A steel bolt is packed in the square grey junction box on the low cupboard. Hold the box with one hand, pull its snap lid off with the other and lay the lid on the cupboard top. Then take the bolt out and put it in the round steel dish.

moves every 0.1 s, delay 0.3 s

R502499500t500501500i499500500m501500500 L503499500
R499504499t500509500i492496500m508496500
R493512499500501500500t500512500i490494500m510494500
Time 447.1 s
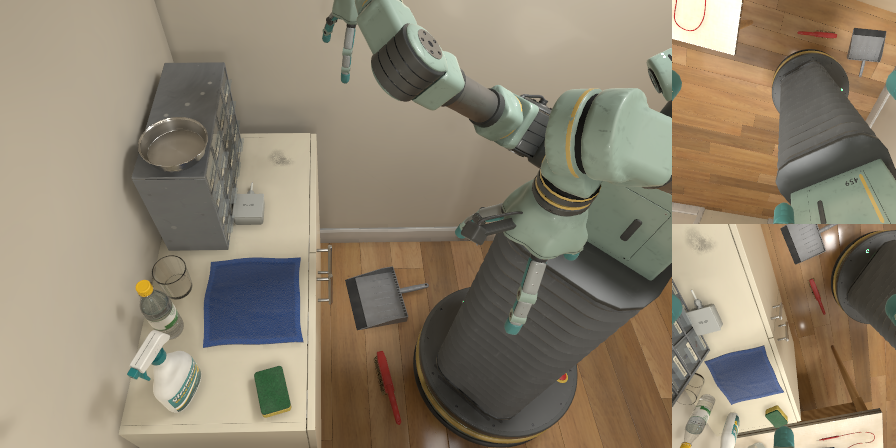C555 R511664473500600500572500431142t500418647i571541647m429541647e530621409 L559640328500600500428500569142t500582647i571459647m429459647e624610325

R484525497500502500500t500511500i491494500m509494500
R476537496500504500500t500508499i497498499m503498499
R471546495500504500500t500508502i486492502m514492502
R469549494500504501500t500497500i498499500m502499500
R469549494500504501500t500498500i499499500m501499500
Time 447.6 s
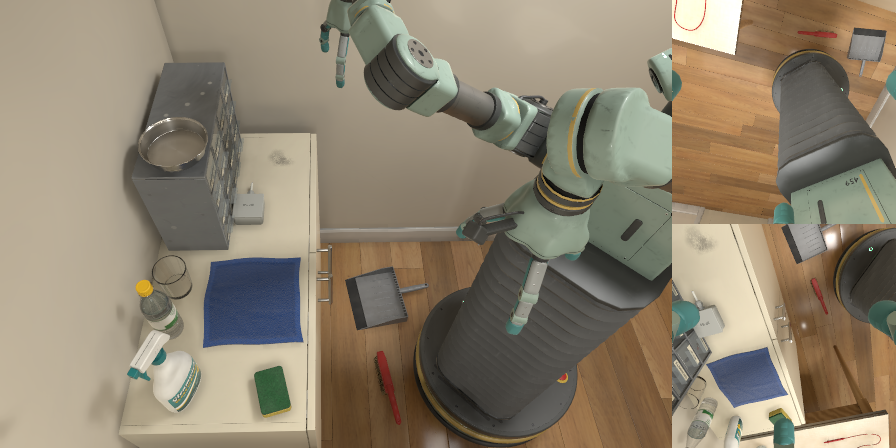C555 R507670473500600500571500430123t500431647i560535647m440535647e527625408 L559640328500600500428500569142t500582647i571459647m429459647e624610325

R469548494500505501500t500499499
R470548495500505501500t500514501i482490500m518490500
R470548494500504501500t500529499i463479495m537479495e484557502
R469548494500504501500t500499499i503502499m497502499 L502500501
R469548494500504500500 L502500501
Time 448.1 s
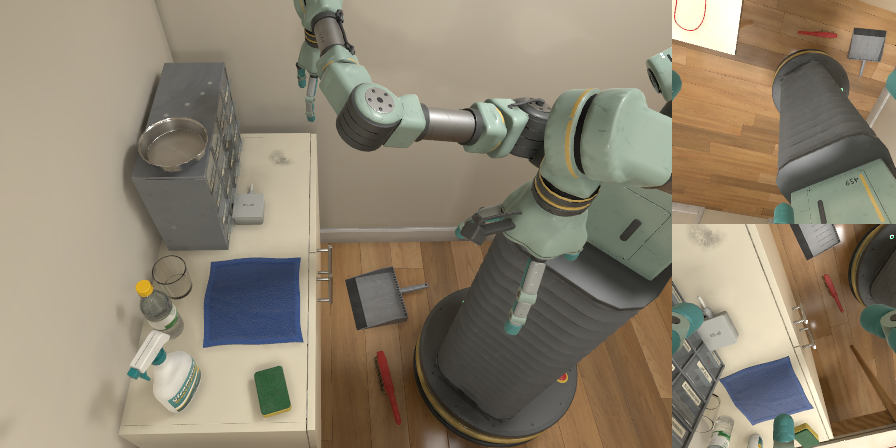C555 R491694470501600500566500425116t500433647i557532647m443532647e516647406 L559640328500600500428500569142t500582647i571459647m429459647e624610325

R469548494500504500500
R469548495500504501500
R469548494500504501500
R470548494500504501500
R469548494499504501500
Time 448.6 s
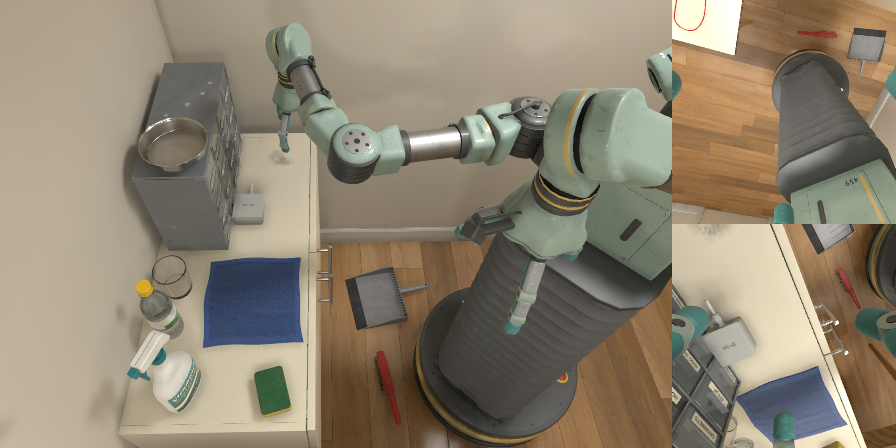C555 R476717468501600500561500421112t500435647i555532647m445532647e511672409 L559640328500600500428500569142t500582647i571459647m429459647e624609325

R469548494500504501500
R469547495500504501500
R469547495500504501500
R477536496500504501500
R489519497
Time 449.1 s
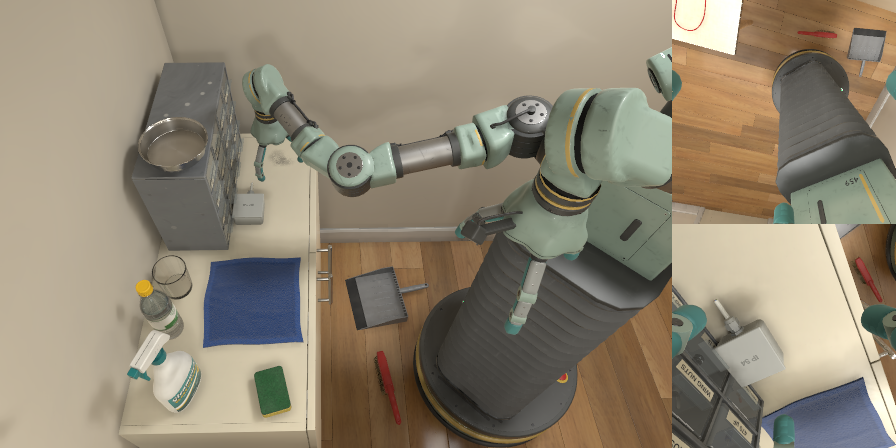C555 R460741465501600500555500417115t500434646i557533647m443533647e511694417 L559640328500600500428500569142t500582647i571459647m429459647e624609325

R497504498500501502500
R501497499
hold
hold
R501501497
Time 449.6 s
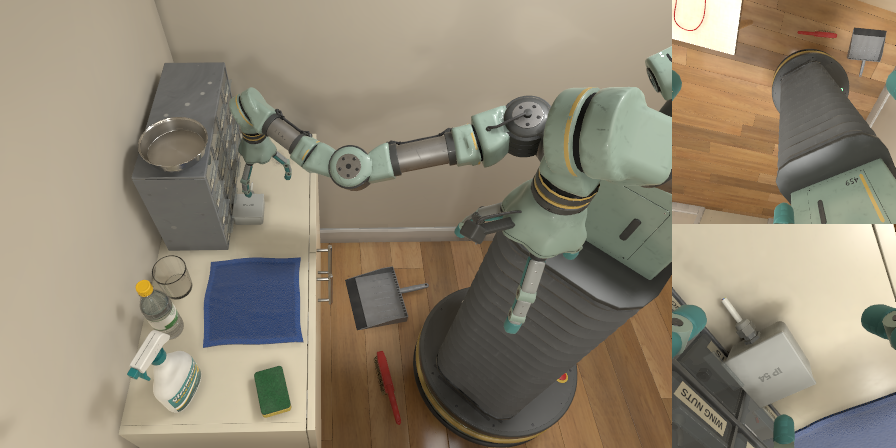C555 R452753463500600500552500414115t500434646i557533647m443533647e512703427 L559640328500600500428500569142t500582647i571459647m429459647e624609325

R498505492
R495512484
R492517476
R492521474
R493522477
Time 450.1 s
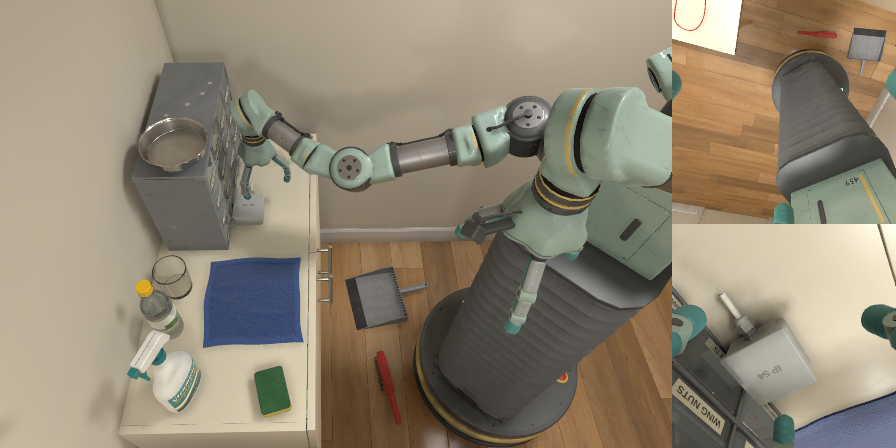C555 R451755462500600500552500414115t500434646i557533647m443533647e512704427 L559640328500600500428500569142t500582647i571459647m429459647e624609325

R496520485
R499517492
R501514498
R502511500
R503507500
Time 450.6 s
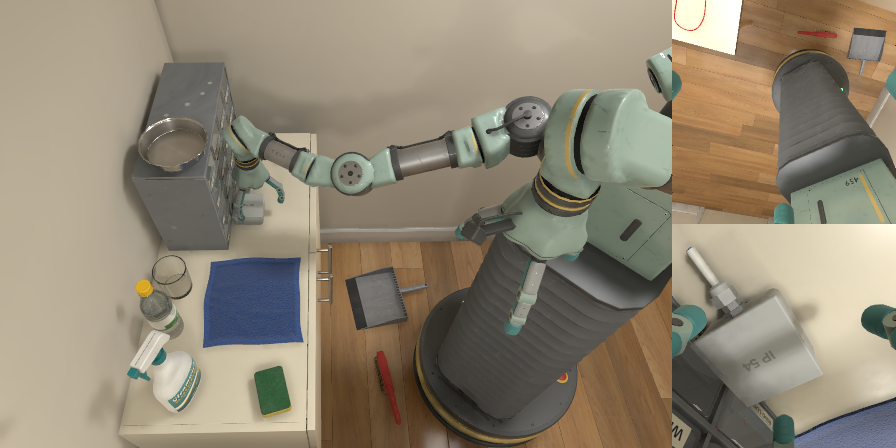C555 R447765452500600500552500415115t500434646i557533647m443533647e513706426 L559640328500600500428500569142t500582647i571459647m429459647e624609325

hold
hold
hold
hold
hold
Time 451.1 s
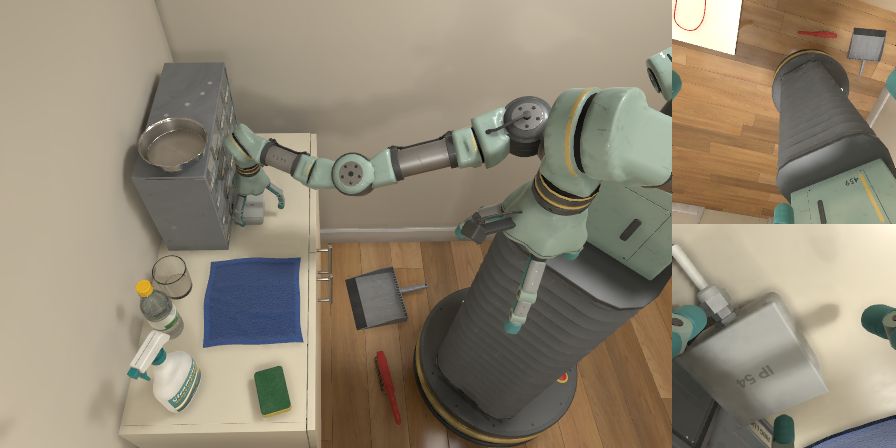C555 R447770452500600500552500414115t500434646i557533647m443533647e513708427 L559640328500600500428500569142t500582647i571459647m429459647e624609325

hold
hold
R504496500
R505495500
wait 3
R501499500
R500500500t500506500i496498500m504498500
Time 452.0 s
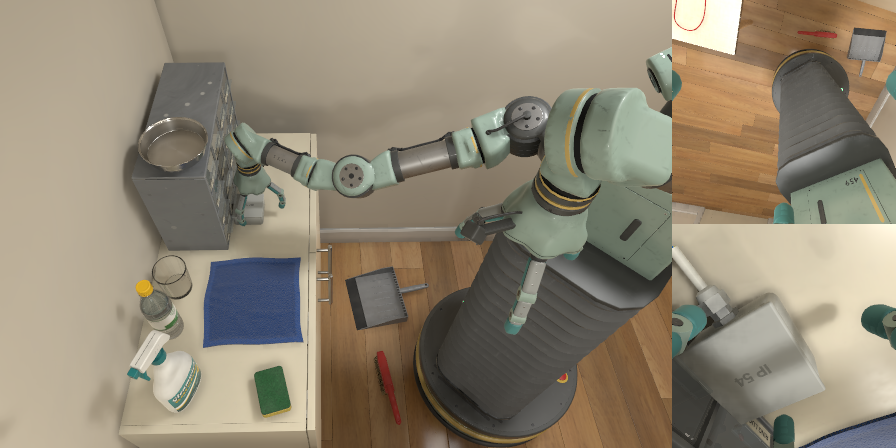C555 R448769452500600500552500414115t500434646i557533647m443533647e514709426 L559640328500600500428500569142t500582647i571459647m429459647e624609325

R500500500t500507500
Ri496497500m504497500
Rt500502500i496497500m504497500
Ri496497500m504497500
Rt500501500i495498500m505498500
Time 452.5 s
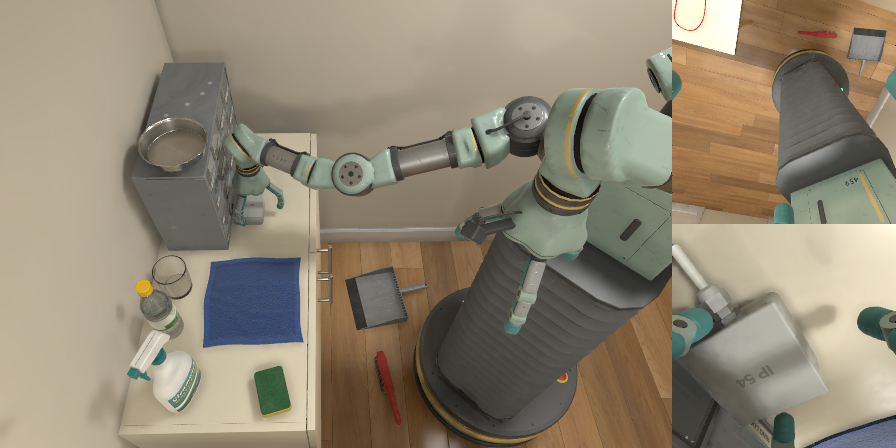C555 R447770452500600500552500414107t500440646i554531647m446531647e513708427 L559640328500600500428500569142t500582647i571459647m429459647e624609325

Rt500502500i495498500m505498500
Rt500503500i495498500m505498500
Rt500504500i496497500m504497500
Rt500504500i496497500m504497500
Rt500499500i496497500m500499500
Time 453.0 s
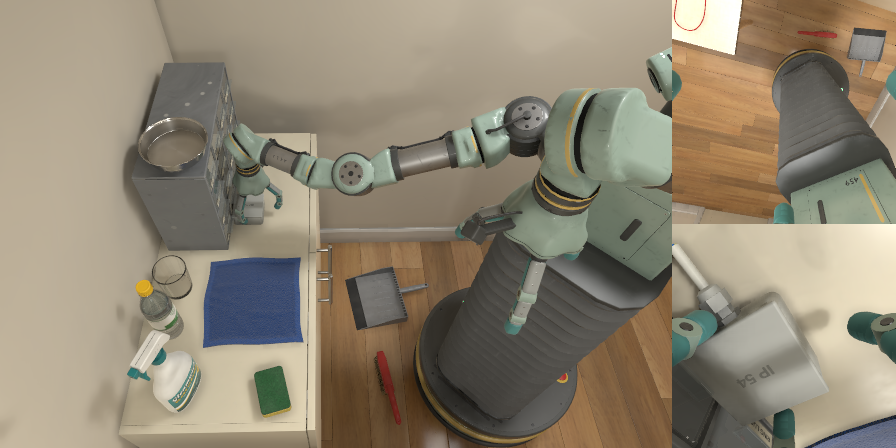C555 R447770452500600500552500414097t500442646i548528646m452528646e513708427 L559640328500600500428500569142t500582647i571459647m429459647e624609325

Ri496498500
Ri495498500
Ri496498500
Ri496498500
Ri496497500
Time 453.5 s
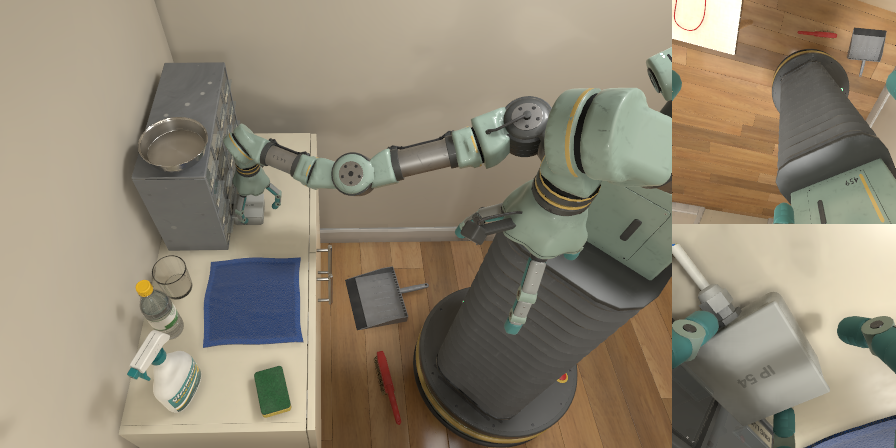C555 R447770452500600500552500414091t500442646i542524646m454527646e513708427 L559640328500600500428500569142t500582647i571459647m429459647e624609325

Ri496497500
Ri496497500
Ri496498500
Ri496498500
Ri496498500
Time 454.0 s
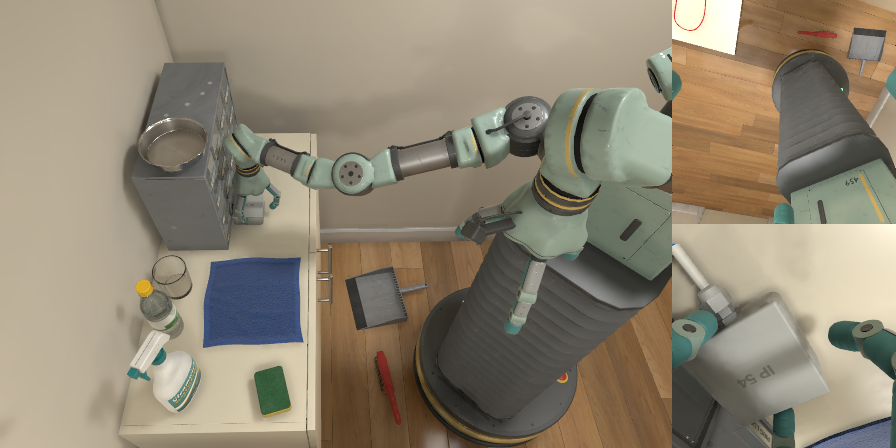C555 R447770452500600500552500415087t500442646i537521647m454527646e513708427 L559640328500600500428500569142t500582647i571459647m429459647e624609325

Ri496498500
Ri496498500
Ri496498500
Ri496498500
Ri496498500
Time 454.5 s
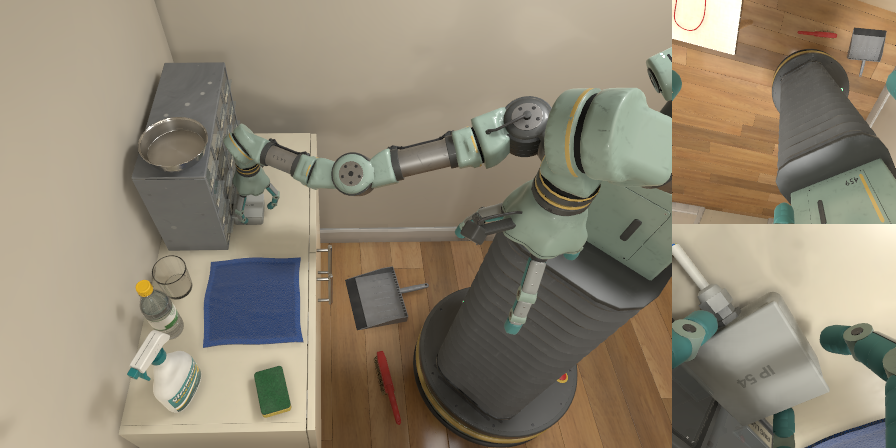C555 R447770452500600500552500414083t500442646i531518647m453527646e513708427 L559640328500600500428500569142t500582647i571459647m429459647e624609325

Ri496497500
Ri496497500
Ri496497500
Ri496498500
Ri496498500
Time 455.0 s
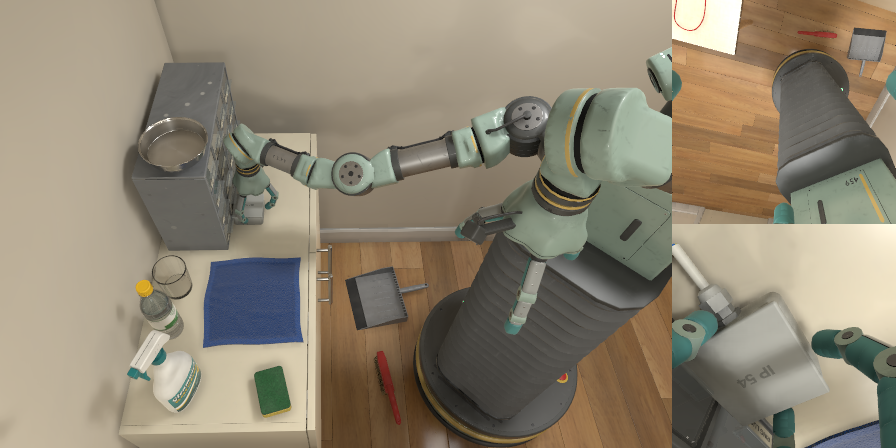C555 R447770452500600500552500414078t500442646i526515647m453527646e513708427 L559640328500600500428500569142t500582647i571459647m429459647e624609325

Ri496498500
Rt500503500i499500500m501500500
Rt500507500i495497498m506497500
Rt500511500i491495495m511494499
Rt500513500i487493494m515491499
hold
Ri489493495
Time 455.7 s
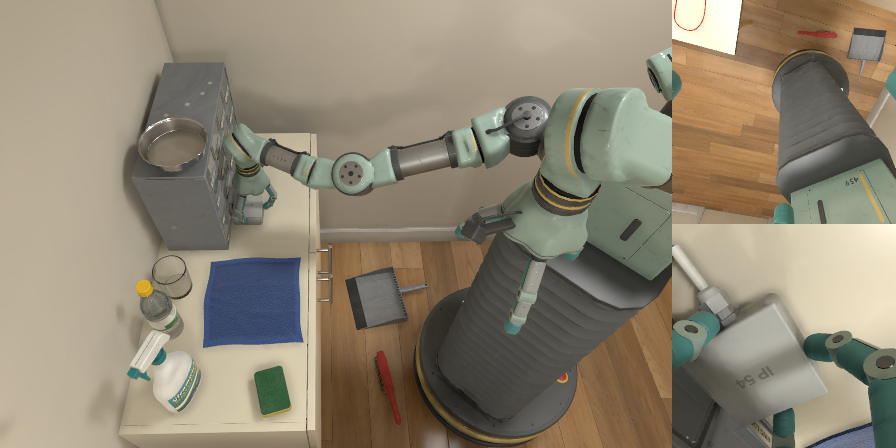C555 R447770452500600500552500414073t500444646i521512647m454527647e513708427 L559640328500600500428500569142t500582647i571459647m429459647e624609325

hold
Ri490494495
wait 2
R505497500 L502509500503499501500t500492500i493504500m507504500
R507497500 L500520501508497502500t500488500i489506500m511506500
R510498500 L499535501513495503500t500489500i490506500m510506500
R512498499 L498545502517494504500t500494500i498501500m502501500
R513497499 L497550503520493504500t500492502i487508502m513508502
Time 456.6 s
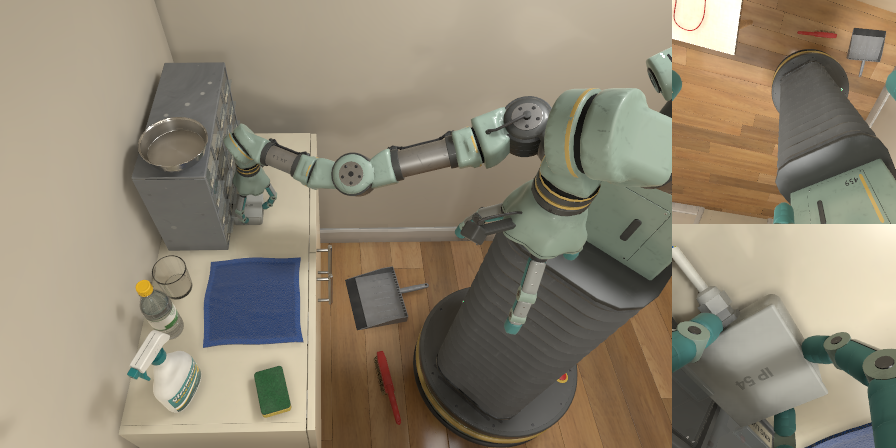C555 R447770452500600500552500415070t500445647i519511646m455527647e514708426 L559641328500600501428499569142t500580647i570460647m430460647e624610324

R514495500 L497551504521492504500t500503500i498501500m502501500
R517491501 L497551505521492504500t500501499i498501499m502501499
R520487502i490495496m513490498 L497552505520492505500t500500498
R524481501 L497552504520492505500t500485501i481511500m519511500
R527477500e506503478 L497552503520492504500t500498500i501500500m499500500
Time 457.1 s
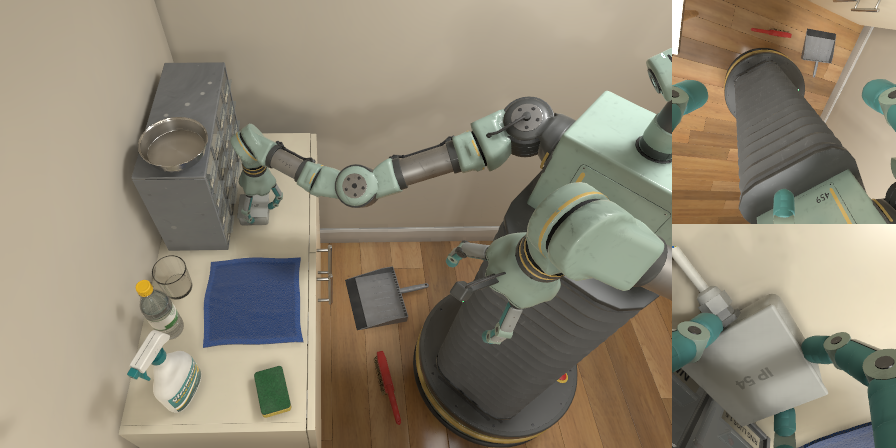C555 R451770451500600500552500415070t500445647i519511645m455527647e516712421 L557661330494596527422478559113t500567648i555468648m445468648e626627299

R531473498500499500500 L497552503520493504500
R534472494500497500500 L497552504520493504500i510494499m490494499
R538472486500494500500 L497552504520492505500
R541474478500491499500 L497552504520492505500
R543476471500489499500 L497553504520493505500
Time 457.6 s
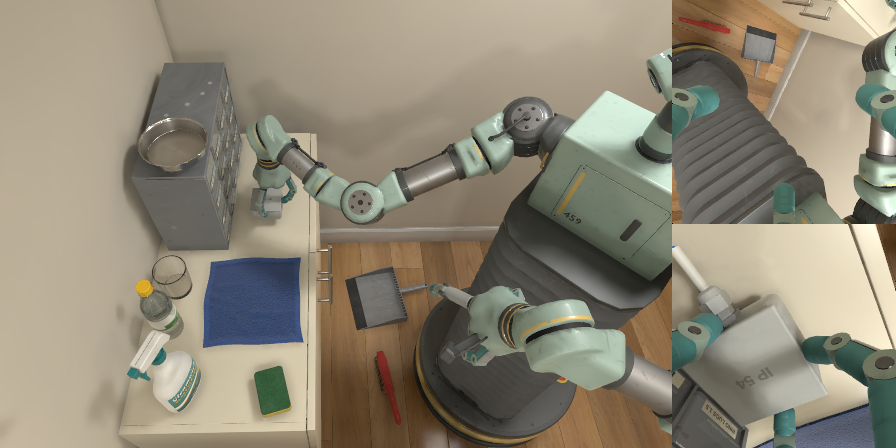C555 R462762452499600500552500415070t500445647i519512646m455526647e519715411 L554686332483582555418457538108t500564647i553470648m447470648e630656281

R544477467500488499500 L497553504520493504500
R544477465500487499500 L496553505520492504500
R545477465500486499500i491495496 L496552506520492504500
R544477465500486499500 L494549512520492505500
R544476465500486499500 L493544519520493504500
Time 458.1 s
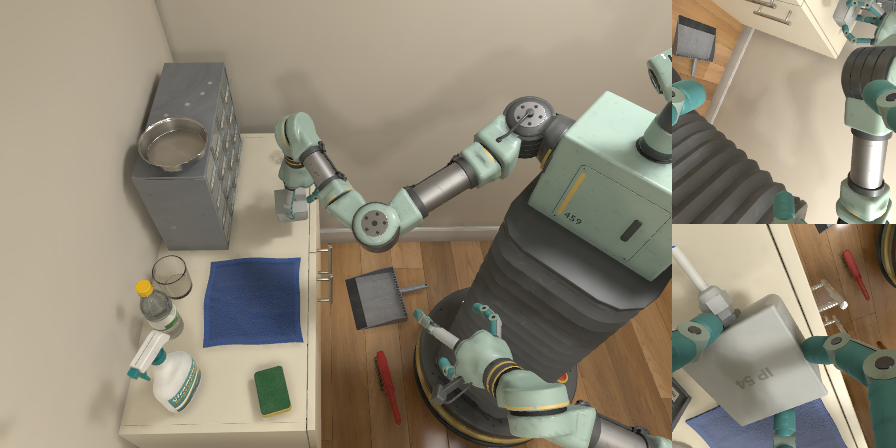C555 R480751441499600500563500423070t500445647i519512646m455526647e524706388 L551710335470559575418443512117t500567647i557467647m443467647e637689275

R544476465500486500500 L489536532519493504500
R544477465500486500500 L486529543519493504500
R544477466501486500500 L484525552518493504500
R543477466500487499500t500510499i491496497 L483523554518493504500
R541478467500487499500 L483521553517493504500
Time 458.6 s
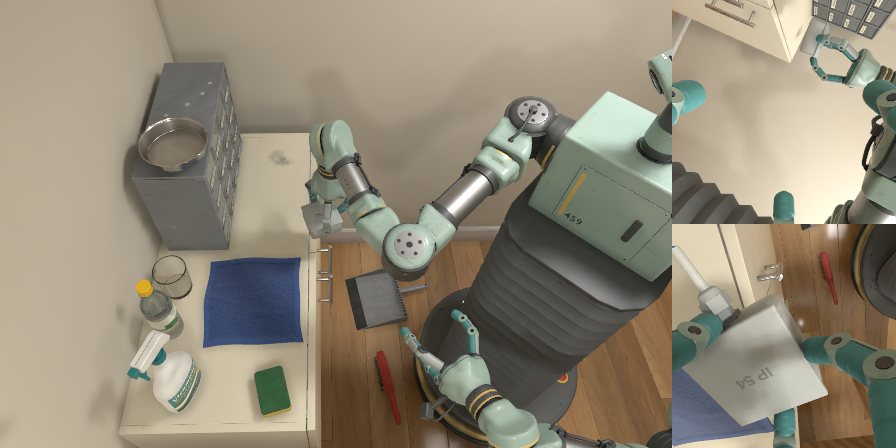C555 R501741424499600499579500438070t500445647i519512646m455526647e537694367 L547732342458530585422440483117t500567647i558467647m443467647e642719283

R539480469500488499500e545493473 L484520551517493504500
R529485478500491500500e533508483 L484520551517493504500
R516492489e516512494 L484521552517493504500
L487516541513494502500
L493507523507497501500
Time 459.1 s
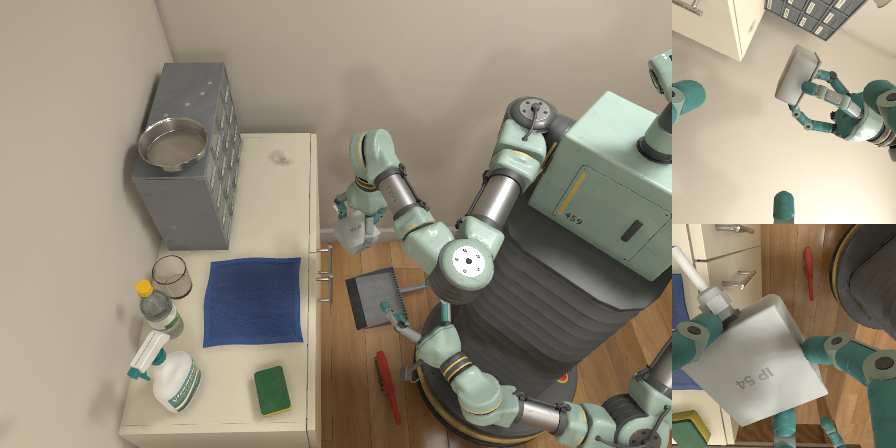C555 R520732408500600500590500456070t500445646i519512646m455527647e557683351 L538742366447502585429444458117t500567647i558467647m442467647e639742305

hold
hold
R501498499500500500500
hold
R501498501
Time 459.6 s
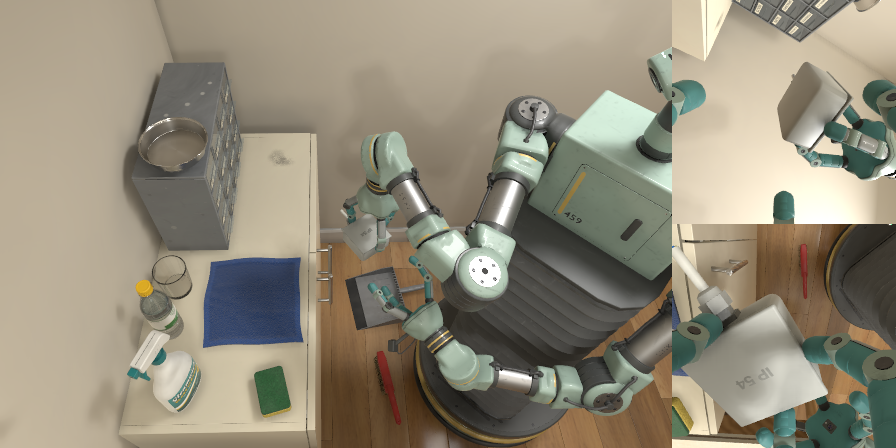C555 R524730406500600500592500460070t500445646i519512646m455527647e561686349 L533748381442486580434450443117t500567647i558467647m442467647e637752324

hold
hold
R500499501 L502497501
hold
hold
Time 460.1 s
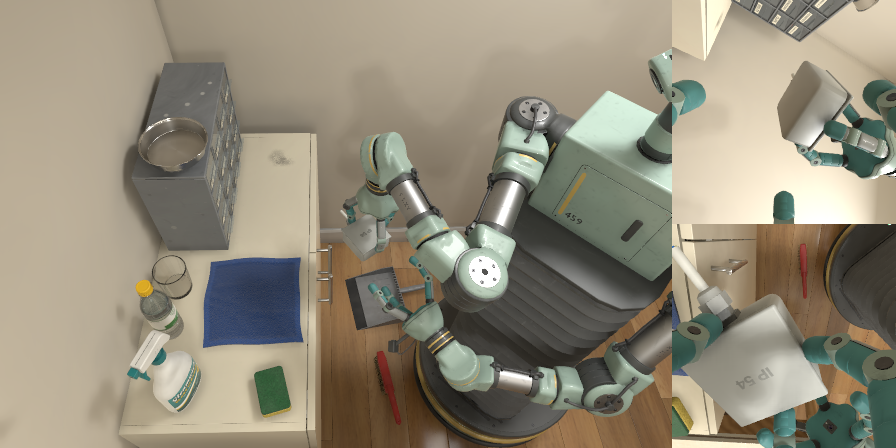C555 R523730406500600500592500460070t500445646i519512646m455527647e561686349 L533748381442486580434450443117t500567647i558467647m442467647e637752324

L502498500
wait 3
Le498498497
Le497496493
L501498501e496494490
L497497507e491493494
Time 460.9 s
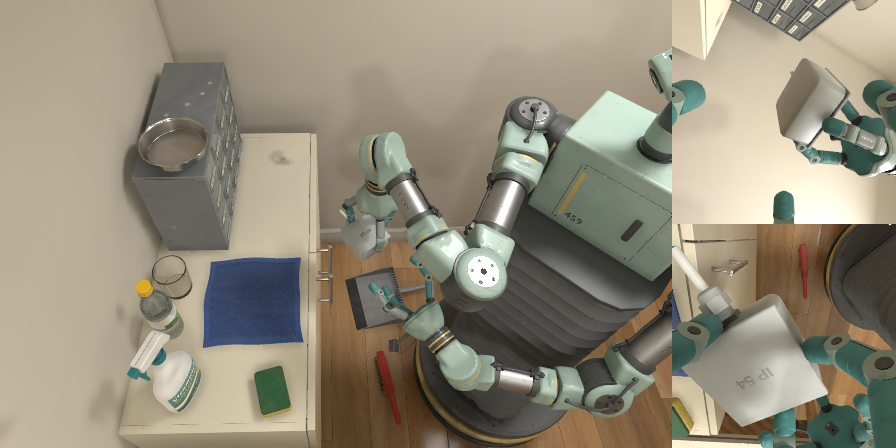C555 R523730406500600500592500460070t500445646i519512646m455527647e560686349 L534748381442486580434450443117t500567647i558467647m442467647e638752324

L491496515e486493503
L483494525e479494514
Ri492495497 L478493532e474493522
L477493534
L478493532
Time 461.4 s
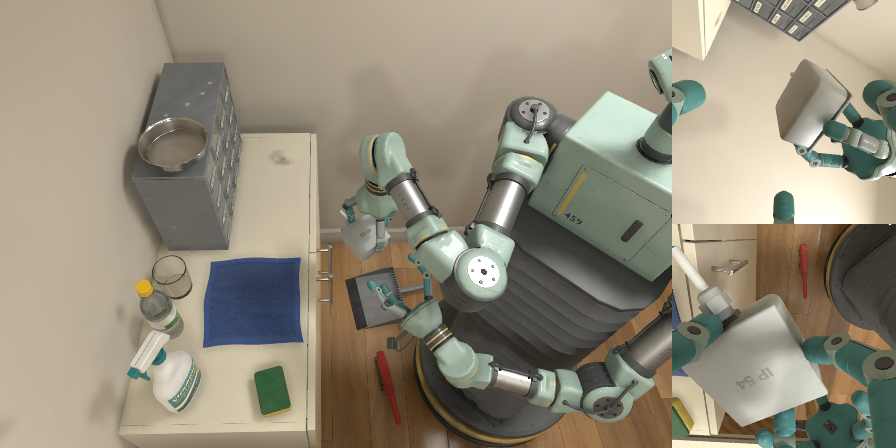C555 R523730406500600500592500460070t500445646i519512646m455527647e560686349 L532747383442486580434450443117t500567647i558467647m442467647e635750321

L482493526
L485494522500499500500
R502498500 L492496514
L497497507
hold
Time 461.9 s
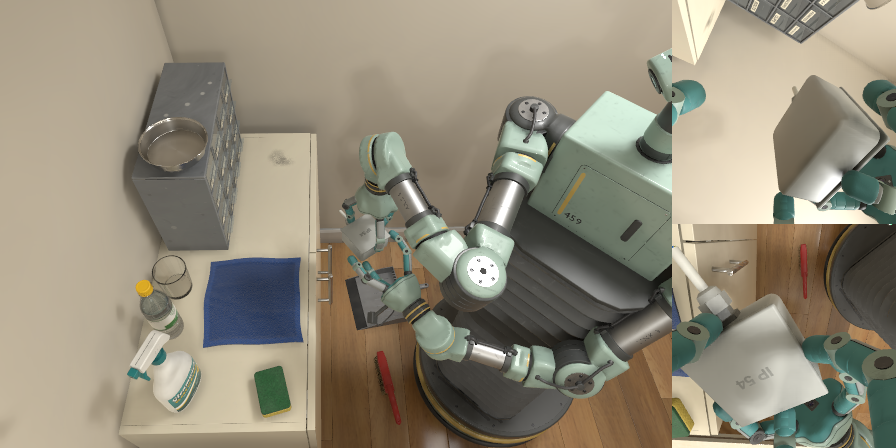C555 R523730406500600500592500460070t500445646i519512646m455527647e560686349 L521745398442486580434450444117t500567647i558467647m442467647e624747332

Lt500495500i498501500m502501500
Lt500494500i496502500m504502500
hold
Li496502500m504502500
Li496502500m504502500
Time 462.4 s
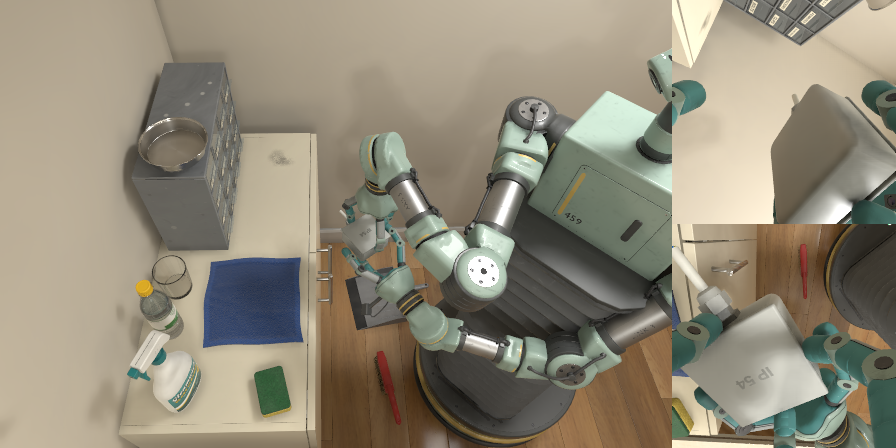C555 R523730406500600500592500460070t500445646i519512646m455527647e561686349 L519744401441486580435450443115t500565647i557467647m443467647e621746335

Lt500499500i496502500m504502500
Lt500498500i496503500m504503500
Lt500497500i496503500m504503500
Lt500497500i496503500m504503500
Lt500497500i496502500m504502500
Lt500497500i496502500m504502500
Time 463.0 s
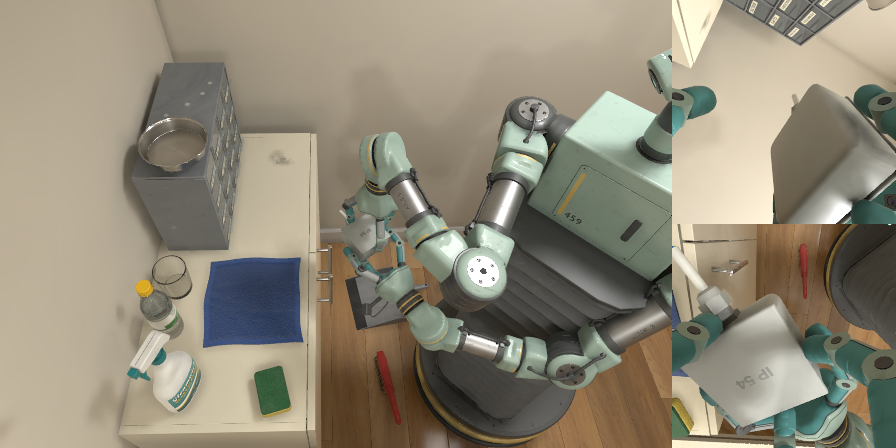C555 R523730406500600500592500460070t500445646i519512646m455527647e561686349 L519744401441486580435450443102t500560647i551470647m449470647e621746335

Lt500496500i496502500m500499500
Lt500496500i496502500m499500500
Lt500496500i496502500
Li496503500
Lt500501500i496503500
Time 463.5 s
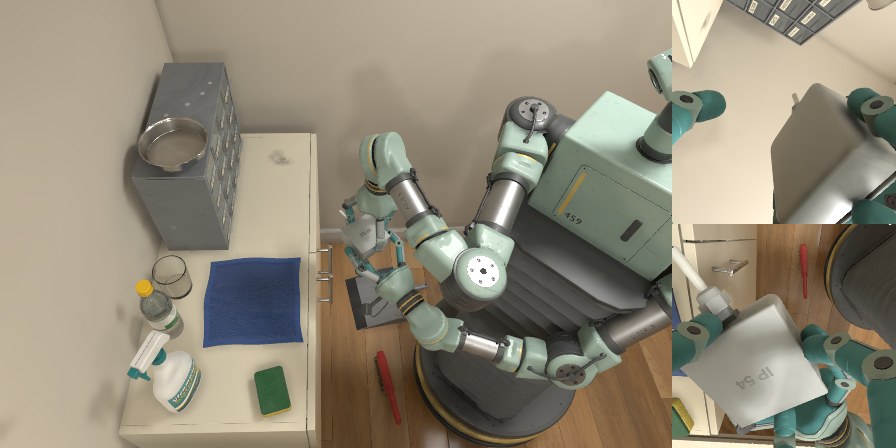C555 R523730406500600500592500460070t500445646i519512646m455527647e561686349 L519744401441486580435450443092t500556647i545474647m453473647e621746335

Li496503500
Li496502500
Li495502500
Li495502500
Li495502500
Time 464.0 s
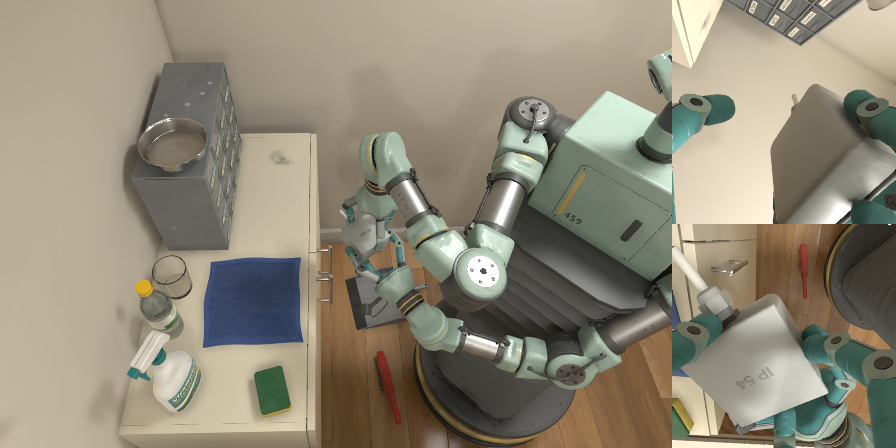C555 R523730406500600500592500460070t500445646i519512646m455527647e561686349 L519744401441486580435450443088t500554647i540477647m452472647e621746335

Li496503500
Li496503500
Li496503500
Li495503500
Li495503500
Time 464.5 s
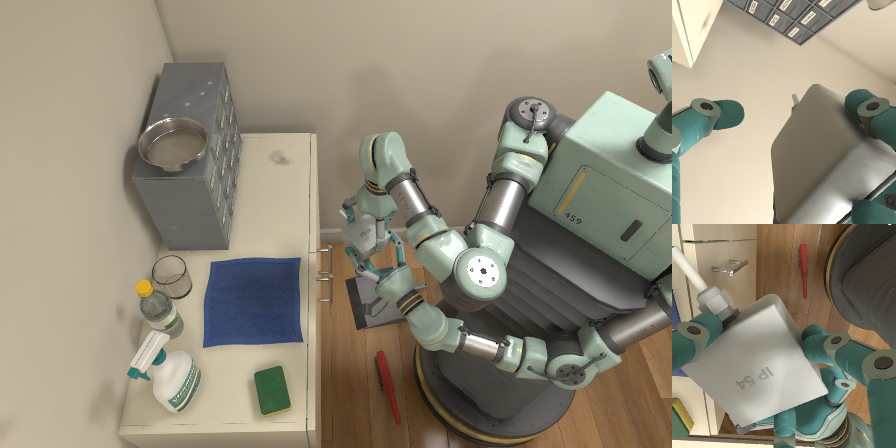C555 R523730406500600500592500460070t500445646i519512646m455527647e561686349 L519744401441486580435450443083t500554647i533480647m452472647e621746335

Li495503500
Li495503500
Li495503500
Li495503500
Li495503500
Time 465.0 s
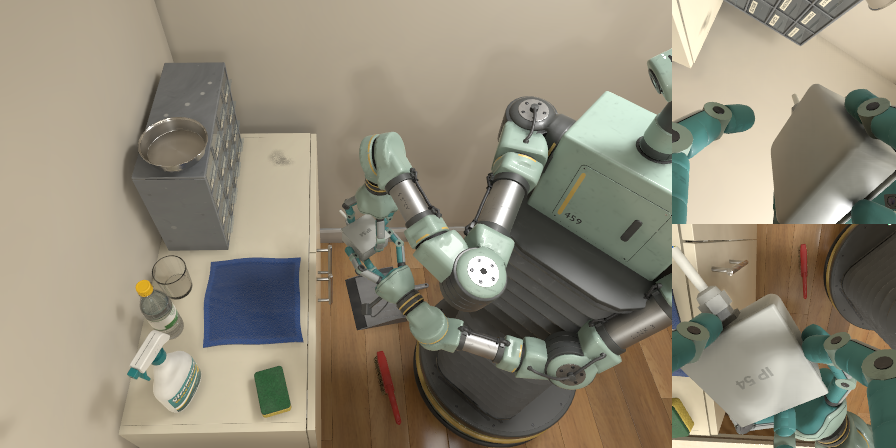C555 R523730406500600500592500460070t500445646i519512646m455527647e561686349 L519744401441486580435450443078t500554647i527485647m452472647e621746335

Li495503500
Li495503500
Li495503500
Li495503500
Li495503500
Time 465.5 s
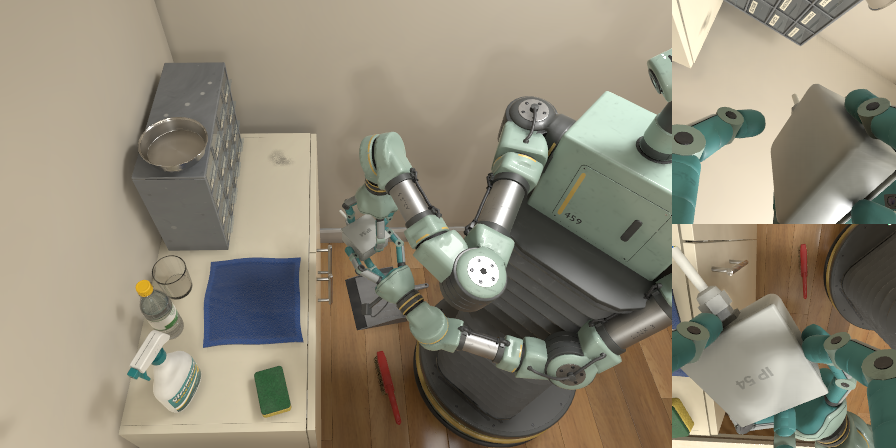C555 R523730406500600500592500460070t500445646i519512646m455527647e561686349 L519744401441486580435450443073t500554647i520489647m452472647e621746335

Li495503500
Li495503500
Li495503500
Li495503500
Li495503499
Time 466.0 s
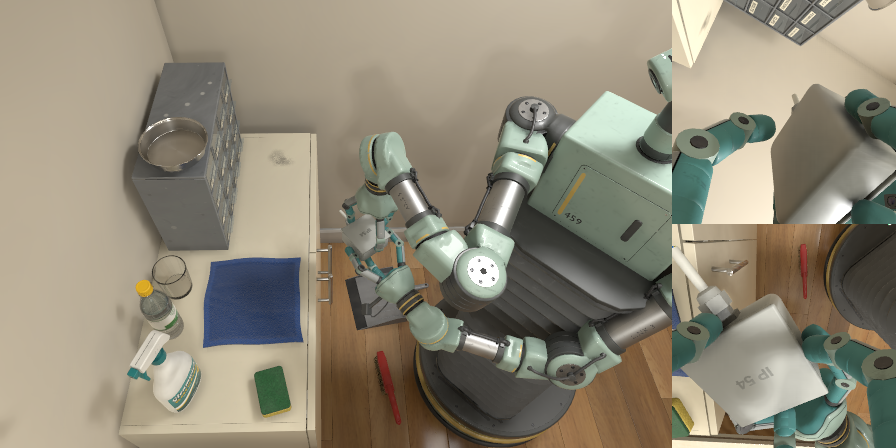C555 R523730406500600500592500460070t500445646i519512646m455527647e561686349 L519744401441486580435450443067t500554647i513493647m452472647e621746335

Lt500499500
Lt500483498i483510488m520511498
Lt500466493i469518471m540523488
Lt500454485i463521454m554531474
Ri490496496 Li473516467m551533474
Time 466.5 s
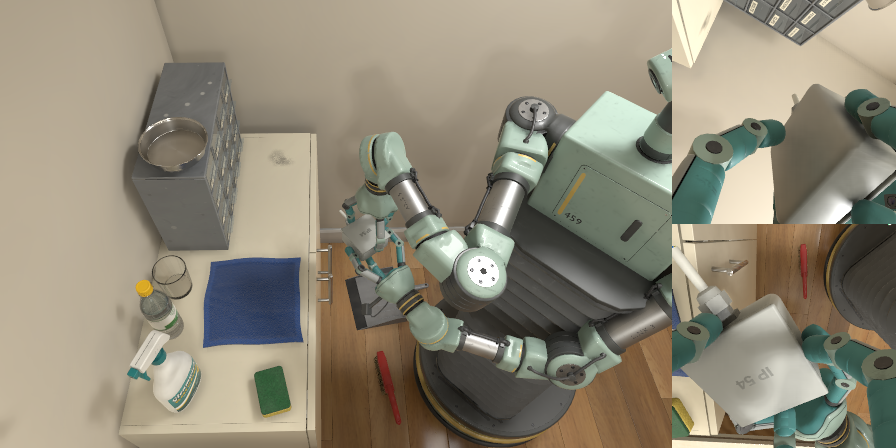C555 R523730406500600500592500460070t500445646i519512646m455527647e561686349 L519744401441486580435450443062t500554647i506497647m452472647e621746335

Li474515468m549534474
Lt500458485i474515469m548535474
hold
hold
R501498500t500515499i485493493m517486497 L502499500
R501499500t500529495i471484481m533477488 Li475514470m548537474
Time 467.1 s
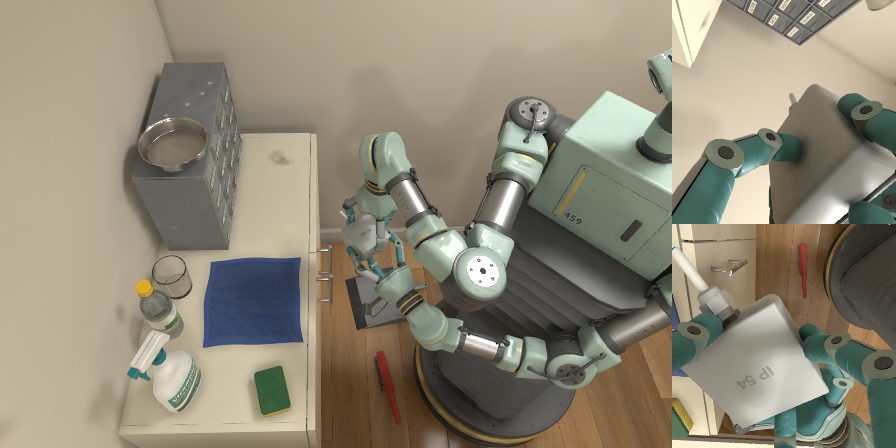C555 R523730406500600500592499460070t500445646i520512647m456527646e560686349 L519744401441486580435451443055t500549646i495503639m457471646e621746336

Rt500544487i459477464m549468474
R501499500t500544486i459477463m550467473
Rt500544486i460478465
Ri462478467m547464474 Li475514472m547537474
R501496499m547464473
R501493499
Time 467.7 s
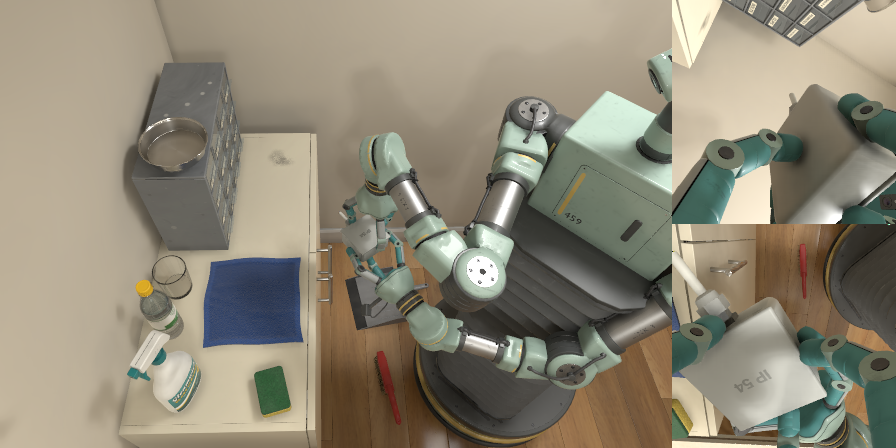C555 R523731406500600500592500460065t500448646i516511645m459529645e560687349 L518744401441486579434451442055t500549646i495503639m457472646e621746335

R501491499 Li476513473m547538474
R501490500m546463473
R501488500
R501486500i463479468m546462473 Li478511475
R501486499t500540485i473484473m543466473
R501488501t500535483i488490493m523484490 Lt500457485i481509481m547538473
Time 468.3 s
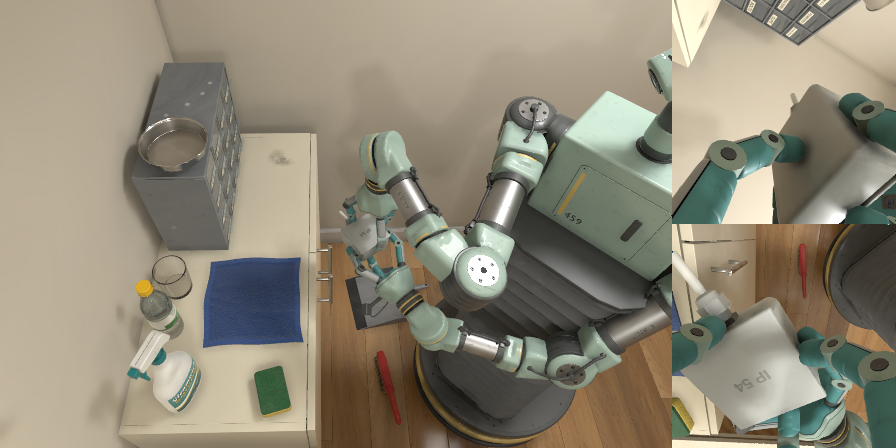C555 R523730406501600500591499460065t500448646i515510645m459528646e560685349 L519743401441485579435451442057t500550646i493504638m455474646e621746335

R502488500t500538482m514492501 Li483509483m547539473
R502486500t500540479i488491490m509491502
R502485501t500536480i490490486m510486497
R502483501m515481491 Lt500456484i484508484m547540472
R501482500i492489486m516480488
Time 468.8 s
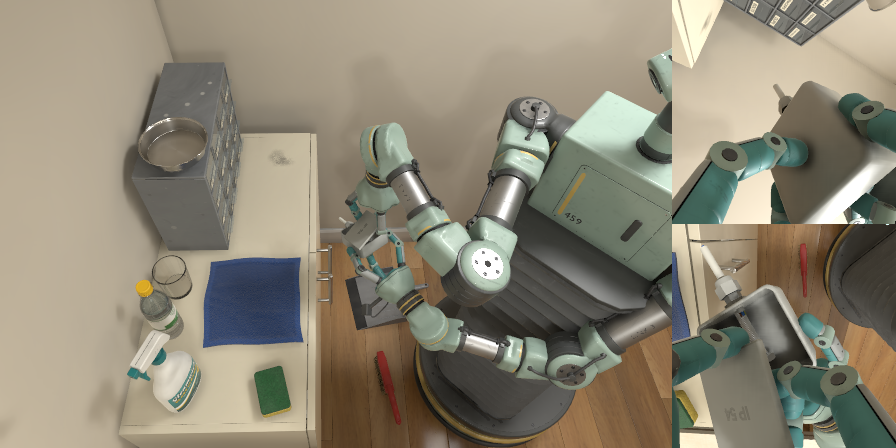C555 R523724406500600500592500460027t500465646i486493630m491512635e560680349 L519744401441486580434450443058t500550646i491505636m456473646e621746335

R501482500i492489487m516481490 Li485507486m546540472
R501487500m514483492
R502493500t500538477i493489487m511485495 Li486507487m545540473
R502498500t500509499i492500498m518489487
Rt500492513i525520528m484507513 Lt500457485i487506489
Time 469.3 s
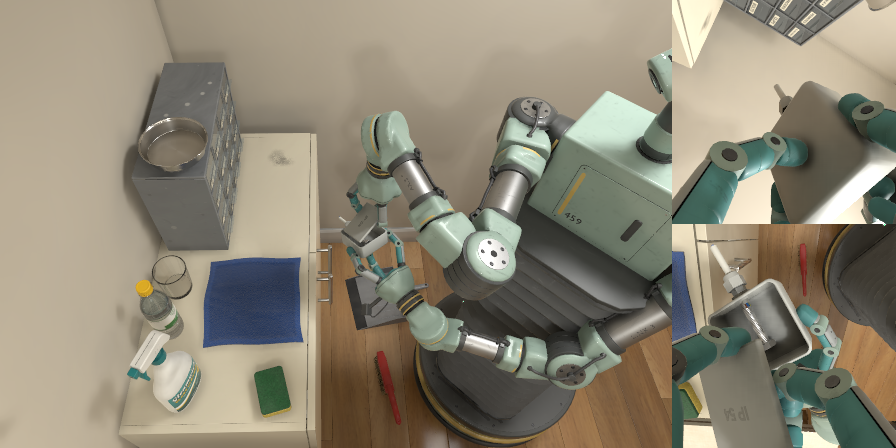C555 R523717406500600500592500460028t500466646i485492630m490511637e560673349 L519744401441486580435450443058t500549646i491504637m456473646e621746335

Rt500494513m486505513
Rt500500508m487504510 Li488505490
Rt500508502m497500504 Li488505491m544541473
Rm502497501
Rt500507499m504497500 Li489504492e496495494
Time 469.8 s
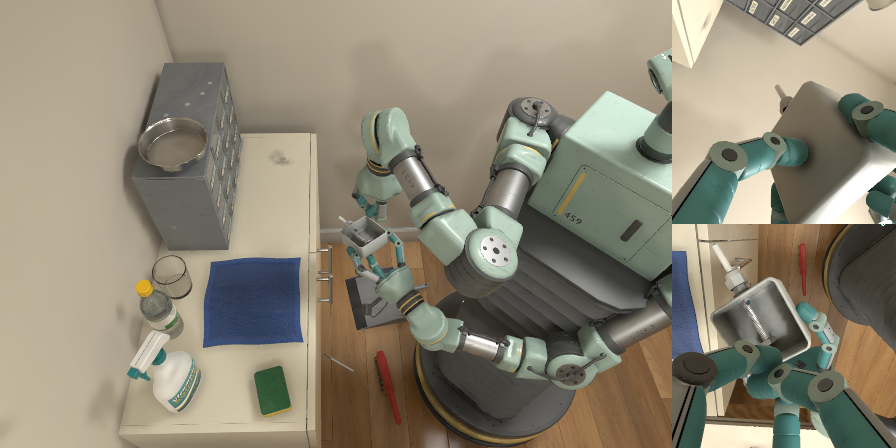C555 R523716406500600500592500460009t500488644i489493637m491507643e560672349 L519744401441486580435450443058t500549646i491504637m456472646e621746335

Rm505496499 Le494491488
Rm506496499 Li490504493m544542473e493489485
Rm506496499 Le493488486
Rm507495498 Li491503494m543542472e493488488
Rm508495498 Le492488489
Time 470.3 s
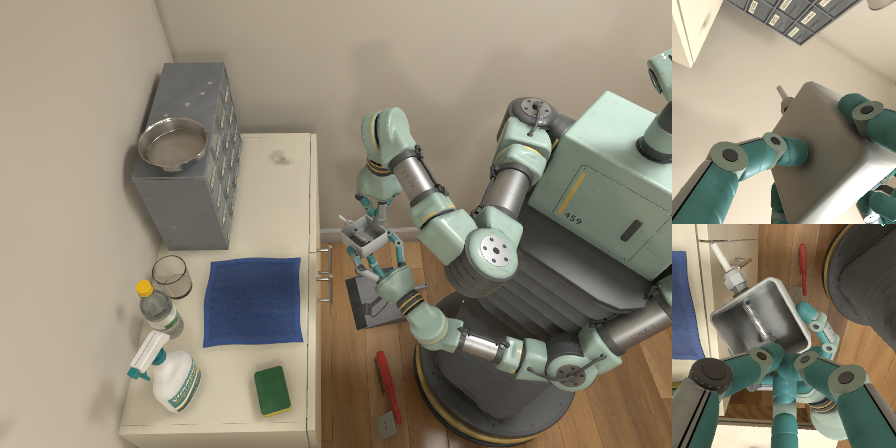C555 R523716406500600500592500460002t500492648i499503645m487508648e560672349 L519744402441486580435450443058t500549646i491504637m456473646e620745333

Rt500505498i501498500m506496497 Le492488490
Rt500507496i499497498m508495495 Le492488490
Rt500503498i501498500m505497497 L502498500501500501500
Rt500482502i520509505m487507501 L503499499502500502500t500458485i492503494e498498500
Rt500457502i545524505m464521501 L505499498505500504500
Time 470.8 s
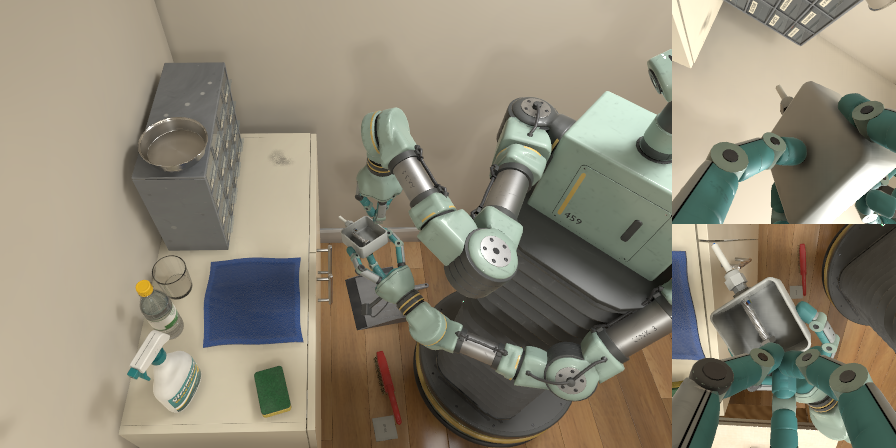C555 R523716406500600500592500460000t500492648i501504646m489506649e560672349 L519744401441486580435450443058t500549646i491504638m456473646e617740327

Rt500448500i553529501m454527499 L506499496509500507500i493503495
Rt500458497i541523497m463522497 L507500495512500509500
Rt500477496 L508500495513500510500
Rt500491497 L507499496511500509500
Rt500498499i503501499 L505499497507500506500
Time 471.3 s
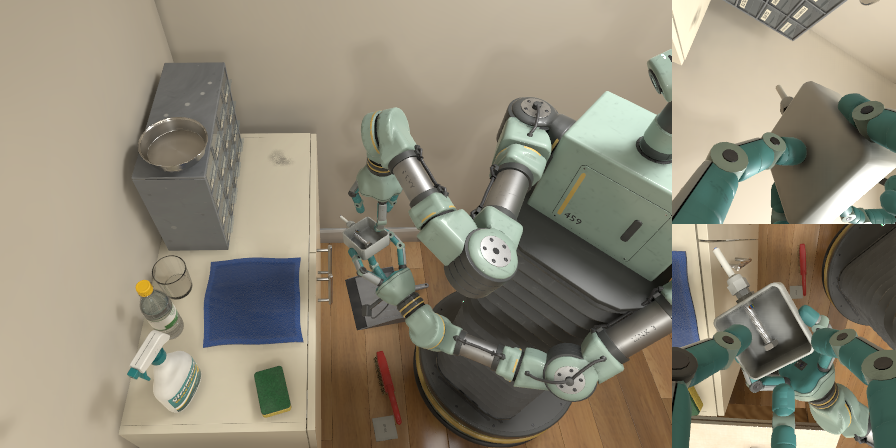C555 R523716406500600500592500460069t500456651i535521651m463521651e560672349 L520744400442479579437451440057t500549646i492504638m456473646e617740328

L503498499
hold
hold
hold
hold
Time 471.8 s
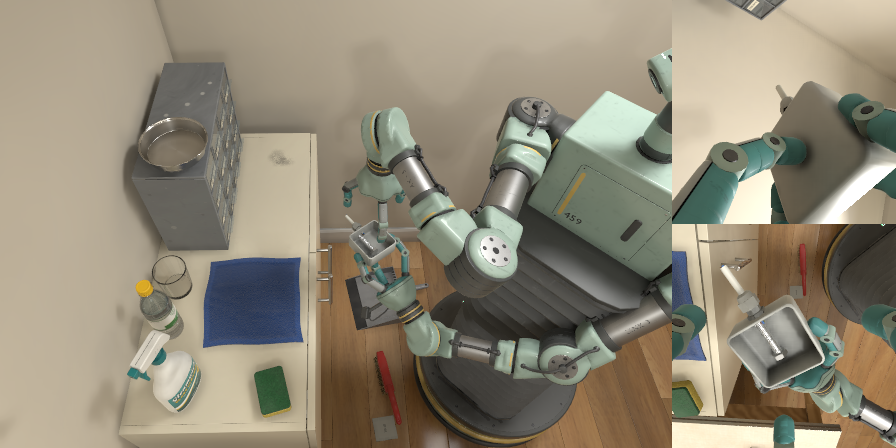C555 R523716406500600500592500460116t500434647i557533647m443533647e560672349 L522744399445461574442453433057t500549646i492504638m456473646e618744337

hold
R502498500
R502498499
Li494504496m544541473
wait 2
R501498508500498501500 L511497494e506501487
R501497517500495501500 L522496486
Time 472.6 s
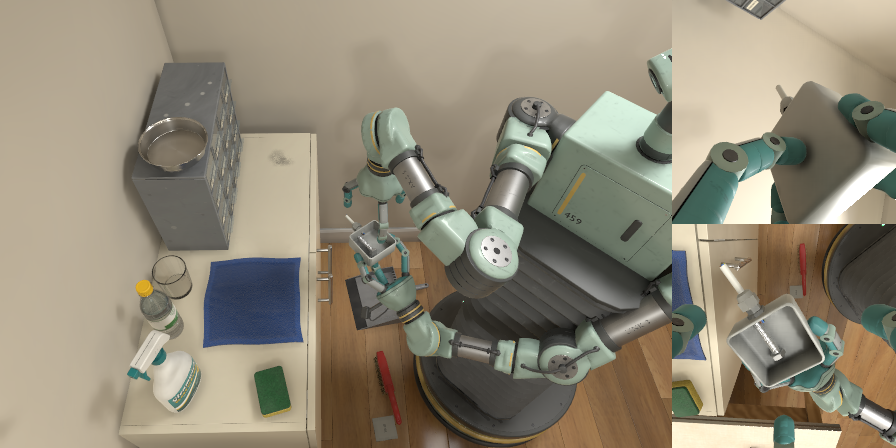C555 R523716406500600500592500460116t500434647i557533647m442533647e561672349 L522744399445461574442453433057t500549646i492504638m456472646e618744337

R500495530499492502500 L536496475
R499493538499489502500 L546495469
R499492544499487502500 L551495464
R499492545499487502500 L553495464
R499493545499487503500 L553495464
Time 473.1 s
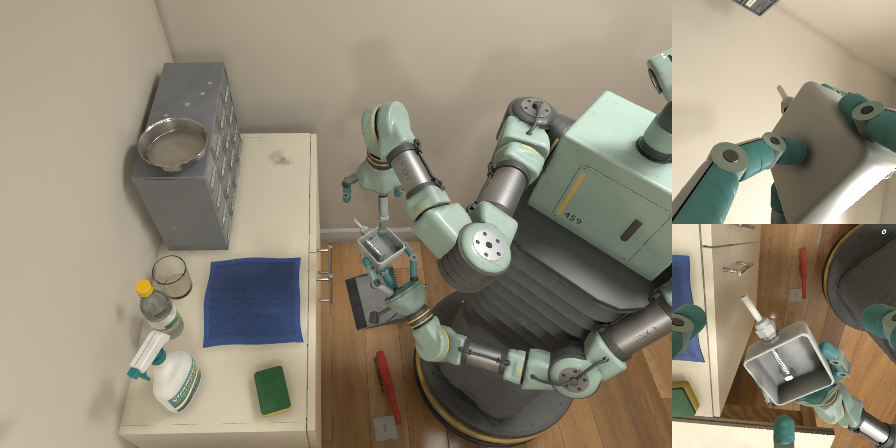C555 R523715411499600499594501465116t500434647i557533647m442533647e556669351 L528744394445461574442453433057t500549646i492504638m456472646e625746329

R499494544500487503500 L553495465
R499496542500487503500 L552495464e548495465
R499500539500487502500 L552494464e548491467
R501513530499488502500 L552494464e548489470
R503527520499488502500 L553495464e549488474
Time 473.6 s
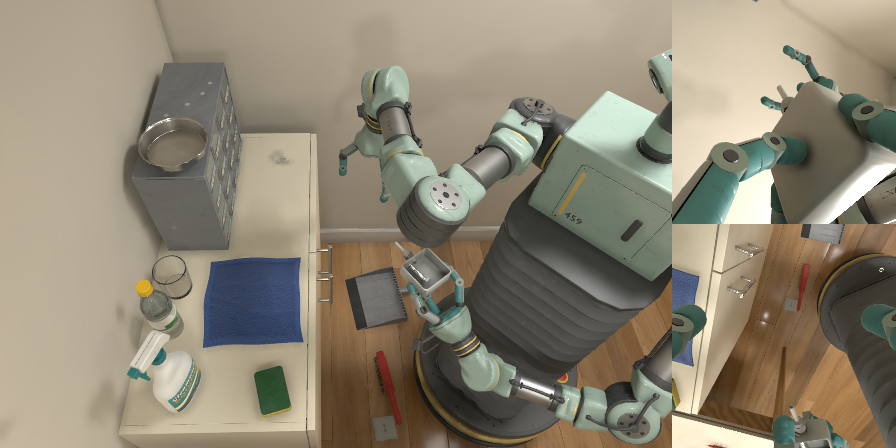C555 R522712432496600497599504485116t500434647i557533647m442533647e539657366 L552742377445462574442453433057t500549646i492504638m456472646e649750309

R506543509500489503500 L552496464e549486476
R507553502500489503500 L552495464e549483479
R508558498500489502500 L552495464e548480482
R508559498499489502500 L552495464e547478484
R508559498499489502500 L552495464e545476486
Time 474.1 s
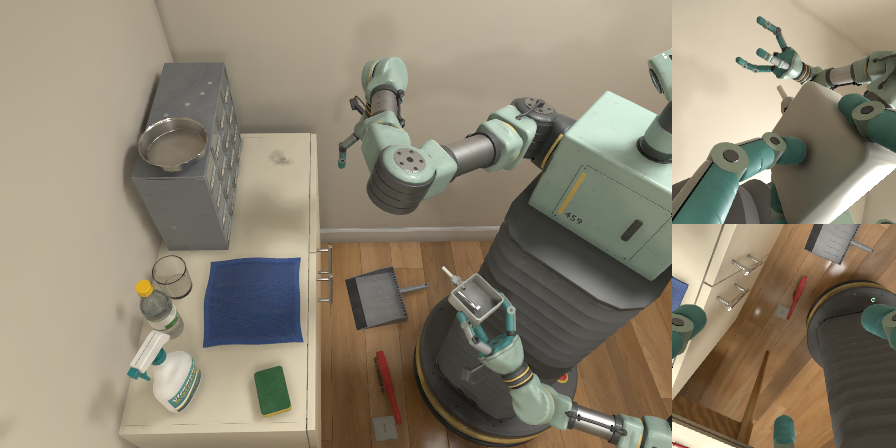C555 R522721444493600494600507505116t500434647i557533647m442533647e527657379 L576740360445462574442453433057t500549646i492504638m456472646e673745295

R507560499499489503500 L552495465e544475488
R507559498499489503500 L552495465e542474491
R507559498499489503500 L551495465e539473493
R507559498499489502500 L551495464e536473495
R507560498499489502500 L548496466e532474496
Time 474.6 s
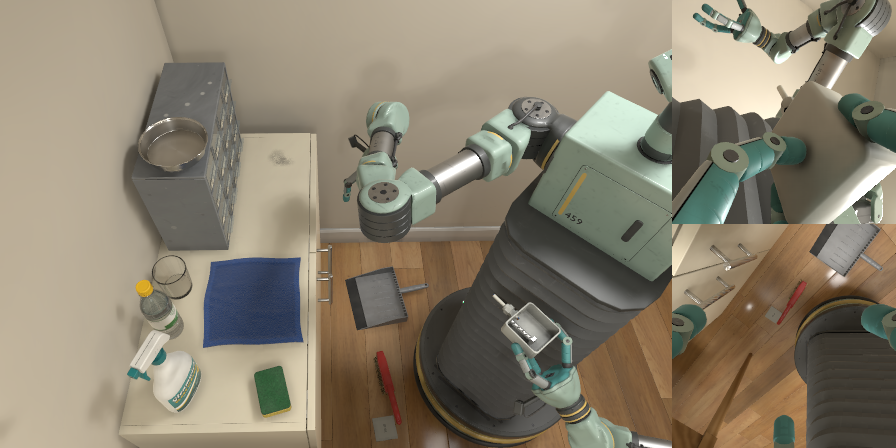C555 R525750443491599492597511523116t500434647i557533647m442533647e524681380 L600739342445461574442453433057t500549646i492504638m456472646e696734287

R507560498499489502500 L533497478
R507559499499489503500 L515498491
R506559499499489503500
R506559498500489502500e547564500
R506556492500490502500e561565496
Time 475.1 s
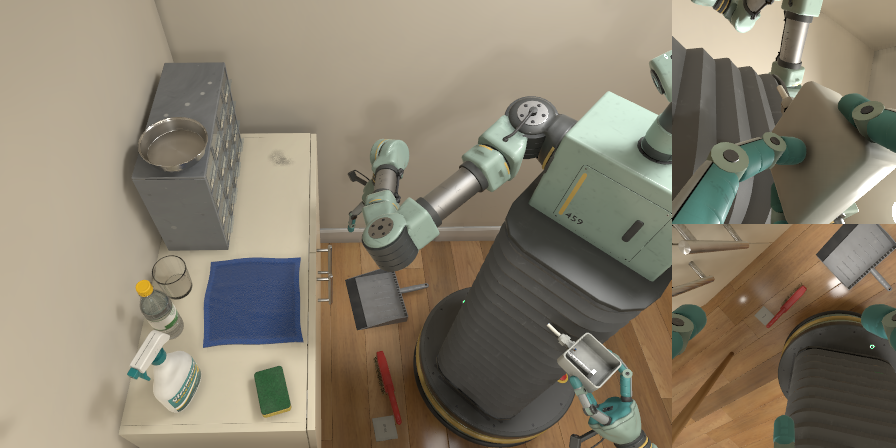C555 R528778442490599488591514540116t500434647i557533647m442533647e530708380 L622737326445461574442453433057t500549646i492504638m456472646e713721285

R508551483499491502500e561551493
R508542470499493502500e550526485
R507536460499495502500e541507477
R506531452500497501500e534495471
R507529449500497501500e528488471
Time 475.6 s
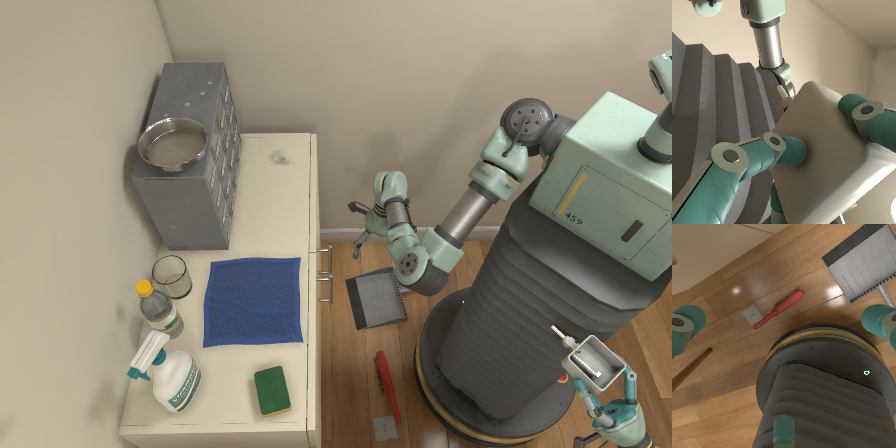C555 R530806438489598486582517555116t500434647i557533647m442533647e551736380 L623737326445461574442453433057t500549646i492504638m456472646e714721285

R506528448500497501500e523485473
R506528448500497501500e514482476
R507529448e506479479
R507529448500498501500e501479483
R506528448500497501500e501483487
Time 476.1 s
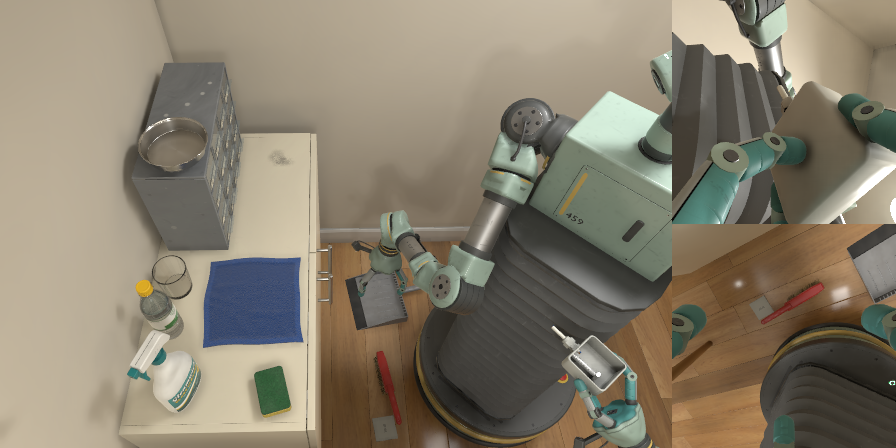C555 R534821416488598484578519560116t500434647i557533647m442533647e567735368 L623737326446461574442453433057t500549646i492504638m456472646e713721285

R506528448500497500500e500487491
R507528448500497500500e501492494
R506526451499497500500e499495497
R505517467e498498499
Re498499500
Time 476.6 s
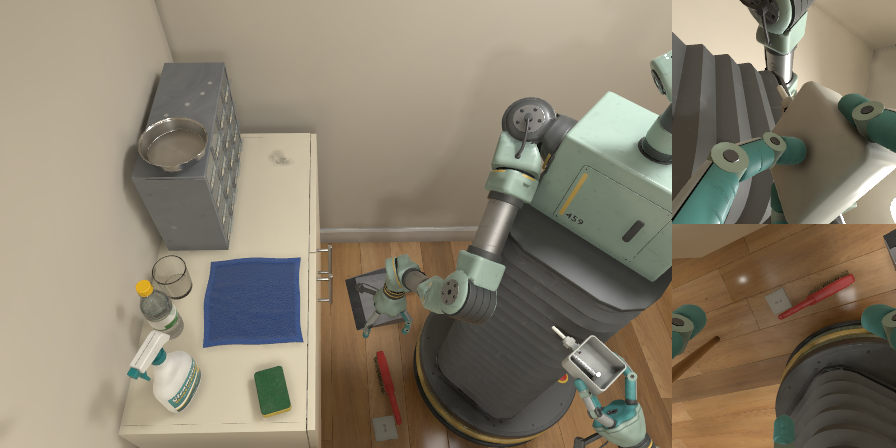C555 R536836391488598484575520563116t500434647i557533647m442533647e569727361 L623737326446461574442453433057t500549646i492504638m456472646e713721285

R500500499 Li495505496
hold
hold
hold
Li494505495m545541472
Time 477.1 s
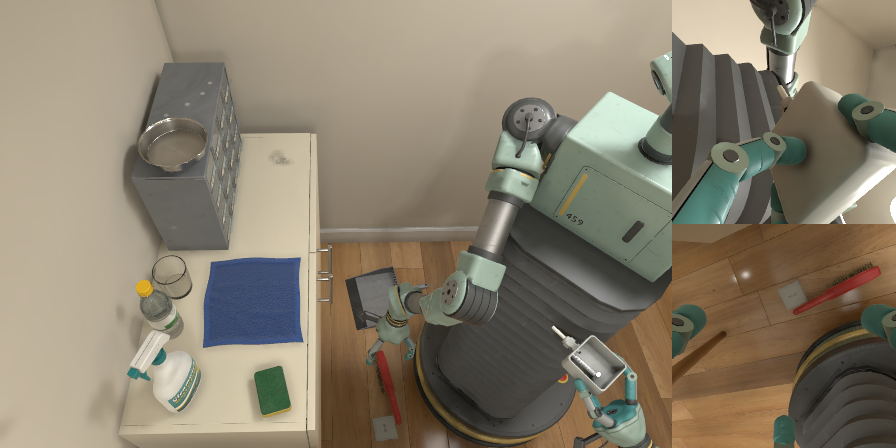C555 R538843378489598483573520565116t500434647i557533647m442533647e569725360 L623737326446461574442453433057t500549646i492504639m456472646e713721285

R499500502
L499499502
hold
hold
R500499501
hold
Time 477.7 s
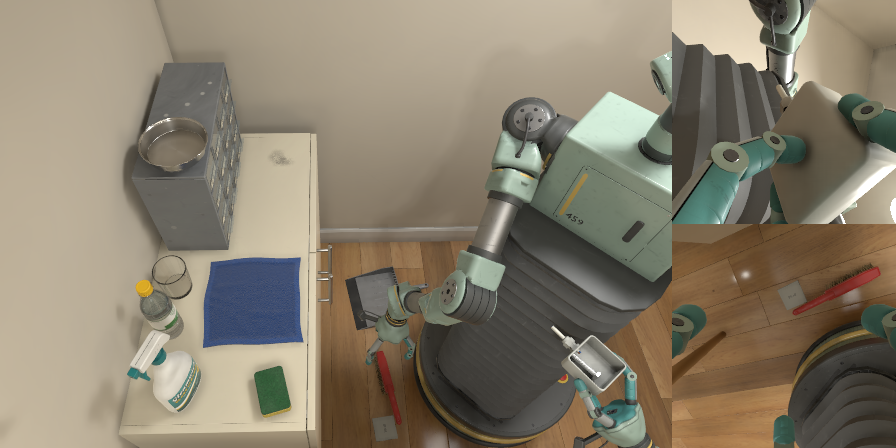C555 R538843378489598483573520565116t500434647i557533647m442533647e568726361 L623737326446461574442453433057t500549646i492504639m457472646e713721285

hold
R500500501 L500499501
R500502501 L500501501
R500506501e499506500 L500505502e498508500
R500510501e499510499 L500509502e499513500
R500514501e499515498 L500514502e499517499
R500516501e499517499 L500516501e499519499
R500520501e500520499 L500520501e498522499
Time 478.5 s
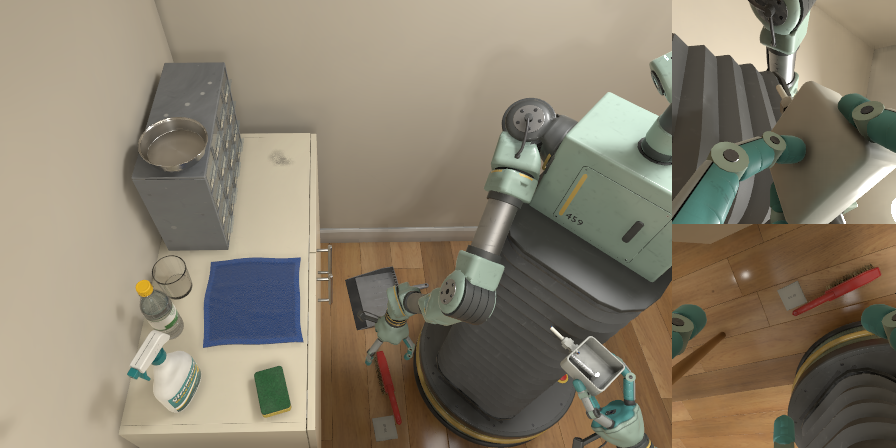C555 R538845378489598483573520565116t500434647i557533647m442533647e568727361 L623739326446461574442453433057t500549646i492504639m457472646e713722285

R500524501e500524500 L500523501e498525500
R500527501e500527501 L500526502e497528501
R500528501e500528502 L500528502e497529501
R500527501e500526502 L500527501e497528501
R500524501e499524501 L500524501e498525500
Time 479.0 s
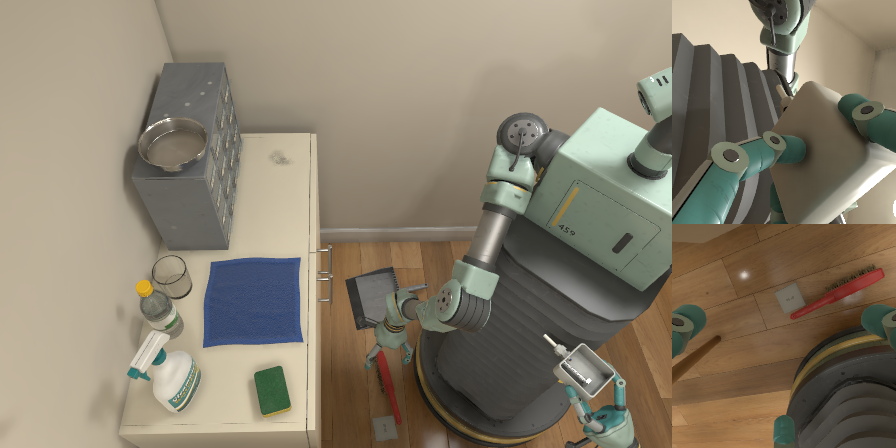C555 R538855378489598483573520565116t500434647i557533647m442533647e568736361 L623749326446461574442453433057t500549646i492504639m457472646e713731285

R500522500e499522500 L500521501e498524500
R500522500e499522499 L500521502e498524500
R500522500e500523499 L500522502e499524500
R500523501e500524500 L500523502e498525500
R500522501e500523499 L500521501e498524499
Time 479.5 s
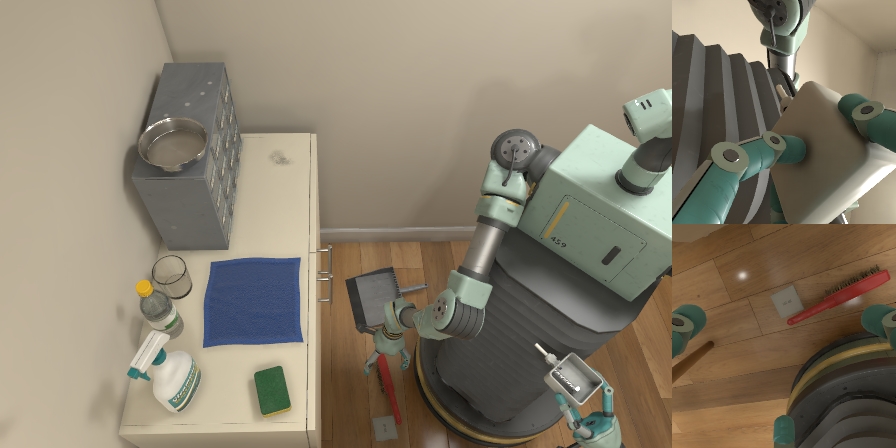C555 R538867378489598483573520565116t500434647i557533647m442533647e568748362 L623761326446461574442453433057t500549646i492504639m457472646e713744285

R500523501e499523500 L500522501e498525499
R500524501e499524500 L500523501e498525500
R500523501e499523500 L500523501e498525500
R501522501e500523499 L500522501e499525500
R500523500e500523499 L500523501e499526500
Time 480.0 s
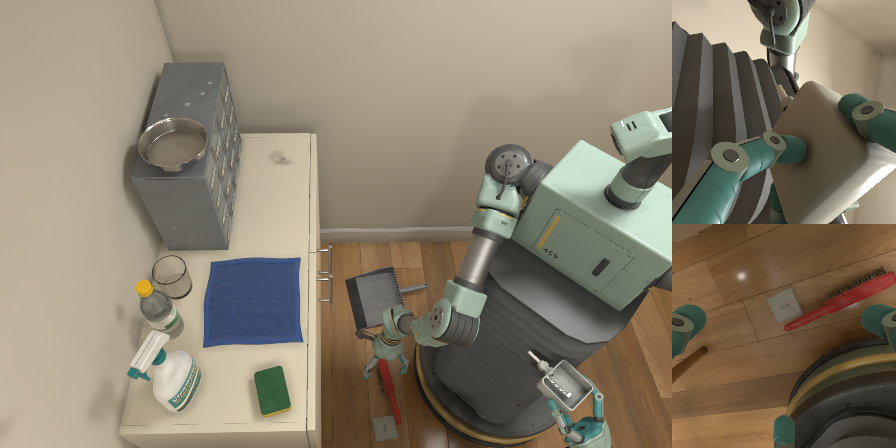C555 R538879378489598483573520565116t500434647i557533647m442533647e568760361 L623773326446461574442453433057t500549646i492504639m457472646e713755285

R500523500e500524499 L500522501e499526500
R500524501e499525500 L500524501e498526500
R500523501e499524500 L500523502e498525500
R500523501e499523500 L500522502e498525500
R500524501e500524500 L500522502e498525500
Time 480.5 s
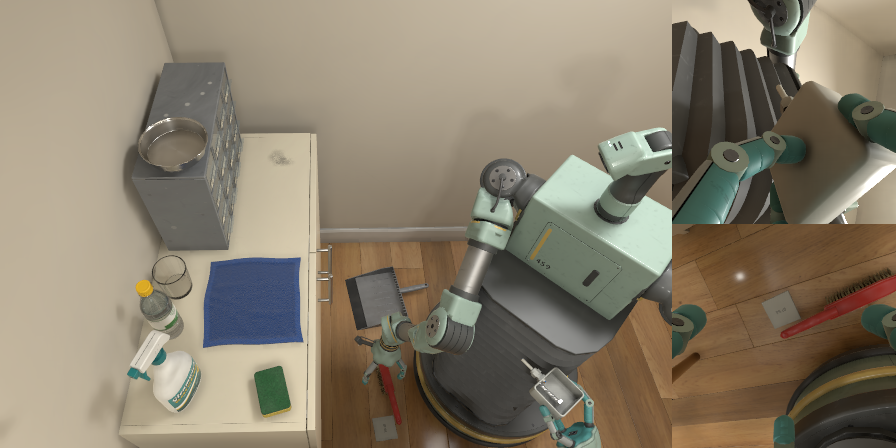C555 R538890378489598483573520565116t500434647i557533647m442533647e568771361 L623784326446461574442453433057t500549646i492504639m457472646e713767285

R500524501e500524500 L500523501e499525500
R500525501e500525500 L500524501e498526500
R500523500e500523499 L500523501e499525500
R500523500e500524500 L500523501e498525500
R500522500e500522499 L500522501e498524500
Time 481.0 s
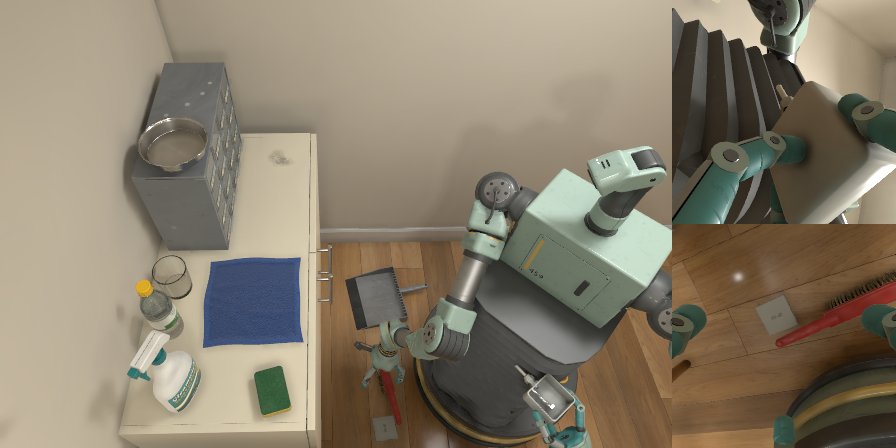C555 R538902378489598483573520565116t500434647i557533647m442533647e568783362 L623796326446461574442453433057t500549646i492504639m457472646e713778285

R500523500e499523500 L500522501e498525500
R501523501e499524500 L500522501e499525500
R500523501e500524500 L500522501e499525500
R500522501e500523499 L500522501e499524500
R500523500e500524500 L500523501e498525500
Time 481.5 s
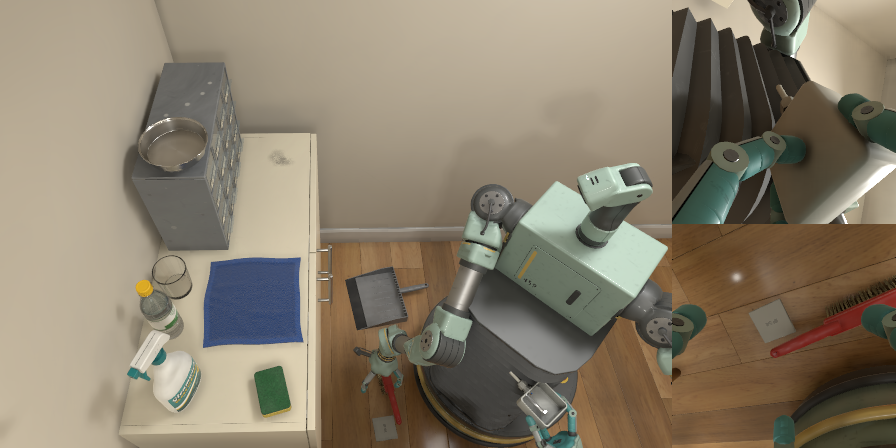C555 R538913378489598483573520565116t500434647i557533647m442533647e568794362 L623807326446461574442453433057t500549646i492504639m457472646e713789285

R500523500e499523500 L500523501e498525500
R500523500e499523500 L500522501e498524500
R500522501e499523500 L500521501e499524500
R500522501e500523500 L500522501e499524500
R500522501e500523499 L500521501i494504495m545542471e499524500
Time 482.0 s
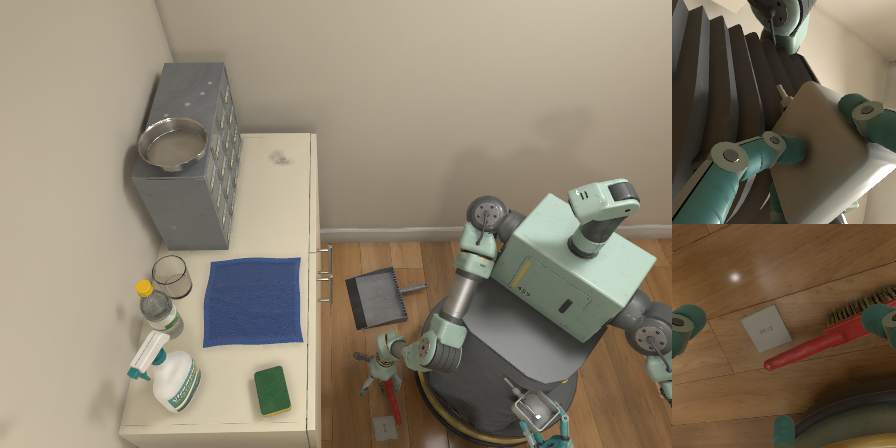C555 R538924378489598483573520565116t500434647i557533647m442533647e568805361 L623818326446461574442453433057t500549646i492504639m457472646e713801285

R500520500e500522498 L500520501e499523499
R500518500e500519497 L500517501e500522498
R500514500e499516497 L500514501m544542472e500518499
R501511501e499512499 L500510501e500514500
R500507500e500507500 L500506501e499509500
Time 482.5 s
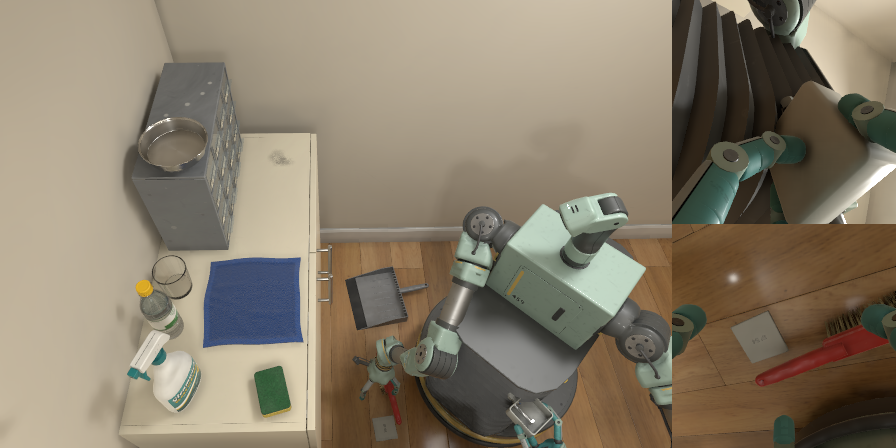C555 R538935378489598482573520565116t500434647i557533647m442533647e568816361 L623829326446461574442453433057t500549645i492504639m457472646e713812285

Re501503500
hold
hold
R500498512499501501500
R499495524498502501500e496506506
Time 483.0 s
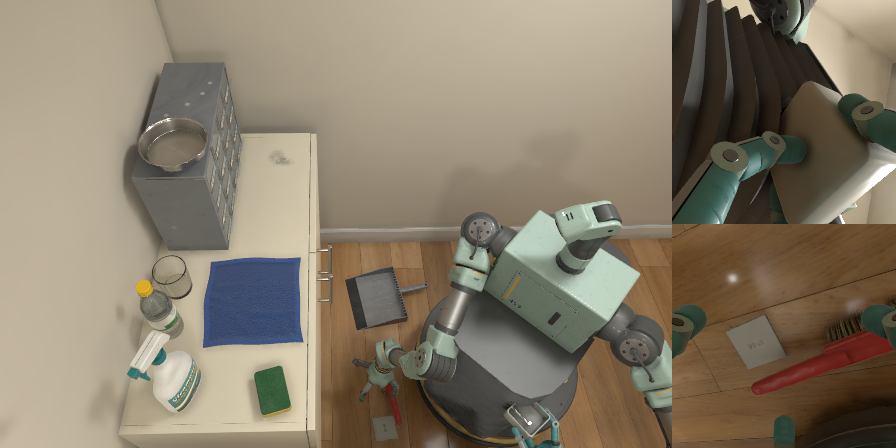C555 R538939378489598483573520565116t500434647i557533647m442533647e568821360 L623833326446461574442453433057t500549645i492504639m457472646e713817285

R497492542496503502500e491512513
R495489553494504502500e486516519
R495488561493504502500e489524525
R495487562493505502500
R495487562493505502500e483525534
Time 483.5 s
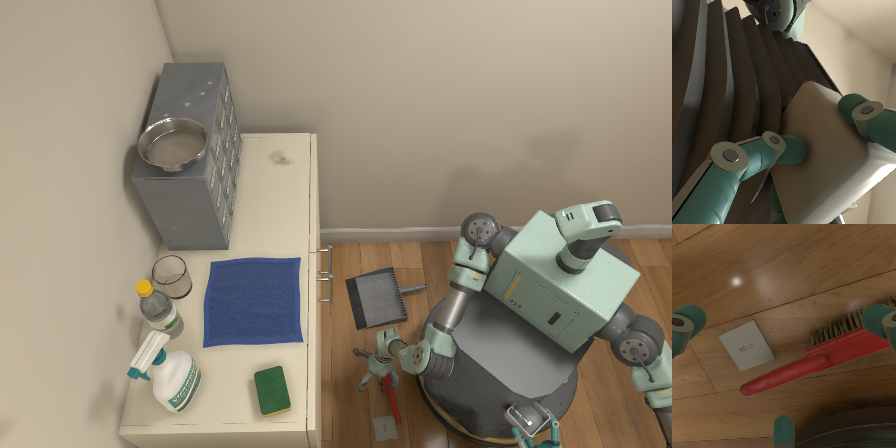C555 R537937388486597480575523562116t500434647i557533647m442533647e567823362 L623833326446461574442453433057t500549645i492504639m457472646e713817285

R494487562493505502500e477522538
R495487561493505502500
R495487561493505503500e492530545
R495489562493504503500e508537549
R495493562493504502500e522542555
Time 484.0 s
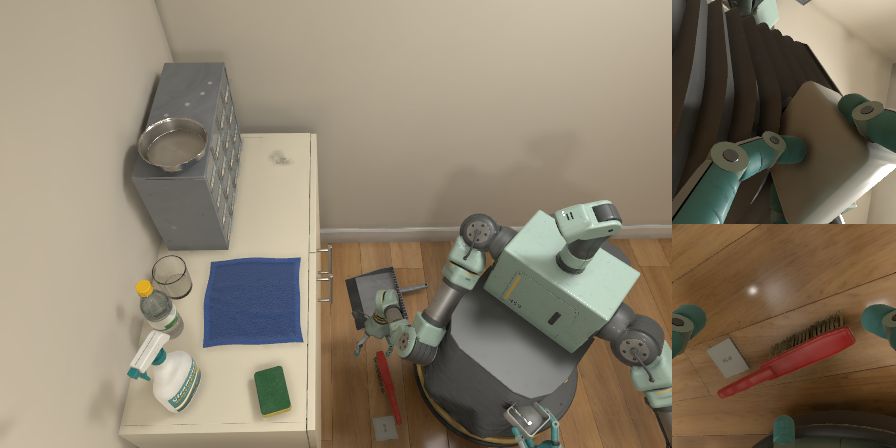C555 R534931417481594471578532553116t500434647i557533647m442533647e560834377 L623833326446461574442453433057t500549645i492504639m457472646e713817285

R495498562493505502500e529542562
R495502561493505502500e524535567
R496505561493505503500
R495506562493505503500
R495507562493505503500
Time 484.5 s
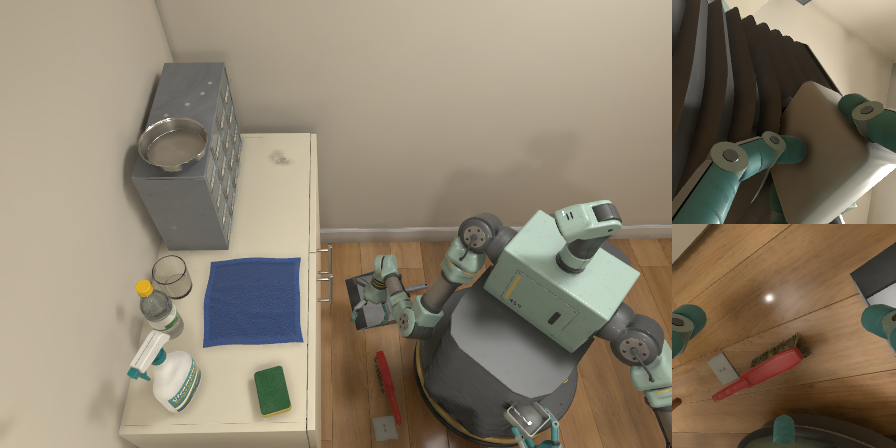C555 R532928446476590463581540543116t500434647i557533647m442533647e564851401 L623833326446461574442453433057t500549645i492504639m457472646e713817285

R495507563493505503500
R496508562494505502500
R496507561494505502500
R496506553495504502500
R496505545495504502500
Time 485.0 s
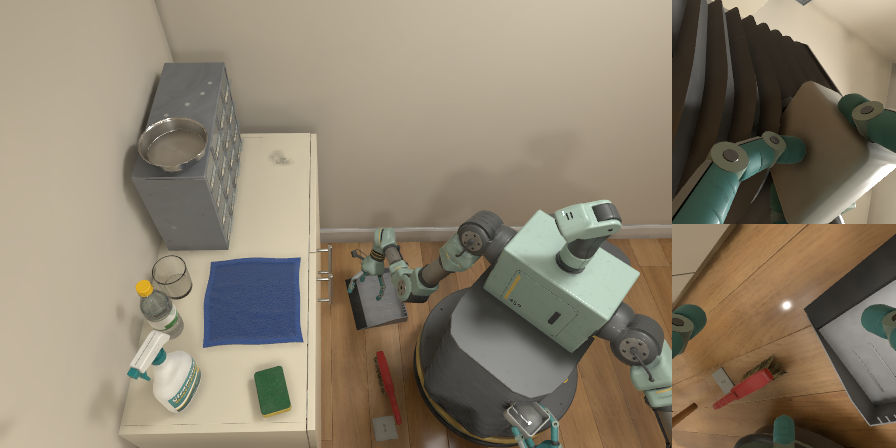C555 R530931474469584455582548532116t500434647i557533647m442533647e566858434 L622833326445461574442453433057t500549645i492504639m457472646e713817285

R497504539496503502500
R497502527
R498500513499501501500
hold
hold
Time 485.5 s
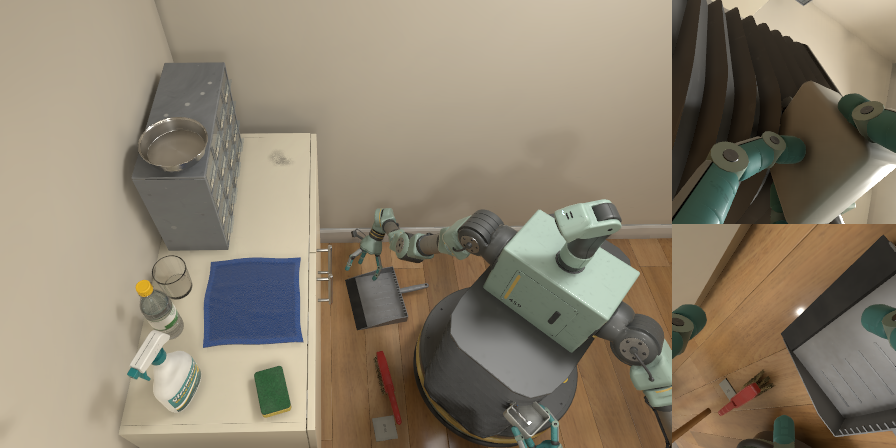C555 R528934498464579450582552523116t500434647i557533647m442533647e566850468 L622833326445461574442453433057t500549645i492504639m457472646e713817285

hold
hold
hold
R501499498
hold
hold
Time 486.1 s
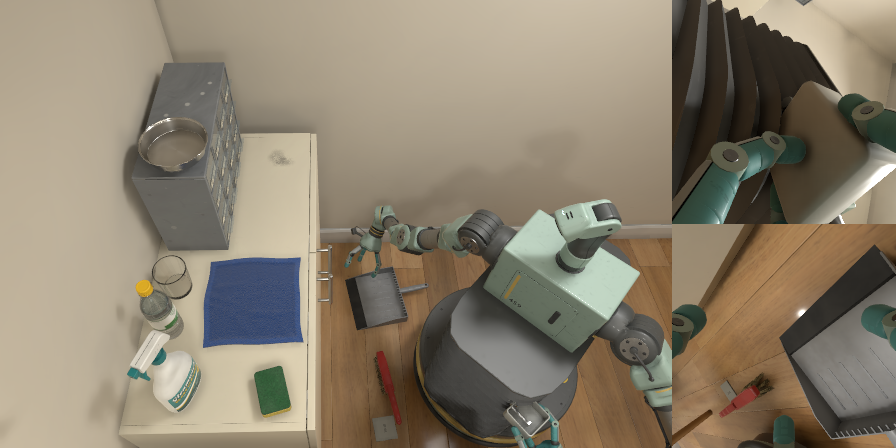C555 R528934499463578450582553522116t500434647i557533647m442533647e567847474 L622833326445461574442453433057t500549645i492504639m457472646e713817285

hold
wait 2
R501500500500500499500
R501500500500499498500
R502500500501499497500
R503499500501498496500
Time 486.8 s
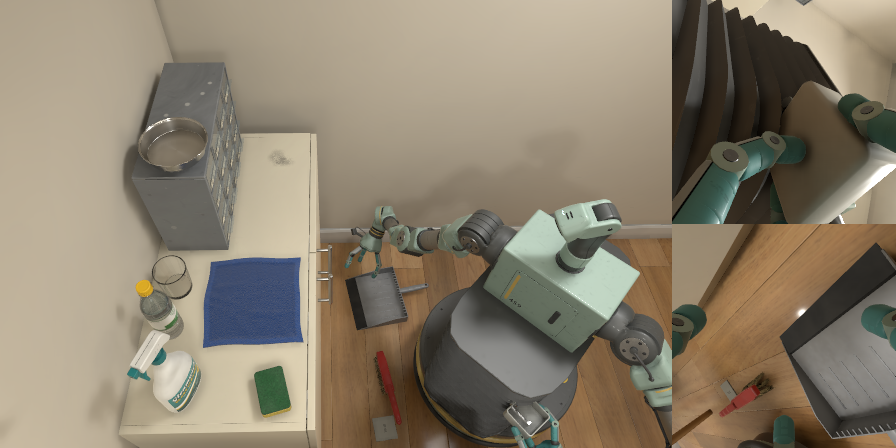C555 R528934499463578450582553522116t500434647i557533647m442533647e567848473 L622833326446461574442453433057t500549645i492504639m457472646e713817285

R504500500501497495500
R505500501501497494500
R506501501502497494500
R507501501502496492500
R507501501502495491500e500499501
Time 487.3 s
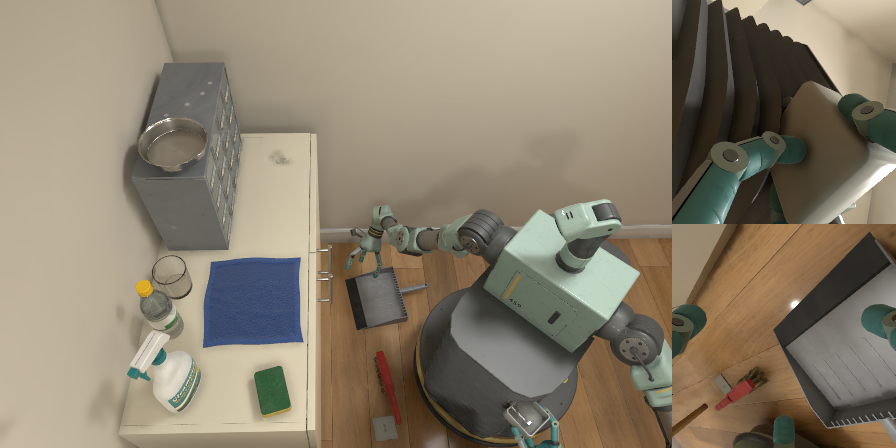C555 R529934499470581450584547525116t500434647i557533647m442533647e566847473 L622833326445461574442453433057t500549645i492504639m457472646e713817285

R508500502503495490500e500499501
R509501502504495489500e500500499
R510500503505495488500e499500499
R511500504505494487500e498499500
R512500505506494487500e498499500
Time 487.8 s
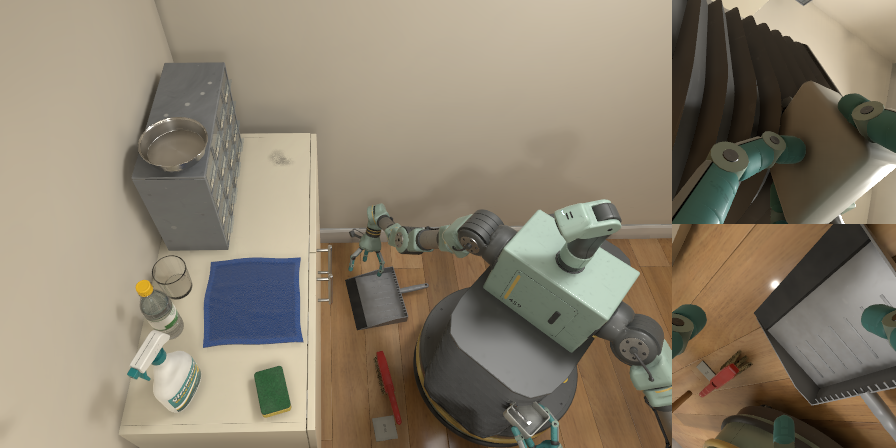C555 R533935499485586452588534533116t500434647i557533647m442533647e566847474 L622833326445461574442453433057t500549645i492504639m457472646e713817285

R511499506507494486500e497499500
R512499507508494485500e497499499
R512498509509494485500e497500499
R513497510510493485500e497500499
R512496512512493484500e498500499
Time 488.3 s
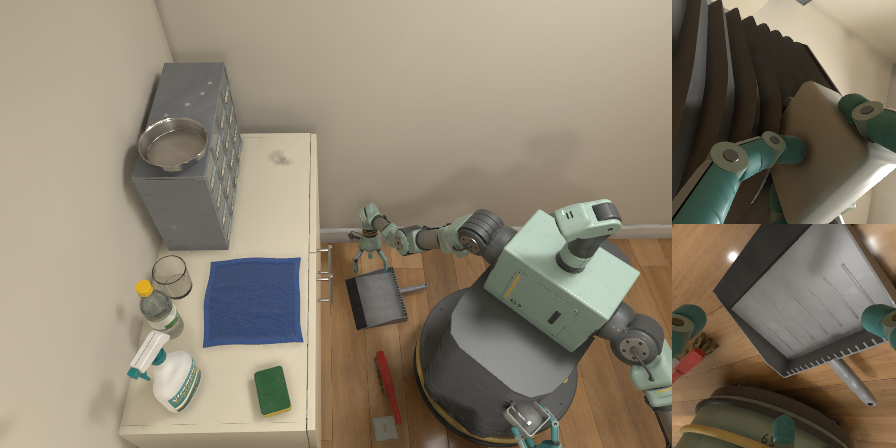C555 R539936502509591460589511543116t500434647i557533647m442533647e565846473 L622833326446461574442453433057t500549645i492504639m457472646e713817285

R512495512513493484500e498500498
R512494514515493484500e498500498
R511493515516492484500e498500497
R510492516517491484500e497500497
R508490517518491485500e498501497
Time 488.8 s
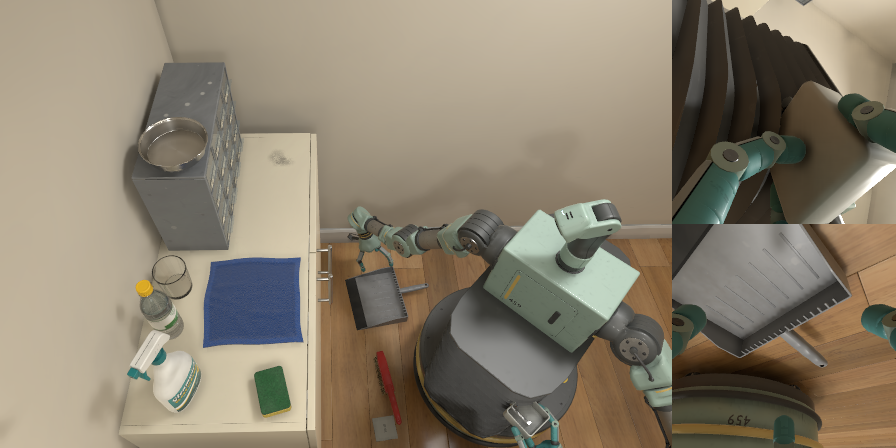C555 R545935507536591479583479552116t500434647i557533647m442533647e564846473 L622833326445461574442453433057t500549645i492504639m457472646e713817285

R506488518520491486500e499501497
R504487519521490487500e499501496
R502487519522489488500e499501496
R500486518523488490500e499503495
R497484518524487491500e501502495
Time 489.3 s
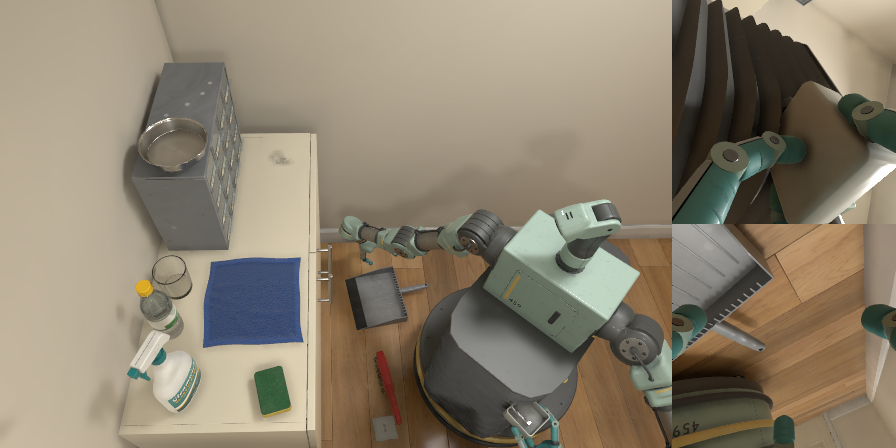C555 R550930516558580512566445551116t500434647i557533647m442533647e563847472 L622833326445461574442453433057t500549645i492504639m457472646e713817285

R494483516524486492500e501502495
R492483515524485493500e501503496
R490483514524484495500e502504497
R487482512525483497500e502504495
R484482510524482498500e502504495
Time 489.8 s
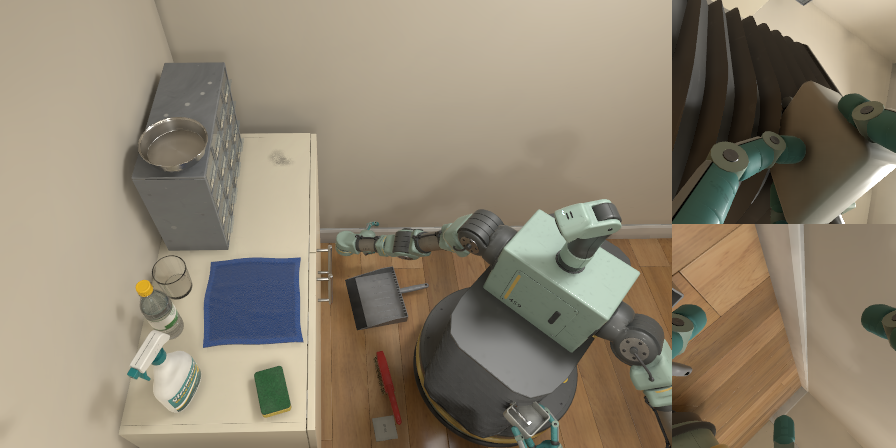C555 R549923526563558552546419536116t500434647i557533647m442533647e563848470 L622833326446461574442453433057t500549645i492504639m457472646e713817285

R482483506523481499500e503504495
R480484504522479500500e504504496
R479485500521477501500e505504496
R478486497520476502500e505504496
R478488494519476504500e506504497
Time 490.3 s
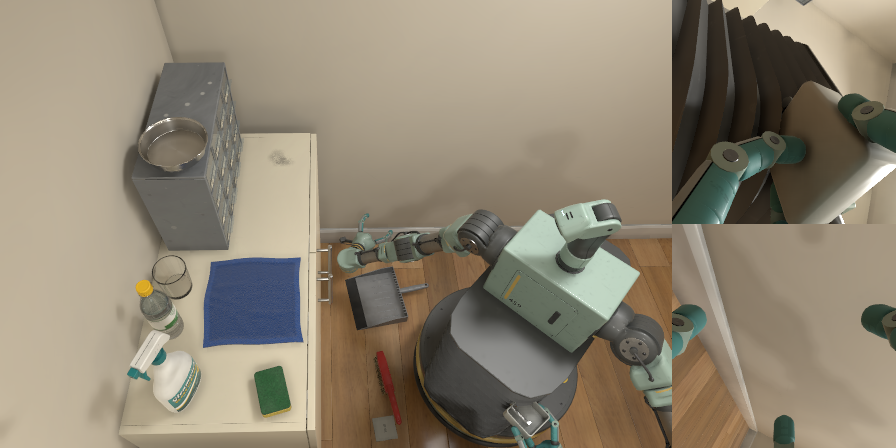C555 R542914531545528585535407513116t500434647i557533647m442533647e564849468 L622833326445461574442453433057t500549645i492504639m457472646e713817285

R477489491517475504500e506505497
R477491487515473504500e507504498
R478493484513472504500e507504498
R480496481511472505500e508504498
R481498478510472505500e508504499
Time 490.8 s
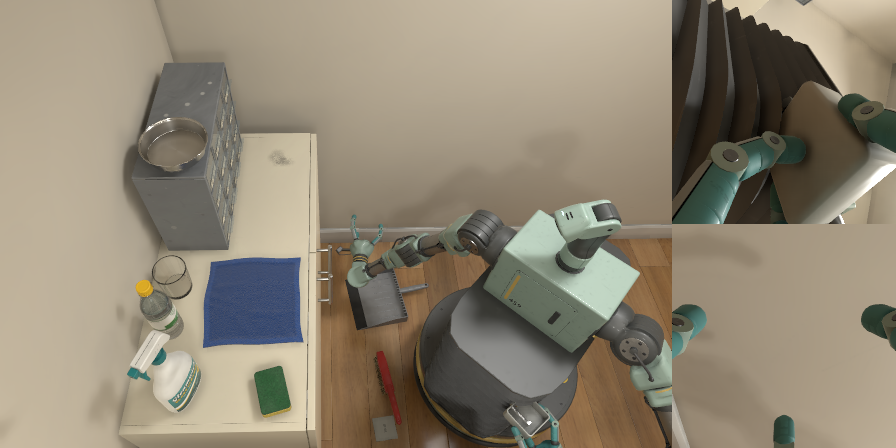C555 R530908529507500600537407498116t500434647i557533647m442533647e567851466 L622833326445461574442453433057t500549645i492504639m457472646e713817285

R483500476508472504500e508504499
R485502474506471504500e508503500
R488503473504472503500e508502500
R491505472502472502500e508502501
R493507471501472501500e508502502
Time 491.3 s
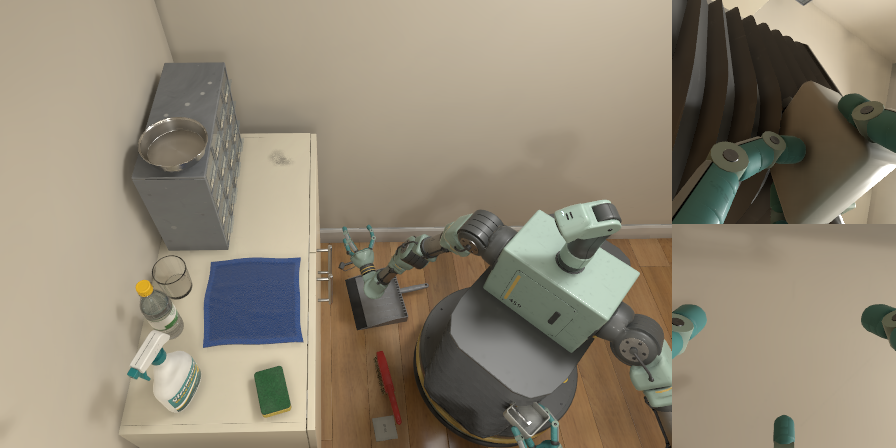C555 R519906519463483591545410501116t500434647i557533647m442533647e570853465 L622833326445461574442453433057t500549645i492504639m457472646e713818285

R496508471500472501500e508502502
R499509471499473500500e508502502
R502510471498474499500e508501503
R504511472497475498500e508501503
R507512473496476497500e507501503
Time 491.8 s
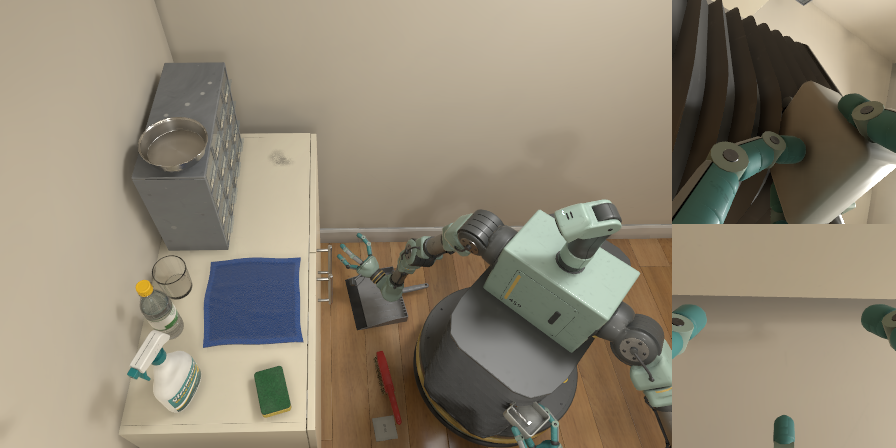C555 R514910505427479565543412519116t500434647i557533647m442533647e574854466 L622833326446461574442453433057t500549645i492504639m457472646e713817285

R509511474495478497500e507500503
R510511475495479496500e506500503
R512511477495480495500e506500503
R513511479495481495500e505500503
R514511481495482495500e505500503
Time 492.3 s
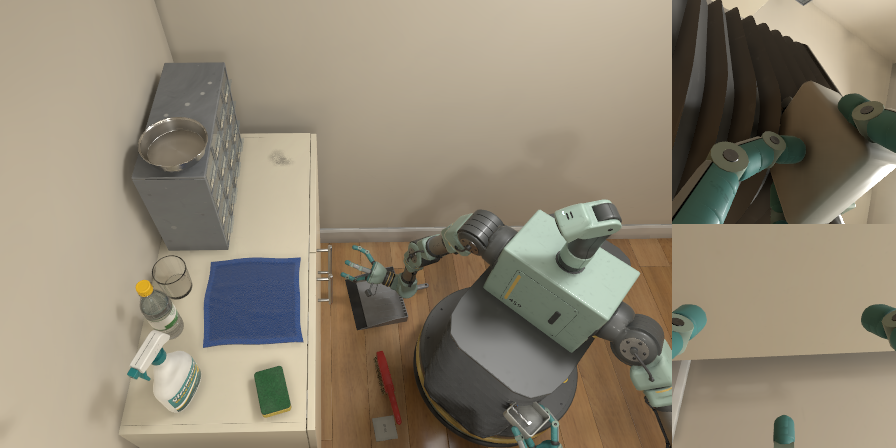C555 R516915491407485534528412539116t500434647i557533647m442533647e578854467 L622833326445461574442453433057t500549645i492504639m457472646e713817285

R514510482495483494500e504500505
R515509485495484494500e504499504
R515508486495486494500
R515508487496487495500
R514507489496489495500
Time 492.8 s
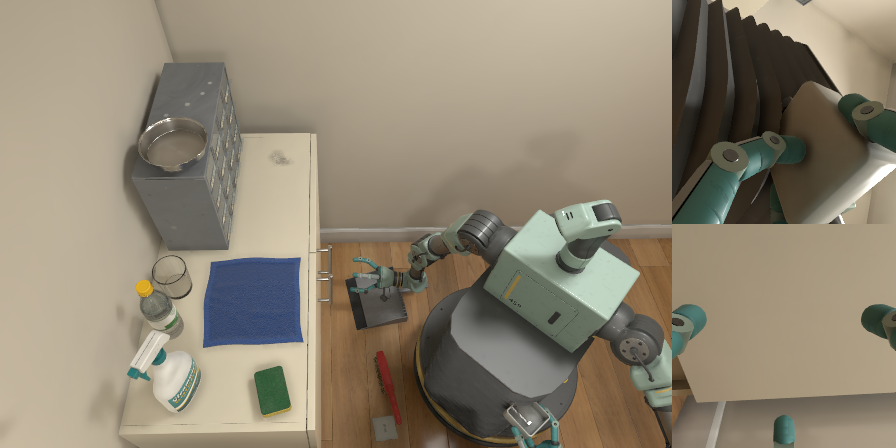C555 R522921480400495505507414551116t500434647i557533647m442533647e580854469 L622833326446461574442453433057t500549645i492504639m457472646e713818285

R513506491496490495500
R511505492497491495500e499499502
R510504494497492496500
R508503495498494496500
R507503496498495497500
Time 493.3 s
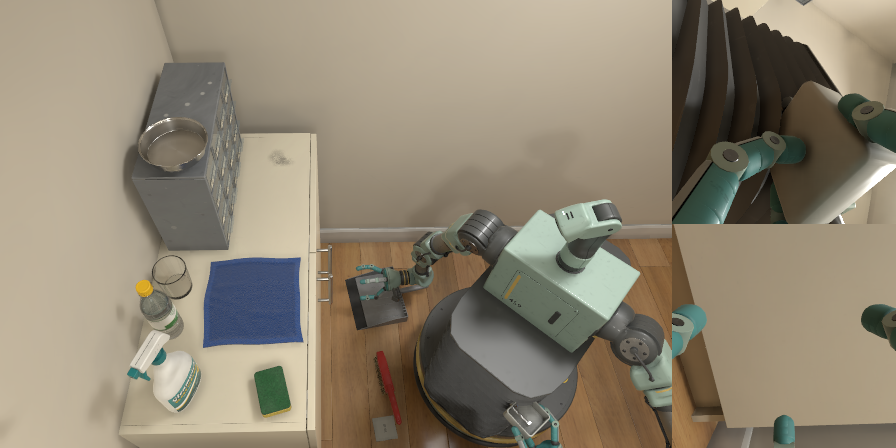C555 R529925474401504486489418557116t500434647i557533647m442533647e583854470 L622833326446461574442453433057t500549645i492504639m457472646e713817285

R505502497499496498500
R505501497499497499500
hold
hold
hold
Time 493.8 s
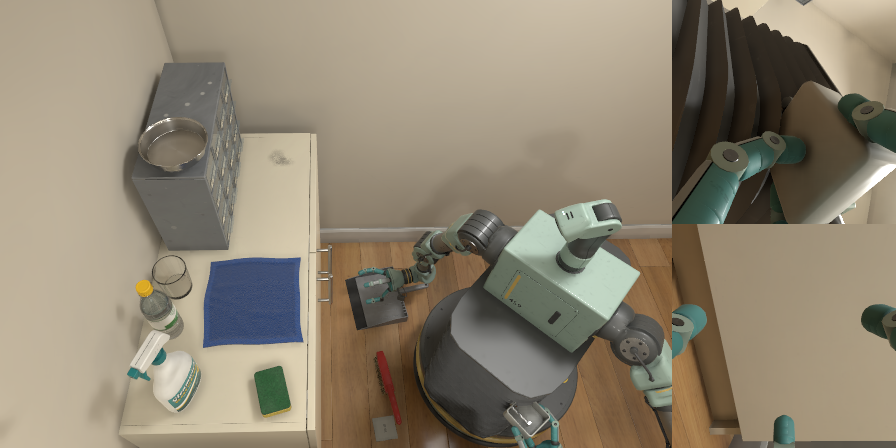C555 R532927472403508477479421558116t500434647i557533647m442533647e583854471 L622833326446461574442453433057t500549645i492504639m457472646e713817285

hold
hold
hold
R499499501
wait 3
R499502490498497498500t500495500i505503500m496502500
R497504478495493496500t500486500i512507500m489506500
R495507462493488493500t500486500i513508500m487507500
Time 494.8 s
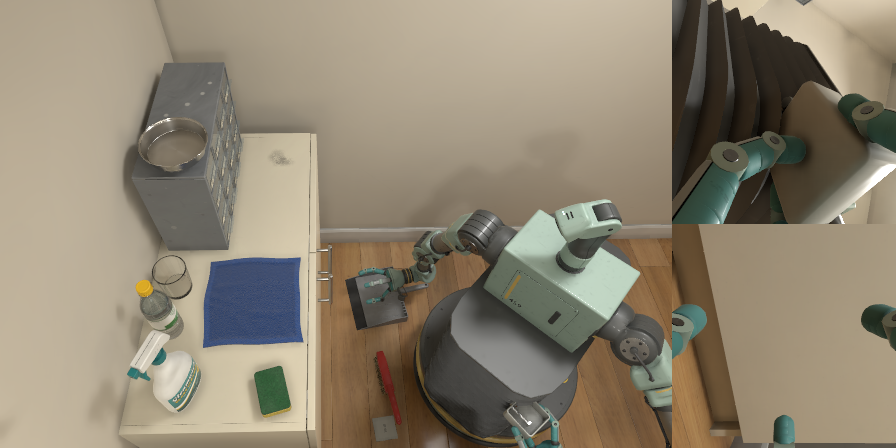C555 R532927472403509476479421558116t500434647i557533647m442533647e583854471 L622833326446461574442453433057t500549645i492504639m457472646e713817285

R494509451491485492500t500490500
R493510445490483491500e479501486
R494510443490483491500
R496508443491482490500
R498507444492482490500
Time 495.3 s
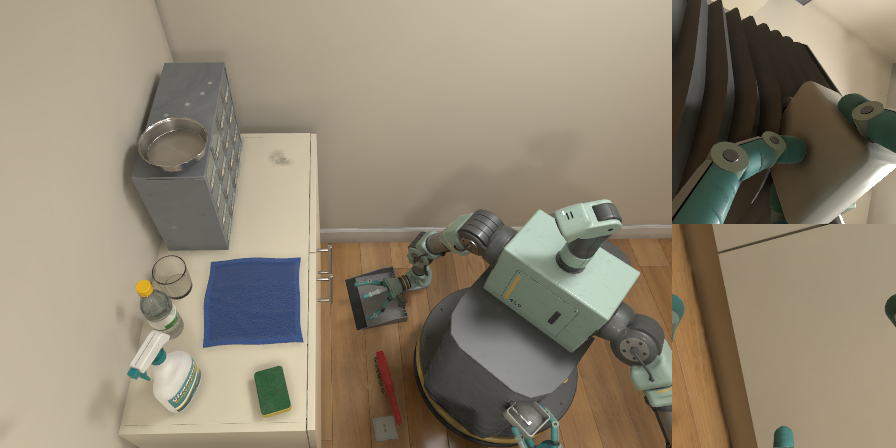C555 R531930457409514461463429560142t500419647i571541647m429541647e578853470 L622833326446461574442453433057t500549645i492504639m457472646e713817285

R499505445493481490500
R501504446494481490500
R503502448495480490500
R505501449496480490500
R506501450497480490500e475494481
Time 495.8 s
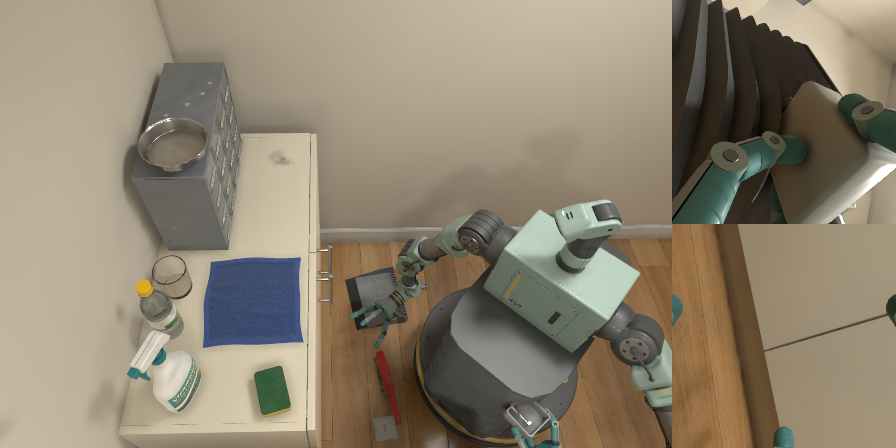C555 R530934429427520434436445554142t500418647i571541647m429541647e569853463 L622833326446461574442453433057t500549645i492504639m457472646e713817285

R507500452498480491500e475494479
R508499455500480491500e475492481
R510498457501480492500e476491481
R510497460502480492500
R510498462503479493500
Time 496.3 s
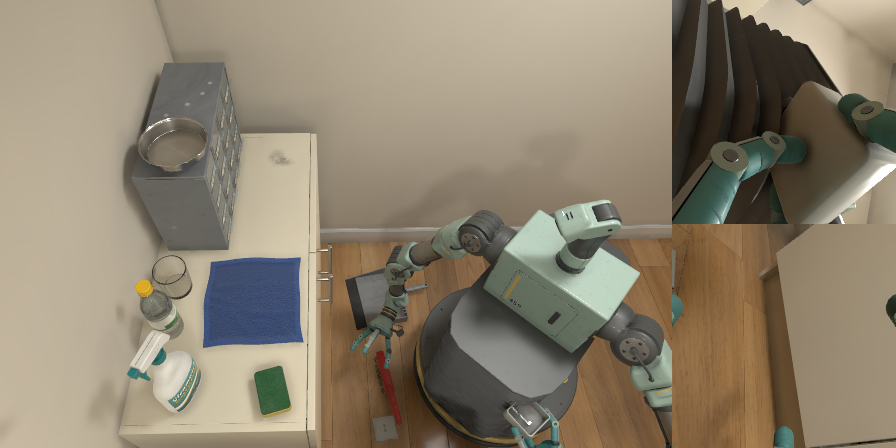C555 R533935405455525414415460533142t500418647i571541647m429541647e558851455 L622833326445461574442453433057t500549645i492504639m457472646e713817285

R508498466505479494500
R508497468507479495500e476485484
R505497473509480496500e475483486
R503497476510481498500e476482488
R498498480512482501500e476481486
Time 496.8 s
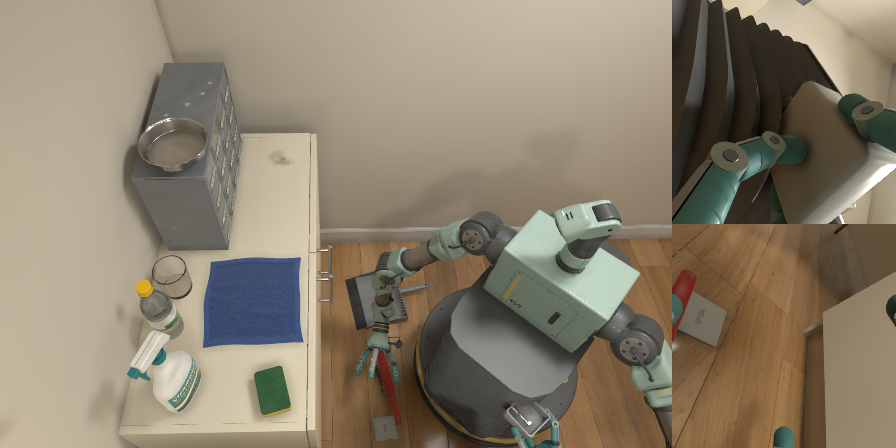C555 R538935386489533406405470501142t500418647i571541647m429541647e547846446 L622833326446461574442453433057t500549645i492504639m457472646e713817285

R495498483513483502500e477480487
R493500483514486503500e479481483
R495504481515490503500e483484479
R503510473515497501500
R513515466516504498500
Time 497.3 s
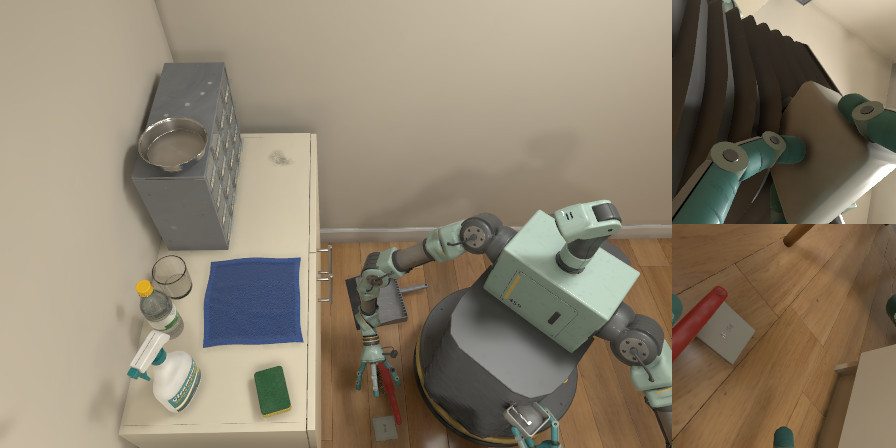C555 R539935376516550415409474468142t500418647i571541647m429541647e536838440 L622833326446461574442453433057t500549645i492504639m457472646e713817285

R521517461516510496500
R524516462515513495500
R522512470512512496500e513513489
R516508479509509497500e512512497
R512504485507507498500e511511501
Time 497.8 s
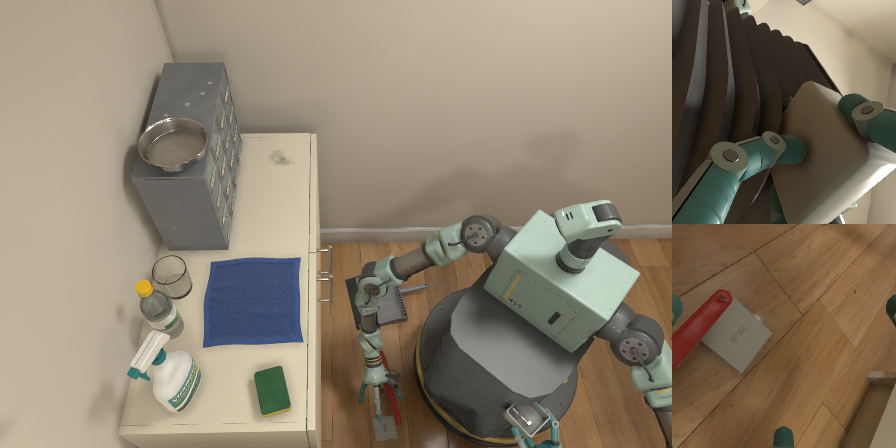C555 R543942362515569429408484465142t500418647i571541647m429541647e532835430 L622833326446461574442453433057t500549645i492504639m457472646e713817285

R514502485505506497500e507505491
R515501483506507497500e500496470
R515502481508510497500e496487449
R515503480510512498500
R511502485509510499500
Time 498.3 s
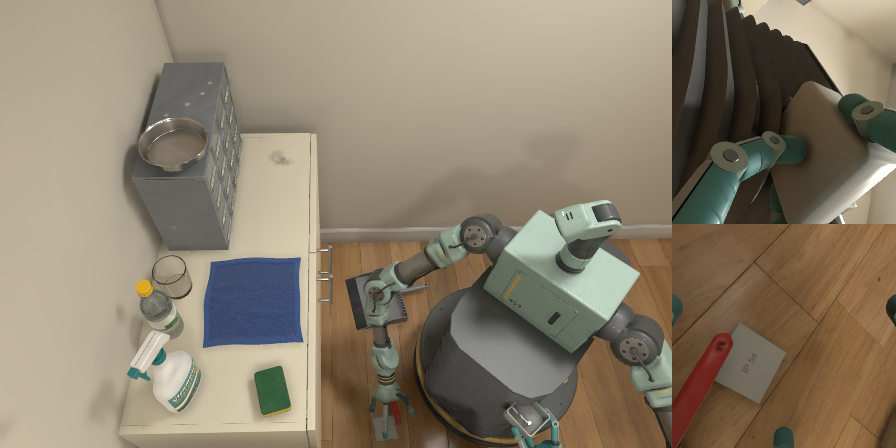C555 R550946353510577437403493476142t500418647i571541647m429541647e538840427 L622833326446461574442453433057t500549645i492504639m457472646e713817285

R505500492506506500500
hold
R500499500
hold
hold
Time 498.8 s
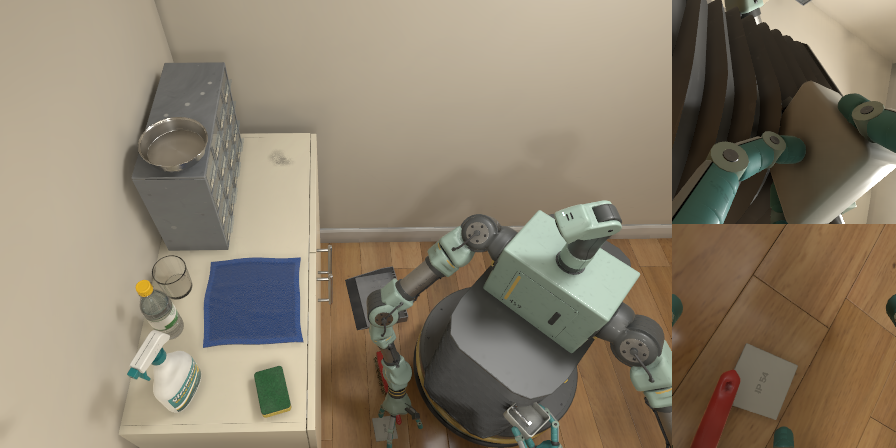C555 R555947346504584445401498489142t500418647i571541647m429541647e537835406 L622833326446461574442453433057t500549645i492504639m457472646e713817285

R502502501
R503507501
R506515501
R508522501
R509526502
R507525502
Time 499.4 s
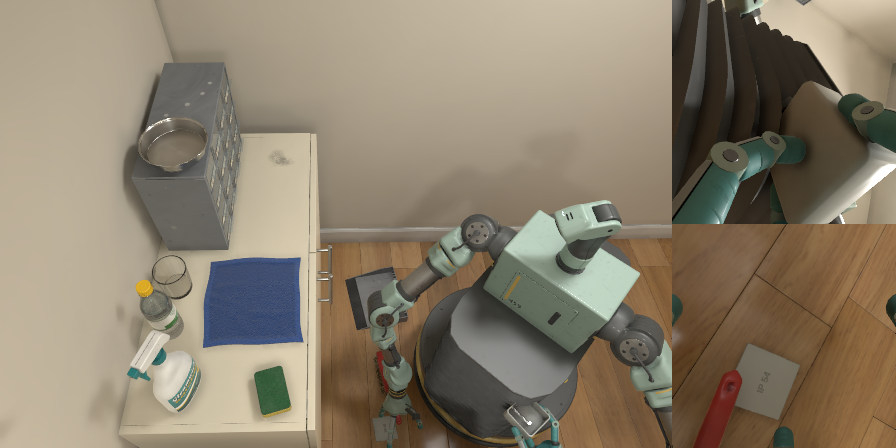C555 R556948346504584446401498489142t500418647i571541647m429541647e538836405 L623833326446461574442453433057t500549645i492504639m457472646e713817285

R505521501
R503517500499500500500
R500513502
R499508504500501500500
hold
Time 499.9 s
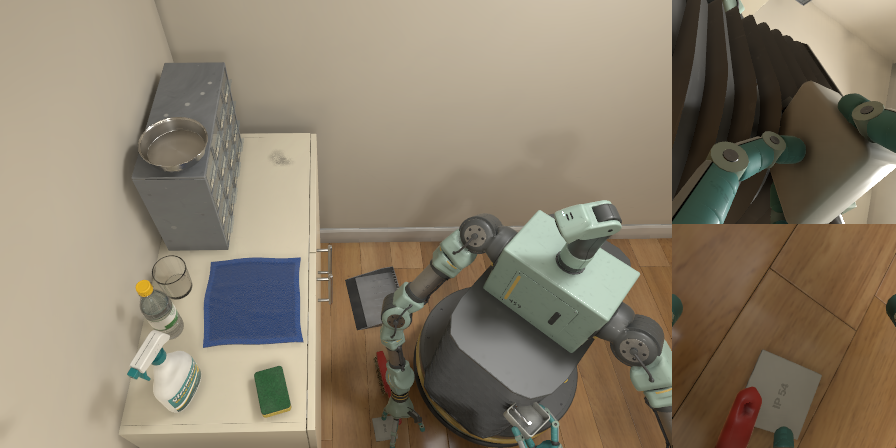C555 R559960346505584446401498489142t500418647i571541647m429541647e551847409 L623833326446461574442453433057t500549645i492504639m457472646e713817285

hold
hold
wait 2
R500498499
R501497499
hold
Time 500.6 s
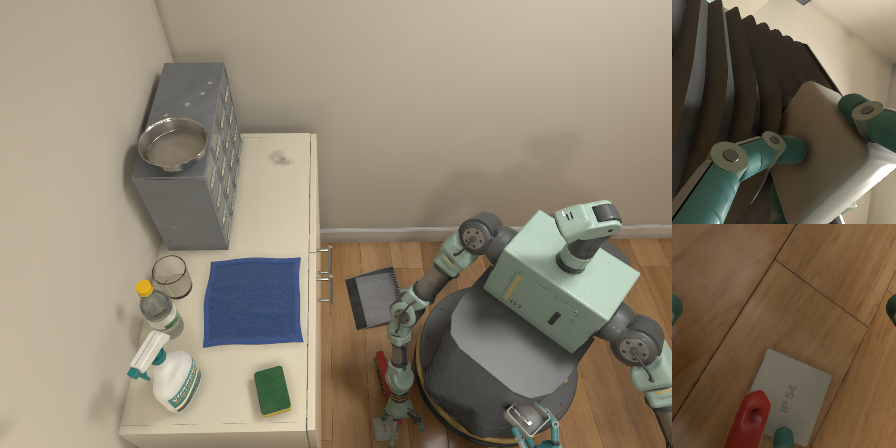C555 R559964347504584445401498489142t500418647i571541647m429541647e559853414 L622833326446461574442453433057t500549645i492504639m457472646e713817285

hold
hold
hold
R500499500
R500500499
R501501499
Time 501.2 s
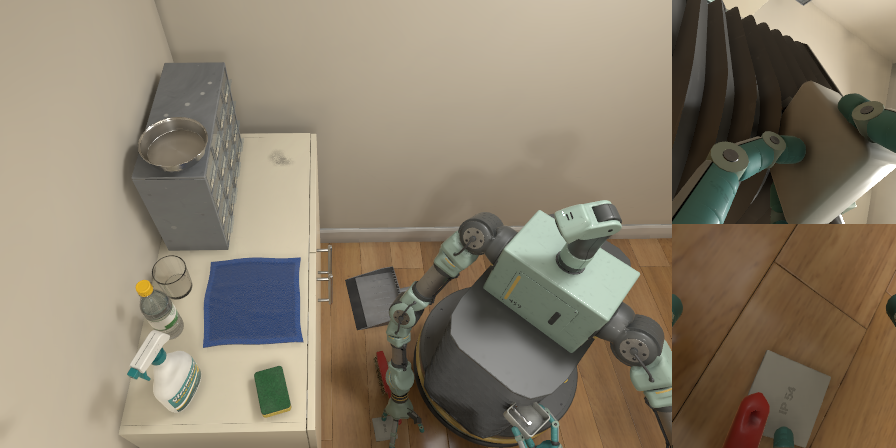C555 R559963347504584445401498489142t500418647i571541647m429541647e558852413 L623833326446461574442453433057t500549645i492504639m457472646e713817285

R501502500
R500502500
R500503501
hold
R500501501
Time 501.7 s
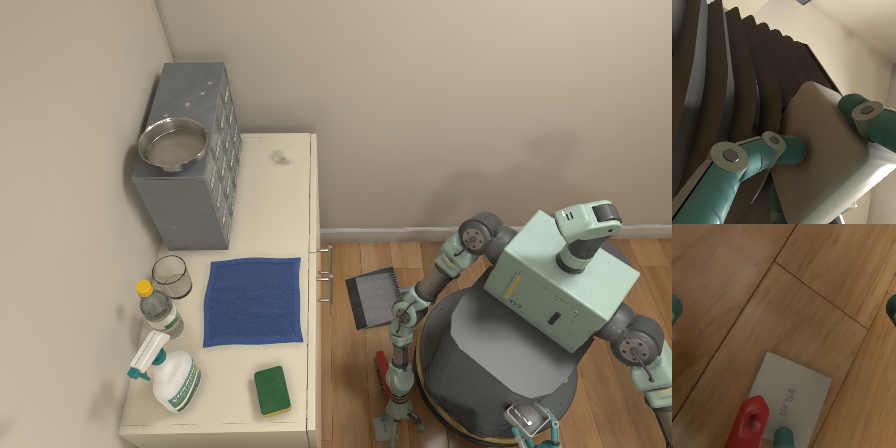C555 R559964346504584445401498490142t500418647i571541647m429541647e560854414 L623833326446461574442453433057t500549645i492504639m457472646e713817285

R500501500
R500502500
hold
R500501501
R500501500
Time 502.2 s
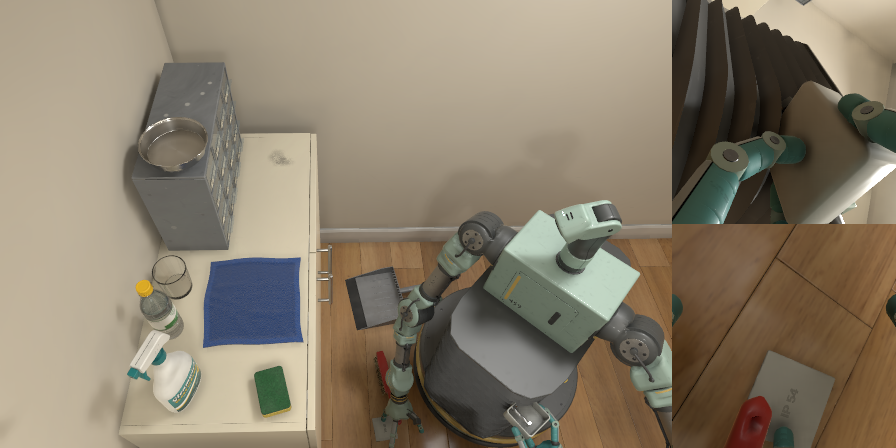C555 R559966347504584445401498489142t500418647i571541647m429541647e566856414 L623833326446461574442453433057t500549645i492504639m457472646e713817285

R500502500
R500498500
R501498502
Rm500503500
Rm498501499
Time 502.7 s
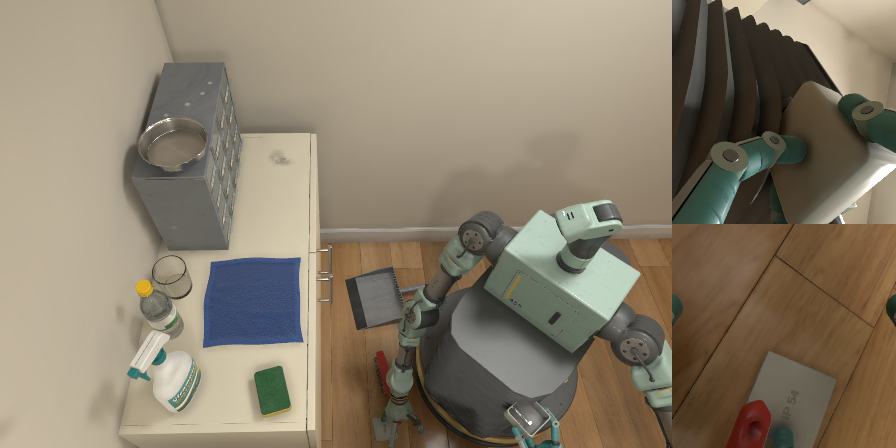C555 R559967346503584447400497490142t500418647i571541647m429539647e569857412 L623833326446461574443453433057t500549645i492504639m457472646e713817285

hold
Rm497500499
hold
R502495504
R499494507m497499500
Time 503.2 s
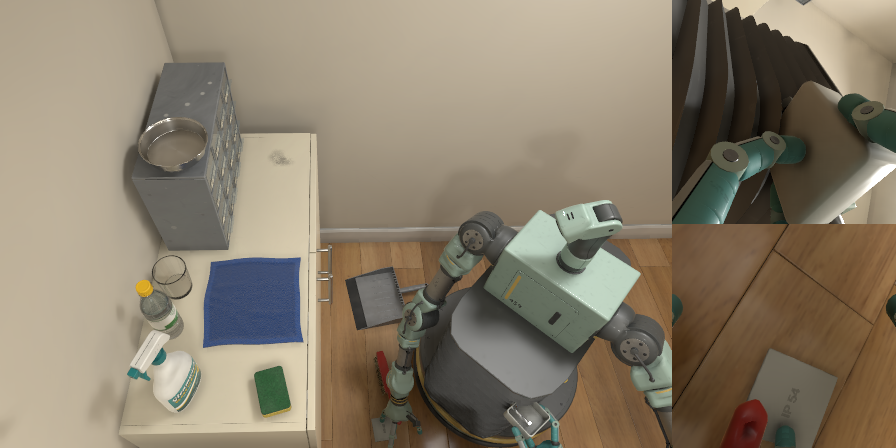C555 R558967346502585447401496490142t500418647i571541647m431542647e569857411 L623833326446461574442453433057t500549645i492504639m457472646e713817285

R494494512497499498500
R488497517497499498500m497499500
R486499519m500499500
R485501521498499499500m501500500
R484501522
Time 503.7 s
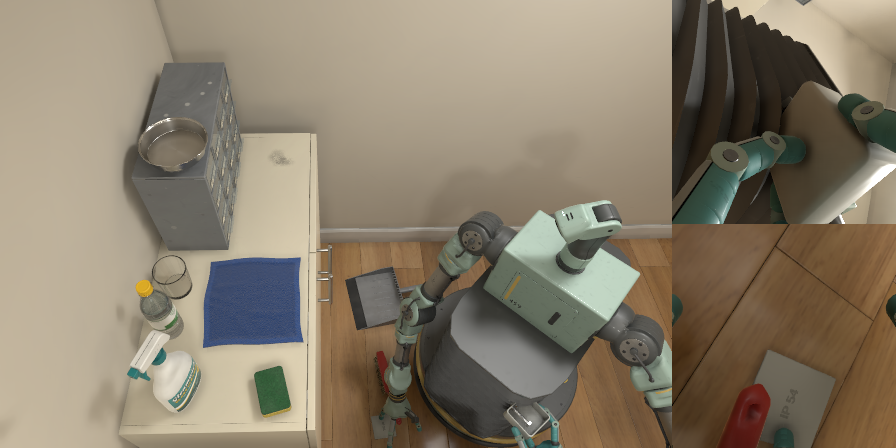C555 R557966349504584445401498489142t500418647i571541647m427541646e567857415 L622833326446461574442453433057t500549645i492504639m457472646e713817285

R485500522
R488500518m490503496
Rm489503496
R499499505m487503495
Rm486503495
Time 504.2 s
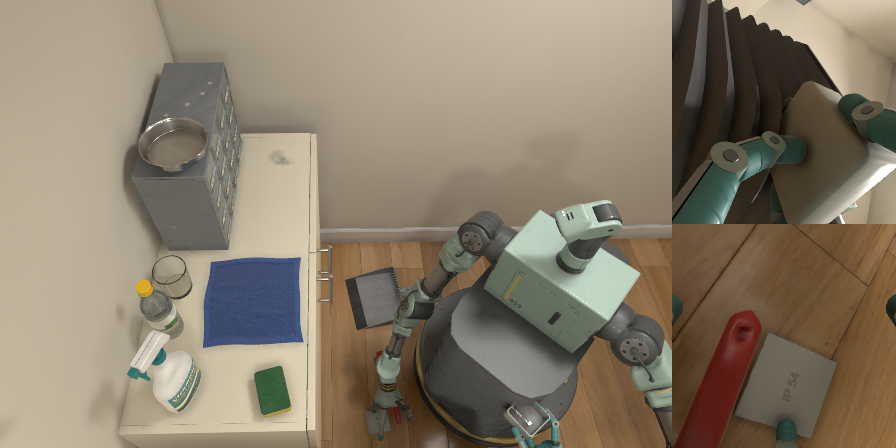C555 R550967358505583444401498488142t500418647i571541647m437539649e567858420 L623833326446461574442453433057t500549645i492504639m457472646e713817285

Rm485503494
Rm486503494
R501499502m486503494
R501498503m486502494
R502496501
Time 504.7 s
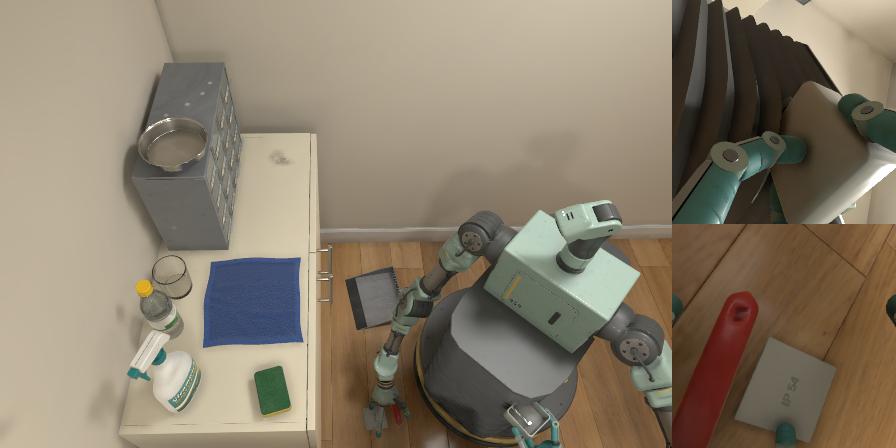C555 R549967359505583444401498488142t500419647i571541647m432541648e566858422 L623833326446461574442453433057t500549645i492504639m457472646e713817285

R504494498
R506493492
R507494486m503499502
R508497484m509498504
R507499485m510498505
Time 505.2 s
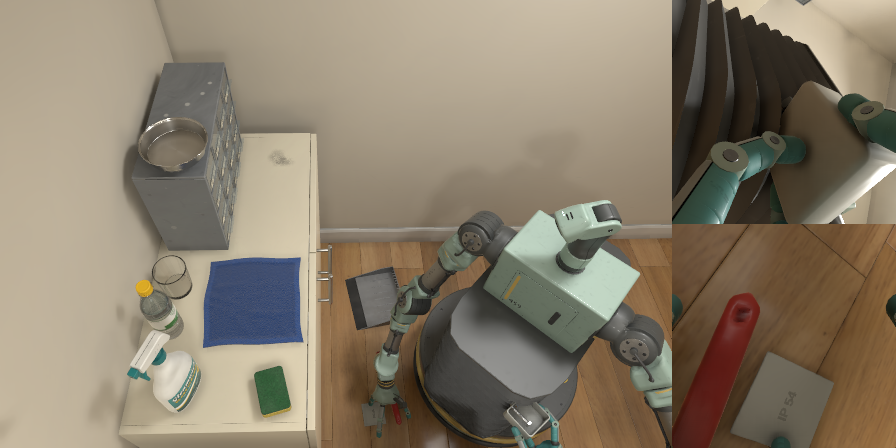C555 R549966359505583444401498488142t500418647i571541647m419543642e565857424 L622833326446461574442453433057t500549645i492504639m457472646e713817285

R504501488m507499503
R502504493
R503504497500500499500
R503502499
hold
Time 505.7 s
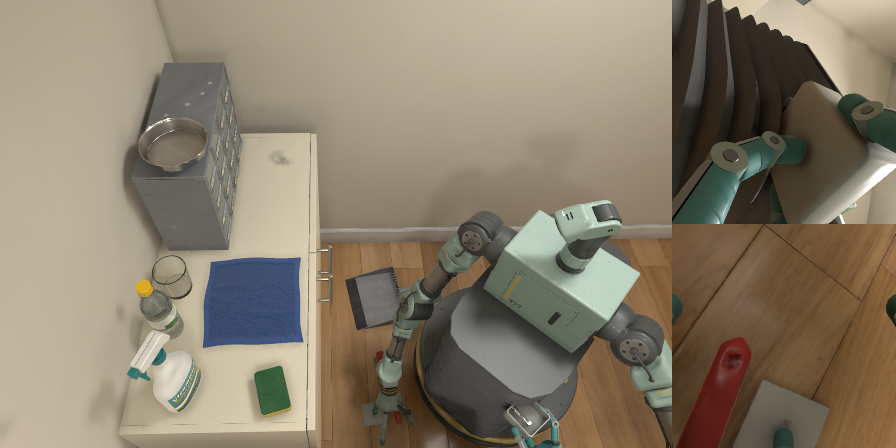C555 R552965352506582444401499488142t500418647i571541647m428541646e566857419 L623833326446461574442453433057t500549645i492504639m457472646e713817285

R503500501
hold
hold
hold
R508493504m498506500
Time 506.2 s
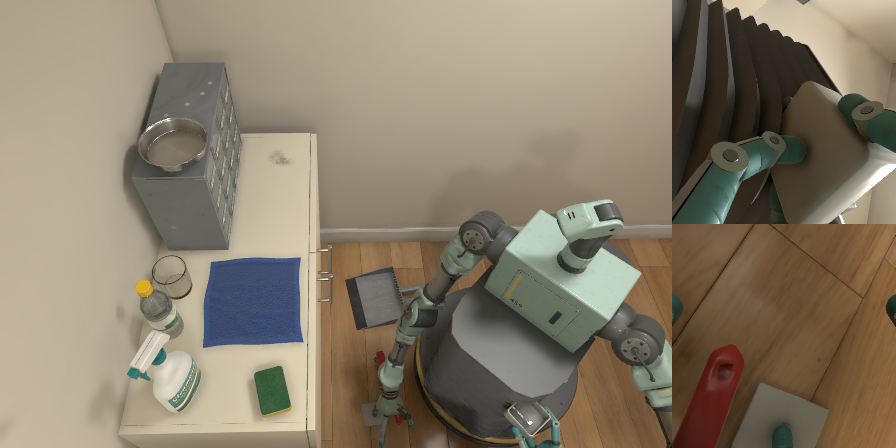C555 R551967351502585447401497490142t500419647i571541647m430538647e569857412 L623833326446461574443453433057t500549645i492504639m457472646e713817285

R509488504m495503499
R507487505m495500499
R505491503m497499499
R502496501m500498500
R501499500
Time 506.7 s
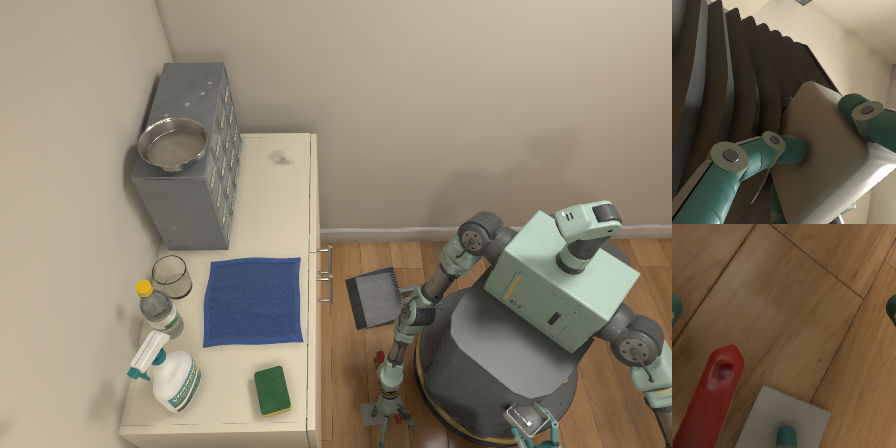C555 R551966351504584446401498489142t500419647i571541647m429543647e567857414 L622833326445461574442453433057t500549645i492504639m457472646e713818285

R498500502
R495500505
R491500512
R488501518
R487502525
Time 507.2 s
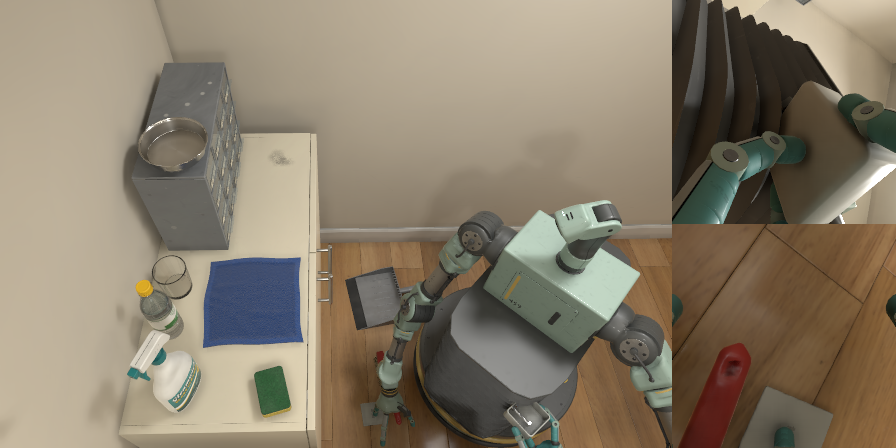C555 R552966352506583444401500488142t500418647i571541647m429541647e567857417 L623833326446461574442453433057t500549645i492504639m457472646e713817285

R490502527
R492502530
R493502532m492500498
R494502533m490500497
R495501533m487501496
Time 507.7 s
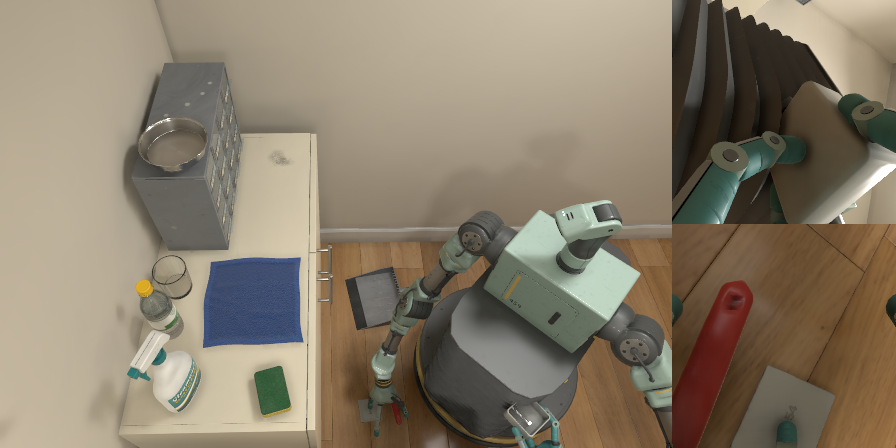C555 R547967361506583444401499488142t500418647i571541647m436541649e566858421 L623833326446461574442453433057t500549645i492504639m457472646e713817285

R498501526m484502494
R499501516m482503493
Rm480503492
Rm480502493
Rm479502492
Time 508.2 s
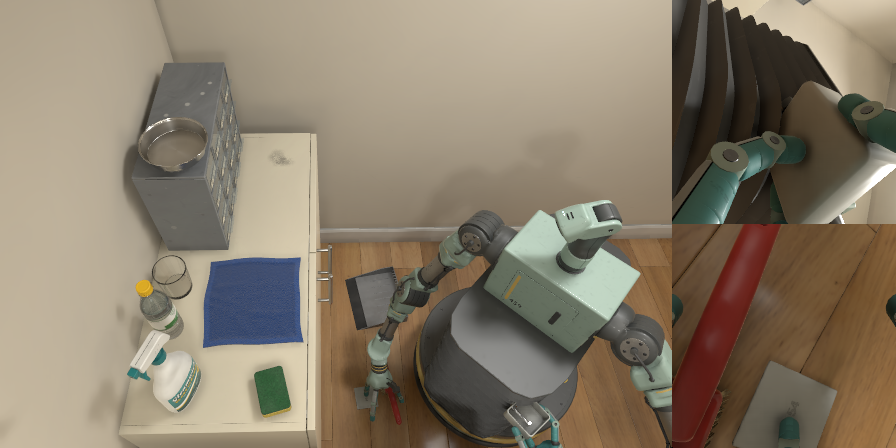C555 R544967373506583444401498488142t500419647i571541647m439541649e565858431 L623833326446461574442453433057t500549645i492504639m457472646e713817285

Rm478502491
R502500507m477502491
R501499511m475503490
R501498518m477501490
R500498524m480499491
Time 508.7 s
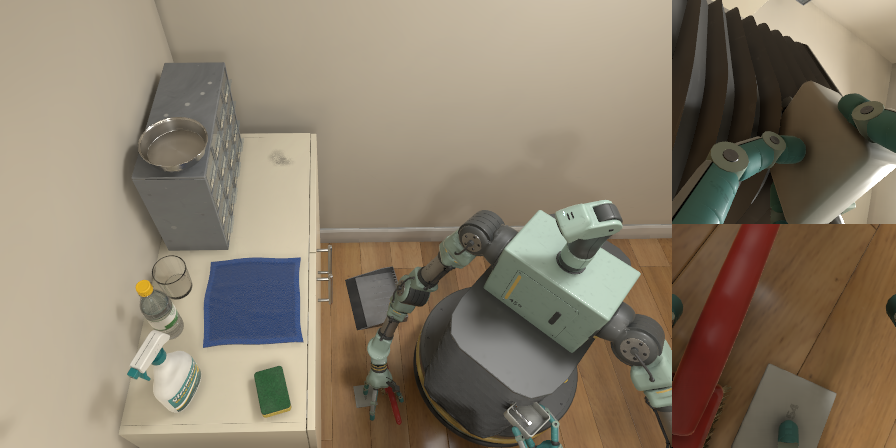C555 R543967374505583444401498488142t500419647i571541647m436541648e565858432 L623833326446461574442453433057t500549645i492504639m457472646e713817285

R499499530m484498493
R499499531m489497496
R499499531m494496498
R499499530m499495500
R498499530m502494501
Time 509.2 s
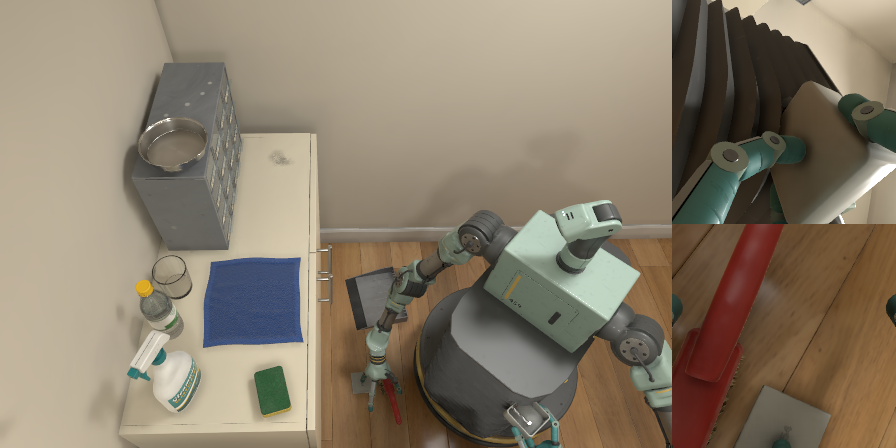C555 R542966382505583445401498488142t500418647i571541647m417545641e564857440 L622833326446461574442453433057t500549645i492504639m457472646e713817285

R499499530m502495501
R498500530m502496501
R498500530m501497501
R499500523m501498501
Rm500499500
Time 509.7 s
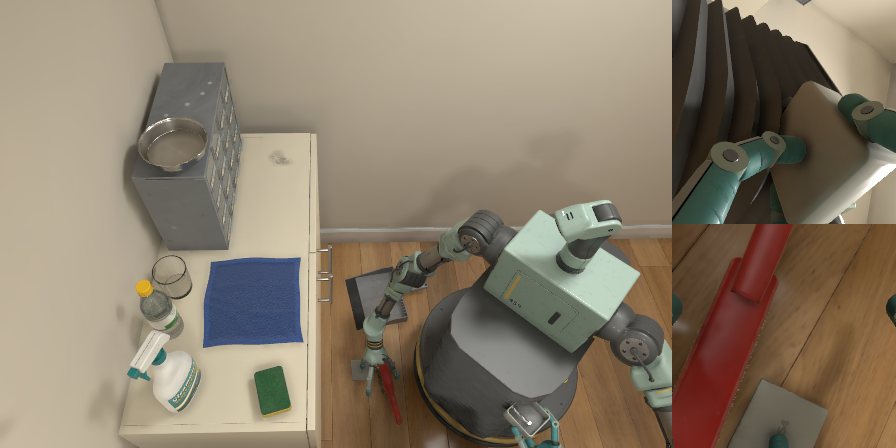C555 R541966396506583444401499488142t500418647i571541647m422539644e565856449 L622833326446461574442453433057t500549645i492504639m457472646e713817285

R501500504m499500500
Rm499501500
Rm499502500
hold
R501497500m499503499
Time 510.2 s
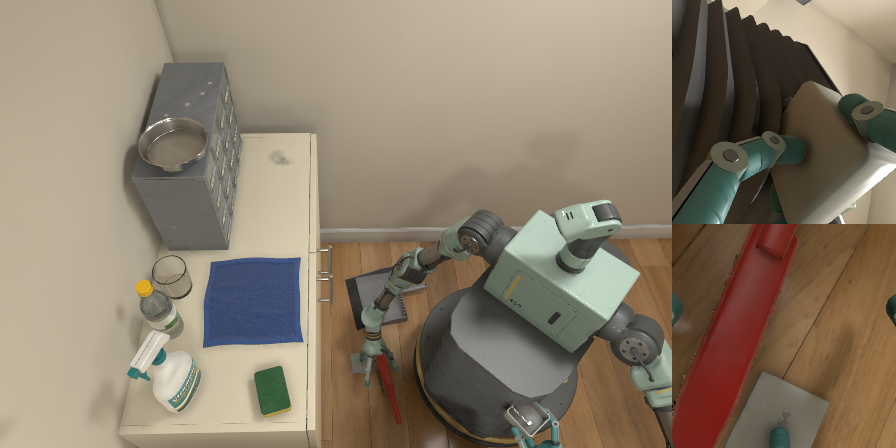C555 R540966403506583444401499488142t500419647i571541647m428537647e566856452 L623833326446461574442453433057t500549645i492504639m457472646e713817285

R500494499m499504499
R497484499499500500500
R494472498m501501500
R491461499500501500500
R489455498500502500500
R489460500502505499500
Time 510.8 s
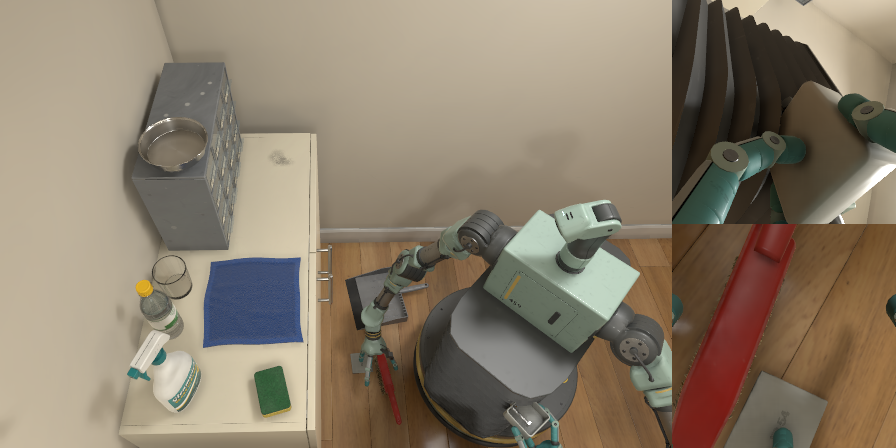C555 R540964403506583444401499488142t500419647i571541647m428541646e565854455 L622833326445461574442453433057t500549645i492504639m457472646e713817285

R489472501503510499500m501500500
R491486503504512499500t500509499i492495499m508495500
R494495503503511499500t500511499i490494499m511494500
R497498501502509499500t500510499i491494499m510494500e497498499
R498500502503509499500t500508500i492495500m509495500
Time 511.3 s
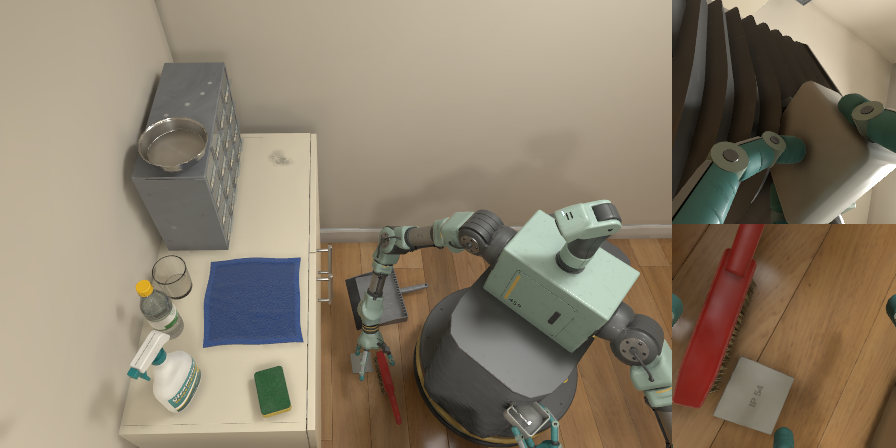C555 R535947403503584446400499494142t500419647i571541647m429541646e550840470 L622833326446461574442453433057t500549645i492504639m457472646e713817285

R497501503504509499500t500507500i495497500m504498500
R493503505505512500500i498499500m501500500
R491504505506516500500t500508502i482490501m517490501
R490505507507519500500t500498500i499499500m502499500
R489505507508520499500t500503501i492495501m507496501
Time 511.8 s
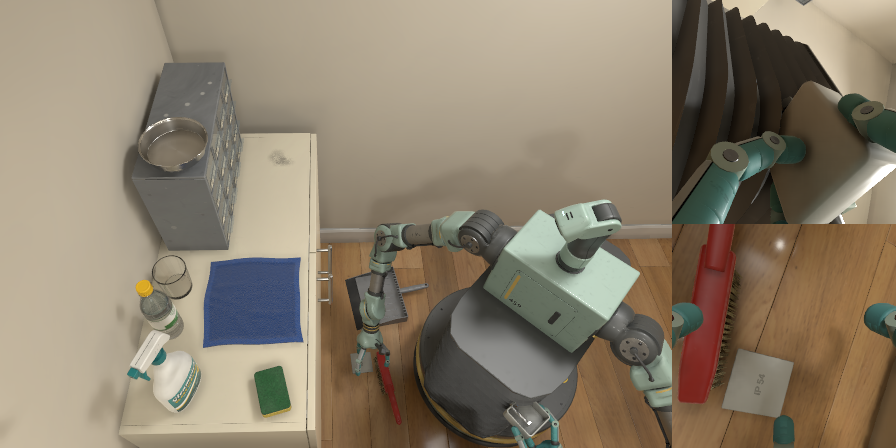C555 R532947404496587451401501510117t500433647i558533647m443533647e549838471 L622833326446461574442453433057t500549645i492504639m457472646e713817285

R489505507508521499500t500498499i507504499m493504499
R490505507508521500500
R490505507507521500500
R490505506507520500500
R490505506508520499500
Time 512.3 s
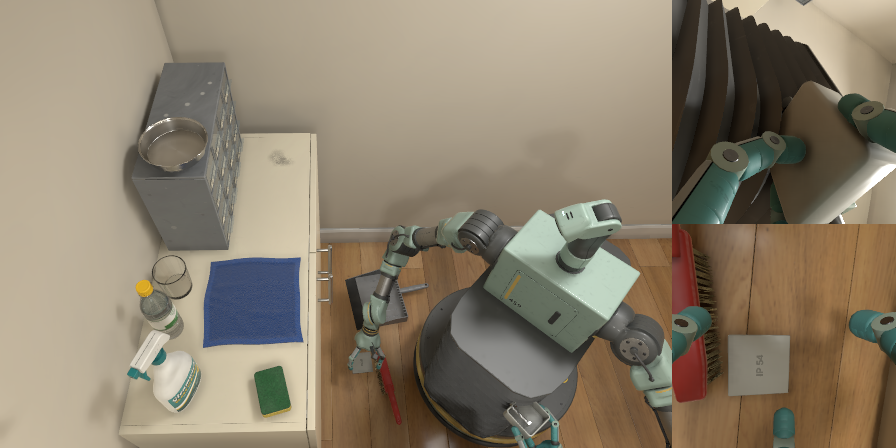C555 R527949407485592463407500538103t500438648i550529647m449529648e562846472 L622833326445461574442453433057t500549645i492504639m457472646e713817285

R490505506508520499500
R489505505508520499500
R490506506507520500500
R493510504506517500500
R497517505505513500500
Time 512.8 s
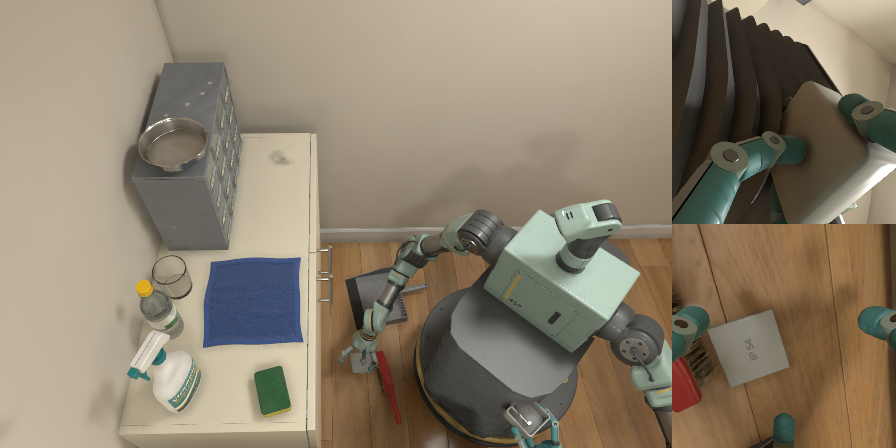C555 R522952411477596482425494566112t500436647i555532647m445532647e571853465 L622833326446461574442453433057t500549645i492504639m457472646e713817285

R502524503503508500500
R506530503
R507525501
hold
hold
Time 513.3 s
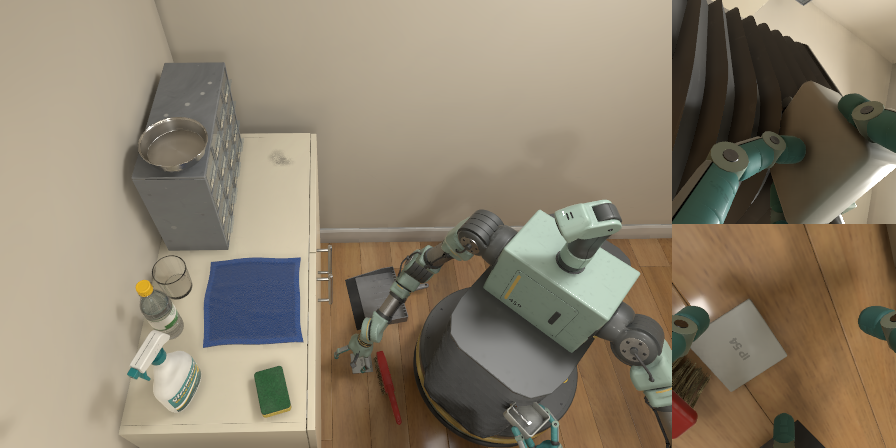C555 R520959414475597497443488581112t500436647i555532647m445532647e573858454 L622833326446461574442453433057t500549645i492504639m457472646e713817285

hold
hold
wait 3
R499500501
hold
hold
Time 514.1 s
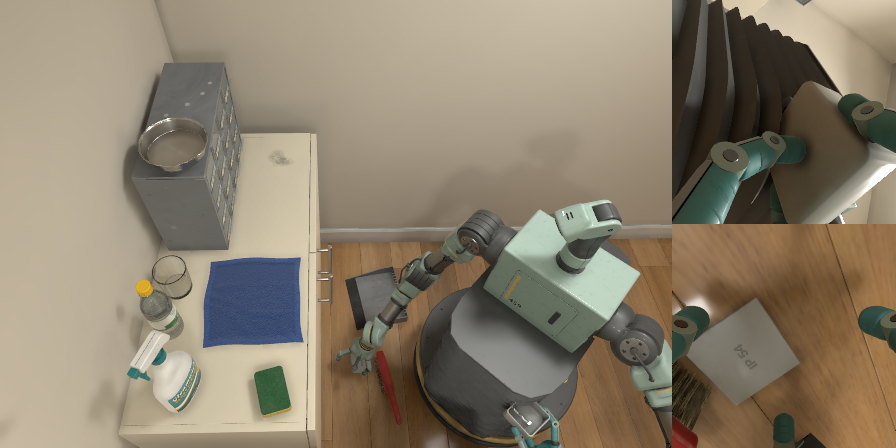C555 R521966414475597497444488582112t500436647i555532647m445532647e573859448 L622833326446461574442453433057t500549645i492504639m457472646e713817285

hold
R501503500
R502507500
R503511500501500500500
R504514500
R504514500
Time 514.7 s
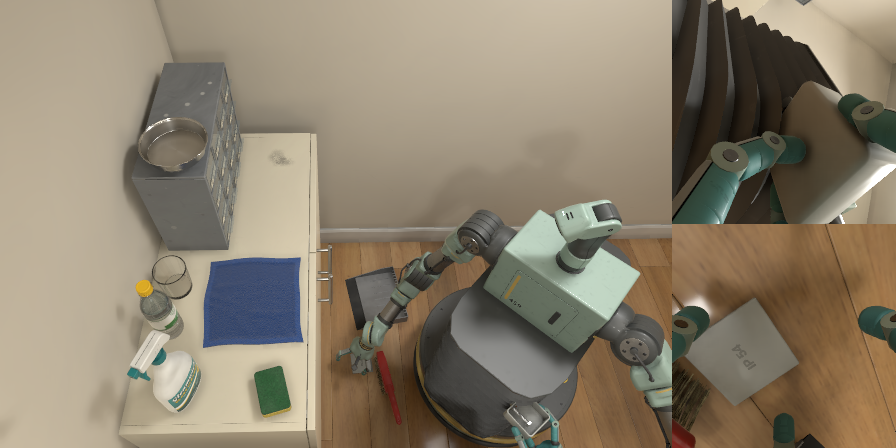C555 R521966414475597497444488582112t500436647i555532647m445532647e573859448 L622833326446461574442453433057t500549645i492504639m457472646e713817285

R503512500
R501507501
hold
hold
hold
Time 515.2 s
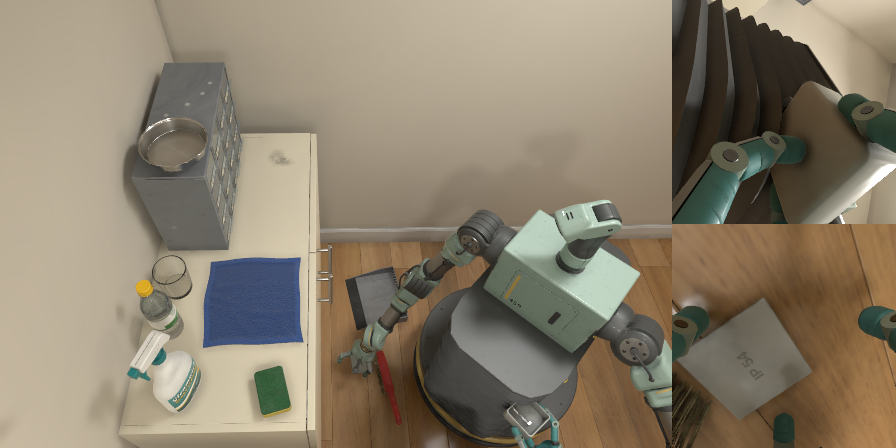C555 R523973414475597498444487582112t500436647i555532647m445532647e571859441 L622833326446461574442453433057t500549645i492504639m457472646e713817285

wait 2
R500500499
R500502499499500500500
R500503499
hold
R500501500
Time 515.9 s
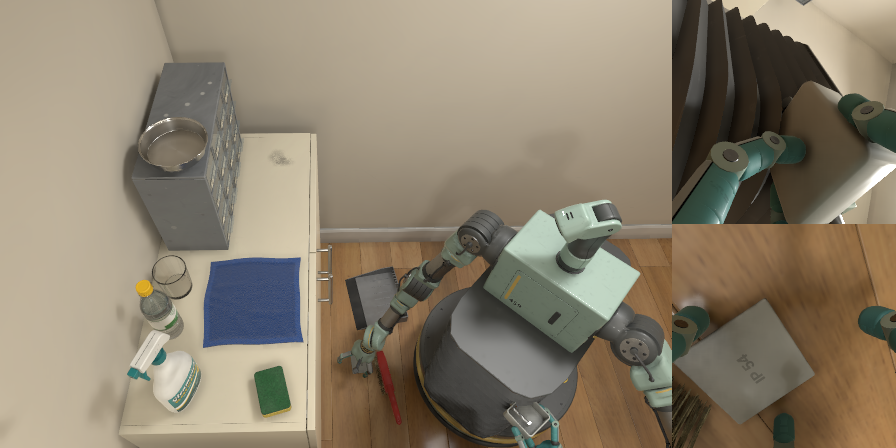C555 R523974414475597498444487582112t500436647i555532647m445532647e571859439 L622833326446461574442453433057t500549645i492504639m457472646e713817285

hold
R500500500
R500500500
R500501500
hold
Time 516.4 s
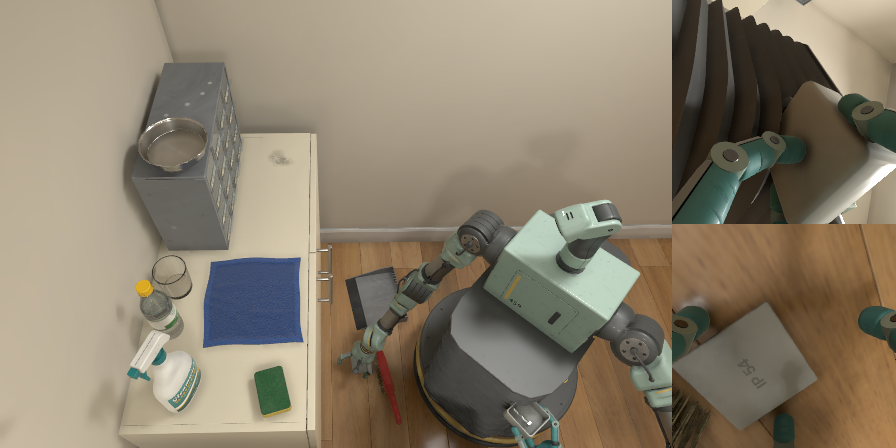C555 R523975414475597497444488582112t500436647i555532647m444532647e570859437 L622833326446461574442453433057t500549645i492504639m457472646e713817285

hold
hold
R501500501t500507500i495497500m505497500
R501499501
R501499501
R500499500500500501500t500502500i497499500m504497500
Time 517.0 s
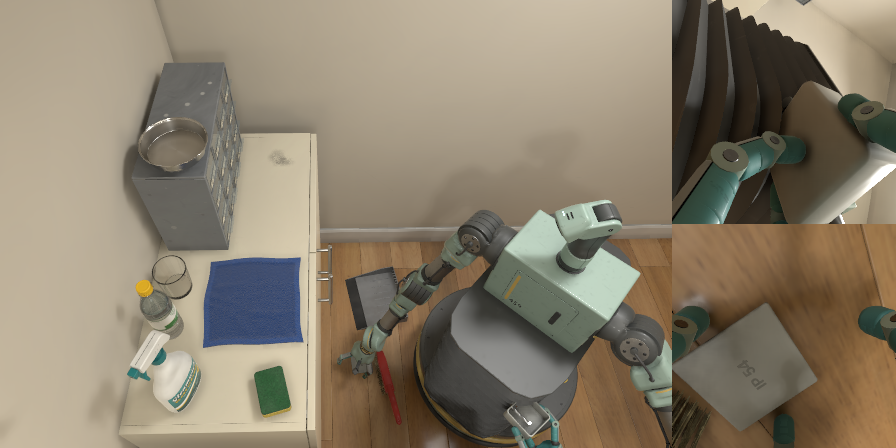C555 R522975414475597498444487582112t500436647i555532647m444532646e569859435 L623833326446461574442453433057t500549645i492504639m457472646e713817285

R500500500
hold
Rt500505500i489493500m511494500
Rt500520498i471483495m530483495
Rt500531495i461477489m540477490
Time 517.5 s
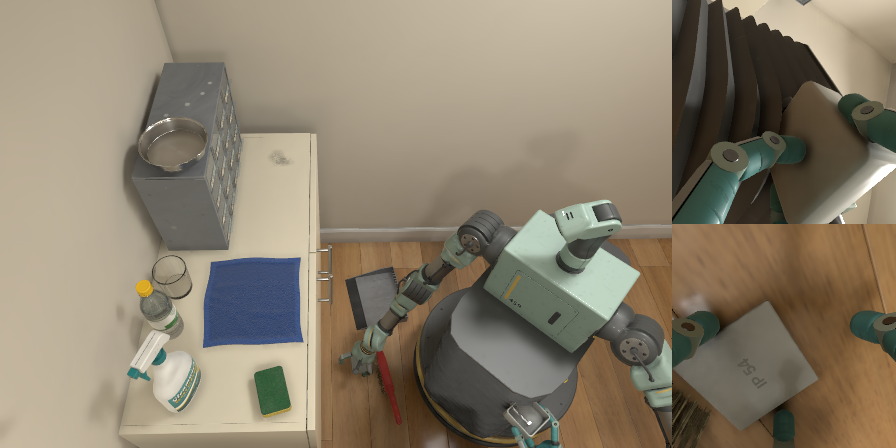C555 R523975414474597498444487582099t500443647i550529646m449529646e570859436 L622833326446461574442453433057t500549645i492504639m457472646e713817285

Rt500523496i478487494m524485494
Rt500513499i496498500m513486497
Rt500505500i515509506m499489500
Rt500497500i523513506m490494501
Rt500495500i521512504m488496501
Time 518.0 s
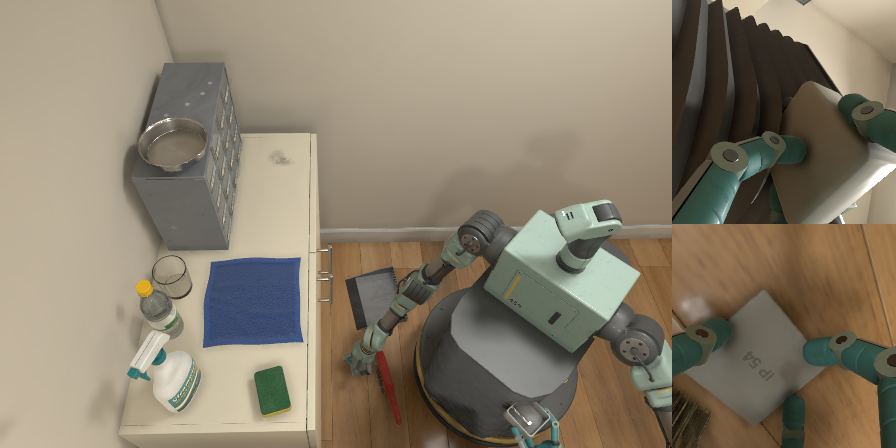C555 R523975414474597498444487582057t500452646i517510640m470529645e570859436 L623833326446461574442453433057t500549645i492504639m457472646e713817285

hold
hold
R501499501t500494501i508505500m492503500
R501497500
R501496500
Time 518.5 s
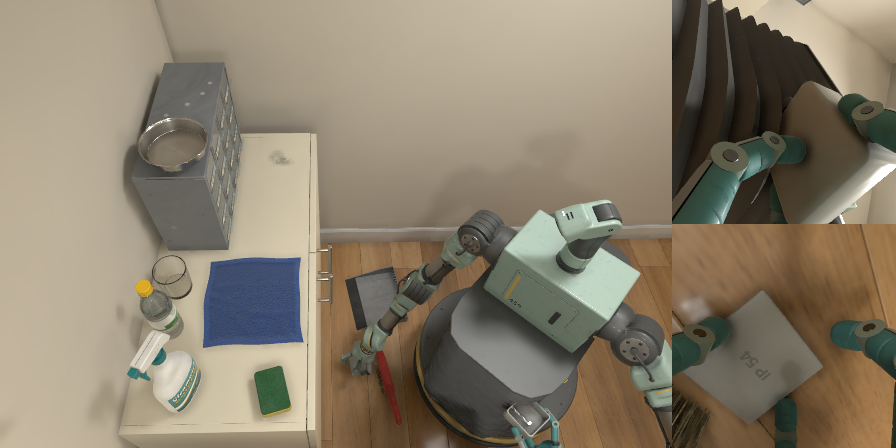C555 R523975414474597497444487582079t500450646i540523647m460524647e570859436 L623833326446461574442453433057t500549645i492504639m457472646e713817285

R500496500t500496500i504502500m496502500
R499497500500499500500t500497500
R499498500500498500500t500499500
hold
hold
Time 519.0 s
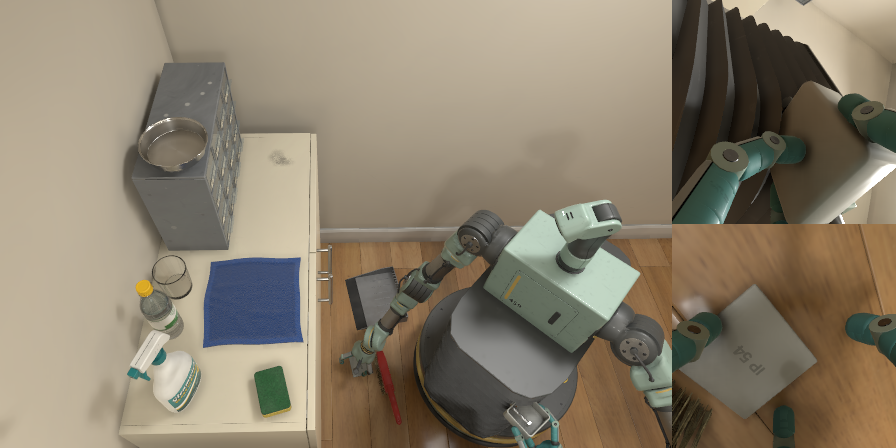C555 R523974414474597498444487582095t500444647i548528647m452527647e571859438 L622833326446461574442453433057t500549645i492504639m457472646e713817285

R500498500
hold
R500497499500498501500
R500497497500497501500
R501498494499495502500
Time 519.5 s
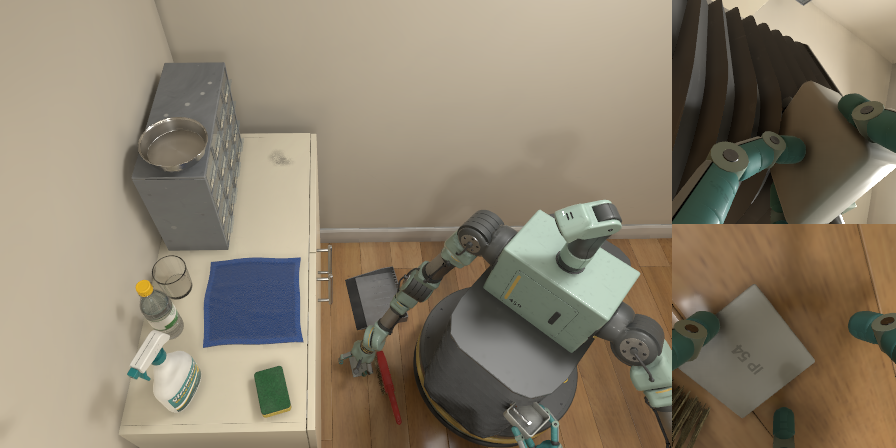C555 R522974414474597497442487581098t500443647i549529647m451528647e570859438 L622833326446461574442453433057t500549645i492504639m457472646e713817285

R500498493499494502500
R501499494499494502500
R500500495500495502500
R500500497500497501500
hold
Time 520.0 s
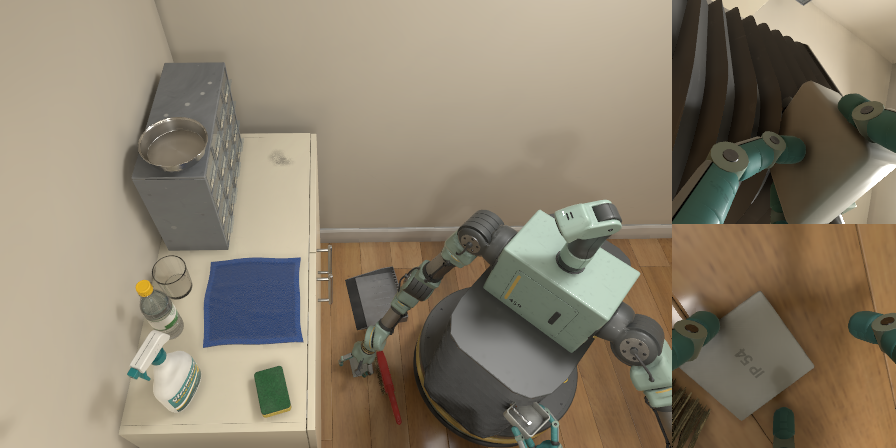C555 R523973412473596495438486577098t500443647i549529647m451528647e571860439 L622833326446461574442453433057t500549645i492504639m457472646e713817285

hold
R500499500
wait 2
R500502500
R500504500
R500504500
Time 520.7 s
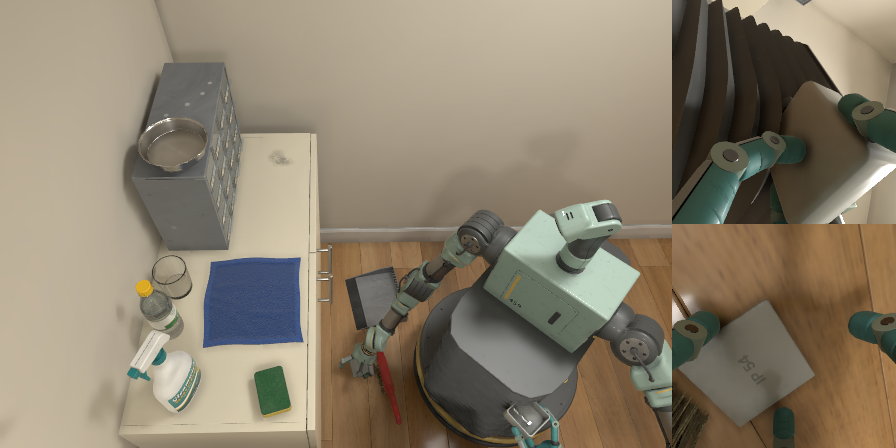C555 R522974411471596494435485575098t500443647i549529647m451528647e571860439 L622833326446461574442453433057t500549645i492504639m457472646e713817285

R500503500
R500501500
hold
hold
hold
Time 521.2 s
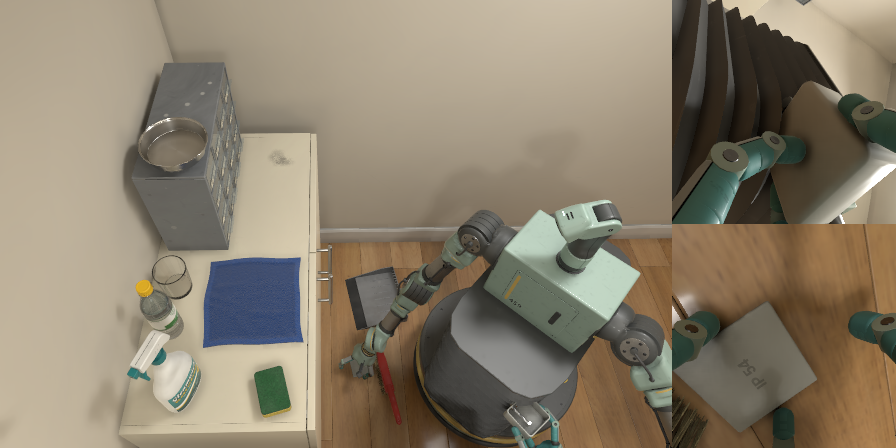C555 R522975411472596494435485575098t500443647i549529647m451528646e570859435 L623833326446461574442453433057t500549645i492504639m457472646e713817285

hold
R501499501t500505500i496498500m505497500
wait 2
R499500500i496498500m505497500
Rt500497500i496497500m500500501
Ri496497500
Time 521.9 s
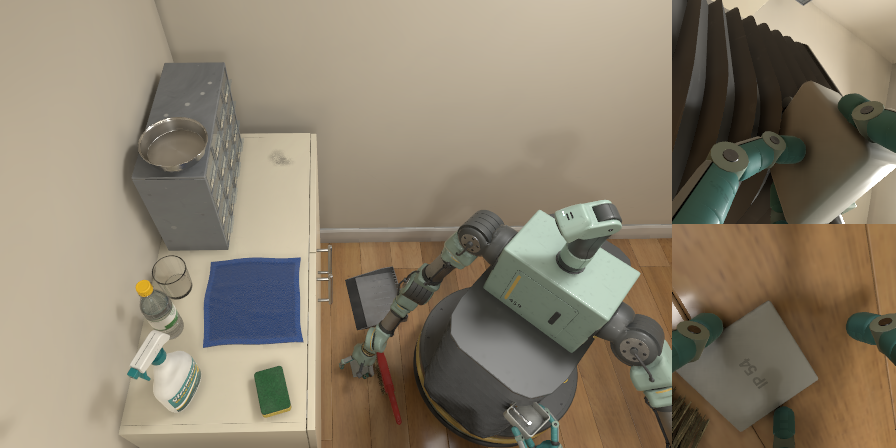C555 R523975411472596494435485574092t500446647i547527647m453527646e570859436 L622833326446461574442453433057t500549645i492504639m457472646e713817285

Ri496497500
Ri496498500
Ri496498500
Ri496498500m500501500
R501499500i496498500
Ri496498500
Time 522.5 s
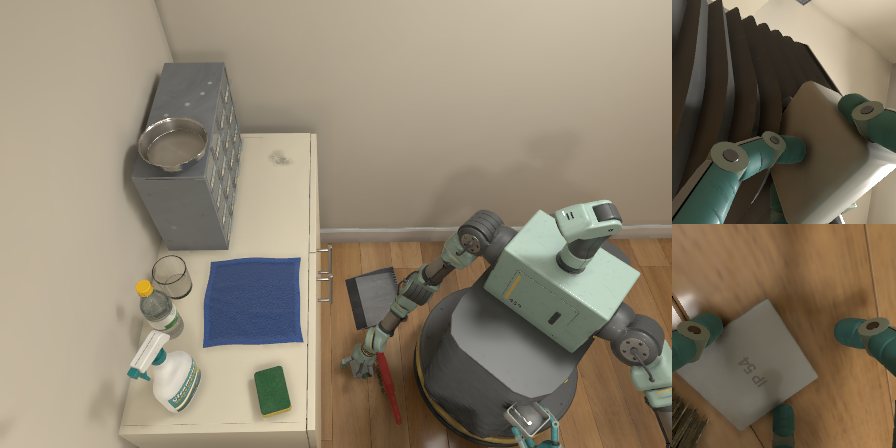C555 R522975411472596495435485575087t500445647i540523647m454526647e570859435 L623833326446461574442453433057t500549645i492504639m457472646e713817285

R500500500i495497500
R500500500
Ri495497500
Ri495497500
Ri495497500
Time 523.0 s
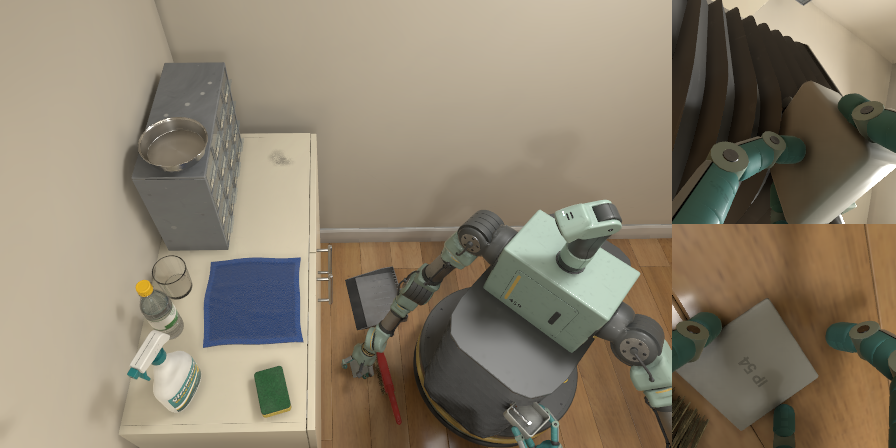C555 R522975411472596494435485575083t500444647i535520647m454526647e570859435 L623833326446461574442453433057t500549645i492504639m457472646e713817285

Ri495497500
Ri495497500
R500499500i495497500
Ri495497500
R500500500i495497500
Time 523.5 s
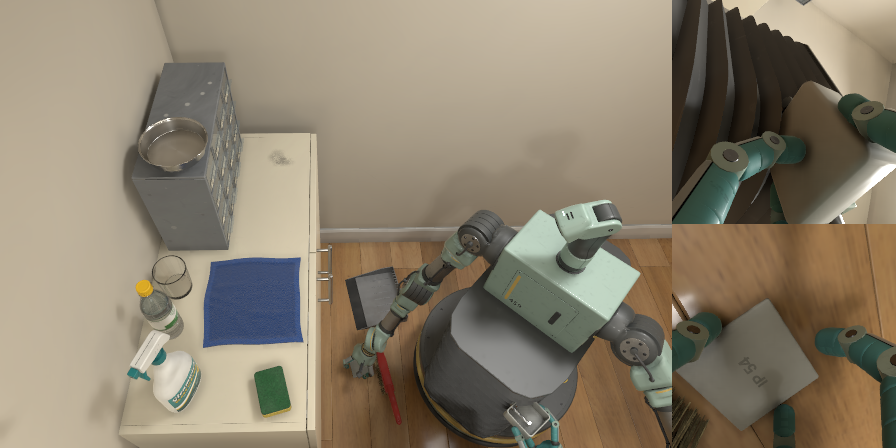C555 R522975411472596494435485575078t500444647i528516647m454527647e570859435 L623833326446461574442453433057t500549645i492504639m457472646e713817285

Ri495497500
Ri495497500
Ri495497500
Ri495497500
R500499500i495497500
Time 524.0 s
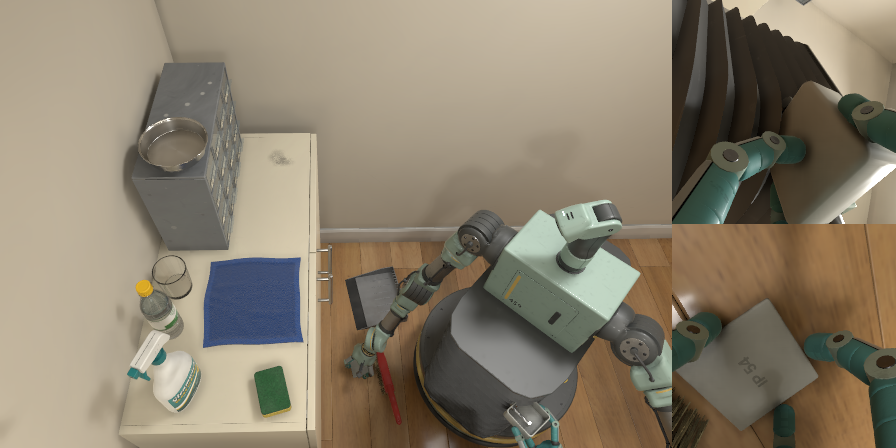C555 R522975411472596494435485575072t500444647i521512647m454527647e570859435 L623833326446461574442453433057t500549645i492504639m457472646e713817285

Ri495497500
Ri495497500
R500500500i495497500
Ri495497500
Ri495497499
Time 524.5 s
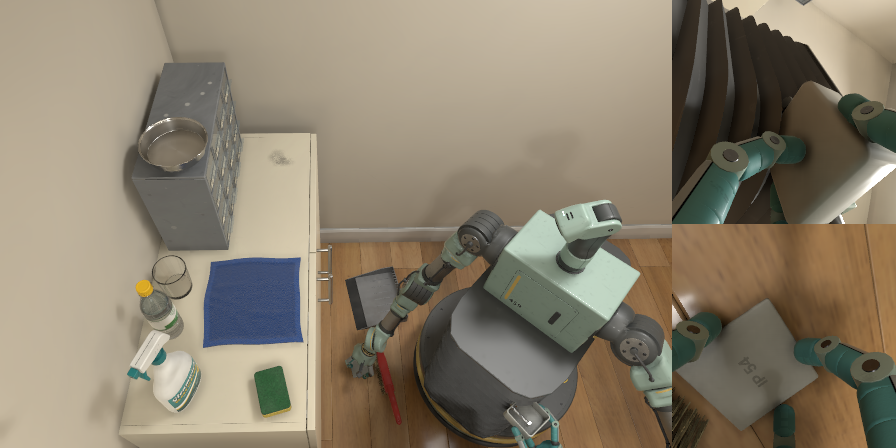C555 R522975411472596494435485575067t500444647i514508647m454527647e570859436 L622833326446461574442453433057t500549645i492504639m457472646e713817285

Ri494497499
Ri495497500
Rt500503500i497498498m503498500
Rt500508500i494497496m508495500
R500499500t500510500i493496495m511493499
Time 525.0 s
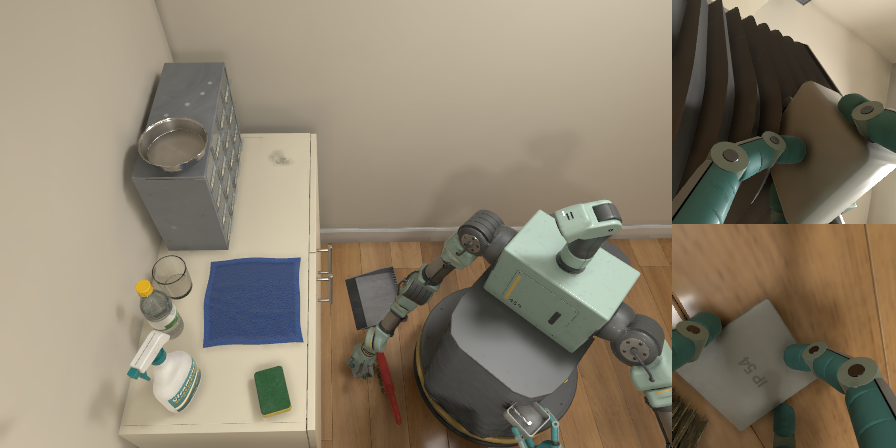C555 R522975411472596494435485575062t500444647i507504647m454527647e570859435 L623833326446461574442453433057t500549645i492504639m457472646e713817285

R500499500t500507500i496498498m508495500
Rt500507499i497498498m507494499
Rt500507499i497498499m507494499
hold
R500500500
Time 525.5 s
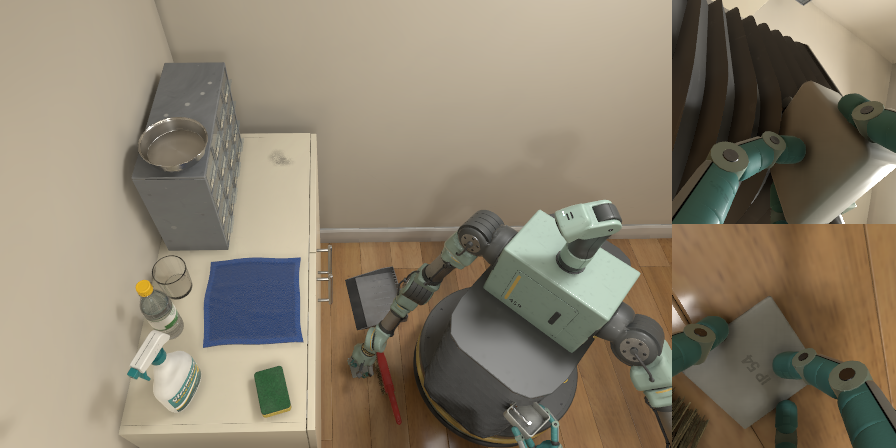C555 R522975411472596494435485575050t500449647i500500643m460526646e570859436 L622833326446461574442453433057t500549645i492504639m457472646e713817285

hold
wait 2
R500498501
R500497501
R500496501
R500495500
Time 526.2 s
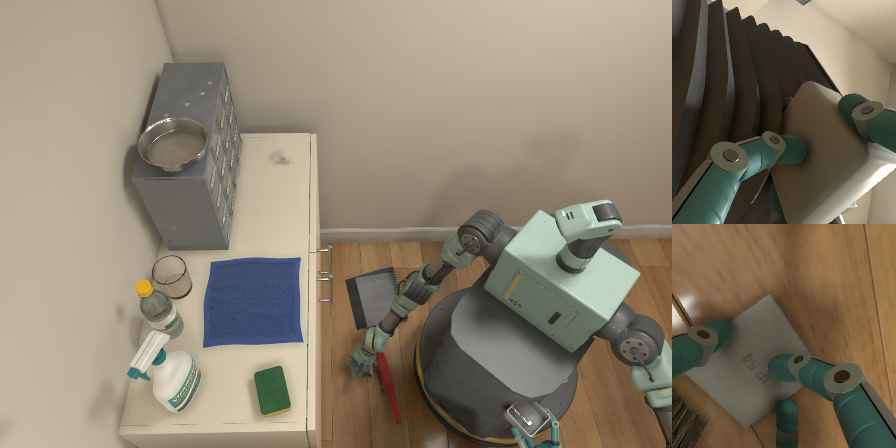C555 R522975411472596494435486575049t500452646i497498642m461526646e570859436 L623833326446461574442453433057t500549645i492504639m457472646e713817285

R500495500
R500494500
R500494500
R500495500
hold
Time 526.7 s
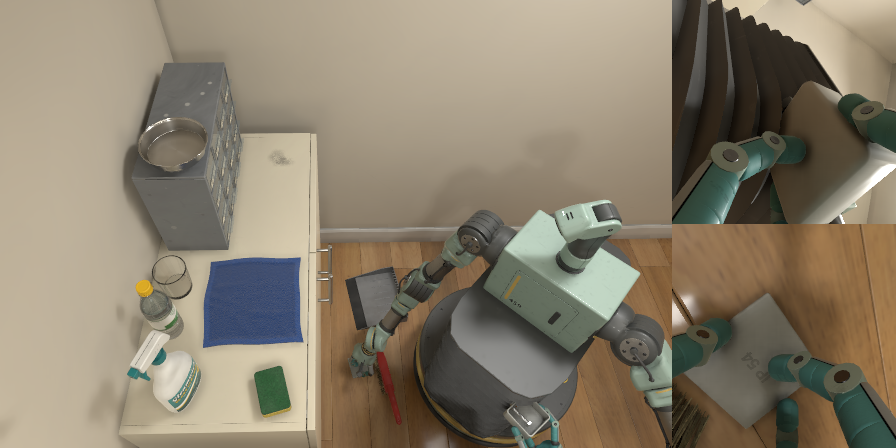C555 R522974411472596494435485575049t500452646i497498642m462525646e571860438 L622833326446461574442453433057t500549645i492504639m457472646e713817285

hold
hold
R500496500
R500493499
R499489500
R499486499
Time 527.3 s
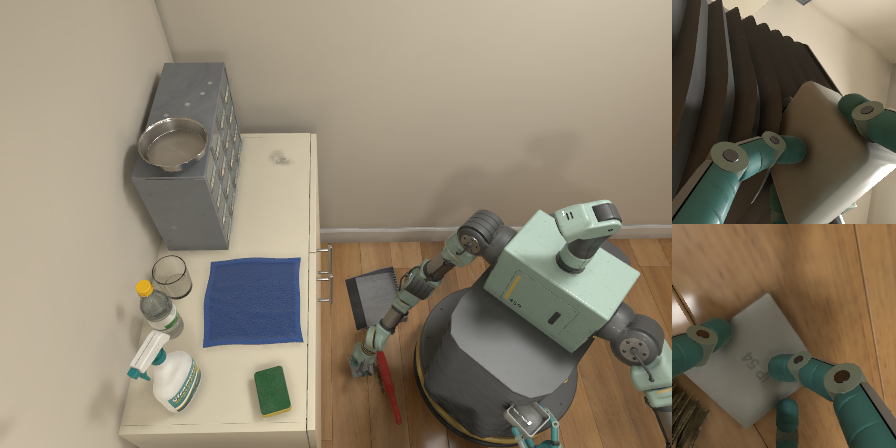C555 R522972411471596494435485575049t500452646i497498642m462525646e572860440 L622833326446461574442453433057t500549645i492504639m457472646e713817285

R498485500
R498484500
R498484500
R499484500
R499489500
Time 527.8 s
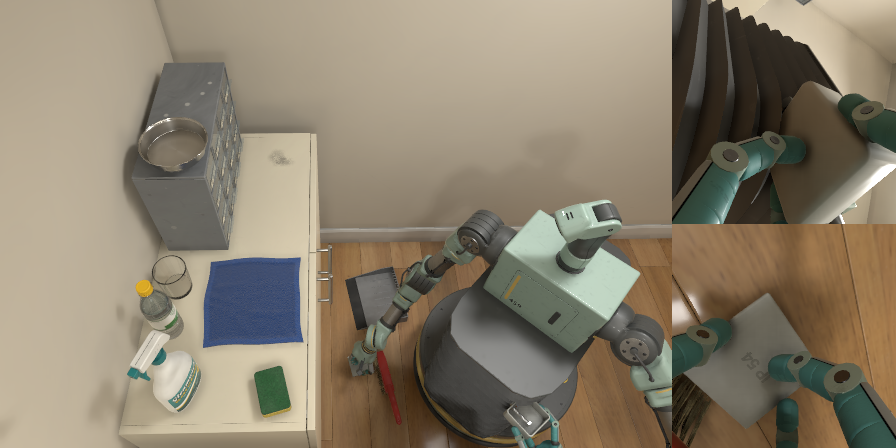C555 R522968410472596494435485575049t500452646i497498642m462525646e574860446 L622833326446461574442453433057t500549645i492504639m457472646e713817285

hold
hold
hold
R500493500
R500486500
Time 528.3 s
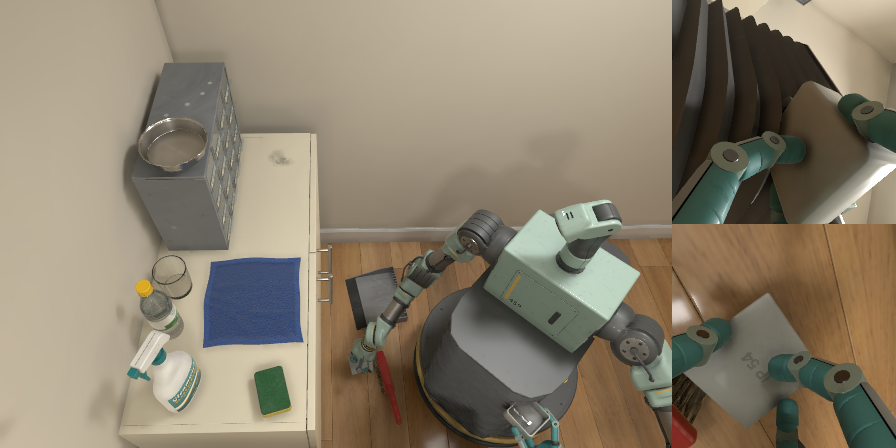C555 R521962411472596494435485575049t500452646i497498642m462525646e575859451 L622833326446461574442453433057t500549645i492504639m457472646e713817285

R501477501
R501470502e503495522
R501465506
R502463512
R504461520
R504458526
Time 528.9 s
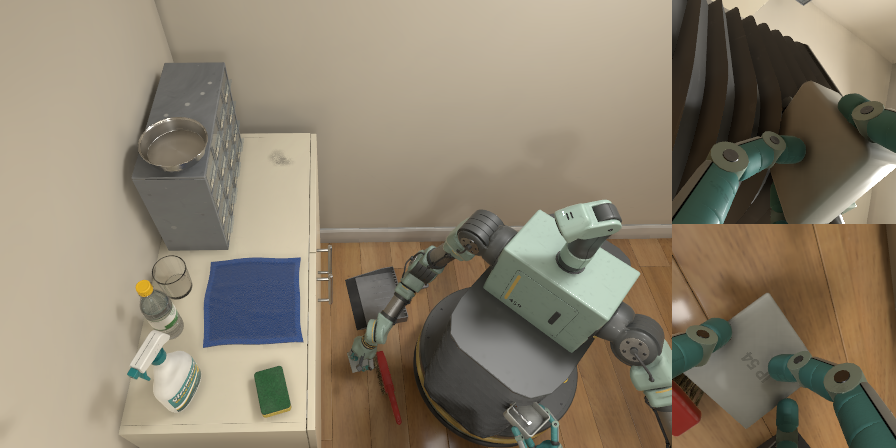C555 R522955411471596494435485575049t500452646i497498642m462525646e577858456 L622833326446461574442453433057t500549645i492504639m457472646e713817285

R504457529
R504457531e502477543
R502459534500501500500
R499460537500502500500
R496461539500503500500
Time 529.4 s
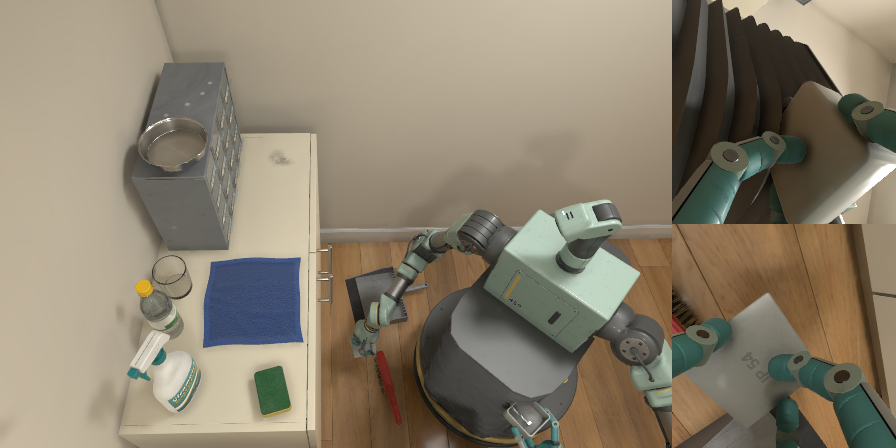C555 R523937420471596494435485575049t500452646i497498642m462525646e581852473 L622833326446461574442453433057t500549645i492504639m457472646e713817285

R495462540500504500500
R494463540500504500500
R494463541500504500500
R494462541500504500500e496458534
R494462541500504500500
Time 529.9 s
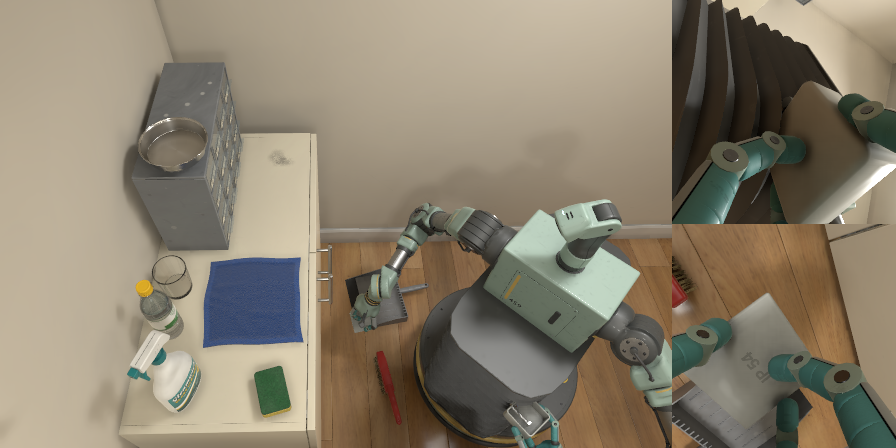C555 R523918437471596495438485577049t500452646i497498642m462525646e581839492 L622833326446461574442453433057t500549645i492504639m457472646e713817285

R494462541500504500500
R494463541500504500500
R494463540500505500500e517473519
R494462540500505500500e529490511
R494462541501505500500e536502505
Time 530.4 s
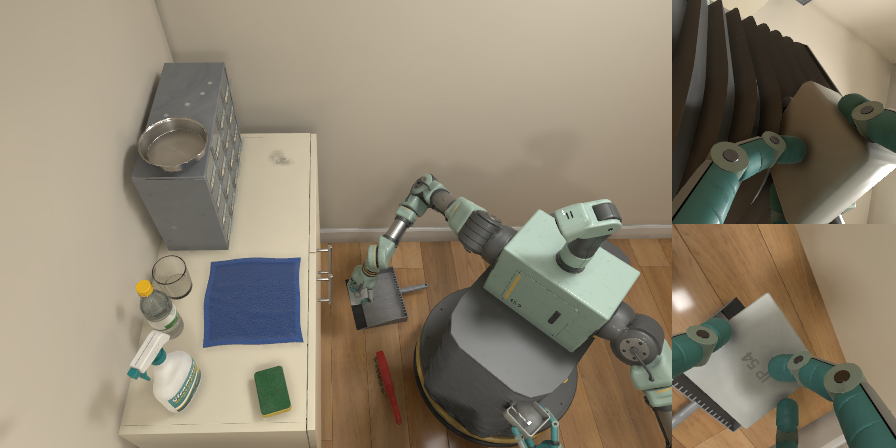C555 R520901456471596496443486581049t500452646i497498642m462525646e580819508 L622833326446461574442453433057t500549645i492504639m457472646e713817285

R494462542501504500500e533507501
R494463542501504500500e528509498
R495463540500504500500e522511496
R495464534500504501500e515510495
R496465527e508508496
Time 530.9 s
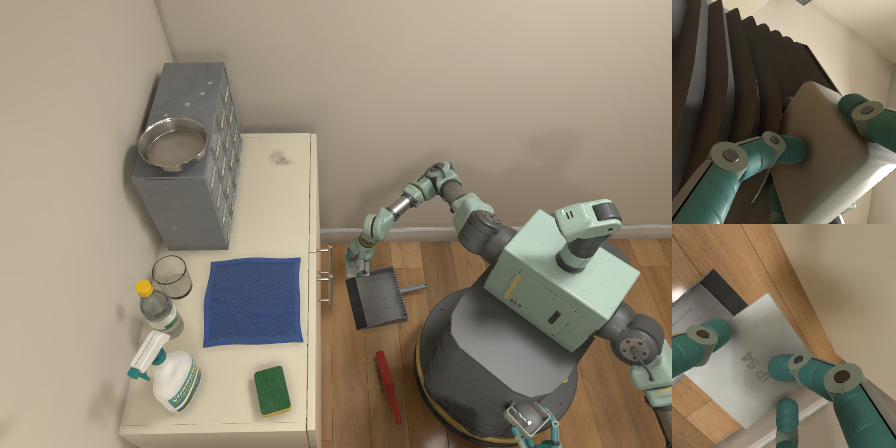C555 R517883475471596499449486585049t500452646i497498642m462525646e592813513 L622833326445461574442453433057t500549645i492504639m457472646e713817285

R498467517501502500500e501505497
R500471509e498502499
R500480503e497500500
hold
hold
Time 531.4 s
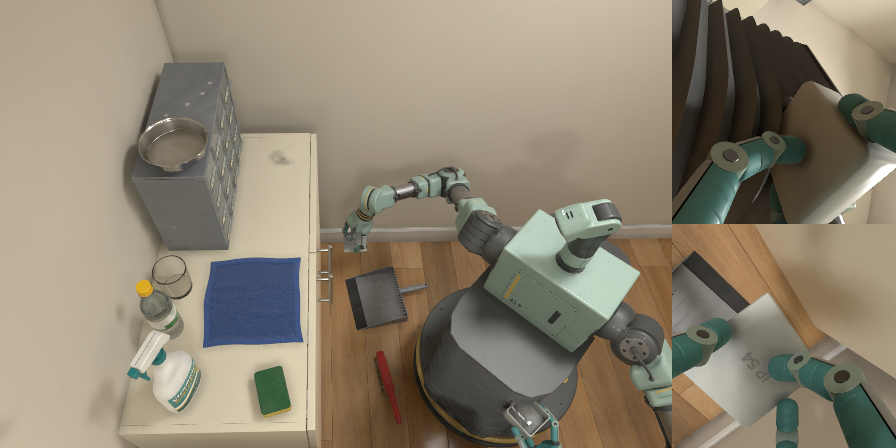C555 R515867490471596500453486587049t500452646i497498642m462525646e599817512 L622833326446461574442453433057t500549645i492504639m457472646e713817285

hold
R500499500
R500497500 L501497500
R500495500e500496500 L501494500e500496500
R501491500e501492500 L500490500e500492500
R501487500e501488499 L500487501e499488500
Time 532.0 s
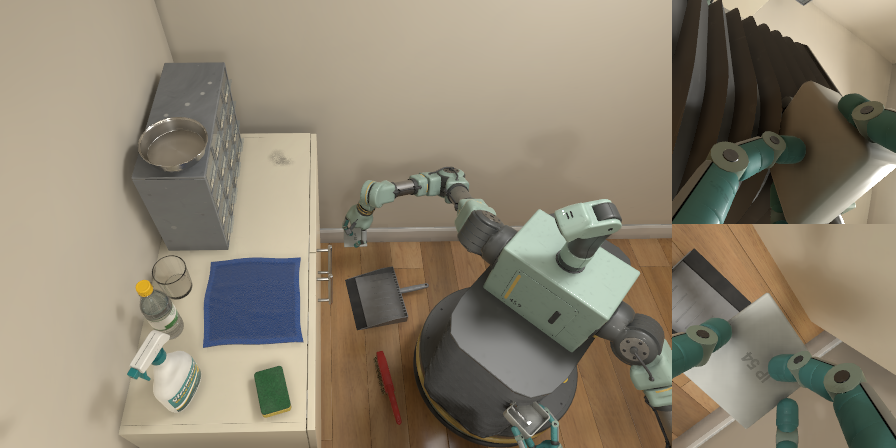C555 R515862491471596501454485587049t500452646i497498642m462525646e598817512 L622833326446461574442453433057t500549645i492504639m457472646e713817285

R501484500e501485500 L500484501e499484500
R500480501e501481500 L501480500e500480500
R500476501e500477500 L501476500e500477500
R500472500e500474501 L501472500e501475500
R501469500e499471502 L501469501e501473499
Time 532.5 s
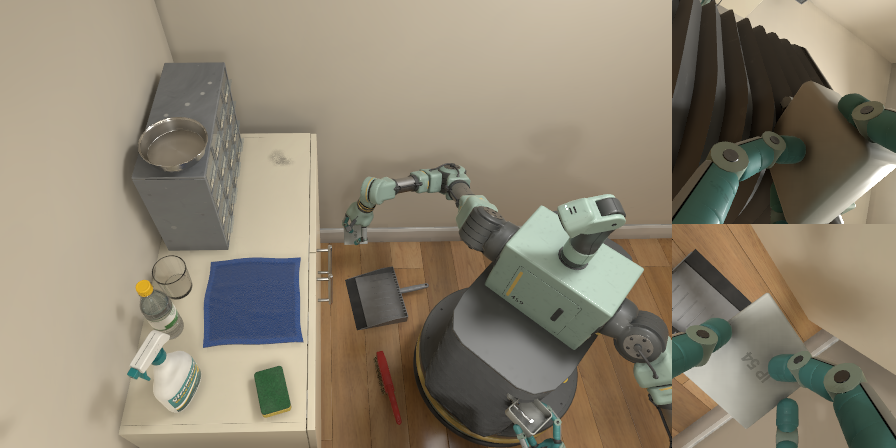C555 R515857491471596501454485587049t500452646i497498642m462525646e598813512 L622828326445461574442453433057t500549645i492504639m457472646e713813285

R501471500e500472502 L500470501e501474499
R501472500e500473501 L500472500e501474499
R500474500e500476500 L501475500e500476500
R500474501e500476500 L501475500e500476500
R500475501e500476500 L501475500e500476500
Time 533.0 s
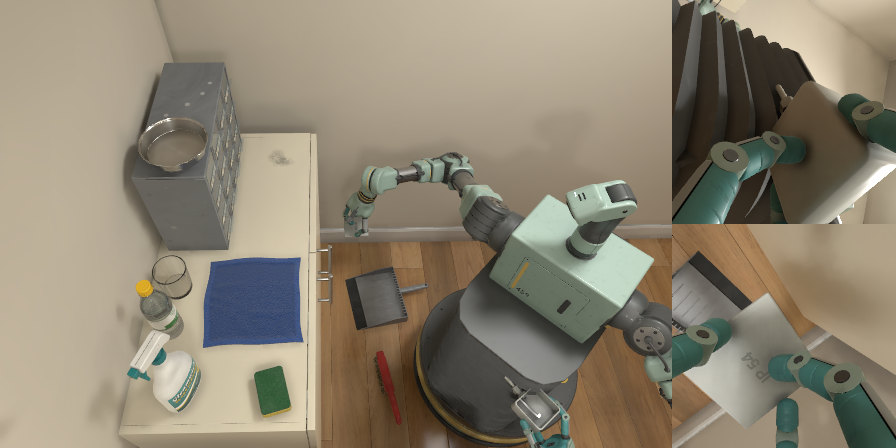C555 R515844491471596501454485587049t500452646i497498642m462525646e598801512 L622815327446461574442453433057t500549645i492504639m457472646e713801285

R501474501e501475500 L500474500e500476500
R501474500e500475500 L501474500e500475500
R501475500e501476500 L501475501e500476500
R500476500e500477500 L501476501e499477500
R500477500e500477499 L500477501e499477500
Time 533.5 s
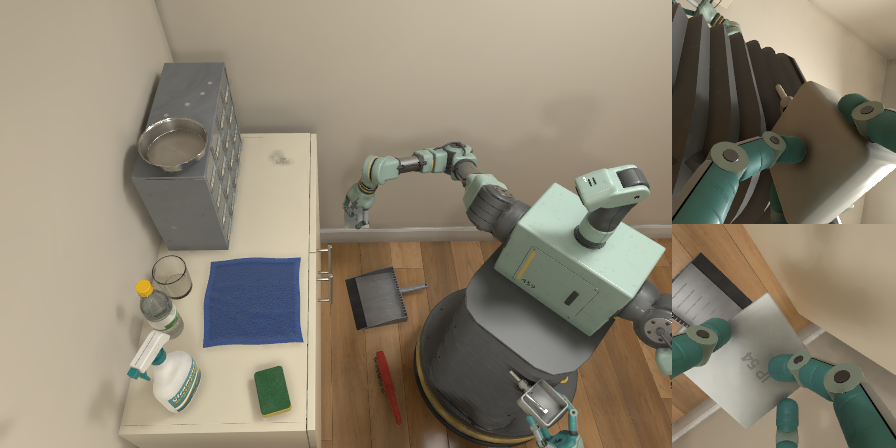C555 R515833491471596501454485587049t500452646i497498642m462525646e597789512 L622803326445461574442453433057t500549645i492504639m457472646e714790285

R500475500e500476500 L500475500e499476500
R501475500e501476500 L501475500e500476500
R501475501e501476500 L501475500e500476500
R501474501e501475500 L501474501e500475500
R501472501e500474500 L501472501e500474500
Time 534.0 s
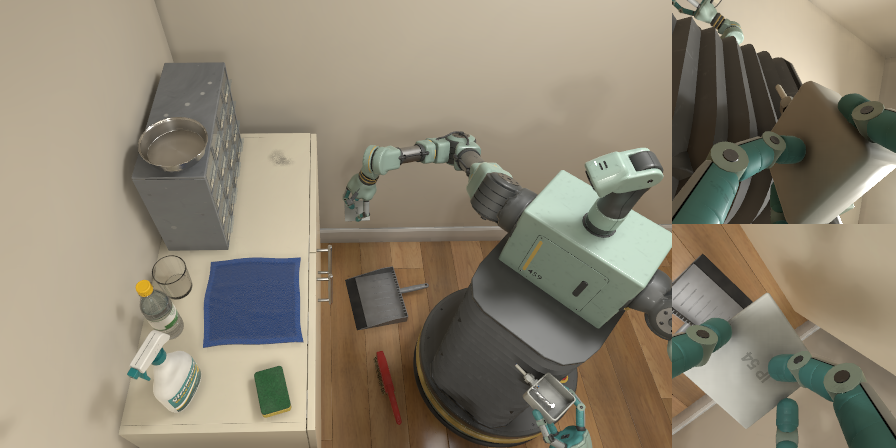C555 R515821491471596501454485587049t500452646i497498642m462525646e597778512 L622792326445461574442453433057t500549645i492504639m457472646e713778285

R501473500e500475500 L501473501e500475500
R501475500e500476500 L501475500e500476500
R500475500e500476500 L500475500e500476500
R500475500e500476500 L500475500e499476500
R500474500e500475500 L500474500e500476500
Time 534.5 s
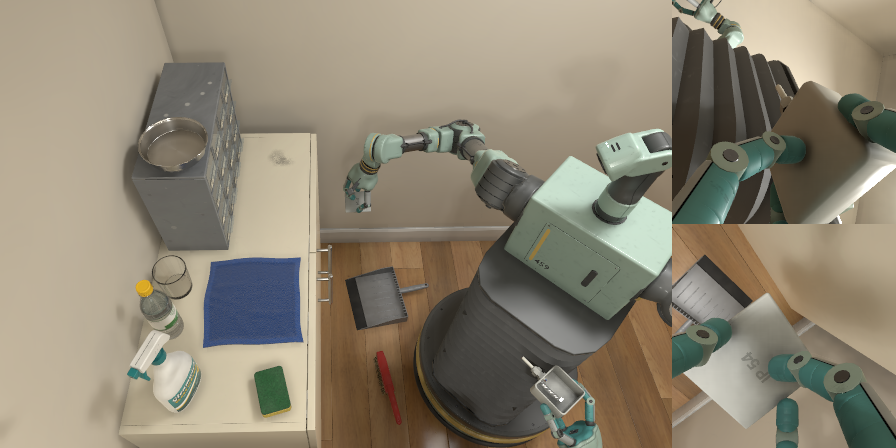C555 R515810491471596501454485587049t500452646i497498642m462525646e598766512 L622780326446461574442453433057t500549645i492504639m457472646e714767285

R501474500e500475500 L501474501e500476500
R501475501e501476500 L501475501e500476500
R501476501e501476500 L501476501e500476500
R501476501e501477500 L501476500e500476500
R501475500e500477500 L501475500e500476500
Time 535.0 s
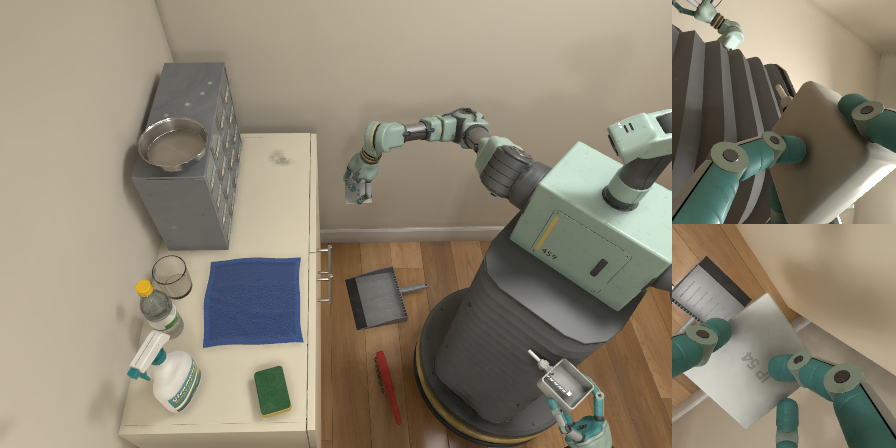C555 R515798491471596501454485587049t500452646i497498642m462525646e597754512 L622769326446461574442453433057t500549645i492504639m457472646e713755285

R501475500e500477500 L501475500e500476500
R500475500e500476500 L501475500e500476500
R500475500e500476500 L501475501e500476500
R501474500e500475500 L501474501e500476500
R501474501e500475500 L501474501e500476500
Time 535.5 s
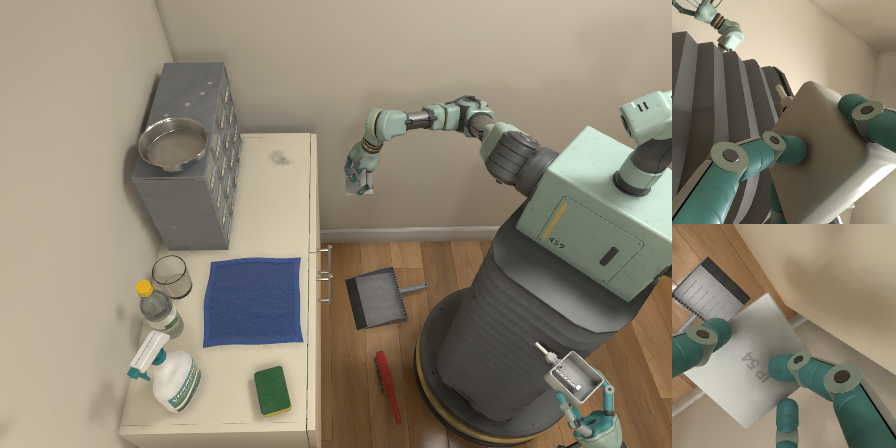C555 R515787491471596501454485587049t500452646i497498642m462525646e598743512 L622758326445461574442453433057t500549645i492504639m457472646e713744285

R501474501e500475500 L501474500e500475500
R501474501e500475500 L501474500e500475500
R501476500e501477499 L501476500e499476500
R501479500e501479498 L500478500e498478500
R501483500e501483497 L501482501e498481501
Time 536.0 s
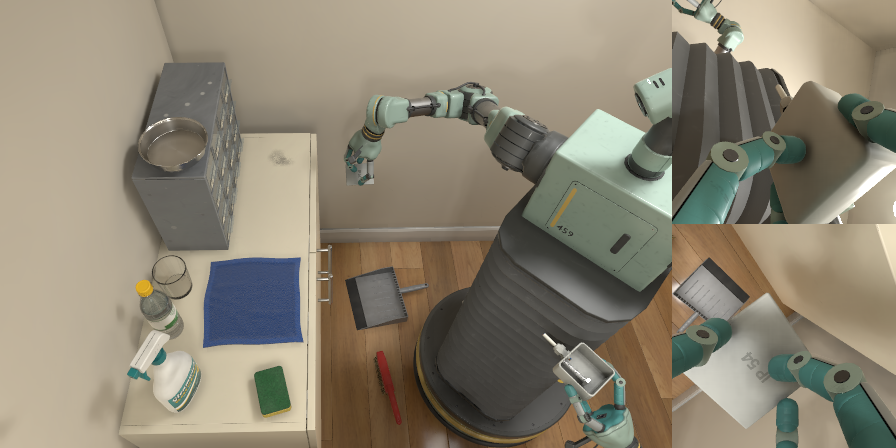C555 R515775491471596501454485587049t500452646i497498642m462525646e597732512 L622746326445461574442453433057t500549645i492504639m457472646e714733285

R501486500e501487498 L501486501e498485501
R501490500e500491499 L501490501e499491500
R500494501e500495501
hold
hold
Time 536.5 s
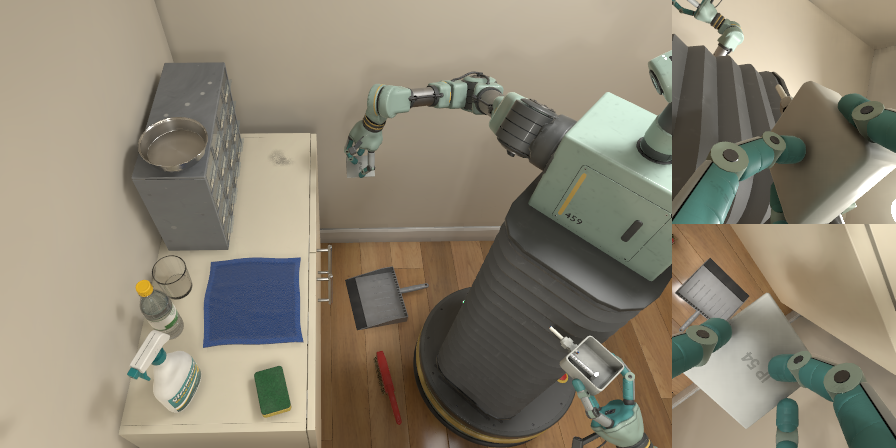C555 R515767491471596501454485587049t500452646i497498642m462525646e598722512 L622738326445461574442453433057t500549645i492504639m457472646e713723285

hold
R492497502e492506496
R481496503e481511492
R467495506e468509492
R457495508
R451496510
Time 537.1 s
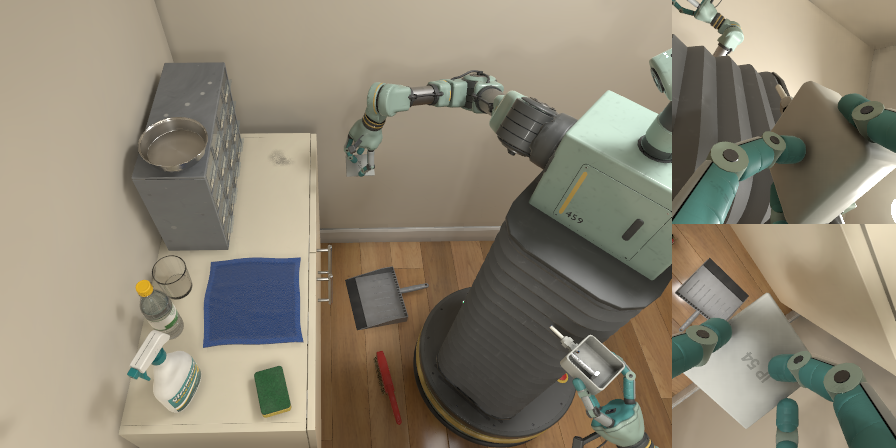C555 R514767491471596501454485587049t500452646i497498642m462525646e597722511 L622737326446461574442453433057t500549645i492504639m457472646e713722285

R449497510
R449498510
R450499510500500501500
R450500510e455494485
R451501511e455493482
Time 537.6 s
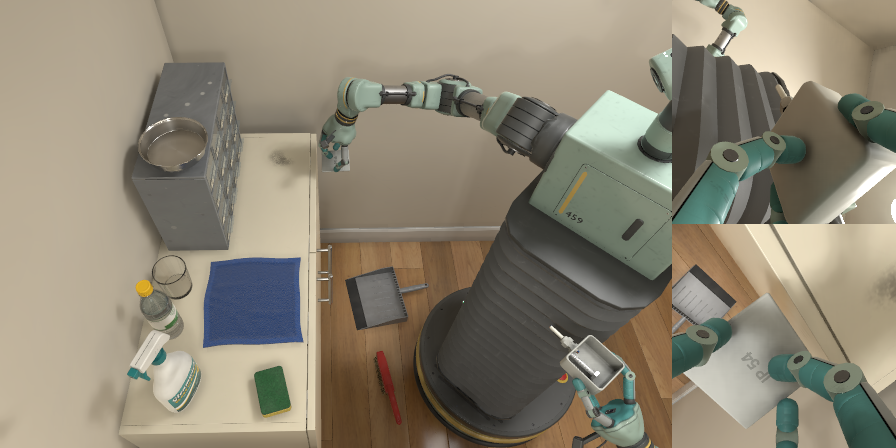C555 R494766495472596501454486587049t500452646i497498642m462525646e579722508 L622737326445461574442453433057t500549645i492504639m457472646e713722285

R453502510
R457502509
R467506507
R479509505
R491512503
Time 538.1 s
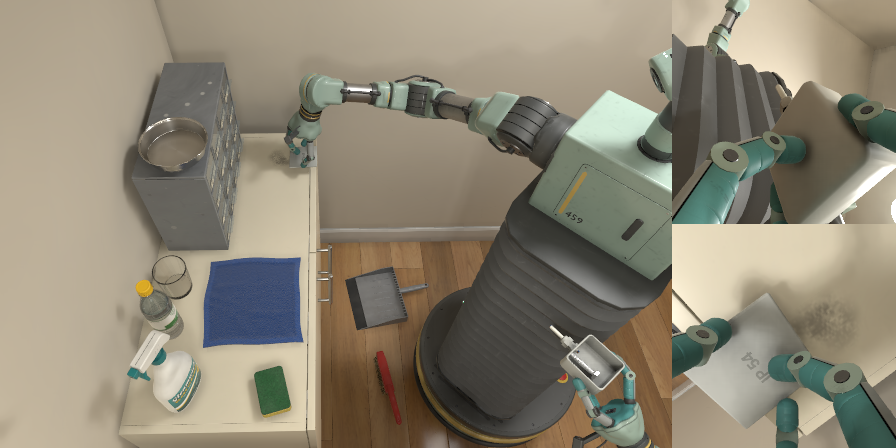C555 R470767500472596500454486587049t500452646i497498642m462525646e557718501 L622737326445461574442453433057t500549645i492504639m457472646e713721285

R498512501
R501511500
R501508500t500504500i501501500
Rt500499501i515508506m499497501 L501498500
R501500500t500490501i541523509m489503501
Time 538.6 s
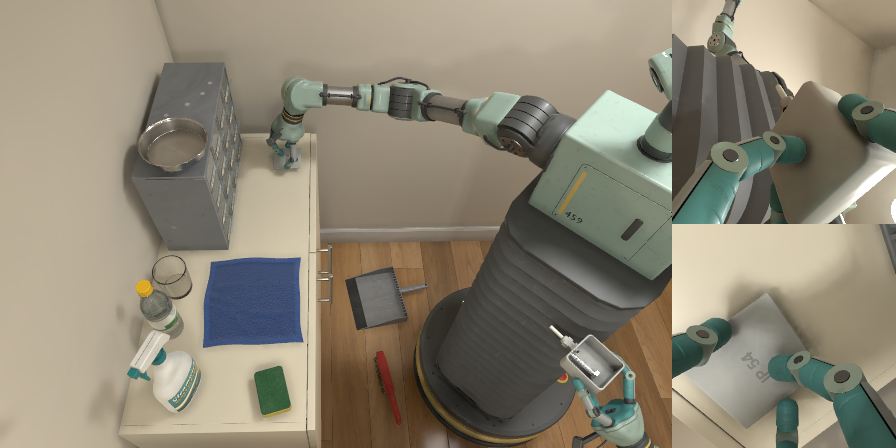C555 R460772502471596501454486587049t500452646i497498642m462525646e548716496 L622737326445461574442453433057t500549645i492504639m457472646e713721285

R502499500t500484500i552530506m482508500
Rt500483500i548528500m483509500
R502499500t500486499m489506499
Rt500490498
hold
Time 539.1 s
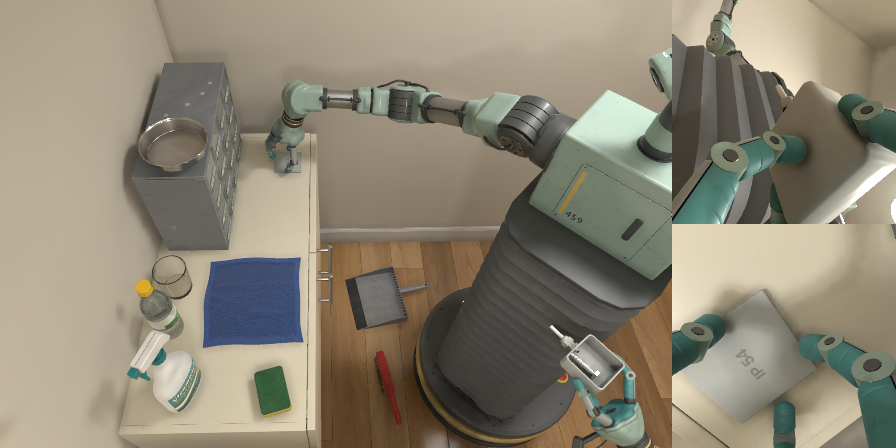C555 R460774502471596501454485587078t500444647i527515651m454527648e547717495 L622737326445461574442453433057t500549645i492504639m457472646e713721285

hold
Rt500499500
hold
Rt500501501
hold
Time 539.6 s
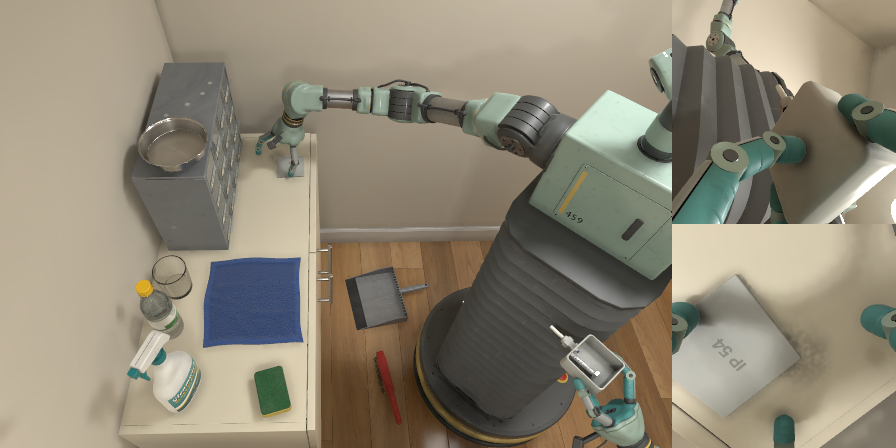C555 R460775502471596500454486587119t500430645i557533647m443533647e547717495 L622737326445461574442453433057t500549645i492504639m457472646e713721285

R501498500t500502501
R501497500t500503501
R501496500t500503501
R501495501t500503501
R501492501t500503500
R501488500t500502500
R501482499
R501477500t500499500
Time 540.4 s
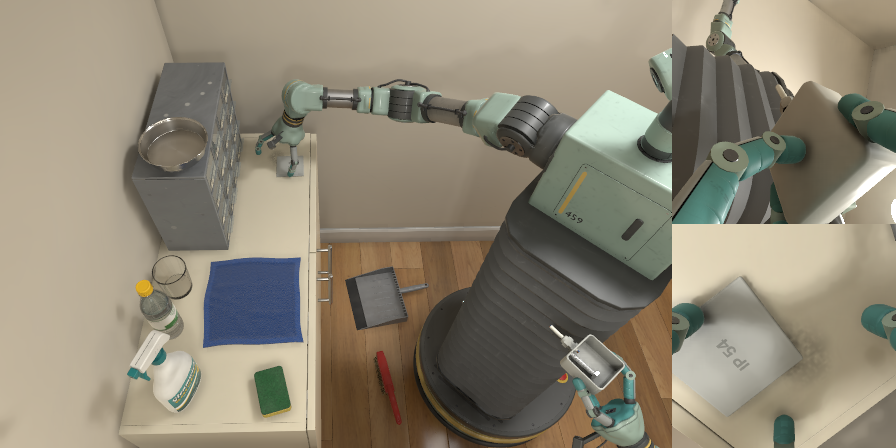C555 R460774502471596501454486587117t500433647i557533647m443533647e548717496 L622737326445461574442453433057t500549645i492504639m457472646e713721285

R501474501
R501474500
R501482500
R502491500
hold
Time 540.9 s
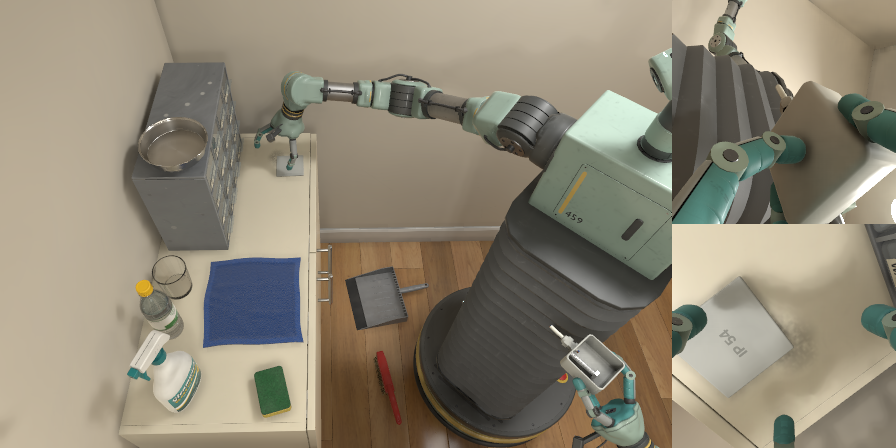C555 R460766502471596501454485587116t500434647i557533647m443533647e548714497 L622737326446461574442453433057t500549645i492504639m457472646e713721285

hold
R501498500
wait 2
R502497500
hold
R503497500
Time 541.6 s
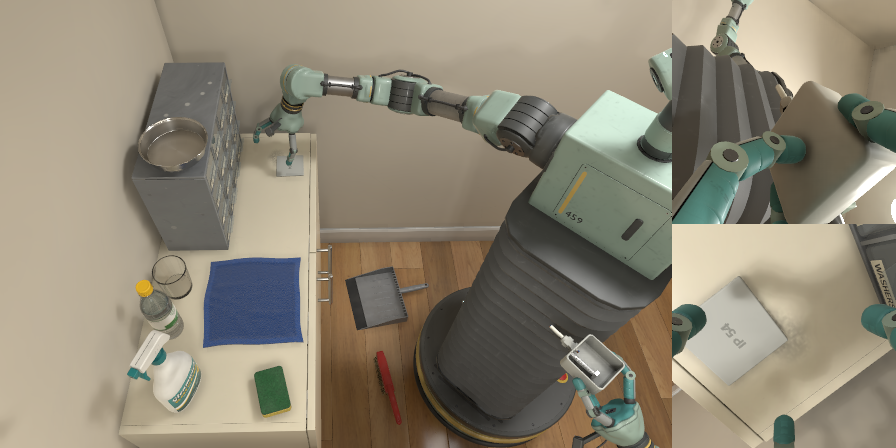C555 R460762502471596501454485587116t500434647i557533647m443533647e547712498 L622737326445461574442453433057t500549645i492504639m457472646e713721285

R502498500
hold
hold
Re498505496
Re497515489
Re495522483
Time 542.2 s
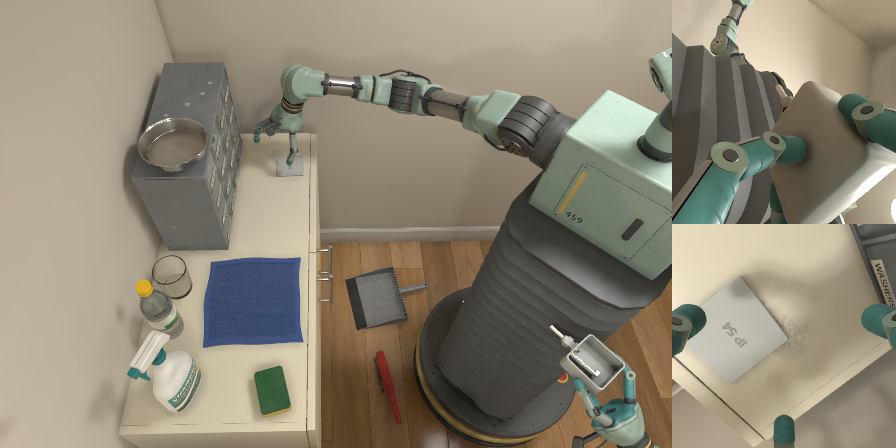C555 R461762502471596501454485587116t500434647i557533647m443533647e548712498 L622737326445461574442453433057t500549645i492504639m457472646e713721285

Re493524479
Re491523476
Re490521474
Re489519473
Re488516472
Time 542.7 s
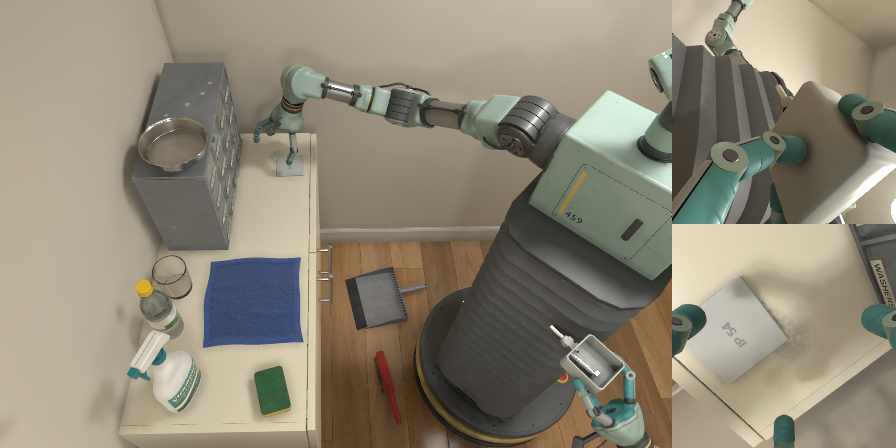C555 R461762502471596500454485587116t500434647i557533647m443533647e546719493 L622737326445461574442453433057t500549645i492504639m457472646e713721285

Re486514471
Re485511470
Re485508471
Re485505471
Re485502472
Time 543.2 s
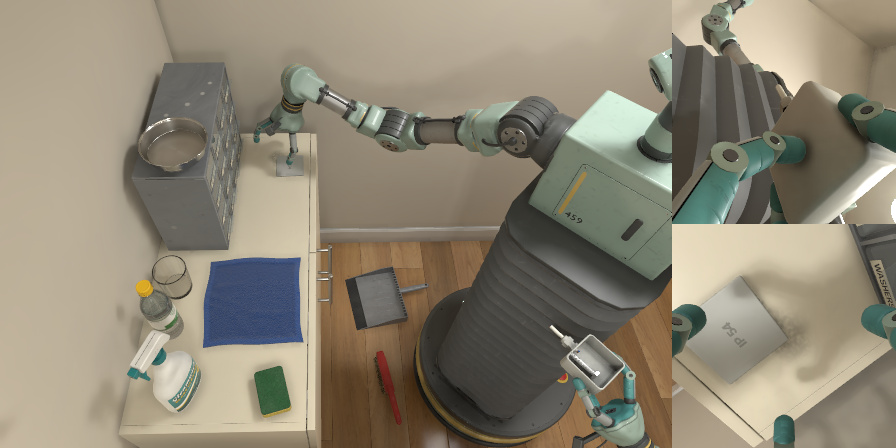C555 R460762502471596500454485587116t500434647i557533647m443533647e541727481 L622737326445461574442453433057t500549645i492504639m457472646e713721285

Re484500473
Re484498474
R501498500500501500500e485496475
Re485494476
Re486493478
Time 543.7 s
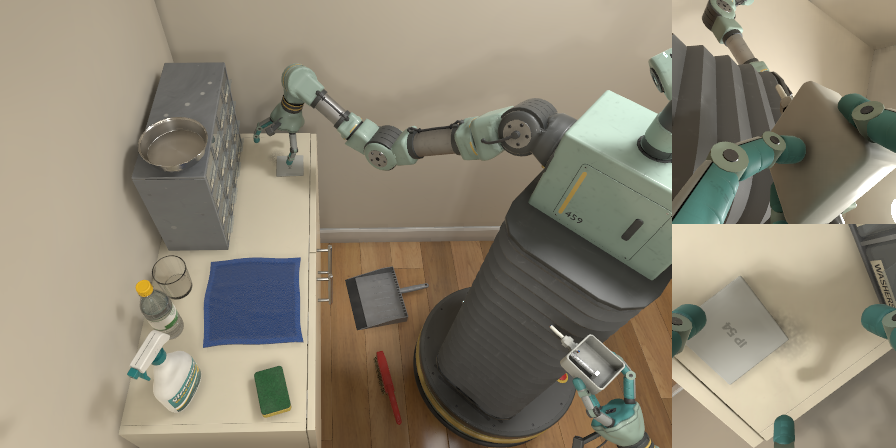C555 R461762502471596500453486587116t500434647i557533647m443533647e534730468 L622737326445461574442453433057t500549645i492504639m457472646e713721285

Re486492479
Re487490480
R502498500e487489481
Re488488482
Re488487483
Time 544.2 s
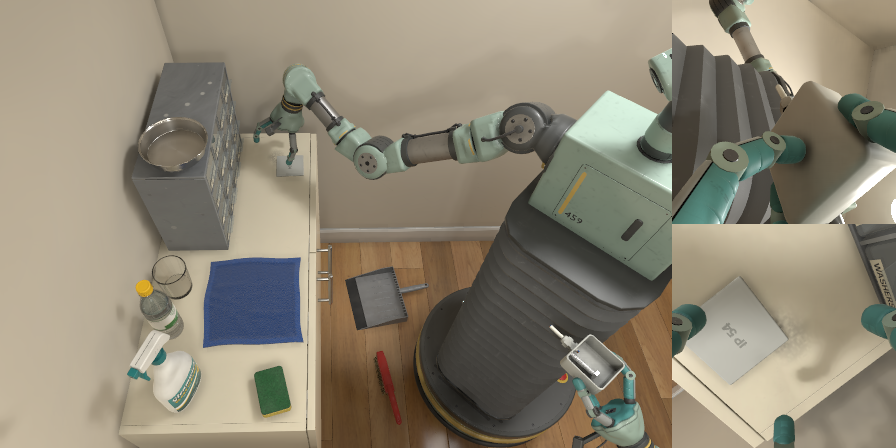C555 R460762502471596500454486588116t500434647i557533647m443533647e527727457 L622737326445461574442453433057t500549645i492504639m457472646e713721285

Re488486485
Re488485486
Re489485486
Re489483487
Re490483488
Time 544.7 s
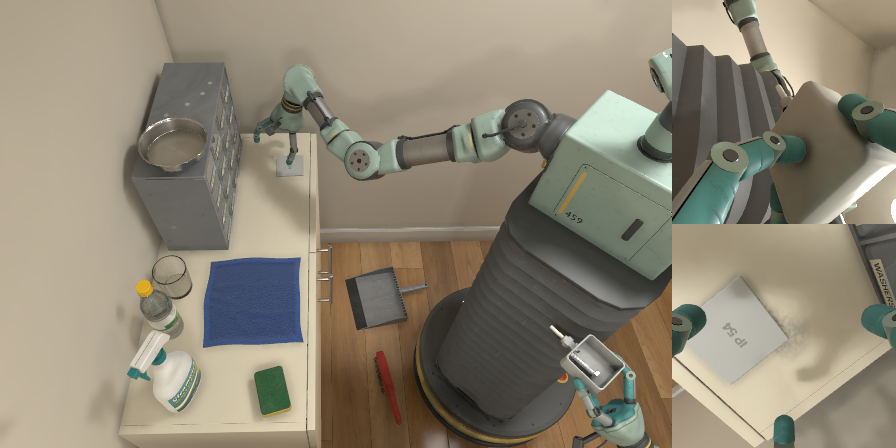C555 R461762502471596500454486588116t500434647i557533647m443533647e521721449 L622737326445461574442453433057t500549645i492504639m457472646e713721285

Re490482489
R501497500e490481491 L501499501
R501488500e491481493 L497499503
R502477499500499500500 L491498507
R506469495498495501500 L481498514
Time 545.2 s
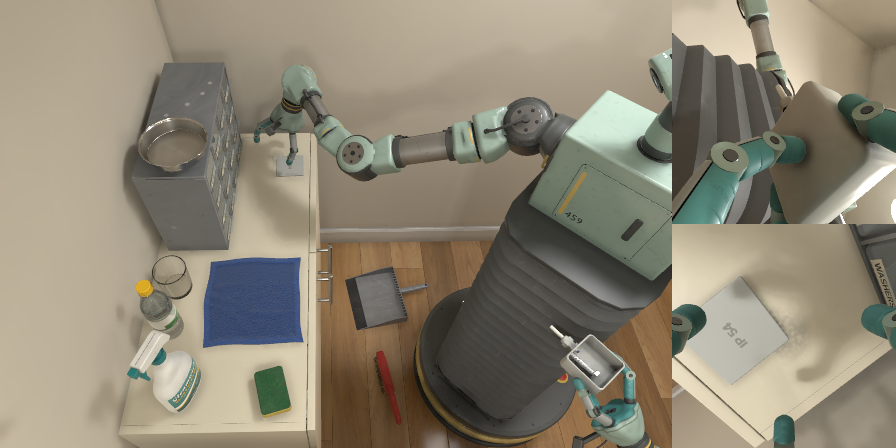C555 R461762502471596500454486588116t500434647i557533647m443533647e516713444 L622737326445461574442453433057t500549645i492504639m457472646e713721285

R509468490495491503500 L473498520
R512473484492487504500 L468499524500501500500
R514480479491484505500 L466499525
R516485477490482505500 L465498526
R516486476490481506500 L464498526e467517503
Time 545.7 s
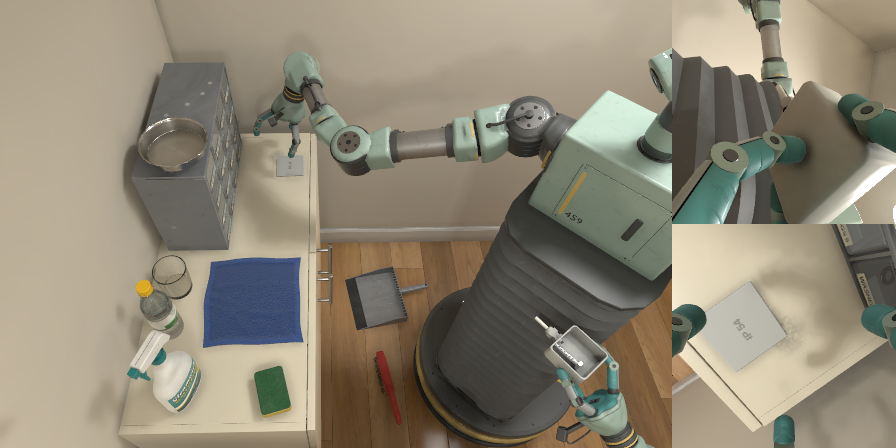C555 R462751499469595494448488584116t500434647i557533647m443533647e512704441 L614737332446461574442453433057t500549645i492504639m457472646e709725285

R517485477489482506500 L465498526
R517485477490482506500 L465499526500501500500
R516486476490482505500 L465499525
R516486476490481505500 L465498525
R516486476489481505500 L465498525
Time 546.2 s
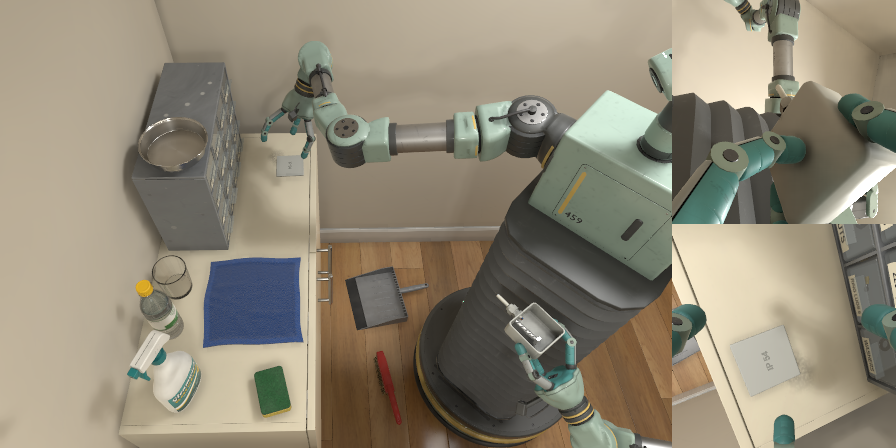C555 R469744487465589470427494568116t500434647i557533647m443533647e510694438 L597737344447461575441453434057t500549645i492504639m457472646e695734287

R516486477489481505500 L465498526
R516486477490482505500e499471506 L465498526500501500500e460510510
R516486476490482506500e500469506 L465498526e459508510
R515485475489481506500e501470507 L466498525
R515485476489481505500e502474509 L466498525499500500500
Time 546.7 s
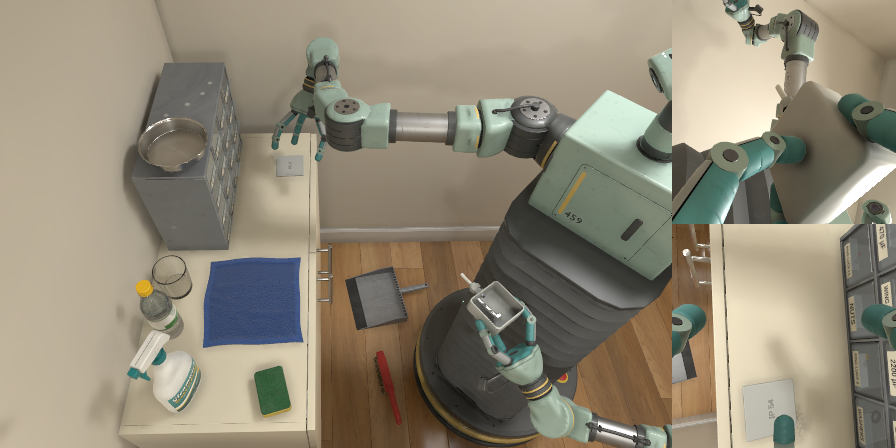C555 R476738476471579447410496544116t500434647i557533647m443533647e508683439 L580737356447461575441453434057t500549645i492504639m457472646e678742292

R515485477490481505500e503473509 L466498525
R516486477490482506500e503477508 L465499526
R516486476490482506500e503479507 L465498526500501500500
R516486475490481505500e504479506 L465498526
R515486475490481505500e504481506 L465497525
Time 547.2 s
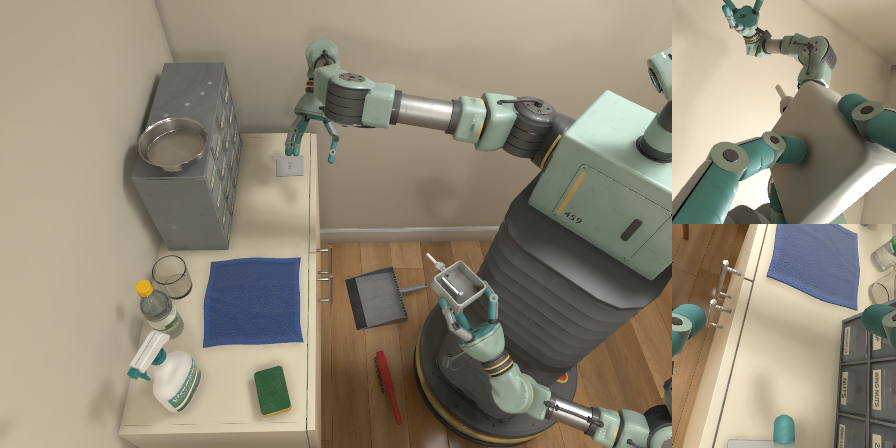C555 R483732464483566427402492516116t500434647i557533647m443533647e509669443 L563737368448461576440453435057t500549645i492504639m457472646e660745298

R515486475490481506500e504483506 L465498525
R515486476490482506500 L465497525500500500500
R515486475490482506500 L465498526
R515486475490481505500 L465498526
R515485475490481505500e503488501 L465498525500500500500
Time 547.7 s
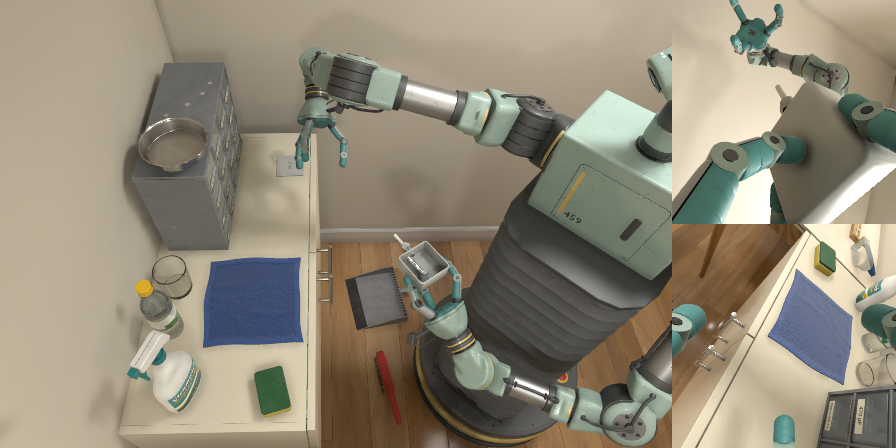C555 R490726452501553415402483488116t500434647i557533647m443533647e511659446 L546736381449461577439453436057t500549645i492504639m457472646e642746308

R515485475490481505500e504486503 L466498525500501500500
R515486475489482506500e504487503 L468498524
R515486475489482506500e504489501 L479498517
R515486475490482506500e503490501
R516486474490481506500e504489499
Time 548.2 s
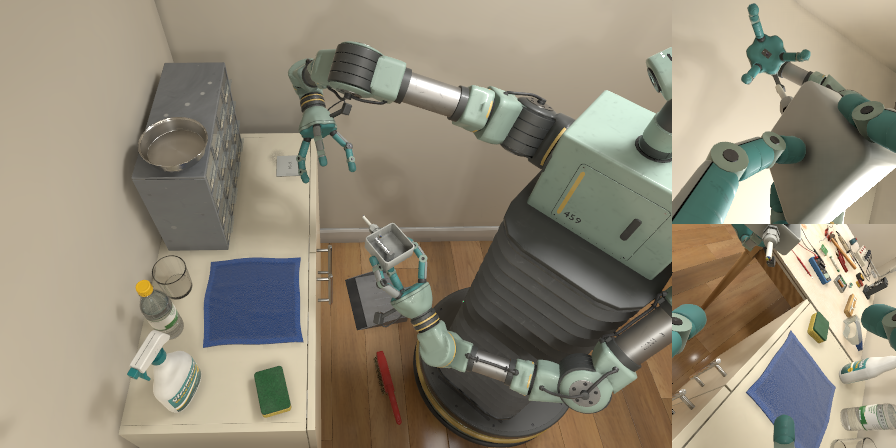C555 R497719440524539411412471463116t500434647i557533647m443533647e512653445 L529736393450460577438453437057t500549645i492504639m457472646e624743323

R517486473491482505500e502492495
R518490472492485504500
R519495471494489503500
R522501468496493502500
R522505467
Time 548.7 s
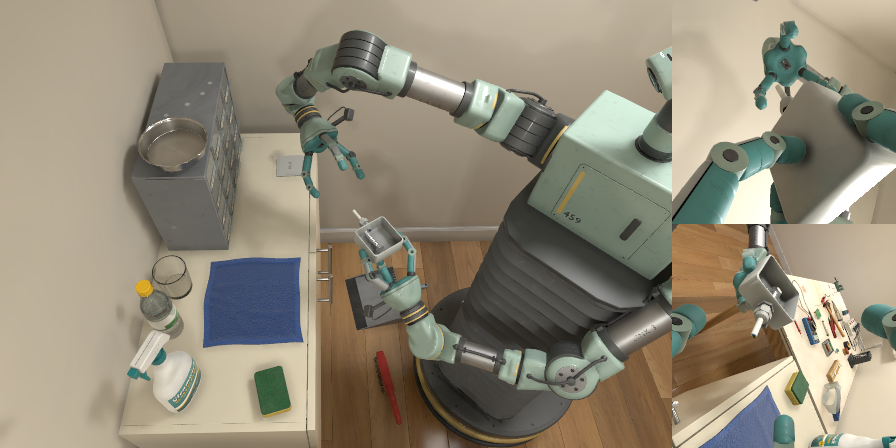C555 R504713428546528416428456446116t500434647i557533647m443533647e514647444 L525736396450461577438453437057t500549645i492504639m457472646e619741328

R517505477
hold
hold
hold
hold
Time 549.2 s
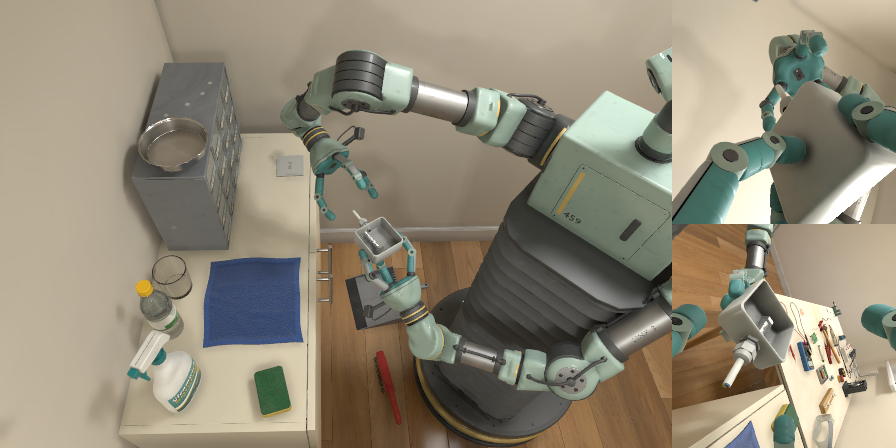C555 R512715415552526419434452442116t500434647i557533647m443533647e513646429 L524736395450461577438453437057t500549645i492504639m457472646e619741328

hold
hold
R502498498 L502498499
L503497498
hold
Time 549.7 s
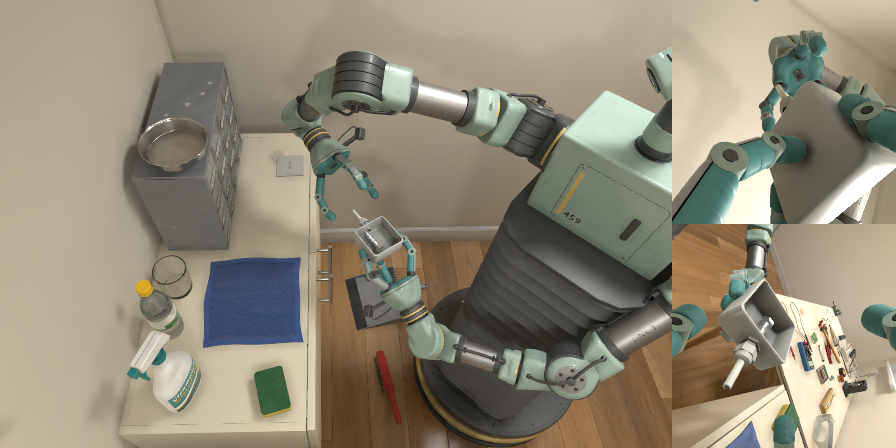C555 R512715415552526419434452442116t500434647i557533647m443533647e513646429 L524736396450461577438453437057t500549645i492504639m457472646e619741328

hold
L502498500
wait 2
R507501494
R512503488500499501500
R517505480501499501500
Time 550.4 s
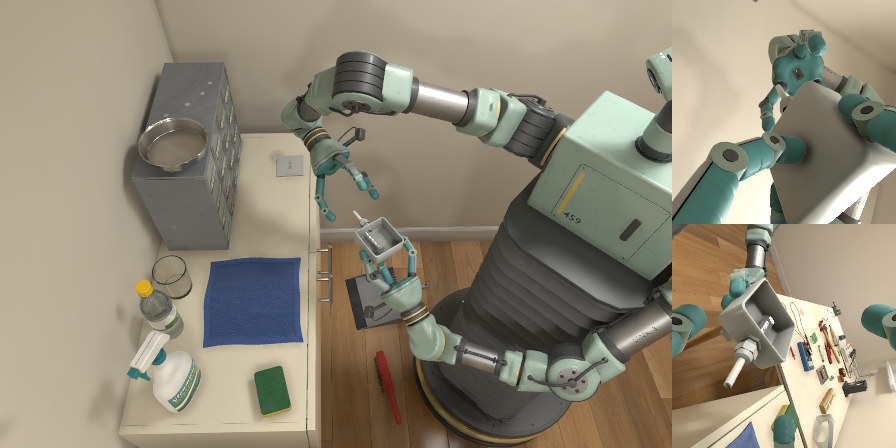C555 R512715415552526419434452442116t500434647i557533647m443533647e513646428 L525736395450461577438453437057t500549645i492504639m457472646e619741328

R520507475
R520507473
R518507476
R515505480
R513504485
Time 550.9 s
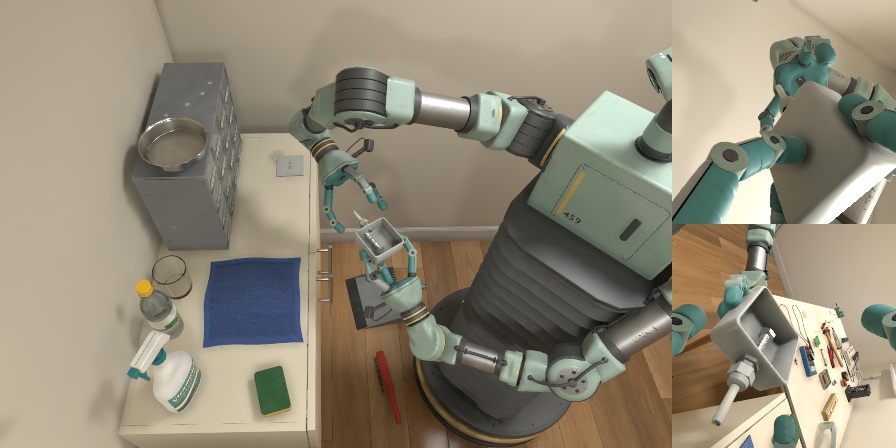C555 R518718407553527419435452441116t500434647i557533647m443533647e514647419 L525736395450461577438453437057t500549645i492504639m457472646e619741328

R509502490
hold
hold
Rt500504500i497498500m504498500
Rt500505500m504497500
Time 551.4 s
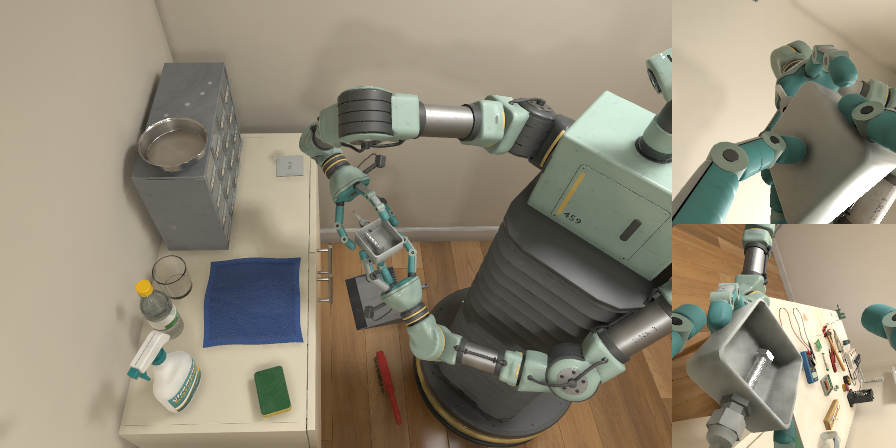C555 R523720399553527419435452441116t500434647i557533647m443533647e515649409 L525736395450461577438453437057t500549645i492504639m457472646e619741328

Ri496498500m504497500
Rt500503500i496498500m504497500
Ri496498500m505498500
Rt500502500i496498500m505498500
Rt500502500i496498500m505498500
Rt500503500i496498500m504497500
Rt500503500i496498500m504497500
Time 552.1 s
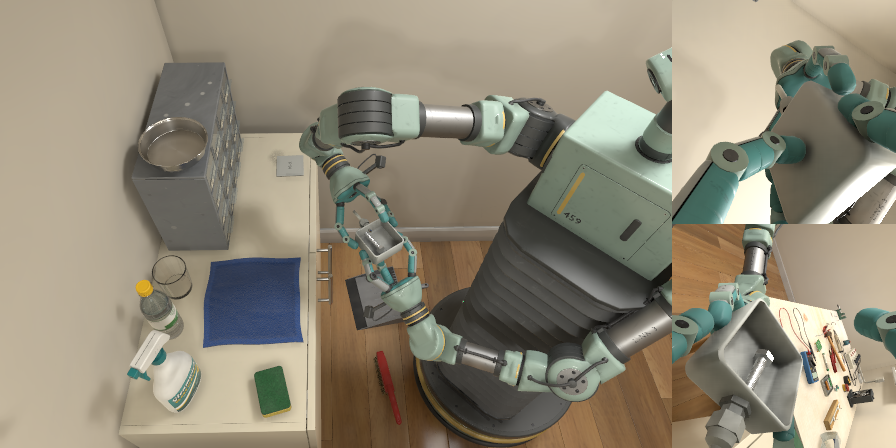C555 R523720399553527419435452441104t500439647i552530647m449529646e515649409 L525736395450461577438453437057t500549645i492504639m457472646e619741328

Rt500504500i496498500m500499500
Rt500504500i496498500
Rt500504500i496498500
Rt500503500i496497500
Rt500503500i496497500
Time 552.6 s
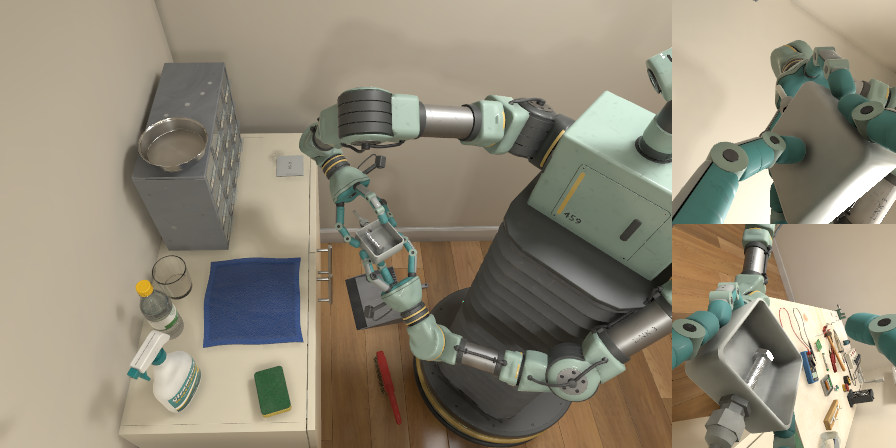C555 R523720399553527419435452441095t500443647i547527647m453527646e515649409 L525736395450461577438453437057t500549645i492504639m457472646e619741328

Rt500504500i496497500
Rt500499500i496498500
Ri496498500
Ri496498500
Ri496497500
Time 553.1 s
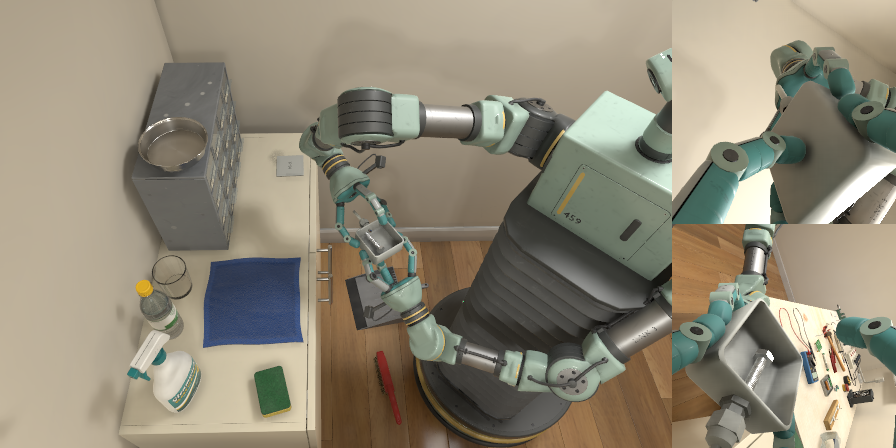C555 R523720399553527419435452441088t500447647i541524647m452528646e515649409 L525736395450461577438453437057t500549645i492504639m457472646e619741328

Ri495497500
Ri495497500
Ri495497500
Ri495497500
Ri495497500
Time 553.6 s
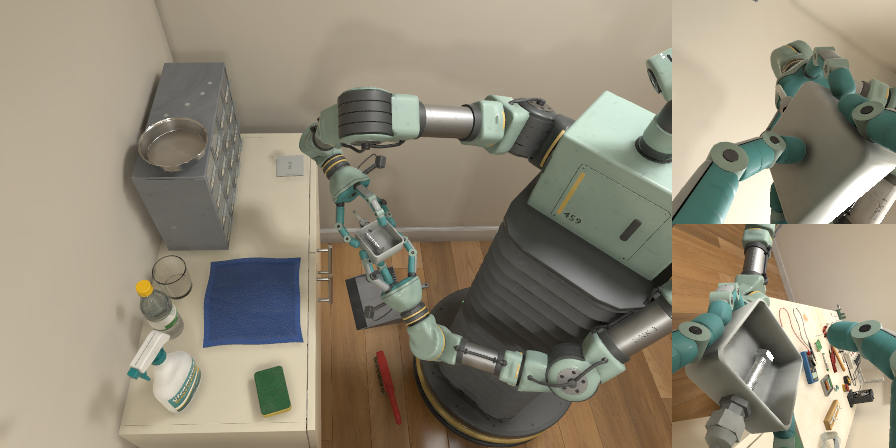C555 R523720399553527419435452441085t500446647i536520647m452528646e515649409 L525736395450461577438453437057t500549645i492504639m457472646e619741328

Ri495497500
Ri495497500
Ri495497500
Ri495497500
Ri495497500
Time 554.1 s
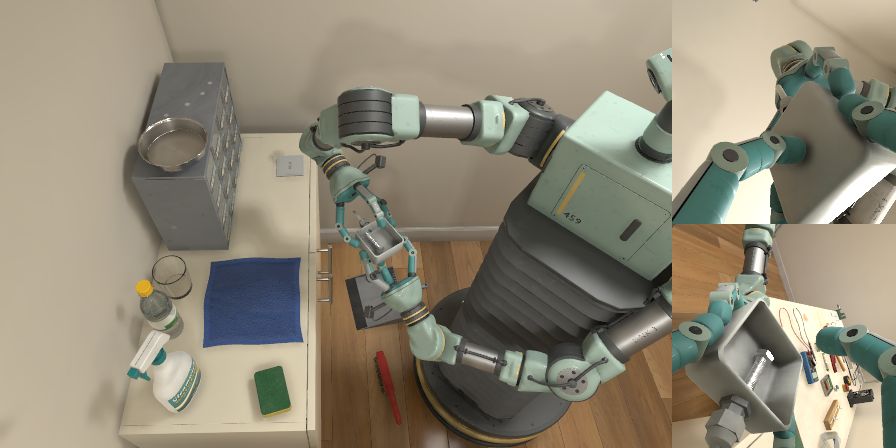C555 R523720399553527419435452441079t500446647i529516647m452528646e515649409 L525736395450461577438453437057t500549645i492504639m457472646e619741328

Ri495497500
Ri495497500
Ri495497500
Ri495497500
Ri495497500
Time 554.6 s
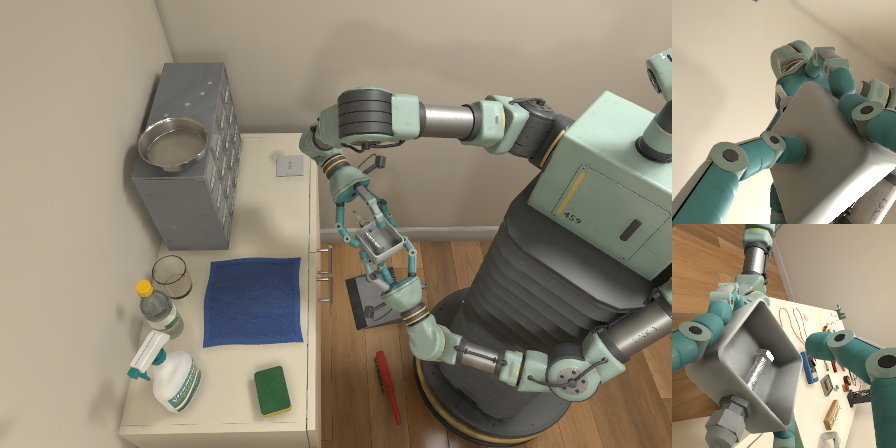C555 R523720399553527419435452441074t500446647i522512647m452528646e515649409 L525736395450461577438453437057t500549645i492504639m457472646e619741328

Ri495497500
Ri495497500
Ri495497499
Ri494497499
Ri495497500
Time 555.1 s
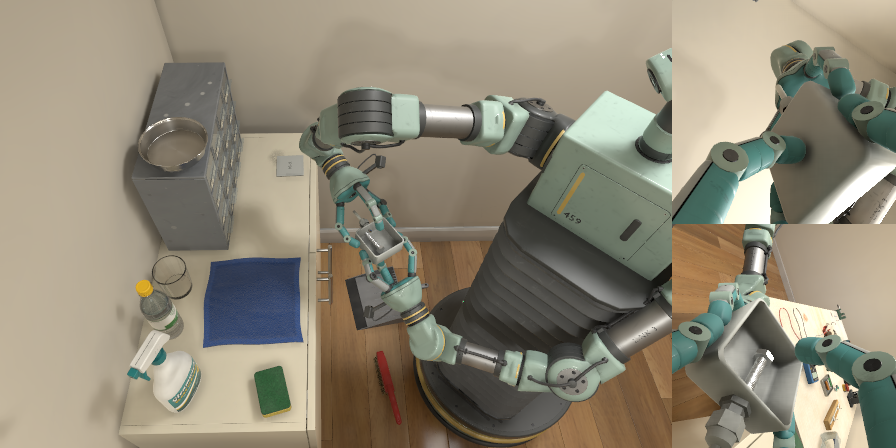C555 R523720399553527419435452441069t500446647i515508647m452528646e515649409 L525736395450461577438453437057t500549645i492504639m457472646e619741328

Ri496498500
Ri496498500
Rt500505500i495497497m506497500
Rt500515498i485491489m519489498
Rt500525496i476486480m531482494
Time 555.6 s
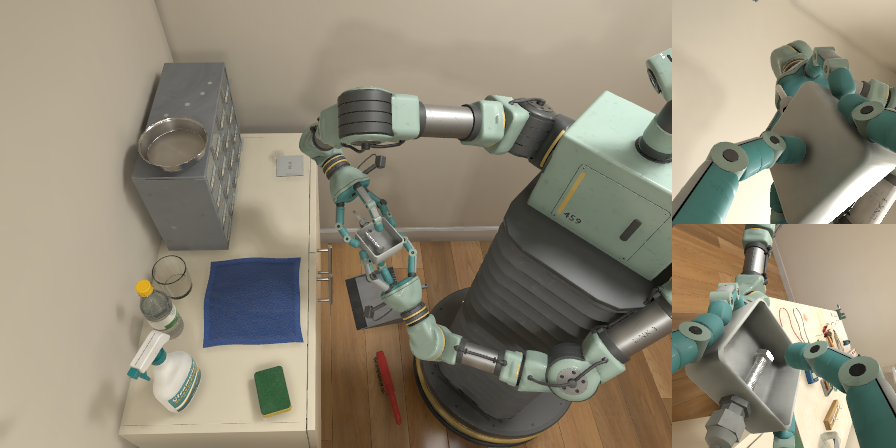C555 R523720399553527419435452441063t500446647i508504647m452528646e515649409 L525736395450461577438453437057t500549645i492504639m457472646e619741328

Rt500527495i477487480m534479491
Rt500528494i484491487m534476489
Rt500528494i495497498m532474489
Ri497498499m532473489
Ri497499498m531472489
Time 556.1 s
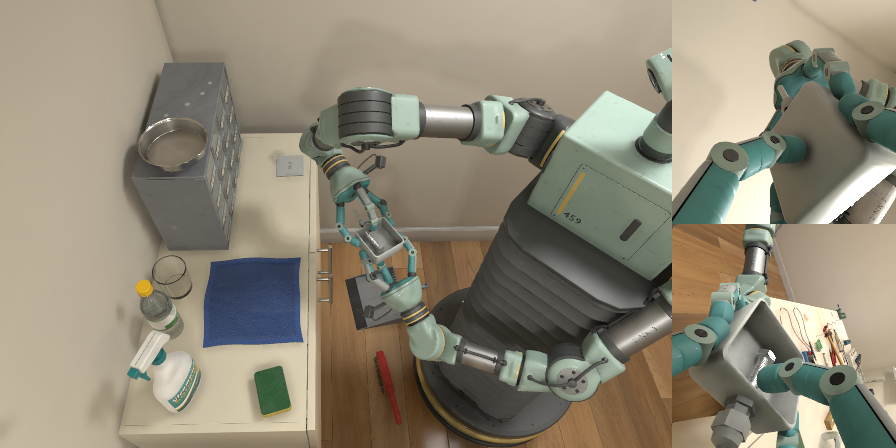C555 R523720399553527419435452441062t500451646i487492631m457529646e515649409 L525736395450460577439453436057t500549645i492504639m457472646e619741328

hold
Rt500527494m530470489 Lt499467491i495502496m541534479
L502501501t500488499i498501499m514512498
Lt500501500i501500500m499500500
Rm529469489 L502502501t500502500i502499500m497500500
L503503500t500502500i503498500m497499500
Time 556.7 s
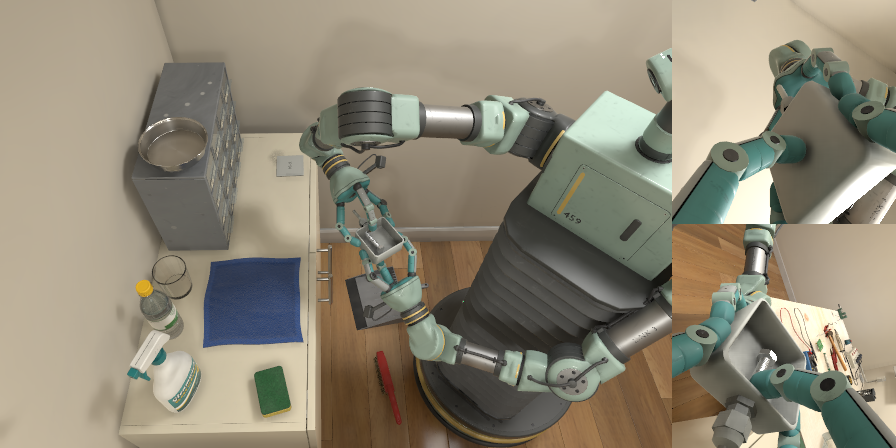C555 R523720399553527419435452441063t500451646i485491632m458530646e515649409 L525736395450460577439453436057t500549645i493504639m457472646e619741328

Rm528468489 Lt500503500i504497501m497498500
L503501499t500510500i522487505m490496500
Ri497500498m527467489 L504501497t500521500i539478507m483493500
L506503494t500522500i550472507m478490500
Ri498501499m527466489 L510506488t500514500i547473504m486494500
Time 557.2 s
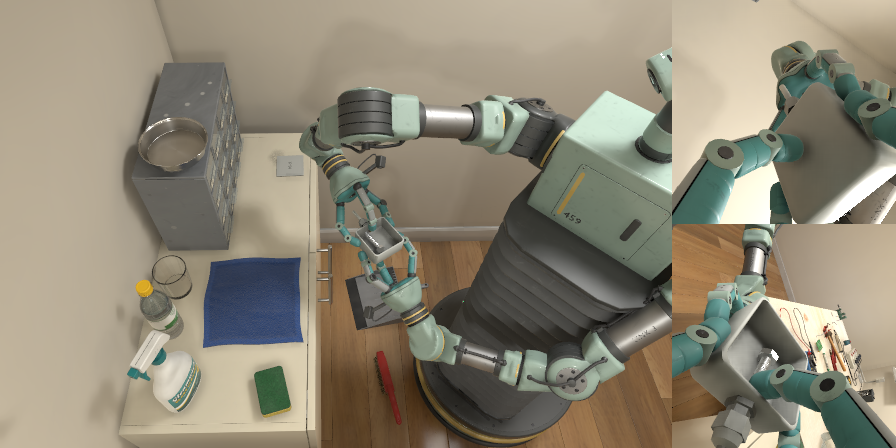C555 R523720399553527419435452441063t500451646i484491632m458530646e515649409 L525737395450461577439453436060t500554646i495503639m454470646e619742328

L514509482t500502501i532481501m495498500
L518513474t500495501i518490499m503502500
Ri499501499m526465488 L522516468t500493501m505503500
L526519462t500493500m505503500
L529521458m505503500
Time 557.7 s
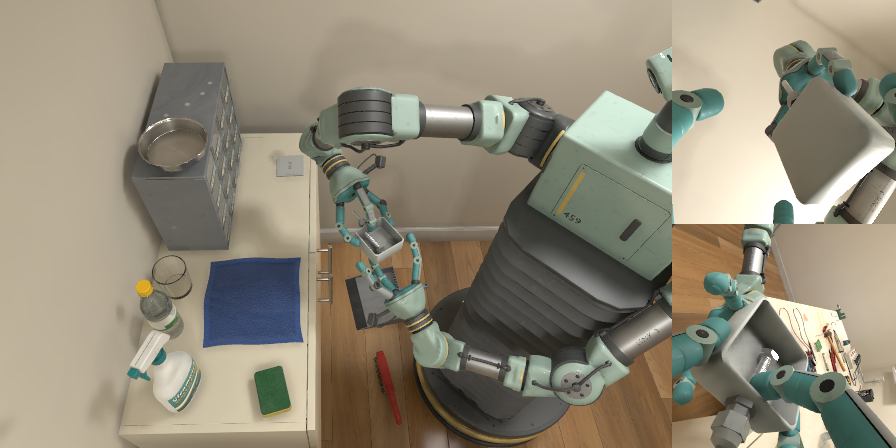C555 R523720399553527419435452441063t500451646i484492632m458530646e515649409 L527740391450461577438453437127t500577646i551470648m432461647e622743325

L530522456
Ri499500500m526464488 L529521458
L520514472e510498487
Le502497494
hold
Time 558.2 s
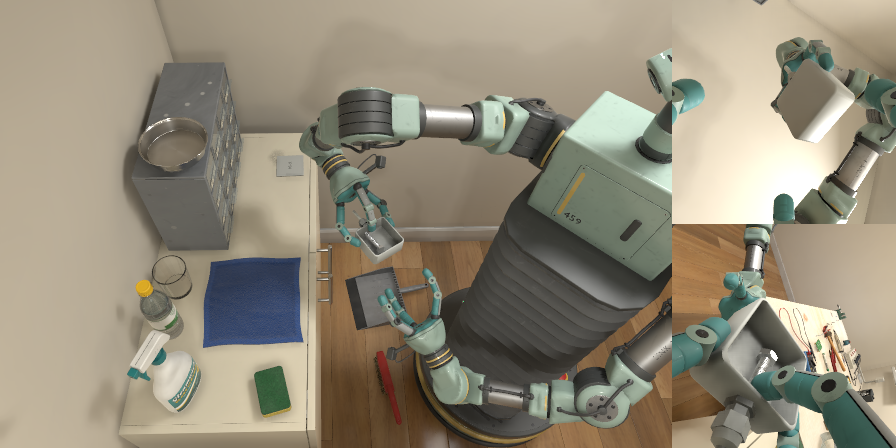C555 R523720399553527419435452441063t500451646i484493632m457529646e515649409 L539749373450461577439453436120t500568647i559466647m440465647e633746316

hold
hold
L502498500
hold
hold
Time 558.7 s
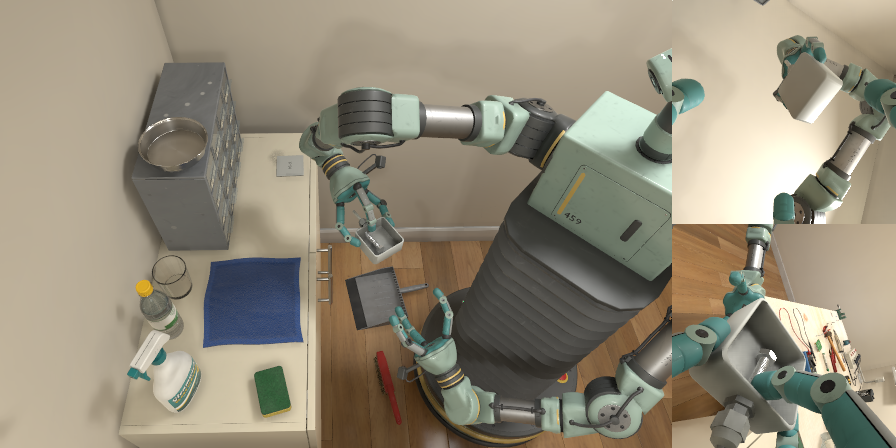C555 R523720399553527419435452441063t500451646i484493633m457529646e515649409 L543753366450461577438453437120t500568647i559466647m441465647e636745312

Ri500500499m526464488
hold
hold
R494502504500502504500
R485506509500504508500
R474512515501507513500
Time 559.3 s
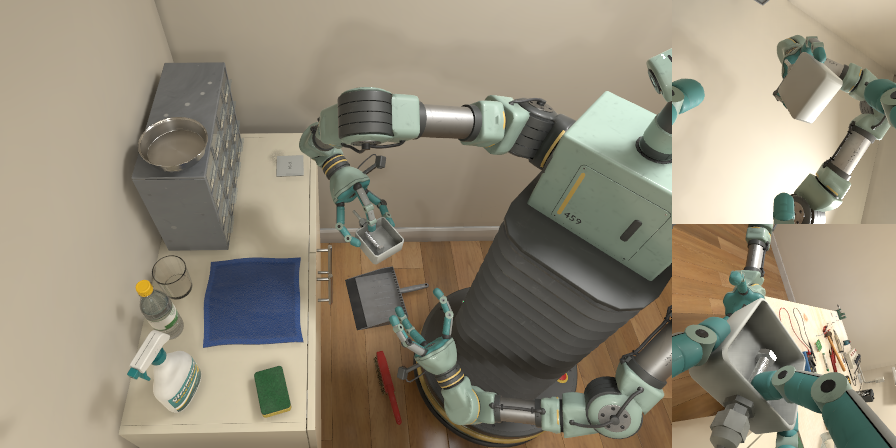C555 R523720399553527419435452441063t500451646i484493633m457528646e515649409 L544753366450461577438453437120t500568647i559466647m441465647e636745312

R466516518501509516500i501500500
R461518520501510519500
R460518521501511520500
R461519521501511520500
R461519521501511519500i495495495m528467489
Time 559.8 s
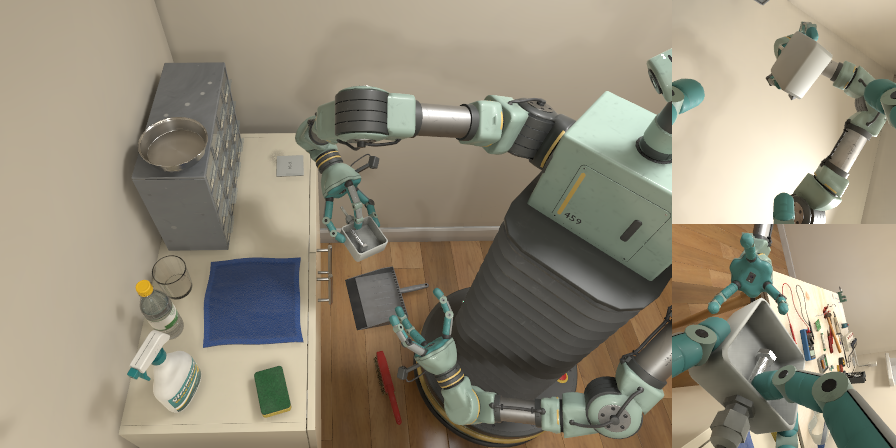C555 R514725403542534416438443446063t500451646i484493633m457528646e513652413 L544753366450461577438453437120t500568647i559466647m441465647e636745312

R460519520501511519500
R460519520501511520500i499500500m526465488
R460519520501512520500
R461519521501512520500
R461519521501511519500
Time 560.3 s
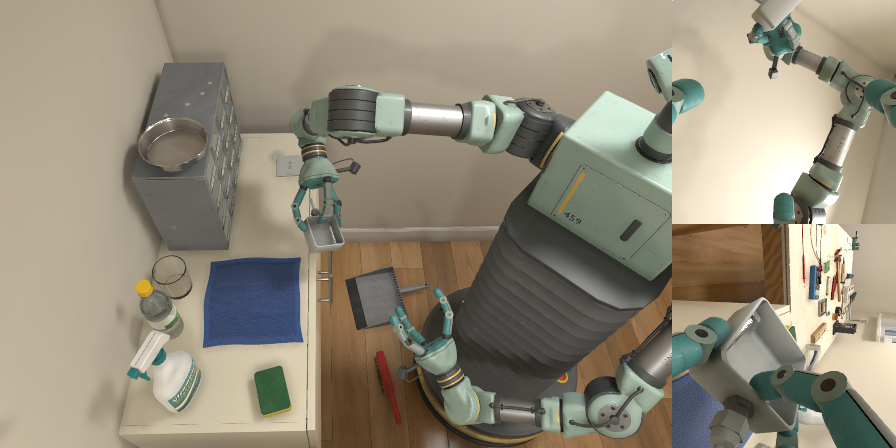C555 R494735413515544412450426454064t500451646i483491631m457528646e510659422 L544753366450461577438453437120t500568647i559466647m441465647e636745312

R461519520501511519500
R461519520501511519500
R463520519501510520500
R469521516502507520500
R477521512504503519500
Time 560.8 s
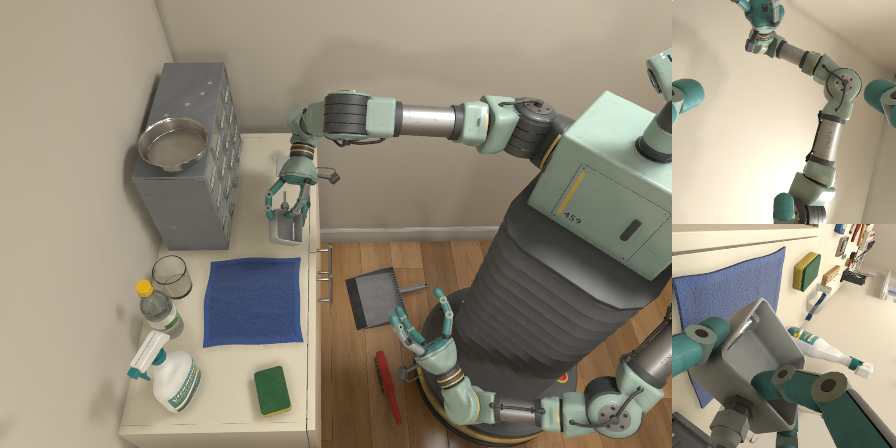C555 R473745423485546412468414461063t500451646i484493633m457528646e508669431 L543753366450461577438453437120t500568647i559466647m441465647e636745312

R488518506505499519500
R496515503507495519500
R501511501508492519500
R501507500508491519500i499501499
R502505500508491519500
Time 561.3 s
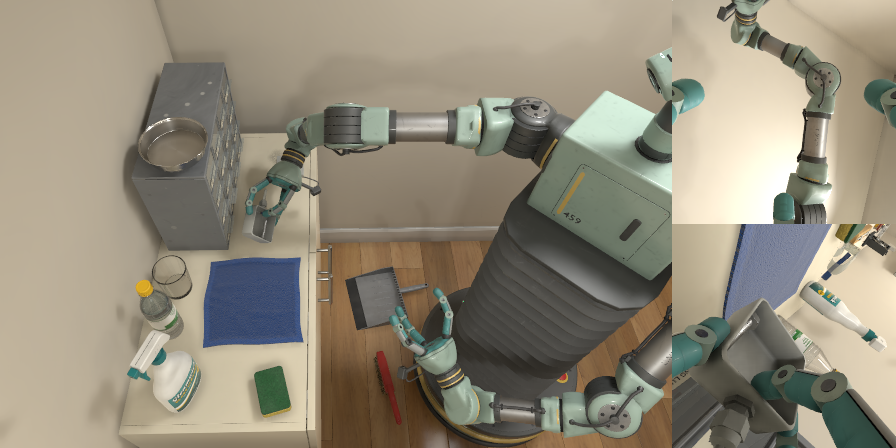C555 R459755430464541416493409459063t500451646i484493633m457528646e508682436 L543753366450461577438453437120t500568647i559466647m441465647e636745312

R502505500508491519500
R502506500508492518500
R501505499508492518500
R502504500508491519500e503517493
R501503500508491519500e504518491
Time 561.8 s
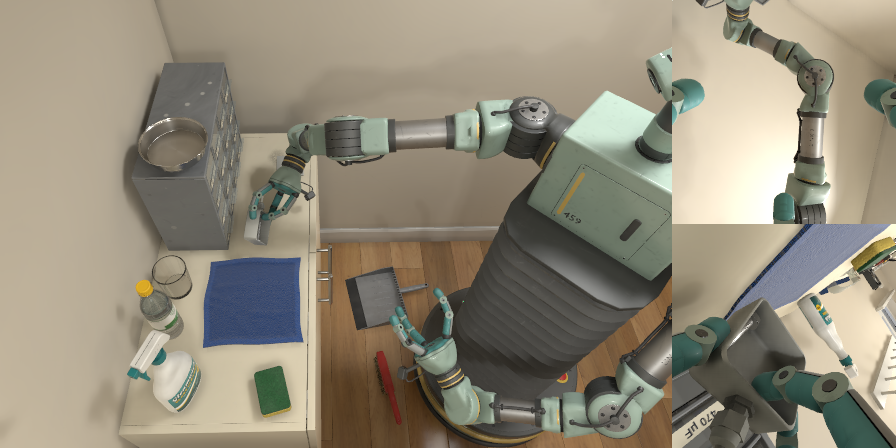C555 R459760430463540416526418449063t500451646i484493632m457528646e509689435 L544753366450461577438453437120t500568647i559466647m441465647e636745312

R502504500508491519500e504521492
R502503499508491518500e504520491
R502503500508491518500
R502502500508491519500e505519493
R501502501508492519500 L502498500
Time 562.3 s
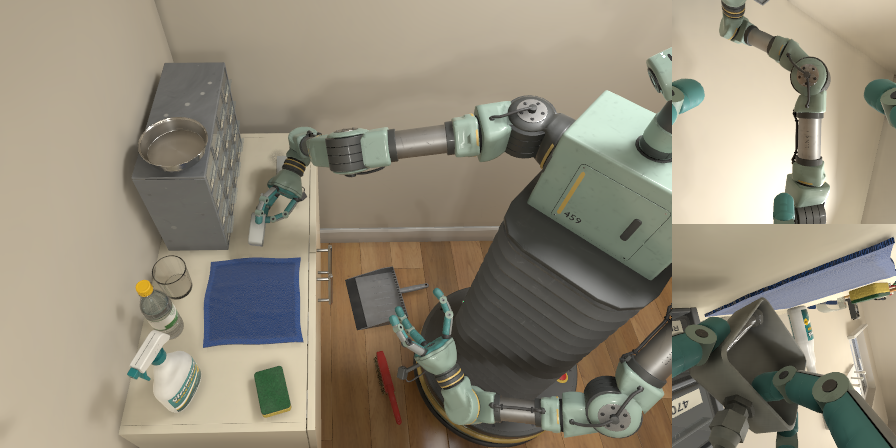C555 R458763430463541416556438445063t500451646i484493632m457528646e510696432 L543753366450461577438453437120t500568647i559466647m441465647e636745312

R502501500508492519500e506519492
R501500500507491519500
R502499500508491519500e506518495
R501498500508491519500
R502498500507492517500e507517494
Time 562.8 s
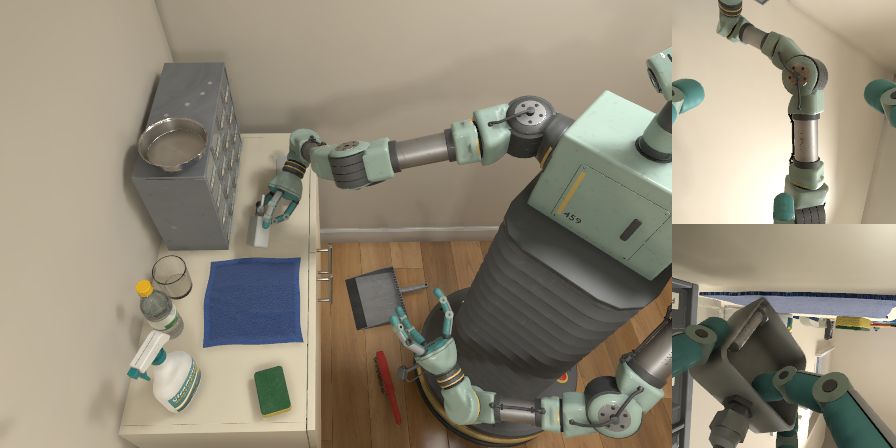C555 R459765430463541416578465448063t500451646i484493632m457528646e512703428 L544753366450461577438453437120t500568647i559466647m441465647e636745312

R501498500505495512500
hold
hold
R502498501
hold
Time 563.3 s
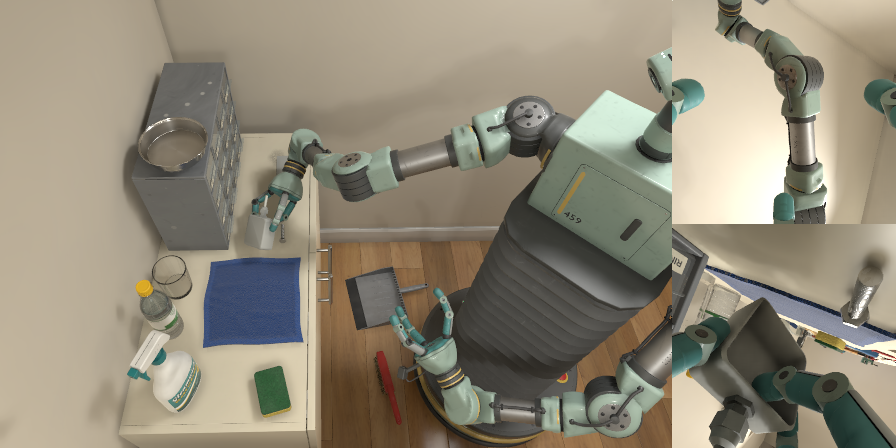C555 R459766430463541416590494458063t500451646i484494632m457528646e514710426 L544753366450461577438453437120t500568647i559466647m441465647e636745312

hold
hold
hold
R502497501
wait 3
R501491500498501497500
R501483500497503493500
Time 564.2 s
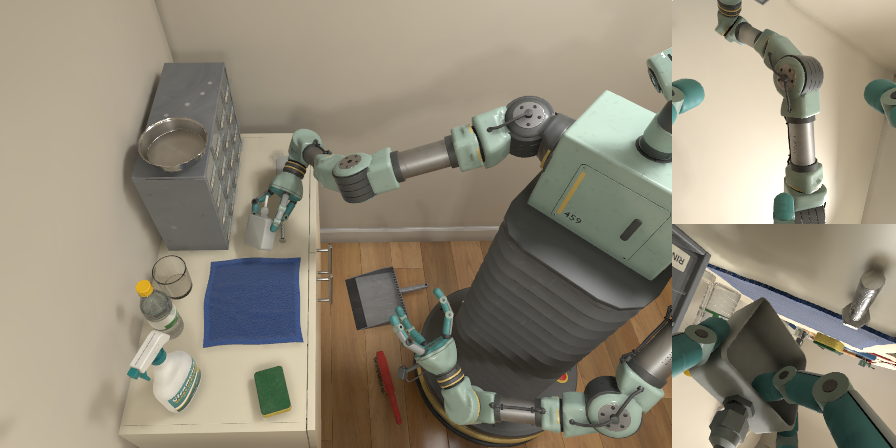C555 R459765430463541417590495458063t500451646i484494632m457528646e514710426 L544753366450461577438453437120t500568647i559466647m441465647e636745312

R502474500495505488500
R502470500493507485500
R502473500492508483500
R501480500492509481500
R501489500489513474500
R501494500486516467500
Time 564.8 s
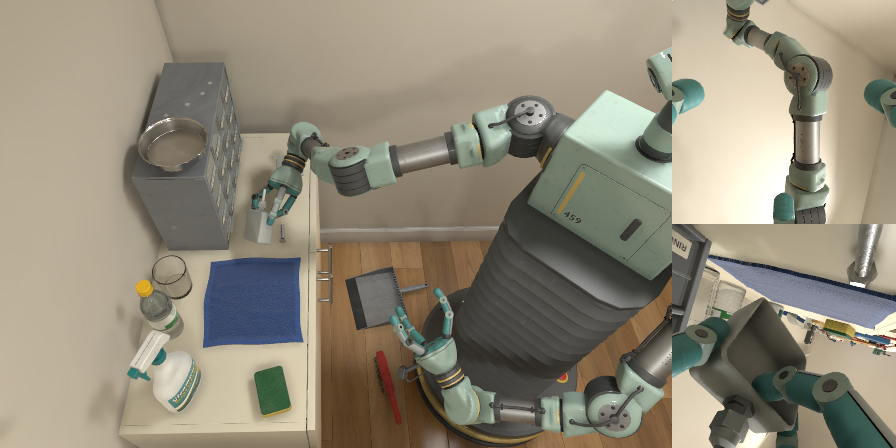C555 R459758430463541416586481453063t500451646i484494632m457528646e511702425 L544753366450461577438453437120t500568647i559466647m441465647e636745312

R502497500483519462500
R502498500483519461500
R502498500482519460500
R501498500482519460500
R501498500483519460500
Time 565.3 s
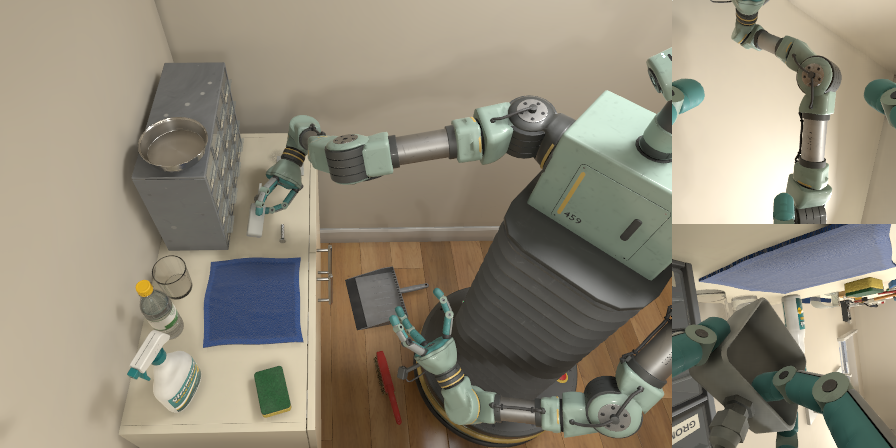C555 R459753430463541416556438445063t500451646i484494632m457528646e509694426 L544753366450461577438453437120t500568647i559466647m441465647e636745312

R501498500483519460500
R502498500483519460500
R502498501484518463500
R501499505487514473500
R499500510491510483500
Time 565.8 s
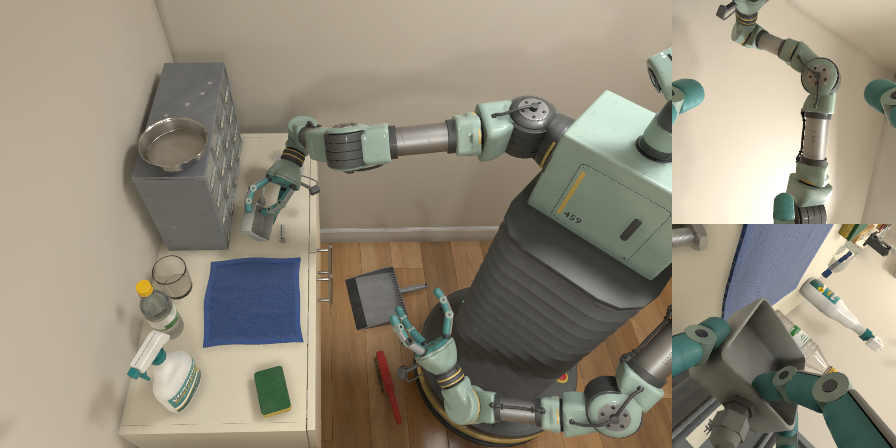C555 R459753430463541416487409461063t500451646i484494632m457528646e508688430 L544753366450461577438453437120t500568647i559466647m441465647e636745312

R497502518492508488500
R495504523491509488500
R495505527490510487500
R495505528490511487500
R494504528490511486500
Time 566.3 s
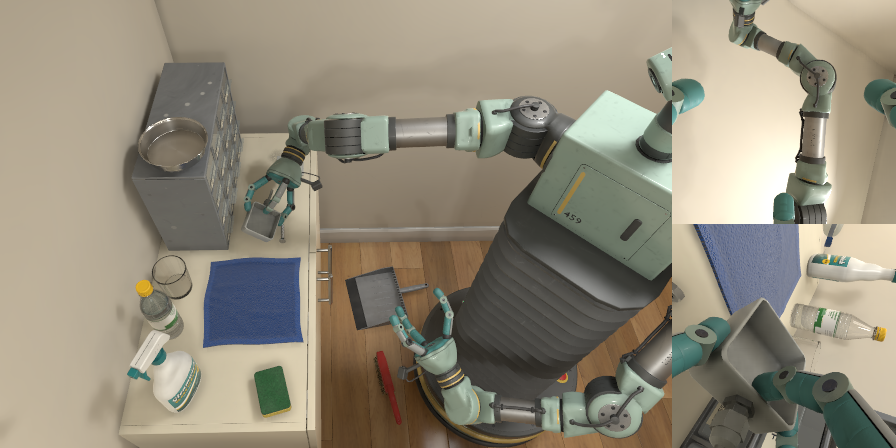C555 R458754433462539416444418487063t500451646i484494632m457528646e508686436 L544753366450461577438453437120t500568647i559466647m441465647e636745312

R494504527490511486500e507518526
R494504527489511486500e509521523
R495505527490511487500e509526519
R495506526490511487500e511529515
R496507523491510488500e511531513
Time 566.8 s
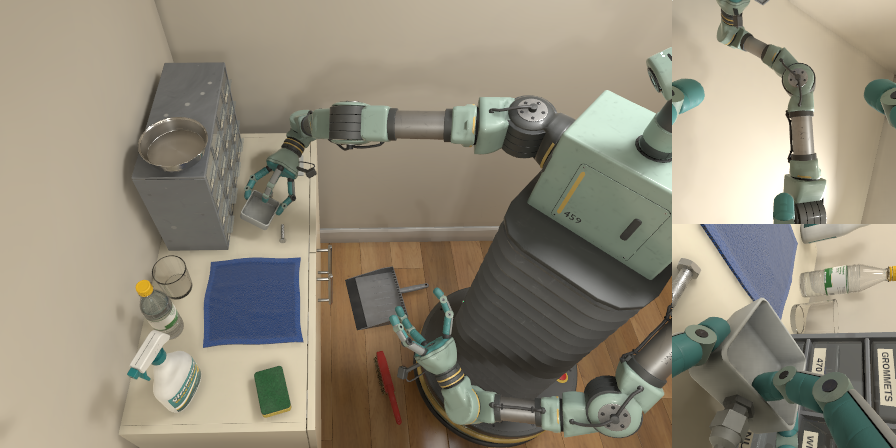C555 R454757446456534417427432511063t500451646i484494632m457528646e511692450 L544753366450461577438453437120t500568647i559466647m441465647e636745312

R497509518493507491500e513532511
R499512512495505494500e513532511
R501515506497503497500e514529508
R502515502e513526507
R502513500
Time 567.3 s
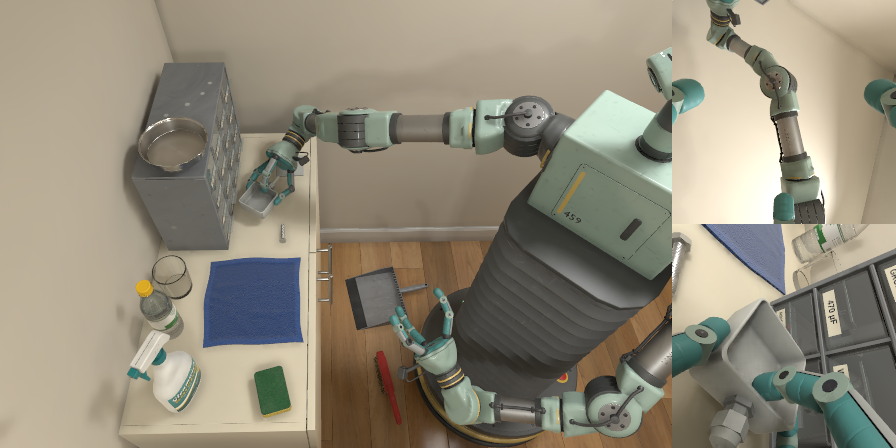C555 R451761458449531420419451532063t500451646i484494632m457528646e516704458 L544753366450461577438453437120t500568647i559466647m441465647e636745312

R502510499
hold
hold
Ri496495495m528468489
hold
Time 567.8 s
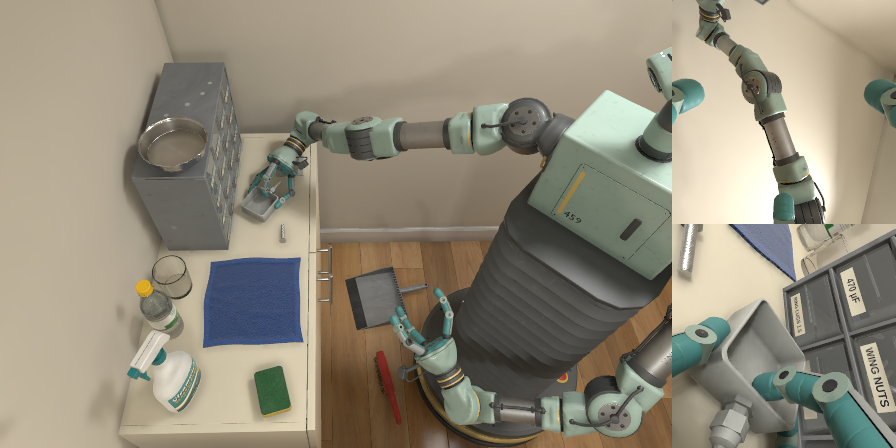C555 R451769459448530420418455535063t500451646i484494632m457528646e521714461 L544753366450461577438453437120t500568647i559466647m441465647e636745312

Ri501499500m526465488
Rt500521496m524474492
Rt500507499i500501500m508492499
R502497500t500499500i500500499m499500500
R501496500t500498500i501501500m497500500e502504499
R501496500t500497500i503501500m497500500e502505498
R502496499t500496500i504502501m497501500e501504497
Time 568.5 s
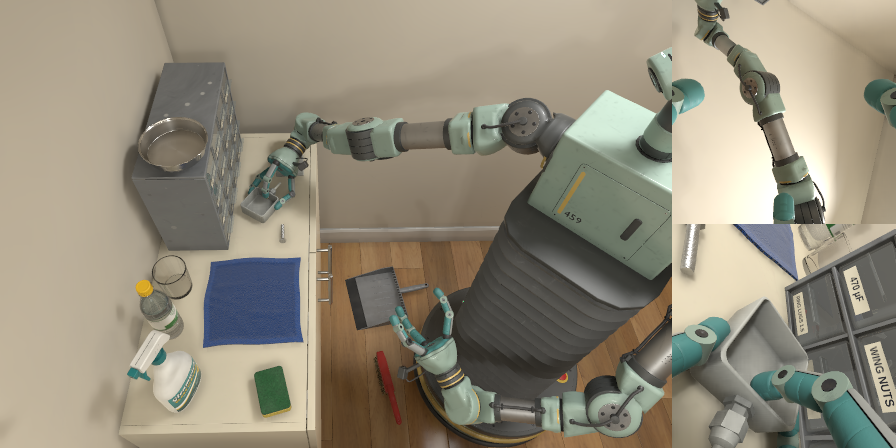C555 R451769459448530420418455536063t500450646i484493632m457530646e522715461 L544753366450461577438453437120t500568647i559466647m441465647e636745312

R503495499t500488500i526514510m489504500e500502497
R502492500t500482500i540522513m483507500e499500497
R502490500t500488500i545525513m487505500e498499496
R502487500t500497500i545525507m495501500e496496494
R502485499t500504500i533518503m502498500e494493493
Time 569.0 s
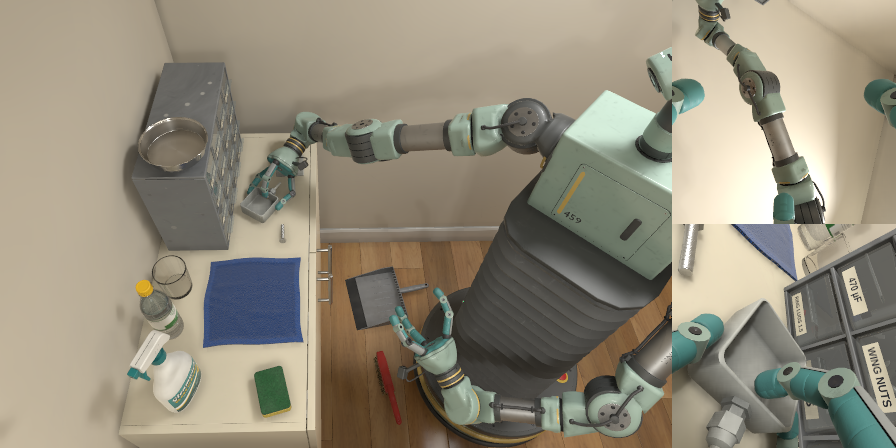C555 R451768459448531420418455535067t500444646i490496634m451532646e521716460 L544753366450461577438453437120t500568647i559466647m441465647e636745312

R502482499t500506500m505496500e493492492
R502481500t500507500i510505499m506496500
R504481503t500505500m506496500
R506482506500500500500t500508500i497498499m503498500
R509482507501501498500t500512500i490494500m508495500
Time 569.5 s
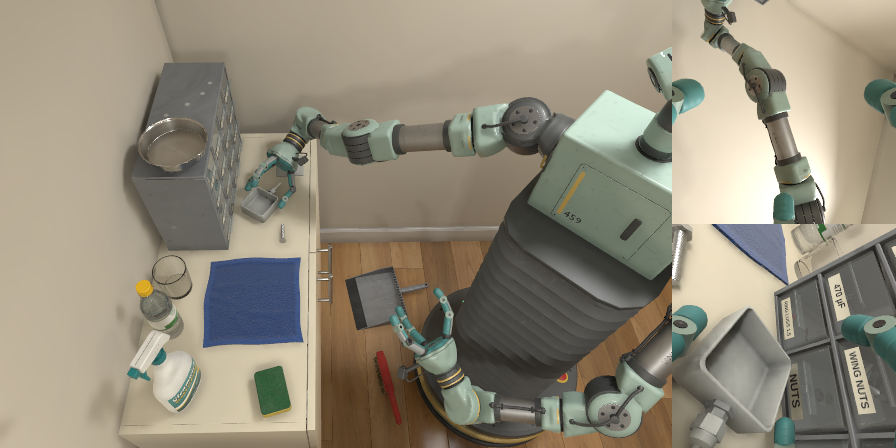C555 R451763459448531420418454536109t500436646i547527647m441534647e519713456 L544753366450461577438453437120t500568647i559466647m441465647e636745312

R510483505503503495500t500510500i489494500m511494500
R510488499505506491500i489494500m511494500
R510493492507508488500t500503500i490494500m511494500
R509497488508510486500t500503500i490494500m510494500
R508499487509510486500t500509500i490494500m510494500
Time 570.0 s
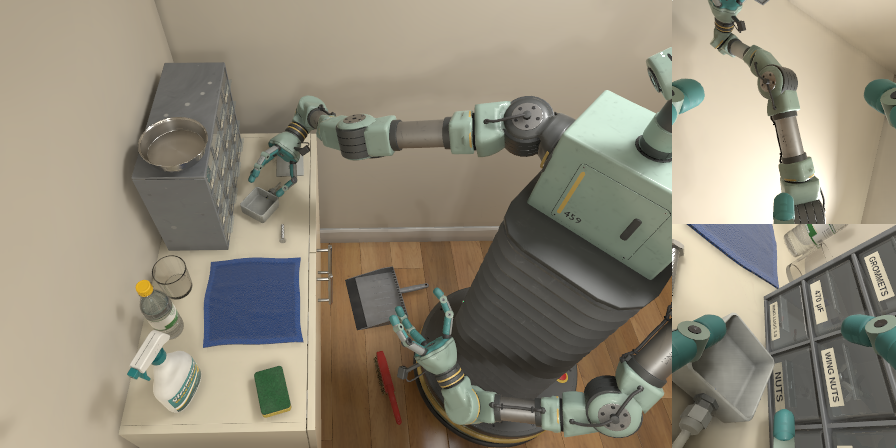C555 R453756462448533422418456536088t500449646i543525647m451528646e515705453 L544753366450461577438453437120t500568647i559466647m441465647e636745312

R508500487509510485500t500512500i490494500m510494500
R508500487509510485500t500512500i496498500m510494500
R508500486509511485500t500512500i496498500m510494500
R507500486509511486500t500505500i497499500m504497500
R507500486509511486500t500505500m504498500
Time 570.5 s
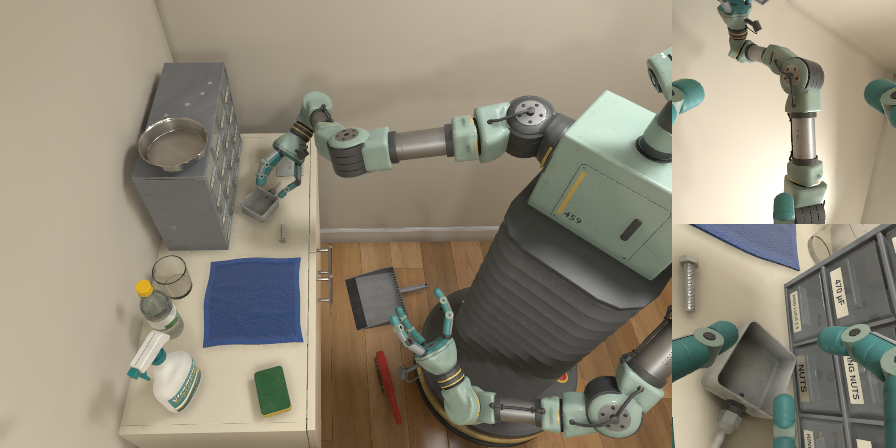C555 R456756458446554435416469544060t500459647i529517647m466520647e511700434 L544753366450461577438453436120t500568647i559466647m441465647e636745312

R507501486509510485500t500502499i497498499m503498499
R507501486509510485500t500510497i488492495m513492495
R507500487509511485500t500503499i496497499m504498499
R507500487509511485500t500509498i489493496m511494496
R507501487509511485500t500497502i506504503m494504503
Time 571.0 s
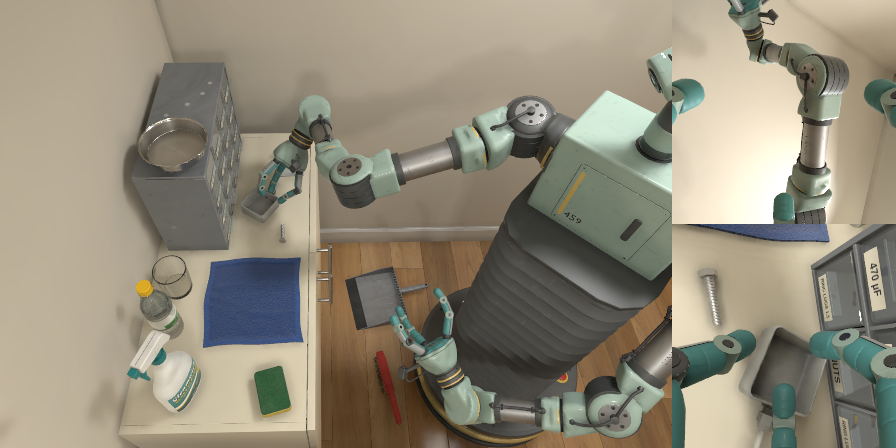C555 R459757452452575454419482555042t500470646i524514646m475514646e513702414 L544753366450461577438453437120t500568647i559466647m441465647e636745312

R507501486509511485500
R507501486509511486500e512511479
R507501486509510486500e511509482
R507502487510510485500i502501500
R507501487509511485500
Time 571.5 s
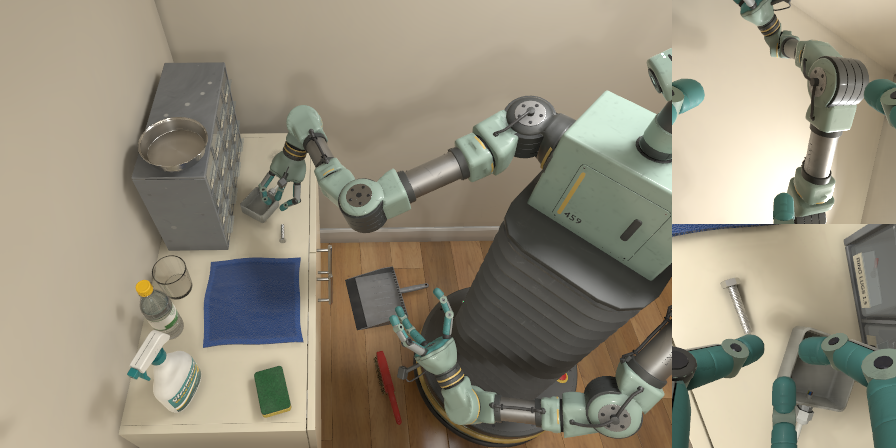C555 R462759446467591474426493567032t500474646i520511646m480512646e517704401 L544753366450461577438453437120t500568647i559466647m441465647e636745312

R506502486509511485500
R506501486509511485500
R506501487509510486500
R505500492506507491500
hold
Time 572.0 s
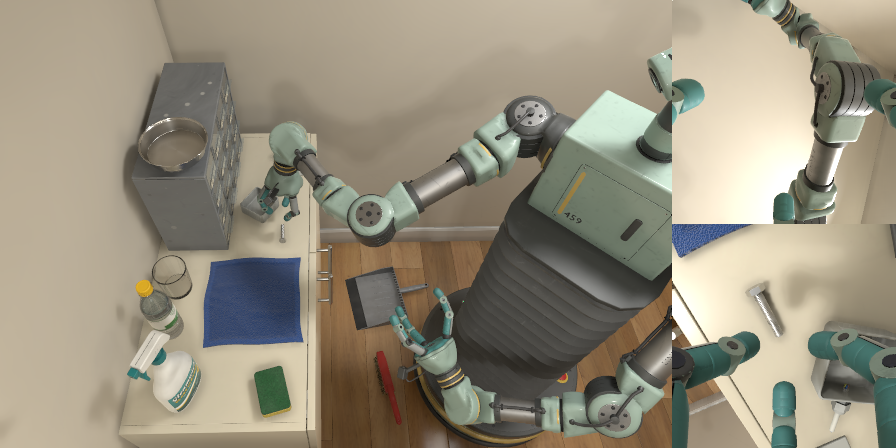C555 R466760440487599492438498579040t500472647i524514647m476514647e521706394 L544753366450461577438453437120t500568647i559466647m441465647e636745312

R502498500
hold
hold
R501506498499499500500
R500514497
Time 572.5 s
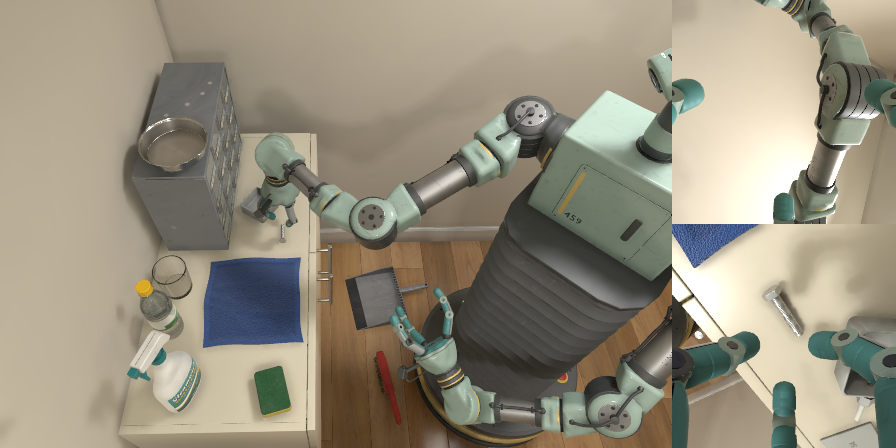C555 R467761437500600501446499584040t500472647i524514647m476514647e522705392 L544753366450461577438453437120t500568647i559466647m441465647e636745312

R499523496500498499500
R499527496500498500500
R500527496
R501522497
R501516499
R501511500
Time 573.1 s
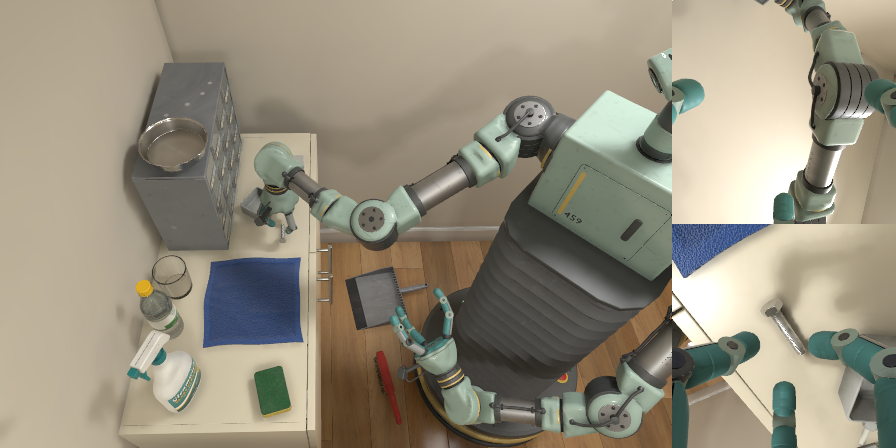C555 R466769435501600500444500583040t500472647i524514647m476514647e523710393 L544753366450461577438453437120t500568647i559466647m441465647e636745312

hold
R501501500
hold
Rt500505500i496498500m504497500
hold
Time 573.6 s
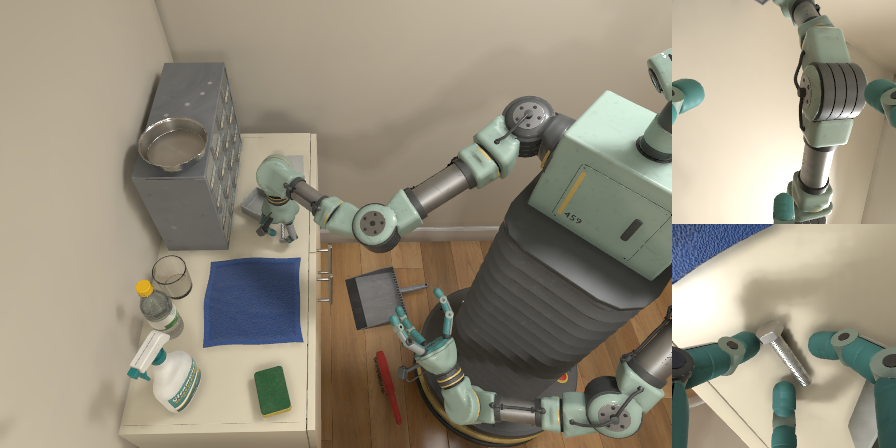C555 R466777435500600500444500583039t500472647i524514646m476514647e524714395 L544753366450461577438453437120t500568647i559466647m441465647e636745312

Rt500505500i496498500
Rt500505500i496498500m505498500
Rt500505500i496498500m505498500
Rt500505500i496498500m505498500
Rt500505500i496497500m505497500
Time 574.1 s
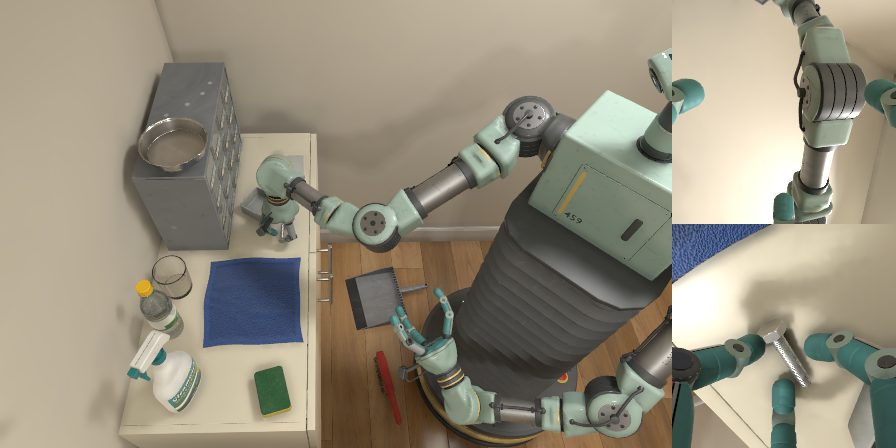C555 R466777435500600500444500583032t500477647i521512646m479512647e524714395 L544753366450461577438453437120t500568647i559466647m441465647e636745312

Rt500505500i496497500m504497500
Rt500505500i496497500m504497500
Rt500505500i496498500m504497500
Rt500505500i495498500m505498500
Rt500500499i499500500m505498500
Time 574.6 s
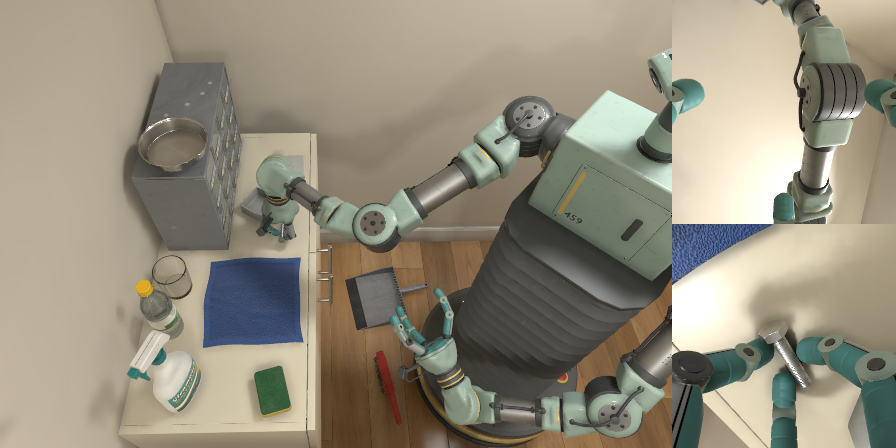C555 R466777435500600500444500583019t500484647i516509647m485509647e524714395 L544753366450461577438453437120t500568647i559466647m441465647e636745312

Rt500499500m505498500
Ri500500499m506497499
Rm506497499
Rm506497499
Rt500502499i497499499m503499499
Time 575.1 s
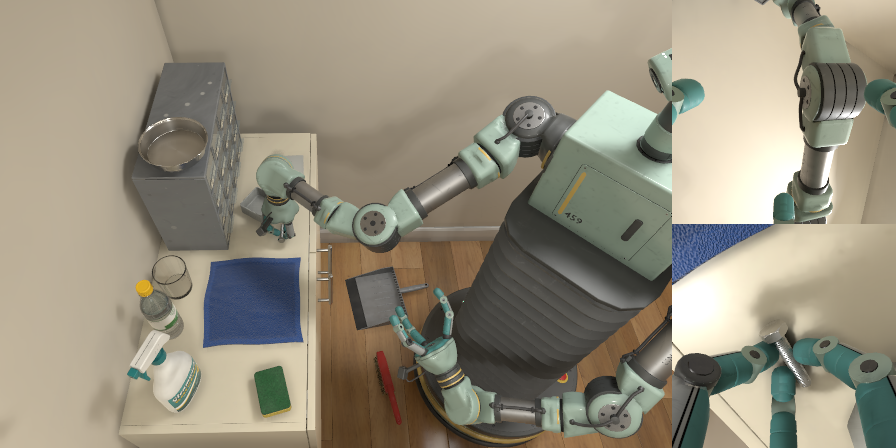C555 R466777435500600500444500583012t500487647i514508647m489506647e524714395 L544753366450461577438453437120t500568647i559466647m441465647e636745312

Rt500508496i490495495m509496494
Rt500513493i482490490m516492489
Rt500515492i478488487m520490486
hold
hold
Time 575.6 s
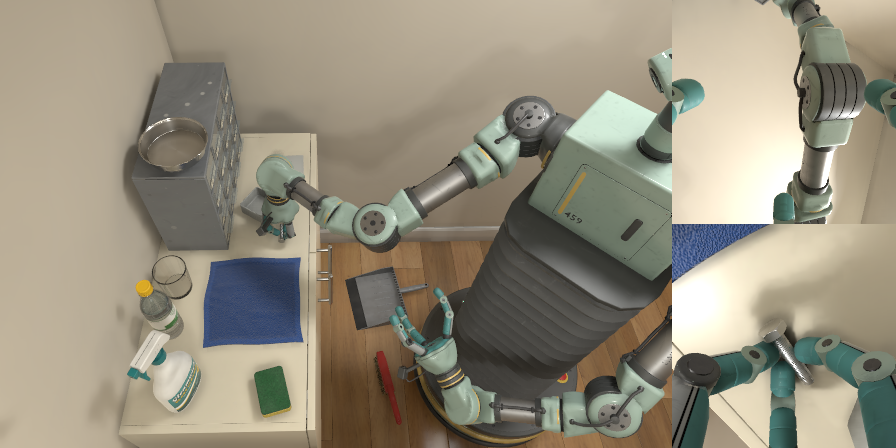C555 R466777435500600500444500583008t500489646i515508647m493503647e524714395 L544753366450461577438453437120t500568647i559466647m441465647e636745312

R502496500
R502492500
R502482500
R501472500
R500460500
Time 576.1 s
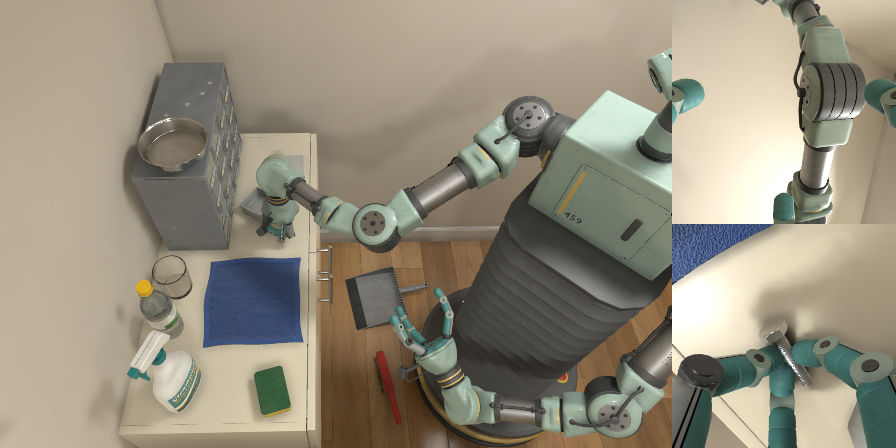C555 R466777435500600500444500583004t500492645i513508646m495501645e524714395 L544753366450461577438453437120t500568647i559466647m441465647e636745312

R498452501500500502500
R496445501500500504500
R494442502500501506500e493471494
R492440501499502507500
R491440502499502508500
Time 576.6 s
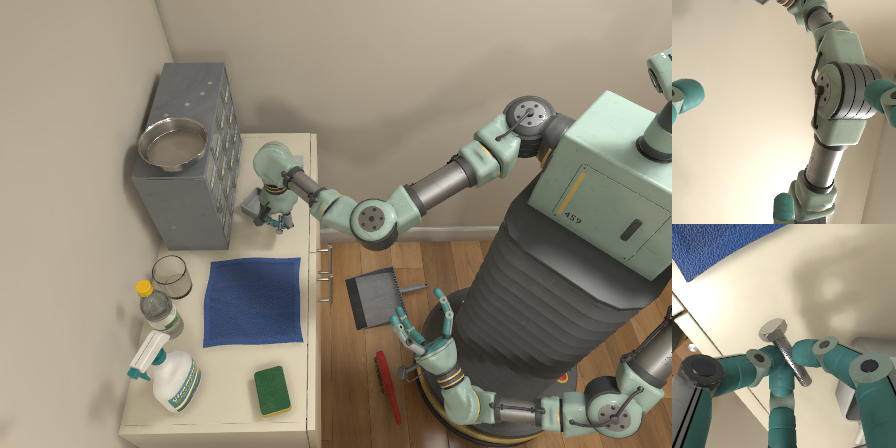C555 R466764435499600500444500583003t500492645i513507646m494501645e522706392 L544753366450461577438453437120t500568647i559466647m441465647e636745312

R490439502500502509500
R490439502500501508500
R490440502500501508500
R490440502500501509500
R491440502500502509500
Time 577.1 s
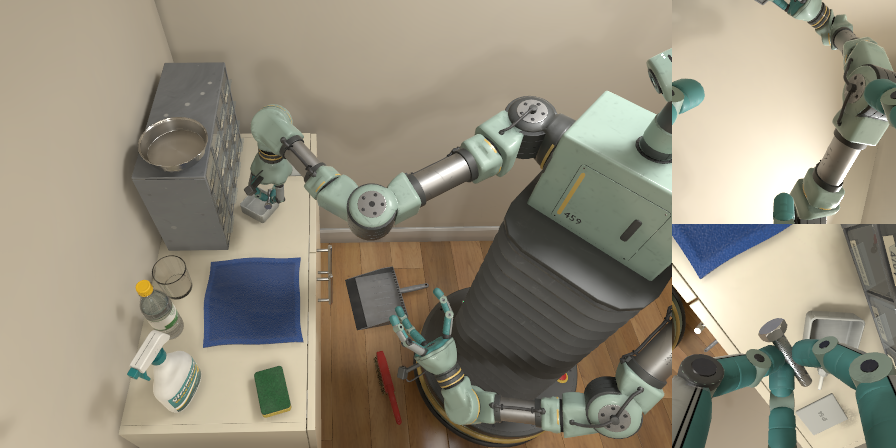C555 R461737435487599499446494584003t500492645i513507646m494501645e519691389 L544753366450461577438453437120t500568647i559466647m441465647e636745312

R491439501500502509500
R491439501499502508500
R490440502499501508500e499467509
R485445502500501509500
R478452501500501509500
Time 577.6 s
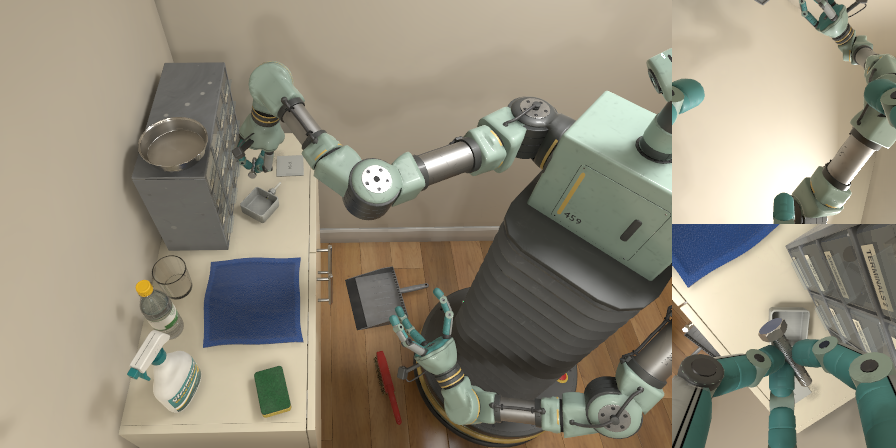C555 R455709436474597500450487585003t500492645i513507646m494501645e518673389 L544753366450461577438453437120t500568647i559466647m441465647e636745312

R467465500500502509500
R457475500500502509500
R449485500500502509500
R446489500499501509500
R453492500499501507500
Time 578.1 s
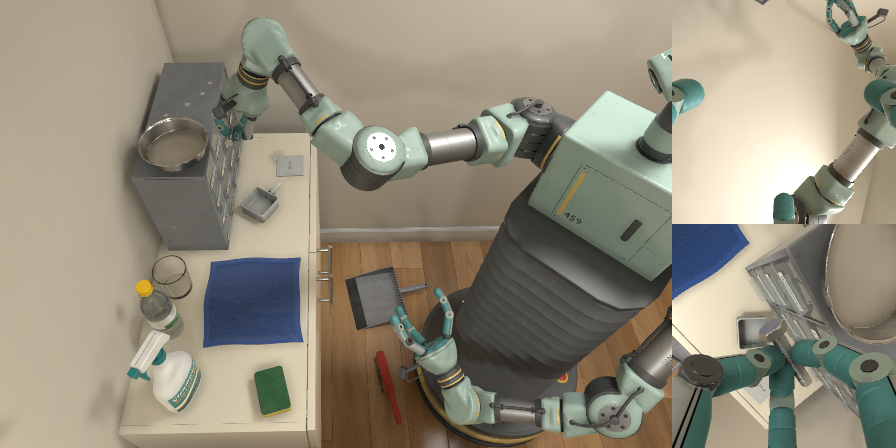C555 R445686437461592500454480586003t500492645i513507646m494501645e517659395 L544753366450461577438453437120t500568647i559466647m441465647e636745312

R463493500499501506500
R471493500500501506500
R475495499500500506500
R485497499
hold
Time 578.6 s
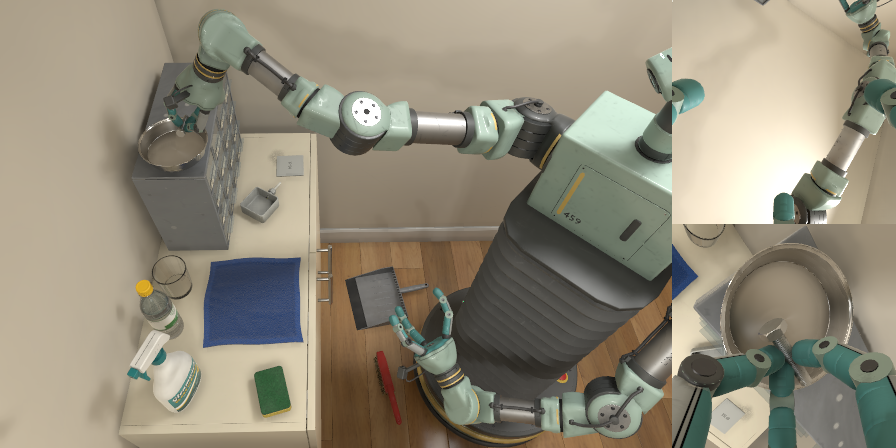C555 R422681437452588501458476588003t500492645i513507646m494501645e512655414 L543753366450461577438453437120t500568647i559466647m441465647e636745312

hold
hold
hold
hold
R502504501
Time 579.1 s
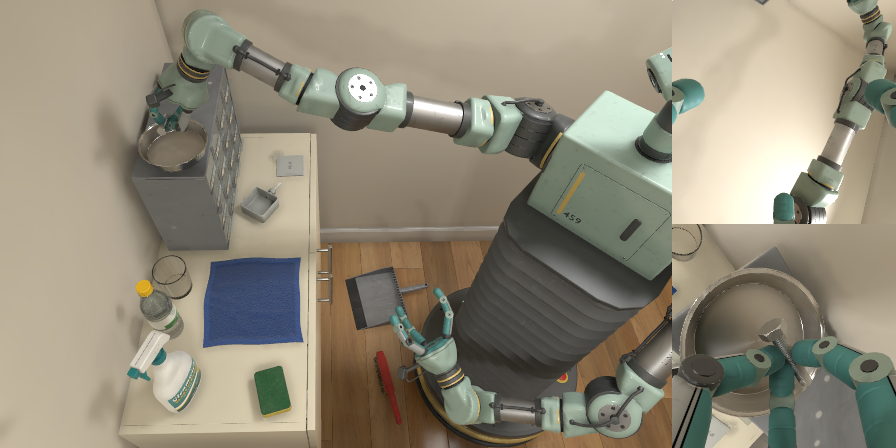C555 R414680437448585501460474588003t500492645i513507646m494501645e511653424 L544753366450461577438453437120t500568647i559466647m441465647e636745312

R501511502
R499520502
R498525501500501501500
R497527501
R497525501
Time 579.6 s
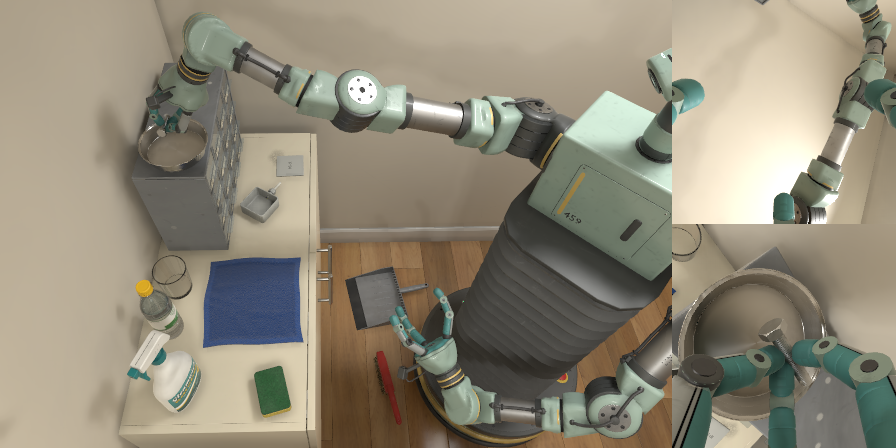C555 R414682437447585501460474588003t500492645i513507646m494501645e511654424 L544753366450461577438453437120t500568647i559466647m441465647e636745312

R499520502
R500516501
R501512501
R502509500
hold
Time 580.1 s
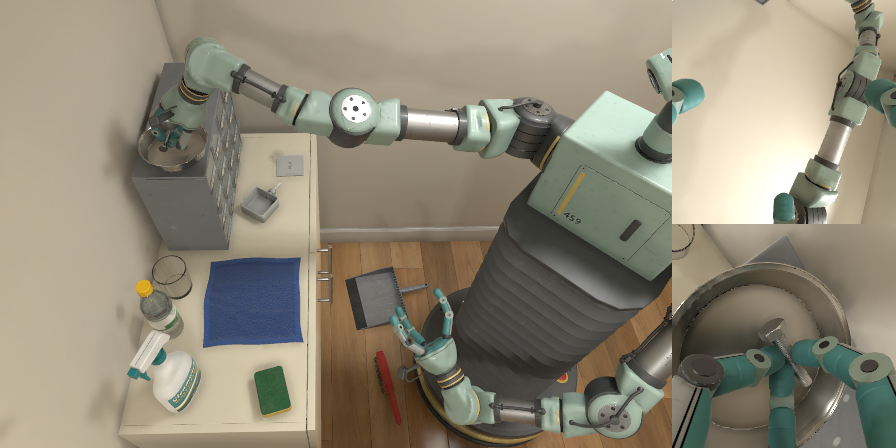C555 R411694438447585502460474588003t500492645i513507646m494501645e509663422 L544753366450461577438453437120t500568647i559466647m441465647e636745312

R503500499
hold
hold
hold
hold
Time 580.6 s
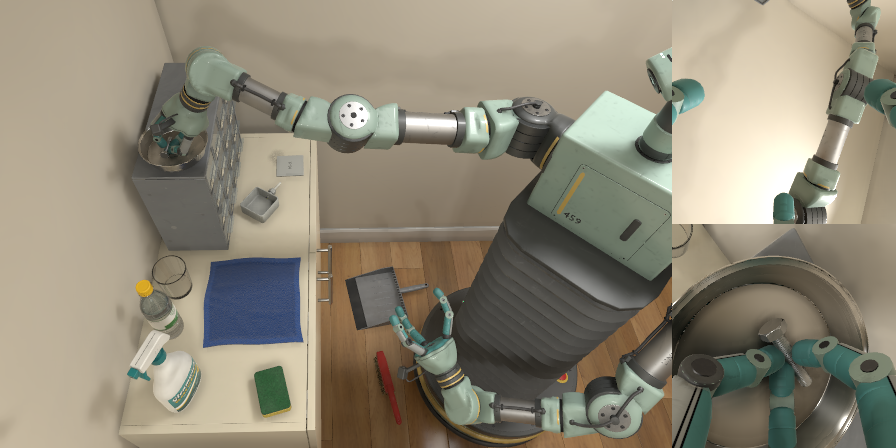C555 R410699438447585502461474588003t500492645i513507646m494501645e509666422 L544753366450461577438453437120t500568647i559466647m441465647e636745312

hold
R505498500
hold
R505499500
hold
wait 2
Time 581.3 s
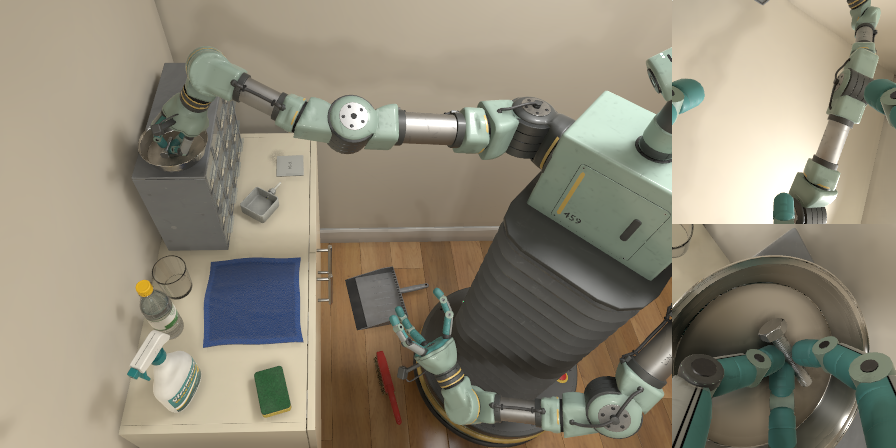C555 R411698438447585502460474588003t500492645i513507646m494501645e509666421 L544753366450461577438453437120t500568647i559466647m441465647e636745312

R503498500i481489488m517492488
R503497500t500505496i486492491m510496492
Rt500495500i497498497m497503499
R503496500t500487502i505503500m488509501
Rt500487503i506504501m486511503
R504495500t500488503
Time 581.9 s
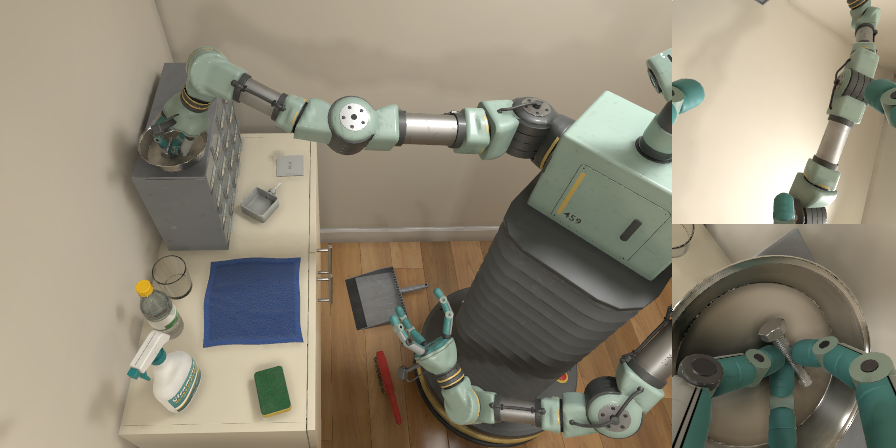C555 R411698438447585502460474588004t500491644i513507646m494501645e509666421 L544753366450461577438453437120t500568647i559466647m441465647e636745312

R504495500t500490502m494504501
R503494500
R504492500t500495501
R506489500t500499500m500499500
R509483499t500503499
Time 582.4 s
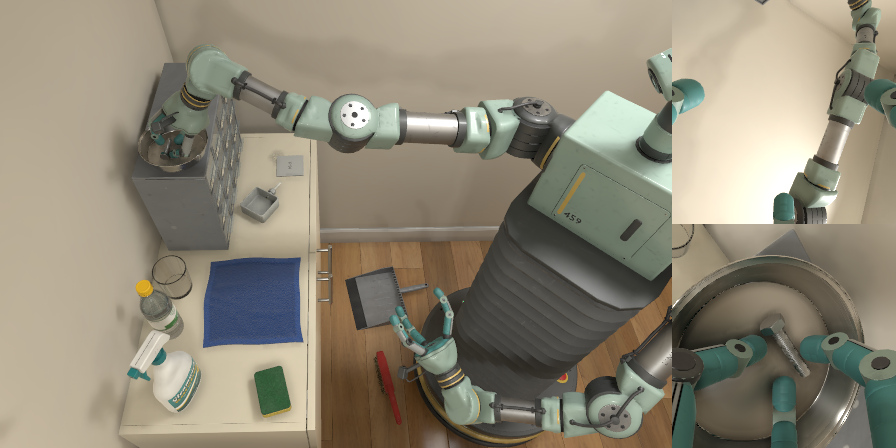C555 R411697438447585502461474588029t500476647i519511647m481512647e509665422 L544753366450461577438453437120t500568647i559466647m441465647e636745312

R512477499t500504499
R516472500
R521469500t500497500i505503500m496503500
R527468499t500487500i512507500m489507500
R532466499t500479500i518511500m482511500
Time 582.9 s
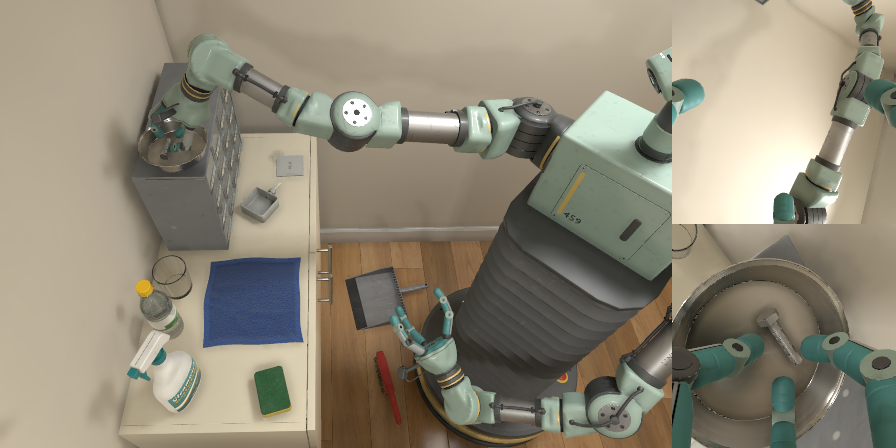C555 R413690438447585501460474588029t500476647i519511647m480511647e510662420 L544753366450461577438453437120t500568647i559466647m441465647e636745312

R536464499t500475500i523513500m477513500
R536465499t500477500i522512500m478513500
R526475499
R513488500
Rt500497500
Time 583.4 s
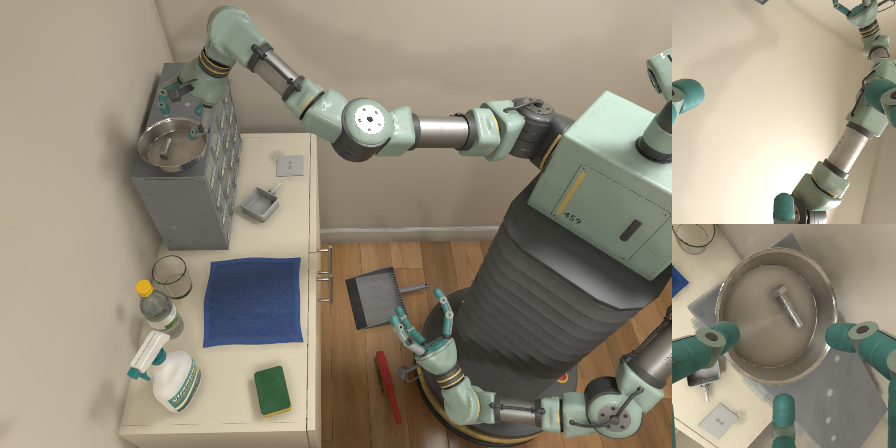C555 R426675437446584501461474588075t500454647i539522647m461522647e513656408 L544753366450461577438453437120t500568647i559466647m441465647e636745312

hold
hold
hold
hold
hold
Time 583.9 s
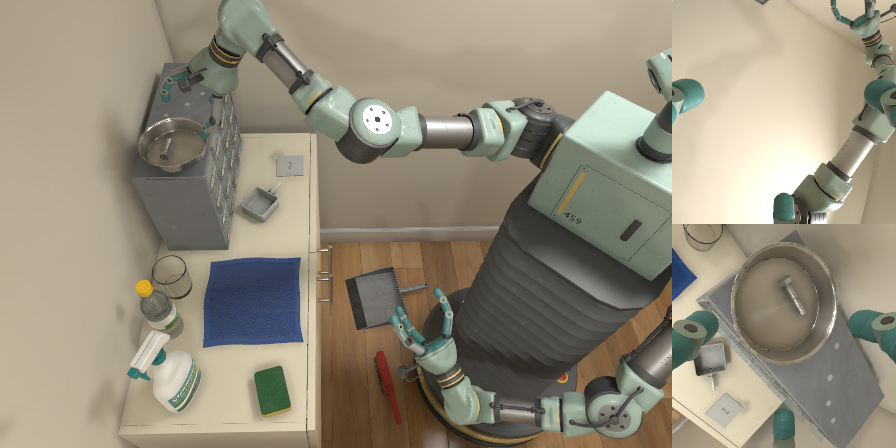C555 R430671437447585502461474588099t500442647i550528647m450529647e516653404 L543753366450461577438453437120t500568647i559466647m441465647e636745312

R502497499
hold
hold
hold
hold
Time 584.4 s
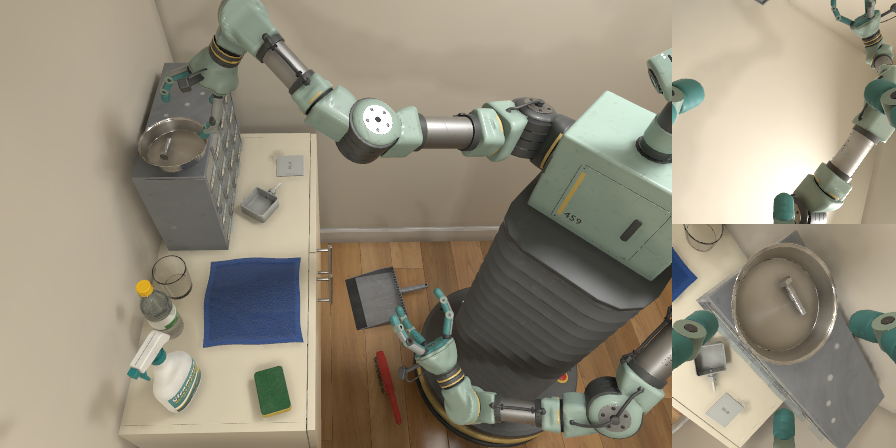C555 R430671437447585502460474588100t500442647i550528647m450529647e516652404 L544753366450461577438453437120t500568647i559466647m441465647e636745312

hold
hold
hold
hold
hold
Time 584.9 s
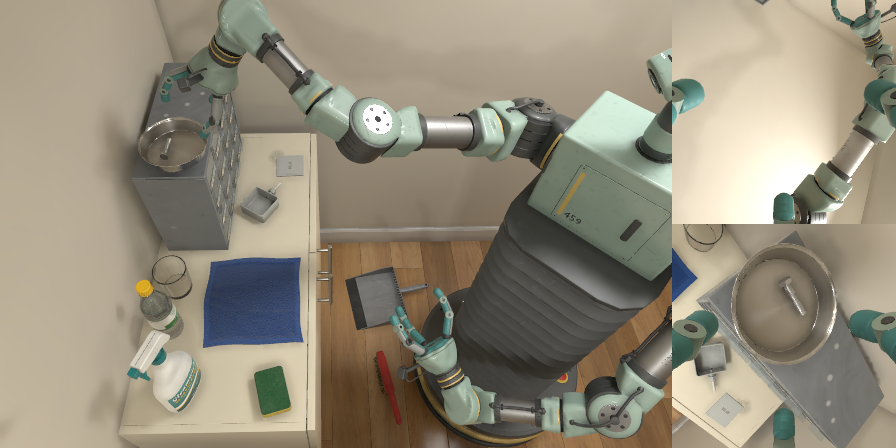C555 R430671437447585502461474588100t500442647i550528647m450529647e516652404 L544753366450461577438453437120t500568647i559466647m441465647e636745312

hold
hold
hold
hold
hold
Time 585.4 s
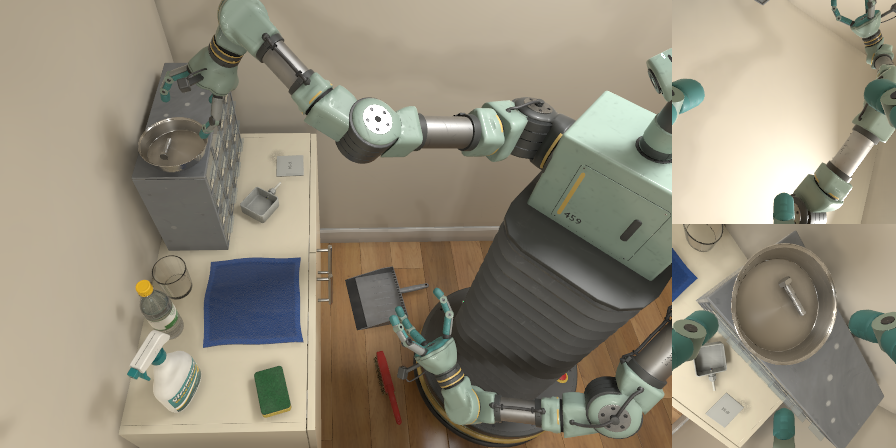C555 R430671437447585502461474588100t500442647i550528647m450529647e516652404 L544753366450461577438453437120t500568647i559466647m441465647e636745312

done
